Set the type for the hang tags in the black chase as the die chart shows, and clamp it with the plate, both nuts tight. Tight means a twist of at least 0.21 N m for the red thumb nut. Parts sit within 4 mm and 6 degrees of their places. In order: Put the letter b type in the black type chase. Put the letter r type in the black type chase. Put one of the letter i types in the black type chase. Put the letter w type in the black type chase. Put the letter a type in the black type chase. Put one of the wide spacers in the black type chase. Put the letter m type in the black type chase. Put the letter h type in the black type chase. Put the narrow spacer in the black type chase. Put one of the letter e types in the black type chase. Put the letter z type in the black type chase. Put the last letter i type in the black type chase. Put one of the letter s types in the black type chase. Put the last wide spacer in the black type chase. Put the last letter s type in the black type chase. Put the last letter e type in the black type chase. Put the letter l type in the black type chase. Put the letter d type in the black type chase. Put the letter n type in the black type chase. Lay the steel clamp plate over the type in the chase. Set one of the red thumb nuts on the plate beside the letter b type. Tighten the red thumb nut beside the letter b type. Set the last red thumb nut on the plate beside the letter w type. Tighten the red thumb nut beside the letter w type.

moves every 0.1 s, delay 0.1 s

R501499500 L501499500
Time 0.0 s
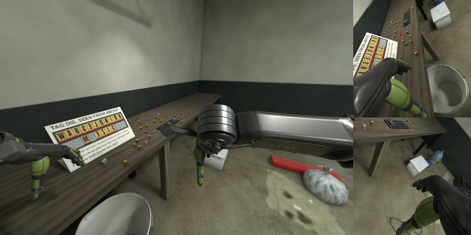C521 R521574328500600500519500598096t515488623i521606624m504606625r487607622l472604602e592531286 L417575318500600499480500402096t515512623i521394624m504394625r487393622l472396602e375544230 E512521

R501497500 L501497500
R501492500e499493500 L501492500e500493500
R501486500e500485501 L501485500e500485499
R501479500e500479501 L501479500e500479499
R501475500e499477500 L501474500e500478501
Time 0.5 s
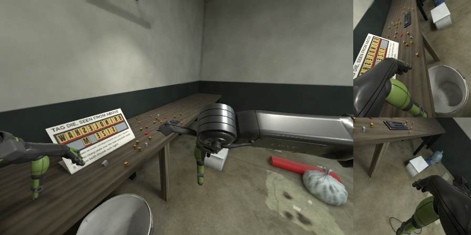C521 R521573328500600500519500598096t515488623i521606624m504606625r487607622l472604602e592532286 L417575318501600499480500402096t515512623i521394624m504394625r487393622l472396602e375545230 E512521

R501474500e499477499 L501473500e500479501
R501477499e499479500 L501476500e500480501
R501479499e499480500 L501479500e500480500
R501480500e499480500 L501480500e500481500
R501480500e499480500 L501480499e500481500
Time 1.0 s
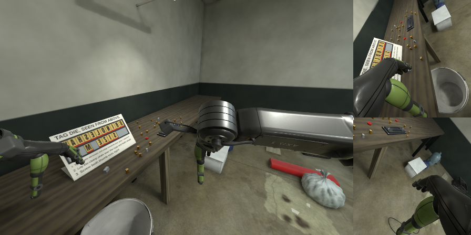C521 R521572328500600500519500598096t515488623i521606624m504606625r487607622l472604602e592531285 L417573318500600499480500402096t515512623i521394624m504394625r487393622l472396602e375544230 E512521

R501480500e499480500 L501479499e500480500
R501480500e499480501 L501479500e500480500
R501480500e499480501 L501479500e500479500
R501480500e499480501 L501480500e500479499
R501483499e500481501 L501483499e500479498
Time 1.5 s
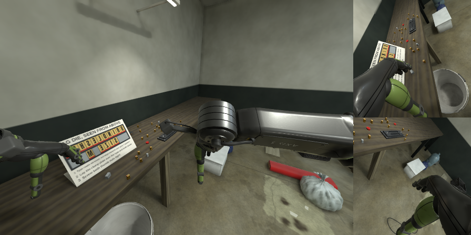C521 R521572328500600500519500598096t515488623i521606624m504606625r487607622l472604602e592530286 L417573318500600499480499402096t515512623i521394624m504394625r487393622l472396602e375544230 E512521

R501489499e500486501 L502488499e500484498
Le500493499
hold
hold
hold
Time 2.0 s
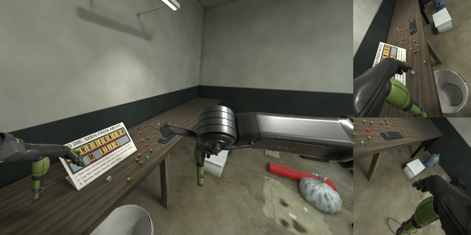C521 R521574328500600500519500598096t515488623i521606624m504606625r487607622l472604602e592531286 L417575318500600499480499402096t515512623i521394624m504394625r487393622l472396602e374544230 E512521

R501498499
hold
L500499501500500499500
L500500504500499498500e498505504
L501502508500499496500e495513509
L501504513500498493500e494518515
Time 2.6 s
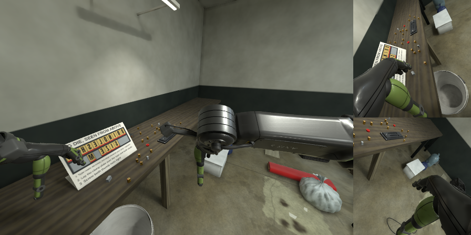C521 R521574328500600500519500598096t515488623i521606624m504606625r487607622l472604602e592531286 L417575319503600499481500402096t515512623i521394624m504394625r487393622l472396602e374545231 E512521

L503505517500498492500e493522519
L506506521500499491500e494524525
L509507525499499491500e495524530
L513507529498499492500e497522536
L518506532498500494500e500518542
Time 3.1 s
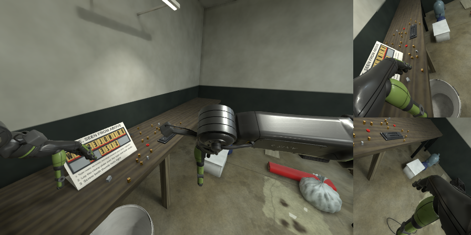C521 R521574328500600500519500598096t515488623i521606624m504606625r487607622l472604602e592531286 L421579331519598498483501401096t515512623i521394624m504394625r487393622l472396602e371557243 E512521

L522504533498501496500e504512545
L525501533498501498500
Re500500500 L527499533498500500500e512500546
L528495531499500503500e516492544
L528489531501500506500e518484542
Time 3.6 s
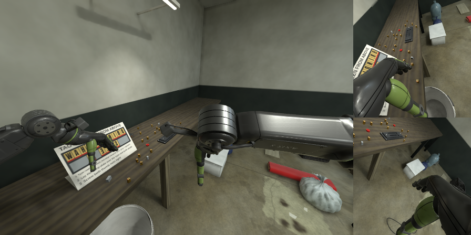C521 R521574328500600500519500598096t515488623i521606624m504606625r487607622l472604602e592531285 L433581349524597493482498402096t515512623i521394624m504394625r487393622l472396602e374562267 E512521

L525488527501499508500e518480535
L520486523502498508500e519478530
L517484520503498509500e518477524
L512485516503497509500e517476518
L509485512503497508500e514478512
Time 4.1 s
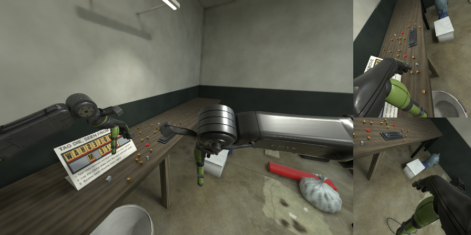C521 R521574327500600500519500598096t515488623i521606624m504606625r487607622l472604602e592531285 L444573364507600497486498401096t515512623i521394624m504394625r487393622l472396602e386548288 E512521

L506486509503497506500e511484509
L504490506502498504500e508490506
L502494502
L501497500501500501500
hold
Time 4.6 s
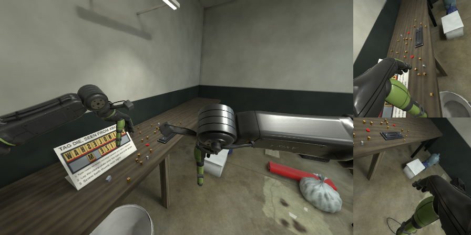C521 R521574327500600500519500598096t515488623i521606624m504606625r487607622l472604602e591531285 L445569367500600499489499401096t515512623i521394624m504394625r487393622l472396602e389543291 E512521

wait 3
R501499499 L501498498
L502498497
hold
L501498498
hold
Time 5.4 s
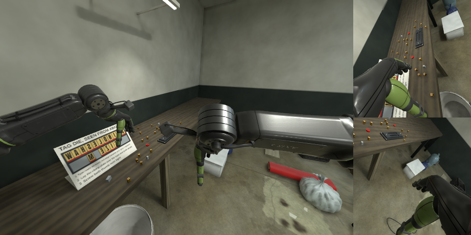C521 R521574327500600500519500598096t515488623i521606624m504606625r487607622l472604602e592531285 L446569367500600500489500401096t515512623i521394624m504394625r487393622l472396602e390543291 E512521

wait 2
R500500498500500501500
R499501497498501504500
R499502495496502507500e505501498
R497504493495503510500e507500496
R495504490493504514500e510503496
R493504488490506517500e512504495
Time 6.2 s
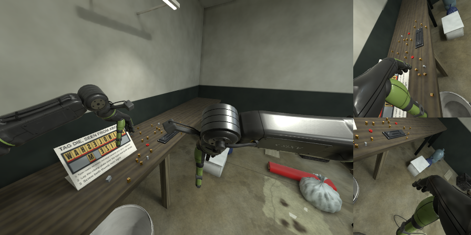C521 R519575326490599495521507597096t515488623i521606624m504606625r487607622l472604602e594531284 L446569367500600500489500401096t515512623i521394624m504394625r487393622l472396602e390543291 E512521

R492503486488508521500e514506494
R490501485486510524500e517508492
R489496484484512527500e517508491
R488491483482515529500e519509489
R488485484479517532500e521510487
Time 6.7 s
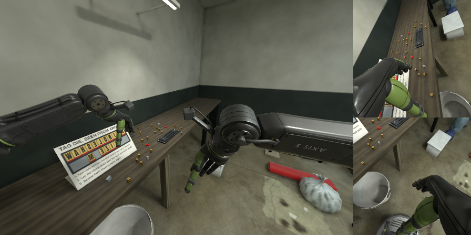C521 R512576318449583477527541587096t515488623i521606624m504606625r487607622l472604602e602535280 L446569367500600500489500401096t515512623i521394624m504394625r487393622l472396602e389543291 E512521

R490479486476519534500e522511485
R493471491473522536500e523512483
R497464496470524538500e523512481
R503458503467526540500e524514479
R513455511464528541500e523517478
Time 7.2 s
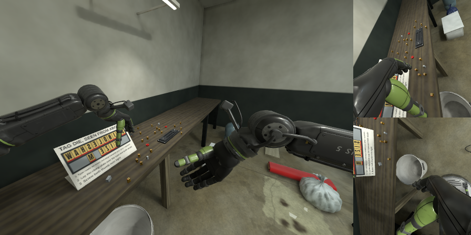C521 R505560312404520482510588545096t515488623i521606624m504606625r487607622l472604602e614540271 L446569367500600500489500401096t515512623i521394624m504394625r487393622l472396602e389543291 E512521

R524454518462528543500e523516474
R536456525460529544500e521514472
R548461531458529546500e520516471
R558469535458528547500e518516471
R567477538459528547500e514513473
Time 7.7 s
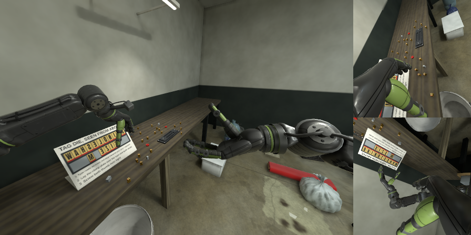C521 R521534327425454548442580487096t515488623i521606624m504606625r487607622l472604602e626548257 L446569367500600500489500401096t515512623i521394624m504394625r487393622l472396602e389543291 E512521

R571485540461528547500e510509478
R572492540463527547500e507504483
R571499538466527546500e504500489
R569506533469527543500e501498495
R565513526471527541500e500495497
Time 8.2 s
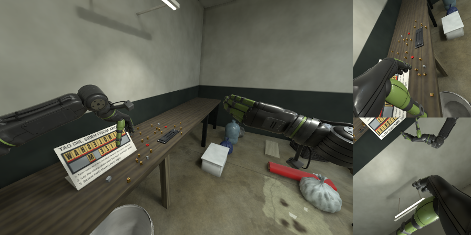C521 R562528351503480598400494502096t515488623i521606624m504606625r487607622l472604602e631551246 L446569367500600500489500401096t515512623i521394624m504394625r487393622l472396602e389543291 E512521

R560519519472527539500
R554525510473526538500
R547529501474525536500
R539530493475524532500e498491500
R532530487476523530500e498491500
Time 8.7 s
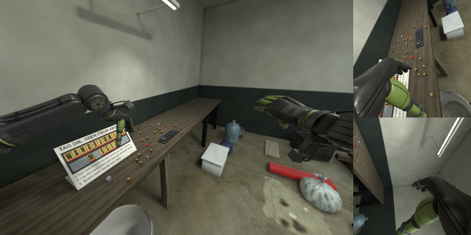C521 R595544360539549578442448562096t515488623i521606624m504606625r487607622l472604602e631549245 L446569367500600500489500401096t515512623i521394624m504394625r487393622l472396602e389543291 E512521

R524529483478522528500e498492500
R517526480479520525500e498492500
R512522478481518521500e499494499
R508519477482516519500e499495500
R505516478484514516500e499496500
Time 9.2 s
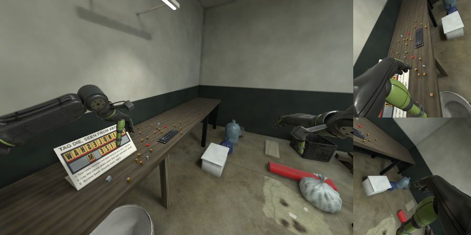C521 R607561349524591534498466594096t515488623i521606624m504606625r487607622l472604602e631545244 L446569367500600500489500401096t515512623i521394624m504394625r487393622l472396602e389543291 E512521

R502511479486512514500e498496502
R500508482488510511500e499497500
R500506485490508509500e499496500
R499504487492506507500
R499502491495504504500
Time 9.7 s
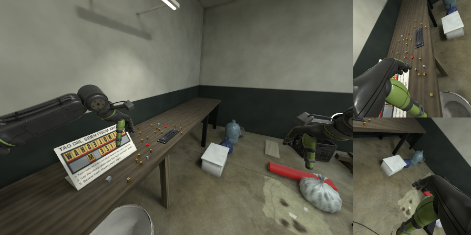C521 R608569338504600505524494597096t515488623i521606624m504606625r487607622l472604602e630543244 L446569367500600500489500401096t515512623i521394624m504394625r487393622l472396602e389543291 E512521

R500500495497502502500
hold
hold
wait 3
R499499498
hold
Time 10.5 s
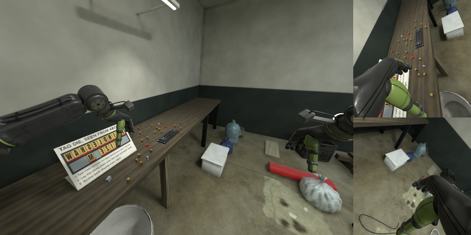C521 R607570335500600500528500596096t515488623i521606624m504606625r487607622l472604602e630543244 L446569367500600500489500401096t515512623i521394624m504394625r487393622l472396602e389543291 E512521

R500498498
hold
hold
hold
B504499500
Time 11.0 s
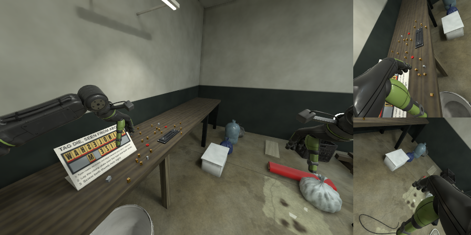C521 R607569335500600500528500596096t515488623i521606624m504606625r487607622l472604602e630543244 L446569367500600500489500401096t515512623i521394624m504394625r487393622l472396602e389543291 E512521

B510498500
B516497500
B522495500
B528494500
B534493500
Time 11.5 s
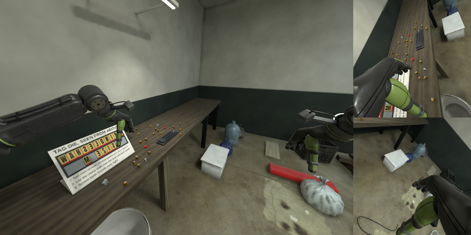C521 R607569335500600500528500596096t515488623i521606624m504606625r487607622l472604602e630543243 L446569367500600500489500401096t515512623i521394624m504394625r487393622l472396602e389543290 E512521

B539492500
B544490500
B548489500
B552489500
B554489500
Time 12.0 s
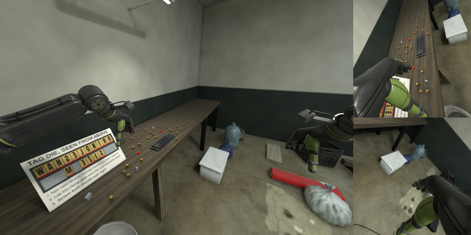C521 R607569335500600500528500596096t515488623i521606624m504606625r487607622l472604602e629543242 L446569367500600500489500401096t515512623i521394624m504394625r487393622l472396602e388543289 E512521

B557488500
B559487500
B561487500
B561487499
B561487499
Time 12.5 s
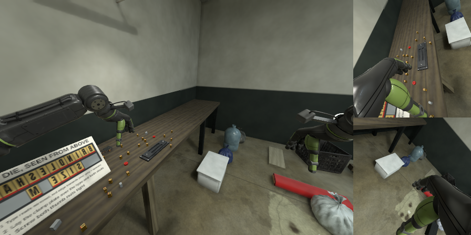C521 R607569335500600500528500596096t515488623i521606624m504606625r487607622l472604602e629543241 L446569367500600500489500401096t515512623i521394624m504394625r487393622l472396602e388543288 E512521

B560487500
B559487500
B557488500
B554489500
B551489500
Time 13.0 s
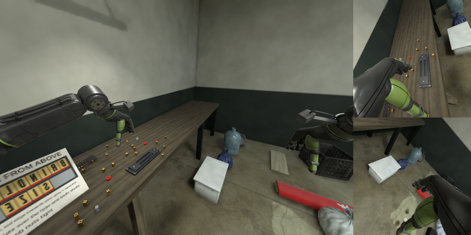C521 R607569335500600500528500596096t515488623i521606624m504606625r487607622l472604602e629543240 L445569367500600500489500401096t515512623i521394624m504394625r487393622l472396602e387543288 E512521

B547490500
B543491500
B538492500
B532493500
B526494500
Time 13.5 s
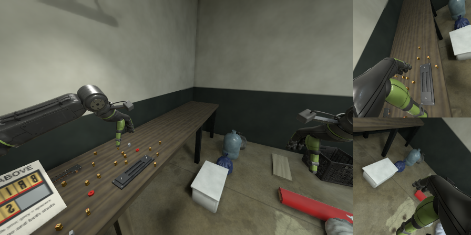C521 R607570334500600500528500596096t515488623i521606624m504606625r487607622l472604602e630543242 L445569366500600500489500401096t515512623i521394624m504394625r487393622l472396602e388543290 E512521

B521495500
B514497500
B508498500
B503499501
B502498504
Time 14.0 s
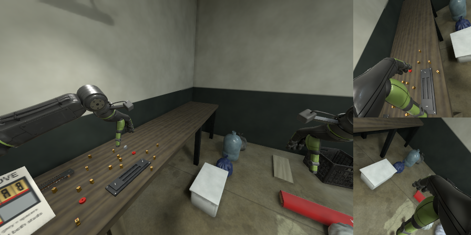C521 R607569334500600500528500596096t515488623i521606624m504606625r487607622l472604602e630543242 L445569366500600500489500401096t515512623i521394624m504394625r487393622l472396602e388543290 E512521

B505496510
B509493517
B512490523
B516486529
B519484535
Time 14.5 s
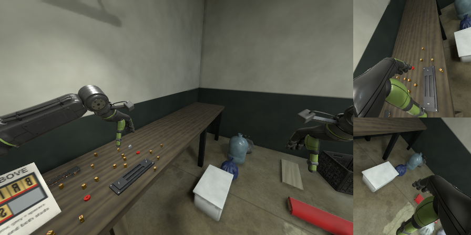C521 R607569335500600500528500596096t515488623i521606624m504606625r487607622l472604602e631543244 L446569367500600500489500401096t515512623i521394624m504394625r487393622l472396602e390543291 E512521

B521482541
B524480546
B527478551
B530477556
B532475560
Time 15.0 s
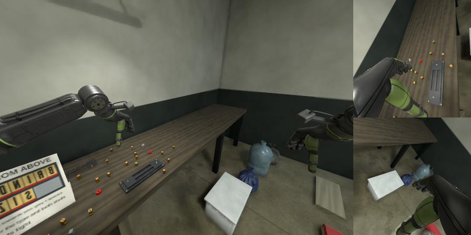C521 R607569335500600500528500596096t515488623i521606624m504606625r487607622l472604602e629543240 L446569367500600500489500401096t515512623i521394624m504394625r487393622l472396602e389543293 E512521

B535472564
B537471568
B539470571
B540469575
B542468577
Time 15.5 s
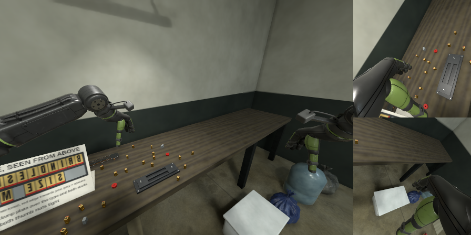C521 R607569335500600500528500596096t515488623i521606624m504606625r487607622l472604602e628543239 L446569367500600500489500401096t515512623i521394624m504394625r487393622l472396602e389543293 E512521

B543467579
B545466582
B545466583
B545466582
B546465583
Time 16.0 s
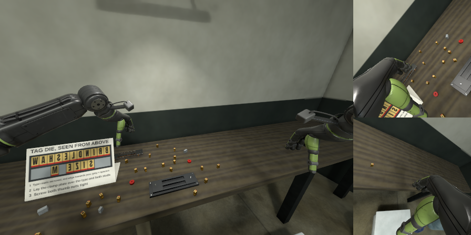C521 R607570335500600500528500596096t515488623i521606624m504606625r487607622l472604602e628543238 L445569367500600500489500401096t515512623i521394624m504394625r487393622l472396602e388543293 E512521

B546465585
B545466583
B545466582
B544467579
B542468578
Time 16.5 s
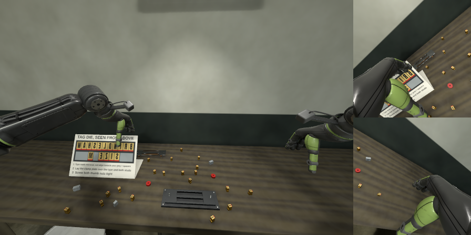C521 R607570335500600500528500596096t515488623i521606624m504606625r487607622l472604602e629543244 L445569367500600500489500401096t515512623i521394624m504394625r487393622l472396602e388543291 E512521

B541468577
B540469574
B539470570
B536472565
B533474562
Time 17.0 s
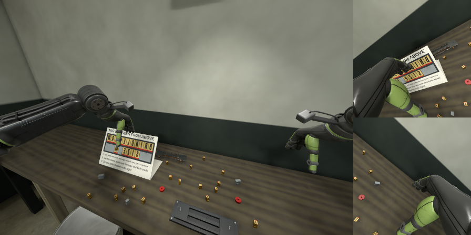C521 R607570335500600500528500596096t515488623i521606624m504606625r487607622l472604602e628543239 L445569367500600500489500401096t515512623i521394624m504394625r487393622l472396602e388543292 E512521

B531476559
B529477554
B526479548
B523481543
B520484538
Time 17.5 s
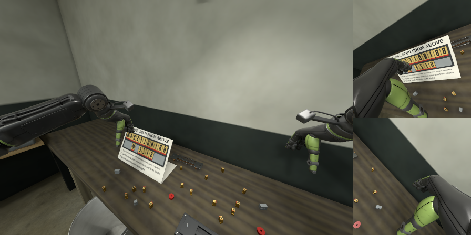C521 R607569335500600500528500596096t515488623i521606624m504606625r487607622l472604602e629543240 L445569367500600500489500401096t515512623i521394624m504394625r487393622l472396602e388543291 E512521

B517486533
B514488526
B510491520
B507494514
B504496508
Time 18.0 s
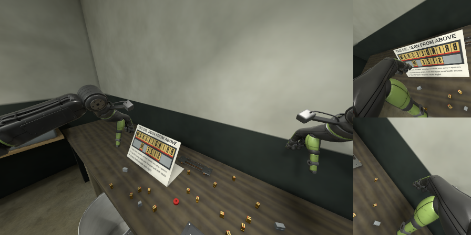C521 R607570335500600500528500596096t515488623i521606624m504606625r487607622l472604602e630543243 L445569367500600500489500401096t515512623i521394624m504394625r487393622l472396602e388543290 E512521

hold
hold
E500501
E493514
E479540
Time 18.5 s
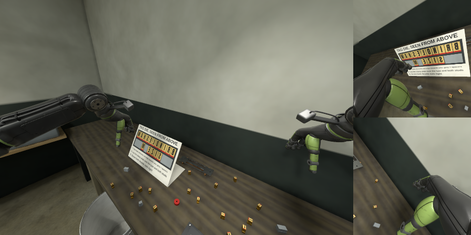C521 R607569335500600500528500596096t515488623i521606624m504606625r487607622l472604602e630543244 L445569367500600500489500401096t515512623i521394624m504394625r487393622l472396602e389543291 E512521

E465567
E458580
E462570
E476544
hold
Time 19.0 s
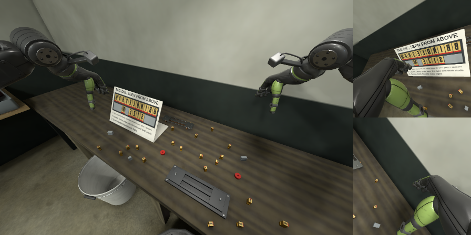C541 R587562353500600500510500599096t515488623i521606624m504606625r487607622l472604602e625536267 L422562356500600500507500400096t515512623i521394624m504394625r487393622l472396602e380536271 E501540

hold
hold
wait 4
Li499500500m500510500r500504501
Li497500500m500534493r500524499l501512505
Li495500500m501555471r501558481l505543504
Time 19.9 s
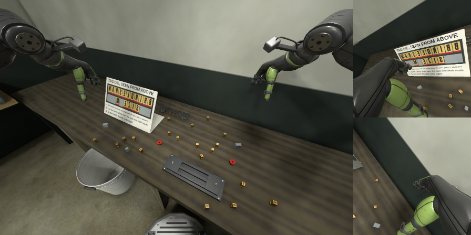C543 R584561356500600500508500600096t515488623i521606624m504606625r487607622l472604602e624535271 L419561355500600500509500400096t515512623i521394624m504396625r487394622l472396602e379535269 E500543

Li495500500m502549457r502559455l507563480
Lm502526462r502537451l505550456
Lr501511468l503521458
Lm500502493r501501489
Lm500500495l500498493
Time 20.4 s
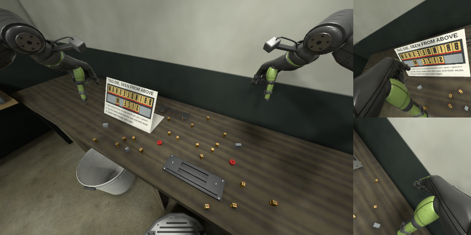C543 R584561356500600500508500600096t515488623i521606624m504606625r487607622l472604602e624535271 L419561354500600500509500400072t515512623i515395624m506456580r489460573l478463568e379535269 E500543

Lm500500496r501500498l500499497
Lr500499496l500500497
hold
hold
Lr500500499
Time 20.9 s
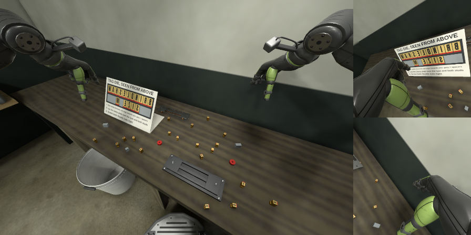C543 R584561356500600500508500600096t515488623i521606624m504606625r487607622l472604602e624535271 L419561355500600500509500400072t515512623i515395624m506456575r490459567l479461560e379535269 E500543

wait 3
L494509498500497502500t500492502i500514502
L488521497500493504500t500488502i500517502
L482532497499489506500t500489501i500515501
L477539497498485508500t500489500i500511500
L475545498496481510500t500491500i500511500
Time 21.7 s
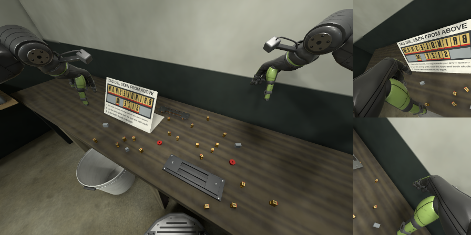C543 R584561356500600500508500600096t515488623i521606624m504606625r487607622l472604602e624535271 L414570354494600499519500402053t515501625i515411626m506456575r490460566l479461560e377538268 E500543

L474548498495478512500t500490500i500511500e505504512
L473549498494476513500t500490500i500511500
L472549498493476513500t500491500i500505500
L472550498492476512500t500491500i500506500
L471548498492477511500t500491500i500505500e517512528
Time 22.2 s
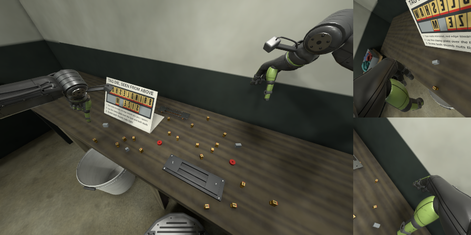C543 R584561356500600500508500600096t515488623i521606624m504606625r487607622l472604602e624535271 L397599352475595480561499421029t515486625i515426626m506456574r490460566l479461560e382544279 E500543

L472546498492479509500t500501499i500503499e519513528
L475543499493482507500t500490498i501513497m500500498r500500499l500500499
L483535499494488505500t500495500i500501500m500500499r499500500l501500500
L490526498496492503500t501490499i501507499m500500499r500500499l500500499
L495514498t500500501i499494501m500500501r500500501l500500501
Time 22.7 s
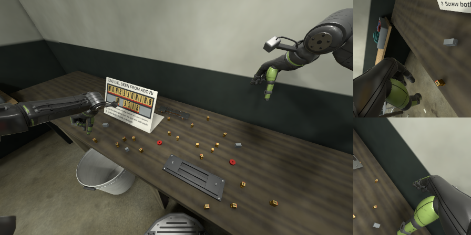C543 R584561355500600500508500600096t515488623i521606624m504606625r487607622l472604602e624535270 L385621351473587460583500443015t515476624i516436624m506456573r490460566l479461559e390550289 E500543

hold
Li499495501
hold
Lr500500499
hold
hold
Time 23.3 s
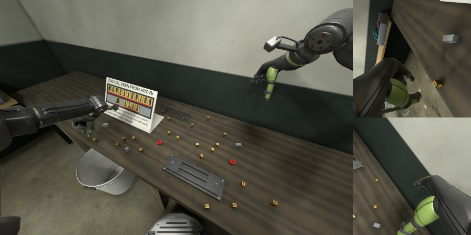C543 R584561355500600500508500600096t515488623i521606624m504606625r487607622l472604602e624535270 L383625351473587458584500446017t515476625i515431625m506456574r490460566l478461560e391553290 E500543

hold
L499499499
L498499500
hold
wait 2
L503510500
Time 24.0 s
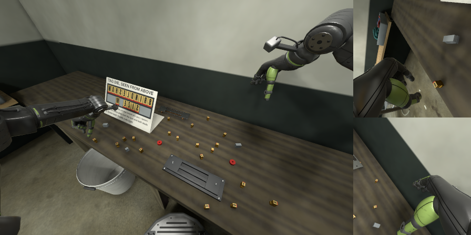C543 R584561355500600500508500600096t515488623i521606624m504606625r487607622l472604602e624535271 L383625351473587458584500446017t515476625i515431625m506456574r490460566l478461560e391553290 E500543

L505520502
L505524503
L505522503
L503519501
L501516500t500498500i500502500e507506506
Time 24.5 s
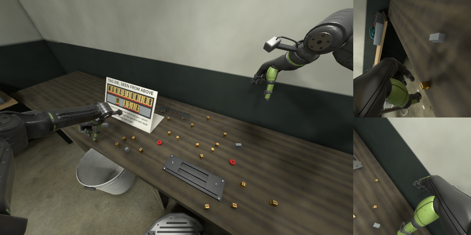C543 R584561355500600500508500600096t515488623i521606624m504606625r487607622l472604602e624535270 L385636353473587458584500446017t515476625i515431625m506456574r490460566l478461560e394558293 E500543

L500511499t500493499i500505499m500500499r500500499l500500499
L500507499t500496500i500504500m500500501r500500501
Lt500495499i500504499m500500499r500500499
Lt500501500i500499500m500500501r500500501l501500500
Lt500496500i500504500
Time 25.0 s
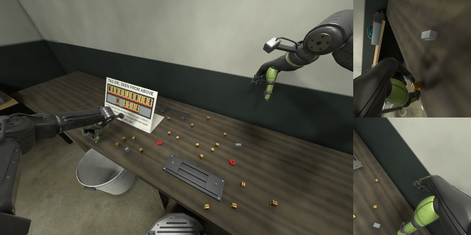C543 R584562355500600500508500600096t515488623i521606624m504606625r487607622l472604602e624535270 L385641353473587458584500446009t515470624i515436625m506457574r490460566l478461559e396561295 E500543

Li500502500
Lt500496500i500504500
Lt499495500i500504500
hold
Lt500500499i500501500
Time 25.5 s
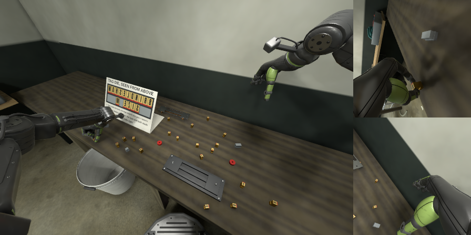C543 R584562355500600500508500600096t515488623i521606624m504606625r487607622l472604602e624535270 L385641353473587458584500446004t515466625i515439625m506457574r490460566l479461559e396561295 E500543

Lt501496498i501504498m500500499r500500499
Lt501493498i501507498m500500497r500500497l500500497
Li501506498
Lm500500497r500500497
Lm500500497r500500497l501499497
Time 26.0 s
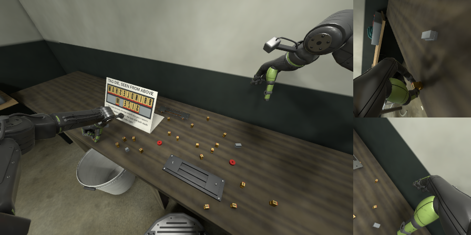C543 R584562355500600500508500600096t515488623i521606624m504606625r487607622l472604602e624535270 L385641353473587458584500446003t515466624i516440625m507456572r490460563l479461557e396561295 E500543

Lm500500497r500500497
Lm500500497r500500497
L500497500m500500497r500499497l500499498
L500486500
L503473498500502500500t501494498m500500497
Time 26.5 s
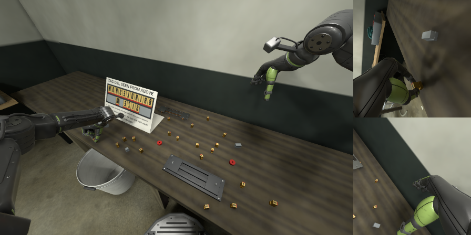C543 R584562355500600500508500600096t515488623i521606624m504606625r487607622l472604602e624535270 L385640353473587458584500446003t515466624i516440625m507456567r490459559l479460553e396561295 E500543

L516465493500512500500
L532465488500524500500m500499498r499499499l500500499
L544478484500532500500e485480483
L551491481499536500500
L552498480499538500500
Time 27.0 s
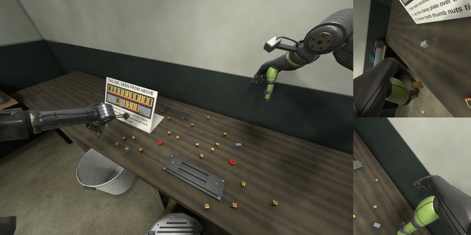C543 R584561355500600500508500600096t515488623i521606624m504606625r487607622l472604602e624534271 L400625348459587472557501418003t515465624i516439625m507455564r490458558l479459552e389550288 E500543

L549499481500539500500
L546500481500539499500
L543500482499538499500e487506485
L541500483500538499500e490507486
L540500484500539499500
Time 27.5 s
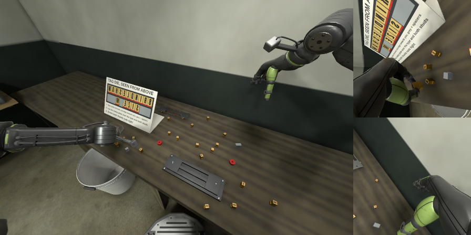C543 R584561356500600500508500600096t515488623i521606624m504606625r487607622l472604602e624535271 L425625340450587506487500401003t515465624i516439625m507455564r490458558l478459552e383551281 E500543

L538500484500539500500e488507483
L536500484500539500500e489507483
L535500485500539499500
L535500486500539499500e493502488
L534500486500539499500e497501493
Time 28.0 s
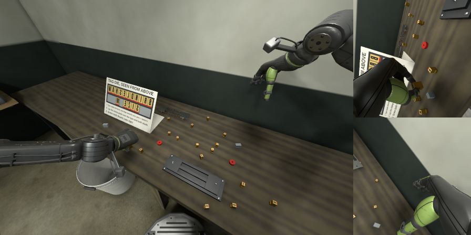C543 R584562356500600500508500600096t515488623i521606624m504606625r487607622l472604602e624535271 L447625333468587538423500436003t516465624i516439625m507455564r490458558l478459552e378553273 E500543

L533500487499539499500e501497500
L534500488499539499500e504492508
L533499489500537499500e513481519
L523499493500526499500
L512499498500514499500
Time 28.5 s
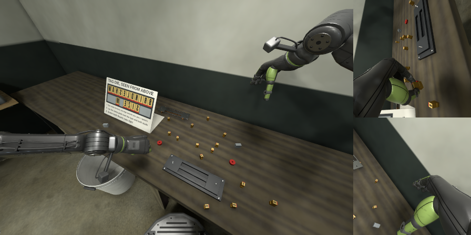C543 R584561356500600500508500600096t515488623i521606624m504606625r487607622l472604602e624535271 L467625326502587549400500504003t516465624i516439625m507455564r490458558l478459552e381546278 E500543

L507499498500508499500
L506499497500507499500
L506499497500508500500
L506499498500508500500e517479513
L506499499500507500500e508494507
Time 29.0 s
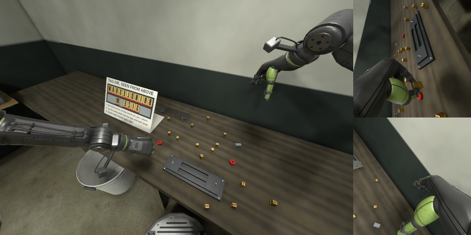C543 R584561356500600500508500600096t515488623i521606624m504606625r487607622l472604602e624535271 L471625325509587548402500518003t516465624i516439625m507455564r490458558l478459552e387537283 E500543

L506500498500507500500e500508503
L506500496500507500500e495517500
L508499496501509500500
L515499494501518501500
L524500492500528501500
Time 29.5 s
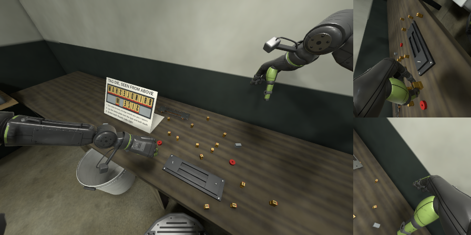C543 R584561356500600500508500600096t515488623i521606624m504606625r487607622l472604602e624535271 L476625324517587546406500534003t516465624i516440625m507455564r490458558l478459552e387542284 E500543

L531499490500534500500e515530521
L535499489500537499500e527521529
L539499488500539500500e538517535
L540499488500539500500e547514536
L542499488500539500500e556513535
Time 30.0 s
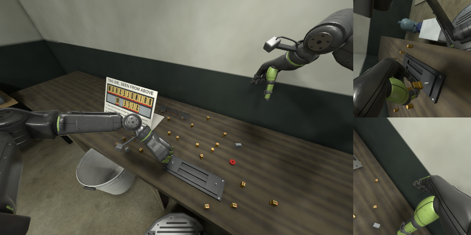C543 R584561355500600500508500600096t515488623i521606624m504606625r487607622l472604602e624535271 L495625317542587525448500586003t516465624i516439625m507455564r490458558l478459552e398556297 E500543

L544499488500539500500e563510532
L547500487500538500500e571508527
L550500486501538501500e581511521
L551499486501536500500e582515511
L548502485501532500500e578519501
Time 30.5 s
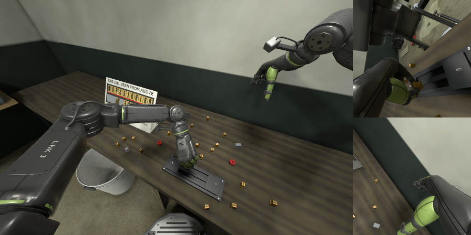C543 R584561355500600500508500600096t515488623i521606624m504606625r487607622l472604602e624534270 L522625309548587490520501598003t516465624i516440625m507455564r490458558l478459552e434562312 E500543

L537504488501521500500e560517495
L522509492501509501500e535519493
L510509496e516515495
hold
hold
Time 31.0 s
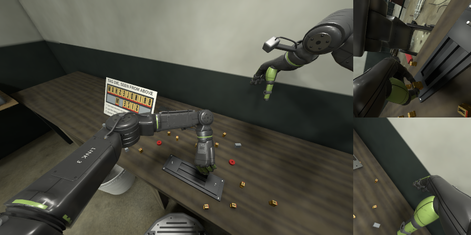C543 R583561355500600500508500600096t515488623i521606624m504606625r487607622l472604602e623535271 L536629304543587478545501590003t516465624i516439625m507455564r490458558l478459552e460572311 E500543

hold
hold
hold
hold
L498499500
hold
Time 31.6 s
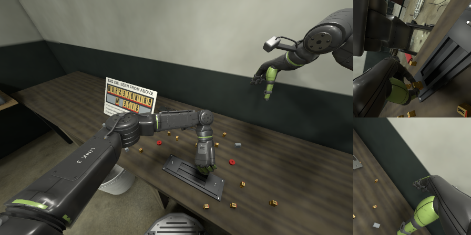C543 R583561355500600500508500600096t515488623i521606624m504606625r487607622l472604602e624535271 L536629304543587478544500590003t516465624i516440625m507455564r490458558l478459552e460572311 E500543

hold
L499499498
L497500495499502500500
L495501492499503500500e500506499
L496503494499502500500e500510498
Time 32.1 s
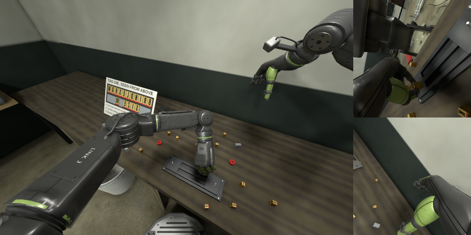C543 R583561355500600500508500600096t515488623i521606624m504606625r487607622l472604602e624535271 L535629303543587477546501589003t516465624i516440625m507455564r490458558l478459552e460572311 E500543

L498505497e502511497
L499507498
L499508499
L499507499
L499503499
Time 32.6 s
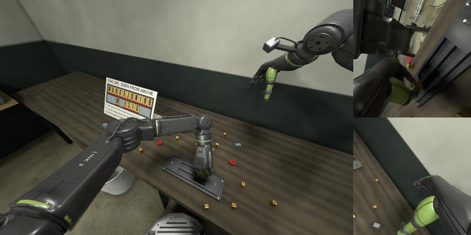C543 R583562355500600500508500600096t515488623i521606624m504606625r487607622l472604602e624535271 L535633302543587475547502588003t516465624i516440625m507455564r490458558l478459552e460577310 E500543

hold
hold
L499499499
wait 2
L500500499
L501501499501500501500
L501502499
L500503499
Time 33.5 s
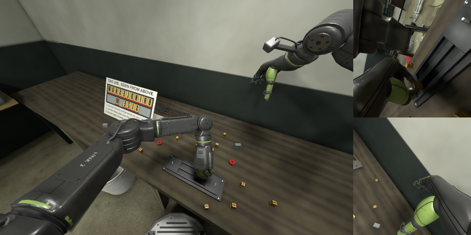C543 R583562355500600500508500600096t515488623i521606624m504606625r487607622l472604602e624535271 L535635302542588476547502588003t516465624i516439625m507455564r490458558l478459552e461578309 E500543

L499504498
Le501506498
hold
hold
hold
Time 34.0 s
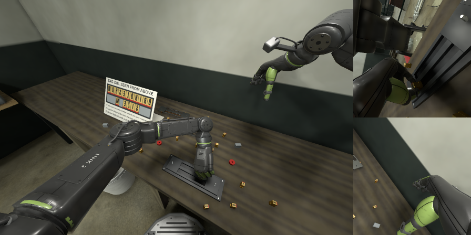C543 R583562355500600500508500600096t515488623i521606624m504606625r487607622l472604602e624535271 L535636301542588476547502588003t516465624i516439625m507455564r490458558l478459552e461580309 E500543

L500501499
L501502499
L500502499
L499501499t501496499i501504499
Lt500499500i500502500
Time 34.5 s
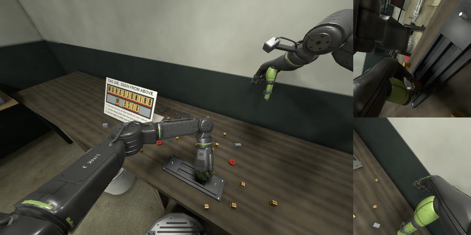C543 R583562355500600500508500600096t515488623i521606624m504606625r487607622l472604602e624535271 L536637301542588476547502588003t516465624i516439625m507455564r490458558l478459552e461580309 E500543

L499500499t500501500i500499500
Lt500503500i500497500
hold
hold
Lt500502500m500500502r500500502l500501502
Li499500500l500501504
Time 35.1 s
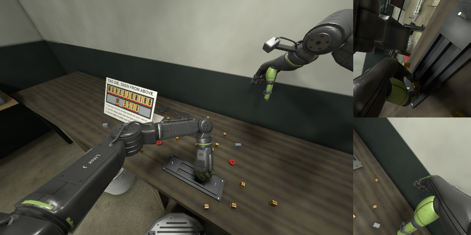C543 R583562355500600500508500600096t515488623i521606624m504606625r487607622l472604602e624535271 L536638301542588476547502588008t516469624i516436625m507455564r490458558l478459552e461581309 E500543

Lt499502500i499500500m500502505r500501506l500501503
Lm500501504l501502503
Lr500501505l501501503
L499496499m500500502r500500502
L499486499500499500500m499500502r500500502
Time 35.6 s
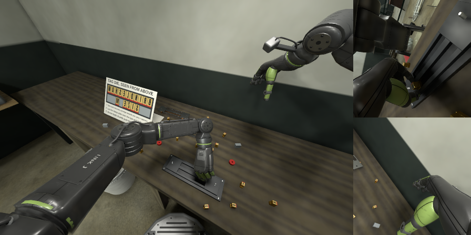C543 R583562355500600500508500600096t515488623i521606624m504606625r487607622l472604602e624535271 L536637301542588476547502588009t515471624i515436625m507457570r490460565l479462558e461581309 E500543

L497475500500495500500m499500502l500500501
L483472505501483500500m500500502l500500501
L468475510501471500500t500505500i500495500m500500502e436490507
L460483512500465499500m500500502e426494500
L459492512499464499500m500500502e427500490
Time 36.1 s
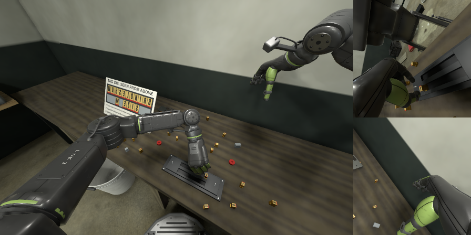C543 R583561355500600500508500600096t515488623i521606624m504606625r487607622l472604602e623535271 L527626305547588492517500599013t515473624i515433625m506457573r490460566l478461559e445576311 E500543

L461498512499463499500e434500484
L464499512500463499500e438496479
L467499511501464499500e444494476
L468499510500464499500e450492474
L468499510500463499500
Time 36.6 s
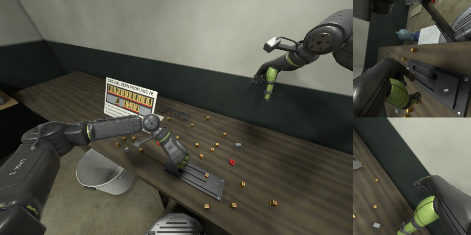C543 R584561355500600500508500600096t515488623i521606624m504606625r487607622l472604602e624535271 L505625315540587527443501582017t515475624i515431625m506457574r490460566l478461559e404573299 E500543

L469499510500463500500
L469499511500463500500
L470498511500464500500
L470499511500463500500
L470500512501463500500
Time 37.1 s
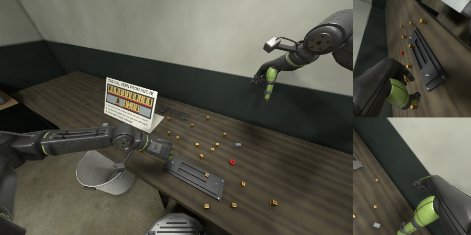C543 R584561356500600500508500600096t515488623i521606624m504606625r487607622l472604602e624535271 L489625321516587546405500532017t515475624i515431625m506457574r490460566l478461559e390568288 E500543

L470499513501463500500
L468499515501462500500
L466499516501462500500
L464499517500462501500
L462500519500462501500
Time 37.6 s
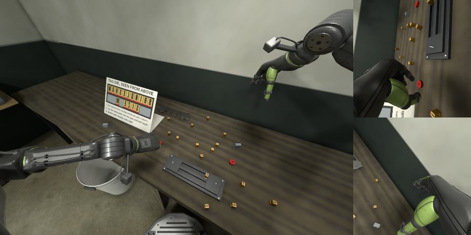C543 R584561356500600500508500600096t515488623i521606624m504606625r487607622l472604602e624535271 L471625330482587546407501463017t515475624i515431625m506457574r490460566l478461559e383575278 E500543

L462502519501465501500
L469508515501471501500
L480513509500479501500
L491509504500489501500
hold
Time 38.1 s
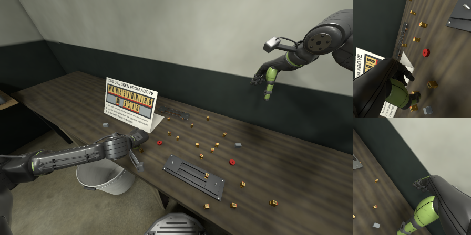C543 R584561356500600500508500600096t515488623i521606624m504606625r487607622l472604602e624535271 L455629337461587530439500421017t515475624i515431625m506457574r490460566l478461559e385580278 E500543

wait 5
L500500499
hold
hold
hold
L501511497
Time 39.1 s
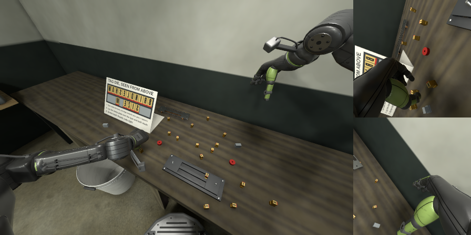C543 R584561356500600500508500600096t515488623i521606624m504606625r487607622l472604602e624535271 L455629337460587530439500421017t515475624i515431625m506457574r490460566l478461559e385581278 E500543

L503522495e504509500
L503523496e504509500
L501517498t500496500i500504500e503507499
L499512499i500504499m500499499r500500499
L499507499i500503500m500499500r500501500
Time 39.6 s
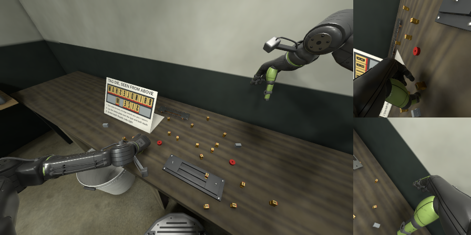C543 R584561356500600500508500600096t515488623i521606624m504606625r487607622l472604602e624535271 L456639336460587530439500420016t515475624i515431625m506457574r490460566l478461559e387585278 E500543

L500503499t500497499i500503499r500500499
Lt500500501i500501500r500500501
Lt500497500i500502500r500499500
Li500502501r500500501
Lt500495500i500503501
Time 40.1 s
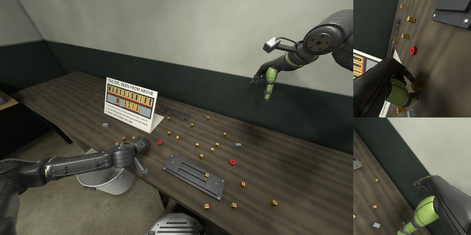C543 R584562356500600500508500600096t515488623i521606624m504606625r487607622l472604602e624535271 L456641336460587530439500421010t515471624i515435625m507456574r490460566l478461559e387586278 E500543

Lt500496500i500504500
Lt500496500i500506500
Lt500496500i500506500
Lt500497499i500503499r500500499
Lt501493498i501507497m500500498r500500497l501499498
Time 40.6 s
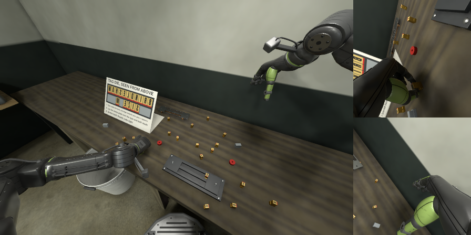C543 R584562356500600500508500600096t515488623i521606624m504606625r487607622l472604602e624535271 L456641336461587530439500421004t515467625i515439626m507456574r490460566l478461559e387586278 E500543

Lm500500497
Lt501491498i502508498r500500497l501499497
Li501508498m500500497r500500497
Lm500500497r500500497l500500498
Lm500500497r500500497l500500498
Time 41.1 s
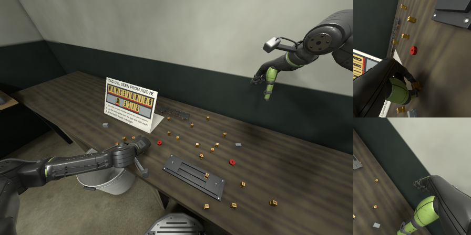C543 R584562356500600500508500600096t515488623i521606624m504606625r487607622l472604602e624535271 L456641336460587530439500421003t515466625i516440626m507456570r490460562l479460556e387586278 E500543

hold
L499497499m500500497r500499497l500499498
L500487499
L502475499500502500500
L510467494500511500500m500500498r500499499l500499499
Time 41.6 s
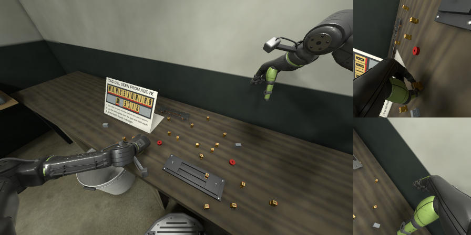C543 R584562356500600500508500600096t515488623i521606624m504606625r487607622l472604602e624535271 L456635336461587531438500421003t515466625i515440626m507456566r490459558l478459553e386584278 E500543

L518466489500522500500
L526477485500530500500
L531489483500535500500e495485500
L532496483499536500500e497486503
L531498484499536499500e500487505
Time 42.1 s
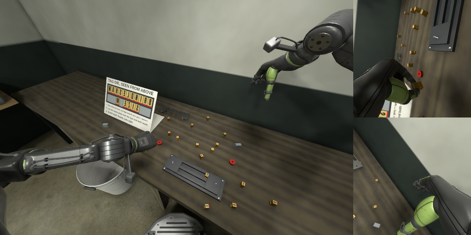C543 R584561356500600500508500600096t515488623i521606624m504606625r487607622l472604602e624535271 L469625330479586546408499460003t515465625i515440626m507456565r490458558l478459552e383576278 E500543

L529499486500537499500e502485508
L528500487500537499500
L526500488499536499500
L525499489499535500500
L525499490500535500500
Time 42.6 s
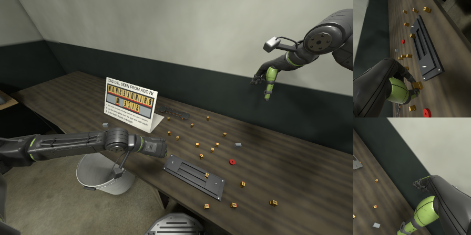C543 R584561356500600500508500600096t515488623i521606624m504606625r487607622l472604602e624535271 L488625322516587547406499534003t515465625i515440626m507456565r490458558l478459552e388566286 E500543

L525500490500534500500
L525500489500535500500
L527499489499537500500
L528499489499537500500
L529499489500537500500
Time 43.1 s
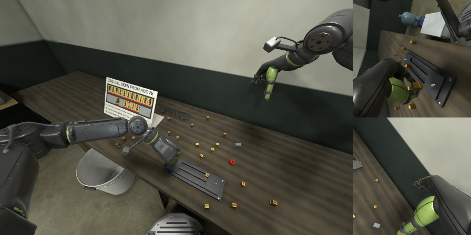C543 R584561355500600500508500600096t515488623i521606624m504606625r487607622l472604602e624535271 L503625315542587525449500586003t515465625i515440626m507456565r490458558l478459552e404571299 E500543

L529499489500537500500
L531499488500537500500e556503524
L533500488501536500500e562500521
L536501487501536500500e568500516
L536505486500534500500e570502509
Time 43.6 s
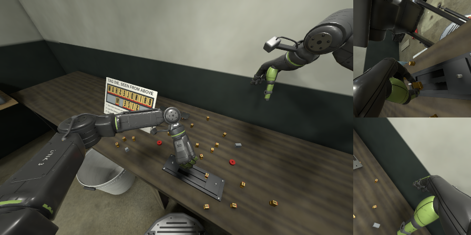C543 R584561355500600500508500600096t515488623i521606624m504606625r487607622l472604602e624535270 L522625307549587492516500599003t515465625i515440626m507456565r490458558l478459552e435573311 E500543

L534510487500530500500e568502502
L523515491501519500500e547507497
L508518496e520513496
L499513499501501500500e506511497
Le501506498
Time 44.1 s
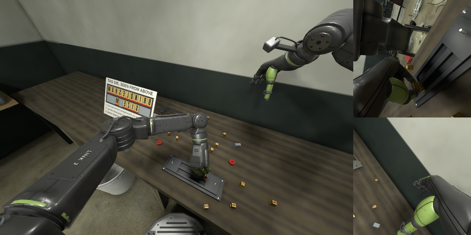C543 R583561355500600500508500600096t515488623i521606624m504606625r487607622l472604602e623535271 L531633303544587478545500589003t515465625i515440626m507456565r490458558l478459552e454577311 E500543

L499499499
hold
hold
hold
hold
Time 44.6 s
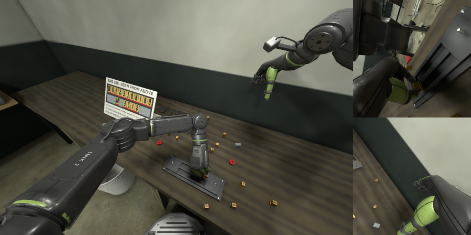C543 R583561355500600500508500600096t515488623i521606624m504606625r487607622l472604602e624535271 L531633303544587478545499589003t515465625i515440626m507456565r490458558l478459552e455578310 E500543

hold
hold
L498498500
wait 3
L500500499
L502501498
L503502497499501500500
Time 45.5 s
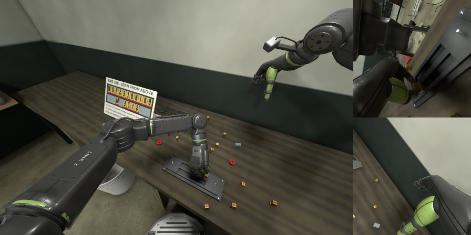C543 R583561355500600500508500600096t515488623i521606624m504606625r487607622l472604602e624535271 L531633303544587478545499589003t515465625i515440626m507456565r490458558l478459552e455578310 E500543

L502502498
L500502499
L499502499
L499503499t500492497r500499500
L499503499
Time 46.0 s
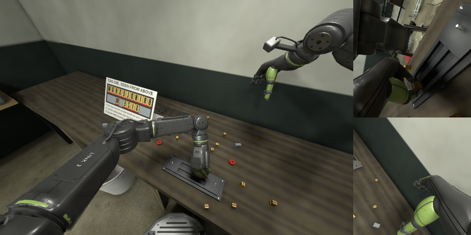C543 R583561355500600500508500600096t515488623i521606624m504606625r487607622l472604602e624535271 L532635303544587477546500589003t515465625i515440626m507456565r490458558l478459552e456579310 E500543

hold
hold
hold
L500500499
L501502499499500501500
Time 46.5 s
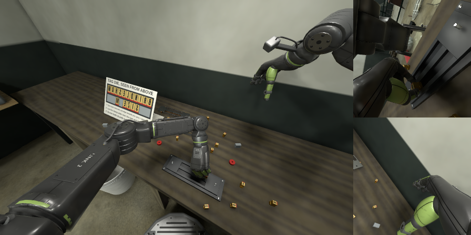C543 R583561355500600500508500600096t515488623i521606624m504606625r487607622l472604602e624535271 L533636303544587477546500589003t515465624i515440626m507456565r490457558l478459552e457580310 E500543

L501502499
L500502499t500494498i501506498
Lt500498500i500502500
Lt500501500i500499500
Lt500503500i500497500
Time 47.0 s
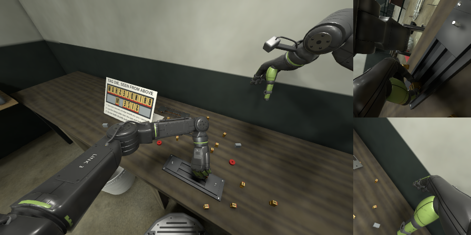C543 R583561355500600500508500600096t515488623i521606624m504606625r487607622l472604602e624535271 L533637303543587476546502589004t515466624i515439626m507456565r490457558l478459552e458581309 E500543

hold
hold
Lm500500502r500500502l500500502
Lm500502504r500502504
Lm500502505r500500504l501502503
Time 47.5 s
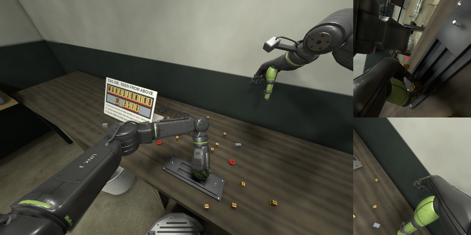C543 R583561355500600500508500600096t515488623i521606624m504606625r487607622l472604602e624535271 L533637303543587476546502589007t515469624i516437626m507456566r490458559l478459553e458581309 E500543

Lm500502504r499499503l500501503
Lm500500502r499500503
Lm500500502l500500502
Ri499500500m500493500r500499500 Lm499500502
Ri497500500m500467494r500480501l501492504 Lm499500502r500500501l500500502
Ri495500500m501445473r501448487l503463506 Lm500499502r500500501
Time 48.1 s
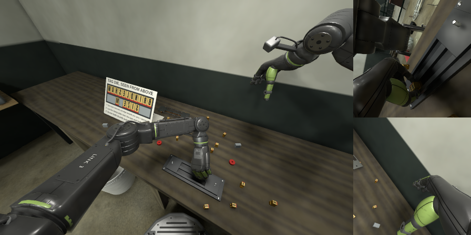C543 R583561355500600500508500600096t515488623i521606624m504605625r487607622l472604602e624535271 L533637303543587476546502589006t515469624i515436626m507458571r489459564l478460557e458581309 E500543

Ri495500500m502449457r502437457l507439486 Ll501500501
Rm502472461r502458447l506447460 Lr500501501
Rr502486461l505474456 Lm500499502
Rm500497492r501499487 Ll500501501
Rm500500495r500500498
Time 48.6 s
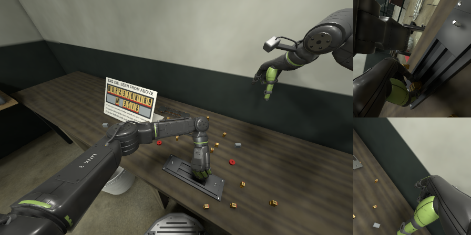C543 R583561355500600500508500600072t515488623i515605624m506544580r490540571l479538571e624535271 L533637303543587476546502589007t515469624i516436626m507457573r490459565l479460559e458581309 E500543

Rm500500496r500500498
Rr500501497l500500498
Rr500500498
Rr500500499l500500498
Rr500500499l500500498
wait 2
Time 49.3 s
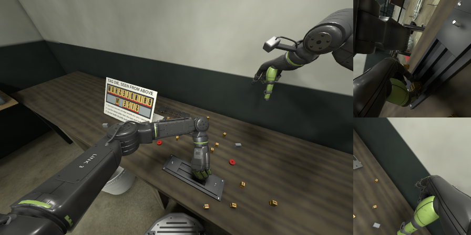C543 R583561355500600500508500600072t515488623i515605624m506543575r490540566l479539560e624535271 L533637303543587476546502589007t515469624i516436626m507456575r490460566l478461559e458581309 E500543

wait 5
R497511500500503500500t500503501i500494502 L499486499500499501500
R495526501500507500500t500512502i500483502 L499472499500496501500e493485505
R494539503500513500500t500511501 L495460500501486501500e477480508
R492548504500518500500t500512500i500489500 L489452501501477503500e463476508
R490555504500522499500t500509499i500491499 L477453507501470504500e449476505
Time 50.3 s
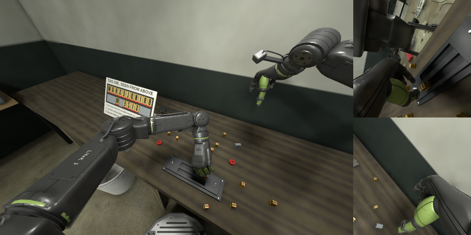C543 R582572356500600500519500598054t515497625i515590626m506543575r490540566l479539560e623537272 L532627303544588481537502593007t515469624i516436626m507456575r490460566l478461559e453575311 E500543

R490557504500524499500t500511500i500490500 L465460512500466504500e438478499
R490559504501525500500t500513500i500489500 L459468515499464504500e437479493
R491558505501525500500t500513500i500488500 L458474516499463504500
R493555505500523500500t500511500i500495500 L460478515498464504500
R493551504500520500500t500509500i500494500e478518527 L462479514497464504500
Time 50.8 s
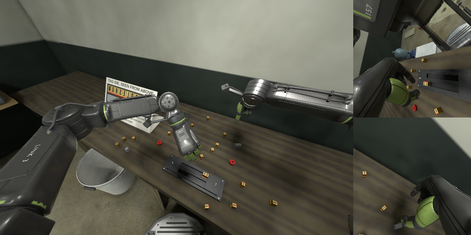C543 R578604359500600500560500580030t515515624i515575626m506543575r490540566l479539560e617544285 L515607311539592510473501596007t515469624i516436626m507456575r490460566l478461559e421563309 E500543

R495542502501515499500t500502500i500494499m500501499l500500499 L463481514497464505500
R496530500501509499500t501514497i502479495m500500498r500501498l500500498 L464481514497464504500e460478475
R498516499500504500500t500503499i500496499m500501500r500501500l500500499 L464481515496464503500e465478474
Rt501515497i502488497m500500499r500500498l501501499 L465481515495464503500e470480474
Rt499496501i498510502m500500501r500500501l501500501 L466481515495463502500
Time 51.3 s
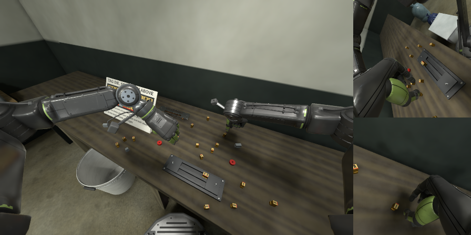C543 R576625361500600500577500563008t516529623i516559623m506543573r490541565l478539559e609552294 L494597321518595525418501557007t515469624i516436626m507456575r490460566l478461559e397552296 E500543

Ri499509502 L467482515495464501500
Rt499492502i498510502l500500501 L466482515495464501500
L465481516495464500500
L465481516495464500500e485488478
L465482516495464499500e489486480
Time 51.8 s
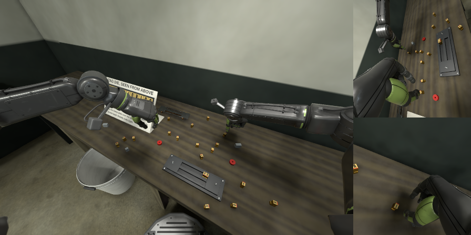C543 R576625361500600500577500563017t515525624i515569625m506543574r490541566l479539560e609552295 L474587330499598521400501490007t515469624i516436626m507456575r490460566l478461559e385544282 E500543

L464481517495464498500
L463480517495463498500
L462480517496463497500
L460480518496464497500
L458479519497464496500
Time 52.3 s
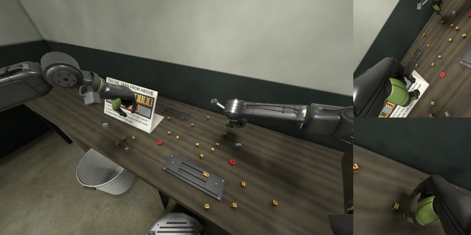C543 R576625361500600499577500563017t515524624i515569625m506543574r490541566l479539560e609552295 L453577340493599509431501428007t515469624i516436626m507456575r490460566l478461559e379539272 E500543

L455477520497464496500e499492494
L453476521498465496500e500490495
L454477521499467496500
L460480518499473497500
L468483514500481498500
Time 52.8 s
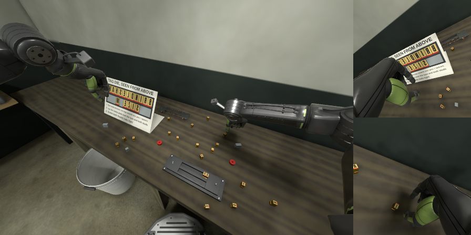C543 R576625361500600500577500563017t515524624i515569625m506543574r490541566l479539560e609552295 L428565351499600500491500400007t515469624i516436626m507456575r490460566l478461559e378536268 E500543

L482489507500490500500
hold
hold
L501499499501500500500
hold
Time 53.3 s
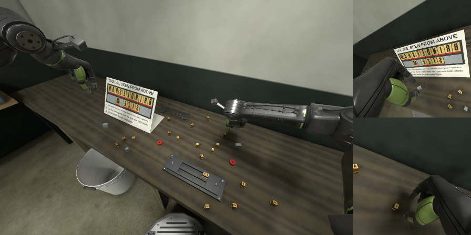C543 R576625361500600499577500563017t515524624i515569625m506543574r490541566l479539560e609552295 L420561355500600500509500400007t515469624i516436626m507456575r490460566l478461559e379535269 E500543

L500499499500500500500
hold
L501499499
R500499500 L502499499
L503499498
hold
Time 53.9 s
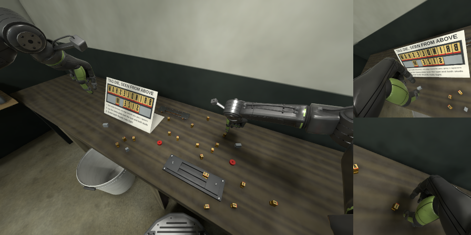C543 R576625361500600500577500563017t515524624i515569625m506543574r490541566l479539560e609552295 L420561355500600500509500400007t515469624i516436626m507456575r490460566l478461559e379535269 E500543

hold
hold
R499508501501501500500
R497518503
R497522503
R497521503
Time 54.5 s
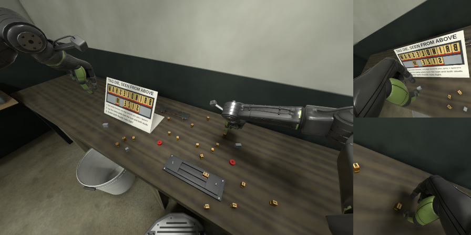C543 R575629362500600500578500563017t515524624i515569625m506543574r490541566l479539560e608554296 L420561355500600500509500400007t515469624i516436626m507456575r490460566l478461559e379535269 E500543

R498519501
R499517499t500504500i500497500
R500512499t501506499l500500499
R501507499t500503500i500497500l500499500
Rt500504499i500497499l500500499
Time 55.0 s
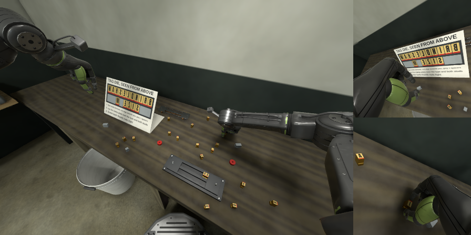C543 R574639363500600500578500563013t515527624i515567625m506543574r490541566l479539559e605560298 L420561355500600500509500400007t515469624i516436626m507456575r490460566l478461559e379535269 E500543

R501500499t500498500i500501500l500500501
Rt500503499i500496499m500500499r500500499l500500499
Rt500503501i500498501m500500501r500499500l500500501
Rt500503501m500500501
Rt500502501i500497501r500500501
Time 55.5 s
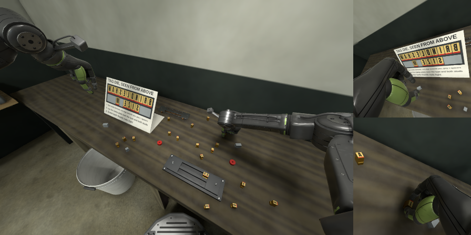C543 R574640363500600500578500563007t515531624i515564625m506543574r490540565l478539559e605560298 L420561355500600500509500400007t515469624i516436626m507456575r490460566l478461559e379535269 E500543

Rt500505500i501494500
Rt500505500i501494500
hold
Rt500505498i500494498m500500499r500500499l501500499
Rt501508497i501491497m500500497r500500497l501500497
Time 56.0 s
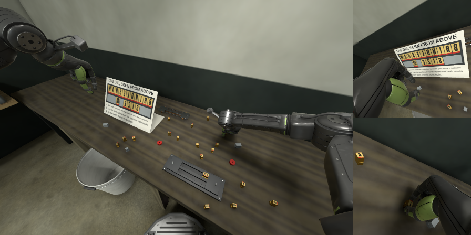C543 R574640363500600500578500563003t515534625i516560627m506543575r490540566l478539560e605560298 L420561355500600500509500400007t515469624i516436626m507456575r490460566l478461559e379535269 E500543

hold
Rt501510497i502491497m500500497r500500497l501500497
Rm500500497r500500497l500500497
Rm500500497
R500497499m500500497r500500497l500500498e499496501
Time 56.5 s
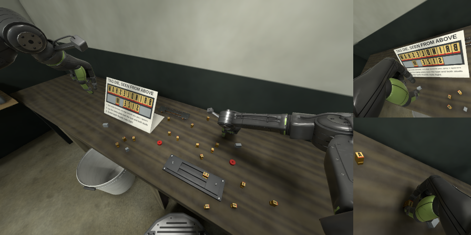C543 R574640363500600500578500563003t515534624i516559626m506544570r490540562l479539555e605560298 L420561355500600500509500400007t515469624i516436626m507456575r490460566l478461559e379535269 E500543

R500485499e502490499
R499473499500498500500t501509498m500500497r500501498l500501498e506486496
R495468492500486500500e514483488 Le500498500
R489469485500473500500e521482481
R486480479500466500500m500501498r499501499l500501499e526488475
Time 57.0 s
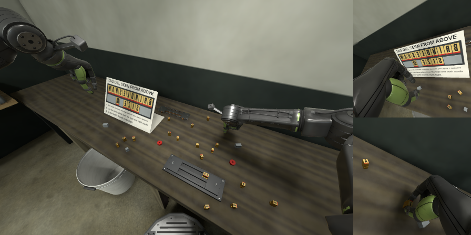C543 R571627360500600500563500578003t515534625i516559626m506544566r491541559l479540553e611552293 L420561355501600500509500400007t515469624i516436626m507456575r490460566l478461559e379535269 E500543

R484489477500462500500e525494474
R483495478500461501500e523497474
R483499478500461501500e520499475
R485499479500461500500e517498477
R485499480500461500500e514496480
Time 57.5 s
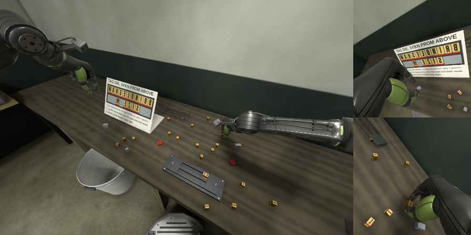C543 R563626349500600501501499600003t515534625i516559626m506545565r490542558l478541552e621551282 L420562355500600500509500400007t515469624i516436626m507456575r490460566l478461559e379535269 E500543

R485499481500462501500e509496485
R486500481500462501500e506493489
R488499483500465501500e502491495
R490498485500469501500
R490499486500470501500e501504499
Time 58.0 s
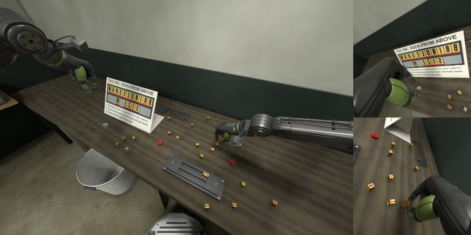C543 R555625339499600501437499577003t515534625i516559626m506545565r490542558l478541552e625548275 L420561355500600500509500400007t515469624i516436626m507456575r490460566l478461559e379535269 E500543

R489499486500469501500e503516498
R489500485500468500500e500518503
R488499483500465500500e497513507
R486499482500462501500e492510514
R486500481500461501500t502510497r500501499e489509517
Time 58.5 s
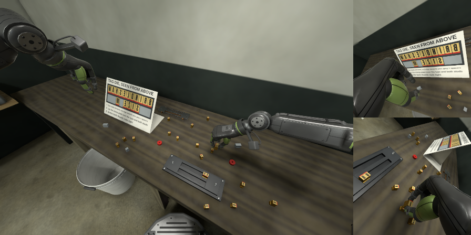C543 R549625331499600500403499526003t515534625i516559626m506545565r490542558l478541552e625553276 L420561355500600500509500400007t515469624i516436626m507456575r490460566l478461559e379535269 E500543

R485499481500461501500e487507520
R484499479500461500500e483506522
R484498479500461500500e480503524
R483499478500461500500e478503525
R482499477500461501500e475502526
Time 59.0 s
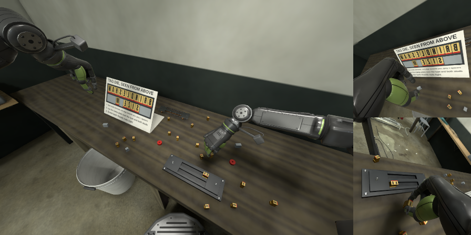C543 R541625320498600499412498453003t516534625i516559626m506545565r490542557l478541552e617557287 L420561355500600500509500400007t515469624i516436626m507456575r490460566l478461559e379535269 E500543

R481500474499462500500e473502525
R480501473499465500500e472501524
R483505477500477500500e478504517
R489508484500491500500e489505508
R495506491
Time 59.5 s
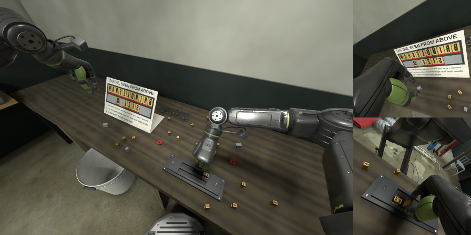C543 R531626307499600497452497412003t516534625i516559626m506545565r490542557l478541552e604558299 L420561355501600500509500400007t515469624i516436626m507456575r490460566l478461559e380535269 E500543

hold
hold
hold
R499500499
R497501499501500501500
R498505499
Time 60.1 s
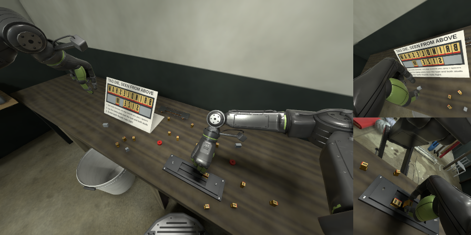C543 R530628306499600497452497412003t516534625i516559626m506545565r490542557l478541552e603559300 L420561355500600500509500400007t515469624i516436626m507456575r490460566l478461559e379535269 E500543

R500508499
R501509499
R502509498
R502506498501500500500
R501503499
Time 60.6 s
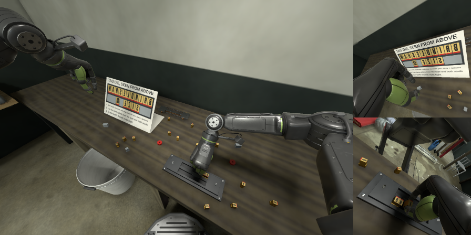C543 R529632306498600498452497412003t516534625i516559626m506545565r490542557l478541552e602561300 L420561355501600500509500400007t515469624i516436626m507456575r490460566l478461559e379535269 E500543

hold
hold
hold
R501500499500500499500
R502501498500501496500
R502501498500501496500
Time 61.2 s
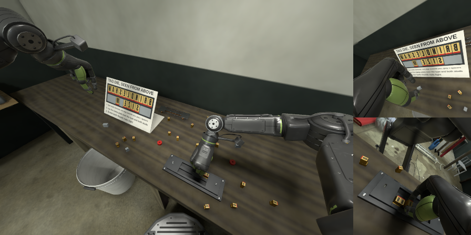C543 R529634306499600498452498412003t516534625i516559626m506545565r490542557l478541552e602562300 L420561355500600500509500400007t515469624i516436626m507456575r490460566l478461559e379535269 E500543

R501501498
R501502499
R501504499
R501504499
hold
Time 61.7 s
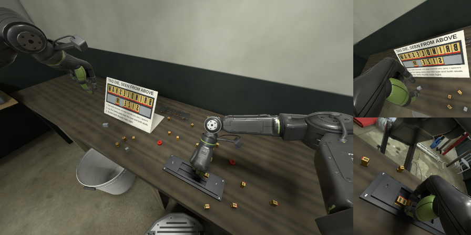C543 R530635305502600498451500413003t516534625i516559626m506545565r490542557l478541552e601562301 L420561355501600500509500400007t515469624i516436626m507456575r490460566l478461559e379535269 E500543

hold
R502501499
R503502499500499500500
R502502499
R501502499t502507498i500493498
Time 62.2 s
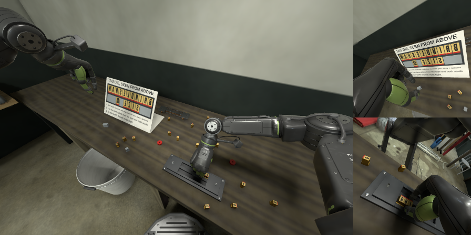C543 R530637305502600498452499412003t516534625i516560626m506545565r490542557l478541552e601563301 L420561355501600500509500400007t515469624i516436626m507456575r490460566l478461559e379535269 E500543

Rt501502499i500498499
Rt500499500i500501500
Rt500497500i500503500
Rt500496500i500504500
Ri500503500
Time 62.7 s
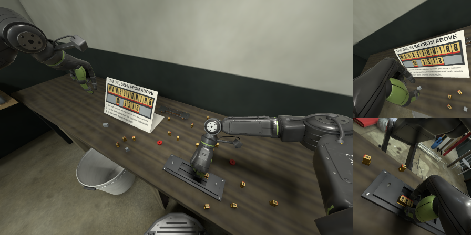C543 R530637305502600498452499412006t515532625i516562626m506545565r490542557l478541552e601563301 L420561355501600500509500400007t515469624i516436626m507456575r490460566l478461559e379535269 E500543

hold
Ri500502500
hold
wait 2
R501486499500502500500 L501511497500510500500t500506500i499495499
R501471499500505500500e506484497 L502523495500521500500t500507500i499494499
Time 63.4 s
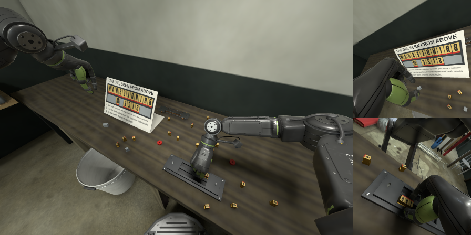C543 R530637305502600498452499412010t515530625i516564625m506545565r490542557l478541552e601563301 L420561355500600500507500400007t515469624i516436626m507456575r490460566l478461559e379535269 E500543

R503458502500515500500i499500500m500499503r500500502l500500502e517476489 L501530493500529500500e490518489
R507451505500526500500t500501500i499499500m500499505r500497504l501497503e527475479 L501530493501534500500i500498500e492516491
R515451512500533501500m500500505r500498506l501498505e533476470 L502529494501536500500
R522458518500536501500m500501504 L502528494501535500500
R526463523500538500500i500499500m500501503r500500504l500500503 L502526495501536500500
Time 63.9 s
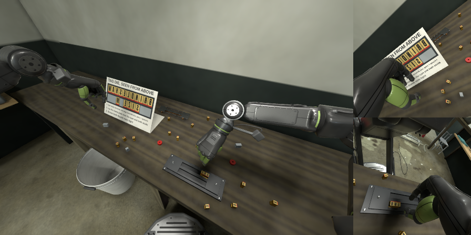C543 R535613309501600498419500441009t515530625i515564626m506544569r490540562l479539556e613551292 L421578352500600500449500414017t514475624i515431625m507456575r490460566l478461559e375543265 E500543

R527469524500537500500 L501525495500536501500
R527472525501538500500m500500502r500500502l500500502 L501525495500536501500
R527474523501537500500e517491470 L501524495501536500500
R526474522501537500500m500500502r500500501e514490472 L501524495501537500500
R525473522500538500500 L501524495500536500500
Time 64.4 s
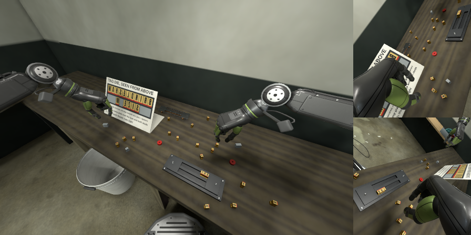C543 R549597323499600498400499509009t516530625i515563626m507544573r490540566l479539559e626546273 L421593350500600500406500466017t514475624i515431625m507456575r490460566l478461559e377550271 E500543

R525474522500538500500m500499501 L501524495500536501500e516506526
R526474522501537499500 L501523496501536501500e518506527
R526473522500537499500 L501524495500536501500e520508527
R526473523500537499500 L501525495500536501500e521509525
R527472524500537499500 L500526495500536500500e522510524
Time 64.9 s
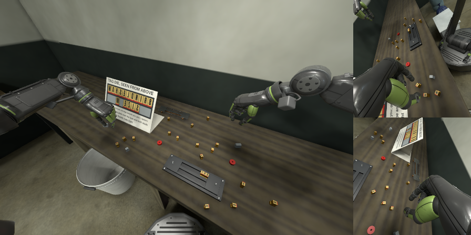C543 R563583336499600499431500573008t516530625i515563626m507543574r490540566l479539559e630543263 L421607347500600500406500534017t514475624i515431625m507456575r490460566l478461559e386554285 E500543

R528470525500537499500 L500527495500536500500e523510523
R529468527500537499500 L501529494500536501500
R531467528500536499500 L501531494500535501500
R528470526500530499500 L501530496500531500500
R522475521500522498500 L500526497501525500500
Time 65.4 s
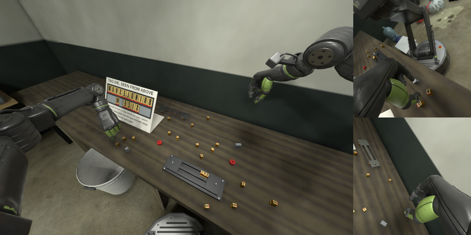C543 R579566351498600500493500600008t515530625i515563626m507543574r490540566l479539559e627535265 L422623344500600499447501585017t514475624i515431625m507456575r490460566l478461559e397560296 E500543

R513485511500513498500 L500515498501514501500
L500504498
hold
R499499498 L500498499500500500500
Re499496500
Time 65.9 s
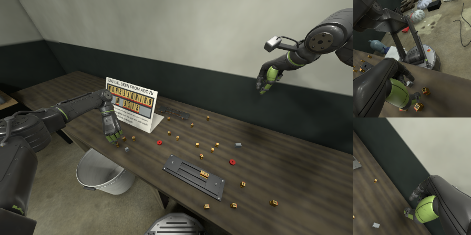C543 R584561355500600500509500600008t515530625i515563626m507543574r490540566l479539559e624530269 L422629344500600500463500593017t514475624i515431625m507456575r490460566l478461559e401563298 E500543

hold
L499500499
hold
hold
hold
R499499499 L498499499
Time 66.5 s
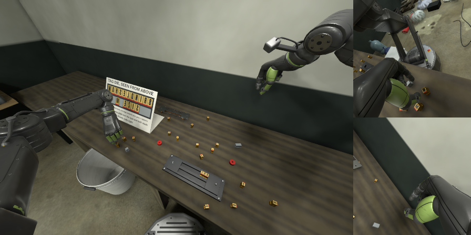C543 R584561355500600500509500600008t515530625i515563626m507543574r490540566l479539559e624530268 L422629344500600500463500593017t514475624i515431625m507456575r490460566l478461559e401564299 E500543

hold
hold
hold
L498511500500499500500
L496522502
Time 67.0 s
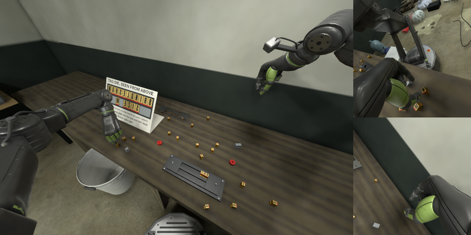C543 R584562355500600500509500600008t515530625i515563626m507543574r490540566l479539559e624530268 L421629344500600500463500593017t514475624i515431625m507456575r490460566l478461559e401564298 E500543

L497523501501499500500
L499518500t501496500i500504500
L499512499i501503500m500500499
L500506499i500503500
L500502499t500497500i500502500
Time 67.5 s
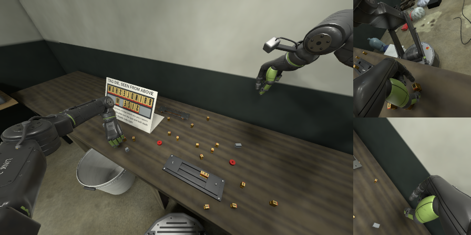C543 R584562355500600500509500600008t515530625i515563626m507543574r490540566l479539559e624530268 L420640345500600500462500592012t515472624i516434625m507456574r490460566l478461559e404570299 E500543

L500500499t500501500i500499500
Lt500497499i500503499l501500499
Lt500497500i500504500l501500500
Li500503500
Lt500498501i500502501
Lt500497500i500503500
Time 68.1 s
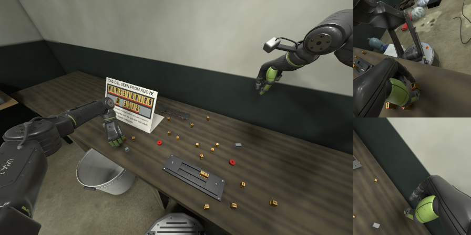C543 R584562355500600500509500600008t515530625i515563626m507543574r490540566l479539559e624530268 L420641345500600500462500592006t515468624i516438625m507456574r490460566l479461559e404570300 E500543

L500499499t500496500i500504500
Lt499496500i500505500
Lt500498499i500502499
Lt500494498i501506498m500500498r500500498l500500498
Li501507497m500500497r500500497
Lt501493498i501507498m500500497l501500497
Lm500500497r500500497
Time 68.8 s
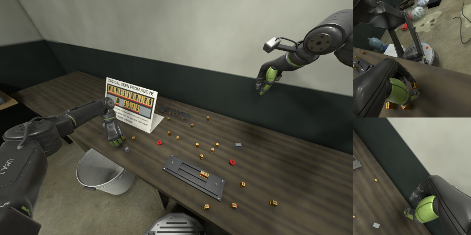C543 R584562355500600500509500600008t515530625i515563626m507543574r490540566l479539559e624530268 L420641345500600500462500592003t515466624i516440625m507456572r490460563l479461558e404570300 E500543

Lt501493498m500500497r500500497l501499498
Lm500500497l500500498
L500497499m500500497r500499497l500500498
L500486499e498490501
L502474498500499500500m500500497r500499498l500499498
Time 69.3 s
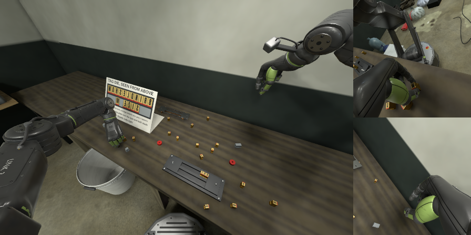C543 R584562355500600500509500600008t515530625i515563626m507543574r490540566l479539559e624530268 L420641345500600500462500592003t515466624i516440625m507456568r490460560l479461554e404570300 E500543

L512466495500491500500
L524465491500482499500
L538476487500473499500r500499499l500499499
L548489484500466500500e480495483
L550496483499463499500e481496483
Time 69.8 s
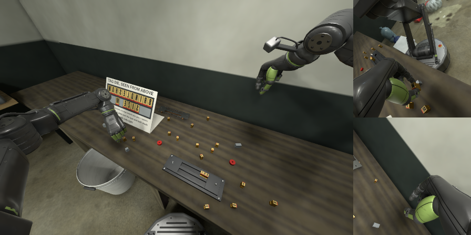C543 R584561355500600500509500600008t515530625i515563626m507543574r490540566l479539559e624530268 L431626342500600501440499580003t515466624i516440625m507456565r490459558l478459552e396562294 E500543

L548498484500463498500
L546500484500463499500
L544499485500463499500
L543500486501462499500
L541499487501463499500e496486496
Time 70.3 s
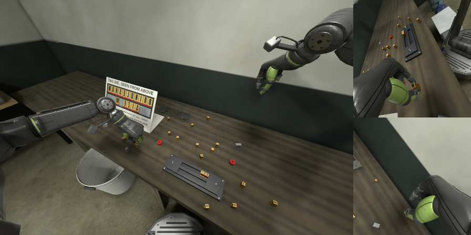C543 R584561355500600500509500600008t515530625i515563626m507543574r490540566l479539559e624530269 L456625333498600500403499523003t515466624i516440625m507456565r490458557l478459552e387561286 E500543

L536499488501469498500e500482502
R500499499 L531499490501475498500e505484506
L527500490500477499500e508488509
L527499490500478500500e511498512
Re500499500 L528499490500478500500e511513512
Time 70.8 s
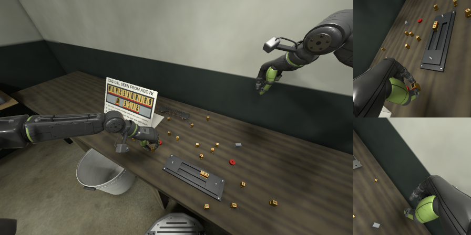C543 R584561356500600500509500600008t515530625i515563626m507543574r490540566l479539559e623530269 L475625327499600500405499468003t515466624i516440625m507456565r490458557l478459552e388553287 E500543

Re500500500 L527499490500477499500e513525513
L532500489500474500500e522535518
L542500486500469501500e541540529
L549499485501467500500
L548500486502471499500
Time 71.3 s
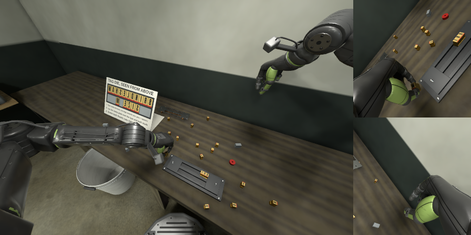C543 R584561356500600500509500600008t515530625i515563626m507543574r490540566l479539559e624530269 L493625321498600499431498428003t515466624i516440625m507456565r490458557l478459552e400567298 E500543

L538503488501481500500
L524508491500491500500
L511509495
hold
hold
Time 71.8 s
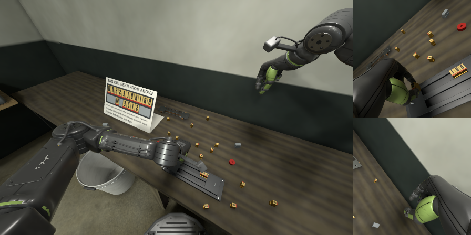C543 R584561355500600500509500600008t515530625i515563626m507543574r490540566l479539559e623530269 L511628316500600500456500410003t515466624i516440625m507456565r490458557l478459552e422577307 E500543

L499499499
hold
hold
hold
L498500497501501500500
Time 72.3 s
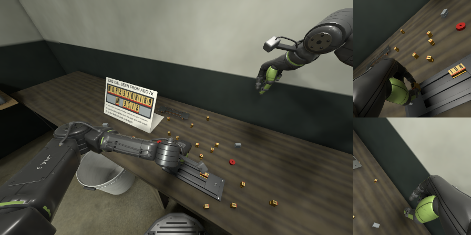C543 R584561356500600500509500600008t515530625i515563626m507543574r490540566l479539559e623530269 L511628316500600500456499410003t515466624i516440625m507456565r490458557l478459552e423578307 E500543

L497502496502501500500
L497504497
L498507498
L499508499
L500508500
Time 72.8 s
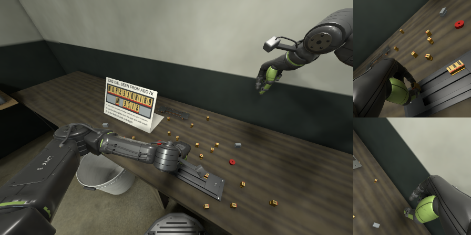C543 R584561356500600500509500600008t515530625i515563626m507543574r490540566l479539559e623530269 L510631315500600501455501411003t515466624i516440625m507456565r490458557l478459552e422580306 E500543

L500506500
L499504499e499500500
Le499497501
hold
hold
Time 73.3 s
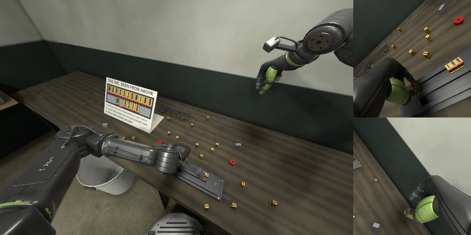C543 R584561356500600500509500600008t515530625i515563626m507543574r490540566l479539559e623530269 L510634315500600501455501411003t515466624i516440625m507456565r490458557l478459552e422580306 E500543

L499499499500501499500
L499500500
L498501500
L498502500
L499504499
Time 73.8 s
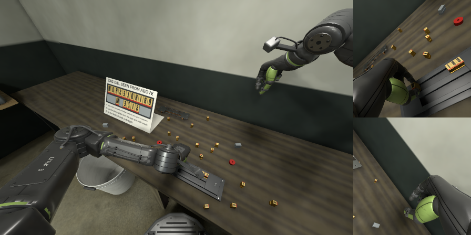C543 R584561356500600500509500600008t515530625i515563626m507543574r490540566l479539559e623530269 L510634315500600501454501411003t515466624i516440625m507456565r490458557l478459552e421581306 E500543

L499503499
hold
hold
L498501500
L497503500501500499500
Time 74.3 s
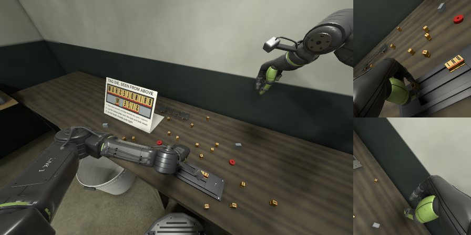C543 R584561356500600500509500600008t515530625i515563626m507543574r490540566l479539559e623530269 L510636315500600501454501411003t515466624i516440625m507456565r490458557l478459552e421581306 E500543

L498503500
L499502499t501495499i501505499
Lt500498500i500502500
Lt500501500i500499500
Lt500503500i500497500
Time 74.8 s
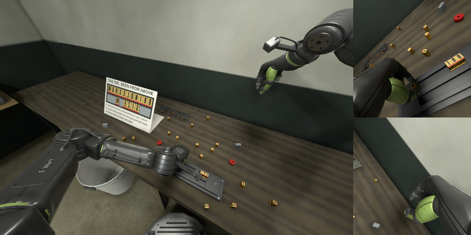C543 R584561356500600500509500600008t515530625i515563626m507543574r490540566l479539559e623530269 L510637316501600502454502411004t515466624i516439626m507456565r490458557l478459552e420582305 E500543

hold
hold
Lt500501500m500501503r500501502l500500502
Lt500501500m500502504r500503504l500500503
Lm499500507r500501506l500500504
Ll501502505
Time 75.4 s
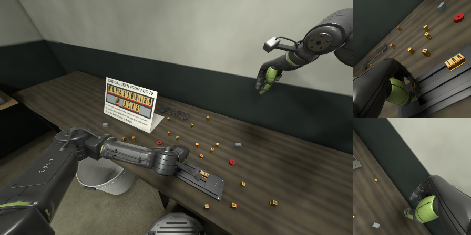C543 R584561356500600500509500600008t515530625i515563626m507543574r490540566l479539559e623530269 L510637316501600502454502411007t515469624i516436626m507457568r490460560l478459554e420582305 E500543

Lr500499503l501502503
Lm500500502r500500502l501501503
Lm500500502r500500502
R498500500t500494500i500506500 L499497500l500500501
R495508505500499500500 L499486500r500500501
R491518512 L498473499500499500500
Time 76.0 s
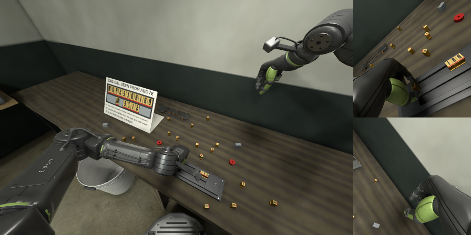C543 R584562356500600500509500600010t515529625i515564626m507543574r490540566l479539559e623530269 L510637316501600502454502411008t515470624i516436626m506457574r490459566l479461559e420582305 E500543

R487528519500498500500 L496461501500497500500e500478507
R483534524501496500500 L492453503499496500500e496470507
R482539527501496500500 L479452508499495500500
R480542529501496500500 L466456513500493500500
R479543529500495500500e481511529 L457462517500492500500
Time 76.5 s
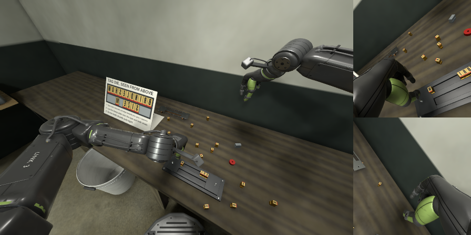C543 R575581369500600500503500600017t515525625i516569626m507543574r490540566l479539559e616534282 L503614319501600502461502408008t515470624i516436626m506456574r490460566l478461559e413567305 E500543

R480543529501494500500e479512529 L454467518500492500500
R480543530501494500500 L452469519500492500500
R481544530501495500500 L452470519499492501500
R481544530501495500500 L452470520499491501500
R481543530501495500500 L452470520500491500500
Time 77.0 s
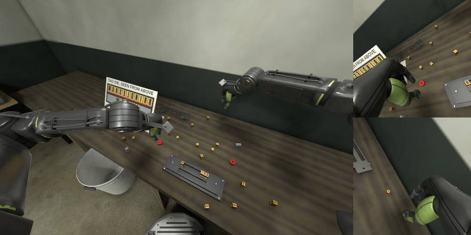C543 R565605386500600499492501600017t515525625i516569626m507543574r490540566l479539559e603544298 L477596330500600501476501403008t515470624i516436626m506456574r490460566l478461559e393557292 E500543

R482540528501496500500 L453471520500491500500e475485474
R483538524502496500500 L452470520500491500500e481487477
R488532517 L452469519500491500500e484491479
R494525509501499500500 L453471519500491500500e487493482
R499514503 L453470519500492501500e489492484
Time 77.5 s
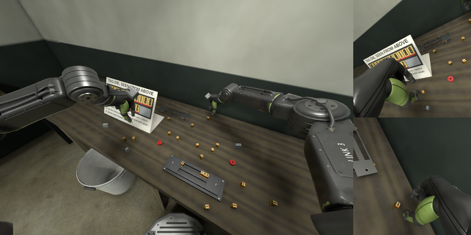C543 R557625398500600500486500599017t515525625i516569626m507543574r490540566l479539559e591556306 L454582340501600501491501400008t515470624i516436626m506456574r490460566l478461559e383552281 E500543

R500502501 L453470519500492501500
L453470519500493500500
L455471518500494500500
L461475516500495501500
R501499499 L470480513500496501500
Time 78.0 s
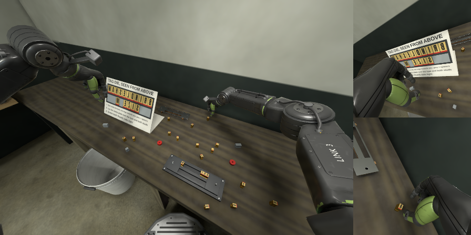C543 R556629399500600500485500599017t515525625i516569626m507543574r490540566l479539559e589559307 L427566351501600500505500400008t515470624i516436626m506456574r490460566l478461559e380549275 E500543

L484489507
L496495501
hold
hold
hold
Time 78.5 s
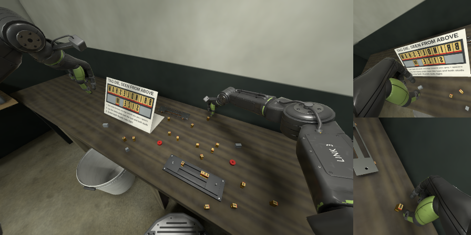C543 R556629399500600500485500599017t515525625i516569626m507543574r490540566l479539559e589559307 L419561355500600499509499400008t515470624i516436626m506456574r490460566l478461559e380547275 E500543

hold
L502499499
L503499499
hold
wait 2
R498511497500498500500
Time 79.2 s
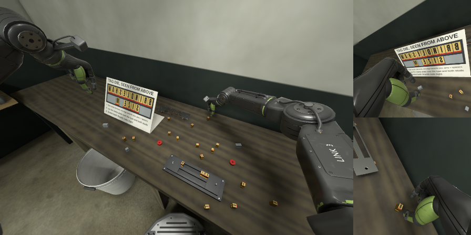C543 R556629399500600500485500599017t515525625i516569626m507543574r490540566l479539559e589559307 L419561355500600500509500400008t515470624i516436626m506456574r490460566l478461559e380547275 E500543

R496522496500497500500
R497523496500498500500
R500517498t500501500i500498500
R501511499t500506499i500495499m500500499r500500499l500500499
R500507499t500504500i500497500m500500501r500501500l501500500
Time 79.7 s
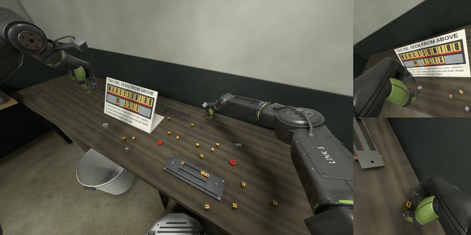C543 R555638398500600500482500598017t515525625i516569626m507543574r490540566l479539559e587565307 L419561355500600500509500400008t515470624i516436626m506456574r490460566l478461559e380547275 E500543

Rt500504499i500496499m499500500r500500499
R501500498t500499500i500501500m500500501r500500501l500500501
Rt500503499i500496499m500500499r500500499l500501500
Rt500502501i500498501m500500501r500500501
hold
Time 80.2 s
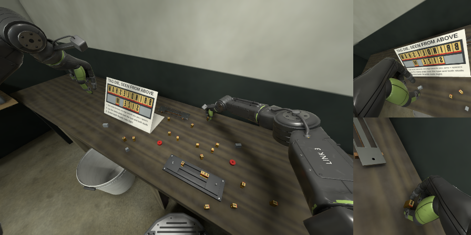C543 R555641398500600500482500598010t515529624i516565625m506543574r490540566l479539560e587566308 L419561355500600500509500400008t515470624i516436626m506456574r490460566l478461559e380547275 E500543

Rt500503501i500497501m500500501
Rt499505500i500494500l500499500
Rt499506500i500494500
Rt500502499i500497499
Rt501506498i501494498m500500499r500500499
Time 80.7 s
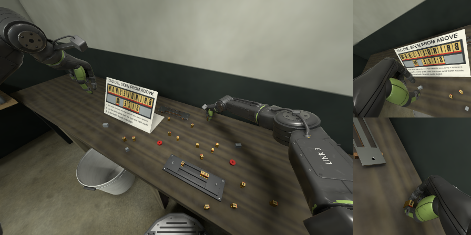C543 R555640398500600500482500598004t515533625i515560626m506543575r490540566l479539559e587566308 L419561355500600500509500400008t515470624i516436626m506456574r490460566l478461559e380547275 E500543

Rt501508497i501491497m500500497r500500497l501500498
hold
Rt501508498m500500497r500500497l501501497
Rm500500497r500500497
Rm500500497r500500497l500500497
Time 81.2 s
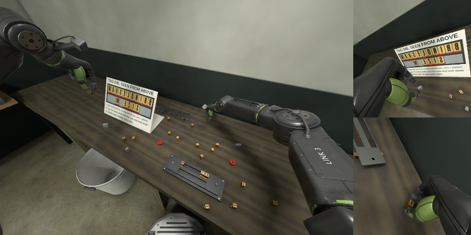C543 R555640398500600500482500598003t515534624i516559626m507543571r490540563l479539557e587566308 L419561355500600500509500400008t515470624i516436626m506456574r490460566l478461559e380547275 E500543

R500496499
R500485499m500500497r500500497l500500498e500489502
R499472497
R493465484500503500500
R486466469500507500500m500500497r500501499l500501499
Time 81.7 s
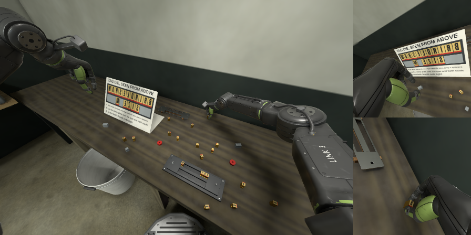C543 R555634398500600500482500598003t515534625i516559626m507544567r490540559l479539554e588561307 L419561355500600500509500400008t515470624i516436626m506456574r490460566l478461559e380547275 E500543

R479478455500510500500
R474491445500512500500
R472498442500514500500m500501499r500501499l500501499
R472500443500515500500e500492499
R471500442500516500500e492494504
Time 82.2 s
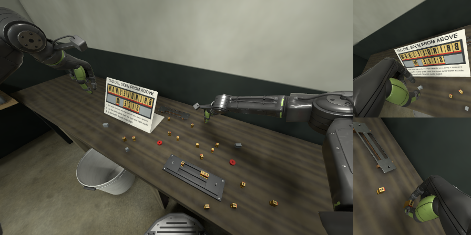C543 R542625371500600501505499600003t515534625i516559626m507544564r490541558l478541552e598547302 L419561355500600500509500400008t515470624i516436626m506456574r490460566l478461559e380547275 E500543

R471500442499516500500e485497508
R471500441499516500500e479500511
R471500442500515500500e472503514
R471500442500514500500e467505515
R472500442499513499500e461508516 Le500498499
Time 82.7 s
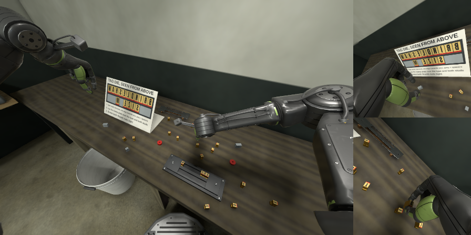C543 R526625339500600503534497594003t515534625i516559626m507545564r490542558l478541552e586547308 L420561355500600500509500400008t515470624i516436626m506456574r490460566l478461559e380547276 E500543

R474501446499511499500e459512514
R477502453499508500500e461512511
R484507465499505500500
R491509479
R496507490
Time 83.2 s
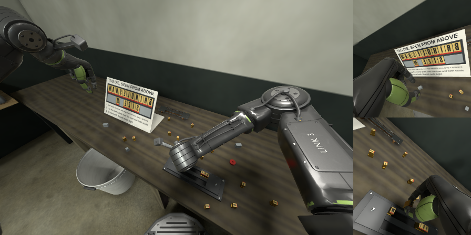C543 R516626317501600503548497588003t515534625i516559626m507545564r490542558l478541552e571552313 L420561355500600500509500400008t515470624i516436626m506456574r490460566l478461559e381546275 E500543

hold
hold
R501499499
hold
R502499499
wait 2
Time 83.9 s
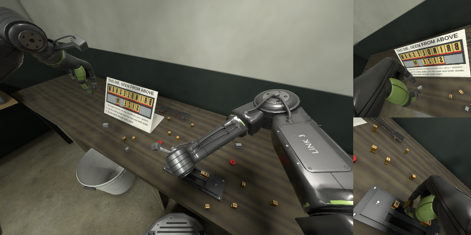C543 R514628314501600502548498588003t515534625i516559626m507545564r490542558l478541552e569553313 L420561355500600500509500400008t515470624i516436626m506456574r490460566l478461559e380546275 E500543

hold
R499500499499499500500
R496502498499498500500
R497506498
R500509499
R500510500
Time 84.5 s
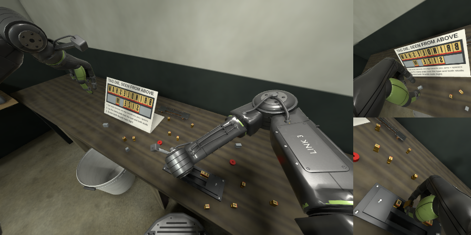C543 R513630314501600501547499588003t515534625i516559626m507545564r490542558l478541552e568555314 L420561355500600500509500400008t515470624i516436626m506456574r490460566l478461559e380546275 E500543

R500509499
R500506499
R500503500
hold
hold
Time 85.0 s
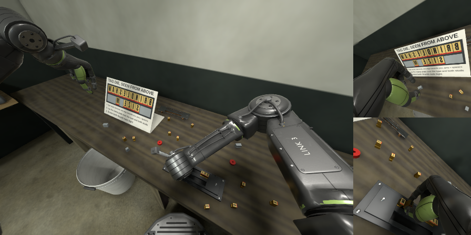C543 R513634314501600501547499588003t515534625i516559626m507545564r490542558l478541552e567558314 L420561355500600500509500400008t515470624i516436626m506456574r490460566l478461559e380546275 E500543

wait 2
R499499500
hold
R499501499
R500502499
R501503499
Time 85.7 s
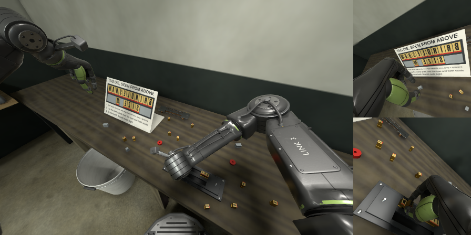C543 R512635315501600501547499588003t515534625i516559626m507545564r490542558l478541552e566558314 L420561355500600500509500400008t515470624i516436626m506456574r490460566l478461559e380546275 E500543

R501504499
hold
hold
hold
hold
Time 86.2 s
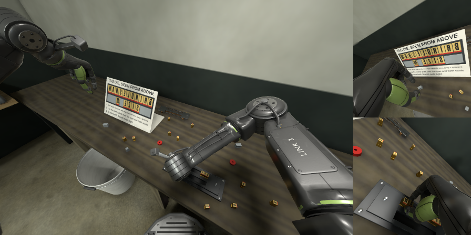C543 R512636314501600501547499588003t515534625i516559626m507545564r490542558l478541552e566559314 L420561355500600500509500400008t515470624i516436626m506456574r490460566l478461559e380546275 E500543

R500500500501500501500
R500502501502500502500
R500503500
R501502499t501506498i501494498
Rt500502499i500498499
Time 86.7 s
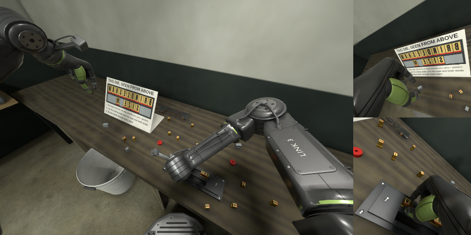C543 R512637315500600502547498588003t515534625i516559626m507545564r490542558l478541552e566560314 L420561355500600500509500400008t515470624i516436626m506456574r490460566l478461559e380546275 E500543

Rt500499500i500501500
Rt500497500i500503500
Rt500496500i499504500
hold
hold
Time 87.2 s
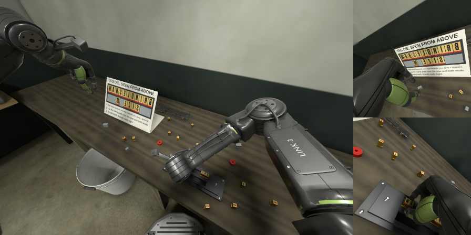C543 R512637315499600502547498588008t515531624i515563626m507545564r490542558l478541552e566560314 L420561355500600500509500400008t515470624i516436626m506456574r490460566l478461559e380546275 E500543

hold
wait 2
R500487499t500498501e500488501 L494510504t499506500i499494500
R501473500500499500500 L487523509
R503460501500497500500t500501500m500498503r500499502l500498502 L480535514t500505500
R508452503500496500500i500499500m500500504r500497503l501498503 L475543517501501500500
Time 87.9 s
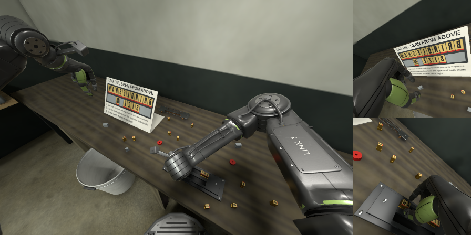C543 R512632315499600503546498589011t515528625i515564626m507545564r490542558l478541552e567556314 L417566357500600499509499400014t515474624i515432626m506456574r490460566l478461559e379548274 E500543

R519451509500496500500m500500505r500499506l501499505e534464490 L473547519501502500500
R531454516500495500500t500501500m500500503e546463482 L471549520501502500500
R539459521499494500500t500501500m499500502l500500503 L471551521501502500500
R543464522499493500500m499500502r500500502 L471551521501502501500
R544466523500493500500r500500502l500500502 L471550521501502501500
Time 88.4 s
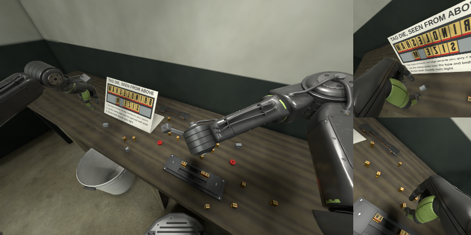C543 R524607322499600502538498593009t515530625i515563626m507544569r490540564l479539557e588538306 L401593369501600500506500400017t515476624i515431626m506456574r490460566l478461559e378558272 E500543

R545466523500493500500m500500502 L471550520501502500500
R544466523500493500500m500500502 L472549519e511516516
R544466523500493499500m500500502 L474547518501501501500e514516518
R545466524500493499500m500500502 L482539513501501501500e513514515
R545466524500493500500m500500502 L491530507e510512509
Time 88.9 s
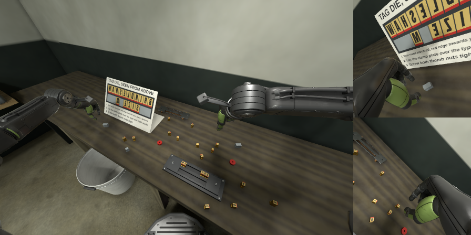C543 R548589335499600501525499597008t515530625i515563626m506544572r490540566l479539559e615535285 L385621380500600499502499400017t515476624i515431626m506456574r490460566l478461559e383567279 E500543

R545466523500493500500 L497515503e506508505
R544466522500494499500 L500504500
R544467522500494499500
R542468522500494500500
R537472519500496500500e501495495
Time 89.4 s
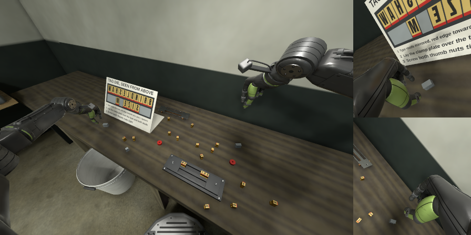C543 R572570349499600500513500599008t515530625i515563626m506544574r490540566l479539559e624536272 L383630382500600500502500400017t515476624i515431626m506456574r490460566l478461559e385570282 E500543

R529478514500498499500
R516487507
R504496501501499500500
R500499499
hold
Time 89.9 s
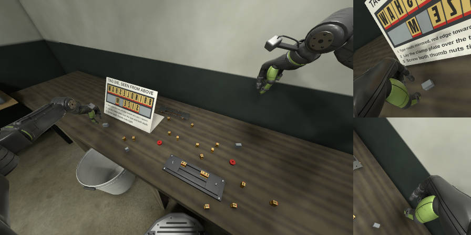C543 R584561355499600500508500600008t515530625i515563626m506544574r490540566l479539559e625535270 L383630382500600500502500400017t515476624i515431626m506456574r490460566l478461559e385570282 E500543

hold
hold
R499499499 L500498499
hold
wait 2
L509511503
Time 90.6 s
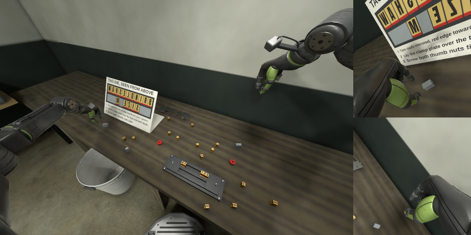C543 R584561356499600500508500600008t515530625i515563626m506544574r490540566l479539559e625535270 L383630382500600500502500400017t515476624i515431626m506456574r490460566l478461559e385570282 E500543

L516523506500501500500
L512524504
L504517500t500499500i500502500
L500511499t500495499i500506498m500500499r500500499
L500506499t500496500i500504500m500500501r500501500
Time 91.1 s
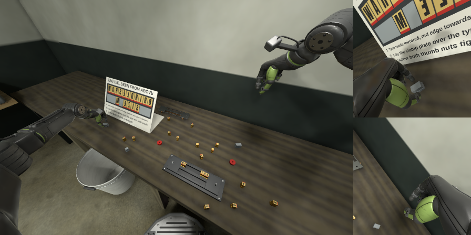C543 R584561355499600500508500600008t515530625i515563626m506544574r490540566l479539559e625535270 L387640383500600500501500400015t515474624i515433625m506456574r490460566l478461559e389575285 E500543

Lt500496499i500504499m500500499r500500499
Lt501495499i501505499m500500497r500500497l501500497
Lt500500501i500501500m500500501r500500501l501500500
Lt500497500i500504500m500500499r500500499l500500499
Lt500498501i500501501m500500502r500500502l500500502
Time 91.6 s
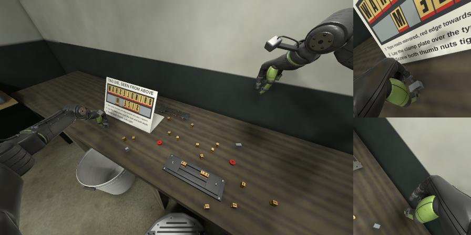C543 R584561356499600500508500600008t515530625i515563626m506544574r490540566l479539559e625535270 L387641383500600500501500400008t515470624i516437625m506457573r490460565l479461558e389576285 E500543

R500499499 Lt500496500i500503500
L500499499i500503500
Lt499500500i500504500
Lt500498499i500502499
Lt500493498i501506498m500500498r500500498l500500498
Lt501492498i501505498m500500497r500500497
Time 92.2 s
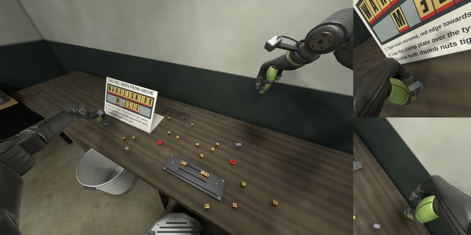C543 R584561356499600500508500600008t515530625i515563626m506544574r490540566l479539559e625535270 L387641384500600500501500400004t515468624i516440625m506457574r490460566l479461560e389576285 E500543

Lm500500497l501500497
Lm500500497r500500497
Lm500500497r500500497l501499498
Lm500500497r500500497l500500498
L501496499
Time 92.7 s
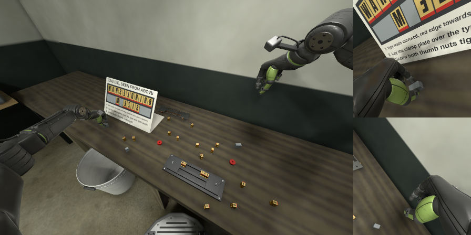C543 R584561356499600500508500600008t515530625i515563626m506544574r490540566l479539559e625535270 L387641384500600500501500400003t515467624i516440625m506456569r490460561l479460556e389576285 E500543

L501485499m500500497r500499497l500500498
L502472498
L512464491500501500500
L525463483500503500500m500499498r499499499l500499499
L539475475500504500500
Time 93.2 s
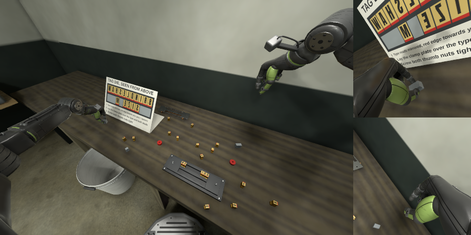C543 R584561356499600500508500600008t515530625i515563626m506544574r490540566l479539559e625535270 L392627380500600500499500400003t515466624i516440625m507456566r490459558l479460553e384570280 E500543

L549489469500504500500e486491481
L555498466499505499500e490494485
L556499466499506499500
L554500466499506499500
L554501466500507499500
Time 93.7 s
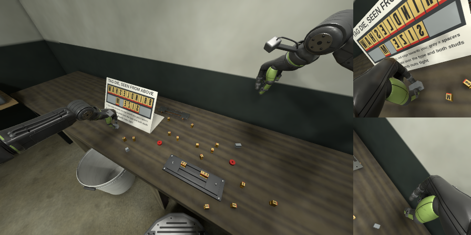C543 R584561356499600500508500600008t515530625i515563626m506544574r490540566l479539559e625535270 L418625364500600501490501400004t515466624i516440625m507455564r490459558l478459553e379568273 E500543

L555500466500507500500
L555500466499507500500
L554500466499507500500e507504511
L554500466499507500500e508503514
L554499466500507500500
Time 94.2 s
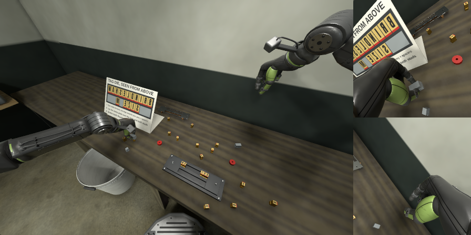C543 R584561356499600500508500600008t515530625i515563626m506544574r490540566l479539559e624535270 L447625346500600501478501402004t515466624i516440625m507455564r490459558l478459553e380570274 E500543

L554499466500507499500
L553500466499507499500
L553500467499507500500
L553500466500506500500e534513531
L554499466500506500500
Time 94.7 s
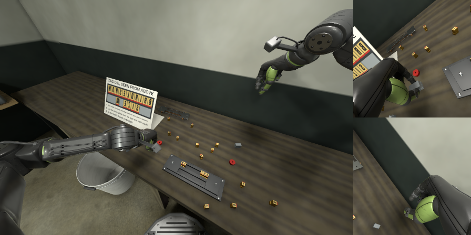C543 R584561356499600500508500600008t515530625i515563626m506544574r490540566l479539559e624535271 L477625328500600501465501406004t515466624i516440625m507455564r490459558l478459553e390576286 E500543

L553499467500506500500
L551501467500505500500
L546505470500504500500e550516521
L539510474500503500500e544514515
L523516484500502500500
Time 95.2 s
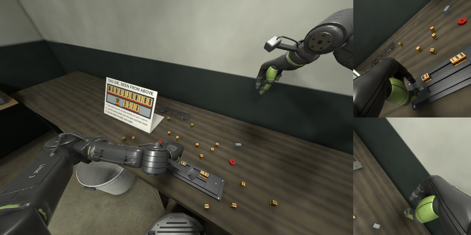C543 R584561356499600500508500600008t515530625i515563626m506544574r490540566l479539559e624535270 L507627309500600501457501410004t515466624i516440625m507455564r490459558l478459553e420586303 E500543

L507519494
L499512499
hold
hold
L500499499
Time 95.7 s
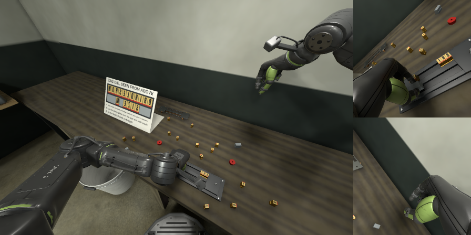C543 R583561356499600500508500600008t515530625i515563626m506544574r490540566l479539559e624535271 L509633308500600501456501410004t515466624i516440625m507455564r490459558l478459553e422590302 E500543

hold
hold
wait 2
L498499500
hold
hold
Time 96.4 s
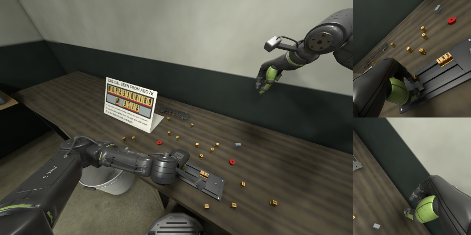C543 R583561356499600500508500600008t515530625i515563626m506544574r490540566l479539559e624535271 L509633308500600501456501410004t515466624i516440625m507455564r490459558l478459553e421590302 E500543

hold
L498500499
L498502499501500499500
L497504499
L497504499
L499503499
L500503499
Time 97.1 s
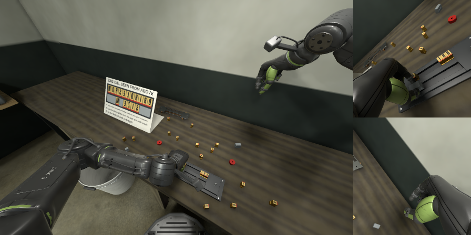C543 R583561356499600500508500600008t515530625i515563626m506544574r490540566l479539559e624535271 L508635308501600502456502410004t515466624i516440625m507455564r490459558l478459553e420591301 E500543

L499503499
L499503499
hold
hold
hold
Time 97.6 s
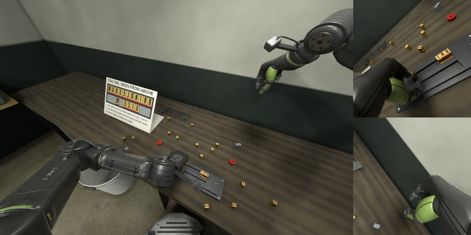C543 R584561356499600500508500600008t515530625i515563626m506544574r490540566l479539559e624535271 L508636308501600502456502410004t515466624i516440625m507455564r490459558l478459553e420592300 E500543

L498500499501501500500
L497502500
L498503500
Lt501496499i500504499
L499501499t500498500i500501500
Lt500501500i500499500
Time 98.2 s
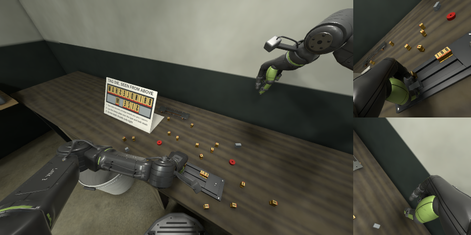C543 R583561356499600500508500600008t515530625i515563626m506544574r490540566l479539559e624535271 L508637308501600502455503411004t516466624i516440625m507455564r490459558l478459553e419592300 E500543

Lt500503500i500497500
hold
hold
L499500499
Li500496501
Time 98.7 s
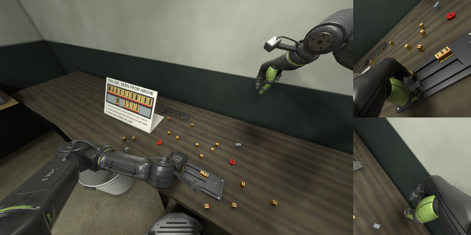C543 R584561356499600500508500600008t515530625i515563626m506544574r490540566l479539559e624535271 L508637308501600503455503411007t516469624i516440625m507455564r490459558l478459553e419592300 E500543

Li499496501
hold
Li499496500
L499498500i499496500
L499487500
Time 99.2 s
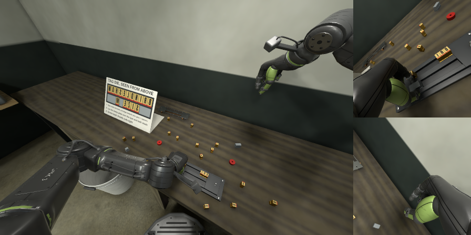C543 R584561356499600500508500600008t515530625i515563626m506544574r490540566l479539559e624535271 L508637308501600503455503411007t516469624i516439625m507455564r490459558l478459553e419592300 E500543

L496475502e499485507
L483471509500502500500i500499500m500500502r500500501l500500501e481478502
L467474518500503500500t499506500i500496500m500501505r500500502l501502503e461474492
L454484525500503500500m500500504r501503504l501502503e447472481
L447493529499504500500m500501506r500501505l501501503e443475470
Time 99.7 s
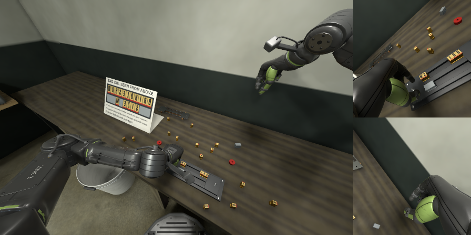C543 R583561356499600500508500600008t515530625i515563626m506544574r490540566l479539559e624535270 L500627312501600503453503412011t515470624i515434625m507456566r490459559l478460554e410584300 E500543

L445497531499505500500t500502500m500501505r500500504l501501502e447478464
L447499531500505500500r500499504l500500502e456480464
L446499531500505500500m500500502r500500502l500500502
L446498531500505500500r500500502
L446498531500506500500l500500502
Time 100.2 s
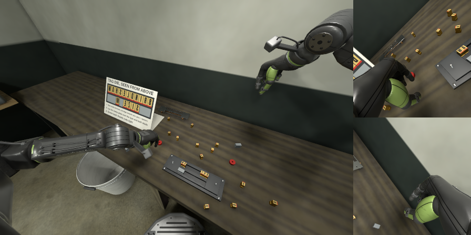C543 R584561356499600500508500600008t515530625i515563626m506544574r490540566l479539559e624535270 L471625330500600501445501416016t515475624i515431625m507457573r490460565l479461558e385571281 E500543

L446499531500506500500
L446499531500505500500
L447499530500505500500m499500501
L448500529500504501500
L453502527500504501500
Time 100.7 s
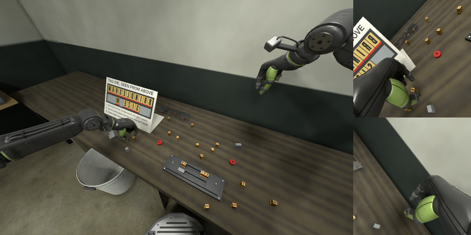C543 R584561356499600500508500600008t515530625i515563626m506544574r490540566l479539559e624535271 L442625347501600500437501422016t515475624i515431625m506457574r490460566l478461560e377566271 E500543

L466508519
L480512511500502501500e503502505
L491509504
hold
hold
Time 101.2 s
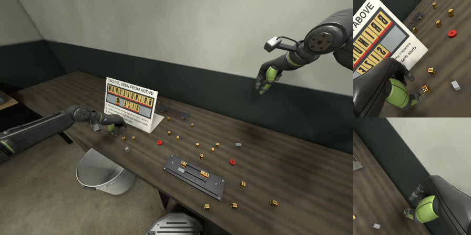C543 R584561356499600500508500600008t515530625i515563626m506544574r490540566l479539559e625535270 L425630357500600500434500425016t515475624i515431625m506457574r490460566l478461560e378567272 E500543

L500499499
hold
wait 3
L501498499
hold
L501499499
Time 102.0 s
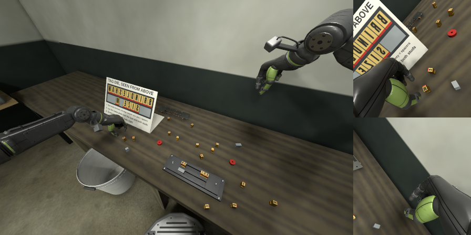C543 R584561356499600500508500600008t515530625i515563626m506544574r490540566l479539559e625535270 L426630357500600500434500425016t515475624i515431625m506457574r490460566l478461560e378567272 E500543

hold
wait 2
L502510495500500499500
L504521492500499499500
L503522494
L501517497t500496500i500504500
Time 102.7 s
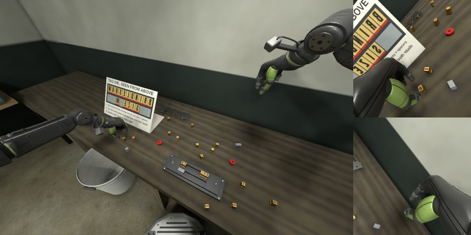C543 R584561356499600500508500600008t515530625i515563626m506544574r490540566l479539559e624535270 L426634355501600500434500425016t515475624i515431625m506457574r490460566l478461560e378568271 E500543

L500511499t500497500i500503500m500500499r500500499l501500499
L500507499t500497500i500503500m500499500r499500500l501500500
Lt500497499i500503499r500500499
L500500499t500501500i500499500r500500501
Lt500497499i500503499m500500499r500500499l500500499
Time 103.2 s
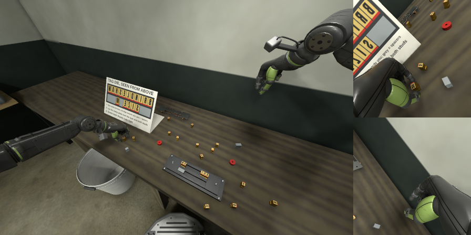C543 R584561356499600500508500600008t515530625i515563626m506544574r490540566l479539559e625535270 L427641355501600500434500425011t515471624i516434625m506456574r490460566l479461560e378571272 E500543

Lt500498501i500502501m500500501r500500501l500499500
Lm500500501
Lt500498501i500503501m500500501l500500501
Lt500496500i500506500
Lt500495500i500506500
Lt500495500i501507500r500500499
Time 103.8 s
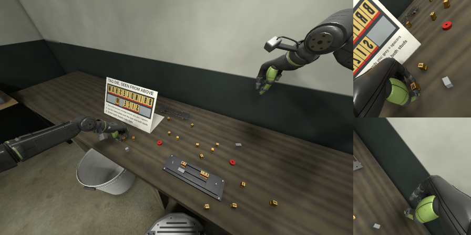C543 R584561356499600500508500600008t515530625i515563626m506544574r490540566l479539559e625535270 L427641355501600500434500425006t515468625i516438626m506456574r490460567l479461560e378571272 E500543

Lt500498499i501504499
Lt500493498i501508497m500500497r500500497l500500498
Lt501492497r500500497l501500497
Lt501490497i501509497m500500497r500500497
Lm500500497r500500497l501499497
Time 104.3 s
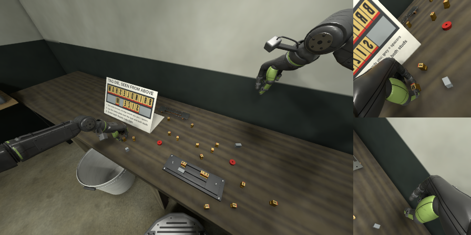C543 R584561356499600500508500600008t515530625i515563626m506544574r490540566l479539559e625535270 L427641355501600500434500425003t515467625i516441626m506456572r490460564l479461558e378571272 E500543

Lt501491498m500500497r500500497
hold
Lm500500497r500500497l500500498
L500497499
L500486499
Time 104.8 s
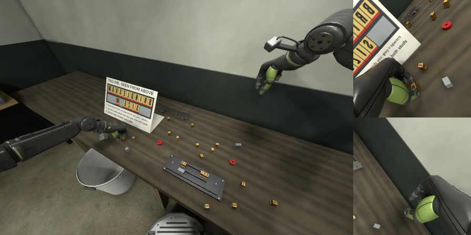C543 R584561356499600500508500600008t515530625i515563626m506544574r490540566l479539559e625535270 L427641355501600500434500425003t515467625i516441626m506456569r490460560l479460555e378571272 E500543

L502474498500502500500m500500497r500499499l500499498
L511466493500510500500
L522465487500519500500
L533475481500528500500r499499499e504494509
L541488477500534500500
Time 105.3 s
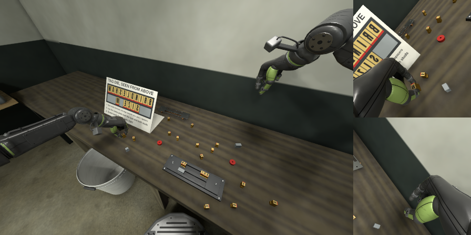C543 R584561356499600500508500600008t515530625i515563626m506544574r490540566l479539559e625535270 L431628352500600500424500435003t515467625i516441626m506456565r490459558l478459552e378567271 E500543

L542496476500536500500
L540499477500537500500
L537500478500537500500
L535499479499536500500e521505526
L534499480499536500500e525502529
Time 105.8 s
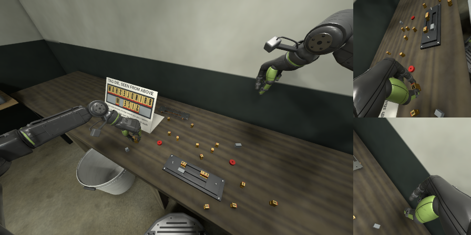C543 R584561356499600500508500600008t515530625i515563626m506544574r490540566l479539559e624535270 L453625339500600501400500498003t515467625i516441626m506456565r490459558l478459552e384570281 E500543

L534499481500536500500
L533500480500536500500
L533499480499536500500
L533499480499536500500
L533499480500536500500e540500526
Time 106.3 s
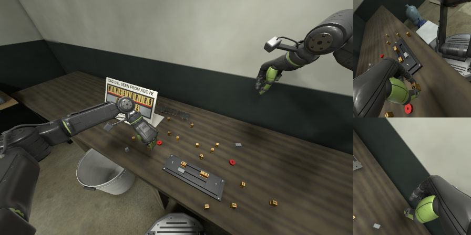C543 R584561356499600500508500600008t515530625i515563626m506544574r490540566l479539559e624535270 L472625328501600499422501563003t515467625i516441626m506456565r490459558l478459552e400572296 E500543

L534499480500536500500e543499524
L534499479500536500500e545500521
L536499479500536500500e550500519
L537499478500536500500e554500516
L540500476500536500500e558500512
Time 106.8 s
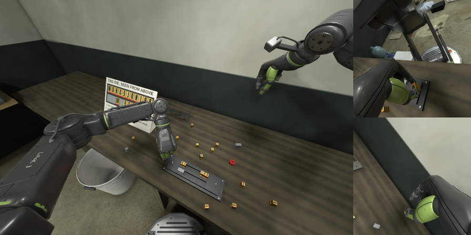C543 R584561356499600500508500600008t515530625i515563626m506544574r490540566l479539559e624535270 L493625316500600499488501599003t515467625i516441626m506456565r490459558l478459552e430572310 E500543

L542501474500535500500e561493509
L539506476500530500500e558490505
L533511480500524500500
L519516488500514500500
L505517495
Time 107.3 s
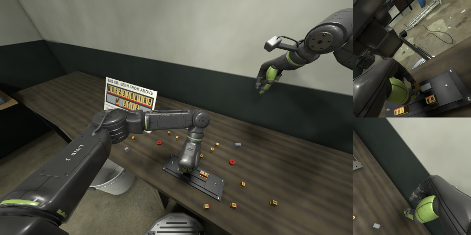C543 R583561356499600500508500600008t515530625i515563626m506544574r490540566l479539559e624534270 L512628305499600499541502591003t515467625i516441626m506456565r490459558l478459552e453570312 E500543

L498511499
hold
hold
L500499499
hold
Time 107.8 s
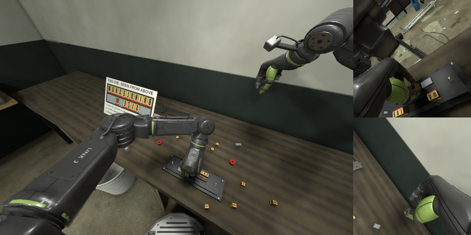C543 R583561356499600500508500600008t515530625i515563626m506544574r490540566l479539559e624534270 L514633304499600498544502590003t515467625i516441626m506456565r490459558l478459552e456573311 E500543

hold
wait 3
L498499499
hold
hold
hold
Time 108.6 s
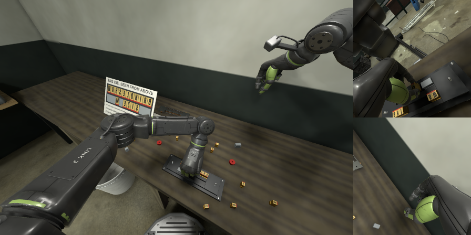C543 R583561356499600500508500600008t515530625i515563626m506544574r490540566l479539559e624534270 L513633304499600499544502590003t515467625i516441626m506456565r490459558l478459552e456573312 E500543

L498499500500501499500
L496501500
L495502500501501499500
L496502500
L498501500
L500503499
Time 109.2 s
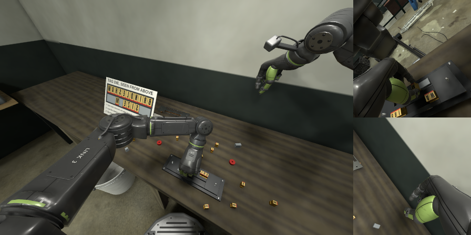C543 R583561356499600500508500600008t515530625i515563626m506544574r490540566l479539559e624534270 L512634305501600499545500589003t515467625i516441626m506456565r490459558l478459552e454573312 E500543

L500504499
L499503499
hold
hold
hold
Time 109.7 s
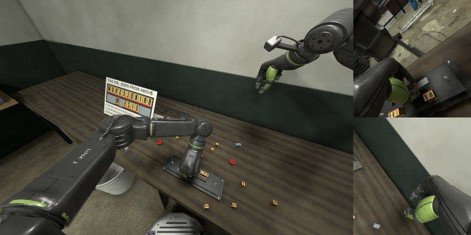C543 R583561356499600500508500600008t515530625i515563626m506544574r490540566l479539559e624534270 L512636305501600499545500589003t515467625i516441626m506456565r490459558l478459552e455574311 E500543

L498500500
L497501500
L497502500t502490497i501508498r500499500
Lt502493498i501506498
L498501499t500498499i500502499
Lt500502500i500499500r500501500
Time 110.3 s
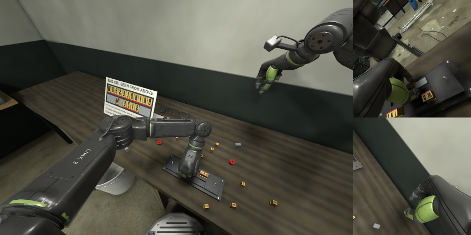C543 R583561356499600500508500600008t515530625i515563626m506544574r490540566l479539559e624534271 L512637305501600499545500589003t515466625i516441626m506456565r490458558l478459552e454575311 E500543

Lt500503500i500497500
Lt501504500i500496500
hold
Lt500501500m500500502r500500502l500500502
Lt500499500m500502504r500501504l500501504
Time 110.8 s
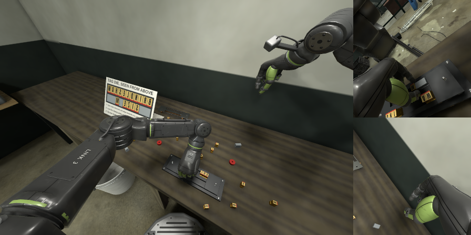C543 R583561356499600500508500600008t515530625i515563626m506544574r490540566l479539559e624534270 L511637305501600499545500589010t515471625i516437626m506456565r490459558l478459552e454575311 E500543

Lm500501507l500501503
Li500501500l501502503
Lm500499504r500500502l501501503
Lm500500502r500500502
Lm500500502r500500502
L499496499r500500502l500500502
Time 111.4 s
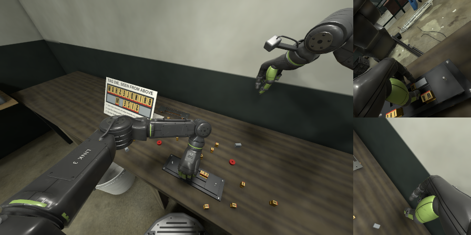C543 R583561356499600500508500600008t515530625i515563626m506544574r490540566l479539559e624534270 L511637305501600499545500589008t515470625i516437626m506457572r490460563l479461558e454575311 E500543

L499485499500498500500r500500502
L499472499500494500500r500500502
L496459501500483499500
L489451504500472500500
L478454510500466500500
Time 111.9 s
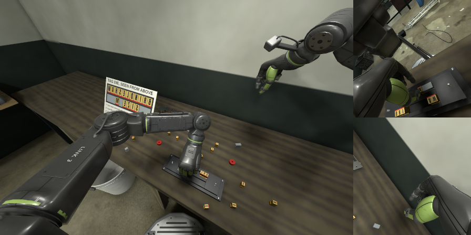C543 R583561356499600500508500600008t515530625i515563626m506544574r490540566l479539559e623534270 L511625305501600500533500594008t515470625i516437626m506457574r490460566l478461560e449571313 E500543

L469461515500462500500e446483497
L465470517500461499500e444485492
L464475518500462499500e443488486
L465478517499462500500
L466479517499462500500
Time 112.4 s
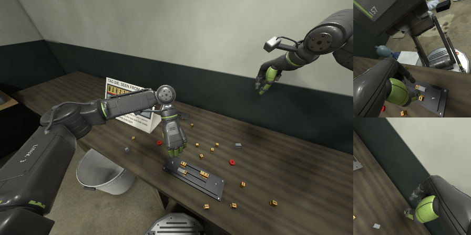C543 R583561356499600500508500600008t515530625i515563626m506544574r490540566l479539559e624535270 L495606314501600501464500593008t515470625i516437626m506457574r490460566l478461560e421562309 E500543

L467480516500462500500
L467481516500462500500e457489473
L468481516500463500500e461487472
L468480516500462500500e464489470
L469481515500462500500e469491470
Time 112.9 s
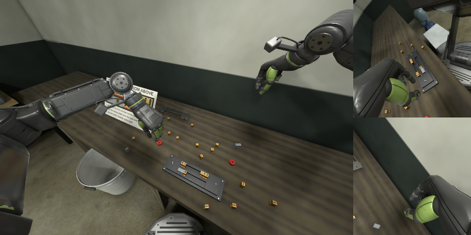C543 R584561356499600501508500600008t515530625i515563626m506544574r490540566l479539559e624535270 L477596324500600501411500545008t515470625i516437626m506457574r490460566l478461560e396557295 E500543

L469480515500462500500e473488470
L468481515500462500500
L468481516500462500500
L469480516500462500500
L468480516500462500500
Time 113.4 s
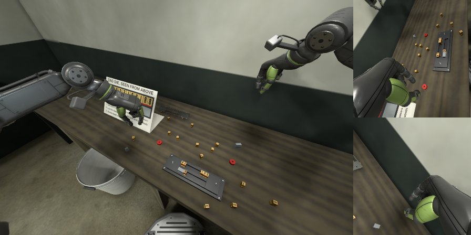C543 R584560356499600500508500600008t515530625i515563626m506544574r490540566l479539559e624534271 L460585333500600500404500474008t515470625i516437626m506457574r490460566l478461560e382551279 E500543

L467480517500462500500
L466479517500462500500e493490486
L465478518500462500500e496488490
L463477519500461500500e499488495
L460476520500461500500e502489500
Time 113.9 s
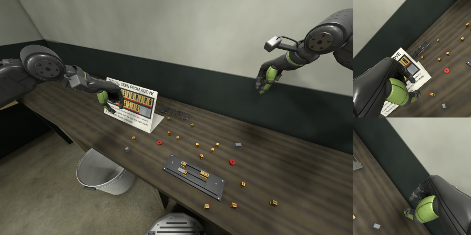C543 R584561356499600500508500600008t515530625i515563626m506544574r490540566l479539559e624535271 L440573344500600500452500412008t515470625i516437626m506457574r490460566l478461560e377545270 E500543

L459475521500463500500e504489504
L462477520500469500500e506489507
L468480516500477501500
L482488508499487501500
L495496502
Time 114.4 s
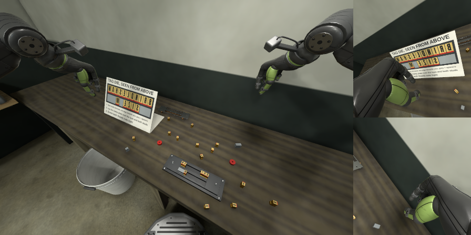C543 R584561356499600500508500600008t515530625i515563626m506544574r490540566l479539559e624535270 L420561355501600500508500400008t515470625i516437626m506457574r490460566l478461560e379540272 E500543

hold
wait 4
L501499499
hold
hold
hold
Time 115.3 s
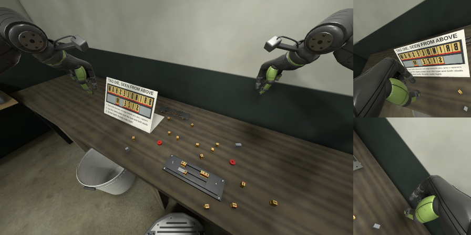C543 R584561356499600500508500600008t515530625i515563626m506544574r490540566l479539559e624535270 L420561355500600499509499400008t515470625i516437626m506457574r490460566l478461560e379540272 E500543

B500501497
B497506487
B494514472
L498499497 B491521457
B489527446
R497498498500500499500 B487532437
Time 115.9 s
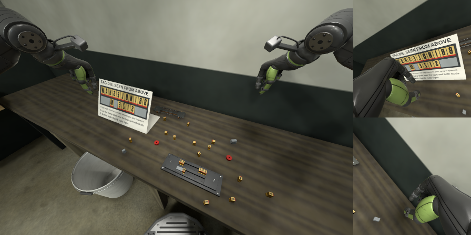C543 R583561355499600500508500600008t515530625i515563626m506544574r490540566l479539559e624535270 L419561355500600499509499400008t515470625i516437626m506457574r490460566l478461560e378540271 E500543

B486534432
B486534430
B487534431
B488532436
R500499500 B489527444
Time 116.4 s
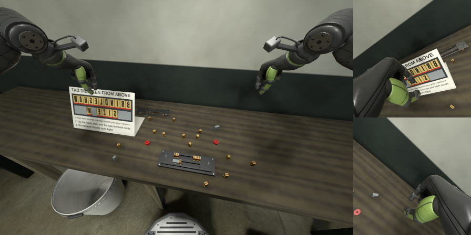C543 R584561356500600500508500600008t515530625i515563626m506544574r490540566l479539559e624535271 L420561355500600499509499400008t515470625i516437626m506457574r490460566l478461560e379540273 E500543

B491522455
B494515468
B497508483
hold
hold
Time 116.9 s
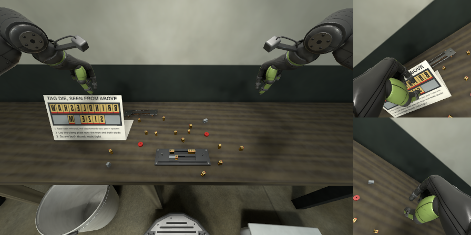C543 R584561356500600500508500600008t515530625i515563626m506544574r490540566l479539559e625535271 L420561355500600499509499400008t515470625i516437626m506457574r490460566l478461560e380540273 E500543

hold
hold
hold
hold
hold
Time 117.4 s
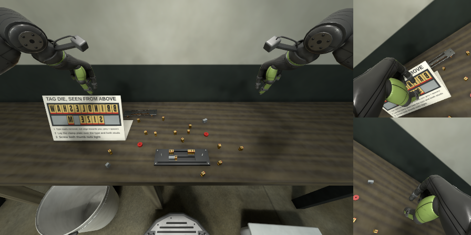C543 R584561356500600500508500600008t515530625i515563626m506544574r490540566l479539559e624534271 L420561355500600499509499400008t515470625i516437626m506457574r490460566l478461560e379540272 E500543

hold
R503510502500495500500t500495500i500505500
R505523504500488500500t500494500i500506500
R507535507500480500500
R508542508500473500500
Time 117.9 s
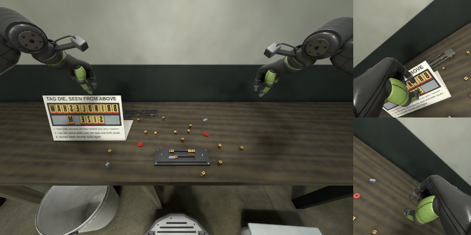C543 R585566357500600500499500600013t515527625i515567626m506544574r490540566l479539559e626537270 L420561355500600499509499400008t515470625i516437626m506457574r490460566l478461560e379540272 E500543

R509545507500469500500
R508545505501466501500
R507544500501465501500
R505542493501465500500e499515506
R503540486501465500500e499513504
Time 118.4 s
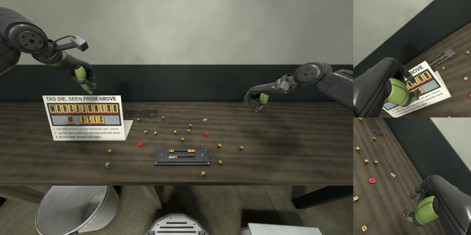C543 R589591360500600499443500582017t515525625i515569626m506544574r490540566l479539559e627549270 L420561355500600499509499400008t515470625i516437626m506457574r490460566l478461560e379540272 E500543

R501538481501465500500
R500538477500465500500
R499538474500465500500
R499539473500467500500
R499538475500471500500
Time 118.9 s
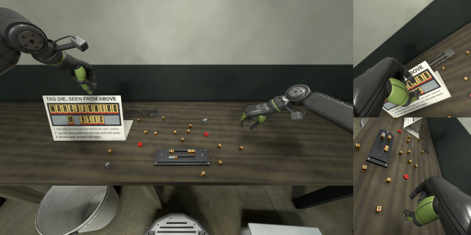C543 R589613350499600500405500530017t515525625i515569626m506544574r490540566l479539559e626557273 L420561355500600499509499400008t515470625i516437626m506457574r490460566l478461560e379540272 E500543

R499533481500477500500
R499525489500484500500e494506509
R500513495500492499500
R500503498
hold
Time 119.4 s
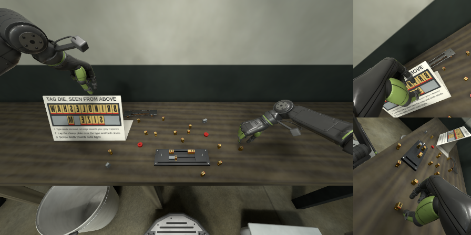C543 R589629342500600500400500493017t515525625i515569626m506544574r490540566l479539559e624563276 L420561355500600499509499400008t515470625i516437626m506457574r490460566l478461560e379540272 E500543

hold
hold
hold
R500509496
R500520493501500500500
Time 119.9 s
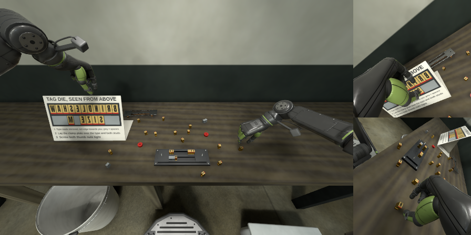C543 R589630341500600500400500493017t515525625i515569626m506544574r490540566l479539559e624563276 L420561355500600499509499400008t515470625i516437626m506457574r490460566l478461560e379540272 E500543

R500522494
R500517498t500502500i500497500
R500511499t500507499i500493499m500500499r500500499l500500499
R500507499t500502500i500498500m500499500r499500500l500499500
Rt500502500i500499500m500500501
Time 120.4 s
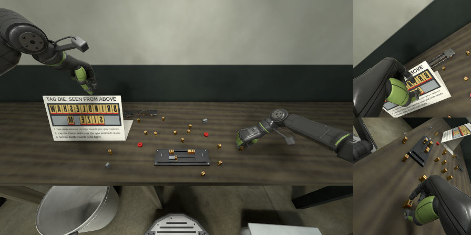C543 R589640340500600500400500493011t515528624i515565625m506544574r490540565l479539559e624567276 L420561355500600499509499400008t515470625i516437626m506457574r490460566l478461560e379540272 E500543

Rm500500501r500500501l500500501
Rt500504500i500494500
Rt500505500
Rt500505500i501493500
Rt500504500i501493500
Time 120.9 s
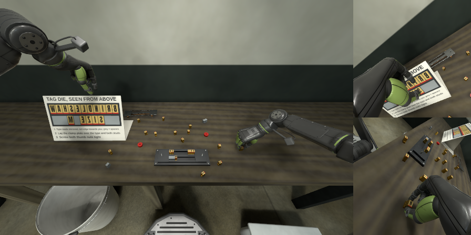C543 R589640340500600500400500493005t515532624i515561626m506543575r490540566l478539560e624567276 L420561355500600499509499400008t515470625i516437626m506457574r490460566l478461560e379540272 E500543

Rt500502499i500496499
Rt500506498i501493497m500500498r500500498l501500498
Rt500508498i501493497m500500497r500500497
Rt501510498i502492498m500500497l501500497
Rt501509498i501492498m500500497r500500497
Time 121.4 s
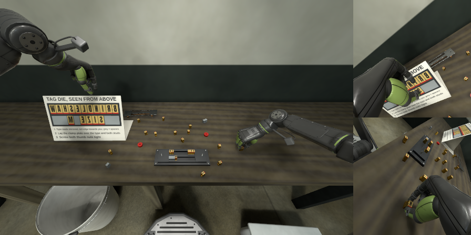C543 R589640340500600500400500493003t515533624i516559626m506544572r490540564l479539558e624567276 L420561355500600499509499400008t515470625i516437626m506457574r490460566l478461560e379540272 E500543

Rm500500497r500500497l500500497
Rm500500497r500500497
R500497499
R500486500m500500497r500501497l500501498
R497473500500501500500
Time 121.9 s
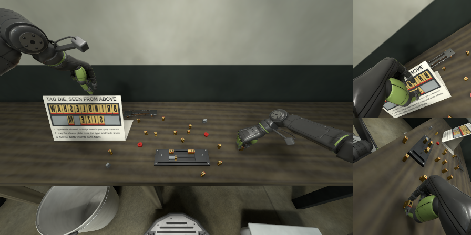C543 R589639340500600500400500493003t515533625i516559626m506544569r490540560l479539555e624567276 L420561355500600499509499400008t515470625i516437626m506457574r490460566l478461560e379540272 E500543

R484467498500508500500
R468467496500516500500m500500497r499501499l500501499e509486486
R454478495500525500500e508487487
R445491495500530500500e504489494
R449497495500529501500e501491499
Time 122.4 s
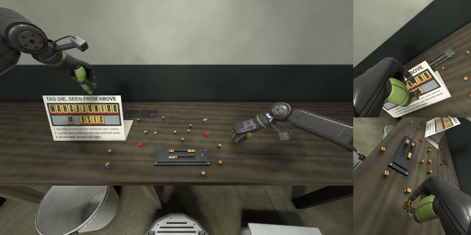C543 R574625338501600500402501522003t515533625i516559626m507544565r490541558l478541553e628560271 L420561355500600499509499400008t515470625i516437626m506457574r490460566l478461560e379540272 E500543

R458498496500525501500e498492505
R463500496500523501500
R464500496500523501500
R465499496500523500500e491501515 Le500500500
R466498496500522500500e490510517 Le500500500
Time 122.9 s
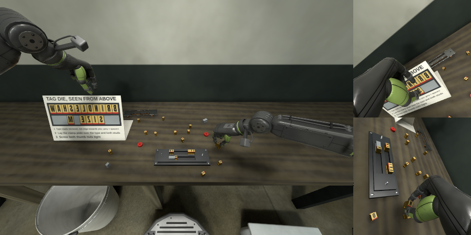C543 R549625336501600499425501567003t515533625i516559626m507544564r490542558l478541553e625556276 L420561355500600499509499400008t515470625i516437626m506457574r490460566l478461560e379540272 E500543

R465499496500523500500e487519520
R459500496500527500500e477529529
R452499496501531500500e464532539
R446498497501533501500e448524548
R442499495501534501500
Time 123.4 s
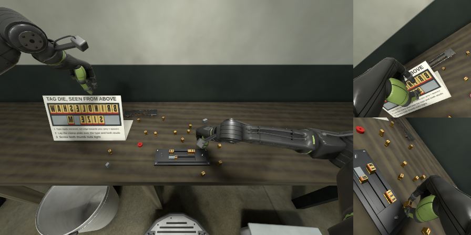C543 R528625334500600499463501593003t515533625i516559626m507544564r490542558l478541553e614567289 L420561355500600499509499400008t515470625i516437626m506457574r490460566l478461560e379540272 E500543

R443499495500529500500
R449500494500523499500e429509534
R464504495500514499500e449501521
R479508497e471503509
R492506499
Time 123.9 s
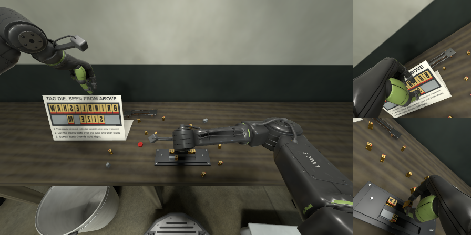C543 R503626332499600499504501600003t515533625i516559626m507544564r490542558l478541553e581574309 L420561355500600499509499400008t515470625i516437626m506457574r490460566l478461560e380540272 E500543

R498502499
hold
hold
hold
hold
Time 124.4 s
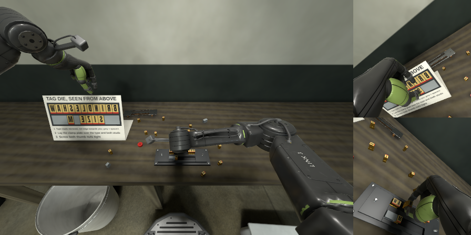C543 R501628332499600499503501600003t515533625i516559626m507544564r490542558l478541553e578575309 L420561355500600499509499400008t515470625i516437626m506457574r490460566l478461560e380540272 E500543

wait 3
R502498499
Rt502508498m500501500r500501499
R502499499
hold
R501499499
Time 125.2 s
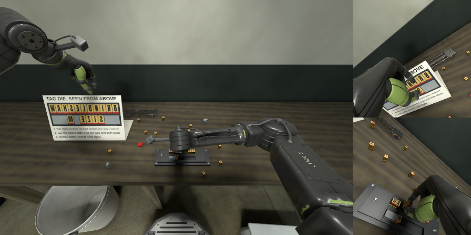C543 R502628332499600499503501600004t516533625i516559626m507545564r490542557l478541552e578575309 L420561355500600499509499400008t515470625i516437626m506457574r490460566l478461560e380540272 E500543

R501500499501500500500
R501505499501498500500
R500509499501496500500
R500510500
R499508499
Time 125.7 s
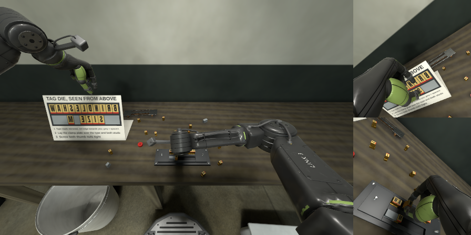C543 R501631332499600501500499600004t516533625i516559626m507545564r490542557l478541552e579577308 L420561355500600499509499400008t515470625i516437626m506457574r490460566l478461560e380540272 E500543

R500505499
R500502499
R501500499
hold
hold
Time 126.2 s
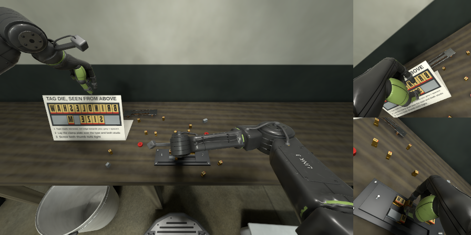C543 R501633332499600501500499600004t516533625i516559626m507545564r490542557l478541552e579578308 L420561355500600499509499400008t515470625i516437626m506457574r490460566l478461560e380540272 E500543

hold
R500499499
R499500499500498500500
R498500499
R500501499
R501502499
R501503500
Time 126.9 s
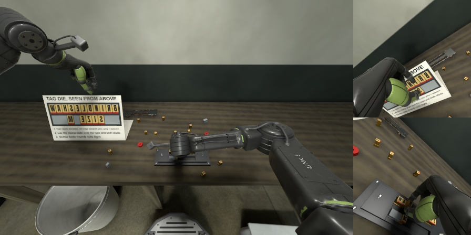C543 R500634332499600501498499600004t516533625i516559626m507545564r490542557l478541552e578579308 L420561355500600499509499400008t515470625i516437626m506457574r490460566l478461560e380540272 E500543

R501503500
R501502499
hold
hold
hold
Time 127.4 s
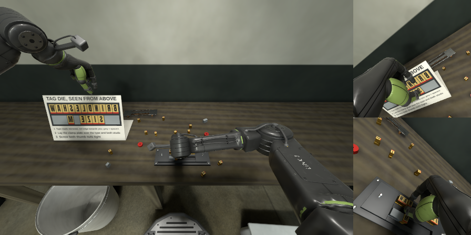C543 R500635332499600501498499600004t516533625i516559626m507545564r490542557l478541552e578580308 L420561355500600499509499400008t515470625i516437626m506457574r490460566l478461560e380540272 E500543

R500500500500498501500
R499502500
R499502499500499501500
R500501499t500506498i501494498
Rt500502499i500498499
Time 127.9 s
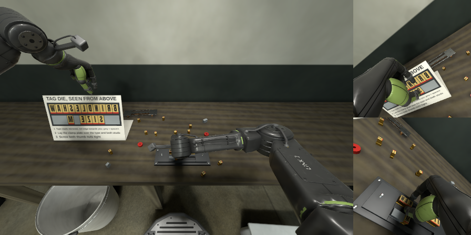C543 R500636332498600500496499600004t516533625i516559626m507545564r490542557l478541552e579580308 L420561355500600499509499400008t515470625i516437626m506457574r490460566l478461560e380540272 E500543

R500500500t500499500i500501500
Rt500497500i499503500
Rt500496500i499504500
R501499499
Ri500502500
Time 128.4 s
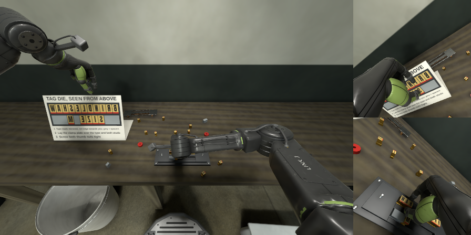C543 R500637332498600500496499600008t515530624i515562626m507545564r490542557l478541552e579580308 L420561355500600499509499400008t515470625i516437626m506457574r490460566l478461560e380540272 E500543

Rt501497500
hold
Rt501497501
Rt501496501
hold
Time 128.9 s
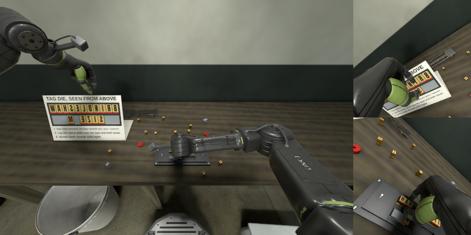C543 R500637332498600500496500600010t516529624i515563626m507545564r490542557l478541552e579580308 L420561355500600499509499400008t515470625i516437626m506457574r490460566l478461560e380540272 E500543

Rt500496501
R501497499 L501500498500502500500t500505500i499495500
R501487499 L499511496500511500500t500506500i499494500
R501473499e501485504 L498523494500522500500
R504458500t500499500e504477505 L497530493500530500500
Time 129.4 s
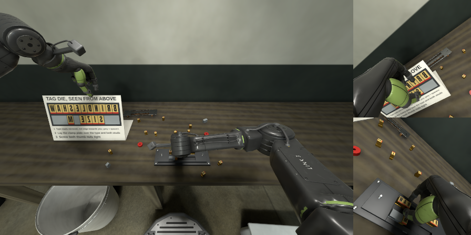C543 R500633332498600500496500600013t516526625i515563626m507545564r490542557l478541552e579579308 L419565354500600499497499400015t515474625i515432626m506457574r490460566l478461560e378541270 E500543

R510450502500501500500t500503500i500501500m500500502r500499504l500498502e509471504 L497532493501535500500
R525451506t499504499m500497505l501498503 L497531493501537500500
R538455510500502500500t499504499m500499504l501498503 L498528493501538500500
R547461512i500499499r500500502l501499503 L499526492501538500500
R550465513499502500500m500500502r500500502 L499525490500538500500
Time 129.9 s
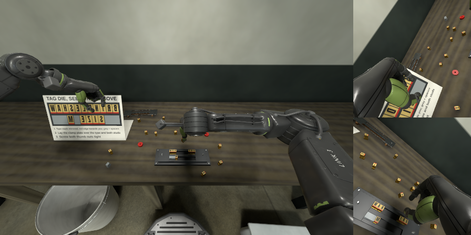C543 R515606337498600501499499600009t515530624i516564626m507543569r490541561l479539556e594563305 L418584350500600500429500429017t515476625i515431626m506457574r490460566l478461560e375552265 E500543

R550467513499502499500i500499500m500500502r500500502l500500502e538480478 L499523489500538501500
R550467513500502499500m500500502r500500502l500500502e536480476 L499523488501538501500e506507513
R550466512500502500500m500500502r500500502 L499521486500538500500e508504515
R550467512500502500500m500500502r500500502 L500519485500537500500
R551467513500503499500m500500502l500501501 L502519484500538501500
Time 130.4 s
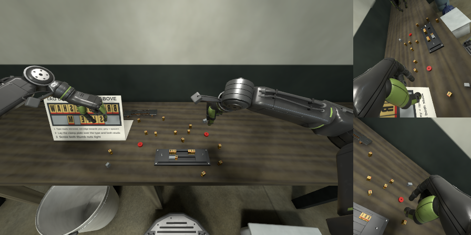C543 R540590343499600500502500600008t515530624i516563626m507543571r490541564l479538558e610555294 L417596344500600500401500487017t515476625i515431626m506457574r490460566l478461560e377555271 E500543

R551467513m499500502r500499501 L502518483500538501500
R551467513500502500500m499500502r500499501 L502517482500538500500
R551467513500502500500 L502516480500538500500e508504512
R549467512500502500500 L503516480500537501500e508502512
R548468511500502499500 L503516480500538501500e508503512
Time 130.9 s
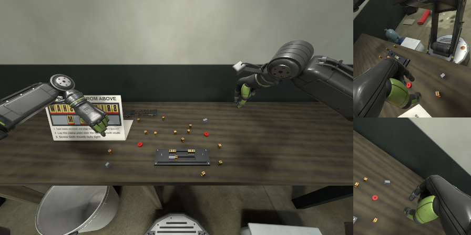C543 R567572351499600500506500600008t515530624i516563626m506543574r490540566l478539559e621550281 L417605334500600500417500556017t515476625i515431626m506457574r490460566l478461560e381558278 E500543

R542472510 L502518480500538500500
R532479508 L502518479500537500500
R517487503 L502518478500537501500e503500504
R506495500501501500500 L502520477499538501500e502493503
Re500498499 L503521476499537500500e503493503
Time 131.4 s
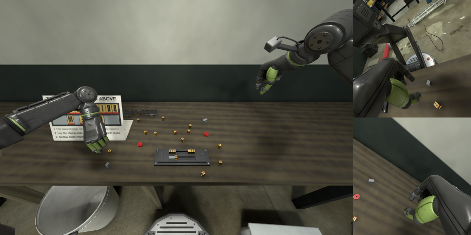C543 R584561356499600500508500600008t515530624i516563626m506543574r490540566l478539559e624547276 L418617322500600500482500598017t515476625i515431626m506457574r490460566l478461560e384559282 E500543

L503523476500536500500e501502501
L502524482500532500500e501505501
R499500499 L501525488499526500500
L500514494500515500500
L500504498500505500500
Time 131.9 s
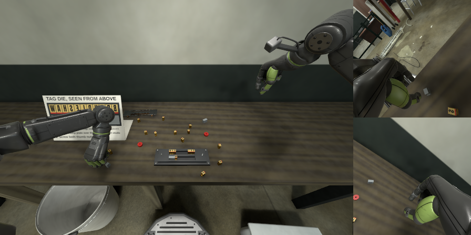C543 R584561356500600500508500600008t515530624i516563626m506543574r490540566l478539559e624547276 L419629314500600499533501594017t515476625i515431626m506457574r490460566l478461560e384561283 E500543

L500499499
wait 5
R499499499
hold
hold
hold
L498511505501501500500
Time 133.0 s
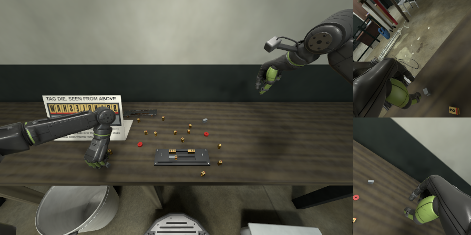C543 R584561356500600500508500600008t515530624i516563626m506543574r490540566l478539559e624547276 L419629314500600500535500594017t515476625i515431626m506457574r490460566l478461560e384561283 E500543

L496522509
R499499499 L497522506500501500500
L499517502t500498500i500503500
L500512500t500494499i501507499r500500499l500500499
L500507499t500496500i500503500r500499500l501500500
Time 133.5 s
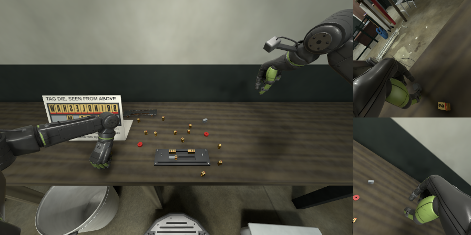C543 R584561356500600500508500600008t515530624i516563626m506543574r490540566l478539559e624547276 L418639317500600500536500593015t515475625i515432626m506457574r490460566l478461560e387565285 E500543

Lt500495499i500505499l501500499
L500500499t500500501i500499500r500500501l501500500
Lt500497500i501506500
Lt500497500i500504500
Lt500495500i500505500
Lt500496500i500505500
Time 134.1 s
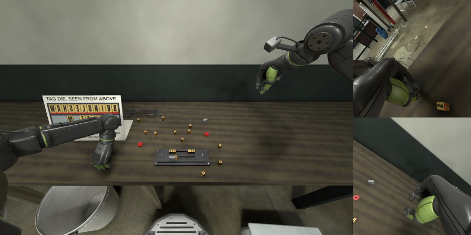C543 R584561356500600500508500600008t515530624i516563626m506543574r490540566l478539559e624547276 L418641317500600500536500593006t515469624i516440626m506457574r490460566l479461559e387566285 E500543

Lt500498499i501503499
Lt500495498i501507497m500500498r500500498l500499498
Lt500494498i501507497m500500497r500500497l500500497
Lt501492498i501507498m500500497r500500497
Lm500500497r500500497l500500498
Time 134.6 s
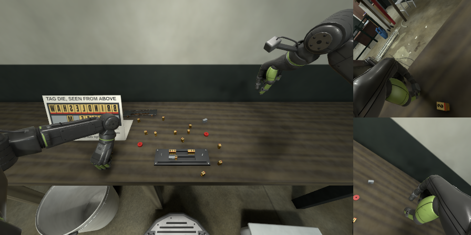C543 R584561356500600500508500600008t515530624i516563626m506543574r490540566l478539559e624547276 L418641317500600500536500593004t515468624i516442625m506457572r490460565l479461558e387566285 E500543

Lm500500497r500500497l501499498
Lm500500497r500500497l501499498
L500497499
L500486499m500500497r500499497l500500498
L502474499
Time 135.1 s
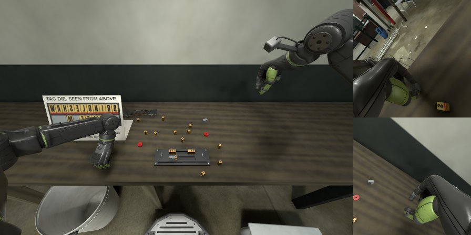C543 R584561356500600500508500600008t515530624i516563626m506543574r490540566l478539559e624547276 L418640317500600500536500593003t515468624i516442625m507457568r490460561l479460554e387566285 E500543

L513466500500498500500e501485503
L528464502500496500500m500499498r500499499l500499499e509478513
L544476503500494500500e519484522
L555490504500492500500e527496527
L560496505500491499500
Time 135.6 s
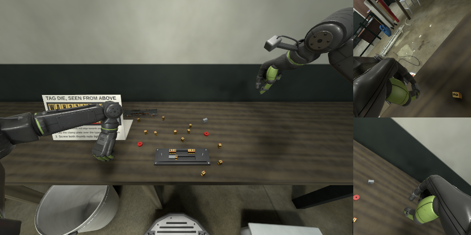C543 R584560356500600500508500600008t515530624i516563626m506543574r490540566l478539559e624547277 L430624318500600501531499595004t515468624i516442625m507456565r490459558l479459552e390557290 E500543

L561499505500491499500
L560500504500491499500
L560500504500490499500e539506523
L560500504500490499500e540503520
L561499505501491499500e543504518
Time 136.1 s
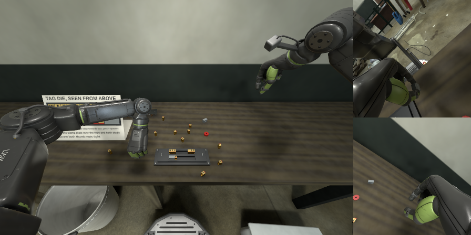C543 R584561355500600500508500600008t515530624i516563626m506543574r490540566l478539559e624547276 L464624320500600500514500599004t515468624i516442625m507455564r490458558l479459552e410560304 E500543

L560500505501491499500e544506515
L559500504501492499500e547505513
L554501504501494499500e545505509
L546502504501495499500e540507505
L530507502e528506502
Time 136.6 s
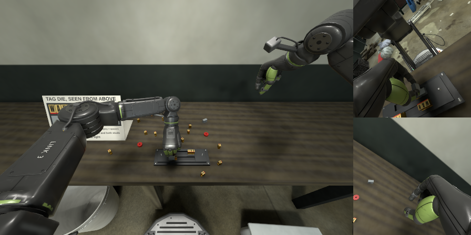C543 R584561355500600500508500600008t515530624i516563626m506543574r490540566l478539559e623547276 L496625323500600501498499600004t515468624i516442625m507455564r490458558l479459552e435563313 E500543

L516511501
L505508500
hold
hold
hold
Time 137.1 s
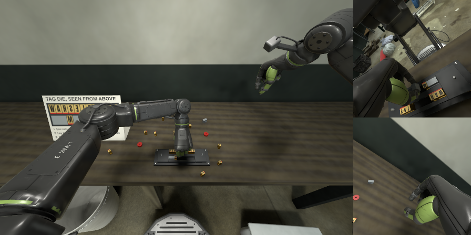C543 R583561355500600500508500600008t515530624i516563626m506543574r490540566l478539559e623547276 L506629323501600501496499600004t515468624i516442625m507455564r490458558l479459552e444566313 E500543

hold
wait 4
L499500498499500499500
L500501496498500498500
L500505497
L499508498
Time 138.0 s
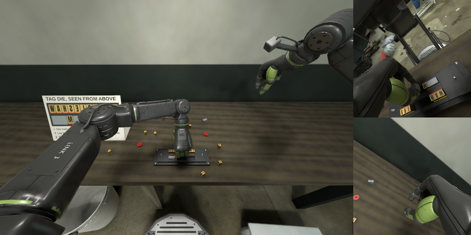C543 R583561355499600500508500600008t515530624i516563626m506543574r490540566l478539559e623547276 L506629323502600500496500600004t515468624i516442625m507455564r490458558l479459552e443566313 E500543

L498510499
L498509499
L498506499
L499503499
L499501499
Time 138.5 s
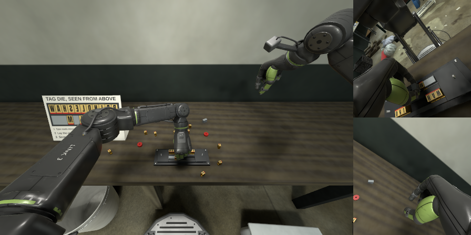C543 R583561355499600500508500600008t515530624i516563626m506543574r490540566l478539559e623547276 L505634323503600499496501600004t515468624i516442625m507455564r490458558l479459552e443569313 E500543

hold
hold
hold
L498500499500501501500
L497501499
L497503499
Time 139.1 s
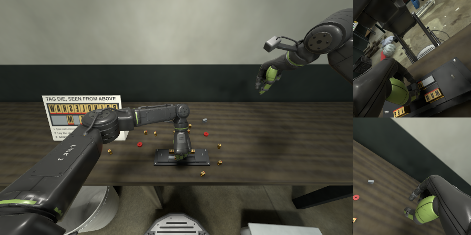C543 R583561355500600500508500600008t515530624i516563626m506543574r490540566l478539559e623547276 L505635323502600499497501600004t515468624i516442625m507455564r490458558l479459552e444570313 E500543

L498504499
L499503499
hold
hold
L499501499499502503500
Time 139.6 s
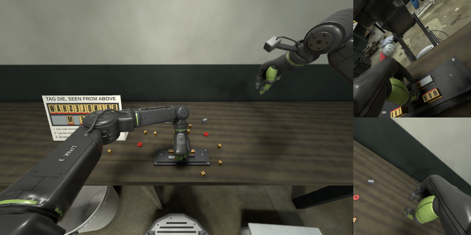C543 R583561355499600500508500600008t515530624i516563626m506543574r490540566l478539559e623547276 L505636322502600499497501600004t515468624i516442625m507455564r490458558l479459552e444571312 E500543

L499503499499503505500
L499503499
L499502499t501494499i500505499
Lt500498500i500502500
L499501498t500501500i500499500
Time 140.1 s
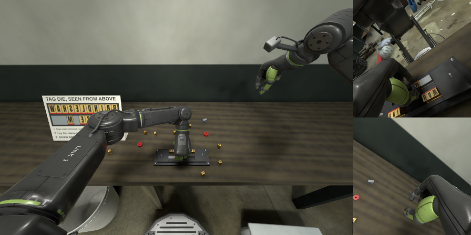C543 R583561355499600500508500600008t515530624i516563626m506543574r490540566l478539559e623547276 L504637323497600498500502600004t515468624i516442626m507455564r490458558l479459552e447571313 E500543

Lt500503500i500497500
hold
hold
L499501499500500500500
Lt500502500i500498500
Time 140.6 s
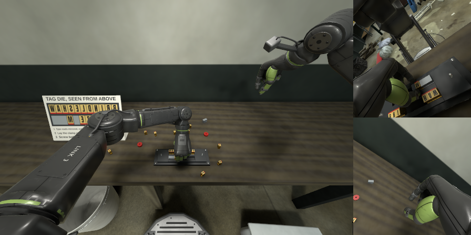C543 R583561356499600500508500600008t515530624i516563626m506543574r490540566l478539559e623547276 L505637322497600498500502600006t516469624i516440625m507455564r490458558l479459552e447571313 E500543

Li500497500
Lt499503500i499497500
hold
hold
Li500501500
R498500499500498500500t500494500i500506500 L499499500
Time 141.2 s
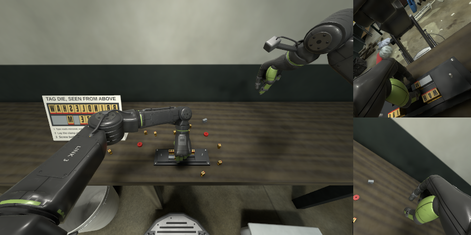C543 R583561356500600500508500600008t515530624i516563626m506543574r490540566l478539559e623547276 L505638322497600498500502600008t515470624i515438625m507455564r490458558l479459552e447571313 E500543

R494510497500489500500 L499488499500498500500t499503501
R491521494500479500500i499505500 L498474499500495500500e491483502
R489526492500470500500 L496460500500485500500t500498500i500499500m500501503r500500502l500501502
R487527492500465500500 L492451502500474499500i500498500m500503504r500500504
R487526493500464500500 L481452506500468499500m500501507r500501503l500501505
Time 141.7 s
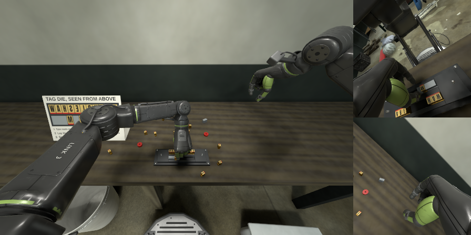C543 R580570354500600500478500598016t515525624i515568626m506543574r490540566l478539559e626551273 L504628322497600498488501599010t515472624i516438625m507456565r490458558l479459553e442565313 E500543

R488525494500464500500 L471459509500465499500
R489524494500463500500 L466466511500463499500r500500502l500501504e444481485
R490523494501463500500e499505504 L464472512500463499500m500500502r500500502e446481480
R491522494501463501500e493510513 L464476512500463500500m500500502e449485476
R491522494500463500500e488514519 L464477511500463500500r500500502l501500501e455488474
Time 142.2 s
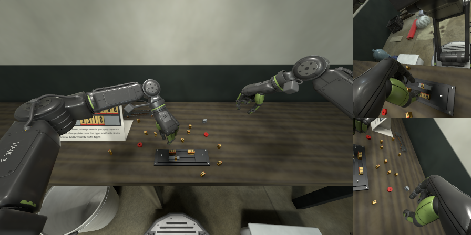C543 R574584351500600500421500561016t515525624i515569626m506543574r490540566l478539559e626557273 L490607328499600498430501571008t515470624i516436625m507457572r490459563l478461558e414555306 E500543

R490522494500463500500e485513522 L465477512500463499500m499499502e457488470
R490521495500463500500e483509523 L466478511500463499500r500500502e462487469
R490521495500463500500 L467478511500463500500
R490521494500463499500 L467479511500464500500
R491521494501463499500 L468479510500464500500
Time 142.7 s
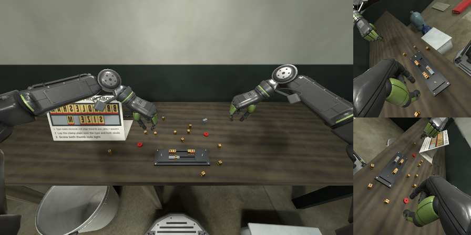C543 R570597348500600500400500495016t515525624i515569626m506543574r490540566l478539559e618563284 L471595335501600498400501507009t515470624i516436625m506456574r491459565l479461559e391547290 E500543

R491521494500463500500 L468479510500464500500
R491522494500464500500 L468478511501464500500e483488473
R490523494500463500500 L467478511500463500500e487485475
R490524494500463500500e476499519 L466477511500463500500e490488479
R490525494500463500500e477492518 L466477512500463501500
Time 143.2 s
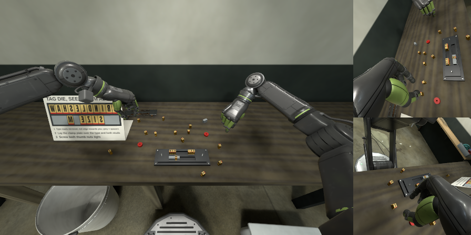C543 R565609345500600500427500431016t515525624i515569626m506543574r490540566l478539559e606568296 L453583342501600499419501441009t515470624i516436625m506456574r491459565l479461559e380541274 E500543

R489525494501463500500e478490516 L464476512500463501500
R489528494501464500500e477490516 L463475513499463501500
R492528495501469500500e481496511 L460473514499464500500
R496525496500475500500e484505508 L459472515500466501500
R498515497500485500500 L463474513500471501500
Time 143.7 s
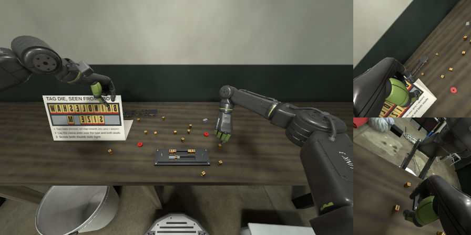C543 R559625343500600500486500401016t515525624i515569626m506543574r490540566l478539559e595564304 L432570350501600500476500403009t515470624i516436625m506456574r491459565l479461559e378536267 E500543

R500504499500495500500 L471479510499478501500
L484487505499488501500
L496495501
hold
hold
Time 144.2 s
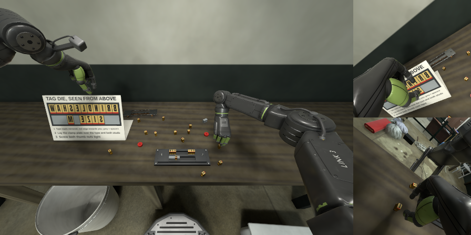C543 R559629342500600500500500400016t515525624i515569626m506543574r490540566l478539559e592565306 L419561355501600500510500400009t515470624i516436625m506456574r491459565l479461559e379532268 E500543

hold
hold
L502499499
L503499499
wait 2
R501499499
hold
R503506500
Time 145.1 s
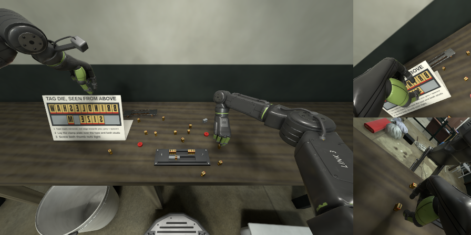C543 R559629342500600500499500400016t515525624i515569626m506543574r490540566l478539559e592565306 L420561355500600499510499400009t515470624i516436625m506456574r491459565l479461559e380532268 E500543

R507517501
R507522501
R504520501
R501515500t500503500i500496499
R500509499t501507499i501492498m500500498r500500498l501500498
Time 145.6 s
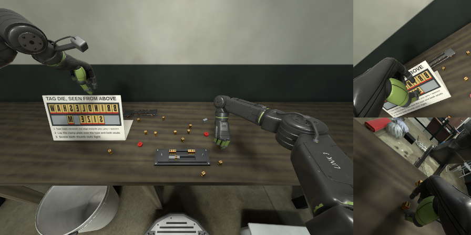C543 R561637343500600500499500400016t515525624i515569626m506543574r490540566l478539559e591570306 L420561355500600499510499400009t515470624i516436625m506456574r491459565l479461559e380532268 E500543

R500504499501500499500t500502500i500497500m500501500r500500499l501500500
R500501499t500504499i500495499m500500499r500500499l500500499
Rt499500500i500501500m500500501r500500501l500500501
Rt500505499i500496499m500500499r500500499l500500499
R501499499t500502501i500499501m500500501r500500501l500500501
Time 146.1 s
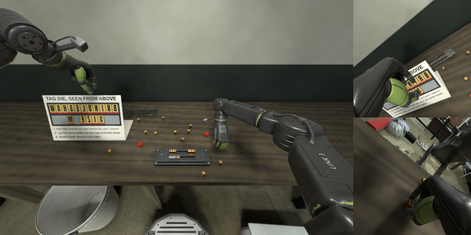C543 R561640343500600500499500400008t515530624i516563624m506543573r490540565l479539559e590571306 L420561355500600499510499400009t515470624i516436625m506456574r491459565l479461559e380532268 E500543

Rt500502501
Rt500502501i500498501
Rt500504500i500496500
Rt500505500i501495500
Rt500503499i500497499
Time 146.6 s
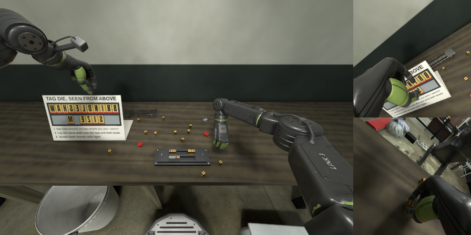C543 R561640343500600500499500400004t515533625i516561626m506543574r490540566l478539559e590571306 L420561355500600499510499400009t515470624i516436625m506456574r491459565l479461559e380532268 E500543

Rt500507498i501493498m500500498r500500498l501500498
Ri501492497m500500497r500500497
Rt500509498i501492498m500500497l501500497
Rt501508498m500500497r500500497
Rm500500497r500500497l500500498
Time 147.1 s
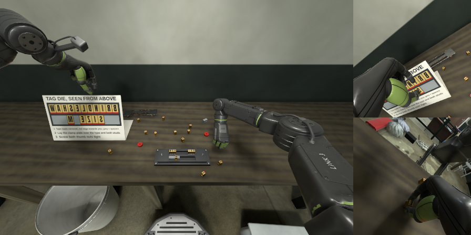C543 R561640343500600500499500400003t515533625i516559626m506543571r490540563l479539557e590571306 L420561355500600499510499400009t515470624i516436625m506456574r491459565l479461559e380532268 E500543

Rm500500497l500500498
Rm500500497r500500497l500501498
R501492499
R501479499m500500497r500501498l500501498
R496471498500507501500e506485500
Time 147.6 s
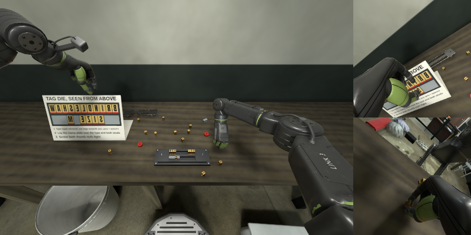C543 R561639343501600500499500400003t515534625i516559626m506544567r490540559l479540554e590571305 L420561355500600499510499400009t515470624i516436625m506456574r491459565l479461559e380532268 E500543

R489469495500520501500
R484475492500530500500m500501499r500501499l500501499
R480485491500535500500
R478492491500538500500e519500489
R478496491500539500500e522500485
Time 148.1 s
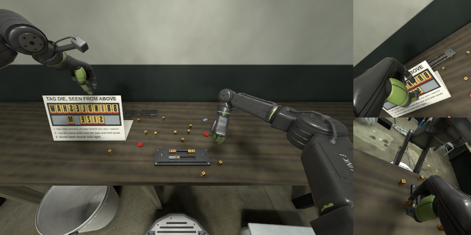C543 R554626340501600501460501408003t515534625i516559626m506545565r490541558l478541552e598566302 L420562355500600499510499400009t515470624i516436625m506456574r491459565l479461559e380532268 E500543

R478498491500539501500e524501482
R479499491500538501500e522501483
R480499491500538501500e522501481
R481500492500539501500e521499481
R481500493501539501500e518497483
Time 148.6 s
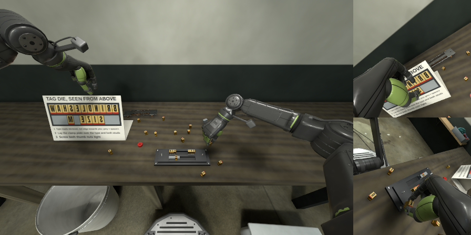C543 R541625335501600499406501465003t515534625i516559626m506545565r490542558l478542552e612566292 L420562355500600499510499400009t515470624i516436625m506456574r491459565l479461559e380533268 E500543

R481499492501538500500e515492486
R482499492501536501500
R484499493501533501500
R485499493500531500500
R484499493500530500500e498501502
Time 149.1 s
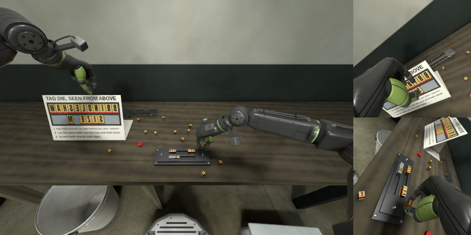C543 R532624332501600500404501526003t515534625i516559626m506545565r490542558l478542552e617561287 L420561355500600499510499400009t515470624i516436625m506456574r491459565l479461559e380532268 E500543

R484499493500529501500e496506504
R484500493500530501500e490509509
R482500493500533500500
R480499492501536500500
R477499492501538500500
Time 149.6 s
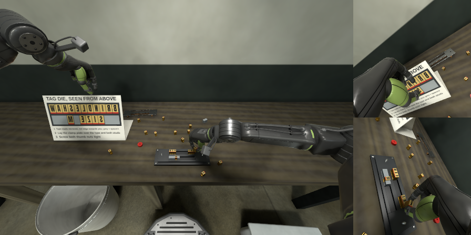C543 R523625329500600498434501575003t515534625i516559626m506545565r490542558l478542552e613565291 L420562355500600499510499400009t515470624i516436625m506456574r491459565l479461559e380532268 E500543

R475501491500539500500
R473506490500539500500
R477511490501533499500e445520524
R487517493501519499500
R496517497
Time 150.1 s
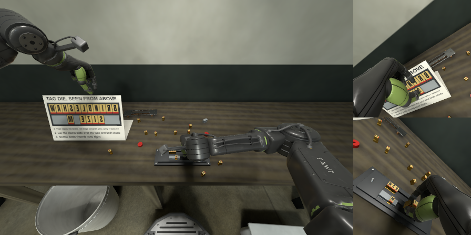C543 R510628324499600500497500600003t515534625i516559626m506545565r490542558l478542552e588577305 L420562355500600499510499400009t515470624i516436625m506456574r491459565l479461559e380532268 E500543

R501510499
hold
R501500499
hold
hold
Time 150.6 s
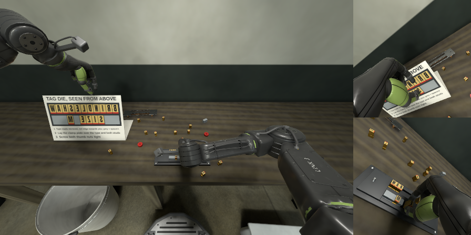C543 R508633324499600500502500600003t515534625i516559626m506545565r490542558l478542552e585580306 L420562355500600500509500400009t515470624i516436625m506456574r491459565l479461559e380532268 E500543

hold
hold
R499501500501500500500
R498502500
R499502500501499500500
R500501499
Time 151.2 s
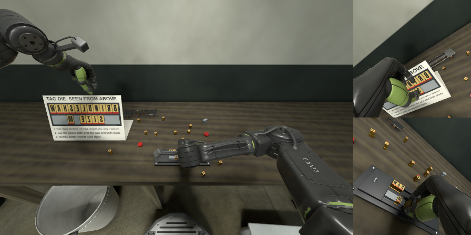C543 R508634324500600501502499600003t515534625i516559626m506545565r490542558l478542552e584580306 L420562355500600499510499400009t515470624i516436625m506456574r491459565l479461559e380532268 E500543

R501503499
R501504499
hold
R500500499
hold
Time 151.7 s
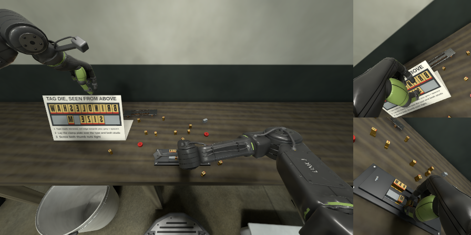C543 R508636324499600501501499600003t515534625i516559626m506545565r490542558l478542552e584581305 L420562355500600499510499400009t515470624i516436625m506456574r491459565l479461559e380532268 E500543

hold
R500501499500500501500
R499503500500500502500
R500503500500500502500
R501502499t501506498i501494498r500501500
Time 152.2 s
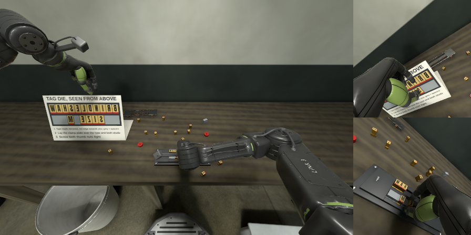C543 R507636324498600501501499600003t515534625i516559626m506545565r490542558l478542552e584582305 L420562355500600499510499400009t515470624i516436625m506456574r491459565l479461559e380532268 E500543

Rt500502499i500498499r500501500
R500500498t500499500i500501500r500499500
Rt500497500i499503500r500499500
Rt500496500i499504500
R501500499
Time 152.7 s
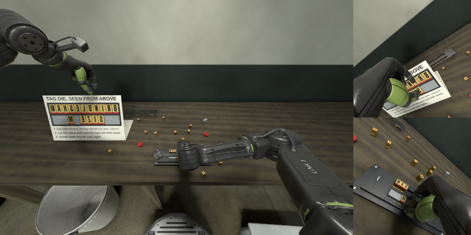C543 R507637324497600501501499600006t515532625i515561626m506545565r490541558l478542552e585583305 L420562355500600500510499400009t515470624i516436625m506456574r491459565l479461559e380532268 E500543

hold
Ri500503500
hold
hold
Ri499503501
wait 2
R501488499500499500500
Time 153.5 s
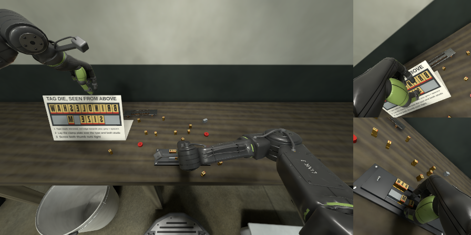C543 R507637324497600501501499600010t515529624i515564626m506545565r490541558l478542552e585583305 L420562355500600499510499400009t515470624i516436625m506456574r491459565l479461559e380532268 E500543

R502476502500496500500
R504471515500486498500t500501500i500499500m500500502r500500502l500499501e514472503
R508475528500475496500t500495500i500504499r500500504l501497503
R510484537501469495500m500498505r500499503l501498504
R511492541502466495500m500499504l501498503
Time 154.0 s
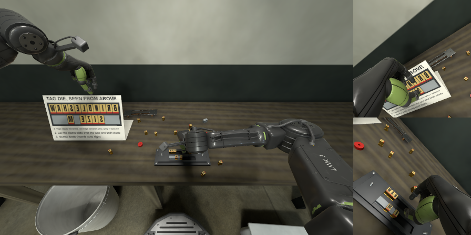C543 R509626332502600501475499597014t515527624i515567626m506545566r491541560l479539554e591573305 L420562355500600499510499400009t515470624i516436625m506456574r491459565l479461559e380532268 E500543

R512497540503464495500i500501500r500500502l500501504
R511498538503465496500m500500502r500500502l500500503
R510499535504467497500m500500502l500500503e505483499
R509499531504470497500m500500502r499500502e499483502
R510499529505473498500m500500502e495489504
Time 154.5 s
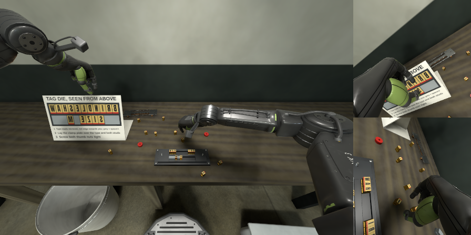C543 R514625353508599510422500562017t515524624i515570625m506543571r491540563l479539559e598563303 L420562355500600500510500400009t515470624i516436625m506456574r491459565l479461559e380533268 E500543

R510499529505474499500m500500502r500500502
R510499528505474498500m500500502r500500502
R509499530505474498500e485522506
R511501534505473499500m500501501e477531508
R511504531504475500500e472526509
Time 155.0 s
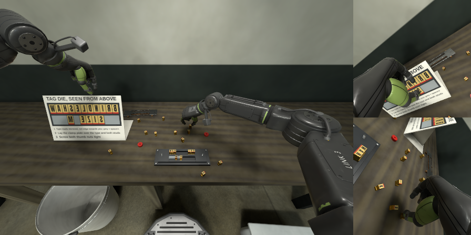C543 R519625371504598521402500517017t515524624i515570625m506543573r490540566l479539560e594565305 L420562355500600500510500400009t515470624i516436625m506456574r491459565l479461559e380533268 E500543

R508509523504479500500
R505510514503485500500
R503506506
hold
hold
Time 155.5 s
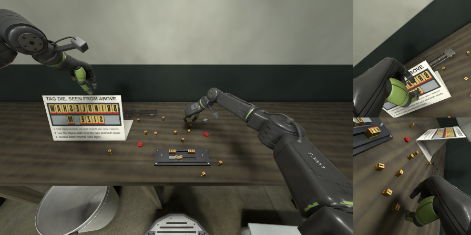C543 R522629380497597525401499490018t515524624i515570625m507544574r490540566l479539560e581573308 L420562355500600499510499400009t515470624i516436625m506456574r491459565l479461559e380532268 E500543

hold
hold
R505509497501500499500
R509519496
R507521497501501500500
R503517498t500504500i500495500
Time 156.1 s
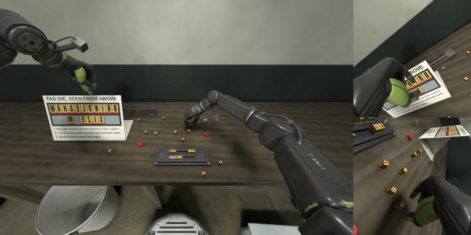C543 R524635380498597526400500490018t515524624i515570625m507544574r490540566l479539560e583577307 L420562355500600499510499400009t515470624i516436625m506456574r491459565l479461559e380532268 E500543

R501512498t501504499i501495499r500500499l500500499
R500507499t500503500i500496500r500499500l500501500
Rt500503499i500497499r500500499
Rt500500501i499500500r500500501l500500501
Rt500503499i500497499r500501500l501500500
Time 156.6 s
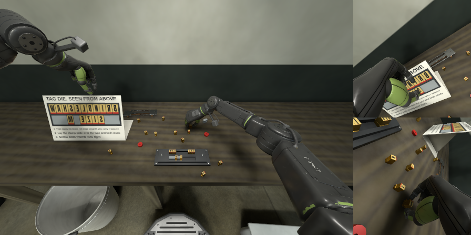C543 R524640380498596526400500491011t515528624i515565625m507544574r490540566l478539559e582579307 L420562355500600499510499400009t515470624i516436625m506456574r491459565l479461559e380532268 E500543

Rt500502501i500498501r500500501
Rt500504500i500497501
R501499499i500497501
Rt500505500i501494500
Ri501493500
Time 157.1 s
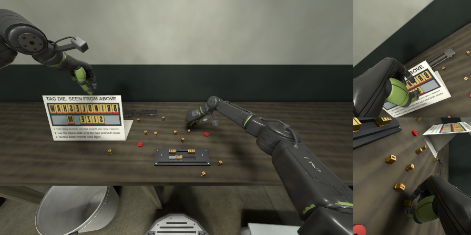C543 R524640380498596526400500491005t515532624i515561626m507544574r490540566l479539560e582579307 L420562355500600499510499400009t515470624i516436625m506456574r491459565l479461559e380532268 E500543

Rt500501500i500497499
Rt501504498i501494497m500500499r500500499l500500499
Rt501507498i501492497m500500497r500500497l500500497
Rt501508498i501493498
Rt501508498i501493498m500500497r500500497
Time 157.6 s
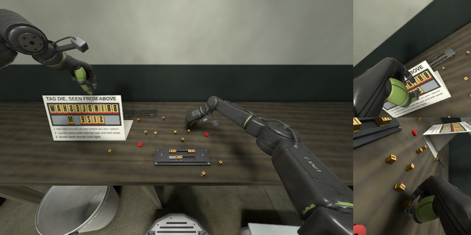C543 R524640380498596526400500491004t515533624i516559625m507544572r490540564l479540558e582579307 L420562355500600499510499400009t515470624i516436625m506456574r491459565l479461559e380532268 E500543

Rm500500497r500500497l500500498
Rm500500497l500500498
Rm500500497r500500497l501501498
R501492499m500500497r500500497l501501498
R501480499
R499470492500494500500m500500497r500501498l500501498e507484502
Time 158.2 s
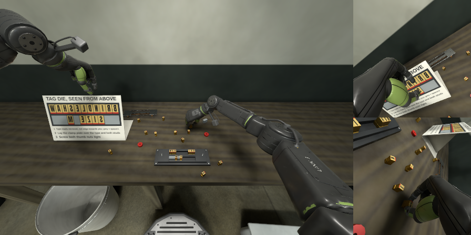C543 R524638380498596526400500491004t515533624i516559626m507544567r490540559l479540554e582579307 L420562355500600499510499400009t515470624i516436625m506456574r491459565l479461559e380532268 E500543

R497465481500485500500e509483501
R495471469499476500500e508488499
R494483460499469500500r499502499e504495500
R492494457499465500500e499500500
R492498458499464500500
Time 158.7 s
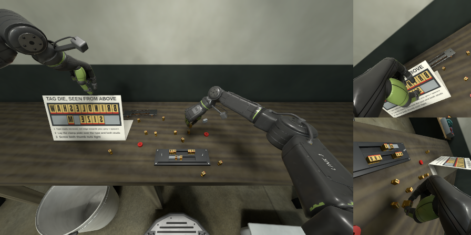C543 R521625365488596523412501453004t515533624i516559626m507544564r490542558l479541552e587572307 L420562355500600500510499400009t515470624i516436625m506456574r491459565l479461559e380533268 E500543

R492500459499463499500
R492499460499464499500
R491499458499464500500e490498504
R491500456499463500500
R491500456499466499500
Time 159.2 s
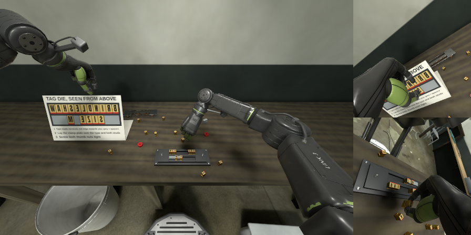C543 R515624340476597509469502405004t515533624i516559626m507544564r490542557l479541552e583572308 L420562355500600499510499400009t515470624i516436625m506456574r491459565l479461559e380532268 E500543

R491501456499471499500
R492503463500480500500
R495507476500491500500
R498507487
R500504495
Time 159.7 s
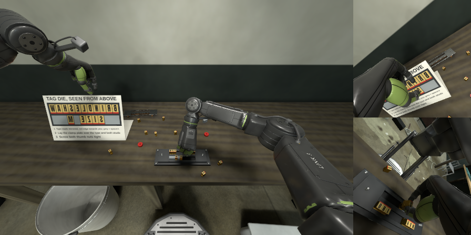C543 R512627324476597502499502400004t515533624i516559626m507544564r490542557l479541552e582574308 L420562355500600500510499400009t515470624i516436625m506456574r491459565l479461559e380532268 E500543

hold
hold
hold
R502503499
R502508499499500501500
R501510499
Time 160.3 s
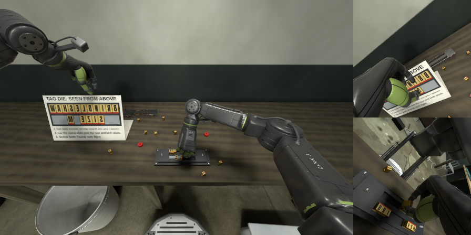C543 R512629324476597501499501400004t515533624i516559626m507544564r490542557l479541552e582576308 L420562355500600499510499400009t515470624i516436625m506456574r491459565l479461559e380532268 E500543

R499509499500499501500e497503500
R500507499e498499501
R500503500e499500500
R501501499
hold
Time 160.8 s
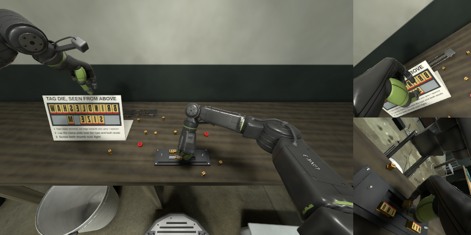C543 R511633324475597501500501400004t515533624i516559626m507544564r490542557l479541552e581577308 L420562355500600499510499400009t515470624i516436625m506456574r491459565l479461559e380532268 E500543

R501499499
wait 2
R500499499501500500500
R499500499
R499502499501500499500
R500504499
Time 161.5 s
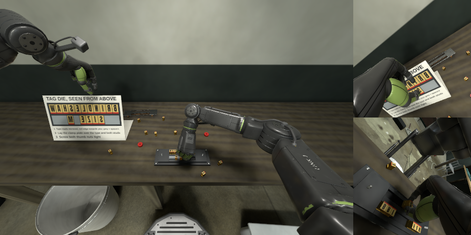C543 R511633324475597501500501400004t515533624i516559626m507544564r490542557l479541552e581577308 L420562355500600499510499400009t515470624i516436625m506456574r491459565l479461559e380532268 E500543

R500504500
hold
R501500499
hold
hold
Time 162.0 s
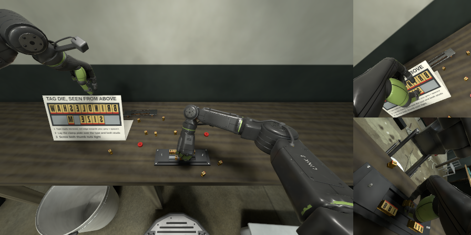C543 R511635324476597502500502400003t515533624i516559626m507544564r490542557l479541552e580578308 L420562355500600499510499400009t515470624i516436625m506456574r491459565l479461559e380532268 E500543

R500500499
R499502499501500501500
R499503498
R501502499t501506498i501495498
R501501499t500502500i500498500
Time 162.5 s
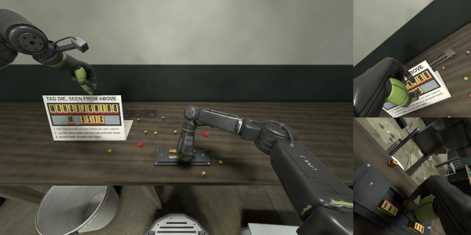C543 R510636324475597503500503400004t515533624i516559625m507544564r490542557l479541552e580579308 L420562355500600499510499400009t515470624i516436625m506456574r491459565l479461559e380532268 E500543

Rt500499500i500501500
Rt500497500i500503500
hold
Rt500498500
Rt500499500i499502500m500500502r500500502l500499502
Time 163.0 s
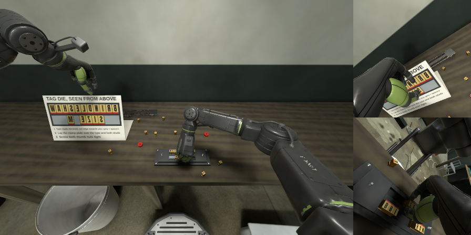C543 R510637324475597503500503400007t515531624i516562626m507544564r490542557l479541552e580579307 L420562355500600499510499400009t515470624i516436625m506456574r491459565l479461559e380532268 E500543

Rt500501500m500499505r500498503l500498503
Rt500501500m500500504r501497504l500499502
Rr500497504l500500502
Ri500499500m500500502r500499503l500500502
R501496499r500500502
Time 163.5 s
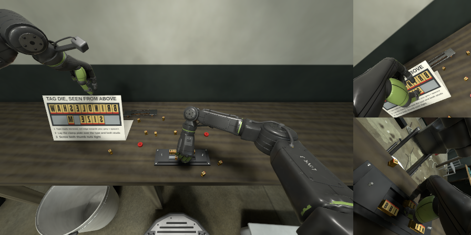C543 R510637324475597503500503400008t515531624i515564626m507544569r490539563l478540556e580579307 L420562355500600499510499400009t515470624i516436625m506456574r491459565l479461559e380532268 E500543

R501485499500501500500m499500502r500500502l500500502
R500474503500505500500m499500502r500500502
R496473518500517500500m500500502r500501501l501500502
R492478534500528500500t500494500i500505500m500500502r500501501e498488504
R490486542499534501500i500506500m500500502r500501501e497491503
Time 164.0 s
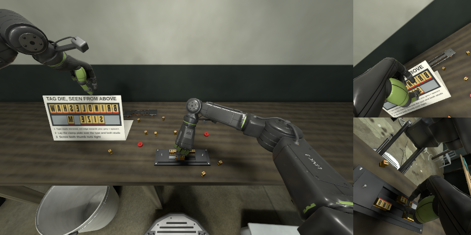C543 R509627329476597507482502402008t515531624i515563626m506543572r490539565l478540558e581576308 L420562355500600500510500400009t515470624i516436625m506456574r491459565l479461559e380532268 E500543

R489494544500537501500m500500502l500499501
R489499544500538501500
R490500543500538501500t500499500m500500501
R489500544501538501500
R489501544501535501500e488496504
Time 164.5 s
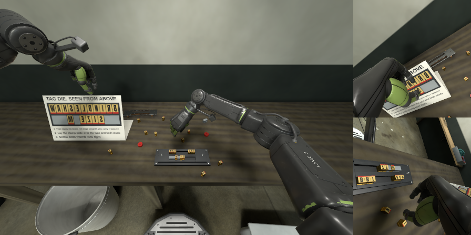C543 R502625357486597521418501443017t515525624i515569626m506543574r490540566l478539559e577574310 L420562355500600499510499400009t515470624i516436625m506456574r491459565l479461559e380532268 E500543

R492506535501528501500
R494510524501520500500
R498509511501510500500
hold
hold
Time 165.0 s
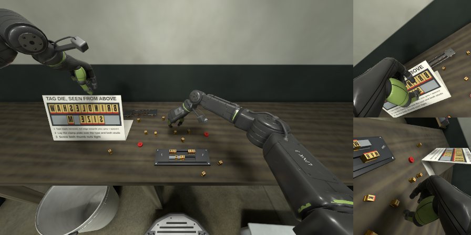C543 R499628369493597524404500471017t515525624i515569626m506543574r490540566l478539559e573574311 L420562355500600499510499400009t515470624i516436625m506456574r491459565l479461559e380532268 E500543

hold
hold
R501511494
R502522490501499501500
R502523493
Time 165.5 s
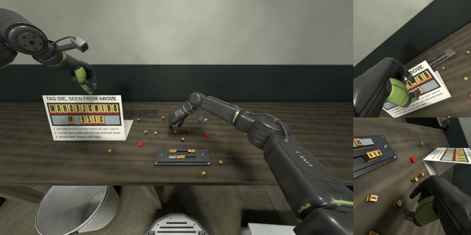C543 R500632367493597524404500471017t515525624i515569626m506543574r490540566l478539559e574575310 L420562355500600500510499400009t515470624i516436625m506456574r491459565l479461559e380532268 E500543

R501517497t500501500i500498500
R501512499t500505499i500494499m500500499r500500499l500500499
R501507499t500504500i500497500m499500500r500500501l501500500
Rt500504499i500496499m500500499r500500499
Rt500500501i499500500m500500501r500500501l500500501
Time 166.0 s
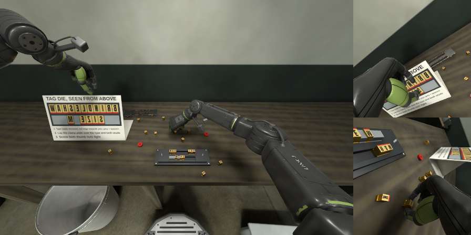C543 R500640366492596525405500470011t515528624i515565625m506543574r490540566l479539559e574581309 L420562355500600499510499400009t515470624i516436625m506456574r491459565l479461559e380532268 E500543

R500499499t500502499i500496499m500500499r500500499l500500499
Rt500502500i500497500m500500501r500500501l500500501
R501499499t500504500i501496500l501500500
Ri500497501
Rt499503500i500497500
Rt499504500i500495500
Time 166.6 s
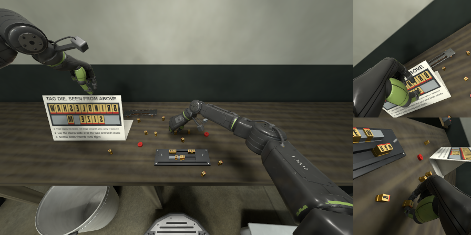C543 R500640366492596525405500470005t515532624i516561626m506543574r490540567l479539560e574581309 L420562355500600499510499400009t515470624i516436625m506456574r491459565l479461559e380532268 E500543

Rt500501500i500498500r500500499
Rt501505498i501494498m500500498r500500498l500500499
Rt501507498i501492497m500500497r500500497l500500497
Rt501508498i501492498m500500497r500500497
Rm500500497r500500497l500500497
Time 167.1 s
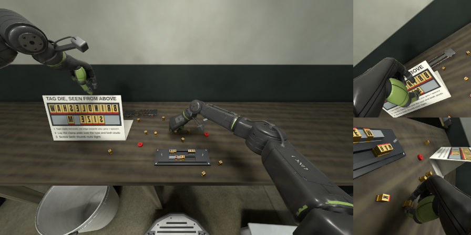C543 R500640366492596525405500470003t515533624i516559625m506543572r490540564l479539558e574581309 L420562355500600499510499400009t515470624i516436625m506456574r491459565l479461559e380532268 E500543

Rt501508498i501493498m500500497r500500497
Rm500500497r500500497l501501498
R501497499m500500497r500500497l501501498
R500486499
R501474498500502500500m500500497r500501498l500501498e507484503
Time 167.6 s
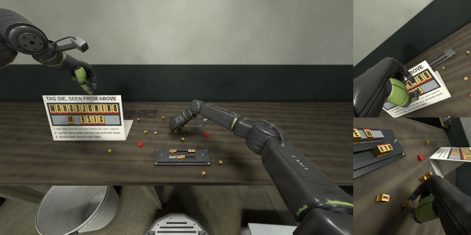C543 R500639366492597525405500470003t515533624i516559626m506544568r490540560l479540554e574581309 L420562355500600499510499400009t515470624i516436625m506456574r491459565l479461559e380532268 E500543

R504468490500512499500
R507469482500523499500
R507479477500528500500m500501498r499501499
R507489475500529501500
R506495475499529501500e519491493
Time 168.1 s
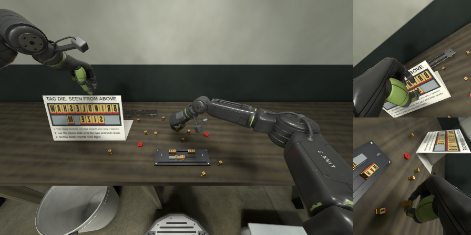C543 R502626359502596526400501505004t515533624i516559626m507544565r490541558l479541553e587569307 L420562355500600500510499400009t515470624i516436625m506456574r491459565l479461559e380532268 E500543

R506497477499529501500
R506499478499530501500
R507499477500533501500
R508498476500535500500
R509498476500537500500
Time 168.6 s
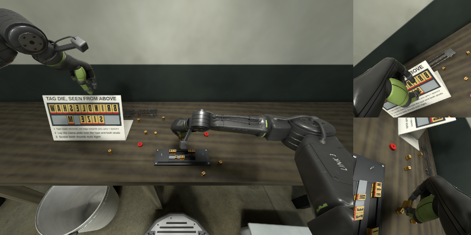C543 R507625345516597519423500564004t515533624i516559626m507545564r490541558l479541552e593570304 L420561355500600499510499400009t515470624i516436625m506456574r491459565l479461559e380532268 E500543

R508499475500538500500
R509500473500538500500
R510501471500537500500e474513507
R510505470500536499500e473515506
R511510469499533499500e474515504
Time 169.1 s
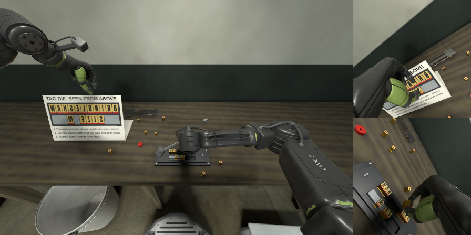C543 R512625331523597507476499597004t515533624i516559626m507545564r490541558l479541552e585576307 L420562355500600499510499400009t515470624i516436625m506456574r491459565l479461559e380532268 E500543

R508516479499521499500e483505504
R504519491e491499503
R501512498e496497502
R501504499e497498501
hold
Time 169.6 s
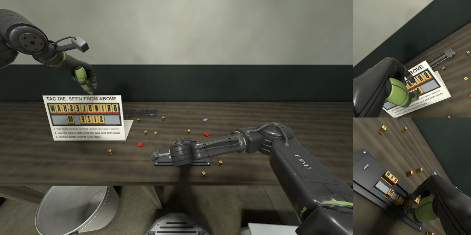C543 R514633324525597500501499600004t515533624i516559626m507545564r490541558l479541552e578579308 L420562355500600499510499400009t515470624i516436625m506456574r491459565l479461559e380532268 E500543

hold
hold
R500499499
R498501499501500501500
R497502499502499501500
R498502499
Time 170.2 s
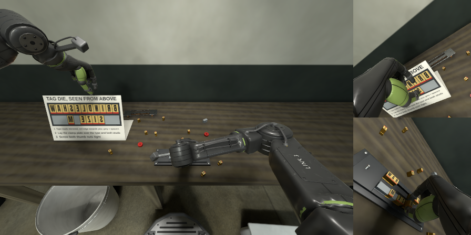C543 R513633324524597501501499600004t515533624i516559626m507545564r490541558l479541552e578579308 L420562355500600499510499400009t515470624i516436625m506456574r491459565l479461559e380532268 E500543

R500502499
R501503499
R501504499
R501503499
hold
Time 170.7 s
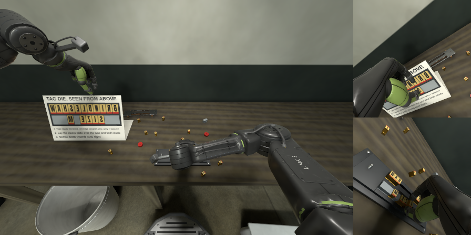C543 R513635324524597502500498600004t515533624i516559626m507545564r490541558l479541552e577580308 L420562355500600499510499400009t515470624i516436625m506456574r491459565l479461559e380532268 E500543

hold
R500501499
R499502500499499499500
R499502500
R500502499t502506498i501495498r500501499
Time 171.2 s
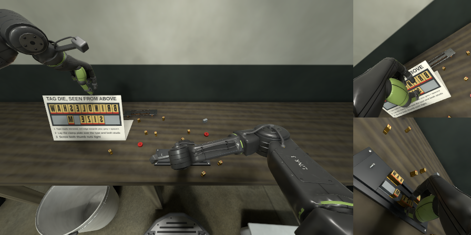C543 R513636324525597501499499600004t515533624i516559626m507545564r490541558l479541552e577581308 L420562355500600499510499400009t515470624i516436625m506456574r491459565l479461559e380532268 E500543

Rt500502500i500498500r500501500
Rt500499500i500501500r500499500
Rt500497500i500503500r500499500
Rt500497500
hold
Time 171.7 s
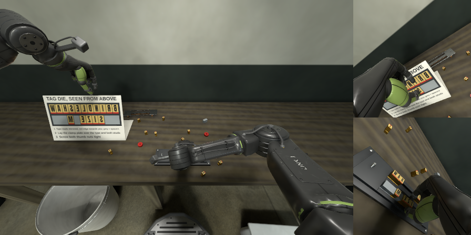C543 R513637324525597501499499600007t515531624i516561626m507545564r490541558l479541552e577581308 L420562355500600499510499400009t515470624i516436625m506456574r491459565l479461559e380532268 E500543

R501499498t501500500
Rt500501500i499501500
hold
hold
R501487500500499500500
R499475501500497499500i500501500m500500502r500500502l500499502
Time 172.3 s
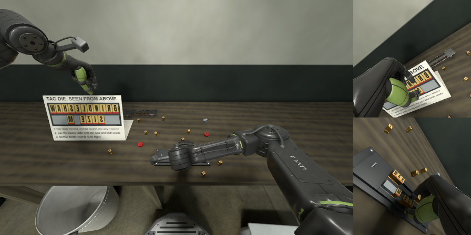C543 R513635324525597501499499600008t515531624i515562626m507545564r490541558l479541552e577580308 L420562355500600499510499400009t515470624i516436625m506456574r491459565l479461559e380532268 E500543

R487472509500487498500m500498503r500500503e495477508
R474475518500477497500t500495500i500506500m500498504r500500504l500498503
R466483524501470496500t500494500i500506500m500500502r500500504l501498503
R463493526502466496500m500500502r500500504
R463498526502465496500t500497500m500500502r500500502l500500502e491487504
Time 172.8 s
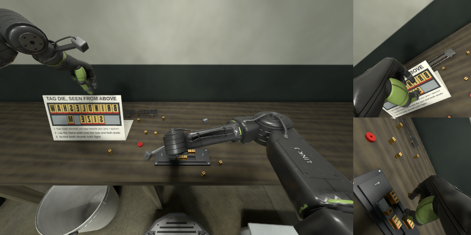C543 R498625334528595514456500590016t515526624i515568626m507544568r490540563l479538557e572569312 L420562355500600499510499400009t515470624i516436625m506456574r491459565l479461559e380532268 E500543

R466499525503465497500r500500502e493488503
R467500523504464498500m500500502r500500502l500500501e495491502
R469500523504465498500m500500502l500500501e493492502
R469500523504465498500m500500502l500500501e491493502
R469500523504465499500m500500502l500501501e488492502
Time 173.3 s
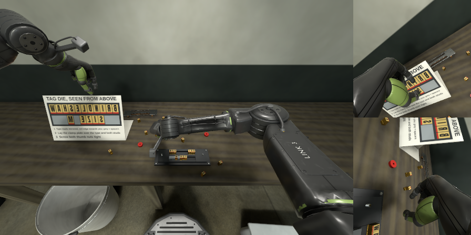C543 R481625347520592534413500549017t515524624i515569626m507543571r490540566l478538558e569564313 L420562355500600500510500400009t515470624i516436625m506456574r491459565l479461559e380532268 E500543

R471500522504468500500m499500502e485491502
R475499520504472500500m499500502e480486502
R476500519504475500500m500501502
R477498520504478501500
R478500518503481501500
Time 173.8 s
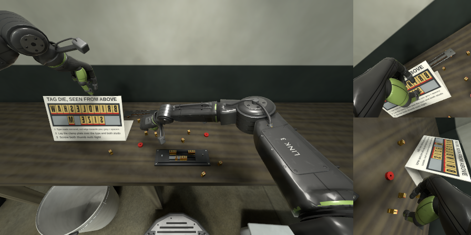C543 R465626359499589546400501497017t515524624i515569626m506543574r490540566l478539559e558559314 L420562355500600500510500400009t515470624i516436625m506456574r491459565l479461559e380533268 E500543

R479501517503481501500
R483507513503483501500
R488511509503486501500
R494508504502492501500
hold
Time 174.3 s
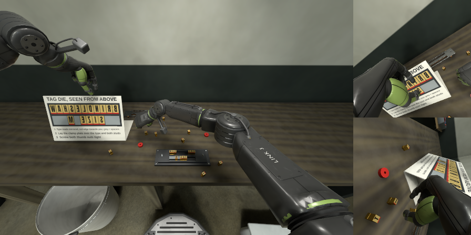C543 R454630367483587547406500467017t515524624i515569626m507544574r490540566l478539559e544573311 L420563355500600499510499400009t515470624i516436625m506456574r491459565l479461559e380533268 E500543

hold
hold
hold
hold
R502510496500499500500
R503521494
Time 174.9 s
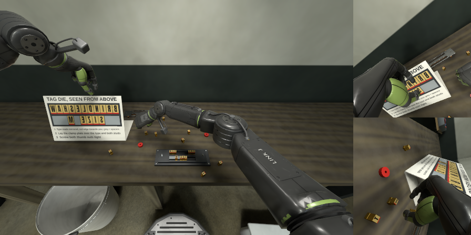C543 R454630367483586547406500466017t515524624i515569626m507544574r490540566l478539559e544575311 L420562355500600500510499400009t515470624i516436625m506456574r491459565l479461559e380533268 E500543

R503522495
R502517498t500501500i499498500
R501511498t500505499i500495499m500500499r500500499
R501507498t500504500i500496500m499500500r500499500
Rt501504499i501496499m500500499r500500499
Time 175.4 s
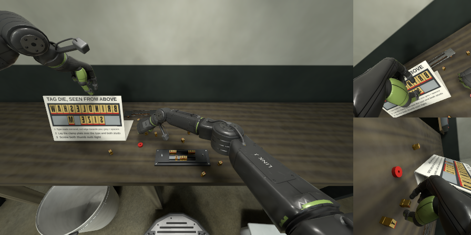C543 R455640366483587547406500466013t515527624i515566625m507544574r490540566l478539559e543580309 L420562355500600499510499400009t515470624i516436625m506456574r491459565l479461559e380533268 E500543

Rt500501500i500499500m500500501r500500501
Rt500503499i500496499m500500499r500501500
Rt500502501i500497501m500500501r500500501
hold
Rt500502501i500497501
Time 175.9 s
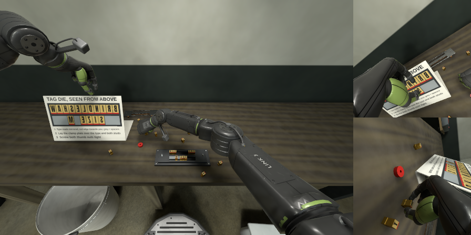C543 R455641366483587547406500466007t515531624i516562625m506544574r490540566l478539559e543581309 L420562355500600499510499400009t515470624i516436625m506456574r491459565l479461559e380533268 E500543

Rt500505500i501494500
Rt500505500i501493500
Rt500502499i500497499
Rt500506498i500493497m500500499r500500499
Rt501509497i501491496m500500497r500500497l501500497
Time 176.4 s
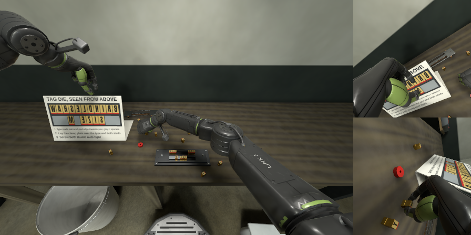C543 R455641366483587547406500466004t515532625i516559626m506544574r490540566l478539559e543581309 L420562355500600500510499400009t515470624i516436625m506456574r491459565l479461559e380533268 E500543

hold
Ri501492498m500500497r500500497
Rm500500497r500500497l500500498
Rm500500497r500500497l500500498
hold
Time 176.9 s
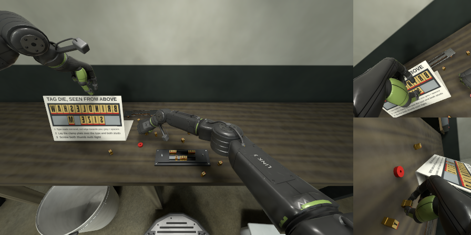C543 R455641366483587547406500466003t515533624i516558626m507544570r490540562l479539556e543581309 L420562355500600499510499400009t515470624i516436625m506456574r491459565l479461559e380533268 E500543

Rm500500497r500500497l500501498
R501491499
R501478499
R506470497500504499500m500500497r499501499l500501499
R514471491500511499500e527468511
R520475485500516500500e530461511
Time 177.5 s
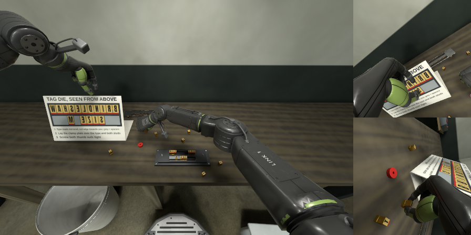C543 R456633365484587547405500468003t515533624i516558626m507544566r490540558l478541553e546576311 L420563355500600499510499400009t515470624i516436625m506456574r491459565l479461559e380533268 E500543

R522481483499518501500r500502499e527464506
R521489483499518501500e521473502
R520497483499518500500
R520499484499519500500
R522498483499522500500
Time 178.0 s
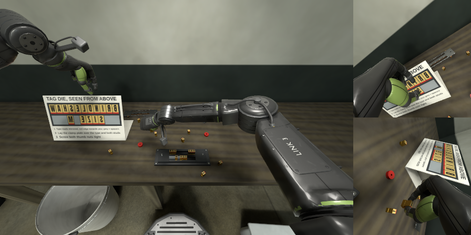C543 R468625357502587550400501503003t515533624i516558626m507544564r490542557l478541552e562559314 L420562355500600499510499400009t515470624i516436625m506456574r491459565l479461559e380532268 E500543

R529499479499529500500
R535499475500536501500
R536498474500539501500e502510499
R536498475500540500500
R537499475500540499500
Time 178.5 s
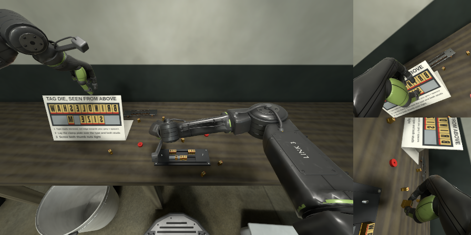C543 R484625346525588541416499554003t515533624i516558626m507544564r490542557l478541552e568564313 L420562355500600499510499400009t515470624i516436625m506456574r491459565l479461559e380532268 E500543

R540500473499540500500
R542500472499540500500
R544502471499538499500e497511498
R543506472499534499500e500498500
R537512477500526498500e499492501
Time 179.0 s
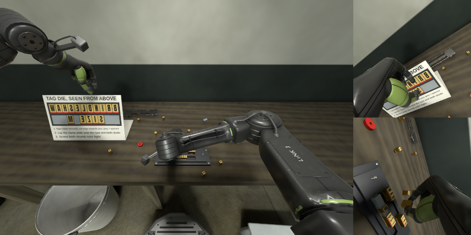C543 R507625331545589513474499597003t515533624i516558626m507544564r490542557l478541552e567571312 L420561355500600499510499400009t515470624i516436625m506456574r491459565l479461559e380532268 E500543

R521517486500514498500e496495501
R508518494499505499500e495502500
R502511498e497503500
hold
hold
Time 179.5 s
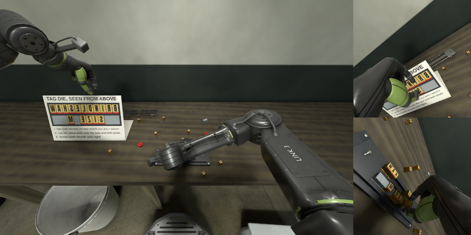C543 R517633324547588502499499600003t515533624i516558626m507544564r490542557l478541552e567570313 L420562355500600499510499400009t515470624i516436625m506456574r491459565l479461559e380532268 E500543

hold
hold
R499500499
R498502499501498499500
R497503499
R499503499501499500500
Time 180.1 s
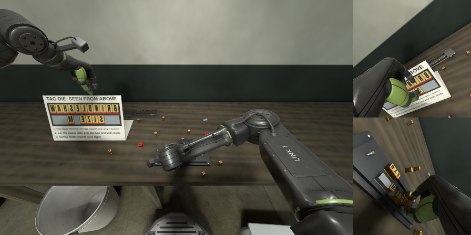C543 R516634324548587503497498600003t515533624i516558626m507544564r490542557l478541552e566570313 L420562355500600499510499400009t515470624i516436625m506456574r491459565l479461559e380532268 E500543

R501502499
R501503499
R501504499
R501503499
hold
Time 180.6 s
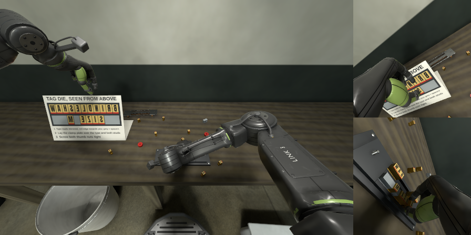C543 R516636324548588504496498600003t515533624i516558626m507544564r490542557l478541552e566571312 L420562355500600499510499400009t515470624i516436625m506456574r491459565l479461559e380532268 E500543

hold
R499500500
R498502500500499499500
R499502499
R500502499t500506499i501493498
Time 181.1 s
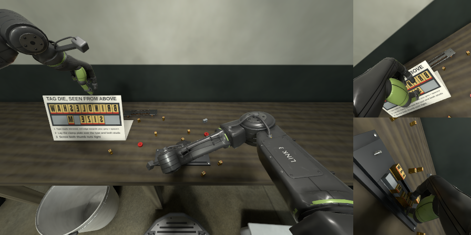C543 R515637324549587504496498600003t515533624i516558626m507544564r490542557l478541552e565572312 L420562355500600499510499400009t515470624i516436625m506456574r491459565l479461559e380532268 E500543

Rt500502499i500498499
Rt500499500i500501500
R501500498t501497500i500503500
Rt501496500i500504500
hold
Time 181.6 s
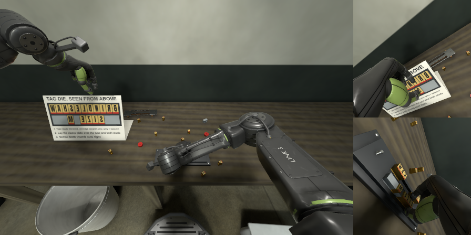C543 R515637324549587504496498600007t515531624i516560626m507544564r490542557l478541552e565572312 L420562355500600500510499400009t515470624i516436625m506456574r491459565l479461559e380532268 E500543

Rt500501500
Rt500502500i499502500
Ri499502500
Ri499502500
hold
Ri500502501
hold
R501497499
R501487500500500501500i499502500
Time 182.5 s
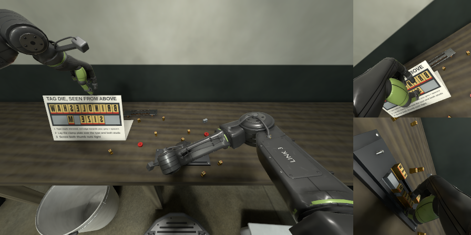C543 R515637324549587504496498600008t516531624i515564626m507544564r490542557l478541552e565572312 L420562355500600499510499400009t515470624i516436625m506456574r491459565l479461559e380532268 E500543

R502475503500499502500m500500502r500500502l500500502
R509471515500497504500i500500499m500498504r500498503l500499504e518469502
R518474530499495506500t500495500i500504499m500499507r500497504e533459499
R524483543499492508500t499494500i500505499m500501505r500499503l500500502e546470491 Le500499500
R528492549498490510500i500504500m500500503r500500502l500500502e552486485
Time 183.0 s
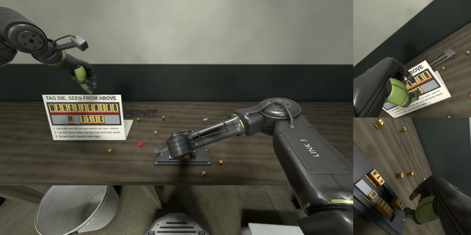C543 R520625334542590506490498599011t515528624i515566625m507543570r490540561l478540556e573559313 L420561355500600499510499400009t515470624i516436625m506456574r491459565l479461559e380532268 E500543

R530497553498490512500t500497500m499500502r500500502e550493482
R531499554497489513500m499500502r500500502e543498480
R530498553497488512500m500500502r500500502l501500501e535500482
R530499554497489512500m500501502r500500502e525503486
R529500553496489512500r500500502e513503493
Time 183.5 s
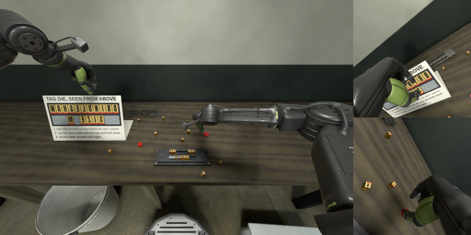C543 R534625363521598506470500595017t515524624i515570625m506543573r490540564l478540558e597556303 L420562355500600500510499400009t515470624i516436625m506456574r491459565l479461559e380532268 E500543

R530500554496489511500l500499501
R529499552497491510500
R526502547497492509500
R518509534498494506500
R510515519499496504500
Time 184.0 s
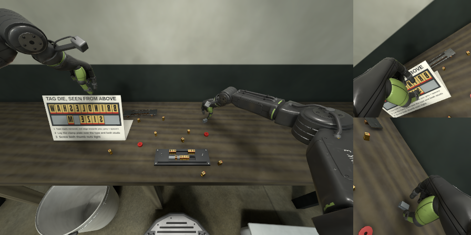C543 R549626392502600500453500588017t515524624i515570625m506544574r490540566l478539559e594562304 L420561355500600499510499400009t515470624i516436625m506456574r491459565l479461559e380532268 E500543

R504511507
R502504501
hold
hold
hold
hold
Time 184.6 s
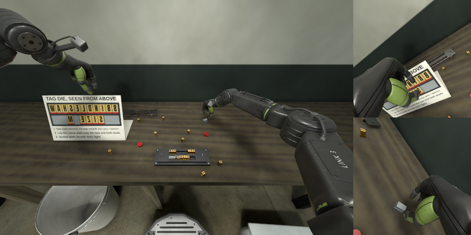C543 R550629394500600500451500587017t515524624i515570625m506544574r490540566l478539559e592565305 L420561355500600500510500400009t515470624i516436625m506456574r491459565l479461559e380532268 E500543

hold
R499509498
R499519497
R499521497
R500517499t500504500i500496500
R501512499t500505499i500495499m500500499l501500500
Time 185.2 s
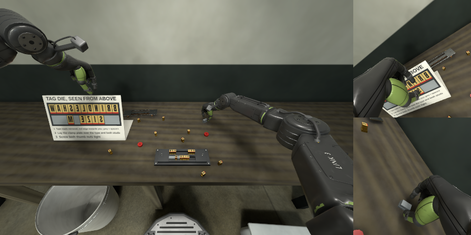C543 R549636393500600500451500587017t515524624i515570625m506544574r490540566l478539559e591569305 L420561355500600499510499400009t515470624i516436625m506456574r491459565l479461559e380532268 E500543

R500507498t500503500i500496500m500500501
R500502499t500504499i500496499m500500499
Rt500498500i500501500m500500501
Rt500503499i500496499m500500499r500500499
Rt500502501i500497501m500500501r500500501
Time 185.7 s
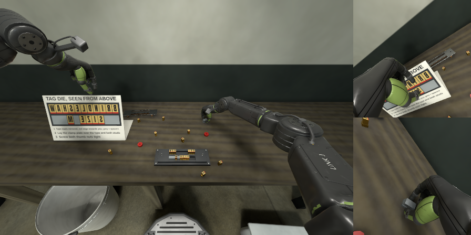C543 R549640393500600500451500587010t515529624i515564625m506544574r490540566l479539559e590572305 L420561355500600499510499400009t515470624i516436625m506456574r491459565l479461559e380532268 E500543

Ri500497501
Rt500502501i500497501r500500501
Rt500505500i501494500
Rt500505500i501493500
Rt499501499i500497499
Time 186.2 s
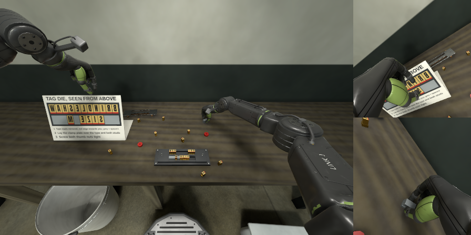C543 R549640393500600500451500587004t515532625i516560626m506544574r490540566l479539559e590572305 L420561355500600499510499400009t515470624i516436625m506456574r491459565l479461559e380532268 E500543

Rt500505498i501494497m500500499r500500499
Rt500509497i501491496m500500497r500500497l500500497
Rt501509498i501492498
Ri501493498m500500497r500500497
Rm500500497r500500497l501500498
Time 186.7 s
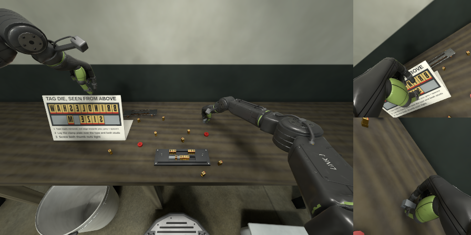C543 R549640393500600500451500587004t515533624i516558625m506544572r490540564l479539557e590572305 L420561355500600499510499400009t515470624i516436625m506456574r491459565l479461559e380532268 E500543

Rm500500497r500500497l501501498
hold
R501497499m500500497r500500497l500500498
R501486499
R499472497m500500497r500501498l500501498e506482501
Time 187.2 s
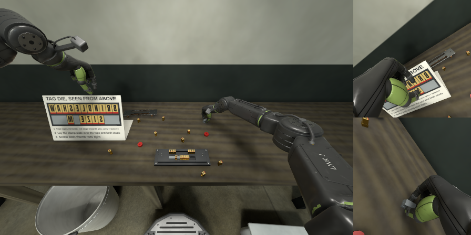C543 R549640393500600500451500587004t515533625i516558626m506544568r490540560l479540554e590572305 L420561355500600499510499400009t515470624i516436625m506456574r491459565l479461559e380532268 E500543

R494465485500503500500
R489466469500507500500
R484478455500509500500t502508498m500500499r499501499
R480490447500511500500
R478498443499514500500
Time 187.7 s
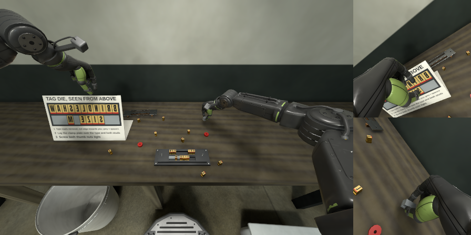C543 R545625382500600501459500591004t515533625i516558626m507544565r490541558l479541552e601558301 L420562355500600499510499400009t515470624i516436625m506456574r491459565l479461559e380532268 E500543

R477499442499515500500
R476500441500515500500
R476500441500515500500e498503502
R477500441499515500500e490501508
R477500442499513500500
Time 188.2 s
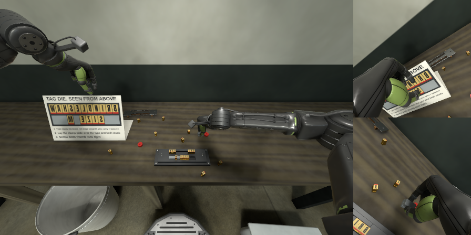C543 R532625350500600501486499599004t516533625i516558626m507544565r490541558l479541552e606557298 L420562355500600499510499400009t515470624i516436625m506456574r491459565l479461559e380532268 E500543

R479505447499511500500
R482510454499509499500
R489516472499505499500
R496519488e491513504
R500513497e496504502
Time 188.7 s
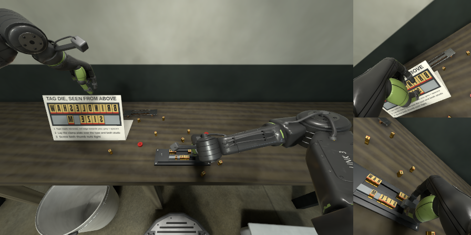C543 R523629325500600501504499600004t516533625i516558626m507544565r490541558l479541552e597564304 L420561355500600499510499400009t515470624i516436625m506456574r491459565l479461559e380532268 E500543

Re498500501
hold
hold
R501500499
hold
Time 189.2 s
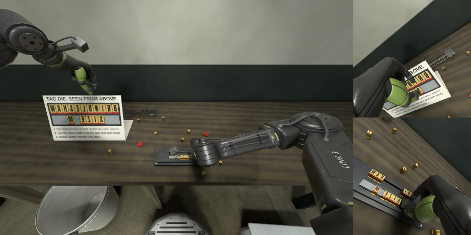C543 R522632324500600500505500600004t516533625i516558626m507544565r490541558l479541552e596565304 L420562355500600500510499400009t515470624i516436625m506456574r491459565l479461559e380532268 E500543

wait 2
R500500499500499500500
R498501499500498500500
R497502499500496499500
R497503499500496499500
R498502499
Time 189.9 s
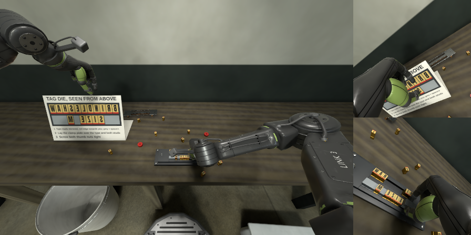C543 R521634324502600500500500600004t516533625i516558626m507544565r490541558l479541552e595566304 L420562355500600499510499400009t515470624i516436625m506456574r491459565l479461559e380532268 E500543

R500502499
R501503499
R501504499
R501503499
hold
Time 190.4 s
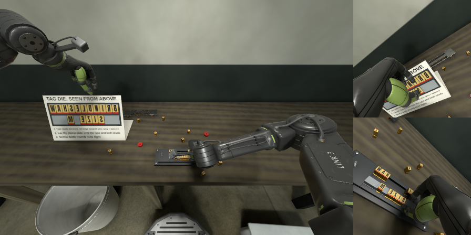C543 R521636324502600500500500600004t516533625i516558626m507544565r490541558l479541552e594567304 L420562355500600499510499400009t515470624i516436625m506456574r491459565l479461559e380532268 E500543

hold
R502501500500498503500
R502503500500497505500
R502503499
R502502499t500506498i501495498r500501500
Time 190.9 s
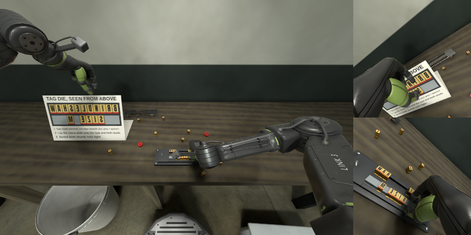C543 R521637324497600500497500600004t516533625i516558626m507544565r490541558l479541552e597568303 L420562355500600499510499400009t515470624i516436625m506456574r491459565l479461559e380532268 E500543

R501501499t500502500i500498500
Rt500499500i500501500r500499500
Rt500497500i499503500r500499500
R501501499t500497500i499504500
hold
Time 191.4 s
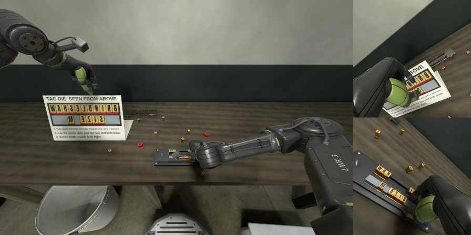C543 R521637324497600500497500600007t516530625i516559625m507544565r490541558l479541552e598568302 L420562355500600499510499400009t515470624i516436625m506456574r491459565l479461559e380532268 E500543

hold
Rt500501500i499505501
hold
Ri499506501
hold
Ri499506501
Ri499507501
R501499499500500500500
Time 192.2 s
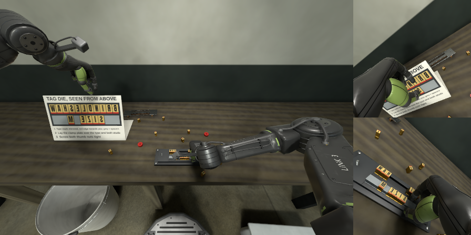C543 R521637324497600500497500600007t516530625i516560625m507544565r490541558l479541552e598568303 L420562355500600500510499400009t515470624i516436625m506456574r491459565l479461559e380532269 E500543

Ri499508501
hold
hold
Rt500498500i499507501
hold
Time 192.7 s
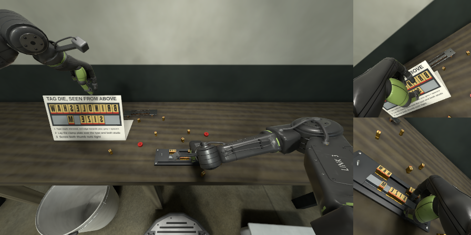C543 R521637324497600500497500600009t516530625i515563625m507544565r490541558l479541552e598568303 L420562355500600500510499400009t515470624i516436625m506456574r491459565l479461559e380532269 E500543

Ri499507500
Ri499507500
hold
R501501501
hold
Ri499507502
Ri499508502
R501500501 L501500500t500504500i499496500
R501491501 L499509501501507500500t500506500i499494500
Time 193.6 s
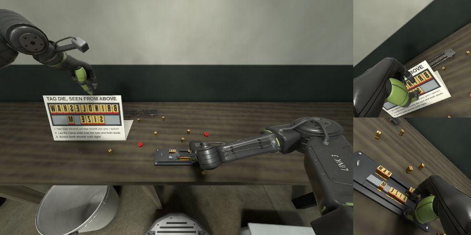C543 R521637324497600500497499600011t516528625i515564625m507544565r490541558l479541552e598568303 L420562355500600500510500400009t515470624i516436625m506456574r491459565l479461559e380532269 E500543

R502478502 L497521502501515500500t500505500
R504462503499501500500 L495531502500524500500
R507451503i500499500m500500502r500500501l500500501e510469496 L494535502500532500500i500499500
R517449507500501500500i501495499r500499503l500499502e518465489 L494535501501536500500e496511497
R530450513500502499500i501494499m500498504r500499506l501497503 L494534500501537500500e498517503
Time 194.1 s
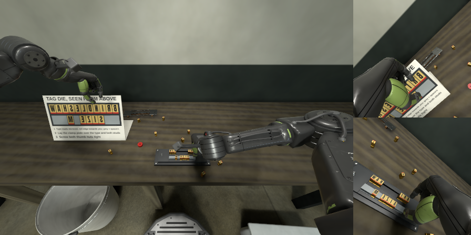C543 R523622325497600500498500600014t516528625i514571626m507544565r490541558l479541552e601559301 L418575356500600499474499403017t515475624i515431625m506456574r491459565l479461559e377540266 E500543

R539455517m500498504l501497503 L496532498501536501500e500520508
R542459520500502500500t500501500m500498504r500501503l501498503 L497532496501536501500
R544461521500503500500m500500502r500500502l500500502 L498529493501537500500
R544462521500503499500t499501500m500500502r500500502 L499528489500537500500
R544462521500502499500l500500501 L500527486501537500500
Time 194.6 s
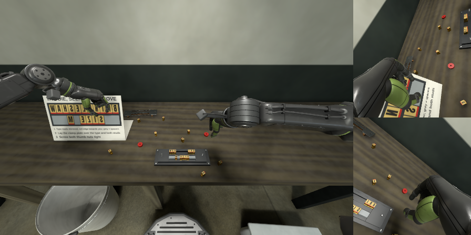C543 R542598335498600500502500600010t516528625i515565626m507541570r490540564l479538557e617546286 L415593355500600500418500442017t515476624i515431625m506456574r491459565l479461559e377549270 E500543

R544461521500502499500m500501502l500500501 L500526484501537500500
R544461520500502499500l500500501 L501524481500537501500e510506516
R544462520500502499500l500501501e507493486 L502524480500537501500
R543463520500502499500m499501502e504490490 L502524479500536500500
R543462520500502499500l500501501 L502526477500537500500
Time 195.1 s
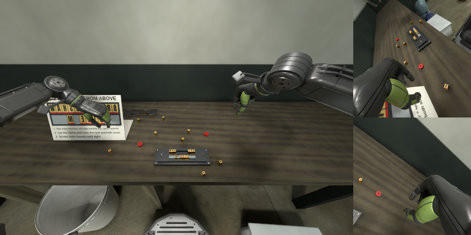C543 R566577347499600499506501600010t515529625i515565626m507542573r490540566l478538559e624542274 L415608346500600500400500509017t515476624i515431625m506456574r491459565l479461559e381553278 E500543

R537468517500502500500 L502529476500537500500
R530473514 L502530476500536500500
R519483508 L501529480500531501500
R507493502 L501526487500524501500
L501516493500514500500
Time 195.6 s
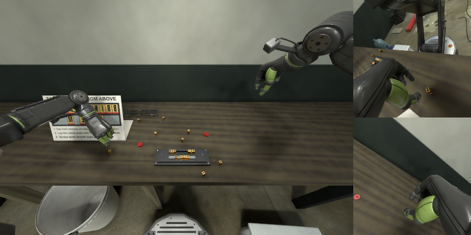C543 R584562356499600499508501600010t515529625i515565626m506543574r490540566l478539559e625539273 L416626334500600500431500572017t515476624i515431625m506456574r491459565l479461559e385561284 E500543

L500505497
hold
L500499499
hold
hold
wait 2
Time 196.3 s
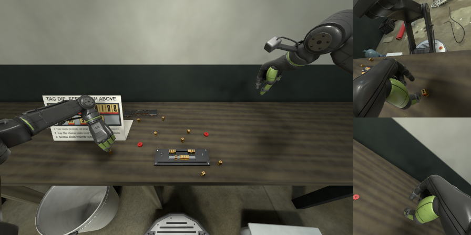C543 R584562356499600499508501600010t515529625i515565626m506543574r490540566l478539559e625539273 L416629333501600500437501577017t515476624i515431625m506456574r491459565l479461559e386561285 E500543

L499499499
hold
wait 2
L497511502
L495523505500499501500
L497524503e507509506
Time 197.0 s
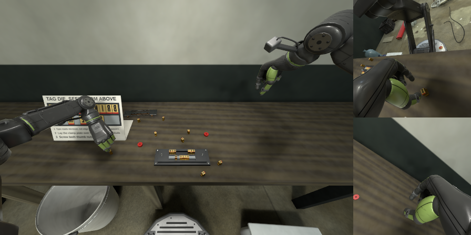C543 R584562356499600499508501600010t515529625i515565626m506543574r490540566l478539559e625539273 L415631333501600500437501577017t515476624i515431625m506456574r491459565l479461559e386562285 E500543

L499518501t500496500i500504500e505506504
L500511499i500504499m500500499e503503503
L500506499i500503500m501500500
L500502499501500500500t500498500i500503500
Lt500499500i500501500m500500501
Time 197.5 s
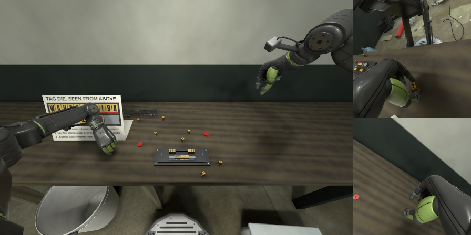C543 R584561356499600499508501600010t515529625i515565626m506543574r490540566l478539559e625539273 L414640334500600500436500577012t515472624i515434625m506456574r491459565l479461559e389566287 E500543

Lt500496499i500503499m499500500
Lt500497500i500504500
Lt500497501i500502501
Lt500498501i500502501
Lt500496500i500504500
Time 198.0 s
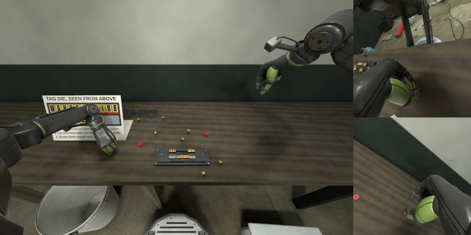C543 R584561356499600499508501600010t515529625i515565626m506543574r490540566l478539559e625539273 L414640334500600500436500577006t515468625i516438626m506456574r491459565l479461559e389566287 E500543

Lt500494500i500506500
Lt500497500i500502500
Lt500496498i501505498
Lt501492497i502508497m500500497r499500497l500500498
Li501508497
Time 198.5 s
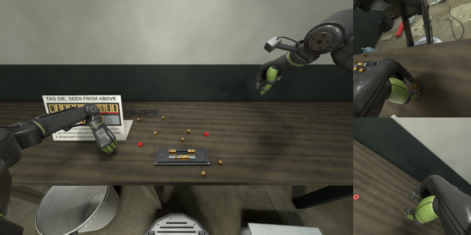C543 R584561356499600499508501600010t515529625i515565626m506543574r490540566l478539559e625539273 L414640334500600500436500577003t515467625i516440626m506456574r490459565l479461559e389565287 E500543

Lt501491498i501508498m500500497r500500497l501500497
Lm500500497r500500497
Lm500500497l501499497
hold
L500497499m500500497r500499497l500500498
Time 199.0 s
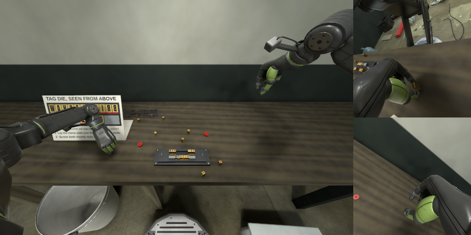C543 R584561356499600499508501600010t515529625i515565626m506543574r490540566l478539559e625539273 L414640334500600500436500577003t515466625i516441626m506456569r490459561l479460555e389565287 E500543

L500486499l500500498
L503474500500498500500m500500497
L515466499500488500500
L529466498500477500500m500500498r500499499l500499499
L540477498500469500500e489490488
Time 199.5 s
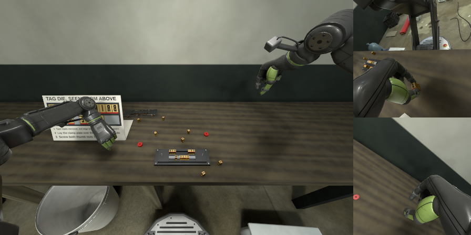C543 R584561356499600499508501600010t515529625i515565626m506543574r490540566l478539559e625539273 L419629334499600500427499568003t515466625i516440626m506456566r490459558l479460553e386562285 E500543

L547489499500464499500e490494487
L547497499500462499500e490497486
L545499499500462499500
L542500498501463499500
L540499498501463499500
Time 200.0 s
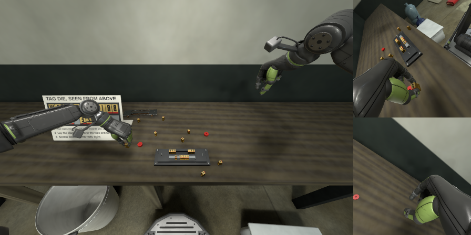C543 R584561356499600499508501600010t515529625i515565626m506543574r490540566l478539559e625539273 L444625334499600499400499507003t515466625i516440626m506456565r490458557l478459552e381558278 E500543

Re500501501 L534499498501467499500e500487500
L529499499501473499500e505484507
L527499499501475499500
L526500498500476499500
L525499497500477499500e509503512
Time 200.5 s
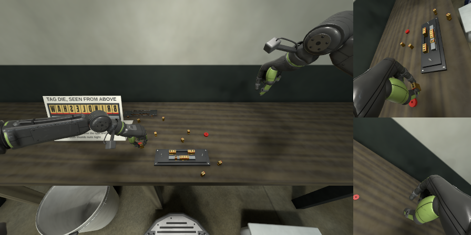C543 R584562356499600499508501600010t515529625i515565626m506543574r490540566l478539559e625540273 L462626333499600500414499449003t515466625i516440626m506456565r490458557l478459552e382552280 E500543

Re499498500 L525499498500476500500e509515513
Re500498499 L527500498500474501500e514526518
L534499499500469500500e524532526
L539499500501465500500e537530535
L545498501501463500500e555521544
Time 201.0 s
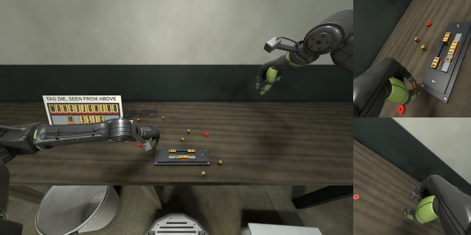C543 R584562356499600499508501600010t515529625i515565626m506543574r490540566l478539559e625539273 L477625333499600499447499415003t515466625i516440626m506456565r490458557l478459552e389562288 E500543

L549499500501463500500e567517545
L550500499501467500500e574517538
L543503498501475501500e565513526
L529507498500487501500
L514508499
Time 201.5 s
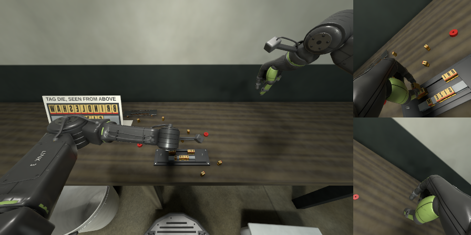C543 R584562356499600499508501600010t515529625i515565626m506543574r490540566l478539559e624539272 L502626332500600500502500400003t515466625i516440626m506456565r490458557l479459552e422572308 E500543

L504504499
hold
hold
hold
L500500497502500500500
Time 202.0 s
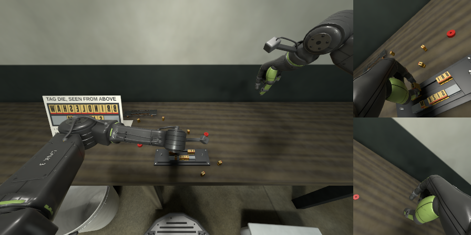C543 R584562356499600499508501600010t515529625i515565626m506543574r490540566l478539559e624539273 L505628332500600500503500400003t515466625i516440626m506456565r490458557l479459552e427574309 E500543

L501502496
L500505497501499500500
L499508498
L498509499
L498509499
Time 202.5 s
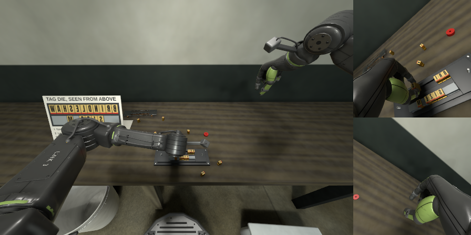C543 R584562356499600499508501600010t515529625i515565626m506543574r490540566l478539559e624539273 L505632331500600502503502400003t515466625i516440626m506456565r490458557l479459552e428576309 E500543

L498506499
L499503499
hold
hold
L499499499
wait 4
L498499499
hold
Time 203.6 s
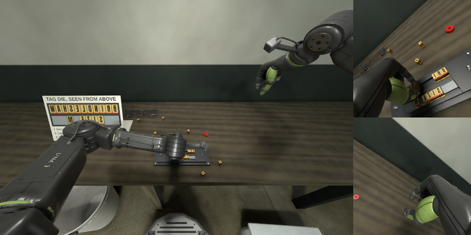C543 R584562356499600499508501600010t515529625i515565626m506543574r490540566l478539559e624539273 L505634331500600502504502400003t515466625i516440626m506456565r490458557l479459552e428577309 E500543

hold
hold
L499499500
L497500500500501500500
L497502499
L498503499
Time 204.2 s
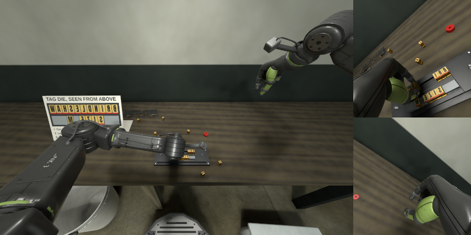C543 R584562356499600499508501600010t515529625i515565626m506543574r490540566l478539559e624539273 L504634331500600502503502400003t515466625i516440626m506456565r490458557l478459552e427577308 E500543

L499503499
L499502499
hold
hold
L498500499501500500500
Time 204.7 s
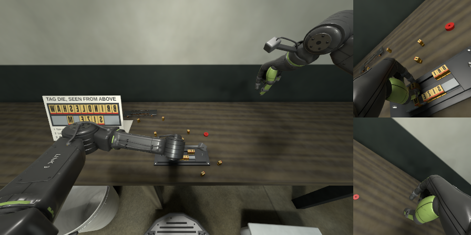C543 R584562356499600499508501600010t515529625i515565626m506543574r490540566l478539559e624539273 L504636331500600502503502400003t515466625i516440626m506456565r490458557l478459552e427578308 E500543

L498501499
L498502499
L499502499t502494498i501506498
L499501500t500498499i500502499
Lt500501500i500499500
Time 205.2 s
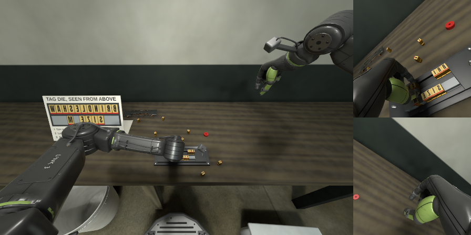C543 R584562356499600499508501600010t515529625i515565626m506543574r490540566l478539559e624539273 L503637331499600502503502400003t516466625i516440626m506456565r490458557l479459552e427579308 E500543

Lt499503500i499497500
Lt500504500i500496500
hold
Li500498500
L499499499
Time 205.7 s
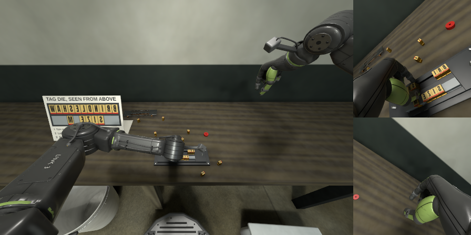C543 R584562356499600499508501600010t515529625i515565626m506543574r490540566l478539559e624539273 L503637332499600502503502400007t516468624i516436626m506456565r490458557l478459552e427579308 E500543

Lt499503501e501495502
Lt499504501
hold
hold
L499488498501501500500t499504500
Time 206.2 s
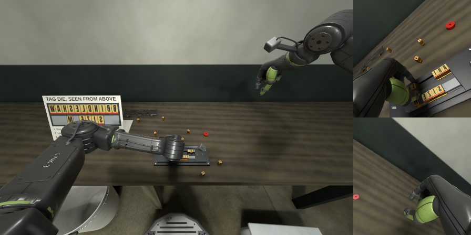C543 R584562356499600499508501600010t515529625i515565626m506543574r490540566l478539559e624539273 L503637332499600502503502400009t516469625i516436626m506456565r490458557l479459552e427578308 E500543

L501477497501503500500
L510473491500512500500t499501500m500500502r500500501l500500501
L520475483499522500500t500504500i499494500r500500503l501502503
L527482477499529500500t500503500i499495500m500503504r500501504
L530492474499532500500m500502505l500501504e506491503
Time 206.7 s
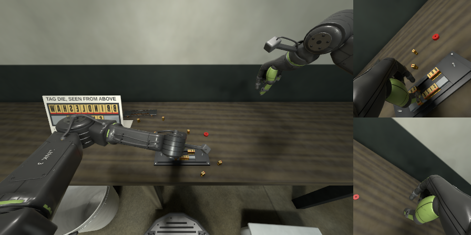C543 R584562356499600499508501600010t515529625i515565626m506543574r490540566l478539559e624539273 L509626327500600502479502402015t515474625i515433626m506456566r490458559l479460554e426572310 E500543

L532497473499534500500m500502504l500500503e507491504
L531499474499533499500m500500502r500500502l500500503e509494503
L532501473499533499500m500500502e513496503
L530502474499530500500r500500502l500500502
L522508480499523500500m500499502r500500502
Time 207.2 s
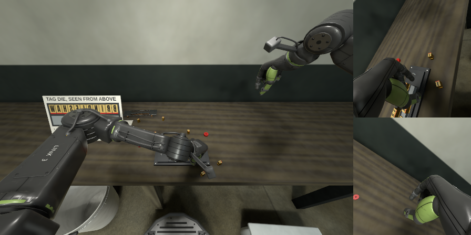C543 R584562356499600499508501600010t515529625i515565626m506543574r490540566l478539559e624539273 L527625312500600501425501434016t515476625i515430626m506459571r490459563l479461558e432568312 E500543

L514512488500515499500
L506508494500508499500r500501502
Lm500499501
Lm500499501
Lm500499501
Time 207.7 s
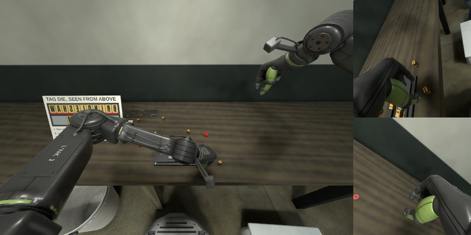C543 R584562356499600499508501600010t515529625i515565626m506543574r490540566l478539559e624539273 L533629307500600500413501450017t515476625i515430626m506458573r490460566l478461560e436569312 E500543

Lm500499501
hold
L499501498
L499511494
L499521490500499501500
L499522493
L500517497t500498500i500502500
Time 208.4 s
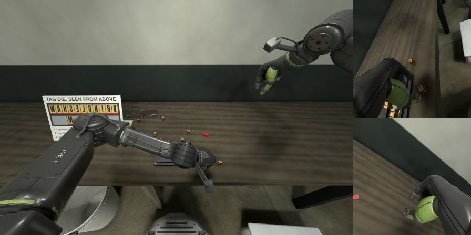C543 R584562356499600499508501600010t515529625i515565626m506543574r490540566l478539559e624539273 L533635305500600500414500449017t515476625i515430626m506457574r490460566l478461560e437575311 E500543

L499512499t501494499i501507499m500500499r500500499l500500499e502505499
L499507499t500496500i500504500m500500501r499500500l501500500
Lt500495499i500505499m499500500
Lt500501500i499500500m500500501r500500501
Lt500496500i500505500
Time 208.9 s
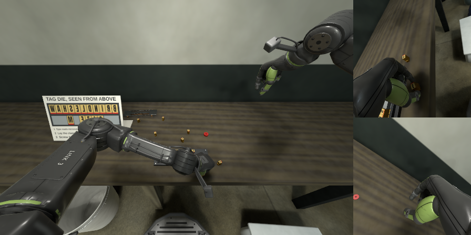C543 R584562356499600499508501600010t515529625i515565626m506543574r490540566l478539559e624539273 L533640305500600500414500449010t515471624i515435626m506457574r490460566l479461559e437577311 E500543

hold
Li501505500
Lt500496500i501506500
Lt500496500i500501500
Lt500497499i500504498m500500499r500500499
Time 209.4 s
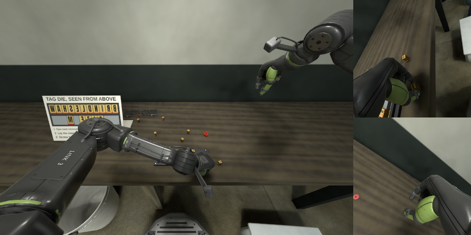C543 R584562356499600499508501600010t515529625i515565626m506543574r490540566l478539559e624539273 L533640305500600500414500449004t515468625i516440626m506457574r490460566l479461560e437577311 E500543

Lt501493498i501508497m500500497r500500497l500500498
Ll500500497
Lt500492498m500500497r500500497
Lm500500497r500500497l501500497
Lm500500497r500500497
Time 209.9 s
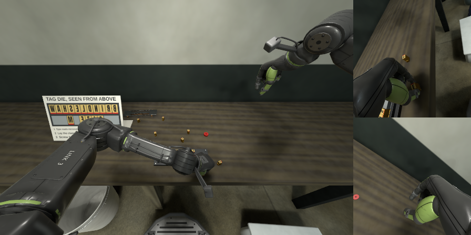C543 R584562356499600499508501600010t515529625i515565626m506543574r490540566l478539559e624539273 L533640305500600500414500449003t515467624i516441625m507456571r490460563l479461557e437577311 E500543

Lt501493498m500500497r500500497l501499498
hold
L499497499m500500497r500499498l500499498
L499485499
L499473500500502500500
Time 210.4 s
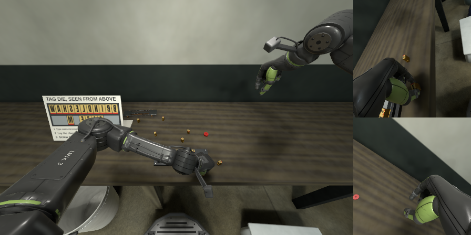C543 R584562356499600499508501600010t515529625i515565626m506543574r490540566l478539559e624539273 L533639305500600500414500449003t515467624i516441625m507456567r491459559l479460553e437577311 E500543

L494469505500514500500m500499498r499499499l500499499
L489471510500527500500e483458503
L487479512500530500500e485454502
L488488512500527500500
L488494512499526500500
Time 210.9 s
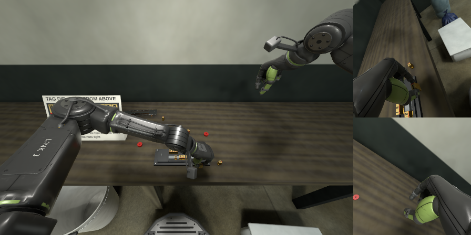C543 R584561356499600499508501600010t515529625i515565626m506543574r490540566l478539559e624538273 L528625309499600501401499484004t515467624i516441625m507455564r490459558l479459552e431558312 E500543

L488495513500526499500
L489497512500526499500e493522498
L488499511500528500500e499535498
L485500512500534501500e507531499
L484500514500538501500e515519501
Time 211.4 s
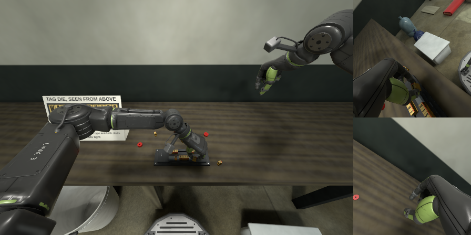C543 R584562356499600499508501600010t515529625i515565626m506543574r490540566l478539559e624539273 L522625316499600500406499535004t515467624i516441625m507455564r490459558l479459552e427563311 E500543

L485498515500539500500e522509503
L484499515501540500500e527503504
L483500516501540500500e531500504
L482501518501540501500e534498503
L480506519501540501500e537495503
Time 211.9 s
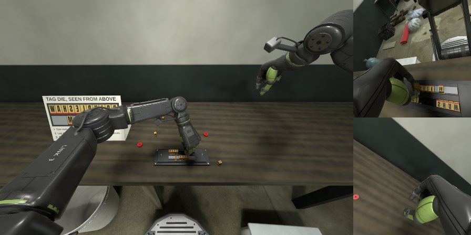C543 R584562356499600499508501600010t515529625i515565626m506543574r490540566l478539559e624539272 L514625325501600500455500589004t515467624i516441625m507455564r490459558l479459552e438569312 E500543

L481510518501536501500e534496501
L487515511501521501500e523502500
L494518504501507501500e512506499
L498512501
hold
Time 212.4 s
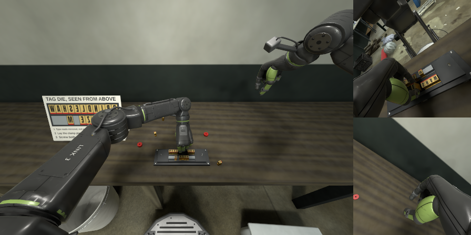C543 R584562356499600499508501600010t515529625i515565626m506543574r490540566l478539559e624539272 L507633331501600500495500600004t515467624i516441625m507455564r490459558l479459552e451569312 E500543

L499499499
hold
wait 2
L498499498500501500500
L496500498500502500500
L495502498500502500500
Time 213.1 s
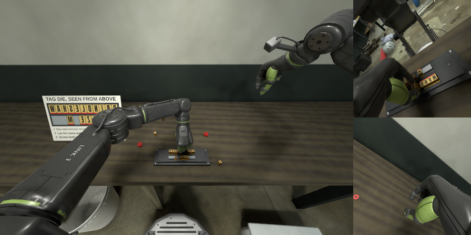C543 R584562356499600499508501600010t515529625i515565626m506543574r490540566l478539559e624539273 L507633331501600501495500600004t515467624i516441625m507455564r490459558l479459552e451570312 E500543

L497502498
L498502498
L499503499
L499504499
hold
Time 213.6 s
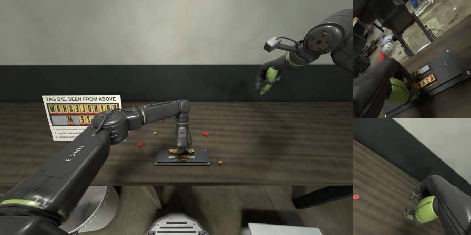C543 R584562356499600499508501600010t515529625i515565626m506543574r490540566l478539559e624539273 L506635331501600500497500600004t515467624i516441625m507455564r490459558l479459552e451571312 E500543

L499500499
hold
hold
L499501499
L498503499499501500500
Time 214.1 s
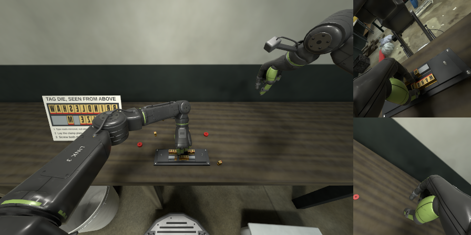C543 R584562356499600499508501600010t515529625i515565626m506543574r490540566l478539559e624539273 L506636331501600500497500600004t515467624i516441625m507455564r490459558l479459552e451571312 E500543

L498503499
L499502498500500501500t501494499i501505499r500499499
L499501499t500498500i500502500r500499500
Lt500501500i500499500r500501500
L498499500t500503500i499497500r500501500
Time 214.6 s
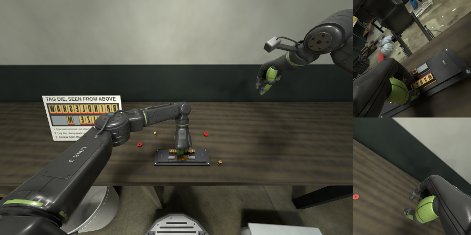C543 R584562356499600499508501600010t515529625i515565626m506543574r490540566l478539559e624539273 L506637331500600500498500600004t515467625i516441626m507455564r490458558l479459552e452572312 E500543

hold
Li500498500
hold
Li500498500
hold
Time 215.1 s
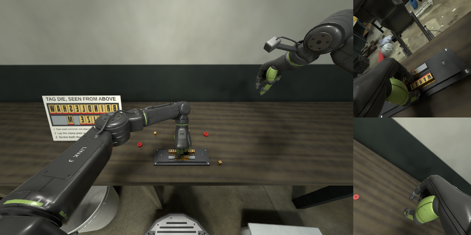C543 R584562356499600499508501600010t515529625i515565626m506543574r490540566l478539559e624539273 L506637331500600500498500600008t515470625i516439626m507455564r490459558l479459552e452572312 E500543

hold
hold
Li499498500
L500493498500499500500
L500482498500496499500i499497500
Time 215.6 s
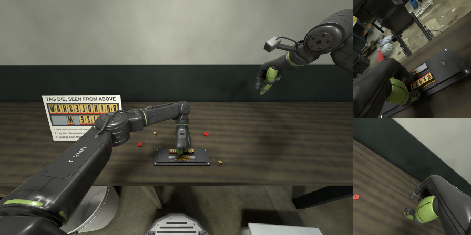C543 R584562356499600499508501600010t515529625i515565626m506543574r490540566l478539559e624539272 L506637331500600500498500600008t515470625i516439625m507455564r490459558l479459552e452572312 E500543

L500476501500487499500i500499500
L501477505500475500500m500500502r500500503l500501502
L502482509500466500500t500506500i500494500r500500504l500501504e477492501
L503488513500463500500m500502505l500501503e476495499
L503492514500463499500m500501504r500500502e475497498
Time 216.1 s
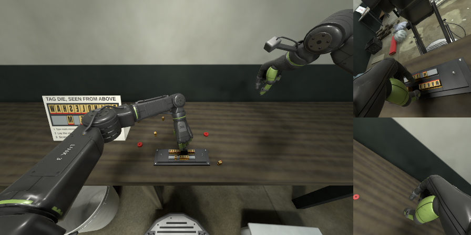C543 R584562356499600499508501600010t515529625i515565626m506543574r490540566l478539559e624539273 L507627333500600500464500593011t515471625i515435625m507455566r490459560l478460554e443568313 E500543

L504494514501464499500i500499500r500500502l500500502
L504496513501464500500m500500502r500500502
L504497513500464499500m500500502r500500502
L503498513500464499500r500500502l500500502e479495496
L503499513501463499500m499500502r500500502e481489497
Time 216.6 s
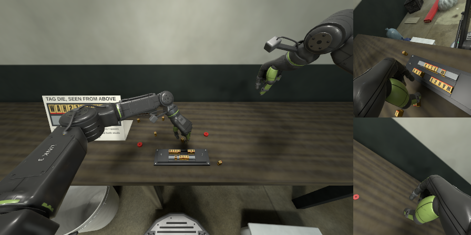C543 R584562356499600499508501600010t515529625i515565626m506543574r490540566l478539559e624539272 L509625341500600500412500548017t515476625i515431625m507457571r490459564l478460557e430567311 E500543

L503499512501464499500m499500502
L503499512500464499500m500500502r500501501l501501501
L504498512500464500500m500500502
L504498511500465500500
L504498510500467500500
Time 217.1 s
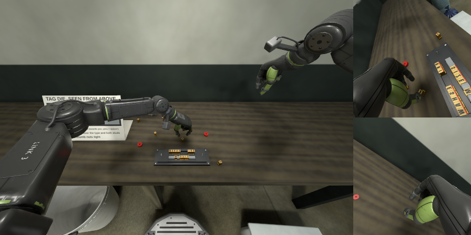C543 R584562356499600499508501600010t515529625i515565626m506543574r490540566l478539559e624539272 L512625349500600500402500481017t515476625i515431625m506457573r490460566l479461560e423559310 E500543

L503499510500468500500
L503499510500468500500e512492503
L503499512500466500500
L504499513501464499500
L504499514501463500500
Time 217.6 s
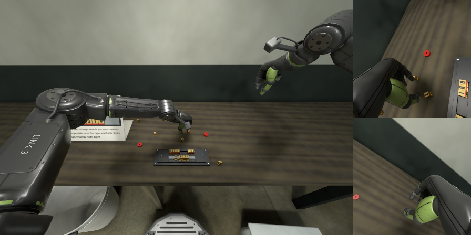C543 R584562356499600499508501600010t515529625i515565626m506543574r490540566l478539559e624539272 L514625356499600499437499422017t515476625i515431625m506457574r490460566l479461560e431552312 E500543

L504500515500463500500e531504505
L505501516500462500500e537503504
L505502516501463500500
L504506513501464500500
L502511509500467501500e536524498
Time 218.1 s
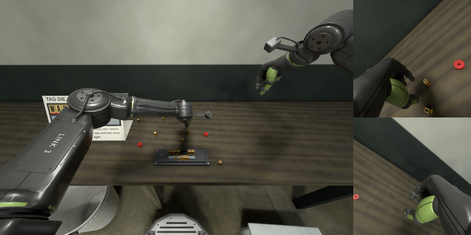C543 R584562356499600499508501600010t515529625i515565626m506543574r490540566l478539559e624539273 L517626365500600500502500400017t515476625i515431625m506457574r490460566l479461560e449555314 E500543

L500508504500480501500e523519498
L499503500500493500500e509507499
hold
hold
hold
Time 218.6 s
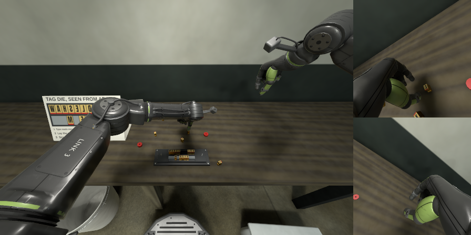C543 R584562356499600499508501600010t515529625i515565626m506543574r490540566l478539559e624539272 L518629367500600500526500404017t515476625i515431625m506457574r490460566l479461560e454560313 E500543

hold
L506511501500503500500e505518498
L510523502500505500500e509532496
L507524500e508531495
L502517500501501500500t500496500i500504500e504524495
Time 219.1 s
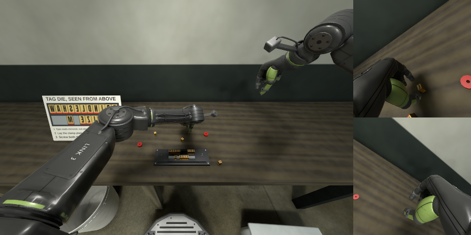C543 R584562356499600499508501600010t515529625i515565626m506543574r490540566l478539559e624539273 L521636368500600499522499402017t515476625i515431625m506457574r490460566l479461560e456567312 E500543

L499512499t500495499i500504499m500499500l500500499e501517496
L499507499t500497500i500503500l501500500e501510497
L499503499t500496499i500503499l500500499e501506498
L499500499t500500501i499501500l500500501
Lt500497499i500503499l500499500
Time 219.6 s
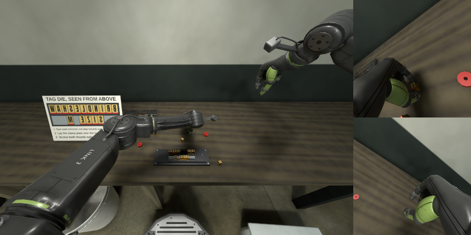C543 R584562356499600499508501600010t515529625i515565626m506543574r490540566l478539559e624539273 L521641368500600500522500402010t515471624i516435625m506456574r490460566l479461559e457575311 E500543

Lt500497500i500502500l500500501
Lt500495500i500503501
hold
Lt500497500i500503500
Lt500496500i501506500
Lt500501500i501504500
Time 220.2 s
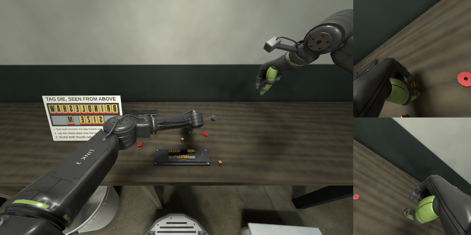C543 R584562356499600499508501600010t515529625i515565626m506543574r490540566l478539559e624539273 L521641368500600500522500402004t515466624i515438626m506456574r490460566l479461560e457575311 E500543

Lt500496499i500505499l500500499
Lt501492497i501507497m500500497r500500497l501500497
hold
Lt501490498i501507498m500500497r500500497l501499497
Li501508498m500500497r500500497l501500497
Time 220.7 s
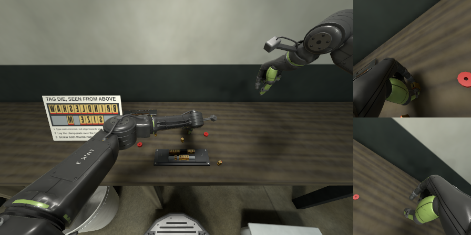C543 R584562356499600499508501600010t515529625i515565626m506543574r490540566l478539559e624539273 L521641368500600500522500402003t515466624i516440625m506456572r490460564l479461558e457575311 E500543

Lm500500497r500500497
Lm500500497r500500497l500500498
L499497499
L499487499m500500497r500499498l500499498e498499500
L499475497e495497501
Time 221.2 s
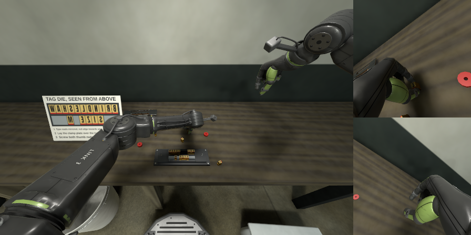C543 R584562356499600499508501600010t515529625i515565626m506543574r490540566l478539559e624539273 L521640368500600500522500402002t515465625i515439626m506456568r490460560l479461554e457575311 E500543

L497467489500502500500
L494465478500504500500m500500498r499499499l500499499
L489475463500506500500
L485488450500508500500
L483497444500509500500r500498499e469500499
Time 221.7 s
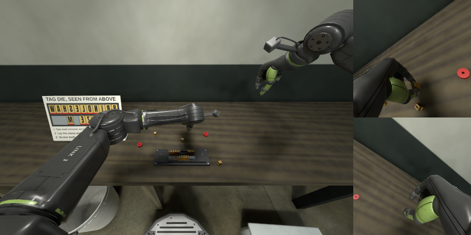C543 R584562356499600499508501600010t515529625i515565626m506543574r490540566l478539559e624539272 L518626359500600501516501401002t515465625i515439626m506456565r490459558l479459552e447571312 E500543

L484502445500508500500e472503497
L487509453499506500500e481508496
L490516463499505500500e488510496
L494519479
L497517493
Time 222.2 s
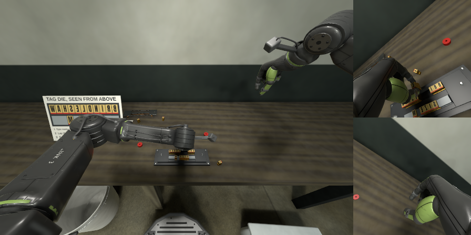C543 R584562356499600499508501600010t515529625i515565626m506543574r490540566l478539559e624539273 L511630332501600502502502400002t515465625i515439626m507456564r490457557l478459552e433575311 E500543

L499510498
hold
hold
L499499499
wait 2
L498499499
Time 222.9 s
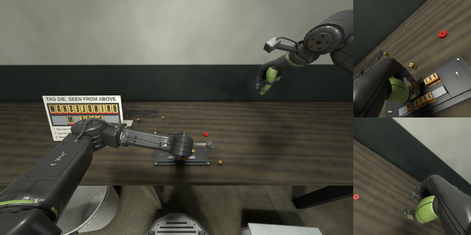C543 R584562356499600499508501600010t515529625i515565626m506543574r490540566l478539559e624539273 L511633331500600501502501400002t515465625i515439626m507456564r490457557l478459552e433576310 E500543

L496500499500501500500
L495501498
L496502498
L498502499
L499502500
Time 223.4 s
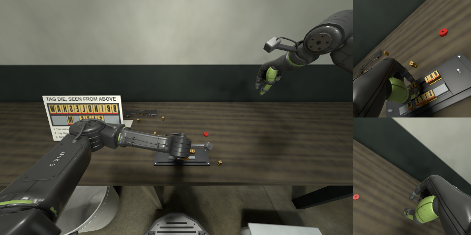C543 R584562356499600499508501600010t515529625i515565626m506543574r490540566l478539559e624539273 L509635331500600501501501400002t515465625i515439626m507456564r490457557l478459552e432577310 E500543

L499503500
L499503499
hold
hold
hold
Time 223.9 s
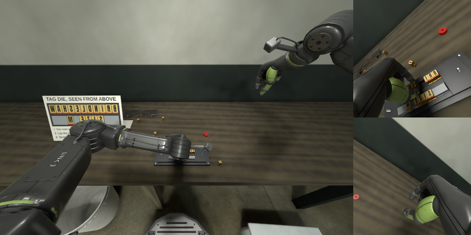C543 R584562356499600499508501600010t515529625i515565626m506543574r490540566l478539559e624539273 L509636331500600501501501400002t515465625i515440626m507456564r490457557l478459552e432578309 E500543

L498501499
L497502499
L498502499
L499502499t500494498i501506498
Lt500498499i500502499
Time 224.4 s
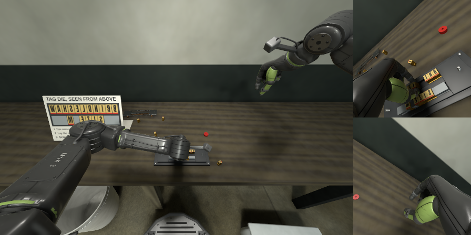C543 R584562356499600499508501600010t515529625i515565626m506543574r490540566l478539559e624539273 L509637331500600501501501400002t515465625i515440626m507456564r490457557l478459552e431578309 E500543

L499500500t500501500i500499500
Lt500503500i500497500
Lt500504500i499496500
hold
Li500499500
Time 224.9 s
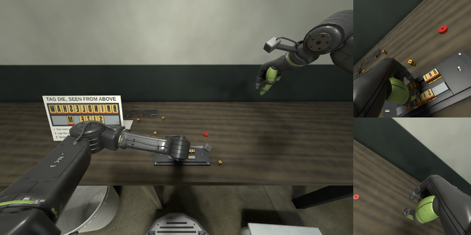C543 R584562356499600499508501600010t515529625i515565626m506543574r490540566l478539559e624539273 L509638332500600501501501400007t515467624i515435626m507456564r490457557l478459552e431579309 E500543

Lt500504501
hold
Lt500504501
Lt500505501
hold
L499500498
L499498498t500505501
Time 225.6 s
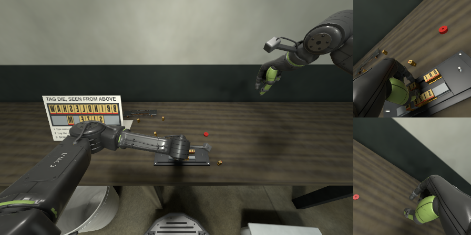C543 R584562356499600499508501600010t515529625i515565626m506543574r490540566l478539559e624539273 L509637332500600501502501400008t515468625i515435626m507456564r490457557l478459552e431579309 E500543

L499488498t499506501
L498477501500501500500e498484504
L493472513500502500500t500502500
L486473527500503500500t500504499i499495500m500500502r500501502l500501502
L479482540499504500500t500503499r500502504
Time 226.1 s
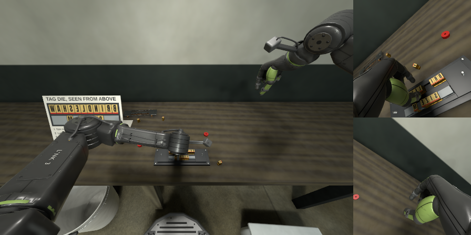C543 R584562356499600499508501600010t515529625i515565626m506543574r490540566l478539559e624539273 L508629334500600501500501400013t515473626i515435626m507456564r490457557l478459552e429573310 E500543

L475492548499505500500t500502499i500496500m500501507r500503504l500502505
L474497551500505500500m500500505r500501506e483491496
L474497552501506499500m500499504l500500503
L474498550501506499500m500500502l501500502
L473499551501506500500m500500502r500500502l501500502
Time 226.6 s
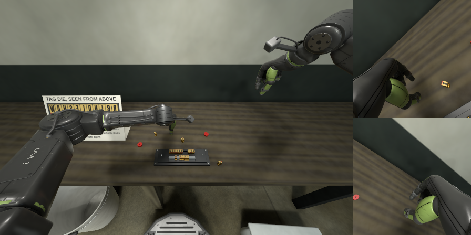C543 R584562356499600499508501600010t515529625i515565626m506543574r490540566l478539559e624539272 L495625360500600499490499400017t515476624i515430626m507456570r490460564l478461557e420567308 E500543

L474499550501506500500m500500502
L474498550501505500500m500500502l500500501
L476500548501504500500e515499505
L478502543501504500500
L484507531501503500500
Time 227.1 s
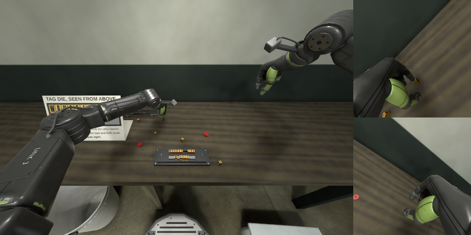C543 R584562356499600499508501600010t515529625i515565626m506543574r490540566l478539559e624539272 L482625388500600499480499402017t515476624i515430626m507456573r490460566l479461559e422567309 E500543

L490512518501502500500m500500501
L496510507
hold
hold
hold
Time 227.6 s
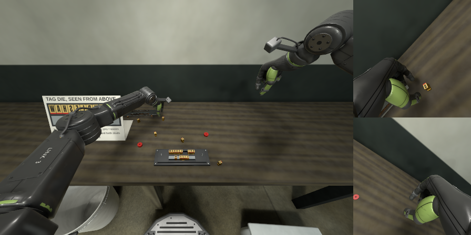C543 R584562356499600499508501600010t515529625i515565626m506543574r490540566l478539559e624539272 L477630397500600500477500403017t515476624i515430626m507456574r490460566l479461559e428570310 E500543

L499499499
hold
L500501499
L506511499
L510521499
L508522498
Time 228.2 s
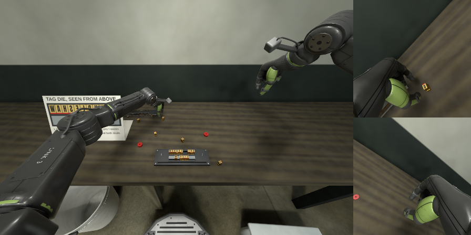C543 R584562356499600499508501600010t515529625i515565626m506543574r490540566l478539559e624539272 L479633398500600500477500403017t515476624i515430626m507456574r490460566l479461559e432572311 E500543

L502517499t500496500i500504499
L499512499i500506499m500500499r500500499
L498507499i500504500m499500500r500500501
Lt500498500i500503500r500500499
Lt500501500i500499500r500500501
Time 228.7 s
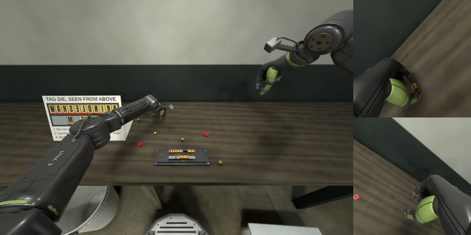C543 R584562356499600499508501600010t515529625i515565626m506543574r490540566l478539559e624539272 L480641398500600500477500403011t515472624i515435625m506456574r490460566l479461559e434576310 E500543

Lt500496499i500504499m500500499r500500499l500500499
Lt500496500i500504500m501500500r500500501l501500500
Li500503500
Lt500497501i500503501m500500501l500500501
Lt500497500i500504500
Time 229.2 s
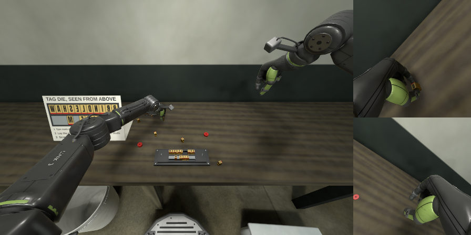C543 R584562356499600499508501600010t515529625i515565626m506543574r490540566l478539559e624539272 L480641398500600500477500403005t515468624i516439625m507457574r490460566l479461559e434576310 E500543

Lt500496500
Lt500498499r500500499
Lt500493498i501507498m500500498r500500498l501500498
Lt500492498i501508498m500500497r500500497
Lm500500497r500500497l501500497
Lt501492498m500500497r500500497
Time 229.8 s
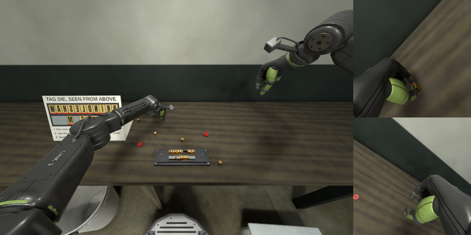C543 R584562356499600499508501600010t515529625i515565626m506543574r490540566l478539559e624539272 L480641398500600500477500403003t515467624i516441626m506456573r490460565l479461558e434576310 E500543

Lm500500497r500500497l501500497
Lm500500497r500500497
L500497499
L500486499m500500497r500499497l500499498
L501472497500502499500
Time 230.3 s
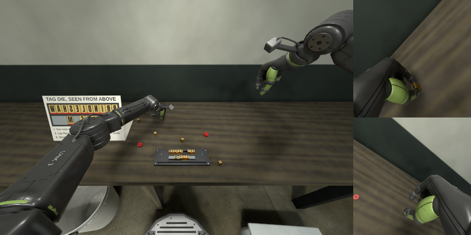C543 R584562356499600499508501600010t515529625i515565626m506543574r490540566l478539559e624539272 L480641398500600500477500403003t515466624i516441626m506456568r490460561l480461555e434576310 E500543

L504465488500513499500e481482500
L508466478500526500500i501508497m500499498r499499499l500499499
L513476471500534500500
L516488467500538500500
L516496466499539500500
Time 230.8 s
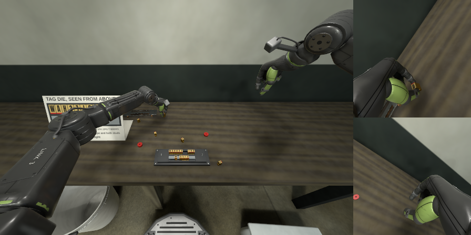C543 R584562356499600499508501600010t515529625i515565626m506543574r490540566l478539559e624539272 L484626390500600500446500416003t515466624i516441626m507455565r490459558l479459553e424569309 E500543

L515499468499539500500
L515499469500539500500
L515500469499540500500
L515500470499540500500
L514500471499539499500e522501506
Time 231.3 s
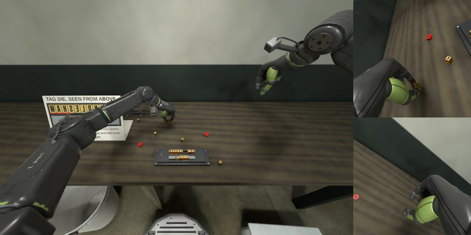C543 R584562356499600499508501600010t515529625i515565626m506543574r490540566l478539559e624539272 L492625373499600500404500474003t515466624i516441625m507455565r490459558l479459553e424574308 E500543

L514500472499539499500
L514499472500539500500
L514500471499539500500
L514499471499539501500
L514499470499538501500
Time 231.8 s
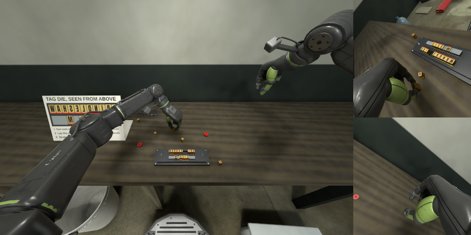C543 R584562356499600499508501600010t515529625i515565626m506543574r490540566l478539559e624539272 L500625357501600500412500547003t515466624i516441625m507455565r490459558l479459553e437574311 E500543

L515499468500539500500e531495502
L515500467500538500500e530495502
L517500465499538501500e530494499
L518505464499537501500e528491498
L516511466500533500500e524493499
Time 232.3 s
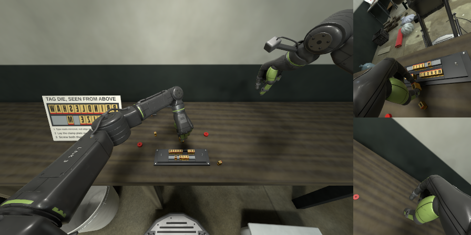C543 R584562356499600499508501600010t515529625i515565626m506543574r490540566l478539559e624539272 L509625340500600500466500594003t515466624i516441625m507455565r490459558l479459553e452572312 E500543

L509517478500520500500
L502519491
L499512498
L499503499500500500500
hold
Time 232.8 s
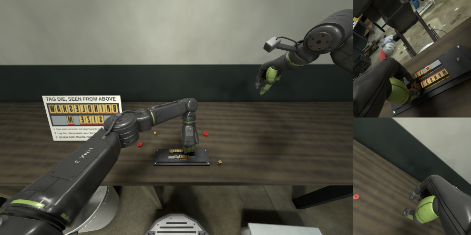C543 R584562356499600499508501600010t515529625i515565626m506543574r490540566l478539559e624539273 L514633331500600499497501600003t515466624i516441625m507455565r490459558l479459553e459573311 E500543

hold
hold
hold
hold
L497500499
L495501499499501499500
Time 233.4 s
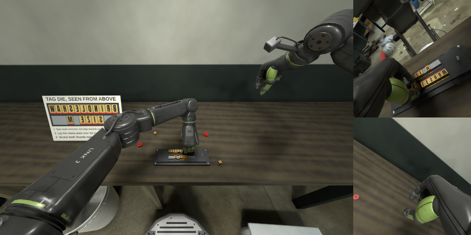C543 R584562356499600499508501600010t515529625i515565626m506543574r490540566l478539559e624539273 L514633331500600499497501600003t515466624i516441625m507455565r490459558l479459553e459573311 E500543

L495502498
L497502498
L499502499
L499503499
L499504499
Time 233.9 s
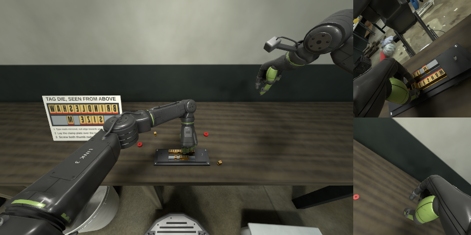C543 R584562356499600499508501600010t515529625i515565626m506543574r490540566l478539559e624539273 L512635331501600498498502600003t515466624i516441625m507455565r490459558l479459553e458574311 E500543

hold
hold
hold
L499500498501501501500
L498502498501502501500
L499503499501502501500
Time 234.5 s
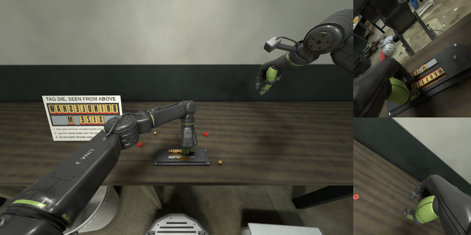C543 R584562356499600499508501600010t515529625i515565626m506543574r490540566l478539559e624539273 L512636331500600499499501600003t515466624i516441625m507455565r490459558l479459553e459574311 E500543

L499502499t501494498i501505498r500499499
L499500499t500498500i500502500r500499500
Lt500501500i500499500r500501500
Lt500503500i500497500r500501500
hold
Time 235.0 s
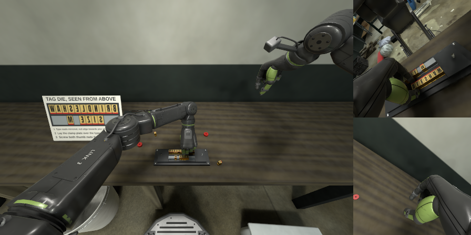C543 R584562356499600499508501600010t515529625i515565626m506543574r490540566l478539559e624539273 L512637331499600500501500600005t515467625i516440626m507455565r490459558l479459552e459575311 E500543

hold
Li499497500
hold
Li499496501
hold
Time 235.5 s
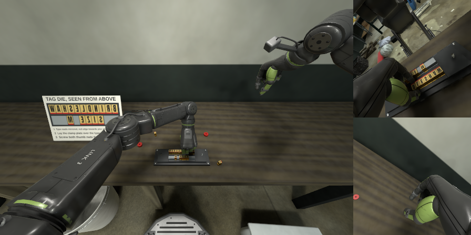C543 R584562356499600499508501600010t515529625i515565626m506543574r490540566l478539559e624539273 L512637331499600500500500600007t515470624i516440625m507455565r490459558l479459552e459575310 E500543

Li499495501
L499500499i499495501
Lt500502500i499493501
Li499493501
Li499492501
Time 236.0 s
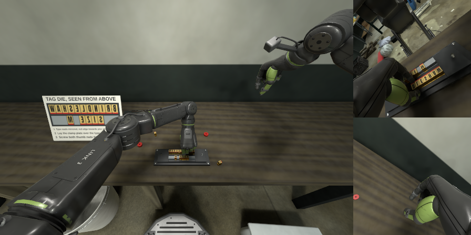C543 R584562356499600499508501600010t515529625i515565626m506543574r490540566l478539559e624539272 L512637331499600500500500600009t515470624i515438625m507455565r490459558l479459552e460575310 E500543

hold
Li499492501
hold
Li499492501
hold
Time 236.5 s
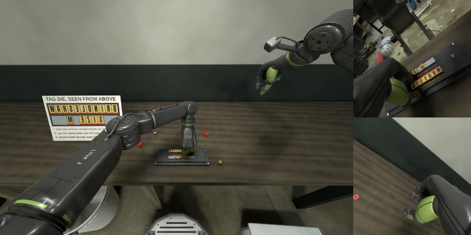C543 R584562356499600499508501600010t515529625i515565626m506543574r490540566l478539559e624539272 L512637331499600499500501600010t515471624i515437625m507455565r490459558l479459552e460575310 E500543

Li499492501
hold
L499498497
L500488497500499500500
L499474498500495500500i499492501
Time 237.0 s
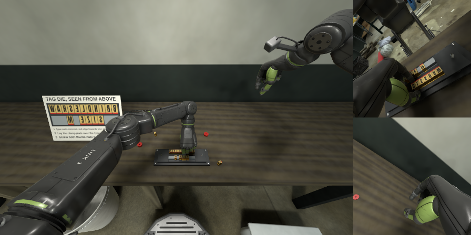C543 R584562356499600499508501600010t515529625i515565626m506543574r490540566l478539559e624539272 L512636331499600499500501600011t515471624i515435625m507455565r490459558l479459552e459574311 E500543

L495460499501485500500e476480507
L490452501501475499500i500503500m500500502r500500503l500501502
L478453504500468499500i501506499m500499504r500500504l500501504
L467458507499464499500i501506499m500501506l500501503
L462466508500463499500m500500504r500500502e438487492
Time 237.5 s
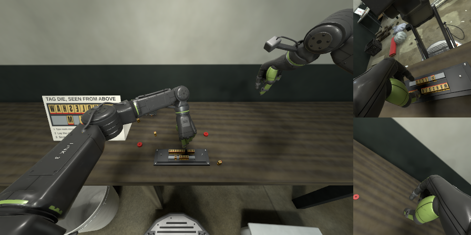C543 R584562356499600499508501600010t515529625i515565626m506543574r490540566l478539559e624539273 L505614333499600500460500592013t515472624i515433626m507455568r490459561l478460555e435564313 E500543

L461473508500463499500r500500502l500500502e441488487
L461475508500462500500m500500502r500500502e444490482
L462477508499463500500r500500502e447490477
L464478508500464499500m499500502r500500502l501500502e453488476
L464478508500463499500m499500502r500500502
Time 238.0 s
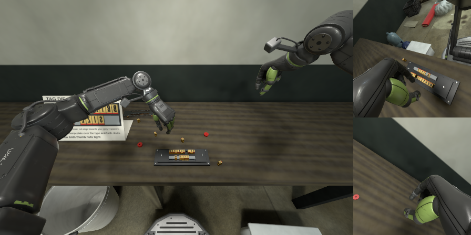C543 R584562356499600499508501600010t515529625i515565626m506543574r490540566l478539559e624539272 L487601337499600500413500549011t515472624i515435625m507456572r490459564l478460558e410559305 E500543

L464479507500463500500m500500502
L464478508500463500500l500501501
L465479508500463499500
L465479507500463499500e474484471
L465479507499464500500
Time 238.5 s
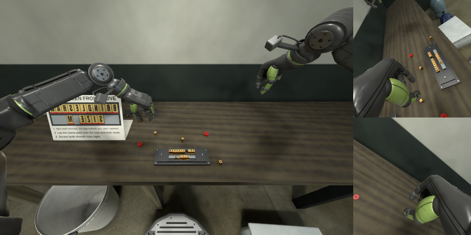C543 R584561356499600499508501600010t515529625i515565626m506543574r490540566l478539559e624539273 L468589343500600500402500480011t515472624i515435625m507456574r490459566l479461560e389552289 E500543

L464478508499463500500
L463478508500463500500
L463477508500464500500
L462476508500463500500
L459475509500463500500
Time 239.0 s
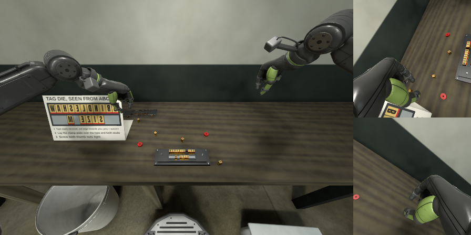C543 R584562356499600499508501600010t515529625i515565626m506543574r490540566l478539559e625539273 L447578348500600500438500421011t515472624i515435625m507456574r490459566l478461560e380546275 E500543

L456474510499464501500e498486492
L455473511499465501500
L460475509500471500500
L468480507500479500500
L482487504500489501500
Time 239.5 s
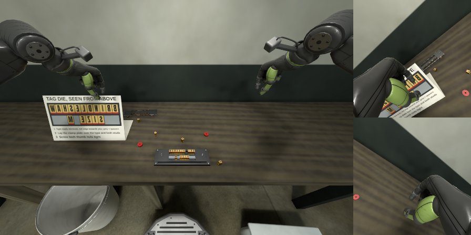C543 R584562356499600499508501600010t515529625i515565626m506543574r490540566l478539559e624539273 L424564354501600500499500400011t515472624i515435625m507456574r490459566l478461560e378541271 E500543

L495495501
hold
L501499499500500500500
hold
hold
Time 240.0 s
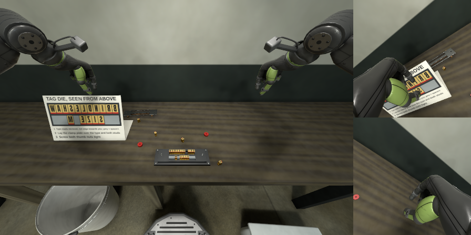C543 R584562356499600499508501600010t515529625i515565626m506543574r490540566l478539559e625539273 L420561355500600500509500400011t515472624i515435625m507456574r490459566l478461560e379539271 E500543

hold
hold
hold
L501499499
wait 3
B500499502
B501497509
B502494520
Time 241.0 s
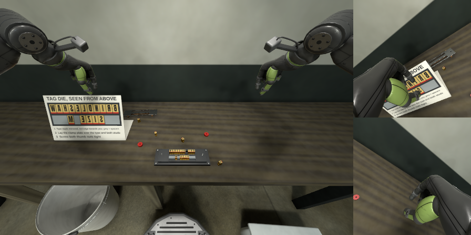C543 R584562356499600499508501600010t515529625i515565626m506543574r490540566l478539559e625539272 L420561355500600500509500400011t515472624i515435625m507456574r490459566l478461560e379539272 E500543

B503491531
B504488540
L501499499 B505485548
B506482556
B507480564
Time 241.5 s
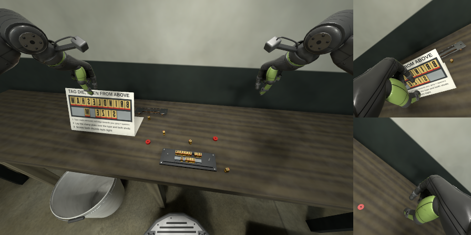C543 R584562356499600499508501600010t515529625i515565626m506543574r490540566l478539559e625539270 L420561355500600500509500400011t515472624i515435625m507456574r490459566l478461560e379539274 E500543

B508479569
B509478574
B509477577
B509476578
B509476578
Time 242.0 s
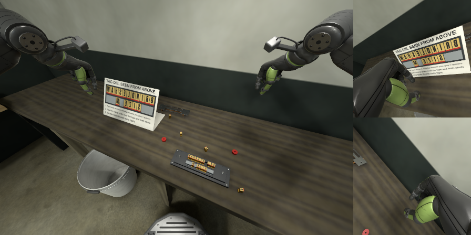C543 R584562356499600499508501600010t515529625i515565626m506543574r490540566l478539559e625539269 L420562355500600500509500400011t515472624i515435625m507456574r490459566l478461560e379539275 E500543

B509477577
B509478574
B508479571
B507480565
B506482558
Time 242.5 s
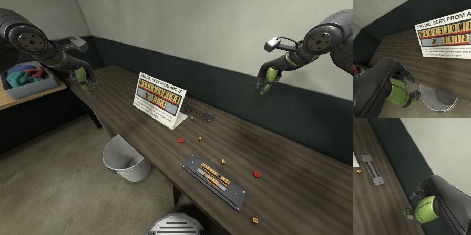C543 R584562356499600499508501600010t515529625i515565626m506543574r490540566l478539559e624539269 L420561355500600500509500400011t515472624i515435625m507456574r490459566l478461560e379539274 E500543

B506484551
B505487542
B503490532
B502493523
B501497513
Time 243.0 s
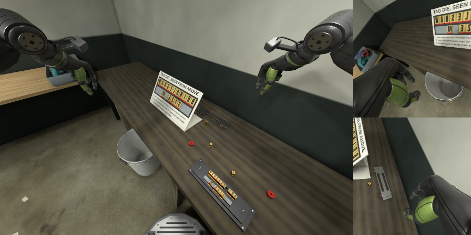C543 R584562356499600499508501600010t515529625i515565626m506543574r490540566l478539559e624539273 L420561355500600500509500400011t515472624i515435625m507456574r490459566l478461560e379539271 E500543

hold
hold
hold
hold
hold
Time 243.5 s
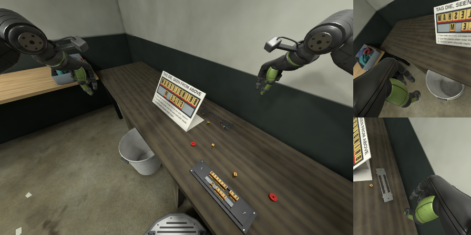C543 R584562356499600499508501600010t515529625i515565626m506543574r490540566l478539559e625539273 L420561355500600500509500400011t515472624i515435625m507456574r490459566l478461560e379539271 E500543

R495510504500495498500t500498500i499501500
R489523510500490496500
R483535517501483494500
R479543521501476491500
R477548522503471489500
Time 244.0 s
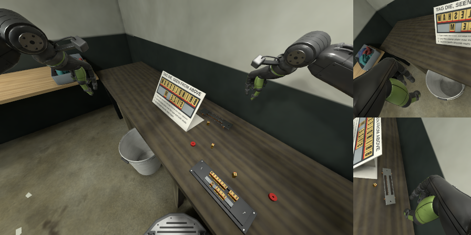C543 R579574362507600500488501599013t515527625i515566626m506543574r490540566l478539559e623542276 L420561355500600500509500400011t515472624i515435625m507456574r490459566l478461560e379539272 E500543

R477550523505467488500e490516518
R477551522507465488500e489516518
R477551521508464489500e490519515
R477551521510464490500
R478551522511466491500
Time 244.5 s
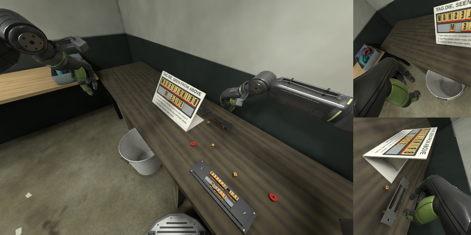C543 R566604377523594524426501568013t515527625i515566626m506543574r490540566l478539559e616553288 L420561355500600500509500400011t515472624i515435625m507456574r490459566l478461560e379539271 E500543

R480550521511469493500
R483547519510473496500
R488539513508480498500
R493530507506487498500
R497515502503493499500
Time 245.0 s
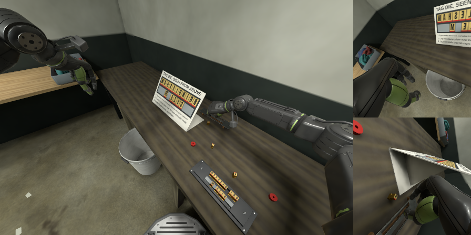C543 R557626386516587546405500532013t515527625i515566626m506543574r490540566l478539559e609566293 L420561355500600500509500400011t515472624i515435625m507456574r490459566l478461560e379539271 E500543

R499504500
hold
hold
hold
R495510498e496502503
R489520497e492507505
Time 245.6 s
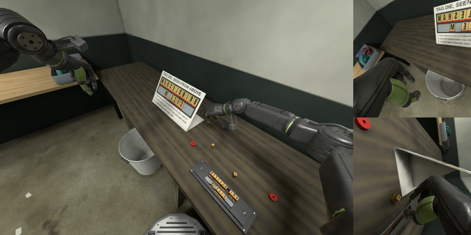C543 R557629387514587548404500528013t515527625i515566626m506543574r490540566l478539559e608570294 L420561355500600500509500400011t515472624i515435625m507456574r490459566l478461560e379539271 E500543

R491521498e492510504
R498517499501500500500t500501500i500499500e495509502
R501512499
R500506499
R500502499
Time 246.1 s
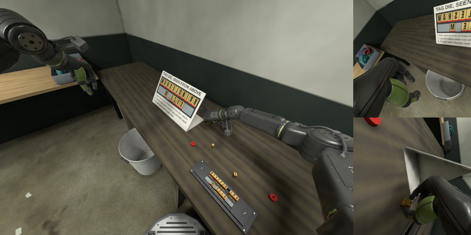C543 R554639386514587548404500528012t515528625i515566626m506543574r490540566l478539559e605574295 L420561355500600500509499400011t515472624i515435625m507456574r490459566l478461560e379539271 E500543

hold
R500499499
Rt500507500i500494500
hold
Rt500507500i501494500
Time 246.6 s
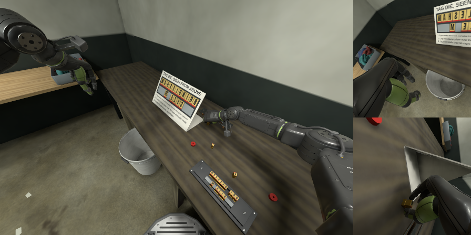C543 R553640386514586548404500528007t515531625i515563626m506543574r490540566l478539559e605574296 L420561355500600500509500400011t515472624i515435625m507456574r490459566l478461560e379539271 E500543

Rt500506500i501493500
Rt501505498i501495498
Rt501508497i501491497m500500497r500501498l501500498
Rt501509497r500500497
Rt501510497i501491497m501500497r500500497l501500497
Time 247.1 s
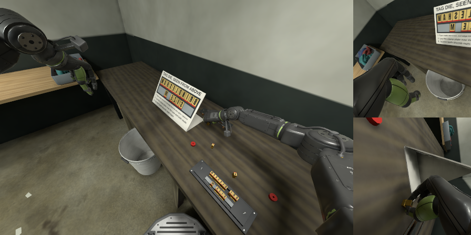C543 R553640386514586548404500528003t515534625i516559626m506543573r490540565l479539558e605574296 L420561355500600500509500400011t515472624i515435625m507456574r490459566l478461560e379539271 E500543

Rm500500497r500500497
Rm500500497r500500497l500500498
Rm500500497r500500497l500500498
hold
Rm500500497r500501498l500501498
hold
R500498499
Rm500501498r499501499l500501499
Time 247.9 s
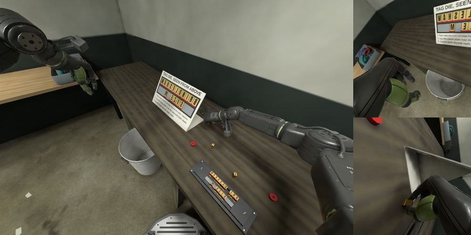C543 R553640386514586548404500528003t515534625i516559626m506544566r490541559l479540553e605574296 L420561355500600500509500400011t515472624i515435625m507456574r490459566l478461560e379539271 E500543

hold
hold
R500486499
R500474497500502500500
R500468488500507501500
R499469478500513501500
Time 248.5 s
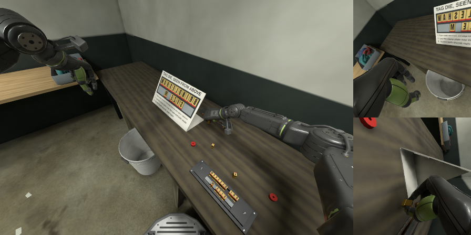C543 R553634386515586548404500529003t515534625i516559626m506545565r490542558l478541553e606571295 L420561355500600500509499400011t515472624i515435625m507456574r490459566l478461560e379539271 E500543

R499477471499517500500e516486488
R499489467499519500500
R499496466500520500500
R499497464500523500500
R499499458499529500500
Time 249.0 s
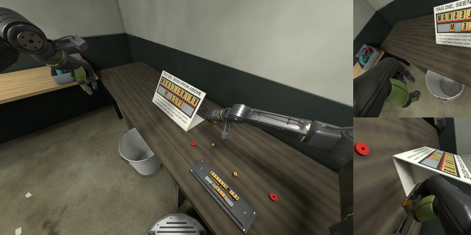C543 R553625368530587540420500560003t515534625i516559626m506545565r490542558l478541553e616567287 L420561355500600500509500400011t515472624i515435625m507456574r490459566l478461560e379539271 E500543

R499499454500535500500
R499498452500537500500
R499498454500537500500e483510515
R500500455500536500500
R500500457500535500500
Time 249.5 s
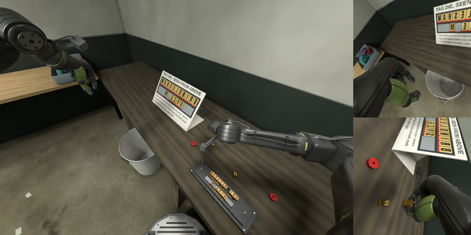C543 R554624345546587517467499594003t515534625i516559626m506545565r490542558l478541553e613573289 L420561355500600500509500400011t515472624i515435625m507456574r490459566l478461560e379539272 E500543

R500500461499531500500e476513516
R499500465498528500500e477485523
R499500464498528500500e471450532
R501499459499531499500e468441531
R504498454499534499500e467452523 Le500498499
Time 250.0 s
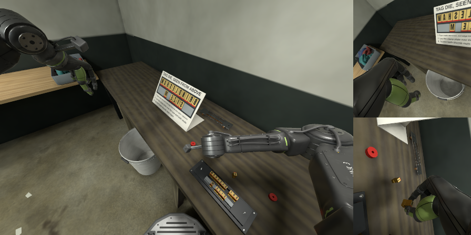C543 R553625323546588490523499597003t515534625i516559626m506545565r490542558l478541553e601568300 L420561355500600500509500400011t515472624i515435625m507456574r490459566l478461560e379539271 E500543

R504499448498535499500e472469515 Le500499499
R504500446498532499500e478481510
R503499450499527500500e480482507
R502502459499520500500e481482506
R501507473498510499500e481488506
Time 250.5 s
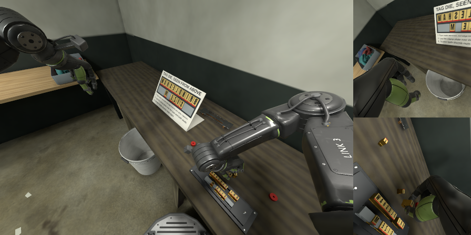C543 R555625296533588467573499568003t515534625i516559626m506545565r490542558l478541553e587551308 L420561355500600500509500400011t515472624i515435625m507456574r490459566l478461560e379539271 E500543

R501509484e485493505
R500505493e494496503
Re498498501
hold
R501499499
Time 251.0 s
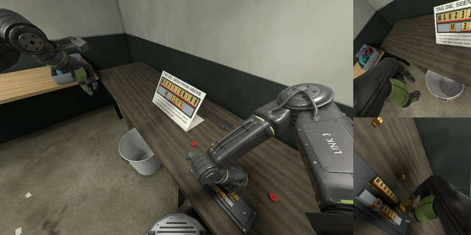C543 R555628288531588463579499562003t515534625i516559626m506545565r490542558l478541553e581547310 L420562355500600500509499400011t515472624i515435625m507456574r490459566l478461560e379539271 E500543

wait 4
R501500499
hold
hold
R498502501
R496505502499499499500
R497504501
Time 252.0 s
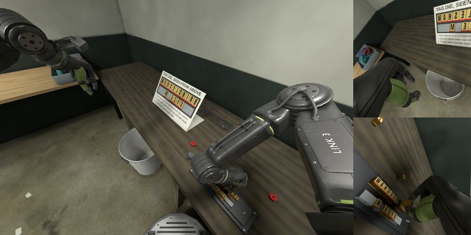C543 R555629288531587462579499562003t515534625i516559626m506545565r490542558l478541553e581548310 L420561355500600500509500400011t515472624i515435625m507456574r490459566l478461560e379539271 E500543

hold
hold
hold
hold
hold
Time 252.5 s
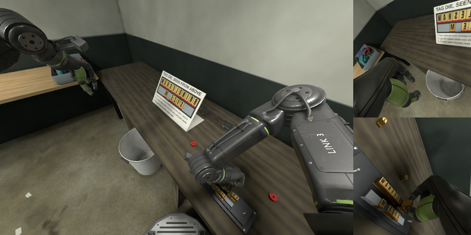C543 R554630289532587462578499563003t515534625i516559626m506545565r490542558l478541553e579549311 L420561355500600500509500400011t515472624i515435625m507456574r490459566l478461560e379539271 E500543

hold
R501500500499500500500
R501501499
R501503499
R501504499
R501505499
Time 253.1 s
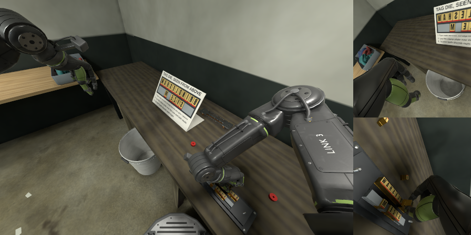C543 R554631289532586461578499563003t515534625i516559626m506545565r490542558l478541553e579549311 L420561355500600500509500400011t515472624i515435625m507456574r490459566l478461560e379539271 E500543

R501505499
R501504499
R500503499
R500502499
hold
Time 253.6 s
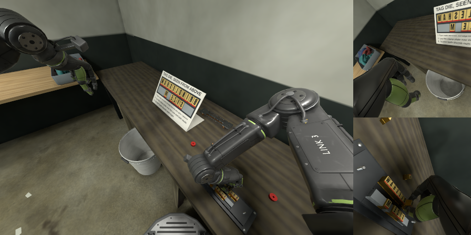C543 R554633289532586461578499563003t515534625i516559626m506545565r490542558l478541553e579551311 L420561355500600500509500400011t515472624i515435625m507456574r490459566l478461560e379539271 E500543

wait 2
R501500499
R502501499
R502503499
R501504499501500501500
R501504499
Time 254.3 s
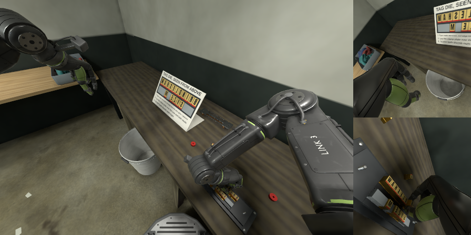C543 R554635288532586461578499562003t515534625i516559626m506545565r490542558l478541553e579552311 L420561355500600500509500400011t515472624i515435625m507456574r490459566l478461560e379539271 E500543

hold
hold
R500501500500499500500
R500503500
R500503499500499500500
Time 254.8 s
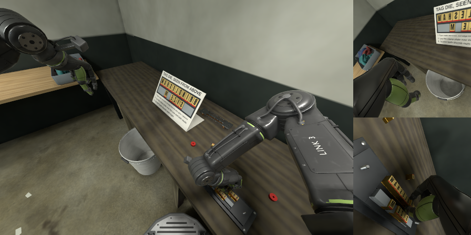C543 R554636289532587462578500563003t515534625i516559626m506545565r490542558l478541553e578553311 L420561355500600500509500400011t515472624i515435625m507456574r490459566l478461560e379539271 E500543

R501502499t501507498i501493498r500501499
Rt500502499i500498499r500500499
R501500500500500500500t500499500i500501500r500499500
Rt500497500i500503500r500500501
Rt500496500i499503500
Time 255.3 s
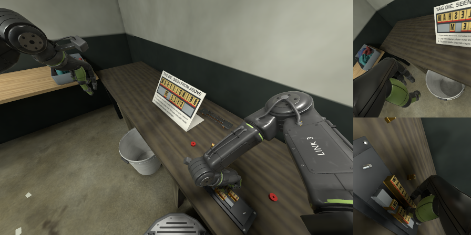C543 R554637289532587462577499564005t515533625i516561626m506545565r490541558l478541553e578554312 L420561355500600500509500400011t515472624i515435625m507456574r490459566l478461560e379539271 E500543

hold
hold
Rt501497501i500501500
Rt501496501
hold
Rt502496501
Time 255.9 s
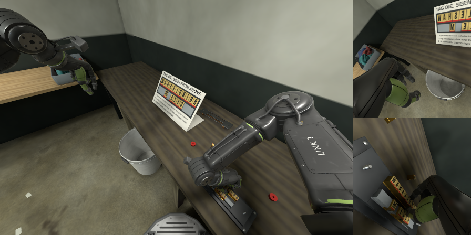C543 R554637289532587462577500564007t514532624i515564626m506545565r490542558l478541553e578554311 L420561355500600500509500400011t515472624i515435625m507456574r490459566l478461560e379539271 E500543

Rt502495501
hold
Rt502495501
R500498498t502494501
R500488498
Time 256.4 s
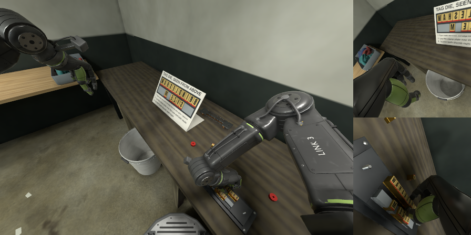C543 R554637289532587462577500564008t514532624i515564626m506545565r490542558l478541553e578554311 L420561355500600500509500400011t515472624i515435625m507456574r490459566l478461560e379539271 E500543

R501476499t502494501
R501469499t501496500e503472497
R501469499t500501500m500499503r500500502l500500502e498463496
R501481499t499504499i500499500m500499505r500499505e497474497
R501493499m500501504l501498503
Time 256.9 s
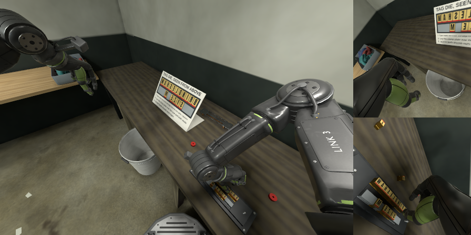C543 R554625289532587462577499564014t517526625i515564626m506545565r490542559l478541553e579543310 L420562355500600500509500400011t515472624i515435625m507456574r490459566l478461560e379539271 E500543

Rm500501504r500499504l501498503
Rt499502500m500501503r500500502l500500503
Rr500500502l500500502
Rm500500502r500500502l500500502
Rm500499503
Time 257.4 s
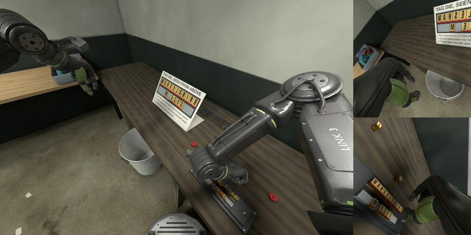C543 R554624289532587462577499564008t515531625i515563626m507545572r490541565l478540558e579540310 L420562355500600500509500400011t515472624i515435625m507456574r490459566l478461560e379539271 E500543

Rt500495501i500507501m499499506
Rt500483502i501520502m499503522
Rt500468501i503531501m498524543
Rt500464498i507533498m499548545
Rt500473496i506523496m499556527l501500501
Ri505512497m502535508
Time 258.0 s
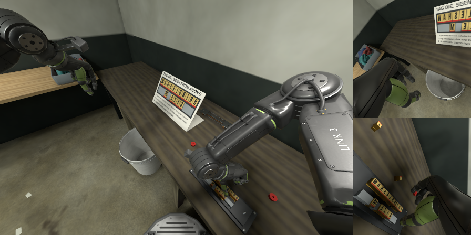C543 R554624289532587462577499564064t515501626i518594627m504566617r490540566l478539559e579540310 L420562355500600500509500400011t515472624i515435625m507456574r490459566l478461560e379539271 E500543

Rm502519500
hold
R502499501t500505501i501494501m501493500
R507499511501500501500t500512501i500488501m500488500
R513500523503500502500t500515501i500487501m500489500
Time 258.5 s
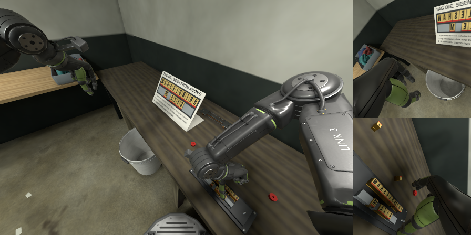C543 R554624289532587462577499564096t515489623i523604625m506603626r490540566l479539560e579540310 L420562355500600500509500400011t515472624i515435625m507456574r490459566l478461560e379539271 E500543

R521500534504500504500t500505501i500499500m500501500
R526499543506499505500t500508501i500497500m500497500r500500497l500500498
R529499549508499506500t500502500i500500499m500499500r500500499l500499500
R529499552509499506500t500507500i500497500m500495500r500500499l500500499
R530499553509499507500t500506500i500498500r500500497l500500497e535507478
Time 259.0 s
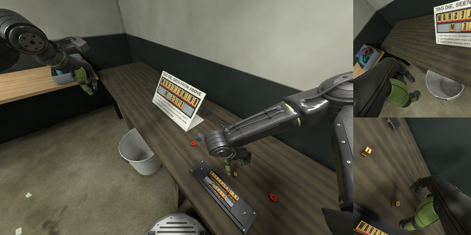C543 R566624313524593471577500564074t515504625i523592625m506593626r490540565l479539559e599536299 L420562355500600500509500400011t515472624i515435625m507456574r490459566l478461560e379539271 E500543

R530499553510498508500t500499500m500499500r500500501l500500501e536518477
R527499554511498508500t500502500i500496500m500497500r501500500l501500500e529522481
R522499555511499508500t500496500i500499500m500500499r500500502l500500502e518519488
R512500558511499509500r500500501l500500501e505514498
R502500559511499509500t500497499i500501500m500501500
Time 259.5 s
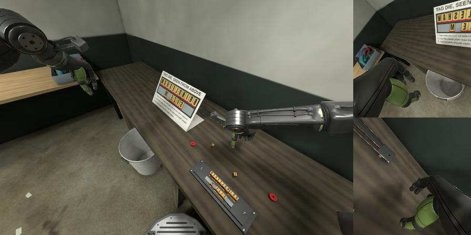C543 R579624344510599488576500565069t515506625i523589626m506589625r490540565l479539559e611545292 L420561355500600500509500400011t515472624i515435625m507456574r490459566l478461560e379539271 E500543

R494499560511499508500r500500501
R489499559510499508500
R487500559510499508500e477508519
R487500558510499508500
R486501555508499507500
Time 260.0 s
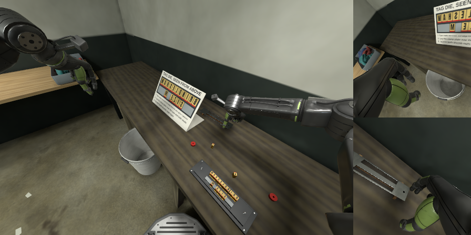C543 R576624374496600504575500567071t515504624i523590626m506590625r490540566l479539559e604549298 L420561355500600500509500400011t515472624i515435625m507456574r490459566l478461560e379539271 E500543

R487505551507499506500
R491512535506499505500
R494517518505499504500
R496512507
hold
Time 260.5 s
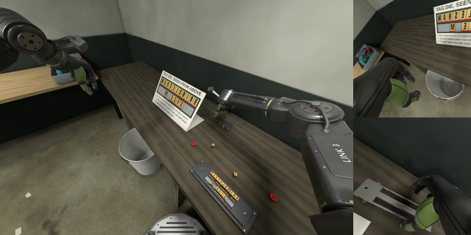C543 R571629397486598514573501568071t515504624i523590626m506590625r490540566l479539560e591558306 L420561355500600500509500400011t515472624i515435625m507456574r490459566l478461560e379539270 E500543

hold
hold
hold
hold
hold
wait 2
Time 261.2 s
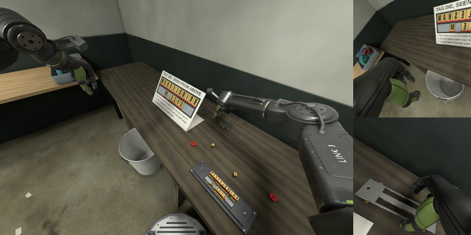C543 R570630398486598515573500568071t515504624i523590626m506590625r490540566l479539560e591559307 L420561355500600500509500400011t515472624i515435625m507456574r490459566l478461560e379539271 E500543

hold
R497509505e486505507
R494520510
R495521508
R499517502
R501511499
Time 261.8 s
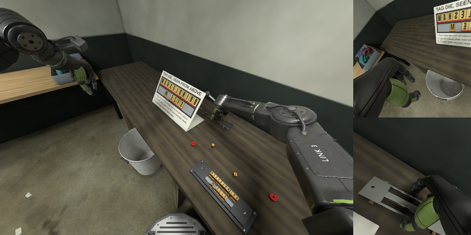C543 R568638401486598515573501568071t515504624i523590626m506590625r490540566l479539560e584564309 L420561355500600500509500400011t515472624i515435625m507456574r490459566l478461560e379539271 E500543

R501506498
R501502498
R501500499
hold
hold
hold
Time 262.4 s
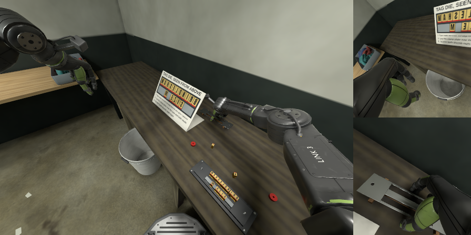C543 R568641401486598515573500568071t515504624i523590626m506590625r490540566l479539560e583566309 L420561355500600500509500400011t515472624i515435625m507456574r490459566l478461560e379539271 E500543

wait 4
Rt500504501m500499500
R502499498t500510500i500497500m500496500r500500498l500500499
Rt500506500i500496500m500495500r499500500l501500500
Ri500496500m500495500r500500501
Rt500504500i500496500m500495500r500500501l500500501
Ri500496500m500495500
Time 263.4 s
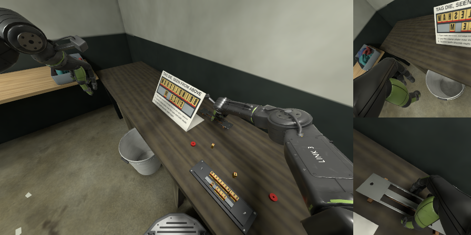C543 R568641401486598515573500568060t515511624i523586626m506585625r490540566l479539559e584566309 L420561355500600500509500400011t515472624i515435625m507456574r490459566l478461560e379539271 E500543

Ri500496500m500495500
Rt500499500i500496500m500500499
Rt500502500i500499500m500499500
Rt501510499i500497500m500495499r500500498l501500498
Rt501518498i500493499m500491499r500500497l501500497
R500498499t501519497i499491499m500490498r500500497
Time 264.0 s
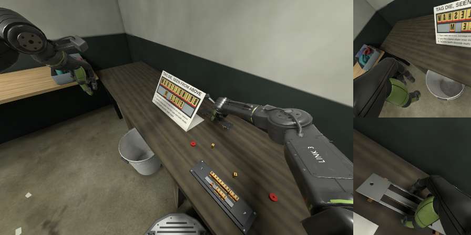C543 R568641401486598515573500568054t515513624i524583626m506582625r490540565l479539559e583566309 L420561355500600500509500400011t515472624i515435625m507456574r490459566l478461560e379539271 E500543

Rt501519497i499490499m500489498r500500497l501500497
Rt501519497r500500497
Rr500500497l501500498
Rr500500497l500500498
R500497499
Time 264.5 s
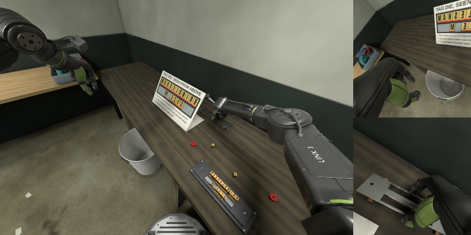C543 R568641401486598515573500568053t515514624i523582625m507582625r490540561l480539555e583566309 L420561355500600500509500400011t515472624i515435625m507456574r490459566l478461560e379539271 E500543

R500487499r500501497l500500498
R501474499
R502461499
R502451497r499501499l500501499e510472498
R504445494 Le501502503
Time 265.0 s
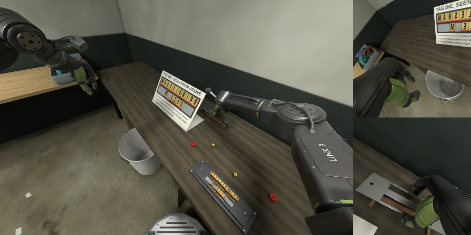C543 R568629400486598515573500568053t515514624i523582625m507582625r490541558l479539553e586561308 L420561354500600500509500400011t515472624i515435625m507456574r490459566l478461560e379539270 E500543

R507444491
R511445486500500500500r500501499l500501499
R512445482e520471486
R503448479e514470487
R489450479
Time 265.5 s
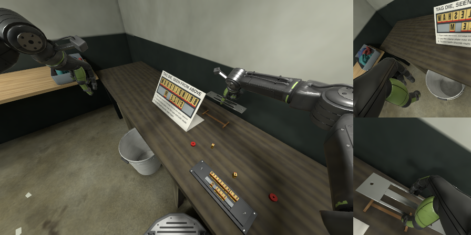C543 R573600394486598516573499568053t515514624i523582625m507582625r490542556l478541551e597544302 L420561354500600500509499400011t515472624i515435625m507456574r490459566l478461560e379539271 E500543

R473455481
R461461484
R456465486
R457468487e476481507
R463472488e477483506
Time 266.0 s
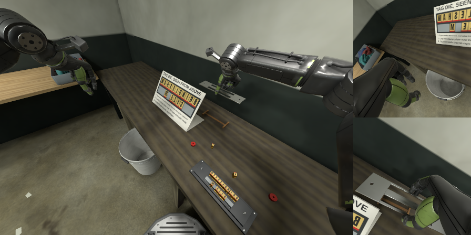C543 R555578385486598516573500568053t515514624i523582625m507582625r490542556l478541551e595532300 L420561355500600499509499400011t515472624i515435625m507456574r490459566l478461560e379539271 E500543

R471477490e481487504
R485487493
R496495497
hold
hold
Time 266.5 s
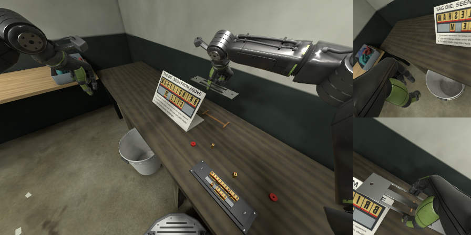C543 R545571382486598515573500568053t515514624i523582625m507582625r490542556l478541551e588526302 L420561355500600500509500400011t515472624i515435625m507456574r490459566l478461560e379539271 E500543

hold
hold
B500500499
B497499491
B492497476
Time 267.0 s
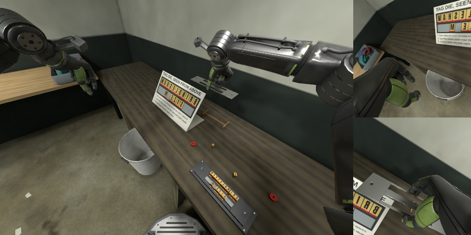C543 R545571382486598515573500568053t515514624i523582625m507582625r490542556l478541551e588526301 L420562355500600499509499400011t515472624i515435625m507456574r490459566l478461560e380539270 E500543

B486495460
B482493447
B478492438
B477492434
B477493435
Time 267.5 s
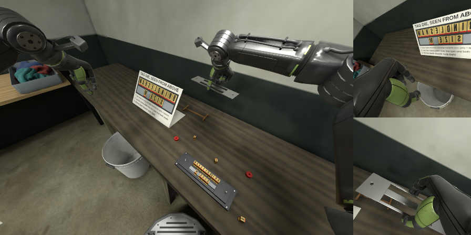C543 R545571382486598515573500568053t515514624i523582625m507582625r490542556l478541551e585526305 L420561354500600500509500400011t515472624i515435625m507456574r490459566l478461560e377539269 E500543

B480494441
B483494451
B488496465
B494498482
hold
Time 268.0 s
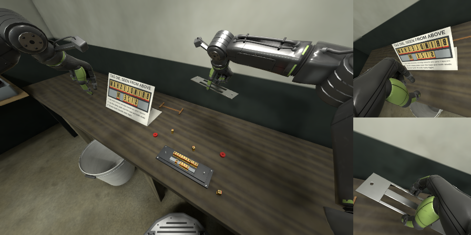C543 R545571382486598516573500568053t515514624i523582625m507582625r490542556l478541551e586527303 L420561355500600500509500400011t515472624i515435625m507456574r490459566l478461560e378539271 E500543

hold
hold
hold
hold
Rt502520497i500491499m499490498r500501499l500501500
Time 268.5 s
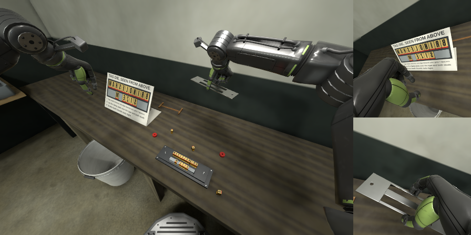C543 R545571382486598515573500568053t515514624i523582625m507582625r490542556l478541551e588526301 L420562355500600499509499400011t515472624i515435625m507456574r490459566l478461560e379539271 E500543

hold
hold
hold
R500499497
R496506488500499500500
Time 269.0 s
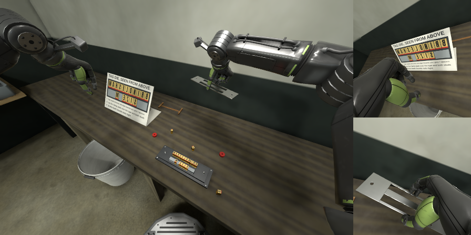C543 R545571382486598515573500568053t515514624i524582625m506582625r490543556l478542551e588526301 L420561355500600500509499400011t515472624i515435625m507456574r490459566l478461560e379539271 E500543

R491514479501498500500
R485522470501497501500
R482527464500496501500
R480530461500495501500e507506499
R480531460501494501500e505506500
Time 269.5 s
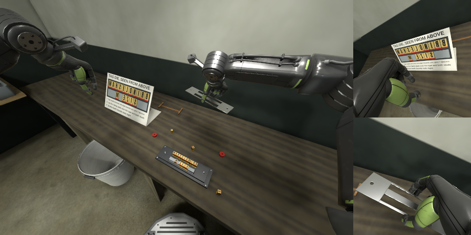C543 R537583368485598516569499572053t515514624i524582625m506582625r490543556l478542551e592529301 L420561355500600500509500400011t515472624i515435625m507456574r490459566l478461560e379539271 E500543

R480531461501494502500e503509502
R480531461500494502500e499511504
R480531460500493501500e496511506
R480530460500493501500e492512508
R480530461500494501500e489514510
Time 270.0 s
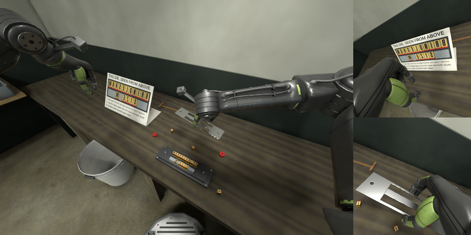C543 R526601346480597515560499580053t515514624i524582625m506582625r490543556l478542551e593534302 L420561355500600500509500400011t515472624i515435625m507456574r490459566l478461560e379540271 E500543

R480531461500494501500e485517512
R480531460500494502500e480517512
R480531461500494502500
R482531464500495501500
R484531468500496501500
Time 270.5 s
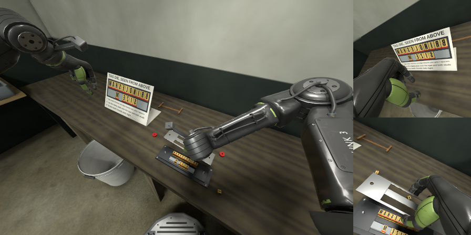C543 R513620323476596513550500586053t515514624i524582625m506582625r490543556l478542551e580546310 L420561355500600500509500400011t515472624i515435625m507456574r490459566l478461560e379539271 E500543

R490527479
R497521490
R501511497500500500500
R501502499
hold
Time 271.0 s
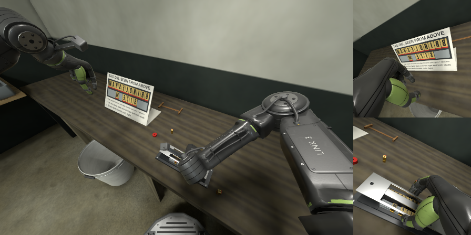C543 R510630318475596513549501587053t515514624i524582625m506582625r490543556l478542551e575555312 L420561355500600500509500400011t515472624i515435625m507456574r490459566l478461560e380539271 E500543

hold
R501498499
hold
R501499499500500499500
R499503500498500496500
R498506501496500493500
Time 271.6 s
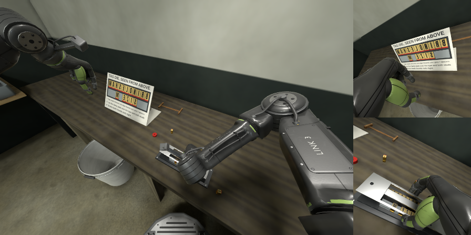C543 R510631318477596513549500587053t515514624i524582625m506582625r490543556l478542551e575555312 L420561355500600500509500400011t515472624i515435625m507456574r490459566l478461560e379539271 E500543

R499505501
R500503500
R501501499
hold
hold
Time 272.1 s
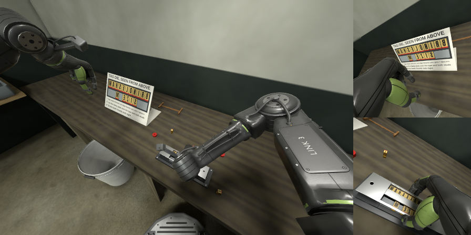C543 R510634318482598509549500587053t515514624i524582625m506582625r490543556l478542551e571556313 L420561355500600500509500400011t515472624i515435625m507456574r490459566l478461560e380539271 E500543

hold
R501498499499499498500
R501498499498499497500
R500498499499500498500
hold
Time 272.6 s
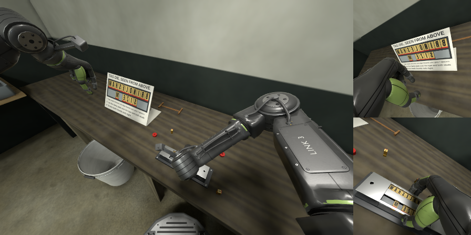C543 R510634318485599508548501588053t515514624i524582625m506582625r490543556l478542551e570556313 L420561355500600500509500400011t515472624i515435625m507456574r490459566l478461560e380539271 E500543

hold
hold
R502499500
R502500500501500501500
R502500499
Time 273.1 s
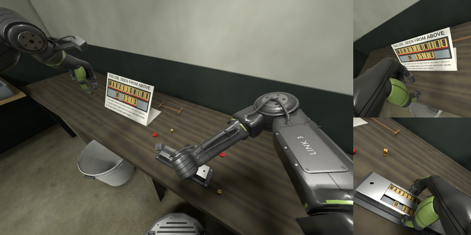C543 R510634318485598508548500588053t515514624i524582625m506582625r490543556l478542551e571556313 L420561355500600500509500400011t515472624i515435625m507456574r490459566l478461560e380539271 E500543

R501500499
R501500499
R501500499
R501500499
R501500499
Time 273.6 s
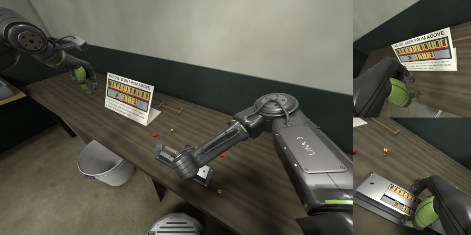C543 R510635318484598508548500588053t515514624i524582625m506581625r490543556l478542551e571556313 L420561355500600500509500400011t515472624i515435625m507456574r490459566l478461560e380539271 E500543

R501500499
hold
hold
R501498499
R501497499
R501497499
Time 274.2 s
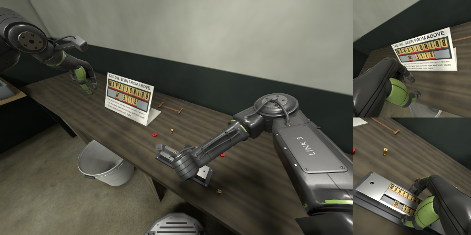C543 R510635318484598508548500588053t516514624i524582625m506581625r490543556l478542551e571556313 L420561355500600500509500400011t515472624i515435625m507456574r490459566l478461560e380539271 E500543

R501496499
Rt500520497i499490499m501490498
hold
hold
R500498499
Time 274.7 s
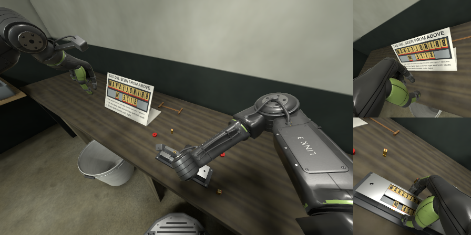C543 R510634318484598508548500588053t515514624i524582625m507582625r490543556l478542551e571556313 L420561355500600500509500400011t515472624i515435625m507456574r490459566l478461560e380539271 E500543

hold
hold
R501499499
R501500499
R501500499
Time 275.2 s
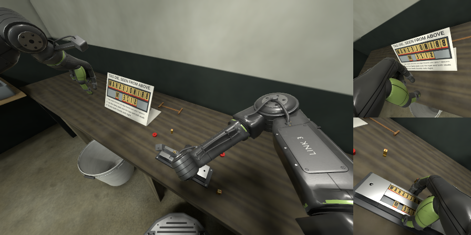C543 R510634318484598508548500588053t514514624i524581625m507582625r490543556l478542551e571556313 L420561355500600500509500400011t515472624i515435625m507456574r490459566l478461560e380539271 E500543

R501500499
R501500499t502520497
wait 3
R501498499
R501497499
R500497500501500501500
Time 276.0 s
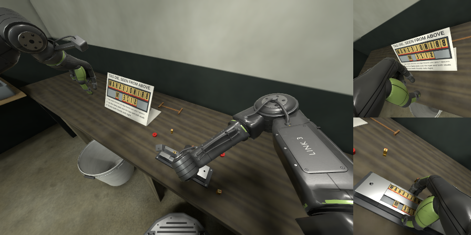C543 R510634318484598508548500588053t515514624i524581625m507582625r490543556l478542551e571557313 L420561355500600500509500400011t515472624i515435625m507456574r490459566l478461560e380539271 E500543

R500497500
R501497499t503520497m499490498
hold
hold
hold
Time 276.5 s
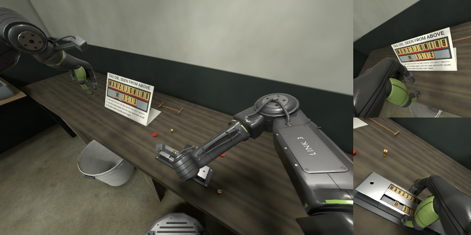C543 R510634318484598509548500588053t516514624i524582625m506581625r490543556l478542551e571556313 L420561355500600500509500400011t515472624i515435625m507456574r490459566l478461560e380539271 E500543

hold
hold
R501499499
hold
R501500499
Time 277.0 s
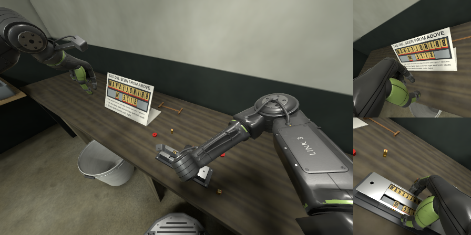C543 R510634318484598509548500588053t516514624i524582625m506581625r490543556l478542551e571556313 L420561355500600500509500400011t515472624i515435625m507456574r490459566l478461560e380539271 E500543

R501500499
R501500499
R501500499
hold
hold
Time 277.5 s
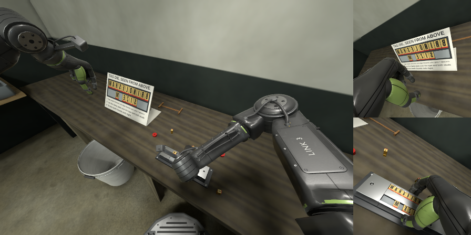C543 R510635318484598509548500588053t516514624i524582625m506581625r490543556l478542551e571557313 L420561355500600500509500400011t515472624i515435625m507456574r490459566l478461560e380539271 E500543

Rt500520496
hold
hold
hold
R501499499
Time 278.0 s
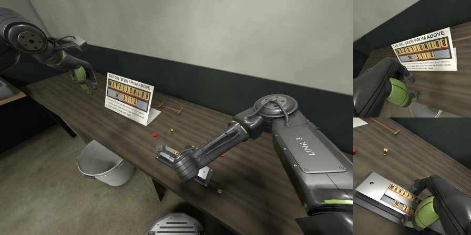C543 R510635318484598509548500588053t515514624i524582625m506581625r490543556l478542551e571557313 L420561355500600500509500400011t515472624i515435625m507456574r490459566l478461560e380539271 E500543

hold
R501499499
R501499499
hold
hold
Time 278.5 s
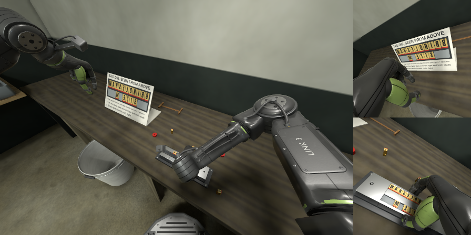C543 R510635318484598509548500588053t515514624i524582625m506581625r490543556l478542551e571558313 L420561355500600500509500400011t515472624i515435625m507456574r490459566l478461560e380539271 E500543

hold
R501499499
R501500499
R501500499
R501500499
R501500499
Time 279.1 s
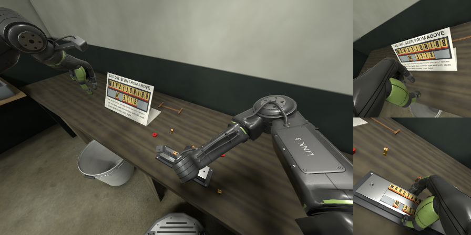C543 R510636318484598509548500588053t515514624i524582625m506581625r490543556l478542551e571558313 L420561355500600500509500400011t515472624i515435625m507456574r490459566l478461560e380539271 E500543

R501501499
hold
R501498499
hold
hold
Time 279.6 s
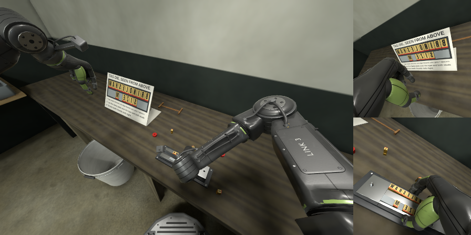C543 R510636318484598509548500588053t515514624i524582625m506581625r490543556l478542551e571558313 L420561355500600500509500400011t515472624i515435625m507456574r490459566l478461560e380539271 E500543

hold
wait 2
R502496499502501503500
R502495499503501505500
R502496499502501504500
R501497499501500502500
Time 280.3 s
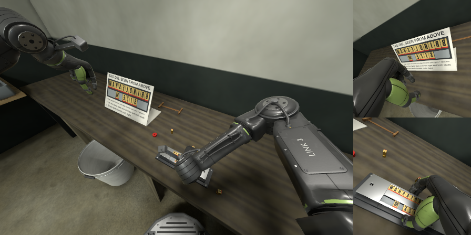C543 R510635318479597511549500587053t515514624i524581625m506581625r490543556l478542551e573559313 L420561355500600500509500400011t515472624i515435625m507456574r490459566l478461560e380539271 E500543

hold
hold
hold
R501499499
R501500499
R501500499
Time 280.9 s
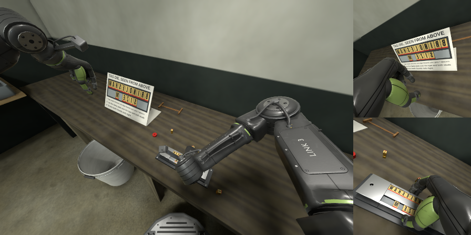C543 R510635318478597512549500587053t515514624i524581625m506581625r490543556l478542551e573559313 L420561355500600500509500400011t515472624i515435625m507456574r490459566l478461560e380539271 E500543

R501500499e503507499
R501501499e503511498
R501501499e503511498
R501501499
R501498499
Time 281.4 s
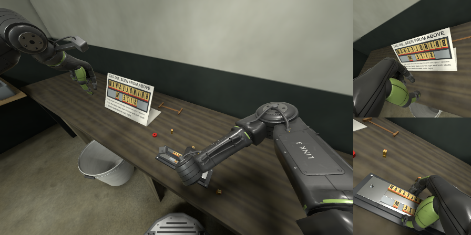C543 R510637318478597512549500587053t515514624i524581625m506581625r490543556l478542551e575563312 L420561355500600500509500400011t515472624i515435625m507456574r490459566l478461560e379539271 E500543

L501498499
hold
hold
Rt502519497i499491499
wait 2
R501497499501500501500
R501495498503500503500
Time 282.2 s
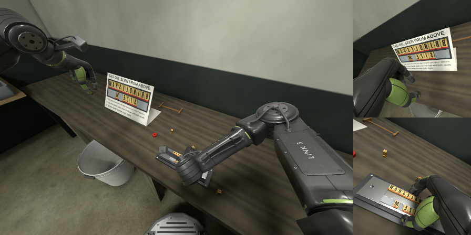C543 R510636318478597512549500587053t515514624i523581625m506582625r490543556l478542551e575563312 L420561355500600500509500400011t515472624i515435625m507456574r490459566l478461560e380539271 E500543

R501494498503500504500
Rt501519497i500498500m500488497
R502499501t501520497i500493500m500492499
R502500501
hold
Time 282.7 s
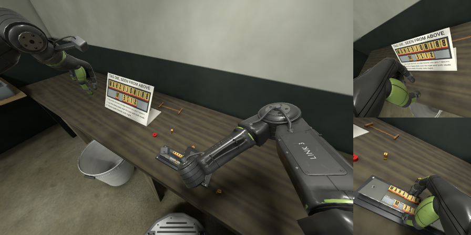C543 R510635318474596515549500587043t516518624i523576625m506577625r490543556l478542551e577563312 L420561355500600500509500400011t515472624i515435625m507456574r490459566l478461560e380539272 E500543

Rt501520496i499494499
Rm500492498
R501499499500500500500
hold
Rt500513497i500494499m500491498
R501501499t500510498i500494499m499490498r500500501
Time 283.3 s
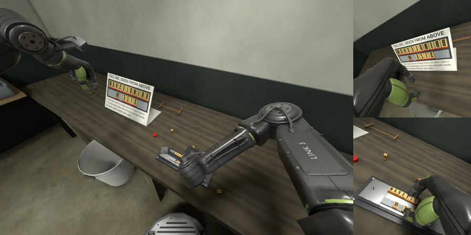C543 R510634318474595515549500587031t516527623i523572625m507575625r490543556l478542551e577563312 L420561355500600500509500400011t515472624i515435625m507456574r490459566l478461560e380539272 E500543

Rt500512497
Rm500490497
Rm500490497r500500499
hold
hold
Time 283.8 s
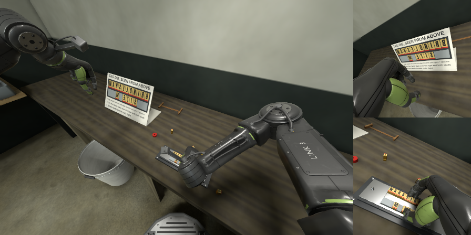C543 R510634318474595515549500587031t516527623i523570624m506574625r490543556l478542551e577563312 L420561355500600500509500400011t515472624i515435625m507456574r490459566l478461560e379539272 E500543

hold
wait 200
R501499499500500500500
hold
hold
hold
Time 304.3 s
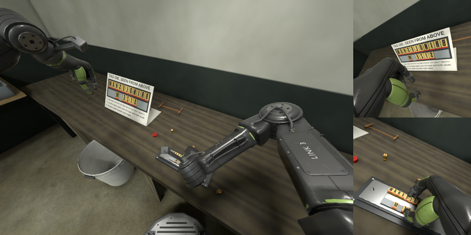C543 R510634318474595515549500587030t516527623i523569624m506574625r490543556l478542551e577563312 L420561355500600500509500400011t515472624i515435625m507456574r490459566l478461560e380539271 E500543

Rt500512497m500491498
Rt500502500i500503501m500498499r500499502l501499502
Rt499488501i501513501m500508500r500498506l501497504
Rt499480501i501517501m500513500r500498509l501498507
Rt499478501i500514500m500513500
Ri500507500m500507500r500500504l500500503
Rt500496500m500502500r500500502l500500502
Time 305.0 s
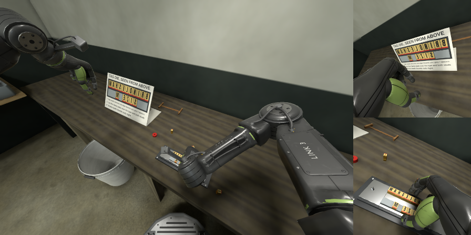C543 R510634318474595515549500587061t515510625i524585625m506586625r490540564l479539558e577563312 L420561355500600500509500400011t515472624i515435625m507456574r490459566l478461560e379539271 E500543

hold
hold
R500496499t500501500
R500493499
R500489499
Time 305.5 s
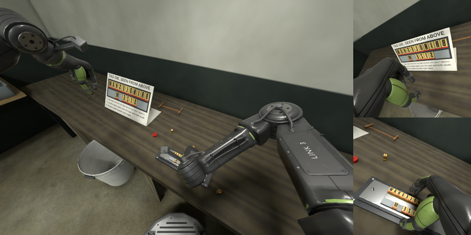C543 R510633318474595515549500587067t515506625i524587626m506588625r490540566l479539559e577563312 L420561355500600500509500400011t515472624i515435625m507456574r490459566l478461560e379539271 E500543

R501488499
R501492499
R501497499
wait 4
Lt500502500i500497501m500501502
Lt500512502i500486502m499499516
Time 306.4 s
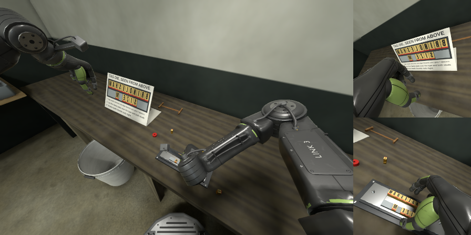C543 R510630318474595515549500587067t515506625i524587626m506588625r490540566l479539559e577560312 L420561355500600500509500400012t515472624i515434625m507456574r490459566l478461560e380539271 E500543

Lt500526502i504472502m497481539
Lt500534499i507466498m497453546
Lt500529496i507475496m500446533
Li505487497m502459513
Lt500507498m503478501
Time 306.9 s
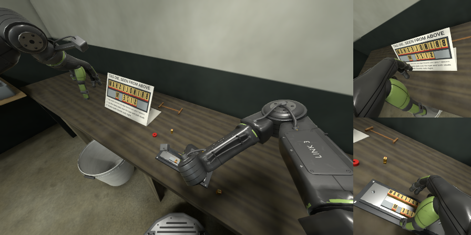C543 R510630318474595515549500587067t515506625i524587626m506588625r490540566l479539559e577561312 L420561355500600500509500400090t515508624i522397625m504408626r490459566l478461560e380539271 E500543

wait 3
Lm500499500
hold
hold
R501491499
R501477499500499500500e502484500 Lt500498501i500501501m500501500
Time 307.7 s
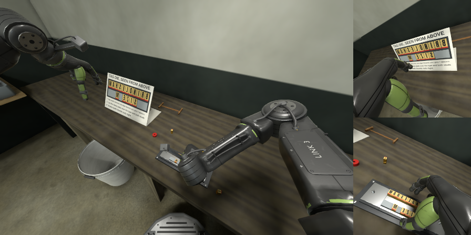C543 R510629318474595515549500587067t515506625i524587626m506588625r490540566l479539559e578560312 L420561355500600500509500400096t515512623i524394624m506394625r490459566l478461560e380539271 E500543

R508465503499498499500e514471496 L509502497500501500500t500483502i500512501m500512500
R519457509498497498500e530464489 L520507495500503500500i500513501
R531456515498495497500 L534513494500506500500i500513500m500511500
R540460520498493496500 L546517493500509500500t500492499i500511500m500512500
R546463522498492495500 L553522491500512500500t500490499i500512500m500512500
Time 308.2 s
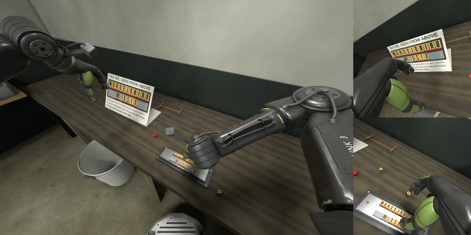C543 R518612322476596512544500590067t515506625i524587626m506588625r490540566l479539559e590546307 L428566354500600500505500400074t515496625i524408625m506406625r490459566l478461560e381540273 E500543

R547463523498492495500 L556523490500513500500t500488500i500512500m500512500
R547464523498492494500 L556523490500514500500t500490500i500510500m500512500
R547464524498492494500 L557524490500515500500t500497500i500501500m500502500l500500499e518501523
R546465523498492494500e528493464 L556524491501516500500t501494499i500502500m500503499r500500497l501500497e520501523
R546464523499491494500e521495469 L556524491501517500500t500501500m500502500r500500501l501500500
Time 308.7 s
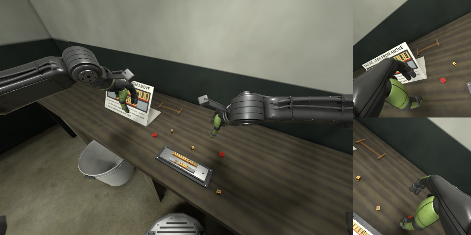C543 R545590336486599504529500596067t515506625i524587626m506588625r490540566l479539559e618537281 L461580348500600500476499403045t515483624i524423625m506422626r490459565l478461559e390541287 E500543

R546464523499491494500e516498475 L555524490500517499500t500497499i500505499m500505499r500500499l500499500
R546465523499492494500e511499481 L555524490500517499500t500502500i500501500m500499500r500500502l500500502
R546465523499493494500e508499486 L556524490500518500500t500496500i500502500m500501500r499500500l500499500
R545466522499493495500e504497491 L555523491500518500500t500501500i500499500m500500501r500500501l500500501
R541468520500494495500 L555524491500518499500t500496500i500502500m500503500r500500499l500500499
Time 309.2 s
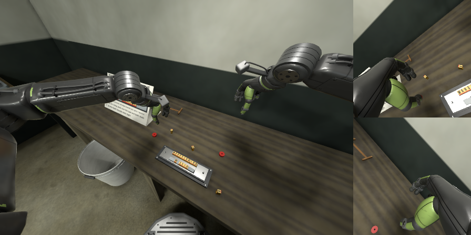C543 R568572348495600500516501599067t515506625i524587626m506588625r490540566l479539559e624536272 L489592344499600500448499414041t515481624i524426625m506424625r490460565l479461559e402544299 E500543

R534473516501496496500 L555524491501518499500t500501500i500499500m500501500r500500501l500501500
R522482510500497498500 L555524491501518499500
R508492503500499499500 L555524490501517500500i500499500r500500501e545513517
R500497500 L554524491501516500500e547514514
L554524491500516499500e547517510
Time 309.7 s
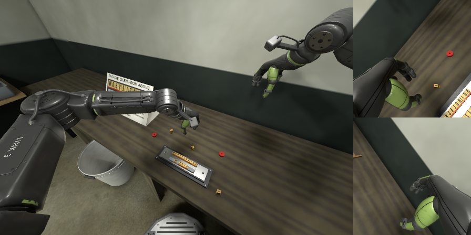C543 R584561356499600499508501600067t515506625i524587626m506588625r490540566l479539559e624534270 L520606338499600500422499437039t515480624i524425625m506426625r490460566l478461559e425552310 E500543

L554524491500515499500e551517507
L555524491501514499500
L553524492501513499500
L548526493501511500500e548531493
L535527494501509500500e538531491
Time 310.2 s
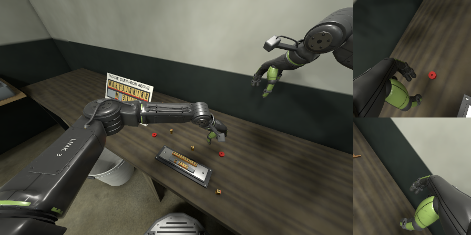C543 R584561356500600500509500600067t515506625i524587626m506588625r490540566l479539559e623534271 L551620333500600499408500461040t515480624i524425625m506426625r490460566l478461559e452562313 E500543

L518528496501507499500e522532491
L505520499e508527493
L499508500500501499500
L499500500
hold
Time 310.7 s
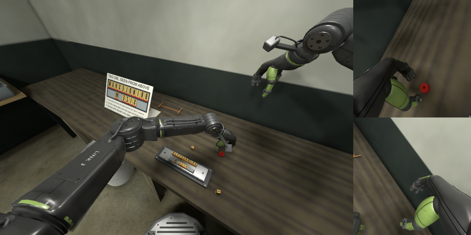C543 R583561356500600500509500600067t515506625i524587626m506588625r490540566l479539559e623534271 L561632332500600500404500472040t515480624i524425625m506426625r490460566l478461559e463576310 E500543

hold
hold
hold
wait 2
R497499499 L498498500
hold
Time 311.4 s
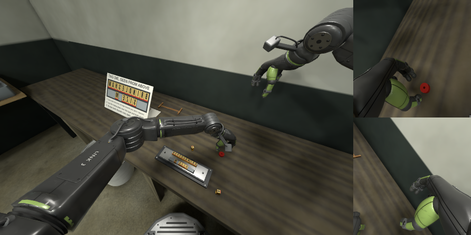C543 R583561356500600500509500600067t515506625i524587626m506588625r490540566l479539559e623534271 L561632332500600500404500472040t515480624i524425625m506426625r490460566l478461559e463576310 E500543

L498498499
hold
L499499499
L500502498
L502512494
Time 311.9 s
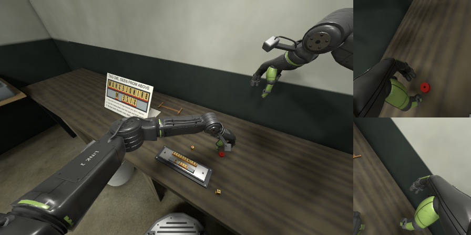C543 R583561356500600500509500600067t515506625i524587626m506588625r490540566l479539559e623534271 L561632332501600500404500472040t515480624i524425625m506426625r490460566l478461559e462576310 E500543

L504520492501499501500
L503521494
L501517497500500500500
L498511499t500495500i500502500m500502500r500500499l501499499
L498506499t500500501i500501500m500501500r500501500l501499500
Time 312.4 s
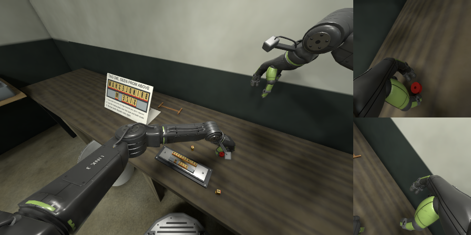C543 R583561356500600500509500600067t515506625i524587626m506588625r490540566l479539559e623534271 L562642330500600500404500471040t515480624i524426625m506426625r490460566l478461559e465581308 E500543

L499502499t500496500i500502500m500502500r500500499
Lt500501500i500499500m500501500r500500501l500500501
Lt500495499i500502500m500502500r500500499l500501500
Lt500493499i500503500m500503499r500500497l500500497
L499499499m500503499l501500497
Lt500495499i500503499m500503499r500500497
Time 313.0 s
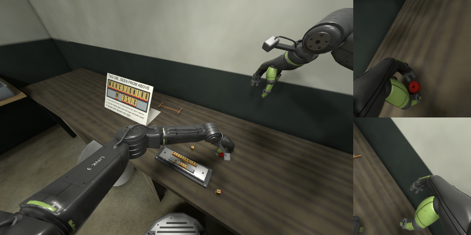C543 R583561356500600500509500600067t515506625i524587626m506588625r490540566l479539559e623534271 L562643330500600500404500471031t515475624i524428625m506429625r490460565l479461559e465582307 E500543

Lt500497500i500503500m500503500r500500497l501500498
Li500503500l500500498
Lr500500497l500500498
Lm500502500r500499498l500499498
Lt500498500i500501500m500503500l500499499
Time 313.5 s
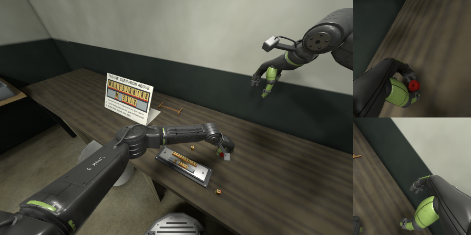C543 R583561356500600500509500600067t515506625i524587626m506588625r490540566l479539559e623534271 L562643330500600500404500471023t515471624i524432625m506432625r490460560l479460554e465582307 E500543

Lr500498500
Lt500497500i500502500
Lt500496499m500503499
L499492499i500503500r499500499
L499480499t500495499m500504499
L496468496500496500500
L490460491500489500500
L480465480500481499500t500494498e479494506
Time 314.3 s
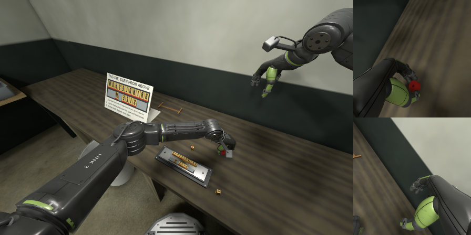C543 R583561356500600500509500600067t515506625i524587626m506588625r490540566l479539559e623534271 L561633329500600500406500466022t515470624i524434626m506433625r490459559l479460554e461576310 E500543

L467479469501472499500t500493498i499503499m500505499r500499499l500499499e473511501
L460490462501467500500e477517498
L458496461501467500500
L460502463500471500500r500500499
L466507468500478500500
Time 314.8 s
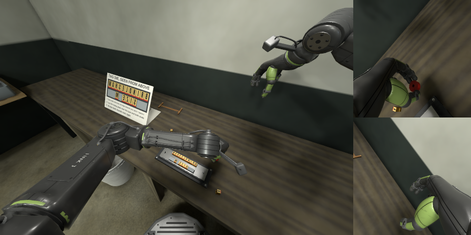C543 R583561356500600500509500600067t515506625i524587626m506588625r490540566l479539559e623534271 L545624314501600502433502426021t515470624i523434625m506433626r490458558l478459553e451582310 E500543

L476512477500486501500
L488517488
L496514496
hold
L499501499
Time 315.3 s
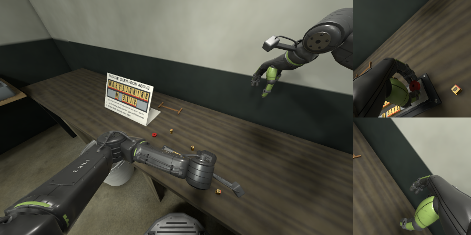C543 R583561356500600500509500600067t515506625i524587626m506588625r490540566l479539559e623534271 L534631304501600502451502413021t515470624i523434625m506434626r490458558l478459553e448589307 E500543

hold
hold
hold
L498500499500500501500
L497501499501500502500
L496502499501500503500
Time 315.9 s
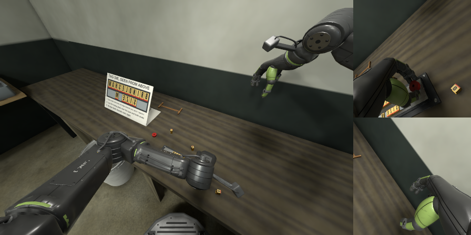C543 R583561356500600500509500600067t515506625i524587626m506588625r490540566l479539559e623534271 L534631304499600502451502413021t515470624i523434625m506434626r490458558l478459553e448589307 E500543

L497503499
L498504499e501498500
L499504499
L499502500
L499502499
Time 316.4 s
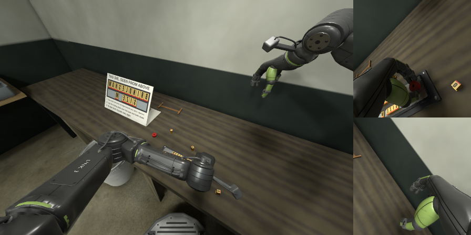C543 R583561356500600500509500600067t515506625i524587626m506588625r490540566l479539559e623534271 L533634304497600503451501413021t515470624i523434625m506434626r490458558l478459553e448589307 E500543

L499503499
L499503499
L499502500t501493499i500502500m500505498
L499501500
L499499499
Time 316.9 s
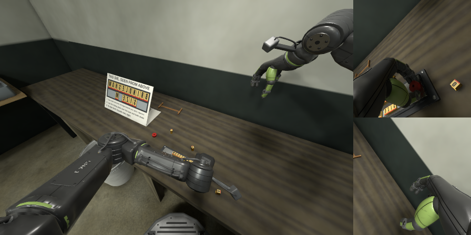C543 R583561356500600500509500600067t515506625i524587626m506588625r490540566l479539559e623534271 L533635304497600503451501413022t515471624i523435625m507434625r490458558l478459553e448590307 E500543

hold
hold
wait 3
L500500501498522499500t501490497m499505498
L499500502496545498500t501488497i500503499m499506498r500499499l500500499
L499499501497552498500e463471508
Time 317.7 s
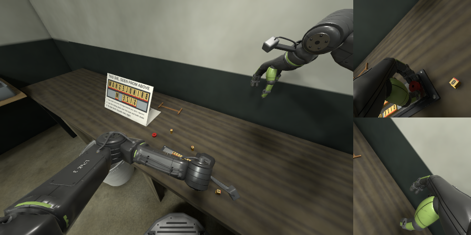C543 R583562356500600500509500600067t515506625i524587626m506588625r490540566l479539559e623534271 L533635305497600502440500420021t515471624i523435626m506435625r490458558l478459553e444588307 E500543

L500499500499551498500t500487496e479461510
L501499500499544499500t499488496r500500499
L501498500499537499500t498488497
L501498500500533498500l500499499
L501498501500533498500
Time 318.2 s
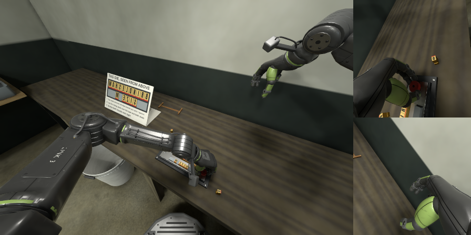C543 R584561356500600500509500600067t515506625i524587626m506588625r490540566l479539559e624534271 L533635304499600500400499501021t517471624i524435625m505436624r490457556l478459551e435569312 E500543

L501498501500534499500e509511499
L501498500500534499500e512527496
L501499500500538499500e520534494
L501499500500546500500
L501499499500552500500t496488496
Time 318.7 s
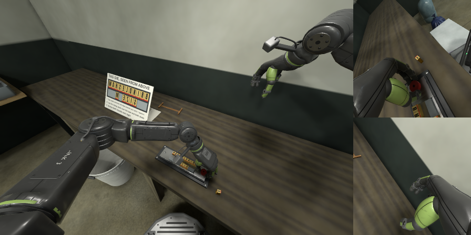C543 R584561356500600500509500600067t515506625i524587626m506588625r490540566l479539559e624534271 L533635305500600500418500557020t518470624i524435625m506436625r490457556l478458551e441578311 E500543

L501499499500555500500
L501498498499546500500t498493498i500502499m500502499
L501498498499527500500t500499500i500501500m500501500
L501499498500501499500t500502500i500498500m500498500
L500499498501473499500t500504500i500496500m500496500e475500504
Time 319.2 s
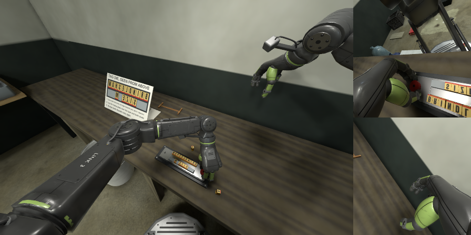C543 R583561356500600500509500600067t515506625i524587626m506588625r490540566l479539559e623534271 L533635304500600499484501599022t518471624i524434625m506435625r490457556l478458551e460579309 E500543

L499499499501455500500t499504500i500495500m500495500
L499499499500449500500t500502500i500497500m500497500
L499499499500450499500t500502500r500501502l500501501
L499498499500454499500t499501500m500499500l500501503
L500498499500458499500t498501500r500502506l501502505
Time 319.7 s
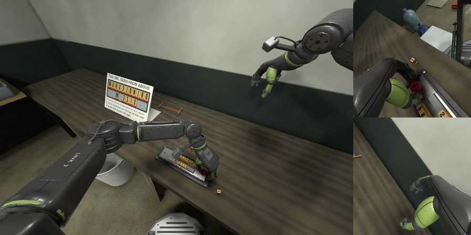C543 R583561356500600500509500600067t515506625i524587626m506588625r490540566l479539559e624534271 L533636305499600500416499554031t518476624i524429625m506431625r490458557l477458551e438579310 E500543

L500499498500459499500m501499500r500501504l502503504e480513493
L499499498500459499500l501501504e486533486
L499500499500457500500r500500502l501501504
L499499499500454500500t499500500r500500502l500500503e504528488
L499499499501452500500i499500500r500500502
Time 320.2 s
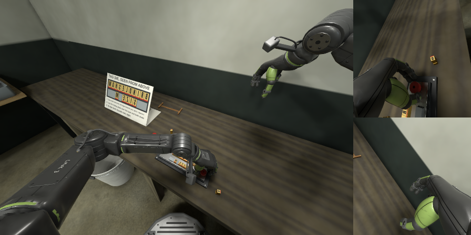C543 R583561356500600500509500600067t515506625i524587626m506588625r490540566l479539559e624534271 L533636305500600500401500486032t516476624i524429625m507430625r490459562l479461557e432588306 E500543

L499500500501450500500r500500502l500500501
L500499500501452500500t500495500i500505500m500504500r500500503
L500499500501468500500
L499499499501485501500t500495500i500505500m500504500
L498500499500491501500t500500499i500505500m500504501
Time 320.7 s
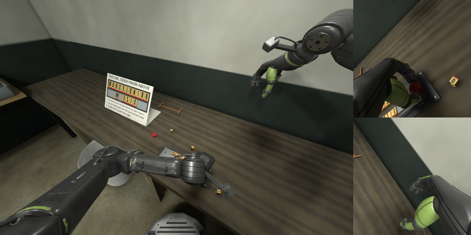C543 R583561356500600500509500600067t515506625i524587626m506588625r490540566l479539559e623534271 L533635305501600500443501418026t515474625i524433625m507433625r490459566l478461560e443602300 E500543

L499500499500494501500i500505500m500504501
L499500499500500501500t500501500i500505500m500505500
L499500499500509501500t501495500i499501500m500501499r500500499
L499500499500528500500t501490498i499502499m500502498r500500498l500499498e478484509
L499500498499545500500t501486497i499503498m500503498r500500497l501500497
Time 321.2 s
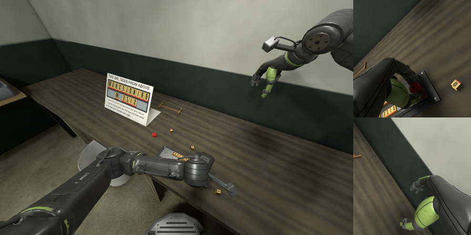C543 R583562356500600500509500600067t515506625i524587626m506588625r490540566l479539559e623534271 L533635305500600500445500416022t515475624i524438626m507437626r490459566l478461560e444602299 E500543

L498499499499550500500i499504498m500504498r500500497l501499497
L499498500500550499500t499489497m499506498r500500497l501499497e481468514
L500498500500546499500i500505499r500500497
L500498501499542499500t498490497i500505499r500500497l500500498
L500497501499540499500r500500497l500500498
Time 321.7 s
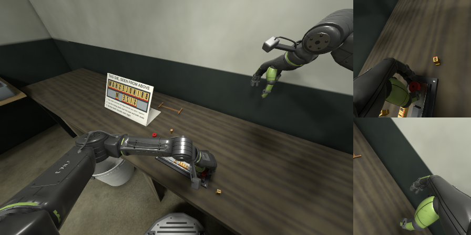C543 R583561356500600500509500600067t515506625i524587626m506588625r490540566l479539559e624534271 L533636304499600500401499489019t517471624i523438625m506436625r490459562l479460555e433586307 E500543

L500497501500540499500
L500498501500541499500t496489497r500499497l500499498
L500498501500545499500
L501498501500550500500
L501498501500553500500r500499498l500499499
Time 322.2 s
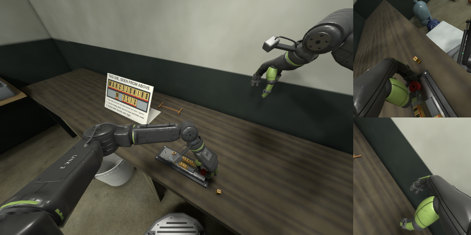C543 R583561356500600500509500600067t515506625i524587626m506588625r490540566l479539559e624534271 L533636304500600500429500571019t517471624i524438625m506436625r490459557l478459552e447583310 E500543

L501498500500551500500t496491498i499504499m500504498r500499499e551490499
L501497500499537500500t498497499i500502499m500502499
L501497500500518500500t500501500i500499500m500499500r500501501l500501501
L501498499500490500500t500503500i500498500m500498500
L501498499500464500500t500505500i500496500m500496500
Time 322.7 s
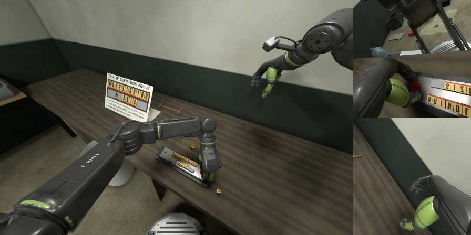C543 R583561356500600500509500600067t515506625i524587626m506588625r490540566l479539559e623534271 L532635304500600500485500599021t518472624i524436625m506435625r490458557l478458551e461580309 E500543

L499499499501450499500m500496500e454504503
L498499499501448499500t500502500
L499498499500451499500t499500500i499497500m500498500r500500503l500500502
L500498498499454499500t498500500r500501504l500500503
L500499498500456499500l501501503e476511493
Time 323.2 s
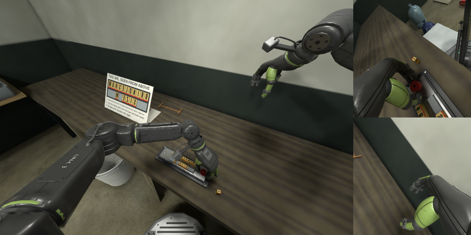C543 R583561356500600500509500600067t515506625i524587626m506588625r490540566l479539559e624534271 L533636305500600500416499555030t517476624i524432625m506431625r490459558l478459553e440582309 E500543

L499499498500457500500i500499500e484532485
L499500498500456500500r500500502l500500502e492536483
L499500499500453500500l500500503
L499499500501451500500r500500502l500500502
L500499500501448500500r500500502l500500502
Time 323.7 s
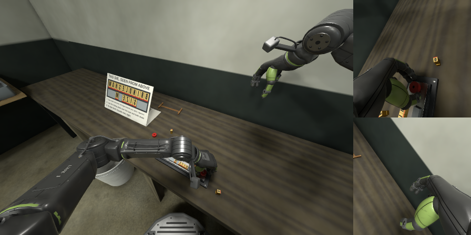C543 R583561356500600500509500600067t515506625i524587626m506588625r490540566l479539559e624534271 L533636305500600500404500474031t515476624i524430625m506430625r490460563l478460557e433594303 E500543

L500499500501449500500t500496500i500505500m500504500r500500503l501501502
L499500499501465500500m500505500
L499500499501482501500i500505500
L498500499500491502500t500501500i500505500m500505500
L499499499500494501500i500505500m500505500
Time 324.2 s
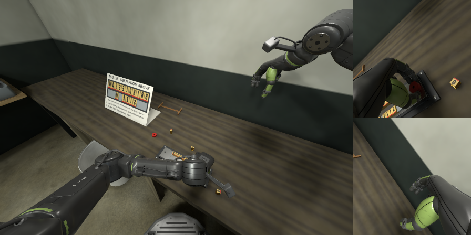C543 R583562356500600500509500600067t515506625i524587626m506588625r490540566l479539559e623534271 L533635305501600500446501416024t515474624i524435625m506434625r491460566l479461560e444605297 E500543

L499500499500499500500i500505500m501500500
L499500499500503500500t500499500i500501499m500501499
L499499499500504501500t500494499i499502499m500503499r500500499l500500499
Lt500490498i499504498m500505498r500500497l500500497
L499499499500500500500t500493499i499504499
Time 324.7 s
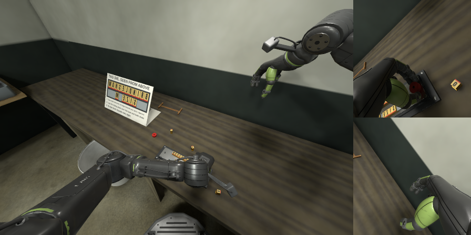C543 R583562356500600500509500600067t515506625i524587626m506588625r490540566l479539559e623534271 L533635305500600500447500415022t515474624i524438625m506436625r491460566l479461560e445605297 E500543

Lt500493499r500500497l501500497
L499499499500502500500i500504499r500500497l501499497
L499499499500520500500
L499499499500541500500t500492498r499500497l500500498e470479513
L498499499499551500500i499504499m500505499r499500497l500500498
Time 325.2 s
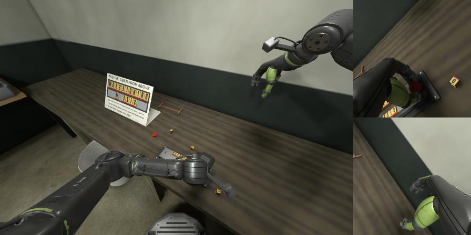C543 R583562356500600500509500600067t515506625i524587626m506588625r490540566l479539559e623534271 L533636305499600500436500423020t516473624i524439625m506437625r491460561l479460555e442604298 E500543

L498499499499552500500t500491498i499505499l500500498
L499499499499548499500t500490497m499506498r500499498l500499498
L499499500499544499500e498472513
L499498500500543499500l500499499
L499498500500543499500t499490498m500505498r500499499l500499499
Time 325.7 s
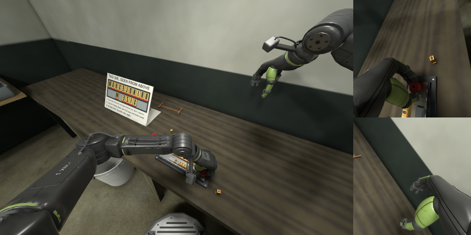C543 R583561356500600500509500600067t515506625i524587626m506588625r490540566l479539559e624534271 L533636304499600500401499512019t517472624i524439626m506437625r490459557l479459552e434586307 E500543

L500499500499544499500
L500499501500548500500
L500498501500551500500t497490497i499506498r500498499
L500499500500553500500e550488503
L500499500500550500500t497493498i499505498m500504498r500499500
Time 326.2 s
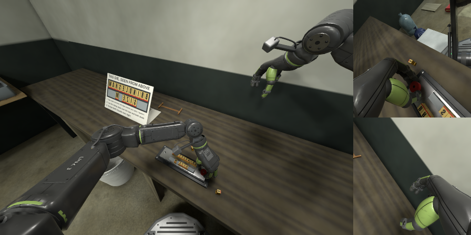C543 R583561356500600500509500600067t515506625i524587626m506588625r490540566l479539559e624534271 L533636304500600500448500585019t517472624i524439626m506437625r490458556l478458551e453583309 E500543

L500498500500534500500t499498500i500501500m500501500r500501500
L500498500500513500500t500501500i500499500m500499500
L500498500500484500500t500503500i500497500m500497500r500501500e487500502
L500499500501459500500t500505500i500495500m500495500
L499499499501449500500t498505500i499492500m500494500r500501502l500501504
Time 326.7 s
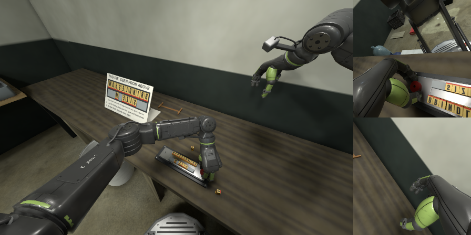C543 R583561356500600500509500600067t515506625i524587626m506588625r490540566l479539559e623534271 L533635304500600500474501597023t518474624i525436626m506435625r490458556l478458551e458581309 E500543

L499499499500449500500t498502500i499493499m500496500r500501506l500501503e456504499
L500499499499451499500t498500500i499497499r500501505l501502506
L500499498500455499500
L500499497500456499500i500501500r500500502l500500503e477513492
L499499498500456499500r500500502l500500502e485534483
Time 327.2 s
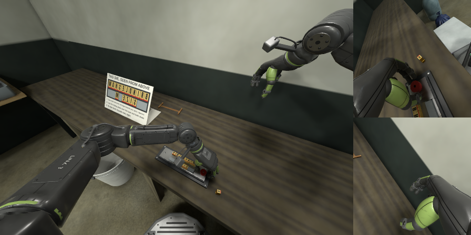C543 R583561356500600500509500600067t515506625i524587626m506588625r490540566l479539559e624534271 L533636305499600500407499537033t516477624i524429625m506430625r491460562l479461557e436582309 E500543

L499500499500456500500e495536482
L499500500500452500500r500500502
L500499500501450500500r500500502l500500501
L500500499501449501500
L499499499501452501500t500495500i500504500m500505500r499500501
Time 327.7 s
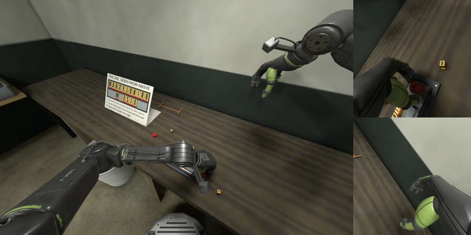C543 R583562356500600500509500600067t515506625i524587626m506588625r490540566l479539559e624534271 L533636305501600500412500452032t515477624i524429625m506430625r491460565l479461559e435599301 E500543

L499499500501468500500
L499499499501484501500i500504500m500505500r500500501
L498500499500492501500t499501500i500504500m500505500
L499500499500495501500i500504500m500505500
L499500500500500501500i500504500m501500500
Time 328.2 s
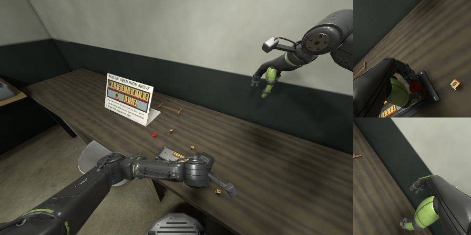C543 R583562356500600500509500600067t515506625i524587626m506588625r490540566l479539559e623534271 L533636305501600500449500414024t515474624i524434625m506435625r490460566l478461560e445607296 E500543

L499500499500509501500i500504500m500499499
L499500498500528500500i500504500e478486510
L499499498500545500500i500504500
L498498499499552500500t500497500i499500500m500501500
L498498499499552500500t501492499i499503499m500503500r500500499l501500499
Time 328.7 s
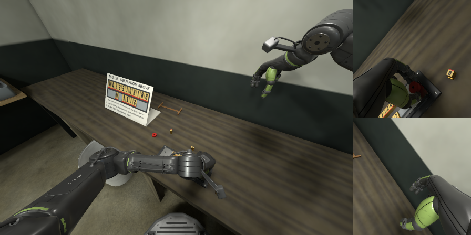C543 R583562356500600500509500600067t515506625i524587626m506588625r490540566l479539559e623534271 L533636305499600501415500447024t515475624i524438626m506435625r490460566l478461560e435598301 E500543

L499498500499549499500t501489497i499505498m500505498r500500497l501500497
L499498500499545499500t500489497i499506498m500506498e501473514
L499498500499543499500t499489497i499507498m500506498r500500497l501500497
L500498500500544499500r500500497l500500498
L500498501500546499500l500500498
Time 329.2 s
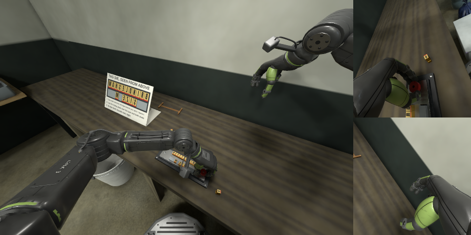C543 R583561356500600500509500600067t515506625i524587626m506588625r490540566l479539559e624534271 L533636304499600500403499524019t516472624i524438625m506437625r490460563l479461557e435587307 E500543

L500498501500549500500r500500497l500500498
L500498500499552500500e546490504
L500498500499553500500t497489497r500500497l500499498
L500497500500546500500t498493499i499504499m500503499r500500499l500500499e546486499
L500497500500528500500t500499500i500501500m500501500r500500501l500500501
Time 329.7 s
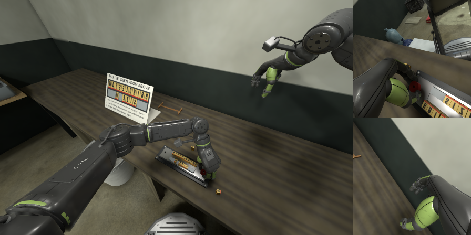C543 R583561356500600500509500600067t515506625i524587626m506588625r490540566l479539559e623534271 L533636304500600500470500595019t517472624i524438625m506437625r491460559l479460553e459582309 E500543

L501498500500504500500t500502500i500498500m500498500
L501498500500475500500t499504500i500497500m500497500
L500499500501455499500t499506499i500492499m500494499r500500501l500500501e458507503
L499499499501449499500t498504500i499493499m500495500r500500503l500500502
L499498498500450499500t499501500r499499503
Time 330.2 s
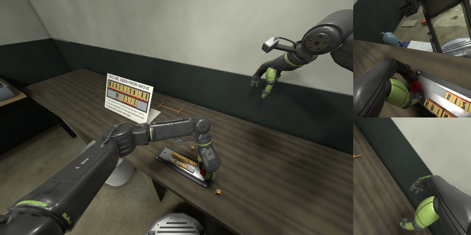C543 R583562356500600500509500600067t515506625i524587626m506588625r490540566l479539559e623534271 L533636305500600500451500587028t517476624i524433626m506433625r491460560l479460555e451583309 E500543

L499498498500452499500i500499500r499499503l500500502
L499499498500455499500t499499500r500500502l500500502
L500499498500457499500r500500502e481517491
L499499498500457500500i500501500r500500502l500500502
L499500499500455500500e497524488
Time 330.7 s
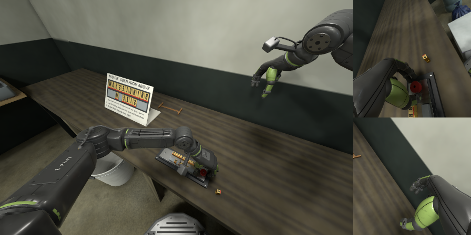C543 R583562356500600500509500600067t515506625i524587626m506588625r490540566l479539559e624534271 L533636305500600501401500516033t515477624i524429625m506430625r490460564l478460558e434586307 E500543

L499500500500454500500l501500501
L500500499500452500500l501501501
L500500499501449500500
L500499500501454500500t500496500i500504500m500505500
L499499499501471500500
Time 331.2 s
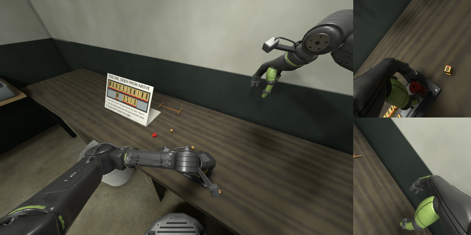C543 R583562356500600500509500600067t515506625i524587626m506588625r490540566l479539559e624534271 L533636305500600500426500433032t515477624i524430625m506430625r490460566l479461560e439600300 E500543

L499499499501487501500t500496500i500504500m500505500
L498500499500493501500t500496500i500504500m500505500
L499500499500495501500t500501500i500504500m500505500
L499500499500501501500i500504500m500501500
L499500499500504500500i500504500m500500499
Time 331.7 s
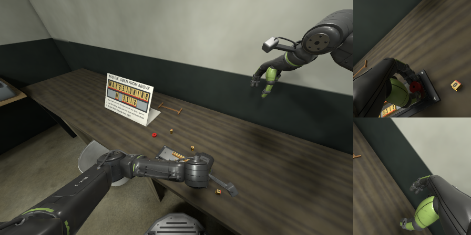C543 R583562356500600500509500600067t515506625i524587626m506588625r490540566l479539559e623534271 L533636305500600500450500413022t515474624i524436625m507436626r490460566l479461560e446605297 E500543

L499499499500503500500i500504500
Lt500499500i499500500m500501500
Lt500494499i499502499m500504499r500500499l500500499
Lr500500497l500500497
Ll501500497
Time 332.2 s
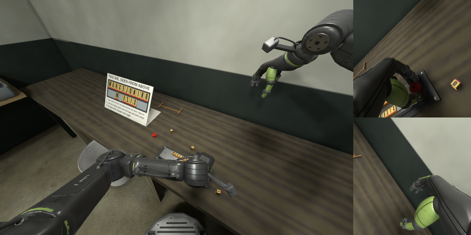C543 R583562356500600500509500600067t515506625i524587626m506588625r490540566l479539559e623534271 L533636305500600500447500415021t515474624i524438625m507437625r490460565l479461559e445604298 E500543

Lt501494499i500503499m499504499r500500497
L499500499t501493499i500504499r500500497l501499497
hold
Lt500492498i499504499m500505498r500500497l500500498
Lt500491498i499505499m500506498r500499497l500500498
Ll500500498
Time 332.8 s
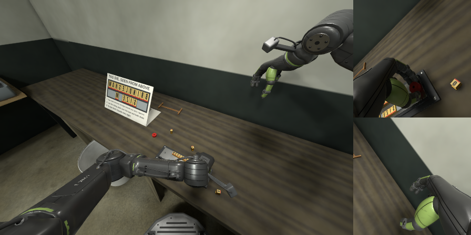C543 R583562356500600500509500600067t515506625i524587626m506588625r490540566l479539559e623534271 L533636305500600500447500415020t515473624i524439625m506437625r490460559l479461554e445605298 E500543

L499500499500501500500t501490498r500499498l500499498
L499500498500518500500t501489497i499505498r500499498e486489508
L499500498500539500500l500499499
L499499499499549500500m500507497r499499499l500499499
L499499499499551500500r499499499
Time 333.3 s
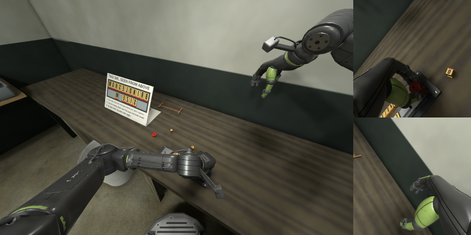C543 R583561356500600500509500600067t515506625i524587626m506588625r490540566l479539559e623534271 L533636305499600500419500442019t516472624i524439625m506437625r490458557l478459552e439600301 E500543

L499499499499548499500
L499499499499544499500
L499498500500543499500e506476511
L499498500500543499500t499489498m500505499r500499499
L500498500500542499500
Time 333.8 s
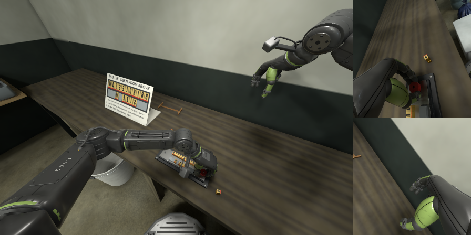C543 R583562356500600500509500600067t515506625i524587626m506588625r490540566l479539559e624534271 L533636304499600500405499532019t517473624i524439625m506438625r490458556l478459551e436584308 E500543

L500499501500545500500
L500499501500550500500
L500499500499553500500t497489497l500499500e548492502
L500499500499552500500t497490497m500505498
L501498500500540500500t499496499i500502499m500502499e541489498
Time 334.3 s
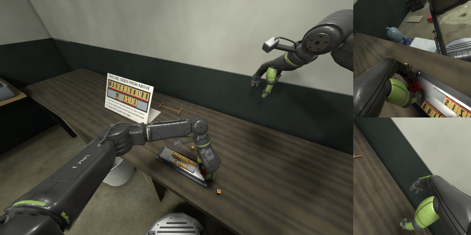C543 R583562356500600500509500600067t515506625i524587626m506588625r490540566l479539559e624534271 L533636304500600500460500592019t517472624i524439625m506438625r490457556l478458551e452582309 E500543

L501498500500520500500t500501500i500499500m500499500l500501500
L501499500500492500500t500503500i500498500m500497500
L500499500501466499500t499505500i500496500m500496500
L499499499501451499500t498506500i499493500m500493500r500501502l501501502e454505503
L499498499500447499500t498502500i499493500r500502506l501502503
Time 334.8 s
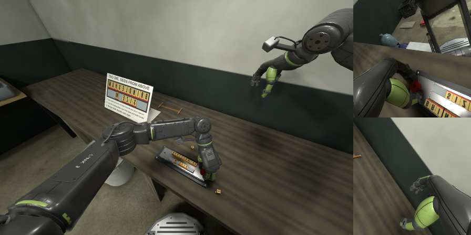C543 R583561356500600500509500600067t515506625i524587626m506588625r490540566l479539559e623534271 L533636304500600500453500588027t517476624i524434625m506434625r490457556l477459551e455581309 E500543

L499498499500451499500i499496500m500497500r500501504l501501505
L500499499500455499500t499498500i500499500r500503504
L500499498500457499500t499499500r500502504l500500502e477504496
L500499497500458499500l500500502e483525488
L499499498500457500500e491536484
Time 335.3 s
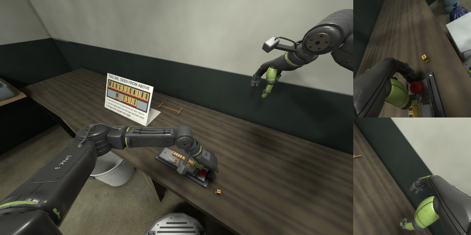C543 R583562356500600500509500600067t515506625i524587626m506588625r490540566l479539559e624534271 L533636304500600500402500519033t515477624i524429625m506430626r490461563l478460556e435582309 E500543

L498499500500454500500r500500502l501500502
L499499500501451500500
L500499499501449500500r500499501
L500499500501448500500t500497500i500502500m500503500r500499501l500500501
L499499500501461500500t500495500i500505500m500506500
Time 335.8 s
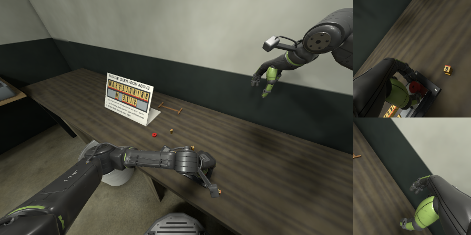C543 R583561356500600500509500600067t515506625i524587626m506588625r490540566l479539559e624534271 L533635305501600500425500434033t515477624i524429625m506430626r490460565l479460558e437599301 E500543

L499499499501480501500t500495500
L499500499500491501500t500495500i500505500m500506500
L499500499500493501500t500500499i500505500m500506500
L499500499500497501500t500501500i500505500m500501500
L499500499500504501500i500505500
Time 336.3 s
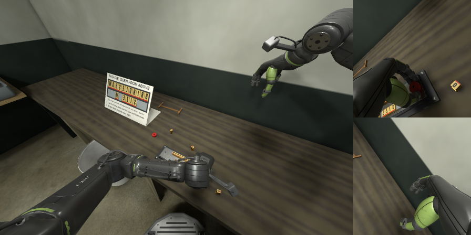C543 R583561356500600500509500600067t515506625i524587626m506588625r490540566l479539559e623534271 L533635305500600500450500413022t515474624i524437625m506436626r490460566l478460559e446605297 E500543

L499500499500520500500i500505500m500500499
L499500499500539500500t500496499i500501499m500504498
L498499498499549500500t500491498i499503498m500506498r500500498l501500499e469472514
L498499499499551500500t500487497i499505498m500507498r500500497l501500497
L499498500499549499500
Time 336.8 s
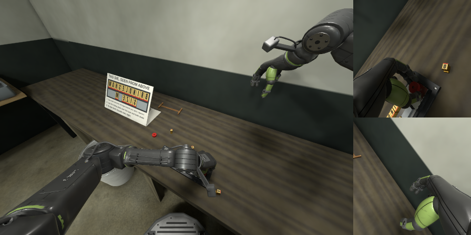C543 R583561356500600500509500600067t515506625i524587626m506588625r490540566l479539559e623534271 L533636305499600500410499457021t516473624i524438625m507437625r490460565l479460559e436598301 E500543

L499498500500545499500r500500497
L499498500500542499500r500500497l500500498e505476512
L499498501499542499500l500500498
L500498501499542499500r500500497l500499498
L500498501500545499500
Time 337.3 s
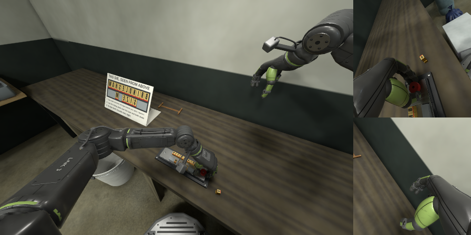C543 R583561356500600500509500600067t515506625i524587626m506588625r490540566l479539559e624534271 L533636304499600500408500538020t516473624i524439625m507437626r490460561l479460555e435585308 E500543

L500498501500550500500t498489497r500499497l500499498
L500498501500552500500e548490503
L501498501500553500500
L501497501500541500500t499495499i499503499m500503499
L501497500500522499500t500501500i500501500m500500499r500501501l500500501
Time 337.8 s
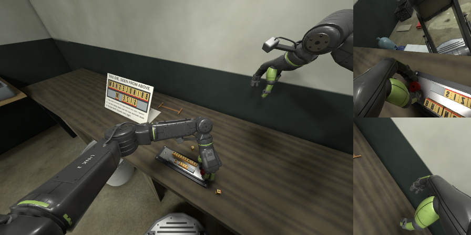C543 R583562356500600500509500600067t515506625i524587626m506588625r490540566l479539559e624534271 L533636304500600500475500597020t517473624i524438626m507437626r490459558l478459553e457582309 E500543

L501498500500495499500t499503500i500498500m500498500e497497502
L501498500501468500500t499505500i500496500m500496500
L500498500501452500500t498505500i500492499m500492500r500500502l500500502
L499499499500448499500t498502500i499492499m500494500r500500503
L499499498500449499500t498499500i499495500r500500503e458500499
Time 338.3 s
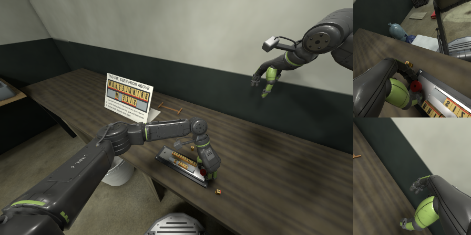C543 R583561356500600500509500600067t515506625i524587626m506588625r490540566l479539559e623534271 L533636305499600501438499579032t517478624i525432625m507431626r490460560l478459554e450582309 E500543

L499499498500453499500i499499500m499500500l501502503
L500498498500456499500i500501500r500500502l501502503e474505495
L500499498500457499500r500500502l501501503e482527487
L499499498500456499500i500501500r500500502l500500502e490536483
L499499499500454500500r500500502l500500502
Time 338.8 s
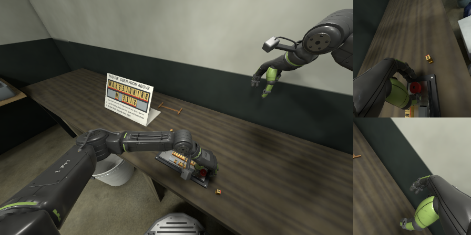C543 R583562356500600500509500600067t515506625i524587626m506588625r490540566l479539559e624534271 L533636304500600500400500494032t515477624i524429625m506430626r490460564l479461558e432591305 E500543

L499499500501451500500
L500500500501449500500r500499501
L500500500501449500500t500497500i500502500m500503500r500499501
L499499499501461500500t500495500i500504500m500505500
L499499498501479501500t500495500i500504500m500505500
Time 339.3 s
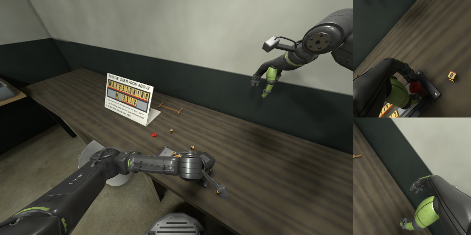C543 R583561356500600500509500600067t515506625i524587626m506588625r490540566l479539559e623534271 L533636305501600500437501422029t515475624i524431625m506431626r490460566l479461560e440603299 E500543

L499500499500490501500t500499500i500504500m500505500
L499500500500493501500t500501500i500504500m500505500
L499499500500498501500i500504500m500501500
L499499499500503501500i500504500
L499499499500504500500i500505500
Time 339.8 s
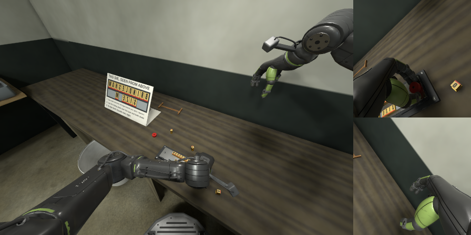C543 R583561356500600500509500600067t515506625i524587626m506588625r490540566l479539559e623534271 L533636305500600500449500414024t515475625i524437625m506436626r490460566l479461560e446606297 E500543

Lt500498499i500501500m500502499
Lt500493499i500501500m500504499r500500499l500500499
Lt501489498i499503499m500505498r500500497l500500497
L499500499500501500500t501490498l501500497
L499500499500516500500i499505498m500505498r500500497
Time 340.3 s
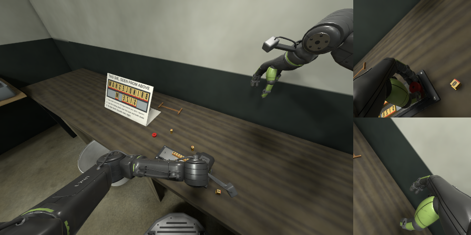C543 R583561356500600500509500600067t515506625i524587626m506588625r490540566l479539559e623534271 L533636305500600500447500415021t515473624i524438626m506437625r490460564l479461558e445605297 E500543

L499500499500537500500t500491498r500500497l501499497
L499499499500550500500t500490498
L499499499499553500500t500489497m500506498r500500497l500500498
L499499499499550500500t500487497i499506498r500500497l500500498
L499498500500545499500l500500498e496471514
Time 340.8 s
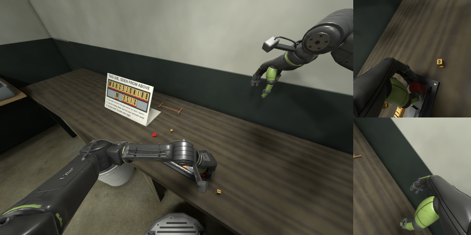C543 R583561356500600500509500600067t515506625i524587626m506588625r490540566l479539559e624534271 L533636304499600500403499476020t516473624i523438625m506437625r491460560l479460554e434596302 E500543

L499498500500542499500r499499498l500499498
L500498501499543499500r499499498
L500499501499544499500t499488497l500499499
L500499501500547499500
L500498501500551500500r500499499l500499499
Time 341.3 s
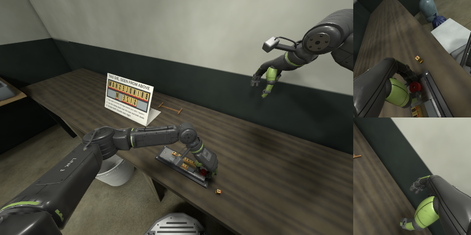C543 R583561356500600500509500600067t515506625i524587626m506588625r490540566l479539559e624534271 L533636304500600500417500556020t516473624i524438625m506438625r490459557l478459552e439586308 E500543

L501498500500553500500e549486504
L501498500500552500500t498490497i499506498m500505498
L501498500500537500500t499496499i500502499m500502499
L501498500500517500500t500501500i500499500m500499500r500501500l500501501
L501498500500490500500t499503500i500498500m500497500e493499501
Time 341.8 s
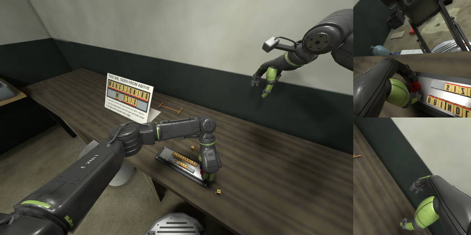C543 R583562356500600500509500600067t515506625i524587626m506588625r490540566l479539559e623534271 L533636304500600500484500599021t518473624i524437625m507437625r490458556l478458551e460581309 E500543

L500499499500464500500t499505500i499496500m500496500
L498499499500451500500t499505500i499494500m500493500r500501502l500500502
L498499499500447499500t499501500i500495500m500495500r500499505l501500503e453505500
L500499498500450499500r500501505l501501503
L500499498500454499500t499499500l501502504
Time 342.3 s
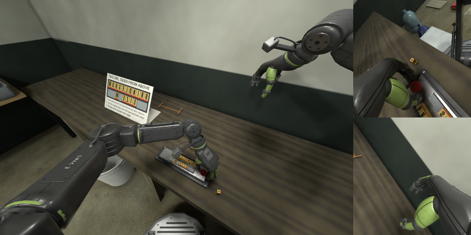C543 R583562356500600500509500600067t515506625i524587626m506588625r490540566l479539559e624534271 L533636305500600500422500562033t516478624i524430625m507430625r490459560l478459554e444583309 E500543

L500499498500456499500t499499500r500500502e476510493
L499499498500458500500r500500502l501501503e484521489
L499499499500458500500r500500502l500500502
L499499499501455500500r500500502
L499499499501453500500r500500502l500500501
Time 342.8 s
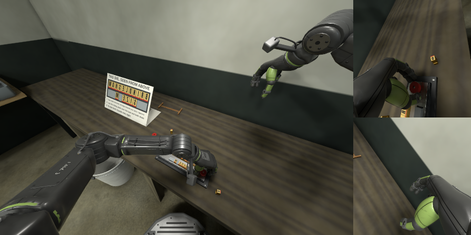C543 R583562356500600500509500600067t515506625i524587626m506588625r490540566l479539559e624534271 L533636305500600500401500484032t515477624i524429625m507430625r490460564l479461558e432589305 E500543

L500499499501451500500r500500502
L500500500501449500500t500497500i500502500m500503500
L500499500501460500500t500495500i500505500m500505500
L499499499501480501500t500495500i500505500m500505500
L499500499500491501500t500499500i500505500m500505500
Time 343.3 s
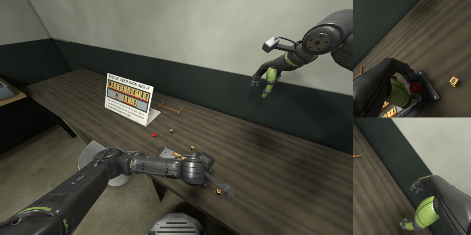C543 R583562356500600500509500600067t515506625i524587626m506588625r490540566l479539559e623534271 L533636305501600500444501417027t515475625i524433625m507433625r490460566l479461559e442603299 E500543

L499500499500493501500t500500499i500505500m500505500
L499499499500497501500t500501500i500505500m500501500
L499500499500504500500i500505500
L499500499500520500500t500497500i500501500m500503499
L499500498500539501500t501492499i499502499m500505499r500500499l500499499
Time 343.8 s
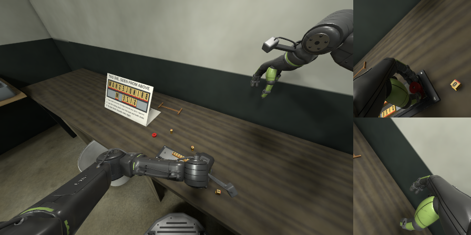C543 R583562356500600500509500600067t515506625i524587626m506588625r490540566l479539559e623534271 L533636305500600500444500417023t515476625i524438626m507436626r490460566l479461559e445604298 E500543

L499499498500550500500t501488497i499505498m500506498r500500497l501500497e469472515
L498499498499551500500t501488497i499506498m499506498l501500497
L499498499499547500500t500489497r500500497l501499497
L499498499499544499500r500500497l501500497
L499498500499542499500r500500497l500500498e504476511
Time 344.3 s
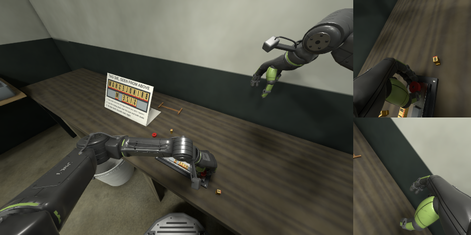C543 R583561356500600500509500600067t515506625i524587626m506588625r490540566l479539559e624534271 L533636304499600500400499499020t516473624i524438625m505437625r490460562l479460555e433587306 E500543

L499498501499541499500r500500497l500500498
L500498500500541499500
L500498500500545500500t498490497r500499497l500499498
L500498500500549500500
L500498501499552500500
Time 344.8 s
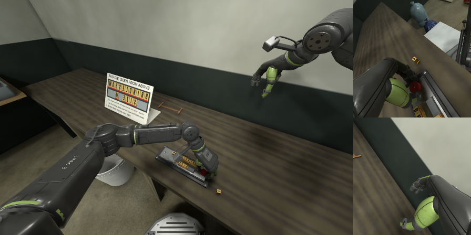C543 R583561356500600500509500600067t515506625i524587626m506588625r490540566l479539559e624534271 L533636304500600500432500573020t517473624i524438625m505438625r490460558l479460552e445583309 E500543

L500498501499553500500t496490498m501505498r499499499l500499499
L500497500500543500500t498495499i499503499m500503499r500499500e544489498
L501497500500524500500t500501500i500501500m499500500r500500501l500500501
L501498500500498500500t500503500i500498500m499498500r500501501l500501501
L500498499501470500500t500505500i500497500m500496500
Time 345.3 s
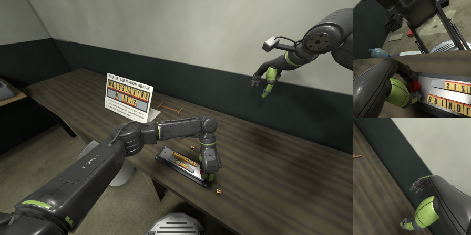C543 R583561356500600500509500600067t515506625i524587626m506588625r490540566l479539559e623534271 L533636304500600499485501599022t517474624i525436626m505437626r490459558l478459552e461581309 E500543

L499499499501453500500t499505500i499493499m500492500r500500502l500500501e456506503
L498499499500448500500t499502500m501494500r500500504l500500503
L499499499500448499500t499500500i499496500r500501504l500501503
L500499499500452499500t499499500i500499500l500500502
L500498498500456499500t499499500r500500502l500500502e474505495
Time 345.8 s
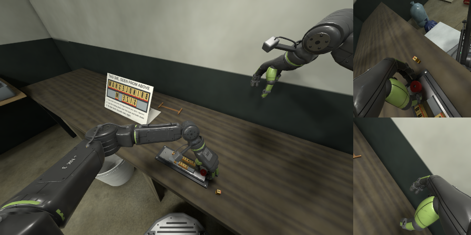C543 R583561356500600500509500600067t515506625i524587626m506588625r490540566l479539559e624534271 L533636305500600500414499551033t516478624i524429625m506430625r490460562l478460555e441583309 E500543

L499499498500458499500r500500502e481519490
L499500498500458499500r500500502
L499500498500457500500r500500502l501500502e498521490
L499499499501454500500r500499502l501501503
L500499500501451500500l500500502
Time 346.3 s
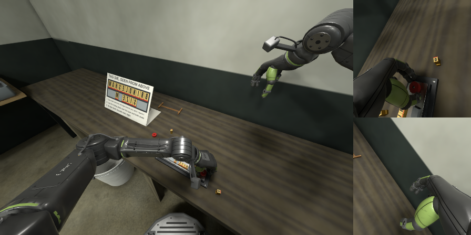C543 R583561356500600500509500600067t515506625i524587626m506588625r490540566l479539559e624534271 L533636304500600500404500472032t515477624i524429625m506430625r490460565l478460558e432591305 E500543

L500499500501449500500l500501501
L499499499501456500500t500495500i500505500m500505500
L499499499501474501500
L499499499500488501500m500505500
L499500500500493501500t500501500i500505500m500506500
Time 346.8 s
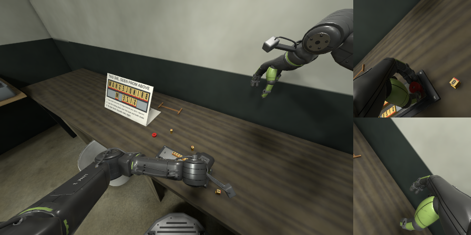C543 R583561356500600500509500600067t515506625i524587626m506588625r490540566l479539559e623534271 L533636305501600500446500416025t515474624i524434625m506434626r490460566l478461559e443603299 E500543

Lm500501500
L499500499500501501500i500505500
L499499498500504500500i500505500m500499499
Lt500499500i500501500m500502499
Lt500494499i499502499m500504499r500500499
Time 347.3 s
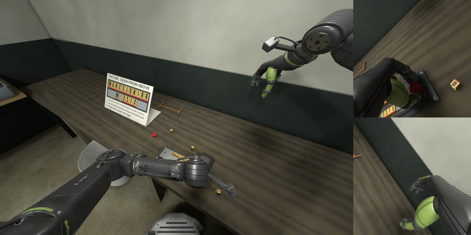C543 R583562356500600500509500600067t515506625i524587626m506588625r490540566l479539559e623534271 L533636305500600500447500415023t515475624i524439626m506435626r490460566l478461559e445604298 E500543

Lt500493499m500505499r500500497l501500497
Lt500495499
L499499499500510500500t500494499i499504499m500505498r500500497
L499499499500531500500t500493499r500500497l501500497e477483510
L499499499500546500500
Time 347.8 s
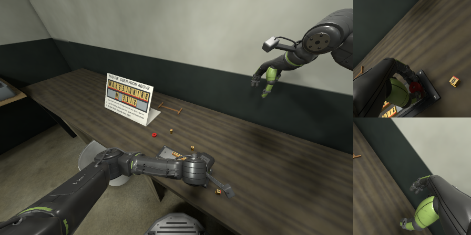C543 R583561356500600500509500600067t515506625i524587626m506588625r490540566l479539559e623534271 L533636305500600500430500429020t516473624i523439625m506436625r490460562l479461556e440601300 E500543

L498499499499550500500t500492498m500505498r500500497
L499499499499549500500t500490497i499504498m500506498r500500497l500499498
L499499500500545499500t499490497i499505498
L499498500500542499500r499499498l500499498e502473512
L499498500499541499500
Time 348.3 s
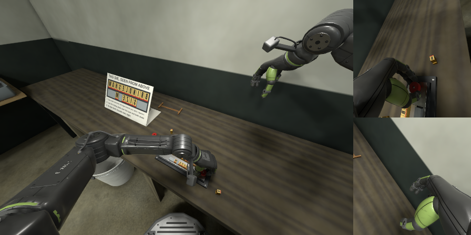C543 R583561356500600500509500600067t515506625i524587626m506588625r490540566l479539559e624534271 L533636304499600501400499502019t517472624i523439625m506437625r491460558l479460553e433588306 E500543

L500498501499541499500r499499498l500499499
L500498501500544500500
L500498501500548500500
L500498501500551500500t496490497r500498499l500499499
L500498500500553500500
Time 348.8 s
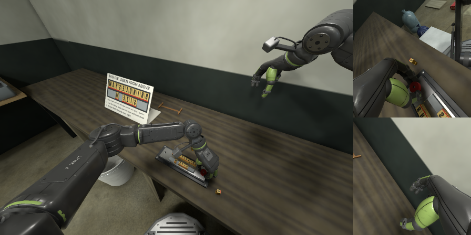C543 R583561356500600500509500600067t515506625i524587626m506588625r490540566l479539559e624534271 L533636304500600500435500576019t518472624i523438625m506437625r490459557l478459552e444584309 E500543

L501498500500548500500t497494499i500503499m500503499r500499500
L501498500500530500500t499499500i500501500m500501500r500501500l500501501e533491498
L501498500500507500500t500502500i500499500m500499500
L500498500500479500500t500504500i499497500m500496500r500501500
L500499499500457500500t500505500i499496500m500495500
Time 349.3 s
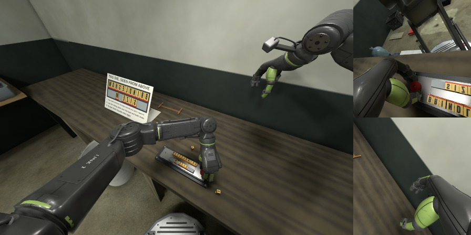C543 R583562356500600500509500600067t515506625i524587626m506588625r490540566l479539559e623534271 L533636304500600500479500598023t518474624i524436626m506436626r490459556l478459552e461581309 E500543

L499499499500448500500t500503500m500496500e453505502
L499499499500448500500t499500500i500497500m500497500r500500501l501500501
L499498499500451499500t498500500i500497500r500501504l501502503
L500499498500455499500l501501505e471502496
L499499498500457499500t498500500m500499500r500501506e479516491
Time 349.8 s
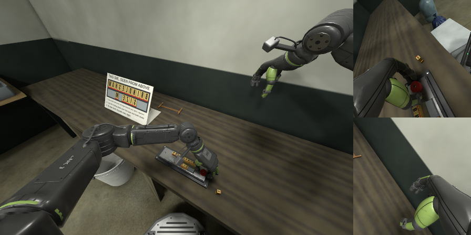C543 R583561356500600500509500600067t515506625i524587626m506588625r490540566l479539559e624534271 L533636305500600500406500534031t517477624i523431626m506430625r490460560l479461555e436583309 E500543

L499499498500458500500r500500505l501501503e487523489
L499500498500457500500r500500504l500500502
L499500499501454500500l500500502
L499500500501452500500r500500502
L500499500501449500500l500500501
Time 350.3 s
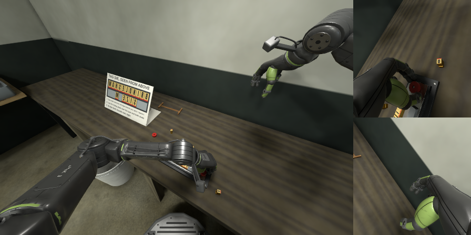C543 R583561356500600500509500600067t515506625i524587626m506588625r490540566l479539559e624534271 L533636305500600500413500452032t515477624i523430626m506430625r490460565l479461559e435596302 E500543

L500498500501452500500t500495500i500505500m500505500
L499499499501469501500
L499500499501485501500i500506500m500505500
L499500500500492501500t500499500i500506500m500506500
L499499499500495501500t500501500i500506500m500505500
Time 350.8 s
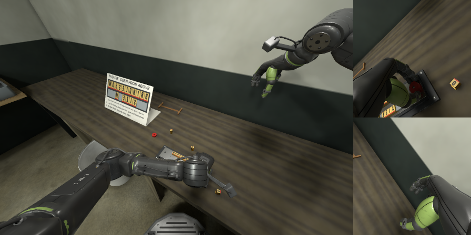C543 R583561356500600500509500600067t515506625i524587626m506588625r490540566l479539559e623534271 L533636305501600500449500414022t515473624i523437626m506435626r490460566l478461559e445604298 E500543

L499499499500500501500i500506500m500500499
L499500499500509500500t500496499i500502499m500502498
L499500498500528500500t500492498i500503498m500505498r500499498l501500499
L498500498500544501500t501488497i499505497m500507498r500500497l501500497e469476513
L498499499500550500500r500500497
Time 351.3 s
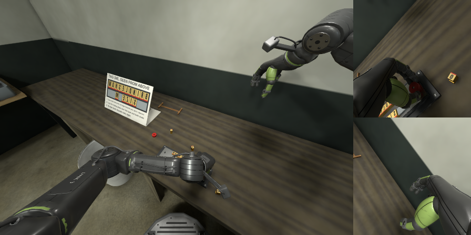C543 R583561356500600500509500600067t515506625i524587626m506588625r490540566l479539559e623534271 L533636305500600500427500431020t516473624i524439625m507437625r490460565l479461559e441602300 E500543

L499499499499550500500r500500497l501500497
L499498500499547499500t499490498m499506498r500500497l501499498
L499498500499543499500i499505499r500500497l501499498
L499498501500541499500r500500497l500500498e507479510
L499498501500541499500
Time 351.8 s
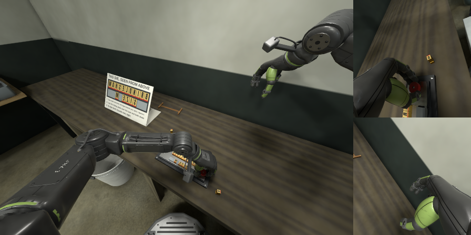C543 R583561356500600500509500600067t515506625i524587626m506588625r490540566l479539559e624534271 L533636304499600500402499520019t517472624i524439625m506438625r490460560l479460554e434584308 E500543

L500498501500542499500t497489497m500505498r500499497l500500498
L500498501499547500500
L500498501500551500500
L501498501500553500500t496490497r499499499l500499499
L501498501500551500500t497492498i499505499m500504499
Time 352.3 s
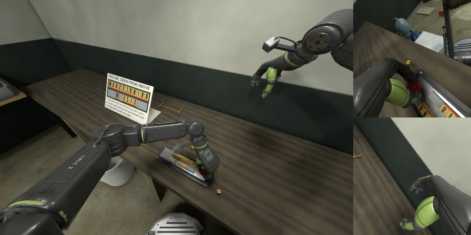C543 R583561356500600500509500600067t515506625i524587626m506588625r490540566l479539559e624534271 L533636304500600500446500584019t517472624i524439625m506437625r491459557l479460552e447583309 E500543

L501498500499536500500t499497499i500502499m500502499r500500499
L502498500t500501500i500499500m500499500r501501500l500501501
L501498500501486500500t499503500i500497500m500497500e489499502
L501498499501462499500t499505500i499496500m500495500
L499499499500451499500t497506500i499492499m500494500r499500503l501501503e453506502
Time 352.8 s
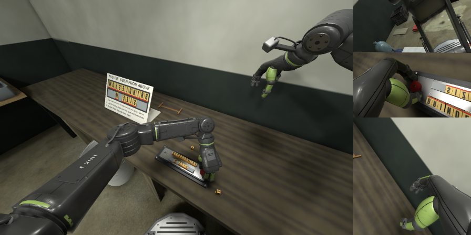C543 R583562356500600500509500600067t515506625i524587626m506588625r490540566l479539559e623534271 L533636304500600500467500594024t518474624i524435626m506435625r491459557l478460552e458582309 E500543

L499499499500448499500t498502500i499493499r499501504l501501503
L499498499500450499500i500496500r499500507l501501503
L499499498500454499500t499499500i501500500r500500505l500499504
L500499498500457499500l500499503e477511493
L500499498500458500500i500501500r500500502l500500503e486522489
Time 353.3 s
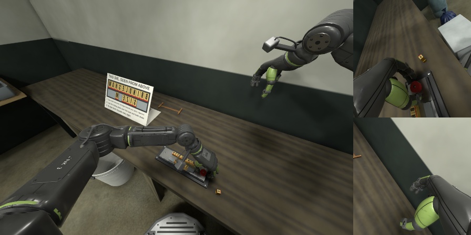C543 R583561356500600500509500600067t515506625i524587626m506588625r490540566l479539559e624534271 L533636305500600501405500531033t516477624i524429625m506430625r490460564l479461557e436583309 E500543

L499500499500457500500
L499499499500455500500r500500501l500500501
L499500499500453500500
L500499500501451500500
L500499500501450500500t500497500i500503500m500504500
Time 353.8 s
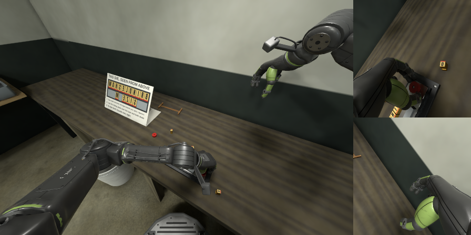C543 R583561356500600500509500600067t515506625i524587626m506588625r490540566l479539559e624534271 L533636305500600499415500448033t515477624i523430625m506430625r490460566l479461559e434595303 E500543

L499499500501463501500t500496500i500505500m500505500
L499499499501481501500t500496500m500505500
L499500499501491501500t499496500i500505500m500505500
L499500499500493501500t500501500i500505500m500505500
L499500499500498501500i500505500m500505500
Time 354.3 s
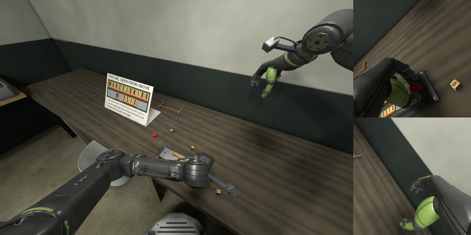C543 R583562356500600500509500600067t515506625i524587626m506588625r490540566l479539559e623534271 L533636305501600500449501414023t515474624i524436625m506436626r490460566l479461559e445604298 E500543

L499500499500503500500i500505500m500500499
L498500499500504500500i500505500
Lt500496500i500501500m500503499
L499499498t500492499i499503499m500506499r500500498l500500499
Lt500488497i499505497m500508498r500500497l501500497
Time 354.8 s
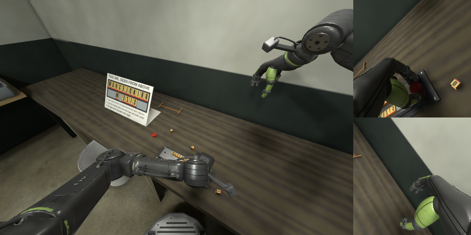C543 R583562356500600500509500600067t515506625i524587626m506588625r490540566l479539559e623534271 L533636305500600500447500415021t515474624i524439626m506437625r490460566l479461559e444604298 E500543

L499500499500502500500i499506497
L499500499500519500500r500500497l501499497
L499499498499540500500r500500497e471478512
L499499498499551500500t501490498i499505499l500500498
L499499498499552500500r500500497l500500498
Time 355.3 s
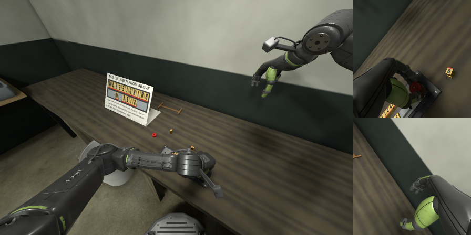C543 R583562356500600500509500600067t515506625i524587626m506588625r490540566l479539559e623534271 L533636305499600500418499443019t515473624i524439625m507438625r490460561l479460555e438599301 E500543

L499499499499549499500e489463517
L499499500499545499500r500499497l500499498
L499498500500543499500
L499498500500542499500
L499498500500542499500t498489497r500499499l500499498
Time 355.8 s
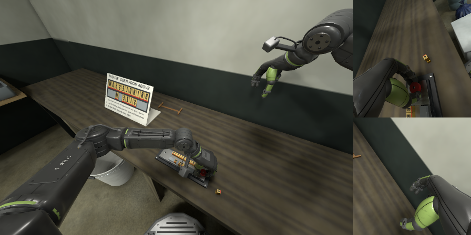C543 R583561356500600500509500600067t515506625i524587626m506588625r490540566l479539559e623534271 L533636304499600500404499528020t517474624i524440625m507438625r490459558l479459553e434583308 E500543

L499499501500544500500
L500499501500550500500
L500498500499543500500t499495499i499503499m500503499
L501498500499524500500t500501500i500501500m500501500r500501500l500501501
L501498501500499500500t500502500i500498500m500498500
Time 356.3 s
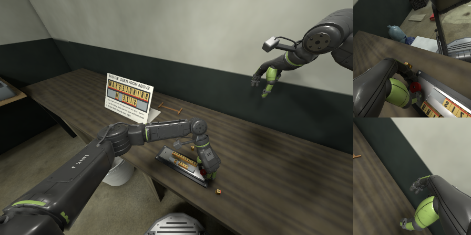C543 R583561356500600500509500600067t515506625i524587626m506588625r490540566l479539559e623534271 L533636304500600499452501588020t518474624i524439626m507438625r490458557l478458551e450583309 E500543

L500499501501473500500t499504500i500496500m500496500l500500501
L499499500501458500500t498505500i500491500m500491500r500500502l500500502
L499499499500455499500t498503500i499491499r500500504l500500503e464498499
L499499498500456499500t498500500m500496500r500501504l500501503
L499498498500457500500t498498500i500499500r500500506l501502503e477508494
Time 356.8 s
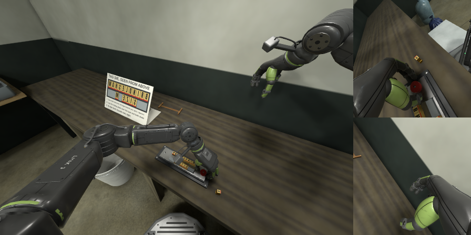C543 R583561356500600500509500600067t515506625i524587626m506588625r490540566l479539559e624534271 L533636305500600500411500545035t517479624i524429625m507429626r491460560l478459554e440583309 E500543

L500499498500457500500m499500500l501502503e485524488
L500499499500456499500l501501504
L499499499501456499500i500501500r499500502
L499500499501454500500
L500500500500453501500
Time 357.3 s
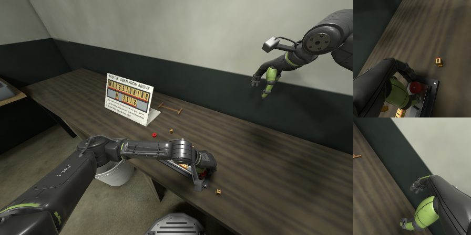C543 R583562356500600500509500600067t515506625i524587626m506588625r490540566l479539559e624534271 L533636304500600500410501457033t515477624i524429625m506429626r490460566l479461559e434595303 E500543

L500499500500452501500
L499499500501455500500
L499499499501472500500
hold
L498500500500498502500
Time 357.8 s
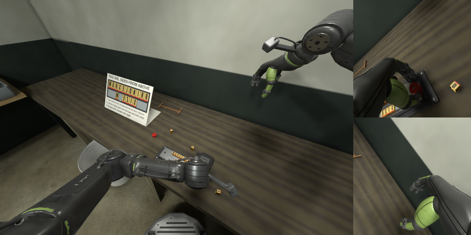C543 R583562356500600500509500600067t515506625i524587626m506588625r490540566l479539559e623534271 L533636305501600500451501413033t515477624i524429625m506429626r490460566l479461559e445604298 E500543

hold
hold
L499499498
L498499498t500495500i500505500m500506500
hold
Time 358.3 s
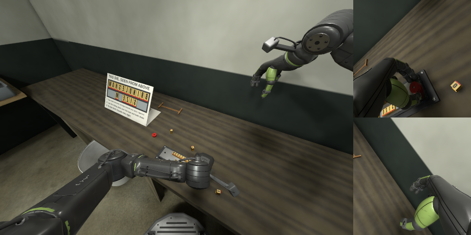C543 R583562356500600500509500600067t515506625i524587626m506588625r490540566l479539559e623534271 L533636305500600500451500413032t515477624i524429625m506429626r490460566l479461559e446604298 E500543

Lt500495500i500505500m500506500
Lt500496500i500505500m500506500
Lt500501500i500505500m500501499
Lt500499500i500501500m500502499
Lt501488497i499505498m500506497r500500499l500499499
Lt502480494i498508497m500510496r500500497l501500497
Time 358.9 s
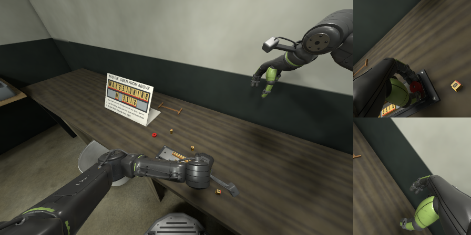C543 R583562356500600500509500600067t515506625i524587626m506588625r490540566l479539559e623534271 L533636305500600500451500413023t515473625i524436626m506435626r490460566l479461559e446604298 E500543

L499499499500502500500t502480494i498509497m500510496
L499499499500509499500m500510496r500500497l501500497
L499499499500516499500i499510497r500500497
L499498499500520500500l500500498
L499498499500521500500t501481494r500500497l500500498
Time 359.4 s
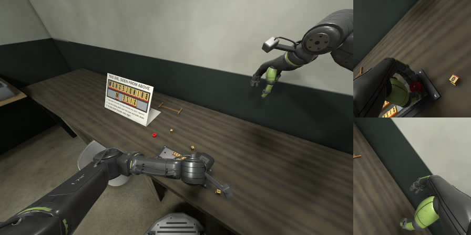C543 R583562356500600500509500600067t515506625i524587626m506588625r490540566l479539559e623534271 L533636305500600500437500422019t516471624i524436625m506437625r490460561l479461555e442603299 E500543

L499499499500521500500e486487507
L499498499500520499500i498509497r500499497l500499498
L499498499500520499500
L500498499500520500500
L500498499500520500500r500499498l500499499
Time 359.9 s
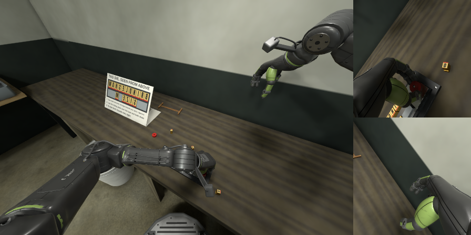C543 R583562356500600500509500600067t515506625i524587626m506588625r490540566l479539559e624534271 L533636305500600500412500453019t516471624i524437625m506437625r490459558l478460552e435597302 E500543

L500498499500520500500
L500498499499520500500
L499498499499520499500r500499499l500499499
L499498499500520499500
L500498499500520500500r500499499
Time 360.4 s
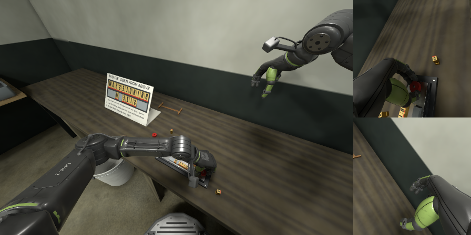C543 R583562356500600500509500600067t515506625i524587626m506588625r490540566l479539559e624534271 L533636305500600500401500489019t516471624i524437625m506437625r490458556l478459551e432590305 E500543

L500498499500521500500t500481494m500509497
L500498499500521499500t500479493
L500498499500520500500t501477492i498511497m499510496
L500498499500520500500t501474490i498512496m499512495
L500498499500521500500t501473490i498513496
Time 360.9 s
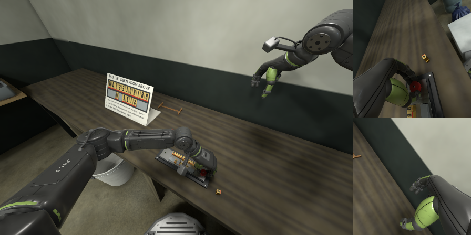C543 R583562356500600500509500600067t515506625i524587626m506588625r490540566l479539559e624534271 L533636304500600500404500528019t516471624i524437625m506437625r490457556l478458551e434586307 E500543

L500498499500521500500
L500498499500521500500
L500498499500521500500
L500498499501520500500
L500498499501521500500
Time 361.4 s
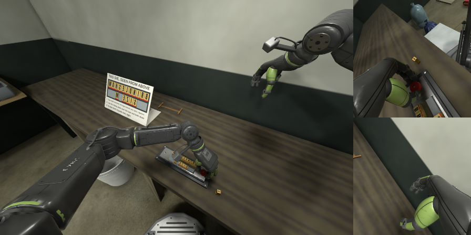C543 R583562356500600500509500600067t515506625i524587626m506588625r490540566l479539559e624534271 L533636304500600499422501563018t516471624i524437625m506438625r490457556l478458551e441586308 E500543

L499498499500521500500e519495503
L499498499500521500500
L500498499500520501500
L500498499500520501500
L499498499500521500500
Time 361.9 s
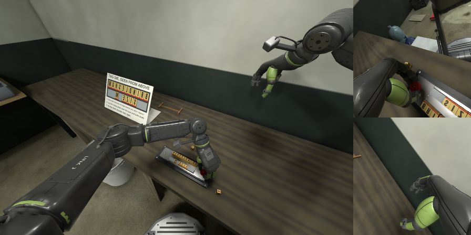C543 R583561356500600500509500600067t515506625i524587626m506588625r490540566l479539559e624534271 L533636304500600499455501589018t517471624i524437625m506438625r490457556l478458551e453584309 E500543

L499498499501521500500t498473490
L499498499501521501500
L499498499501520501500
L499498499500512501500
hold
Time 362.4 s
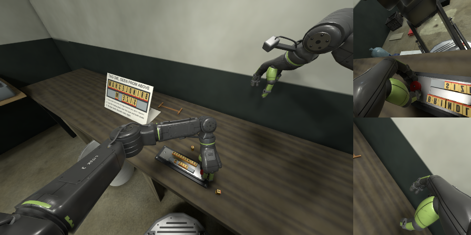C543 R583561356500600500509500600067t515506625i524587626m506588625r490540566l479539559e623534271 L533636304501600499486501599018t517471624i524437625m505438625r490457556l478458551e461582308 E500543

hold
L499498499501501500500t497480493i498510496m500508496
Lt499493498i499503499m500503499
Lt500501500i500499500m500499500
Lt500503500i500497500m500497500
Lt499505500i500496500m500495500
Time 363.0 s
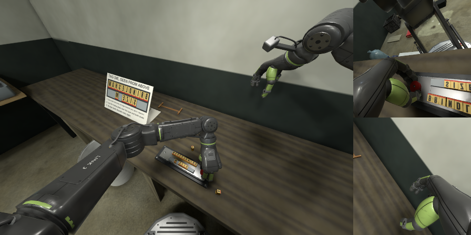C543 R583561356500600500509500600067t515506625i524587626m506588625r490540566l479539559e623534271 L533636304501600500488500599021t518472624i524435626m505437626r490457556l478458551e462582308 E500543

Lt498507500i500493500m500491500r500500503l501502504
Lt498505500i500495500m501493500r500501503l500501503
Lt498502500m501497500r500502507l501502506
L499499499500496500500r500501504
L499500499500476500500l500500503e478502503
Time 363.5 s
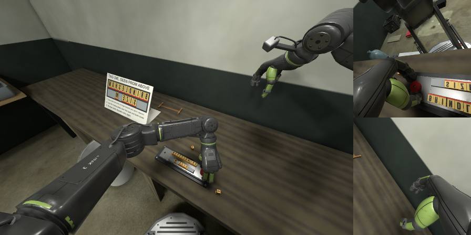C543 R583561356500600500509500600067t515506625i524587626m506588625r490540566l479539559e623534271 L533636304500600500488500599035t516479624i524429625m506428626r490459559l478460554e462582308 E500543

L499500499500455500500t500499500r500500502l500500502
L498499499500447500500
L499498499500446499500r500500502
L500498498500450499500r500500502l501500501
L500499498500455499500
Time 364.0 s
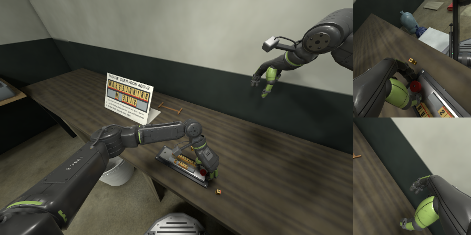C543 R583561356500600500509500600067t515506625i524587626m506588625r490540566l479539559e624534271 L533636305499600500423499564034t515478624i524428625m506429626r490459564l478461558e442585308 E500543

L500499498500457499500e478504495
L499499498500458499500r500501501l500500501
L499499499500458500500
L499500499501456500500
L499499499501452500500
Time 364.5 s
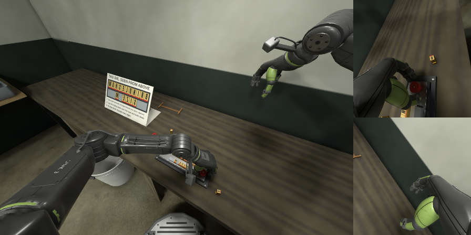C543 R583562356500600500509500600067t515506625i524587626m506588625r490540566l479539559e624534271 L533636304500600500401499487034t515478624i524428625m506429626r490460566l479461560e432588306 E500543

L500499500501449500500
L500499500501447500500
L499499500501459500500
L499499499501482500500
L499499499
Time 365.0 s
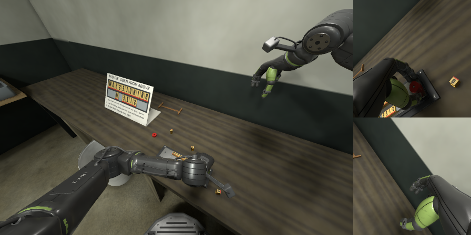C543 R583562356500600500509500600067t515506625i524587626m506588625r490540566l479539559e623534271 L533636305501600500448500415034t515478624i524428625m506429626r490460566l479461560e444603299 E500543

hold
L499499499500500501500
L499500499
L499500500t500499500i500502500m500502500
Lt500495500i500505500m500506500
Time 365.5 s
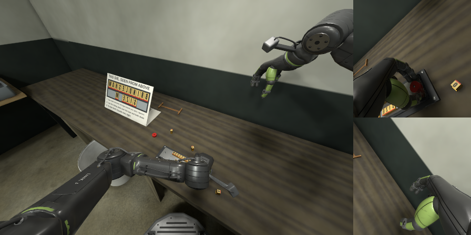C543 R583562356500600500509500600067t515506625i524587626m506588625r490540566l479539559e623534271 L533636305500600500451500413034t515478624i524428625m506429626r490460566l479461560e445603299 E500543

Li500505500
Lt500495500i500506500m500506500
Lt500496500i500506500m500506500
Lt500501500i500506500m500506500
Lt500495499i499503499m500503499
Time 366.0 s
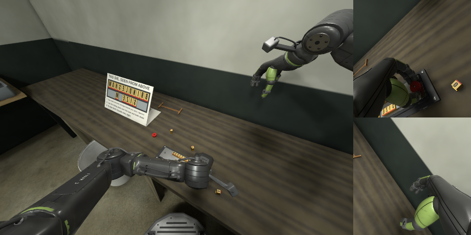C543 R583562356500600500509500600067t515506625i524587626m506588625r490540566l479539559e623534271 L533636305500600500451500413022t515473625i524435626m506436626r490460566l479461560e445603299 E500543

Lt501484495i498507497m500506496r500499498l500500498
Lt502474491i498511496m499510494r500500497
L499498499500505500500t503473490i498512496m499512494l501500497
L499498499500514500500i498513496r500500497
L499498499500519500500r500500497l501499497
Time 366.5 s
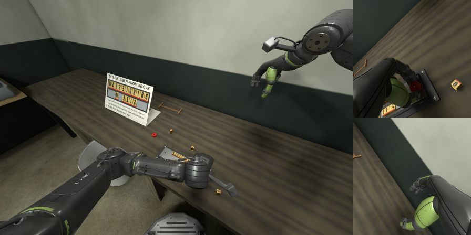C543 R583562356500600500509500600067t515506625i524587626m506588625r490540566l479539559e623534271 L533636305500600500449500414019t515471624i524436625m506438625r490460564l479461558e445603299 E500543

L499498499500521499500t501475491i498514495r500500497
L500498499500521499500r500500497l500500498
L500498498500521500500t497475491r500500497l500500498
L500498498500521500500e489485507
L500498498499521500500t494476491i498515495m501510496r499499498l500499498
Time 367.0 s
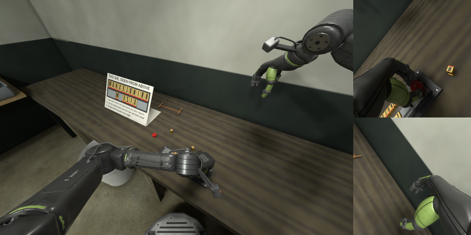C543 R583562356500600500509500600067t515506625i524587626m506588625r490540566l479539559e624534271 L533636305500600501420500439017t521470624i524436625m505439625r491460559l479460554e437598301 E500543

L500498498499517499500
L500498497500511499500
L500498497500508500500t493476490r500499499l500499499
L500498497500508500500
L500498497499507500500t492476491r500499499l500499499
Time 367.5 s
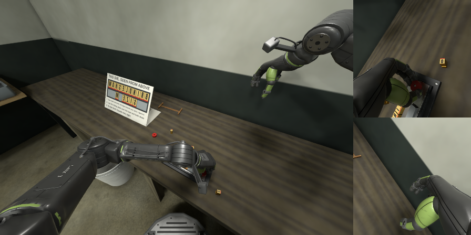C543 R583562356500600500509500600067t515506625i524587626m506588625r490540566l479539559e624534271 L533636305500600501407500463017t520470624i524436625m505439625r490459557l478459552e433593303 E500543

L500498497499507500500
L500498497500507500500
L500498497500507499500t491475490i498514495r500498499
L500498497499508500500
L500498497499508500500
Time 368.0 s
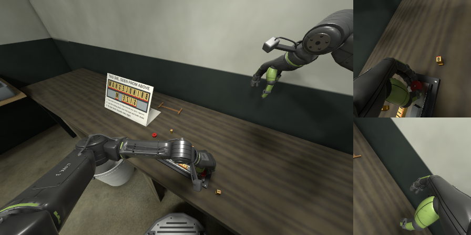C543 R583562356500600500509500600067t515506625i524587626m506588625r490540566l479539559e624534270 L533636305500600501403501475017t519470624i524436625m505439625r490458556l478458551e432591304 E500543

L500498497499508500500
L500498497499507500500t490475490
L500498497500507500500
L500498497500508500500
L499499499500500500500
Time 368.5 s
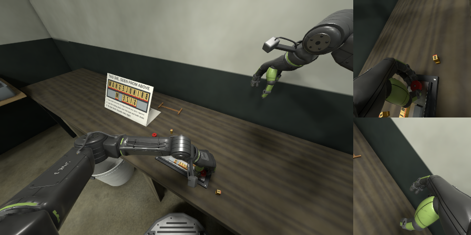C543 R583562356500600500509500600067t515506625i524587626m506588625r490540566l479539559e624534270 L533636305500600501401500488017t519470624i525437625m505439625r490457556l478458551e432588305 E500543

Lt489475490
hold
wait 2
Lt492477491i497513496m501509496
Lt494489496i499506498m501505498
Lt500501500i501500500m499500500
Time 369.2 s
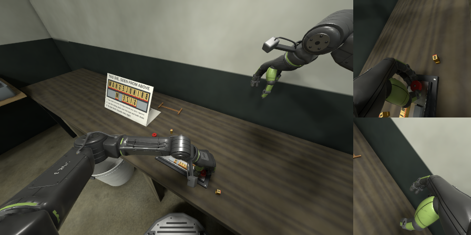C543 R583562356500600500509500600067t515506625i524587626m506588625r490540566l479539559e624534271 L533636305500600501401500487018t518470624i525436625m505439625r490457556l478458551e431589305 E500543

Lt500502500i500498500m500498500
Lt500504500i500496500m500496500
Lt498507500i499493500m501490500r500502502l500501502
Lt497506500i499494500m501489500r500501504l500501503
Lt497503500i499497500m501493500r500502507l501502505
Lm501499500l500501503
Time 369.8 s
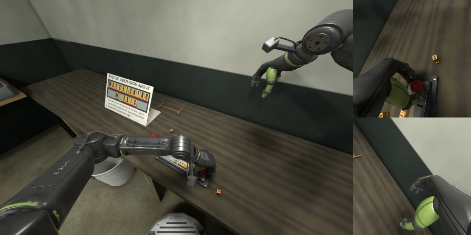C543 R583562356500600500509500600067t515506625i524587626m506588625r490540566l479539559e624534271 L533636305500600501401500488033t517478624i524429625m506430625r490458558l478459553e431589306 E500543

Lr500500504l501502503
Lm500501500r500500502l501501503
Lr500500502l501501503
hold
Lr500500502l500500501
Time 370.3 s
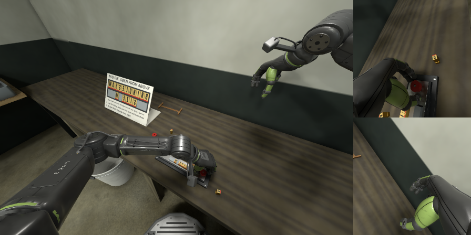C543 R583562356500600500509500600067t515506625i524587626m506588625r490540566l479539559e624534271 L533636305500600501401500488035t515478624i524428625m506428625r490459565l479461559e431589306 E500543

L499491499r500501501
L499479499500499500500r500501501
L491473507500495500500
L478475519500490500500t500501500i500498500m500498500
L465482530500485500500t500502500i500497500m500497500
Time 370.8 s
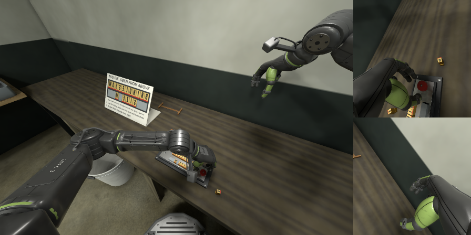C543 R583562356500600500509500600067t515506625i524587626m506588625r490540566l479539559e623534271 L530628308500600501402500483035t515478624i524428625m506428625r490460566l479461559e430585307 E500543

L459491534500481500500
L456497538500478500500
L456499538500477500500
L456499538500476500500
L456499538501475500500e476495488
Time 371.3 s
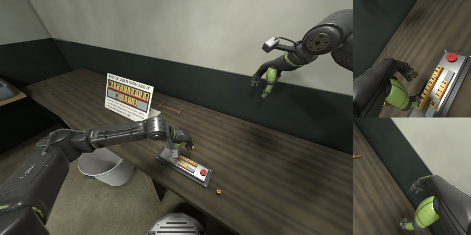C543 R583562356500600500509500600067t515506625i524587626m506588625r490540566l479539559e624534271 L508625328500600500416500446040t515480624i524426625m506426625r490460566l479461559e413582301 E500543

L455499539501474500500e479494489
L455499539500474500500
L456499538500476500500
L456499539500477500500
L458500536500479501500
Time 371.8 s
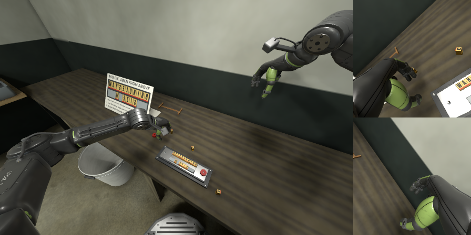C543 R584562356500600500509500600067t515506625i524587626m506588625r490540566l479539559e624534271 L483625350500600500450500413040t515480624i524426625m506426625r490460566l479461559e402580295 E500543

L460503534501482501500
L470510525501486500500
L483518513501490500500
L494516504501495500500
L499507501
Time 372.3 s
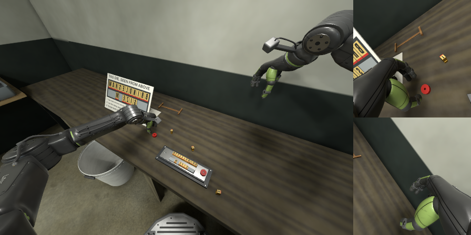C543 R584562356500600500509500600067t515506625i524587626m506588625r490540566l479539559e624534271 L468631364500600500476500403040t515480624i524426625m506426625r490460566l479461559e400581293 E500543

hold
L500499499500500500500
hold
hold
L502511498e502502501
L505522497500499500500
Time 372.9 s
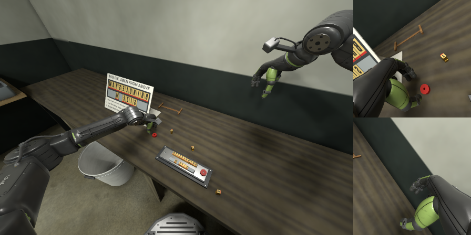C543 R584562356500600500509500600067t515506625i524587626m506588625r490540566l479539559e624534271 L468633364500600500477500403040t515480624i524426625m506426625r490460566l479461559e400582293 E500543

L504523497
L501517499
L500512499t500496500i500503500m500502500r500500499
L499507499t500498500m500503500r499500500
L499503499t500496500m500502500
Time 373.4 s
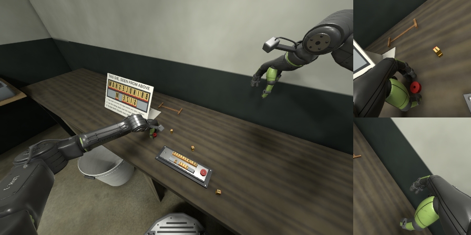C543 R584562356500600500509500600067t515506625i524587626m506588625r490540566l479539559e624534271 L470643364500600500478500403037t515478624i524427625m506427625r490460566l479461559e402586293 E500543

Lt500501500r500500501
Lt500496500i500502500m500502500r500500499
Li500505500m500505500r501500500
Li500505500
Lt500497500i500505500m500505500r500500501
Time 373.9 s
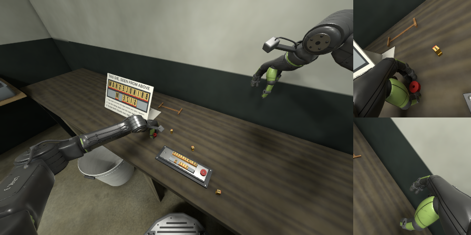C543 R584562356500600500509500600067t515506625i524587626m506588625r490540566l479539559e624534271 L469644364500600500478500403028t515474624i524432625m506431625r490460566l479461559e402587292 E500543

Lt500497500i500505500m500505500
Li500505500m500505500
Lt500502500i500505500m500501500
Li500506500m500499500
Lt500496499i499501499m500502499r500500499
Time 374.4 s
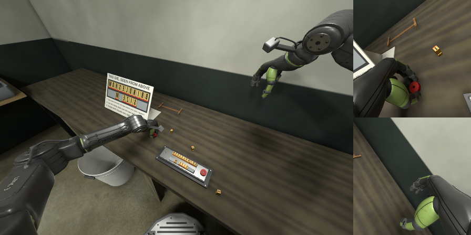C543 R584562356500600500509500600067t515506625i524587626m506588625r490540566l479539559e624534271 L469643364500600500478500403022t515474624i524438626m506436626r490460566l479461559e402587292 E500543

Lt501491499i499501499m500504499r500500497l500499498
Lt501493499i499500499m500503499
Lt500495499r500500497l501500497
Lt500496499r500499497l500500498
Li500503499m500503499l500500498
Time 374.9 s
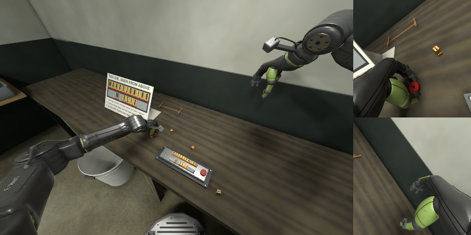C543 R584562356500600500509500600067t515506625i524587626m506588625r490540566l479539559e624534271 L469643364500600500478500403021t516473624i523438625m506436625r490460562l479461556e402587292 E500543

Lt500495499r500499498l500499498
Lr500499498
L500497499
L500487499
L500475498t500494499
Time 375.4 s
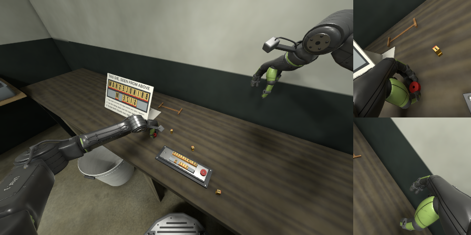C543 R584562356500600500509500600067t515506625i524587626m506588625r490540566l479539559e624534271 L470643363500600500478500403021t515473624i524438625m506436625r490458560l479459554e402587292 E500543

L503464493500503500500r500500499l500500499
L508459485500506500500
L517469470500509500500m500504499e494487501
L525484456500511501500t500493499r500499499e496494499
L528494450500512501500l500499499e499500499
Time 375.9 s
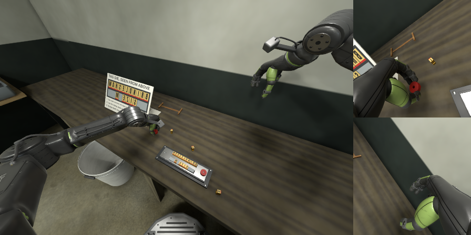C543 R584562356500600500509500600067t515506625i524587626m506588625r490540566l479539559e624534271 L475626354500600501467501405020t515473624i524438625m507436625r490459559l478459553e399580293 E500543

L528499451500512500500t500493498
L525506456499510500500r499500499
L521511464499507500500
L512515479
L504516492
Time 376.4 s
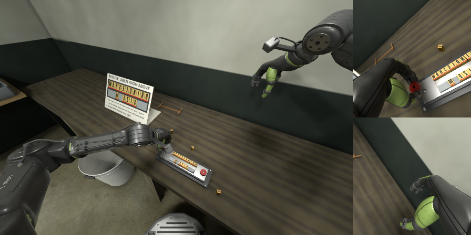C543 R584562356500600500509500600067t515506625i524587626m506588625r490540566l479539559e624534271 L489628331499600501451500413020t515472624i524438625m507436626r490458558l478459552e400584293 E500543

L499510498
L499503500
hold
L499499499500501500500
hold
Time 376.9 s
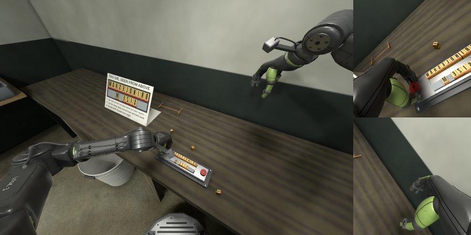C543 R584562356500600500509500600067t515506625i524587626m506588625r490540566l479539559e624534271 L489632331499600501451500413020t515472624i524438625m507436626r489458558l478459552e401586292 E500543

L499499499
hold
L498501499502500501500
L498503500504500502500
L498503499
L499502499
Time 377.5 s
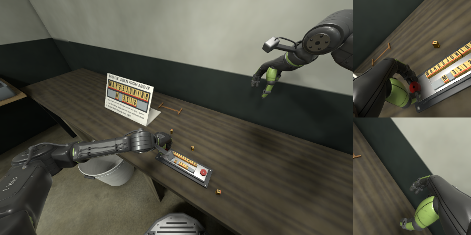C543 R584562356500600500509500600067t515506625i524587626m506588625r490540566l479539559e624534271 L489633331498600504451502413020t515472624i524438625m507436626r489458558l478459552e401587292 E500543

L499502500
L499503499
L499502499
L499502499
L499502499
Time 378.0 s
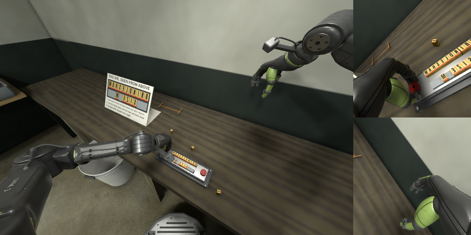C543 R584562356500600500509500600067t515506625i524587626m506588625r490540566l479539559e624534271 L488635331497600504451502413020t515472624i524438625m507436626r489458558l478459552e401588291 E500543

L499502499
L499499499t500494499m499505498
hold
hold
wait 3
L499499499498518500500
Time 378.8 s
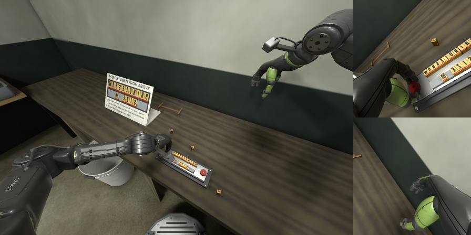C543 R584562356500600500509500600067t515506625i524587626m506588625r490540566l479539559e624534271 L488636331497600504451502413020t515472624i524438625m506436626r489458558l478459552e401588291 E500543

L498500500496536499500t500491498i499504499m500507497l501500499e483473499
L498499500496541498500t500490497r500499499
L498499500498539498500i499505499l500500499
L498499500500537499500r500499499
L499499500500537499500t498490498
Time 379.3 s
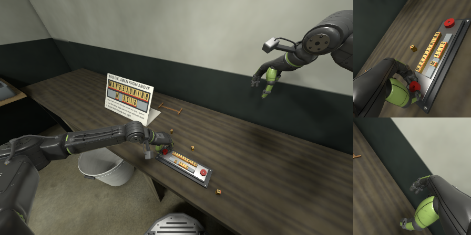C543 R584562356500600500509500600067t515506625i524587626m506588625r490540566l479539559e624535271 L488636331499600500406499466019t517471624i524438625m506437625r490457557l478458551e396577292 E500543

L499499501500538500500t498491498r500500499
L499498501500539500500
L499499500500544500500
L499499500500550500500
L499499501500553500500
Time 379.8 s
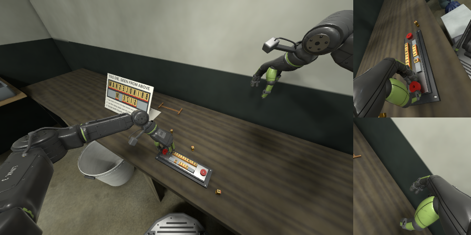C543 R584562356500600500509500600067t515506625i524587626m506588625r490540566l479539559e624535271 L488636331500600500407500536019t517471624i524438626m506437625r490457556l478459551e404578298 E500543

L500499501500554500500e547497524
L500499500500554500500t497490497e549490523
L500498500500553500500t497492498i499504499m500505498
L500498500500539501500t499497499i500502499m500502499e536491512
L500498500500519501500t500501500i500499500m500499500
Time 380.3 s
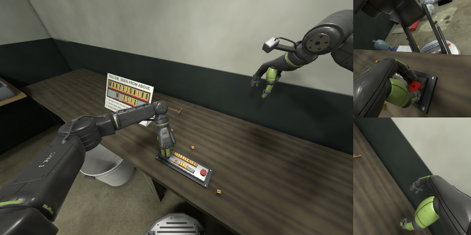C543 R584562356500600500509500600067t515506625i524587626m506588625r490540566l479539559e624534271 L488636330501600500477500597019t517472624i524438626m506437625r490457556l478459551e427576309 E500543

L500499499500489500500t500503500i500497500m500497500
L500499499500463500500t499505500i500496500m500496500
L499499499500450500500t499505500i500492500m500495500r500502503l501502502e458503486
L499499499500447499500t499502500i499493500r500503504l501503503
L499499499501448499500t499500500i499497500r500502506l501501505
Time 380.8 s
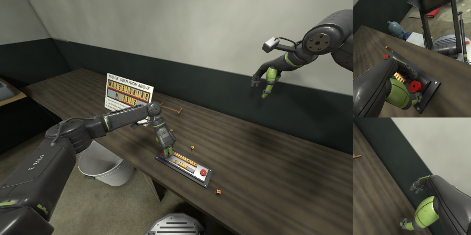C543 R583562356500600500509500600067t515506625i524587626m506588625r490540566l479539559e624534271 L488636331500600500435500576031t517477624i524431626m506431625r490459558l478460552e420576306 E500543

L500499499501448500500t499500500l500500504
L500498499500452499500t499500500i500501500l501500503e467494481
L500499499500458499500r500500502l501501503
L499499499501461499500r500500502l500500502
L500499498500463499500r500500502l500500502e485501488
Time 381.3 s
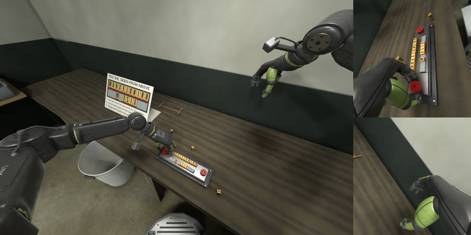C543 R584562356500600500509500600067t515506625i524587626m506588625r490540566l479539559e624534271 L488636331499600500400499496032t515477624i523429626m506430625r490460564l479461558e400574296 E500543

L500499498500463499500r500500502e491517487
L500500498500461500500e498535485
L500500499500455500500e507545485
L500499501501456500500t500496500i500506500m500505500
L499498501501471500500
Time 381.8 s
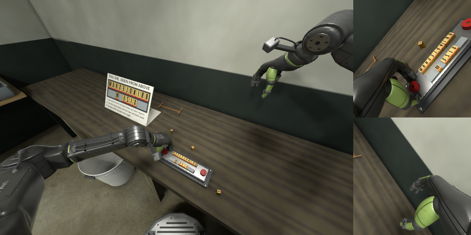C543 R584562356500600500509500600067t515506625i524587626m506588625r490540566l479539559e624534271 L488636331500600500437500422031t515476624i523430626m506431625r490460566l479461559e399589288 E500543

L499499500501486500500t500496500i500506500m500505500
L499499500501492501500t500496500i500506500m500505500
L500500499500495501500t500501500i500506500m500505500
L500500499500501500500t499500500i500502500m500501500
L499500499500511500500t500495499i500502499m500501499
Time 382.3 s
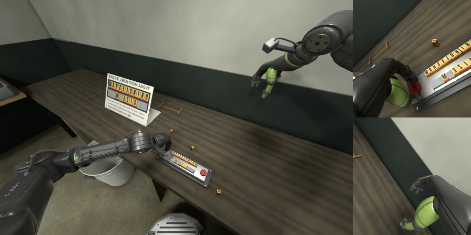C543 R584562356500600500509500600067t515506625i524587626m506588625r490540566l479539559e624535271 L488636331500600501450501413022t515475625i524438626m506437626r490460566l479461559e401592289 E500543

L499500498499529501500t501489497i499503498m500502498r500500497l501499498
L499500498499542501500t501487497i499505498m500504498e487467507
L499499499500543499500i499506498m500505498r500500497l501500497e491457513
L499498500500538499500m500506498r500500497l501500498e498465513
L499498500500536499500l500500498
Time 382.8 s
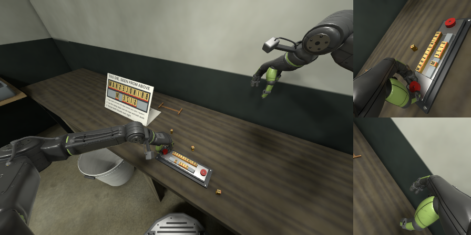C543 R584562356500600500509500600067t515506625i524587626m506588625r490540566l479539559e624534271 L488636331499600500409500458020t516472624i524438625m506436625r490460563l479461557e396579291 E500543

L499498500500537500500r500500497l500500498
L499498500500539500500e517501513
L499499500500543499500r500499497l500499498e524502517
L499498500499548499500
L500498500500552500500t499490497r500499498l500499498
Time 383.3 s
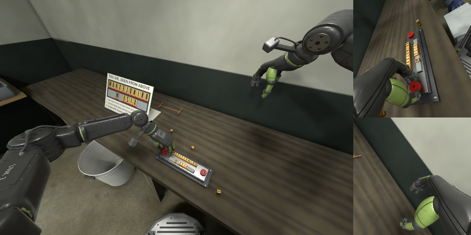C543 R584562356500600500509500600067t515506625i524587626m506588625r490540566l479539559e624534271 L488636331500600500405500532020t517472624i524437625m506437625r490459559l479460554e403575298 E500543

L500499500500553500500e545499523
L500498500500553501500r500499498l500499498
L500498500500553501500
L500498500500543500500t499495499i499503499m500503499r500499500
L500498499500525500500t500500501i500501500m500501500r500501501l500501501e523494507
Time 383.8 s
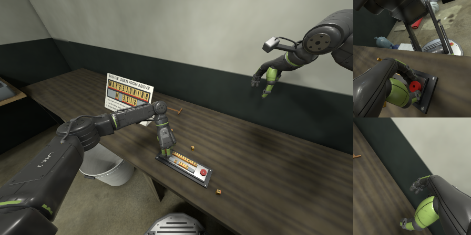C543 R584562356500600500509500600067t515506625i524587626m506588625r490540566l479539559e624534271 L488636331501600500474500596020t517472624i524437625m506437625r490458556l478459551e426575309 E500543

L499498499500498501500t500502500i500498500m500498500
L499498499500470501500t499504500i500496500m500496500
L499499499500453500500i500496500m500495500
L499499499500449499500i500497500m500497500e455502483
L499499499500447499500i500496500m500497500r500500502l501500502
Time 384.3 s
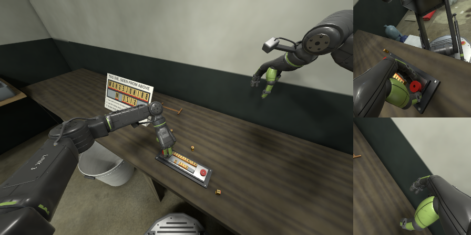C543 R583562356500600500509500600067t515506625i524587626m506588625r490540566l479539559e624534271 L488636331500600500439500580029t517476624i524433626m506432625r490459557l478460552e421576307 E500543

L500499499500448500500t499500500l501500503
L500499499500451499500t499500500i500498500r500499504l501501503
L500499499501456499500t499500500r500500504l500500502e471491483
L499499499501460500500l500500502
L500499498500462499500l500500502e485497489
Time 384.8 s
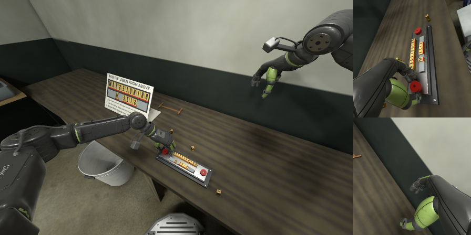C543 R584562356500600500509500600067t515506625i524587626m506588625r490540566l479539559e624534271 L488636331499600500400499493032t516476624i524429626m506430625r490459563l478460556e399573296 E500543

L500499497500463499500r500500502e489514487
L500499498500462500500l500500502e495531485
L500500499500457500500r500500502e504544484
L499499500501454500500t499496500i500506500m500505500r500500502l501501502
L499499501501466500500
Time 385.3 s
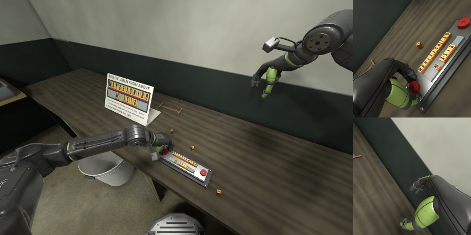C543 R584562356500600500509500600067t515506625i524587626m506588625r490540566l479539559e624535271 L488636331500600499428500431032t516476624i524430626m506430625r490459565l478460558e397585289 E500543

L500498501501483500500t500496500i500506500m500505500
L499500500500491501500t500501500i500506500m500505500
L499500499500494500500i500506500m500505500
L500499499500499500500i500502500m500505500
L499500499500503501500t500495499i499503499m500501499
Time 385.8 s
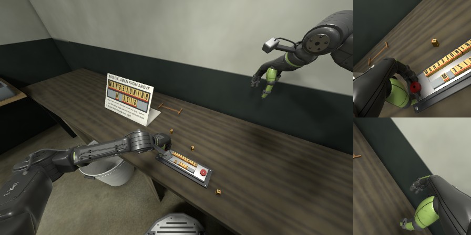C543 R584562356500600500509500600067t515506625i524587626m506588625r490540566l479539559e624535271 L488636331501600500450501413023t515475624i524438626m506437626r490459566l479461560e400591289 E500543

L499500498500504500500t501491498i499504498m500502498r500500498l500499498
Lt501487497i499506497m500504497r500500497l500500497
Li499507498m500505498
Lr500500497l501500497
L499499499500502500500t500490498r500500497
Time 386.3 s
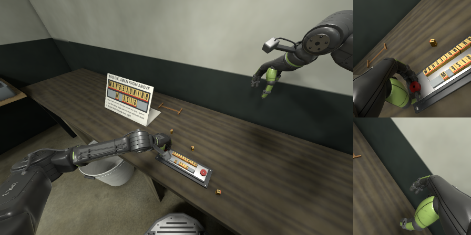C543 R584562356500600500509500600067t515506625i524587626m506588625r490540566l479539559e624535271 L488636331500600500446500416020t515473624i524438625m506437625r490460563l479461557e400591289 E500543

L499499499500517500500l501499498
L499500498500536501500r499500497l500500498
L499499498500543500500
L499499499500542500500r500499497l500500498
L499499500500540500500
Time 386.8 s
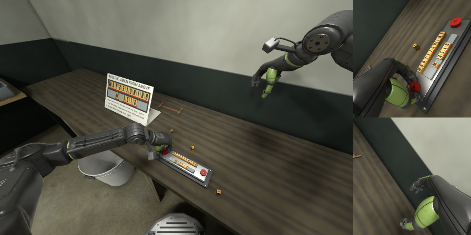C543 R584562356500600500509500600067t515506625i524587626m506588625r490540566l479539559e624535271 L488636331499600500412500453020t515473624i524438626m506437625r490460559l479460554e397584289 E500543

L499499500500541499500
L499499500500542499500r499499498l500499499
L499499500500544500500
L499499500500549500500
L499499500499553500500r500499499l500499499e540497525
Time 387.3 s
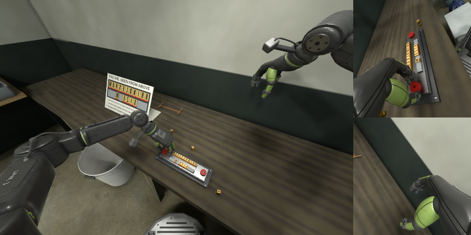C543 R584562356500600500509500600067t515506625i524587626m506588625r490540566l479539559e624535271 L488636331500600501405500532020t515473624i524438626m506437625r490458556l478459552e404582296 E500543

L499499500500553501500
L499499500500553501500e546491522
L499499500500554501500e548487520
L499499500500543501500t500495499i499503499m500502499
L499499500500524501500t499500500i500500501m500501500
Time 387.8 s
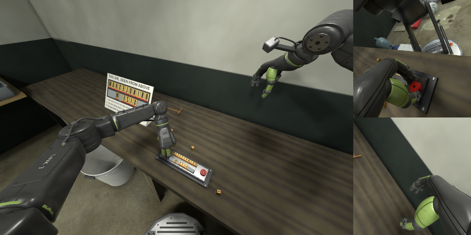C543 R583562356500600500509500600067t515506625i524587626m506588625r490540566l479539559e624534271 L488636330501600500474500597020t516473624i524438626m506437625r490457556l478458551e426578308 E500543

L499499500500498500500t500502500i500498500m500498500
L499499500500470500500t499504500i500496500m500496500
L499500499500453500500t499506500i500491499m500494500r500501502l500501501e461505487
L499499499500448500500t500502500i499492499m500494500r500503503l501503503
L499499499500447500500i499495499m500497500r500502506l501502505
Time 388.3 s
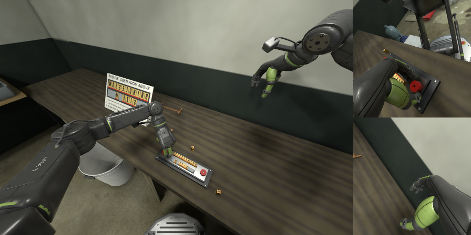C543 R583562356500600500509500600067t515506625i524587626m506588625r490540566l479539559e624534271 L488636331500600500440500580032t515478624i524431626m507432625r490458557l478459551e421578306 E500543

L500499499501447499500t500499500i499500500r500501504
L500498499501449499500r500500503l500500502e462496478
L499498499500454499500r500500502l500500502
L499499499500458499500r500500502e478500483
L500500498500459499500r500500502e486516482
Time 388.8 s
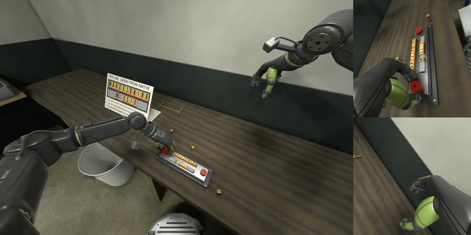C543 R584562356500600500509500600067t515506625i524587626m506588625r490540566l479539559e624534271 L488636331500600500400500498033t515477624i523429626m507429625r490460563l478461557e401578295 E500543

L501499498501459500500r500500502l501500502e493530481
L501499498501456500500r500500502e503544479
L499499499501451500500r500500502l500500502e514547482
L498499500501457500500t500495500i500506500m500505500l500500501
L499499501501475500500
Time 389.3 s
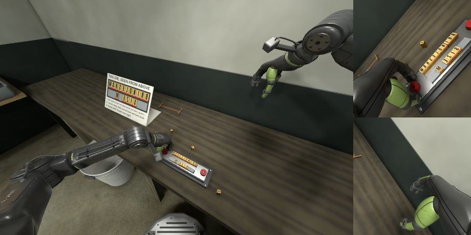C543 R584562356500600500509500600067t515506625i524587626m506588625r490540566l479539559e624534271 L488636331500600500434500424033t515477624i523429626m507430625r490460566l479461559e399595285 E500543

L500500500500489500500t500495500i500506500m500505500
L500500499500493501500t500501500i500506500m500505500
Li500506500m500505500
L499499499500502500500i500507500m500505500
L499500498499516500500t500495499i500502499m500501499
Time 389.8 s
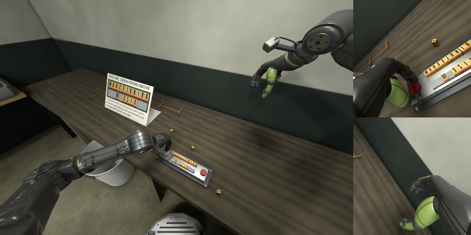C543 R584562356500600500509500600067t515506625i524587626m506588625r490540566l479539559e624534271 L488636331500600501450501414023t515475625i524438626m507437626r490460566l479461559e403600285 E500543

L499500498499535501500t500490498i499504498m500503498r500500498l500500498
L499500497499545500500t501486497i499505497m499504497r500500497l501500497e484467509
L499499498500544499500t501488498i499506498e488458516
L498499500500541499500m500505498r500500497l501499497e496462518
L498498500500541499500r500500497
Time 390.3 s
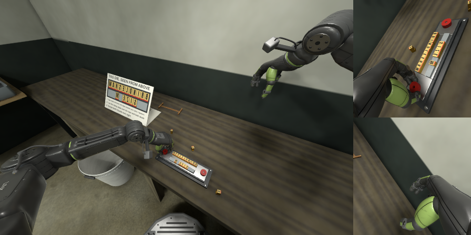C543 R584562356500600500509500600067t515506625i524587626m506588625r490540566l479539559e624534271 L488636331499600501407500464020t516472624i524438625m506437625r490460563l479461557e398587289 E500543

L499499500500542499500i499507498l500500498
L499499500500544500500t499491497r500500497l500500498
L499499500500548500500
L499499500499552500500r500499497l500499498
L499499500499554500500e544494525
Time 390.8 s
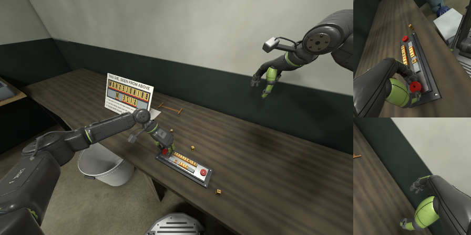C543 R584562356500600500509500600067t515506625i524587626m506588625r490540566l479539559e624534271 L488636331500600500411500546020t516472624i524438626m507437625r490460559l479460553e407582298 E500543

L499499500500553500500
L499498500500553500500t498490498r500499499l500499499
L499498500500546500500t499494499i499504499m500503499
L500498500500529500500t500499500i500501500m500501500r500501500l500500501
L500499500500504501500t500502500i500498500m500498500r500501501l500501501e507496503
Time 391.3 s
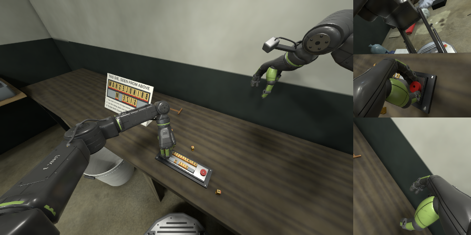C543 R583562356500600500509500600067t515506625i524587626m506588625r490540566l479539559e624534271 L488636330501600499482501598020t516473624i524438626m507437625r490459557l478459552e429580308 E500543

L499499500500475500500t500504500i500496500m500496500e482500496
L499499499501456500500t499505500i500495500m500495500
L499499499501448500500t500502500
L499499499500447499500i500497500m500498500
L500499499500447499500t500499500i500497500m500499500r500500502l500500502e457503477
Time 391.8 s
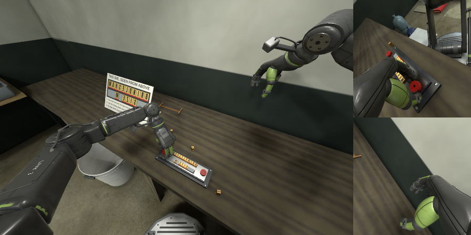C543 R583562356500600500509500600067t515506625i524587626m506588625r490540566l479539559e624534271 L488636331500600500421500561031t516477624i524432626m507431625r490460558l478460553e413582301 E500543

L500498499501449499500t499500500i500498499m500499500r500499505
L499498499501453499500l501501505
L499499499500455498500r500500504
L500499499500458499500l501501504e483504484
L501499498500460499500r499500502l500500502e492519484
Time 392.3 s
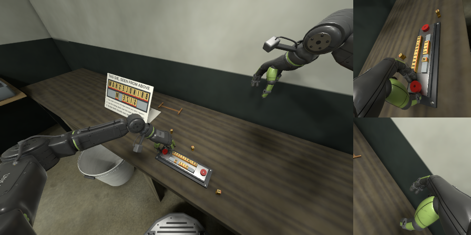C543 R584561356500600500509500600067t515506625i524587626m506588625r490540566l479539559e624534271 L488636331500600500401500484032t515477624i524430625m507430625r491459564l479461558e399581293 E500543

L501499498501458499500r499500502e501536481
L499500499501453500500r500500502l500500501e512547481
L499499500501455500500t500495500i500504500m500505500
L499499500500471500500
L499499500500487501500i500504500m500505500
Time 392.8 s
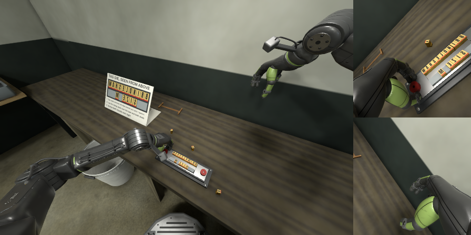C543 R584561356500600500509500600067t515506625i524587626m506588625r490540566l479539559e624534271 L488636331501600501442501419027t515475624i524432625m507433625r490460566l479461560e401598284 E500543

L499499500500493501500t500501500i500504500m500505500
L499499499500496500500i500504500m500505500
L500500499500501500500i500504500m500501500
L499500499500504501500i500504500
Li500504500
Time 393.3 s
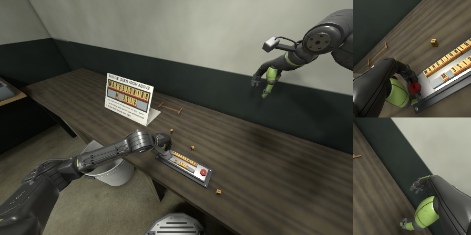C543 R584561356500600500509500600067t515506625i524587626m506588625r490540566l479539559e624534271 L488636331500600500447500415023t515475624i524438625m507436626r490460566l479461560e403600285 E500543

Lt500498500i499500500m500502499
Lt500493499i499502499m499505499r500500499l500500499
Lt500489498i499504499m499506498r500500497l501500497
L499499499500508500500t500491498i499504499
L499500499500528500500t500493498r500500497
L499500499500542500500r500500497l500500497e484471507
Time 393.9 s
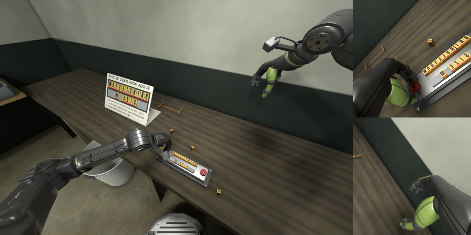C543 R584561356500600500509500600067t515506625i524587626m506588625r490540566l479539559e624534271 L488636331499600500438500422020t516473624i524438626m506437626r490460563l479461557e402599285 E500543

L499499499500544499500t499492498i499505498e487459515
L499499499499542499500t499490498m500505498r500500497e495461518
L498499500499541499500m500506498r500500497l501499498
L498499500500541500500l501499498
L499499500500543500500r500499497l500499498
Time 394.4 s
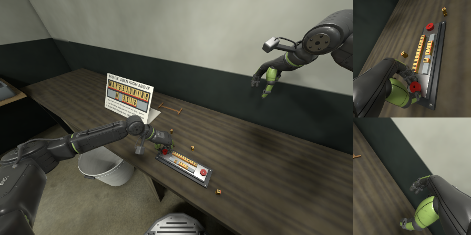C543 R584562356500600500509500600067t515506625i524587626m506588625r490540566l479539559e624534271 L488636331500600500400500499020t516472624i523438625m506437625r491460559l479460553e400583293 E500543

L499499500500548500500e529498521
L499499500500551500500
L499499500500553500500t498490497r499499499l500499499
L499499500500554500500
L499499500500553501500e547490521
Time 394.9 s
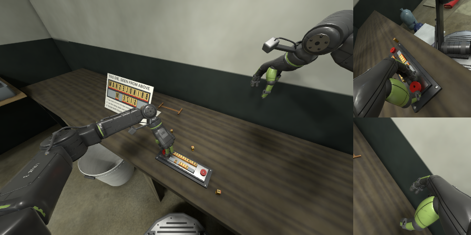C543 R584562356500600500509500600067t515506625i524587626m506588625r490540566l479539559e624534271 L488636331501600500433500575020t516472624i523437625m506437626r490458557l479459552e415582302 E500543

L500499500500549501500t498494498i500504499m500505498
L500499500500532501500t500498500i500501500m500501500
L500499500500510501500t500501500i500499500m500499500
L499499500500481500500t500503500i499496500m500496500
L499499499500458500500t499505500i500494500m500494500r500500501l500501501e466506489
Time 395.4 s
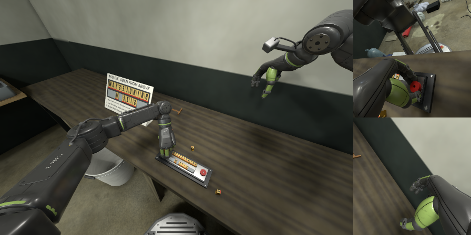C543 R583562356500600500509500600067t515506625i524587626m506588625r490540566l479539559e624534271 L488636331500600500480500598023t517473624i524436625m506436626r490458556l478459551e431579309 E500543

L499499499501449500500i500494500m500493499r501502503
L500499499501447500500t499502500m500496499r500501506l500502505
L500499498500447499500t499500500e457504477
L500499499500448499500r500500503
L499499499501452499500r500500502l501500502
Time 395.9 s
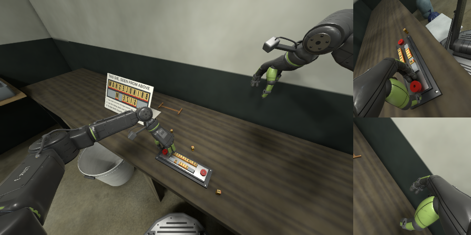C543 R584562356500600500509500600067t515506625i524587626m506588625r490540566l479539559e624534271 L488636331500600500408500539033t516477624i524429625m506429625r490459562l478461556e409582299 E500543

L500499499501454499500r500500502l501500502
L500498498500457499500r500500502
L500499498500459499500r500500502l500500502e490517483
L501500498501457499500r500500502e501539479
L500500499501452500500e512549480
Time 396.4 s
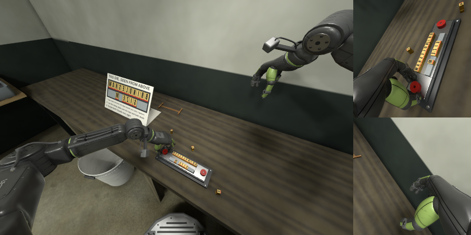C543 R584562356500600500509500600067t515506625i524587626m506588625r490540566l479539559e624534271 L488636331500600500414500450033t515477624i524429625m506429625r490460565l479461559e397590287 E500543

L499499500500454500500t500495500i500505500m500504500
L499498500500470500500
L500499500501485500500i500505500m500504500
L500500499501492501500t500501500i500505500m500504500
L499500499500496501500i500505500m500504501
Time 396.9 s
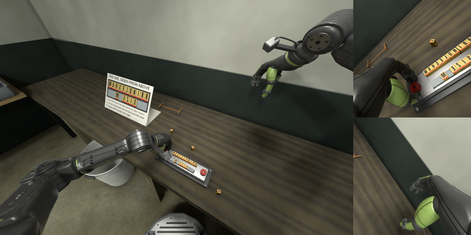C543 R584561356500600500509500600067t515506625i524587626m506588625r490540566l479539559e624534271 L488636331500600501448501415025t515474624i524435625m506433625r490459566l478461559e402600284 E500543

L499499499500501500500i500506500m500504501
L499499499500510500500i500501500m500505500
L499500499499528501500t500499500i500502499m500501499
L499500498499543501500t500494499i499504499m500502499r500500499
L499499498500546499500t500490498i499506498m500503498r500500497l501499498e487466512
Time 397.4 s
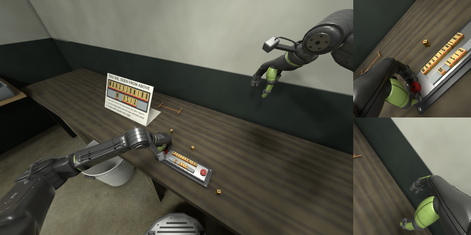C543 R584562356500600500509500600067t515506625i524587626m506588625r490540566l479539559e624534271 L488636331499600500427499432023t516475624i524438626m506437625r490459566l478461559e401597285 E500543

L499499498500543499500t500488497i499508498m500505498e493461518
L498499499499542499500r500500497l501500497
L499498500499543500500r500500497l500500498
L499498499500545500500l500500498
L499499499500549500500r500500497l500500498
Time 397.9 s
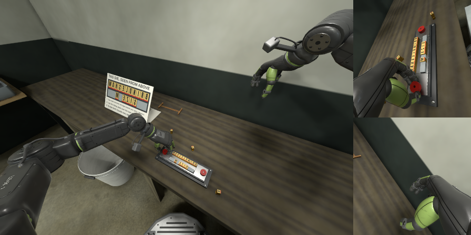C543 R584562356500600500509500600067t515506625i524587626m506588625r490540566l479539559e624534271 L488636331499600500400499509020t515473624i524438626m506438625r490459562l479460556e400584293 E500543

L499499500499551500500
L499498500499553500500r500499497l500499498e544493526
L499498499500553500500e545487525
L499499499500553500500i498508497r500499498l500499498
L499498500500548501500t500494499i499505498m500503499e541489515
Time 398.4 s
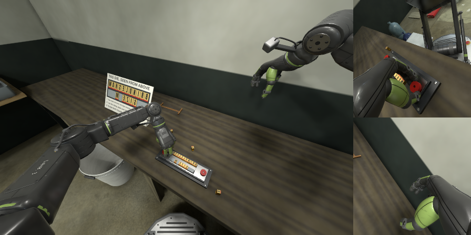C543 R584562356500600500509500600067t515506625i524587626m506588625r490540566l479539559e624534271 L488636330501600500452501588020t515473624i524438626m506438625r490459558l479459553e420582305 E500543

L499498500501530501500t500499500i500501500m500501500r500500501l500500501
L499498500501507501500t500501500i500499500m500498500
L499499500500477500500t499504500i500497500m500496500e483502495
L499500499500456500500t500506500i500493500m500493500r500501501l500501501
L498499499500448500500t500504500i499492499m500494500r500501503l500500502
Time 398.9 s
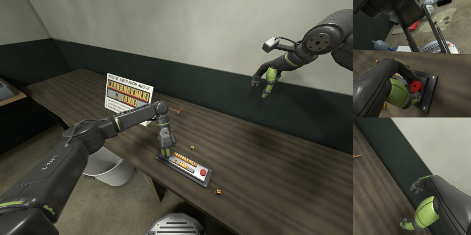C543 R583562356500600500509500600067t515506625i524587626m506588625r490540566l479539559e623534271 L488636331501600500462501593026t515476624i525435626m506435625r490459559l478459554e427579308 E500543

L499499499501447500500t499500500i499495499r500501504l500500503e455506479
L500499499501447500500t500498500i499499500r500500504
L500499498500448499500i500501500r499499503
L500499499500451498500r500500502l500500502
L499499499501454499500r500500502e474495483
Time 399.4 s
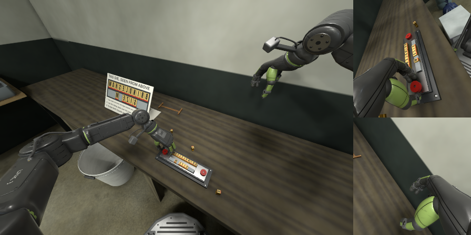C543 R584562356500600500509500600067t515506625i524587626m506588625r490540566l479539559e624534271 L488636331499600500402500520032t515477624i524429625m506430625r490459564l478460557e405582297 E500543

L500499498501457499500e481500485
L501499498501459499500r500500501l501501501e491519483
L501500498500457499500l501501501e502539480
L500500499500452500500e513548480
L499499500501455500500t500496500i500504500m500505500
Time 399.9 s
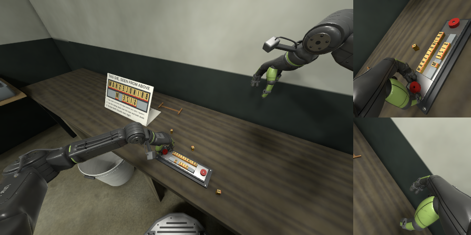C543 R584561356500600500509500600067t515506625i524587626m506588625r490540566l479539559e624534271 L488636331500600500420500440032t515476624i524430625m506430625r490460566l479460559e398590287 E500543

L499498500501472500500
L499499499501487500500t500496500i500505500m500505500
L499499499500493501500t500501500i500505500m500505500
L499500499500495501500i500505500m500505500
L500499500500501500500i500505500m500501500
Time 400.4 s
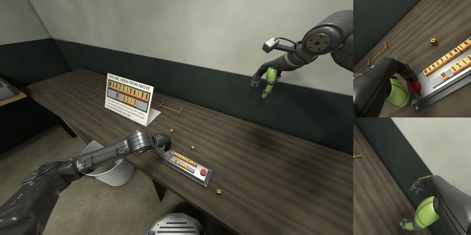C543 R584562356500600500509500600067t515506625i524587626m506588625r490540566l479539559e624534271 L488636331500600500449500414024t515475624i524436625m506436626r490460566l479461559e403600284 E500543

L500499499500504500500t500499500i500501500m500501500
L499500498500503500500t500494499i499502499m500503499
L499500498t501490498i499503499m500504498r500500497l500500497
Lt500493499
Lt500493499r500500497
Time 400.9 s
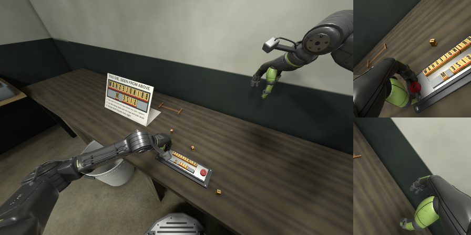C543 R584562356500600500509500600067t515506625i524587626m506588625r490540566l479539559e624534271 L488636331500600501447500415021t515474624i524437625m506437625r490460564l479460557e403600284 E500543

L499499499500508500500r500500497l501499498
L499499499500528500500r500500497l501499498
L500499498500542500500i500504498r500500497l501499498
L500499499500545500500t501492498i499505498m500505498r500500497l500500498e489465515
L499499499499543499500t501491497l500500498e495460521
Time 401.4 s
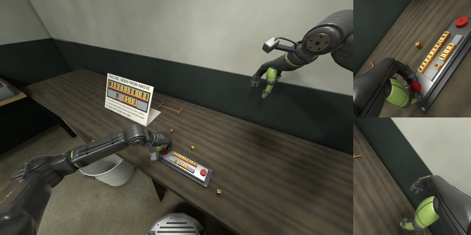C543 R584562356500600500509500600067t515506625i524587626m506588625r490540566l479539559e624534271 L488636331499600501415500448021t515473624i524438625m506437625r490460560l479459554e399595285 E500543

L498499500499542499500t501489497m500505498r500499498l500500498
L499499500500543500500l500499498
L499499499500545500500t499491498i499506498r499499498
L499499499500549500500r499499499
L499499499500552500500
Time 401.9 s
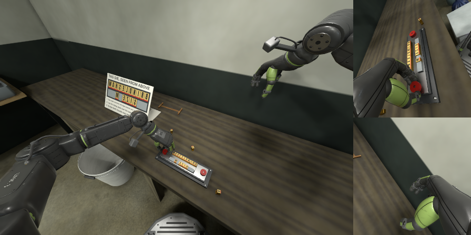C543 R584561356500600500509500600067t515506625i524587626m506588625r490540566l479539559e624534271 L488636331500600500404500528020t516473624i523437625m506438625r490459557l479459551e403584295 E500543

L499499499500552500500r500498499e543493525
L499498499500553500500e545486525
L499498500500553501500
L499498500500546501500t499494499i500504499m500503499
L499498500500528501500t500499500i500501500m500501500r500501500
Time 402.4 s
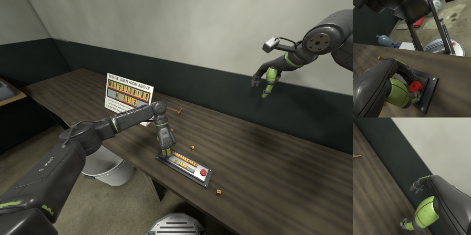C543 R584562356500600500509500600067t515506625i524587626m506588625r490540566l479539559e624534271 L488636330501600499471501596020t516473624i523437625m506438625r490457556l478459551e425580307 E500543

L499499499501504501500t500502500i500498500m500498500e504496502
L499499499501475500500t500504500i499497500m500496500
L498499499500455500500t500504500i500497500
L498500499500448500500t500502500e457508482
L499499499500447500500i500498500m500496500r500501502l500501502
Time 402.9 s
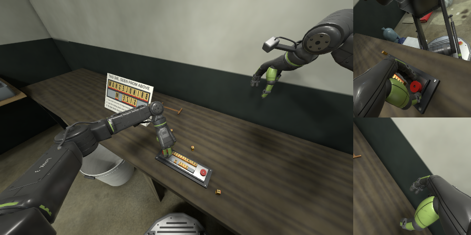C543 R583562356500600500509500600067t515506625i524587626m506588625r490540566l479539559e624534271 L488636331500600500443500582028t516477624i523433625m506434625r490458556l478459551e423581306 E500543

L500499499500447499500i500498500l500502502
L500499499501448499500l501502503e461500477
L500499499501451499500t499500500r500499504l501502503
L500499499501455499500i500499500r500500504l500500505
L500499498500457499500l500500504e483505484
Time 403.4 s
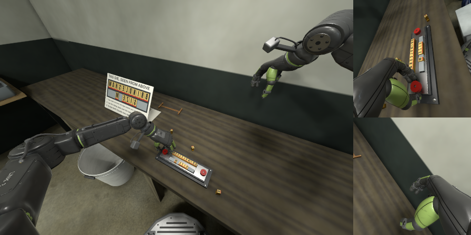C543 R584562356500600500509500600067t515506625i524587626m506588625r490540566l479539559e624534271 L488636331499600500400499500031t515477624i523431625m506430625r490459560l479461555e402581295 E500543

L500499498500459499500r500500502e492522482
L501499498501457499500r500500502l500500502e502541479
L500500499501452500500e513547481
L499499500501456500500t500495500i500505500m500505500r500501503
L499498500501473500500
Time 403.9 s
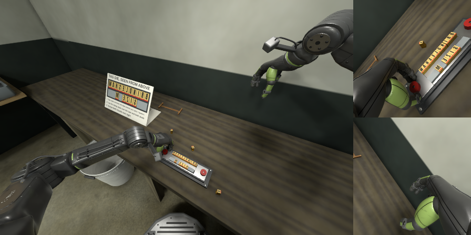C543 R584562356500600500509500600067t515506625i524587626m506588625r490540566l479539559e624535271 L488636331500600500433500426032t515477624i523430625m506430625r490459564l478461559e400596285 E500543

L499499500500488500500i500505500m500505500
L500500499500493500500t500501500i500505500m500505500
L500500499500496501500i500505500m500505500
L499499499500502501500i500505500m501500500
L499500499500514500500t501495499i500501499m500501499
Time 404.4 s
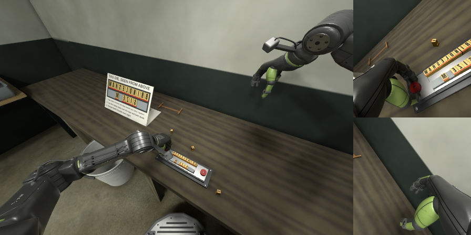C543 R584562356500600500509500600067t515506625i524587626m506588625r490540566l479539559e624534271 L488636331500600501450501414023t515475624i524438626m506437626r490460566l478461559e403601284 E500543

L499500498500532500500t501490498i499503498m500503498r500500498l501500498
L499500498499544500500t501487497i499504498m499505498r500500497e485474507
L499499498499545500500t500489498i499506498l501499497e489464515
L499498499500543499500r500500497e496463519
L499499500500542499500t500491498r500500497l501500498
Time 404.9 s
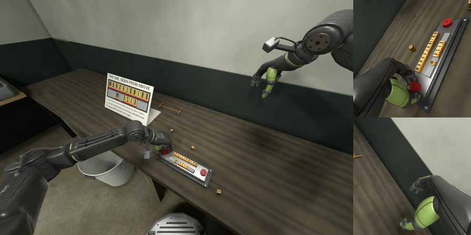C543 R584562356500600500509500600067t515506625i524587626m506588625r490540566l479539559e624534271 L488636331499600500407499464020t515472624i523437625m506437625r490460563l479460557e398589288 E500543

L499499500500543500500l500500498
L499499500500545500500r500500497l500500498
L499499500499549500500
L499499500499552500500r500499497l500499498
L499499500500553500500e543493525
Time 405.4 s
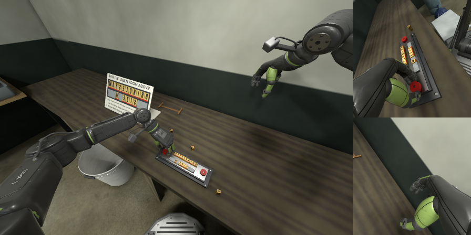C543 R584561356500600500509500600067t515506625i524587626m506588625r490540566l479539559e624534271 L488636331500600500412500548020t516472624i524437625m506437625r491460559l479460554e407584298 E500543

L499498499500553500500e544486524
L499498500500553501500t498491497r499499498l500499498
L499498500500544501500t499495499i500504499m500503499r500499499l500500499
L499498500500526501500t500499500i500501500m500501500r500500501l500500501
L499499500500501500500t500502500i500498500m500498500e503496502
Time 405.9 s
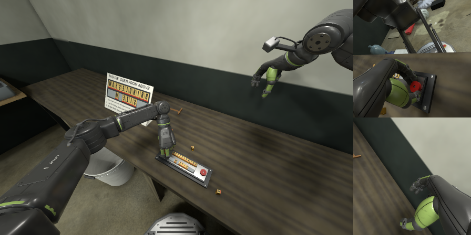C543 R583562356500600500509500600067t515506625i524587626m506588625r490540566l479539559e624534271 L488636330501600499483501598021t516473624i524436625m506437625r490458557l478459552e429579308 E500543

L499499499500473500500t500504500i500496500m500496500
L499499499501454500500t500504500i500496500m500496500
L499499499500448500500m500497500
L499499499500447500500t500501500i500498500m500497500r500500502l501501502e457505479
L500499499500447500500t499500500m500497500r500501504l501502503
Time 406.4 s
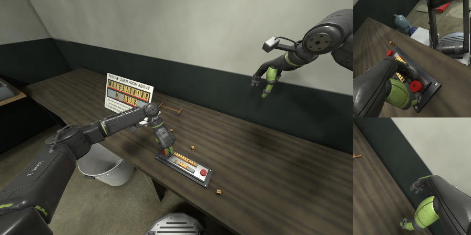C543 R583561356500600500509500600067t515506625i524587626m506588625r490540566l479539559e624534271 L488636331500600500426500568030t516477624i524431626m506432625r490459558l478459553e417582304 E500543

L500499499500449499500i500499500r500501504l500501502
L500499499501453499500r500501504l500500502
L499499498501456499500r499499503l500500502
L500498498500458499500r500500502e482504484
L500499498500459499500r500500502l500500502e492521483
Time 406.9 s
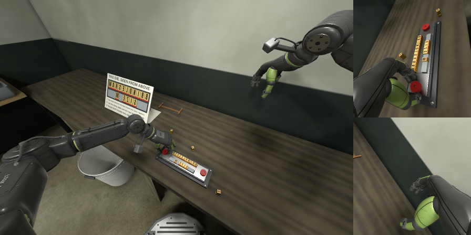C543 R584562356500600500509500600067t515506625i524587626m506588625r490540566l479539559e624535271 L488636331499600500403499476032t515477624i524430625m506430625r490460564l479461557e398583291 E500543

L501500498501457499500l500500502e502539480
L500500499501453500500e513546482
L499498500501457500500t500496500i500505500m500505500
L499498500501474500500
L499499500500488500500t500496500i500506500m500505500
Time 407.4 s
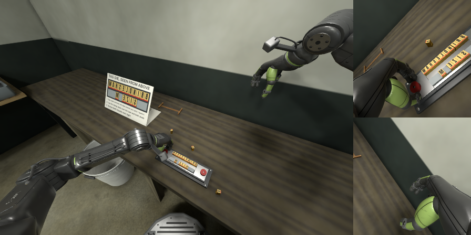C543 R584561356500600500509500600067t515506625i524587626m506588625r490540566l479539559e624534271 L488636331501600501442501418027t515475624i524433626m506432625r490460566l478461559e401598284 E500543

L499500499500493501500t500501500i500506500m501505500
L499500499500496501500i500506500m501505500
L500500499500501500500i500501500m500505500
L499500499499504500500t500496500i499503499m500501499
L499500498t501491498i499504498m500502498r500500498l501500499
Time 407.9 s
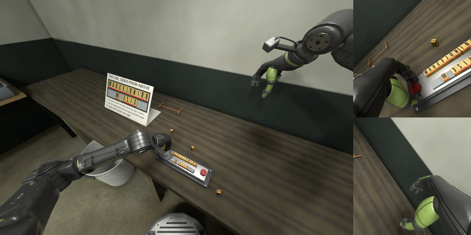C543 R584562356500600500509500600067t515506625i524587626m506588625r490540566l479539559e624534271 L488636331500600501447500415022t515475624i524437626m506438626r490460566l478461559e403600284 E500543

L499500498500501500500t501487497i499507497m500504497r500500497l501500497
Lt501490498i499506498m500504498
Lr500500497l500500497
L499499499500510500500r500500497
L499499498500530500500l500500498
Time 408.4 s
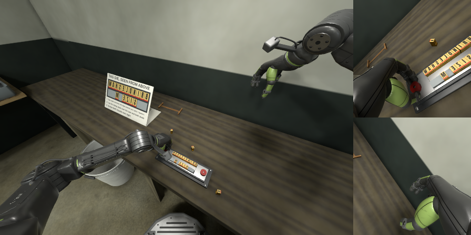C543 R584561356500600500509500600067t515506625i524587626m506588625r490540566l479539559e624534271 L488636331500600500445500417020t515473624i524437625m507437625r490460562l479460556e403600284 E500543

L500499498500543500500t501490497i499507498m499505498r500500497l501499498e486474507
L500499498500545500500l501499498e489463515
L499499499499543499500r500499497l500499498e497463519
L499499500499542499500
L499499500500543500500
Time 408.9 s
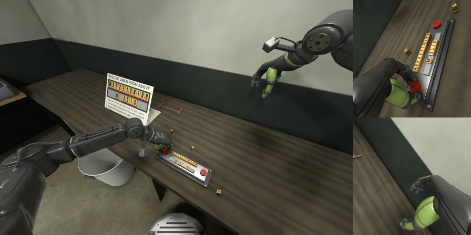C543 R584562356500600500509500600067t515506625i524587626m506588625r490540566l479539559e624534271 L488636331500600500402500479020t515472624i524437625m506438625r491460558l479459553e398585290 E500543

L499499499500545500500t500490498m500504499r499499499l500499499
L499499500500549500500
L499499500500552500500
L499499500500553500500t499490498r500499499l500500499e542493524
L499499500500553500500e544486524
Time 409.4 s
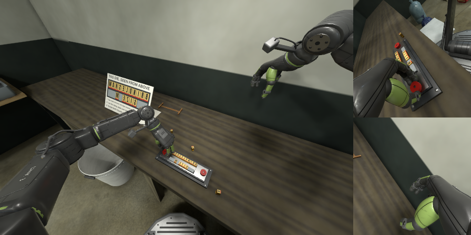C543 R584562356500600500509500600067t515506625i524587626m506588625r490540566l479539559e624534271 L488636331501600500424501565020t516473624i524437625m506438625r490459557l478458552e412584300 E500543

L499499500500553501500
L499499500501544501500t499495499i499504499m500502499
L499499500501526501500t500499500i500501500m500501500
L499499500501501501500t500502500i500498500m500498500l500500501e503498501
L499500500501472500500t500504500i500496500m500496500e479502494
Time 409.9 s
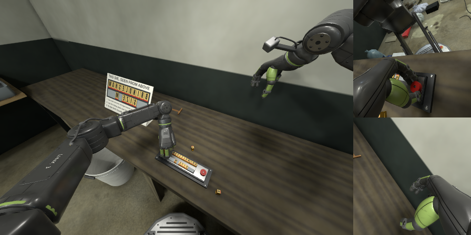C543 R583562356500600500509500600067t515506625i524587626m506588625r490540566l479539559e624534271 L488636330501600499485501599021t516473624i525436626m506437625r490458556l478458551e431579309 E500543

L499500499500454500500t500505500i500496500m500495500
L499499499500448500500t500503500i500497500
L499499499501446500500t499500500i500497500m500496500r500501504l501502502e454505479
L499499499501446499500i499498500l500501503
L499499499500449499500r500501507l501502506
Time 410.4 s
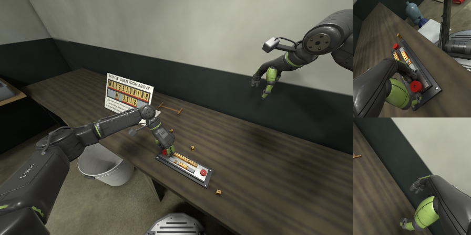C543 R583562356500600500509500600067t515506625i524587626m506588625r490540566l479539559e624534271 L488636331499600500414499552031t516477624i525431626m506431625r490459558l478459553e413581301 E500543

L500499499500452499500r500501505
L500499499501455499500r500501505l501501504
L500499498501458499500m501500500r500500502e483504484
L500499498501460499500r500500502e492520483
L501499498501458499500l500500501e502539480
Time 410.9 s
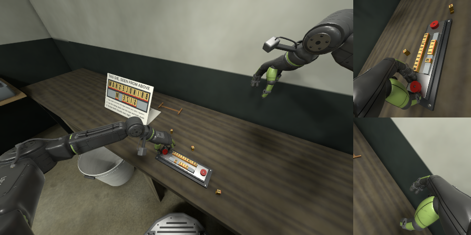C543 R584562356500600500509500600067t515506625i524587626m506588625r490540566l479539559e624534271 L488636331499600500405500468031t515476624i524430626m506430625r490460565l479461559e398582291 E500543

L500499499501452500500e513547481
L499499500501457500500t500495500i500507499m500505500
L499498500501474500500
L499499500500488500500t500495500i500506500m500505500
L500500499500493500500t500501500i500504500m500505500
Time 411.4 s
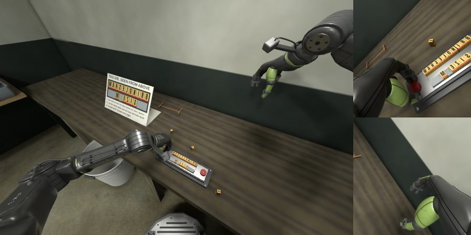C543 R584562356500600500509500600067t515506625i524587626m506588625r490540566l479539559e624534271 L488636331500600501446501416024t515473625i524436625m507434625r490460566l479461560e402599284 E500543

Li500499500m500505500
L499499499500501501500t500498500i500501500m499500500
L499500499499513501500t501493499i499503499m500501499r500500499l500500499
L499500498499532500500t501489498i499506499m500503498r500500497l501500497
L499499498500544500500t501493498i499504499m500502499e483469508
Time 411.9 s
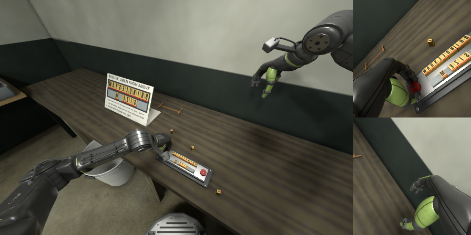C543 R584562356500600500509500600067t515506625i524587626m506588625r490540566l479539559e624534271 L488636331499600500431500428021t515473625i524437626m506436625r490460565l479461559e400597285 E500543

L499499499500545499500t500493498i499505499m500503499r500500497l501500497e487457517
L499499499499542499500t500492498m500504499r500500497l500500497e496461519
L499499500500541499500t500490498i499506499r500500497
L499499500500541500500t500489497i499507498m500505498r500500497l500499498
L499499500500543500500r500500497l501499498
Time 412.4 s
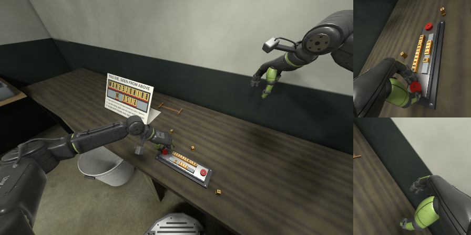C543 R584562356500600500509500600067t515506625i524587626m506588625r490540566l479539559e624534271 L488637331500600500400500493020t515472624i524437626m506437625r490460561l479461555e398583292 E500543

L499499500500547500500l500499498
L499499500500551500500r500499498l500499498
L499499500499553500500e543495525
L499499499500554501500
L499499499500554501500t499490498i499508498r499499499l500499499
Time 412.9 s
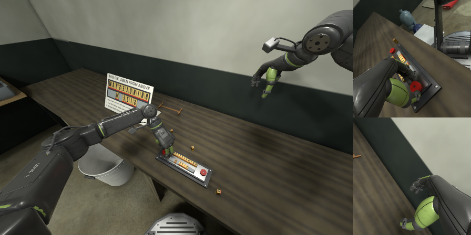C543 R584562356500600500509500600067t515506625i524587626m506588625r490540566l479539559e624534271 L488636331501600500435501576020t516471624i524436626m506437625r491459557l479459552e415582302 E500543

L499498500500548501500t499493499i499505499m500503499r500499499e542491515
L499498500500530501500t500498500i500501500m500501500r501500500l500500501
L499499500500507501500t500501500i500498500m500498500r500501501l500501501
L499499499500478500500t500504500i500497500m500497500
L499499499500457500500t500505499i499493499m500495499r500500501e465506488
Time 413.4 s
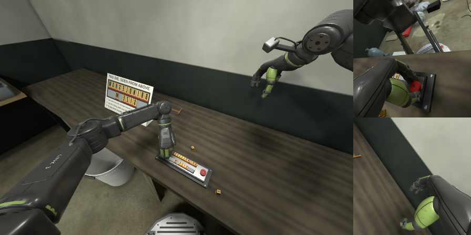C543 R583562356500600500509500600067t515506625i524587626m506588625r490540566l479539559e623534271 L488636331500600500479500598023t516473625i524434626m506435625r491459557l478459552e430579309 E500543

L499499499500449500500t500505499m500495500r500501503l501502502
L500499499500447500500t499502500i500497499r500500506l501501505
L500499498501447499500e456503477
L499499498501448499500i500501500r500501503l500500503
L499499499500451499500t500499500r500500502l500500502
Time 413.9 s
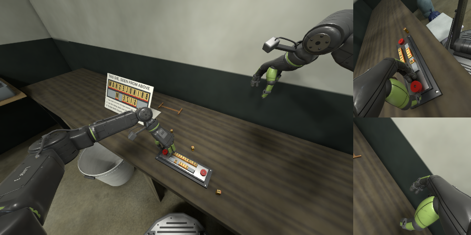C543 R584562356500600500509500600067t515506625i524587626m506588625r490540566l479539559e624534271 L488636331500600501407499538033t515477624i524429625m506430625r490460563l479461557e409582299 E500543

L500499499500455499500r500500502l500500502
L500499498500457499500e482503484
L500499498501458499500l500500501e490519482
L501500498501457500500l500500501e502538480
L500500499500453500500e513547481
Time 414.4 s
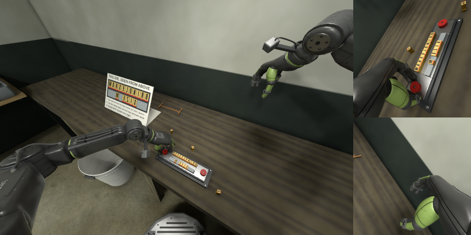C543 R584562356500600500509500600067t515506625i524587626m506588625r490540566l479539559e624534271 L488636331500600500410500456032t515477624i523430625m506430625r490460565l479461559e397585289 E500543

L499499500500455500500t500496500i500504500m500505500
L499498500501472500500
L500499500501487500500t500496500i500504500m500505500
L499500499500492501500t500496500i500504500m500505500
L499500499500495501500t500501500i500504500m500505500
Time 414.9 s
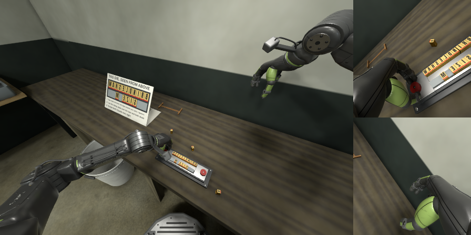C543 R584562356500600500509500600067t515506625i524587626m506588625r490540566l479539559e624534271 L488636331500600501448501415024t515474624i523434625m506435625r490460565l479461560e403600284 E500543

L500500499500501500500i500504500m500501500
L499500499500504500500i500505500m500499500
L499499499500503500500t501495499i500501500m500502499
Lt501490498i500503498m500505498r500500498l500500498
Li499503498r500500497l501500497
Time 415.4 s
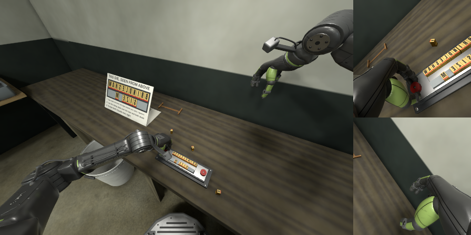C543 R584562356500600500509500600067t515506625i524587626m506588625r490540566l479539559e624534271 L488636331500600501447501415022t515474624i524437626m506437625r490460565l479461560e403600284 E500543

hold
L499499499500509500500r500500497l501499497
L499499498500529500500r500500497
L500500498499544500500l500500498
L499499499499547500500t500492498i500505499m500505498r499500497l500500498e493475512
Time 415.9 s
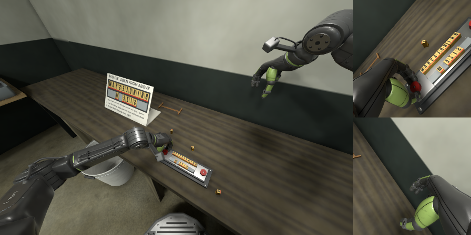C543 R584562356500600500509500600067t515506625i524587626m506588625r490540566l479539559e624534271 L488636331499600500425500434021t515472624i523436625m506437625r491460561l479460555e400597284 E500543

L499499499500546499500t500490498l500500498
L499499499500546499500t500489498i499506499m500506498r500499497l500499498
L499499499500547500500r500499498l500499498
L499499499500549500500
L499499499500552500500r500499499l500499499
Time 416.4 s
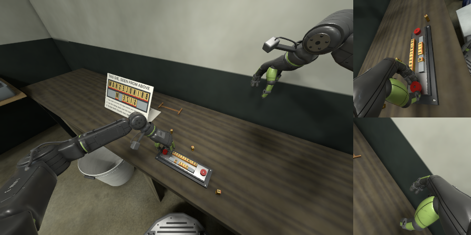C543 R584562356500600500509500600067t515506625i524587626m506588625r490540566l479539559e624534271 L488636331500600500402500517020t515472624i523436625m507437625r490459557l478459552e403589292 E500543

L499499500500554500500
L499499499500555500500e544486527
L499499499500544500500t500495499i500503499m500503499
L499499500500524500500t500499500i500499500m500499500
L499499500501499500500t500502500i500498500m500498500
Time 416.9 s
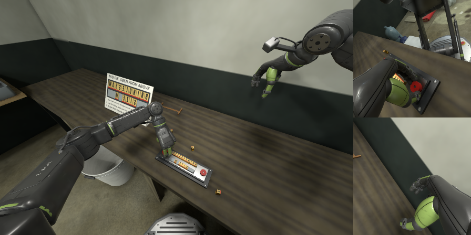C543 R583562356500600500509500600067t515506625i524587626m506588625r490540566l479539559e624534271 L488636330501600499453501588021t516473625i524436625m507437625r490458556l478458551e422584304 E500543

L499499499501473501500t499504500i500496500m500496500
L499500499500457500500t499506500i500495500m500494500r500501502l500501502e465506483
L499500499500452500500t499504500r500503503l500501503
L499499499501451500500t500501500r500501506l501502505
L500499499501452499500l500500503
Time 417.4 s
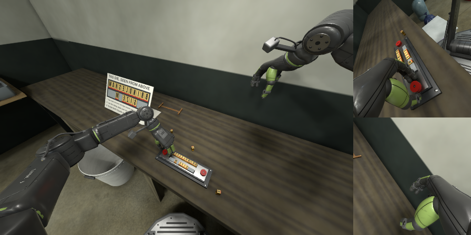C543 R583562356500600500509500600067t515506625i524587626m506588625r490540566l479539559e624534271 L488636331499600500410499544033t515478625i524430626m507430625r490461559l478459554e412586299 E500543

L500499499501453499500r500500503l500500503
L500499499500454499500r500500502l500500502e479507480
L500499499501455499500r500500502e490521479
L500499499501454499500l500500501e498526481
L500499499501454499500r500500502l500500501
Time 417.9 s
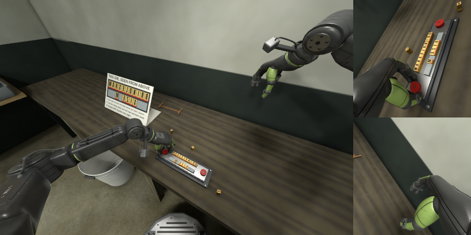C543 R584562356500600500509500600067t515506625i524587626m506588625r490540566l479539559e624534271 L488636331499600500409500459033t515477625i524430626m507430625r490460564l478460558e399591287 E500543

L500499499501454500500
L500499500501461500500l501501501
L500498500501478500500
L499499499500493500500
L499500499
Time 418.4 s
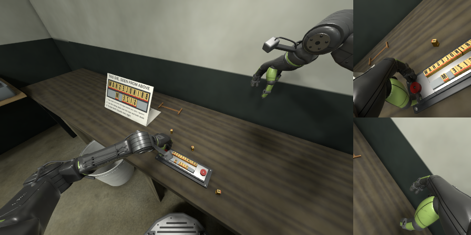C543 R584562356500600500509500600067t515506625i524587626m506588625r490540566l479539559e624534271 L488636331500600501451501413033t515477625i524430626m507430625r491460566l479461559e404602284 E500543

hold
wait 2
L499500498t500494500i500506500m500505500
hold
Lt500494500i500506500m500506500
Lt500495500i500506500m500506500
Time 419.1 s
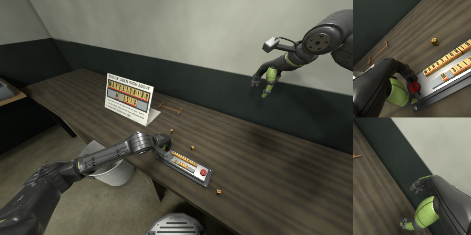C543 R584562356500600500509500600067t515506625i524587626m506588625r490540566l479539559e624534271 L488636331500600501451501413024t515473625i524435626m507434626r491460566l479461559e404602284 E500543

Lt500500499i500506500m500501500
Lt500497499i500502499m499502499
Lt501487496i499505498m499506497r500499499l500500499
Lt502477493i498509496m499511495r500500497l500500497
L499499499500501500500t501479494m500510496
L499499500500509500500r500500497
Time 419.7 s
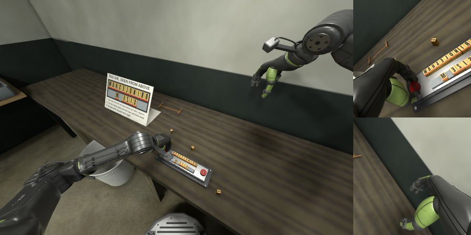C543 R584562356500600500509500600067t515506625i524587626m506588625r490540566l479539559e624534271 L488637331500600500451500413019t516471624i524438625m506436625r491460564l479461557e404602283 E500543

L499499500500517500500t501481494r500500497l501499498
L499499499500520500500l501499498
L499499499500520500500t501478493i499510497m499511496r500500497l500499498
L499499500500520500500t501476491i498511496m499512495r499500497l500500498
L499498500500520500500l500500498
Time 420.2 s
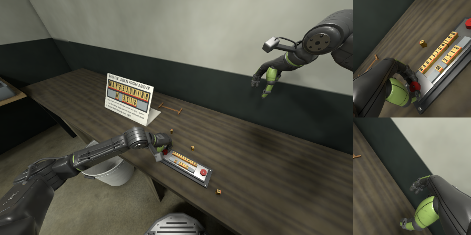C543 R584562356500600500509500600067t515506625i524587626m506588625r490540566l479539559e624534271 L488637331500600500426500433018t516471624i524438625m506436625r491460560l479460554e400597284 E500543

L499498500500520499500t501474490i498512496m500512495r500499498l500499498
L499499500500521499500t501473490i498513496l500499498
L499499500500521500500
L500498500500520500500t500474490r499499499l500499499
L500498499500520500500
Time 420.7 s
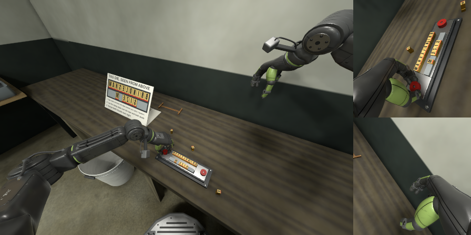C543 R584562356500600500509500600067t515506625i524587626m506588625r490540566l479539559e624534271 L488637331500600500405500470018t518470624i524438625m506437625r490459557l478458551e399592287 E500543

L500499499500521500500
L500499499500521500500t498474490r500498499
L500498499500521500500
L500499499500521500500
L500499499500521500500
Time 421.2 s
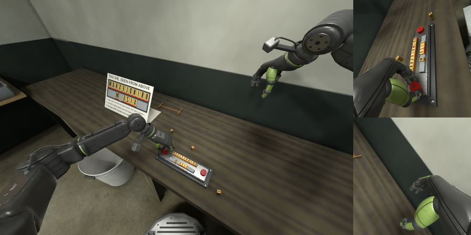C543 R584562356500600500509500600067t515506625i524587626m506588625r490540566l479539559e624534271 L488637331500600500400500505018t518470624i523438626m506437625r490457556l478458551e402591290 E500543

L500498499500520500500t496474490
L500499499500520500500
L500499499500515500500t494474490
L499498499500510500500
L499499499500508500500t492474490m500510496
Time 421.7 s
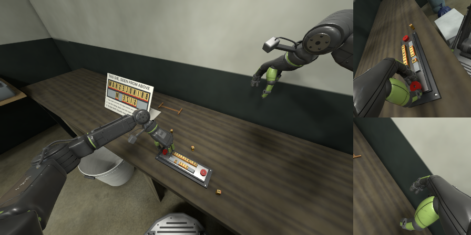C543 R584562356500600500509500600067t515506625i524587626m506588625r490540566l479539559e624534271 L488637331501600500407501537017t520470624i523438626m506438625r490457556l478458551e408591295 E500543

L500499499500507500500
L500498498500507500500
L499499499500508500500t490474490i499514495
L499499499500508500500
L499499499500499500500
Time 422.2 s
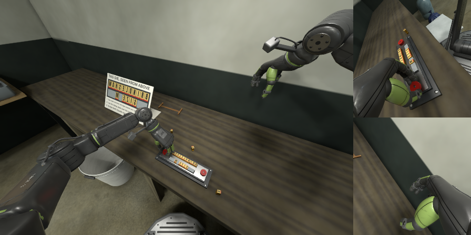C543 R584562356500600500509500600067t515506625i524587626m506588625r490540566l479539559e624534271 L488637331501600500413501549017t520470624i524438626m506438625r490457556l478458551e411590297 E500543

hold
Lt489474490
hold
L500499499
Lt494479493i498510497m500508497
Lt496492498i499504499m500503499
Lt500501500i500499500m500499500
Lt500503500i500497500m500497500
Lt499504500i500495500m500495500
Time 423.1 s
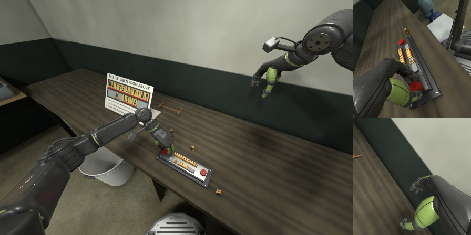C543 R584562356500600500509500600067t515506625i524587626m506588625r490540566l479539559e624534271 L488637331501600500411501546019t520472625i524437626m506438625r490457556l478458551e411590296 E500543

Lt496507500i500491500m500491500r500501502l500500502
Lt495506500i500493500m500493500r500502506l501502505
Lt496502500i500496500r500501504l501503505
Lm500497500r500501503l501502505
Lr500502503l500500503
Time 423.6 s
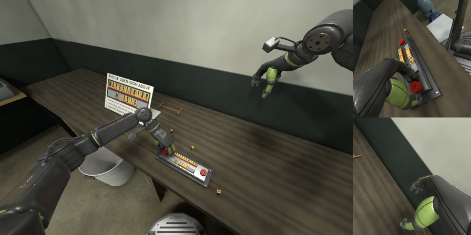C543 R584562356500600500509500600067t515506625i524587626m506588625r490540566l479539559e624534271 L488636331501600500412501547035t516479625i524428626m506430625r490459561l479460555e411590297 E500543

Lr500502504l500500502
Ll500500502
Lm500498501r500500502
Lr500499501
Lr500499501
L499498499
L499488499500499500500
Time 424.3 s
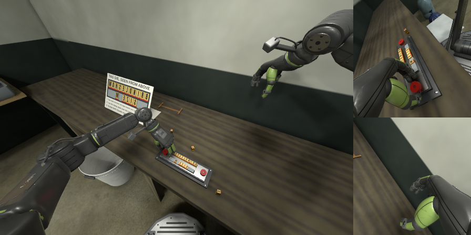C543 R584562356500600500509500600067t515506625i524587626m506588625r490540566l479539559e624534271 L488636331501600499412501547034t515478625i524428626m506429625r490460565l479460559e411590297 E500543

L499476499500497500500m501498501
L497463500501490500500m500501500
L493454501501482500500
L482451505500475500500
L471453509500470500500
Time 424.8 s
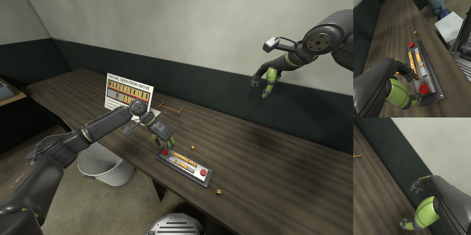C543 R584562356500600500509500600067t515506625i524587626m506588625r490540566l479539559e624534271 L487621331501600500405500533035t515478625i524428626m506428626r490460566l479460559e406585296 E500543

L463458512500466499500e465475481
L460464512500465499500
L460467512500465500500
L461468513500465500500
L462469513499465500500
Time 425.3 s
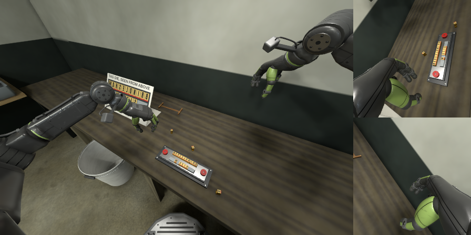C543 R584561356500600500509500600067t515506625i524587626m506588625r490540566l479539559e624534271 L467600338500600501405501470035t515478625i524428626m506428626r490460566l479460559e389573286 E500543

L461468512499464500500
L461468512500464500500
L461467513500464500500
L460466513500464500500
L458465514500465500500
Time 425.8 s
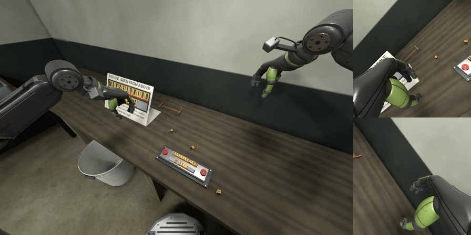C543 R584561356500600500509500600067t515506625i524587626m506588625r490540566l479539559e624534271 L444581347500600500451500413035t515478625i524428626m506428626r490460566l479460559e380562277 E500543

L457465514500467501500
L458466513500470501500
L464470511500477500500e503484504
L471475509500483500500
L483486505500491501500
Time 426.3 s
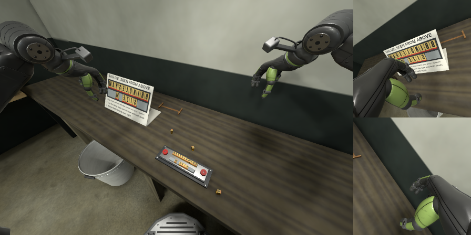C543 R584562356500600500509500600067t515506625i524587626m506588625r490540566l479539559e624534271 L424565353500600500500500400035t515478625i524428626m506428626r490460566l479460559e381555278 E500543

L495496501500497501500
hold
hold
hold
hold
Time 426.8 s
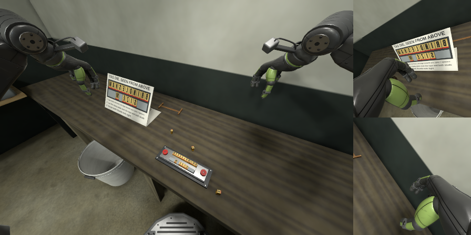C543 R584562356500600500509500600067t515506625i524587626m506588625r490540566l479539559e624535271 L419562355500600500509500400035t515478625i524428626m506428626r490460566l479460559e381553279 E500543

L501499499
hold
hold
hold
hold
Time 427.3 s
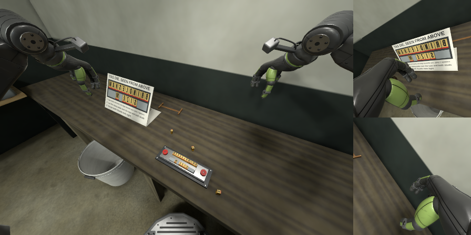C543 R584562356500600500509500600067t515506625i524587626m506588625r490540566l479539559e624535271 L420562355500600500509500400035t515478625i524428626m506428626r490460566l479460559e381553279 E500543

hold
hold
hold
hold
hold
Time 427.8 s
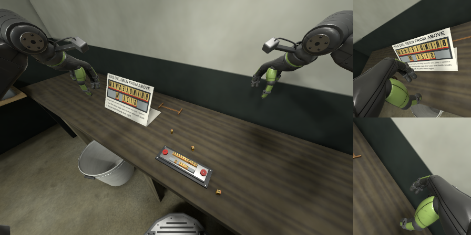C543 R584562356500600500509500600067t515506625i524587626m506588625r490540566l479539559e624535271 L420562355500600500509500400035t515478625i524428626m506428626r490460566l479460559e381553279 E500543

done
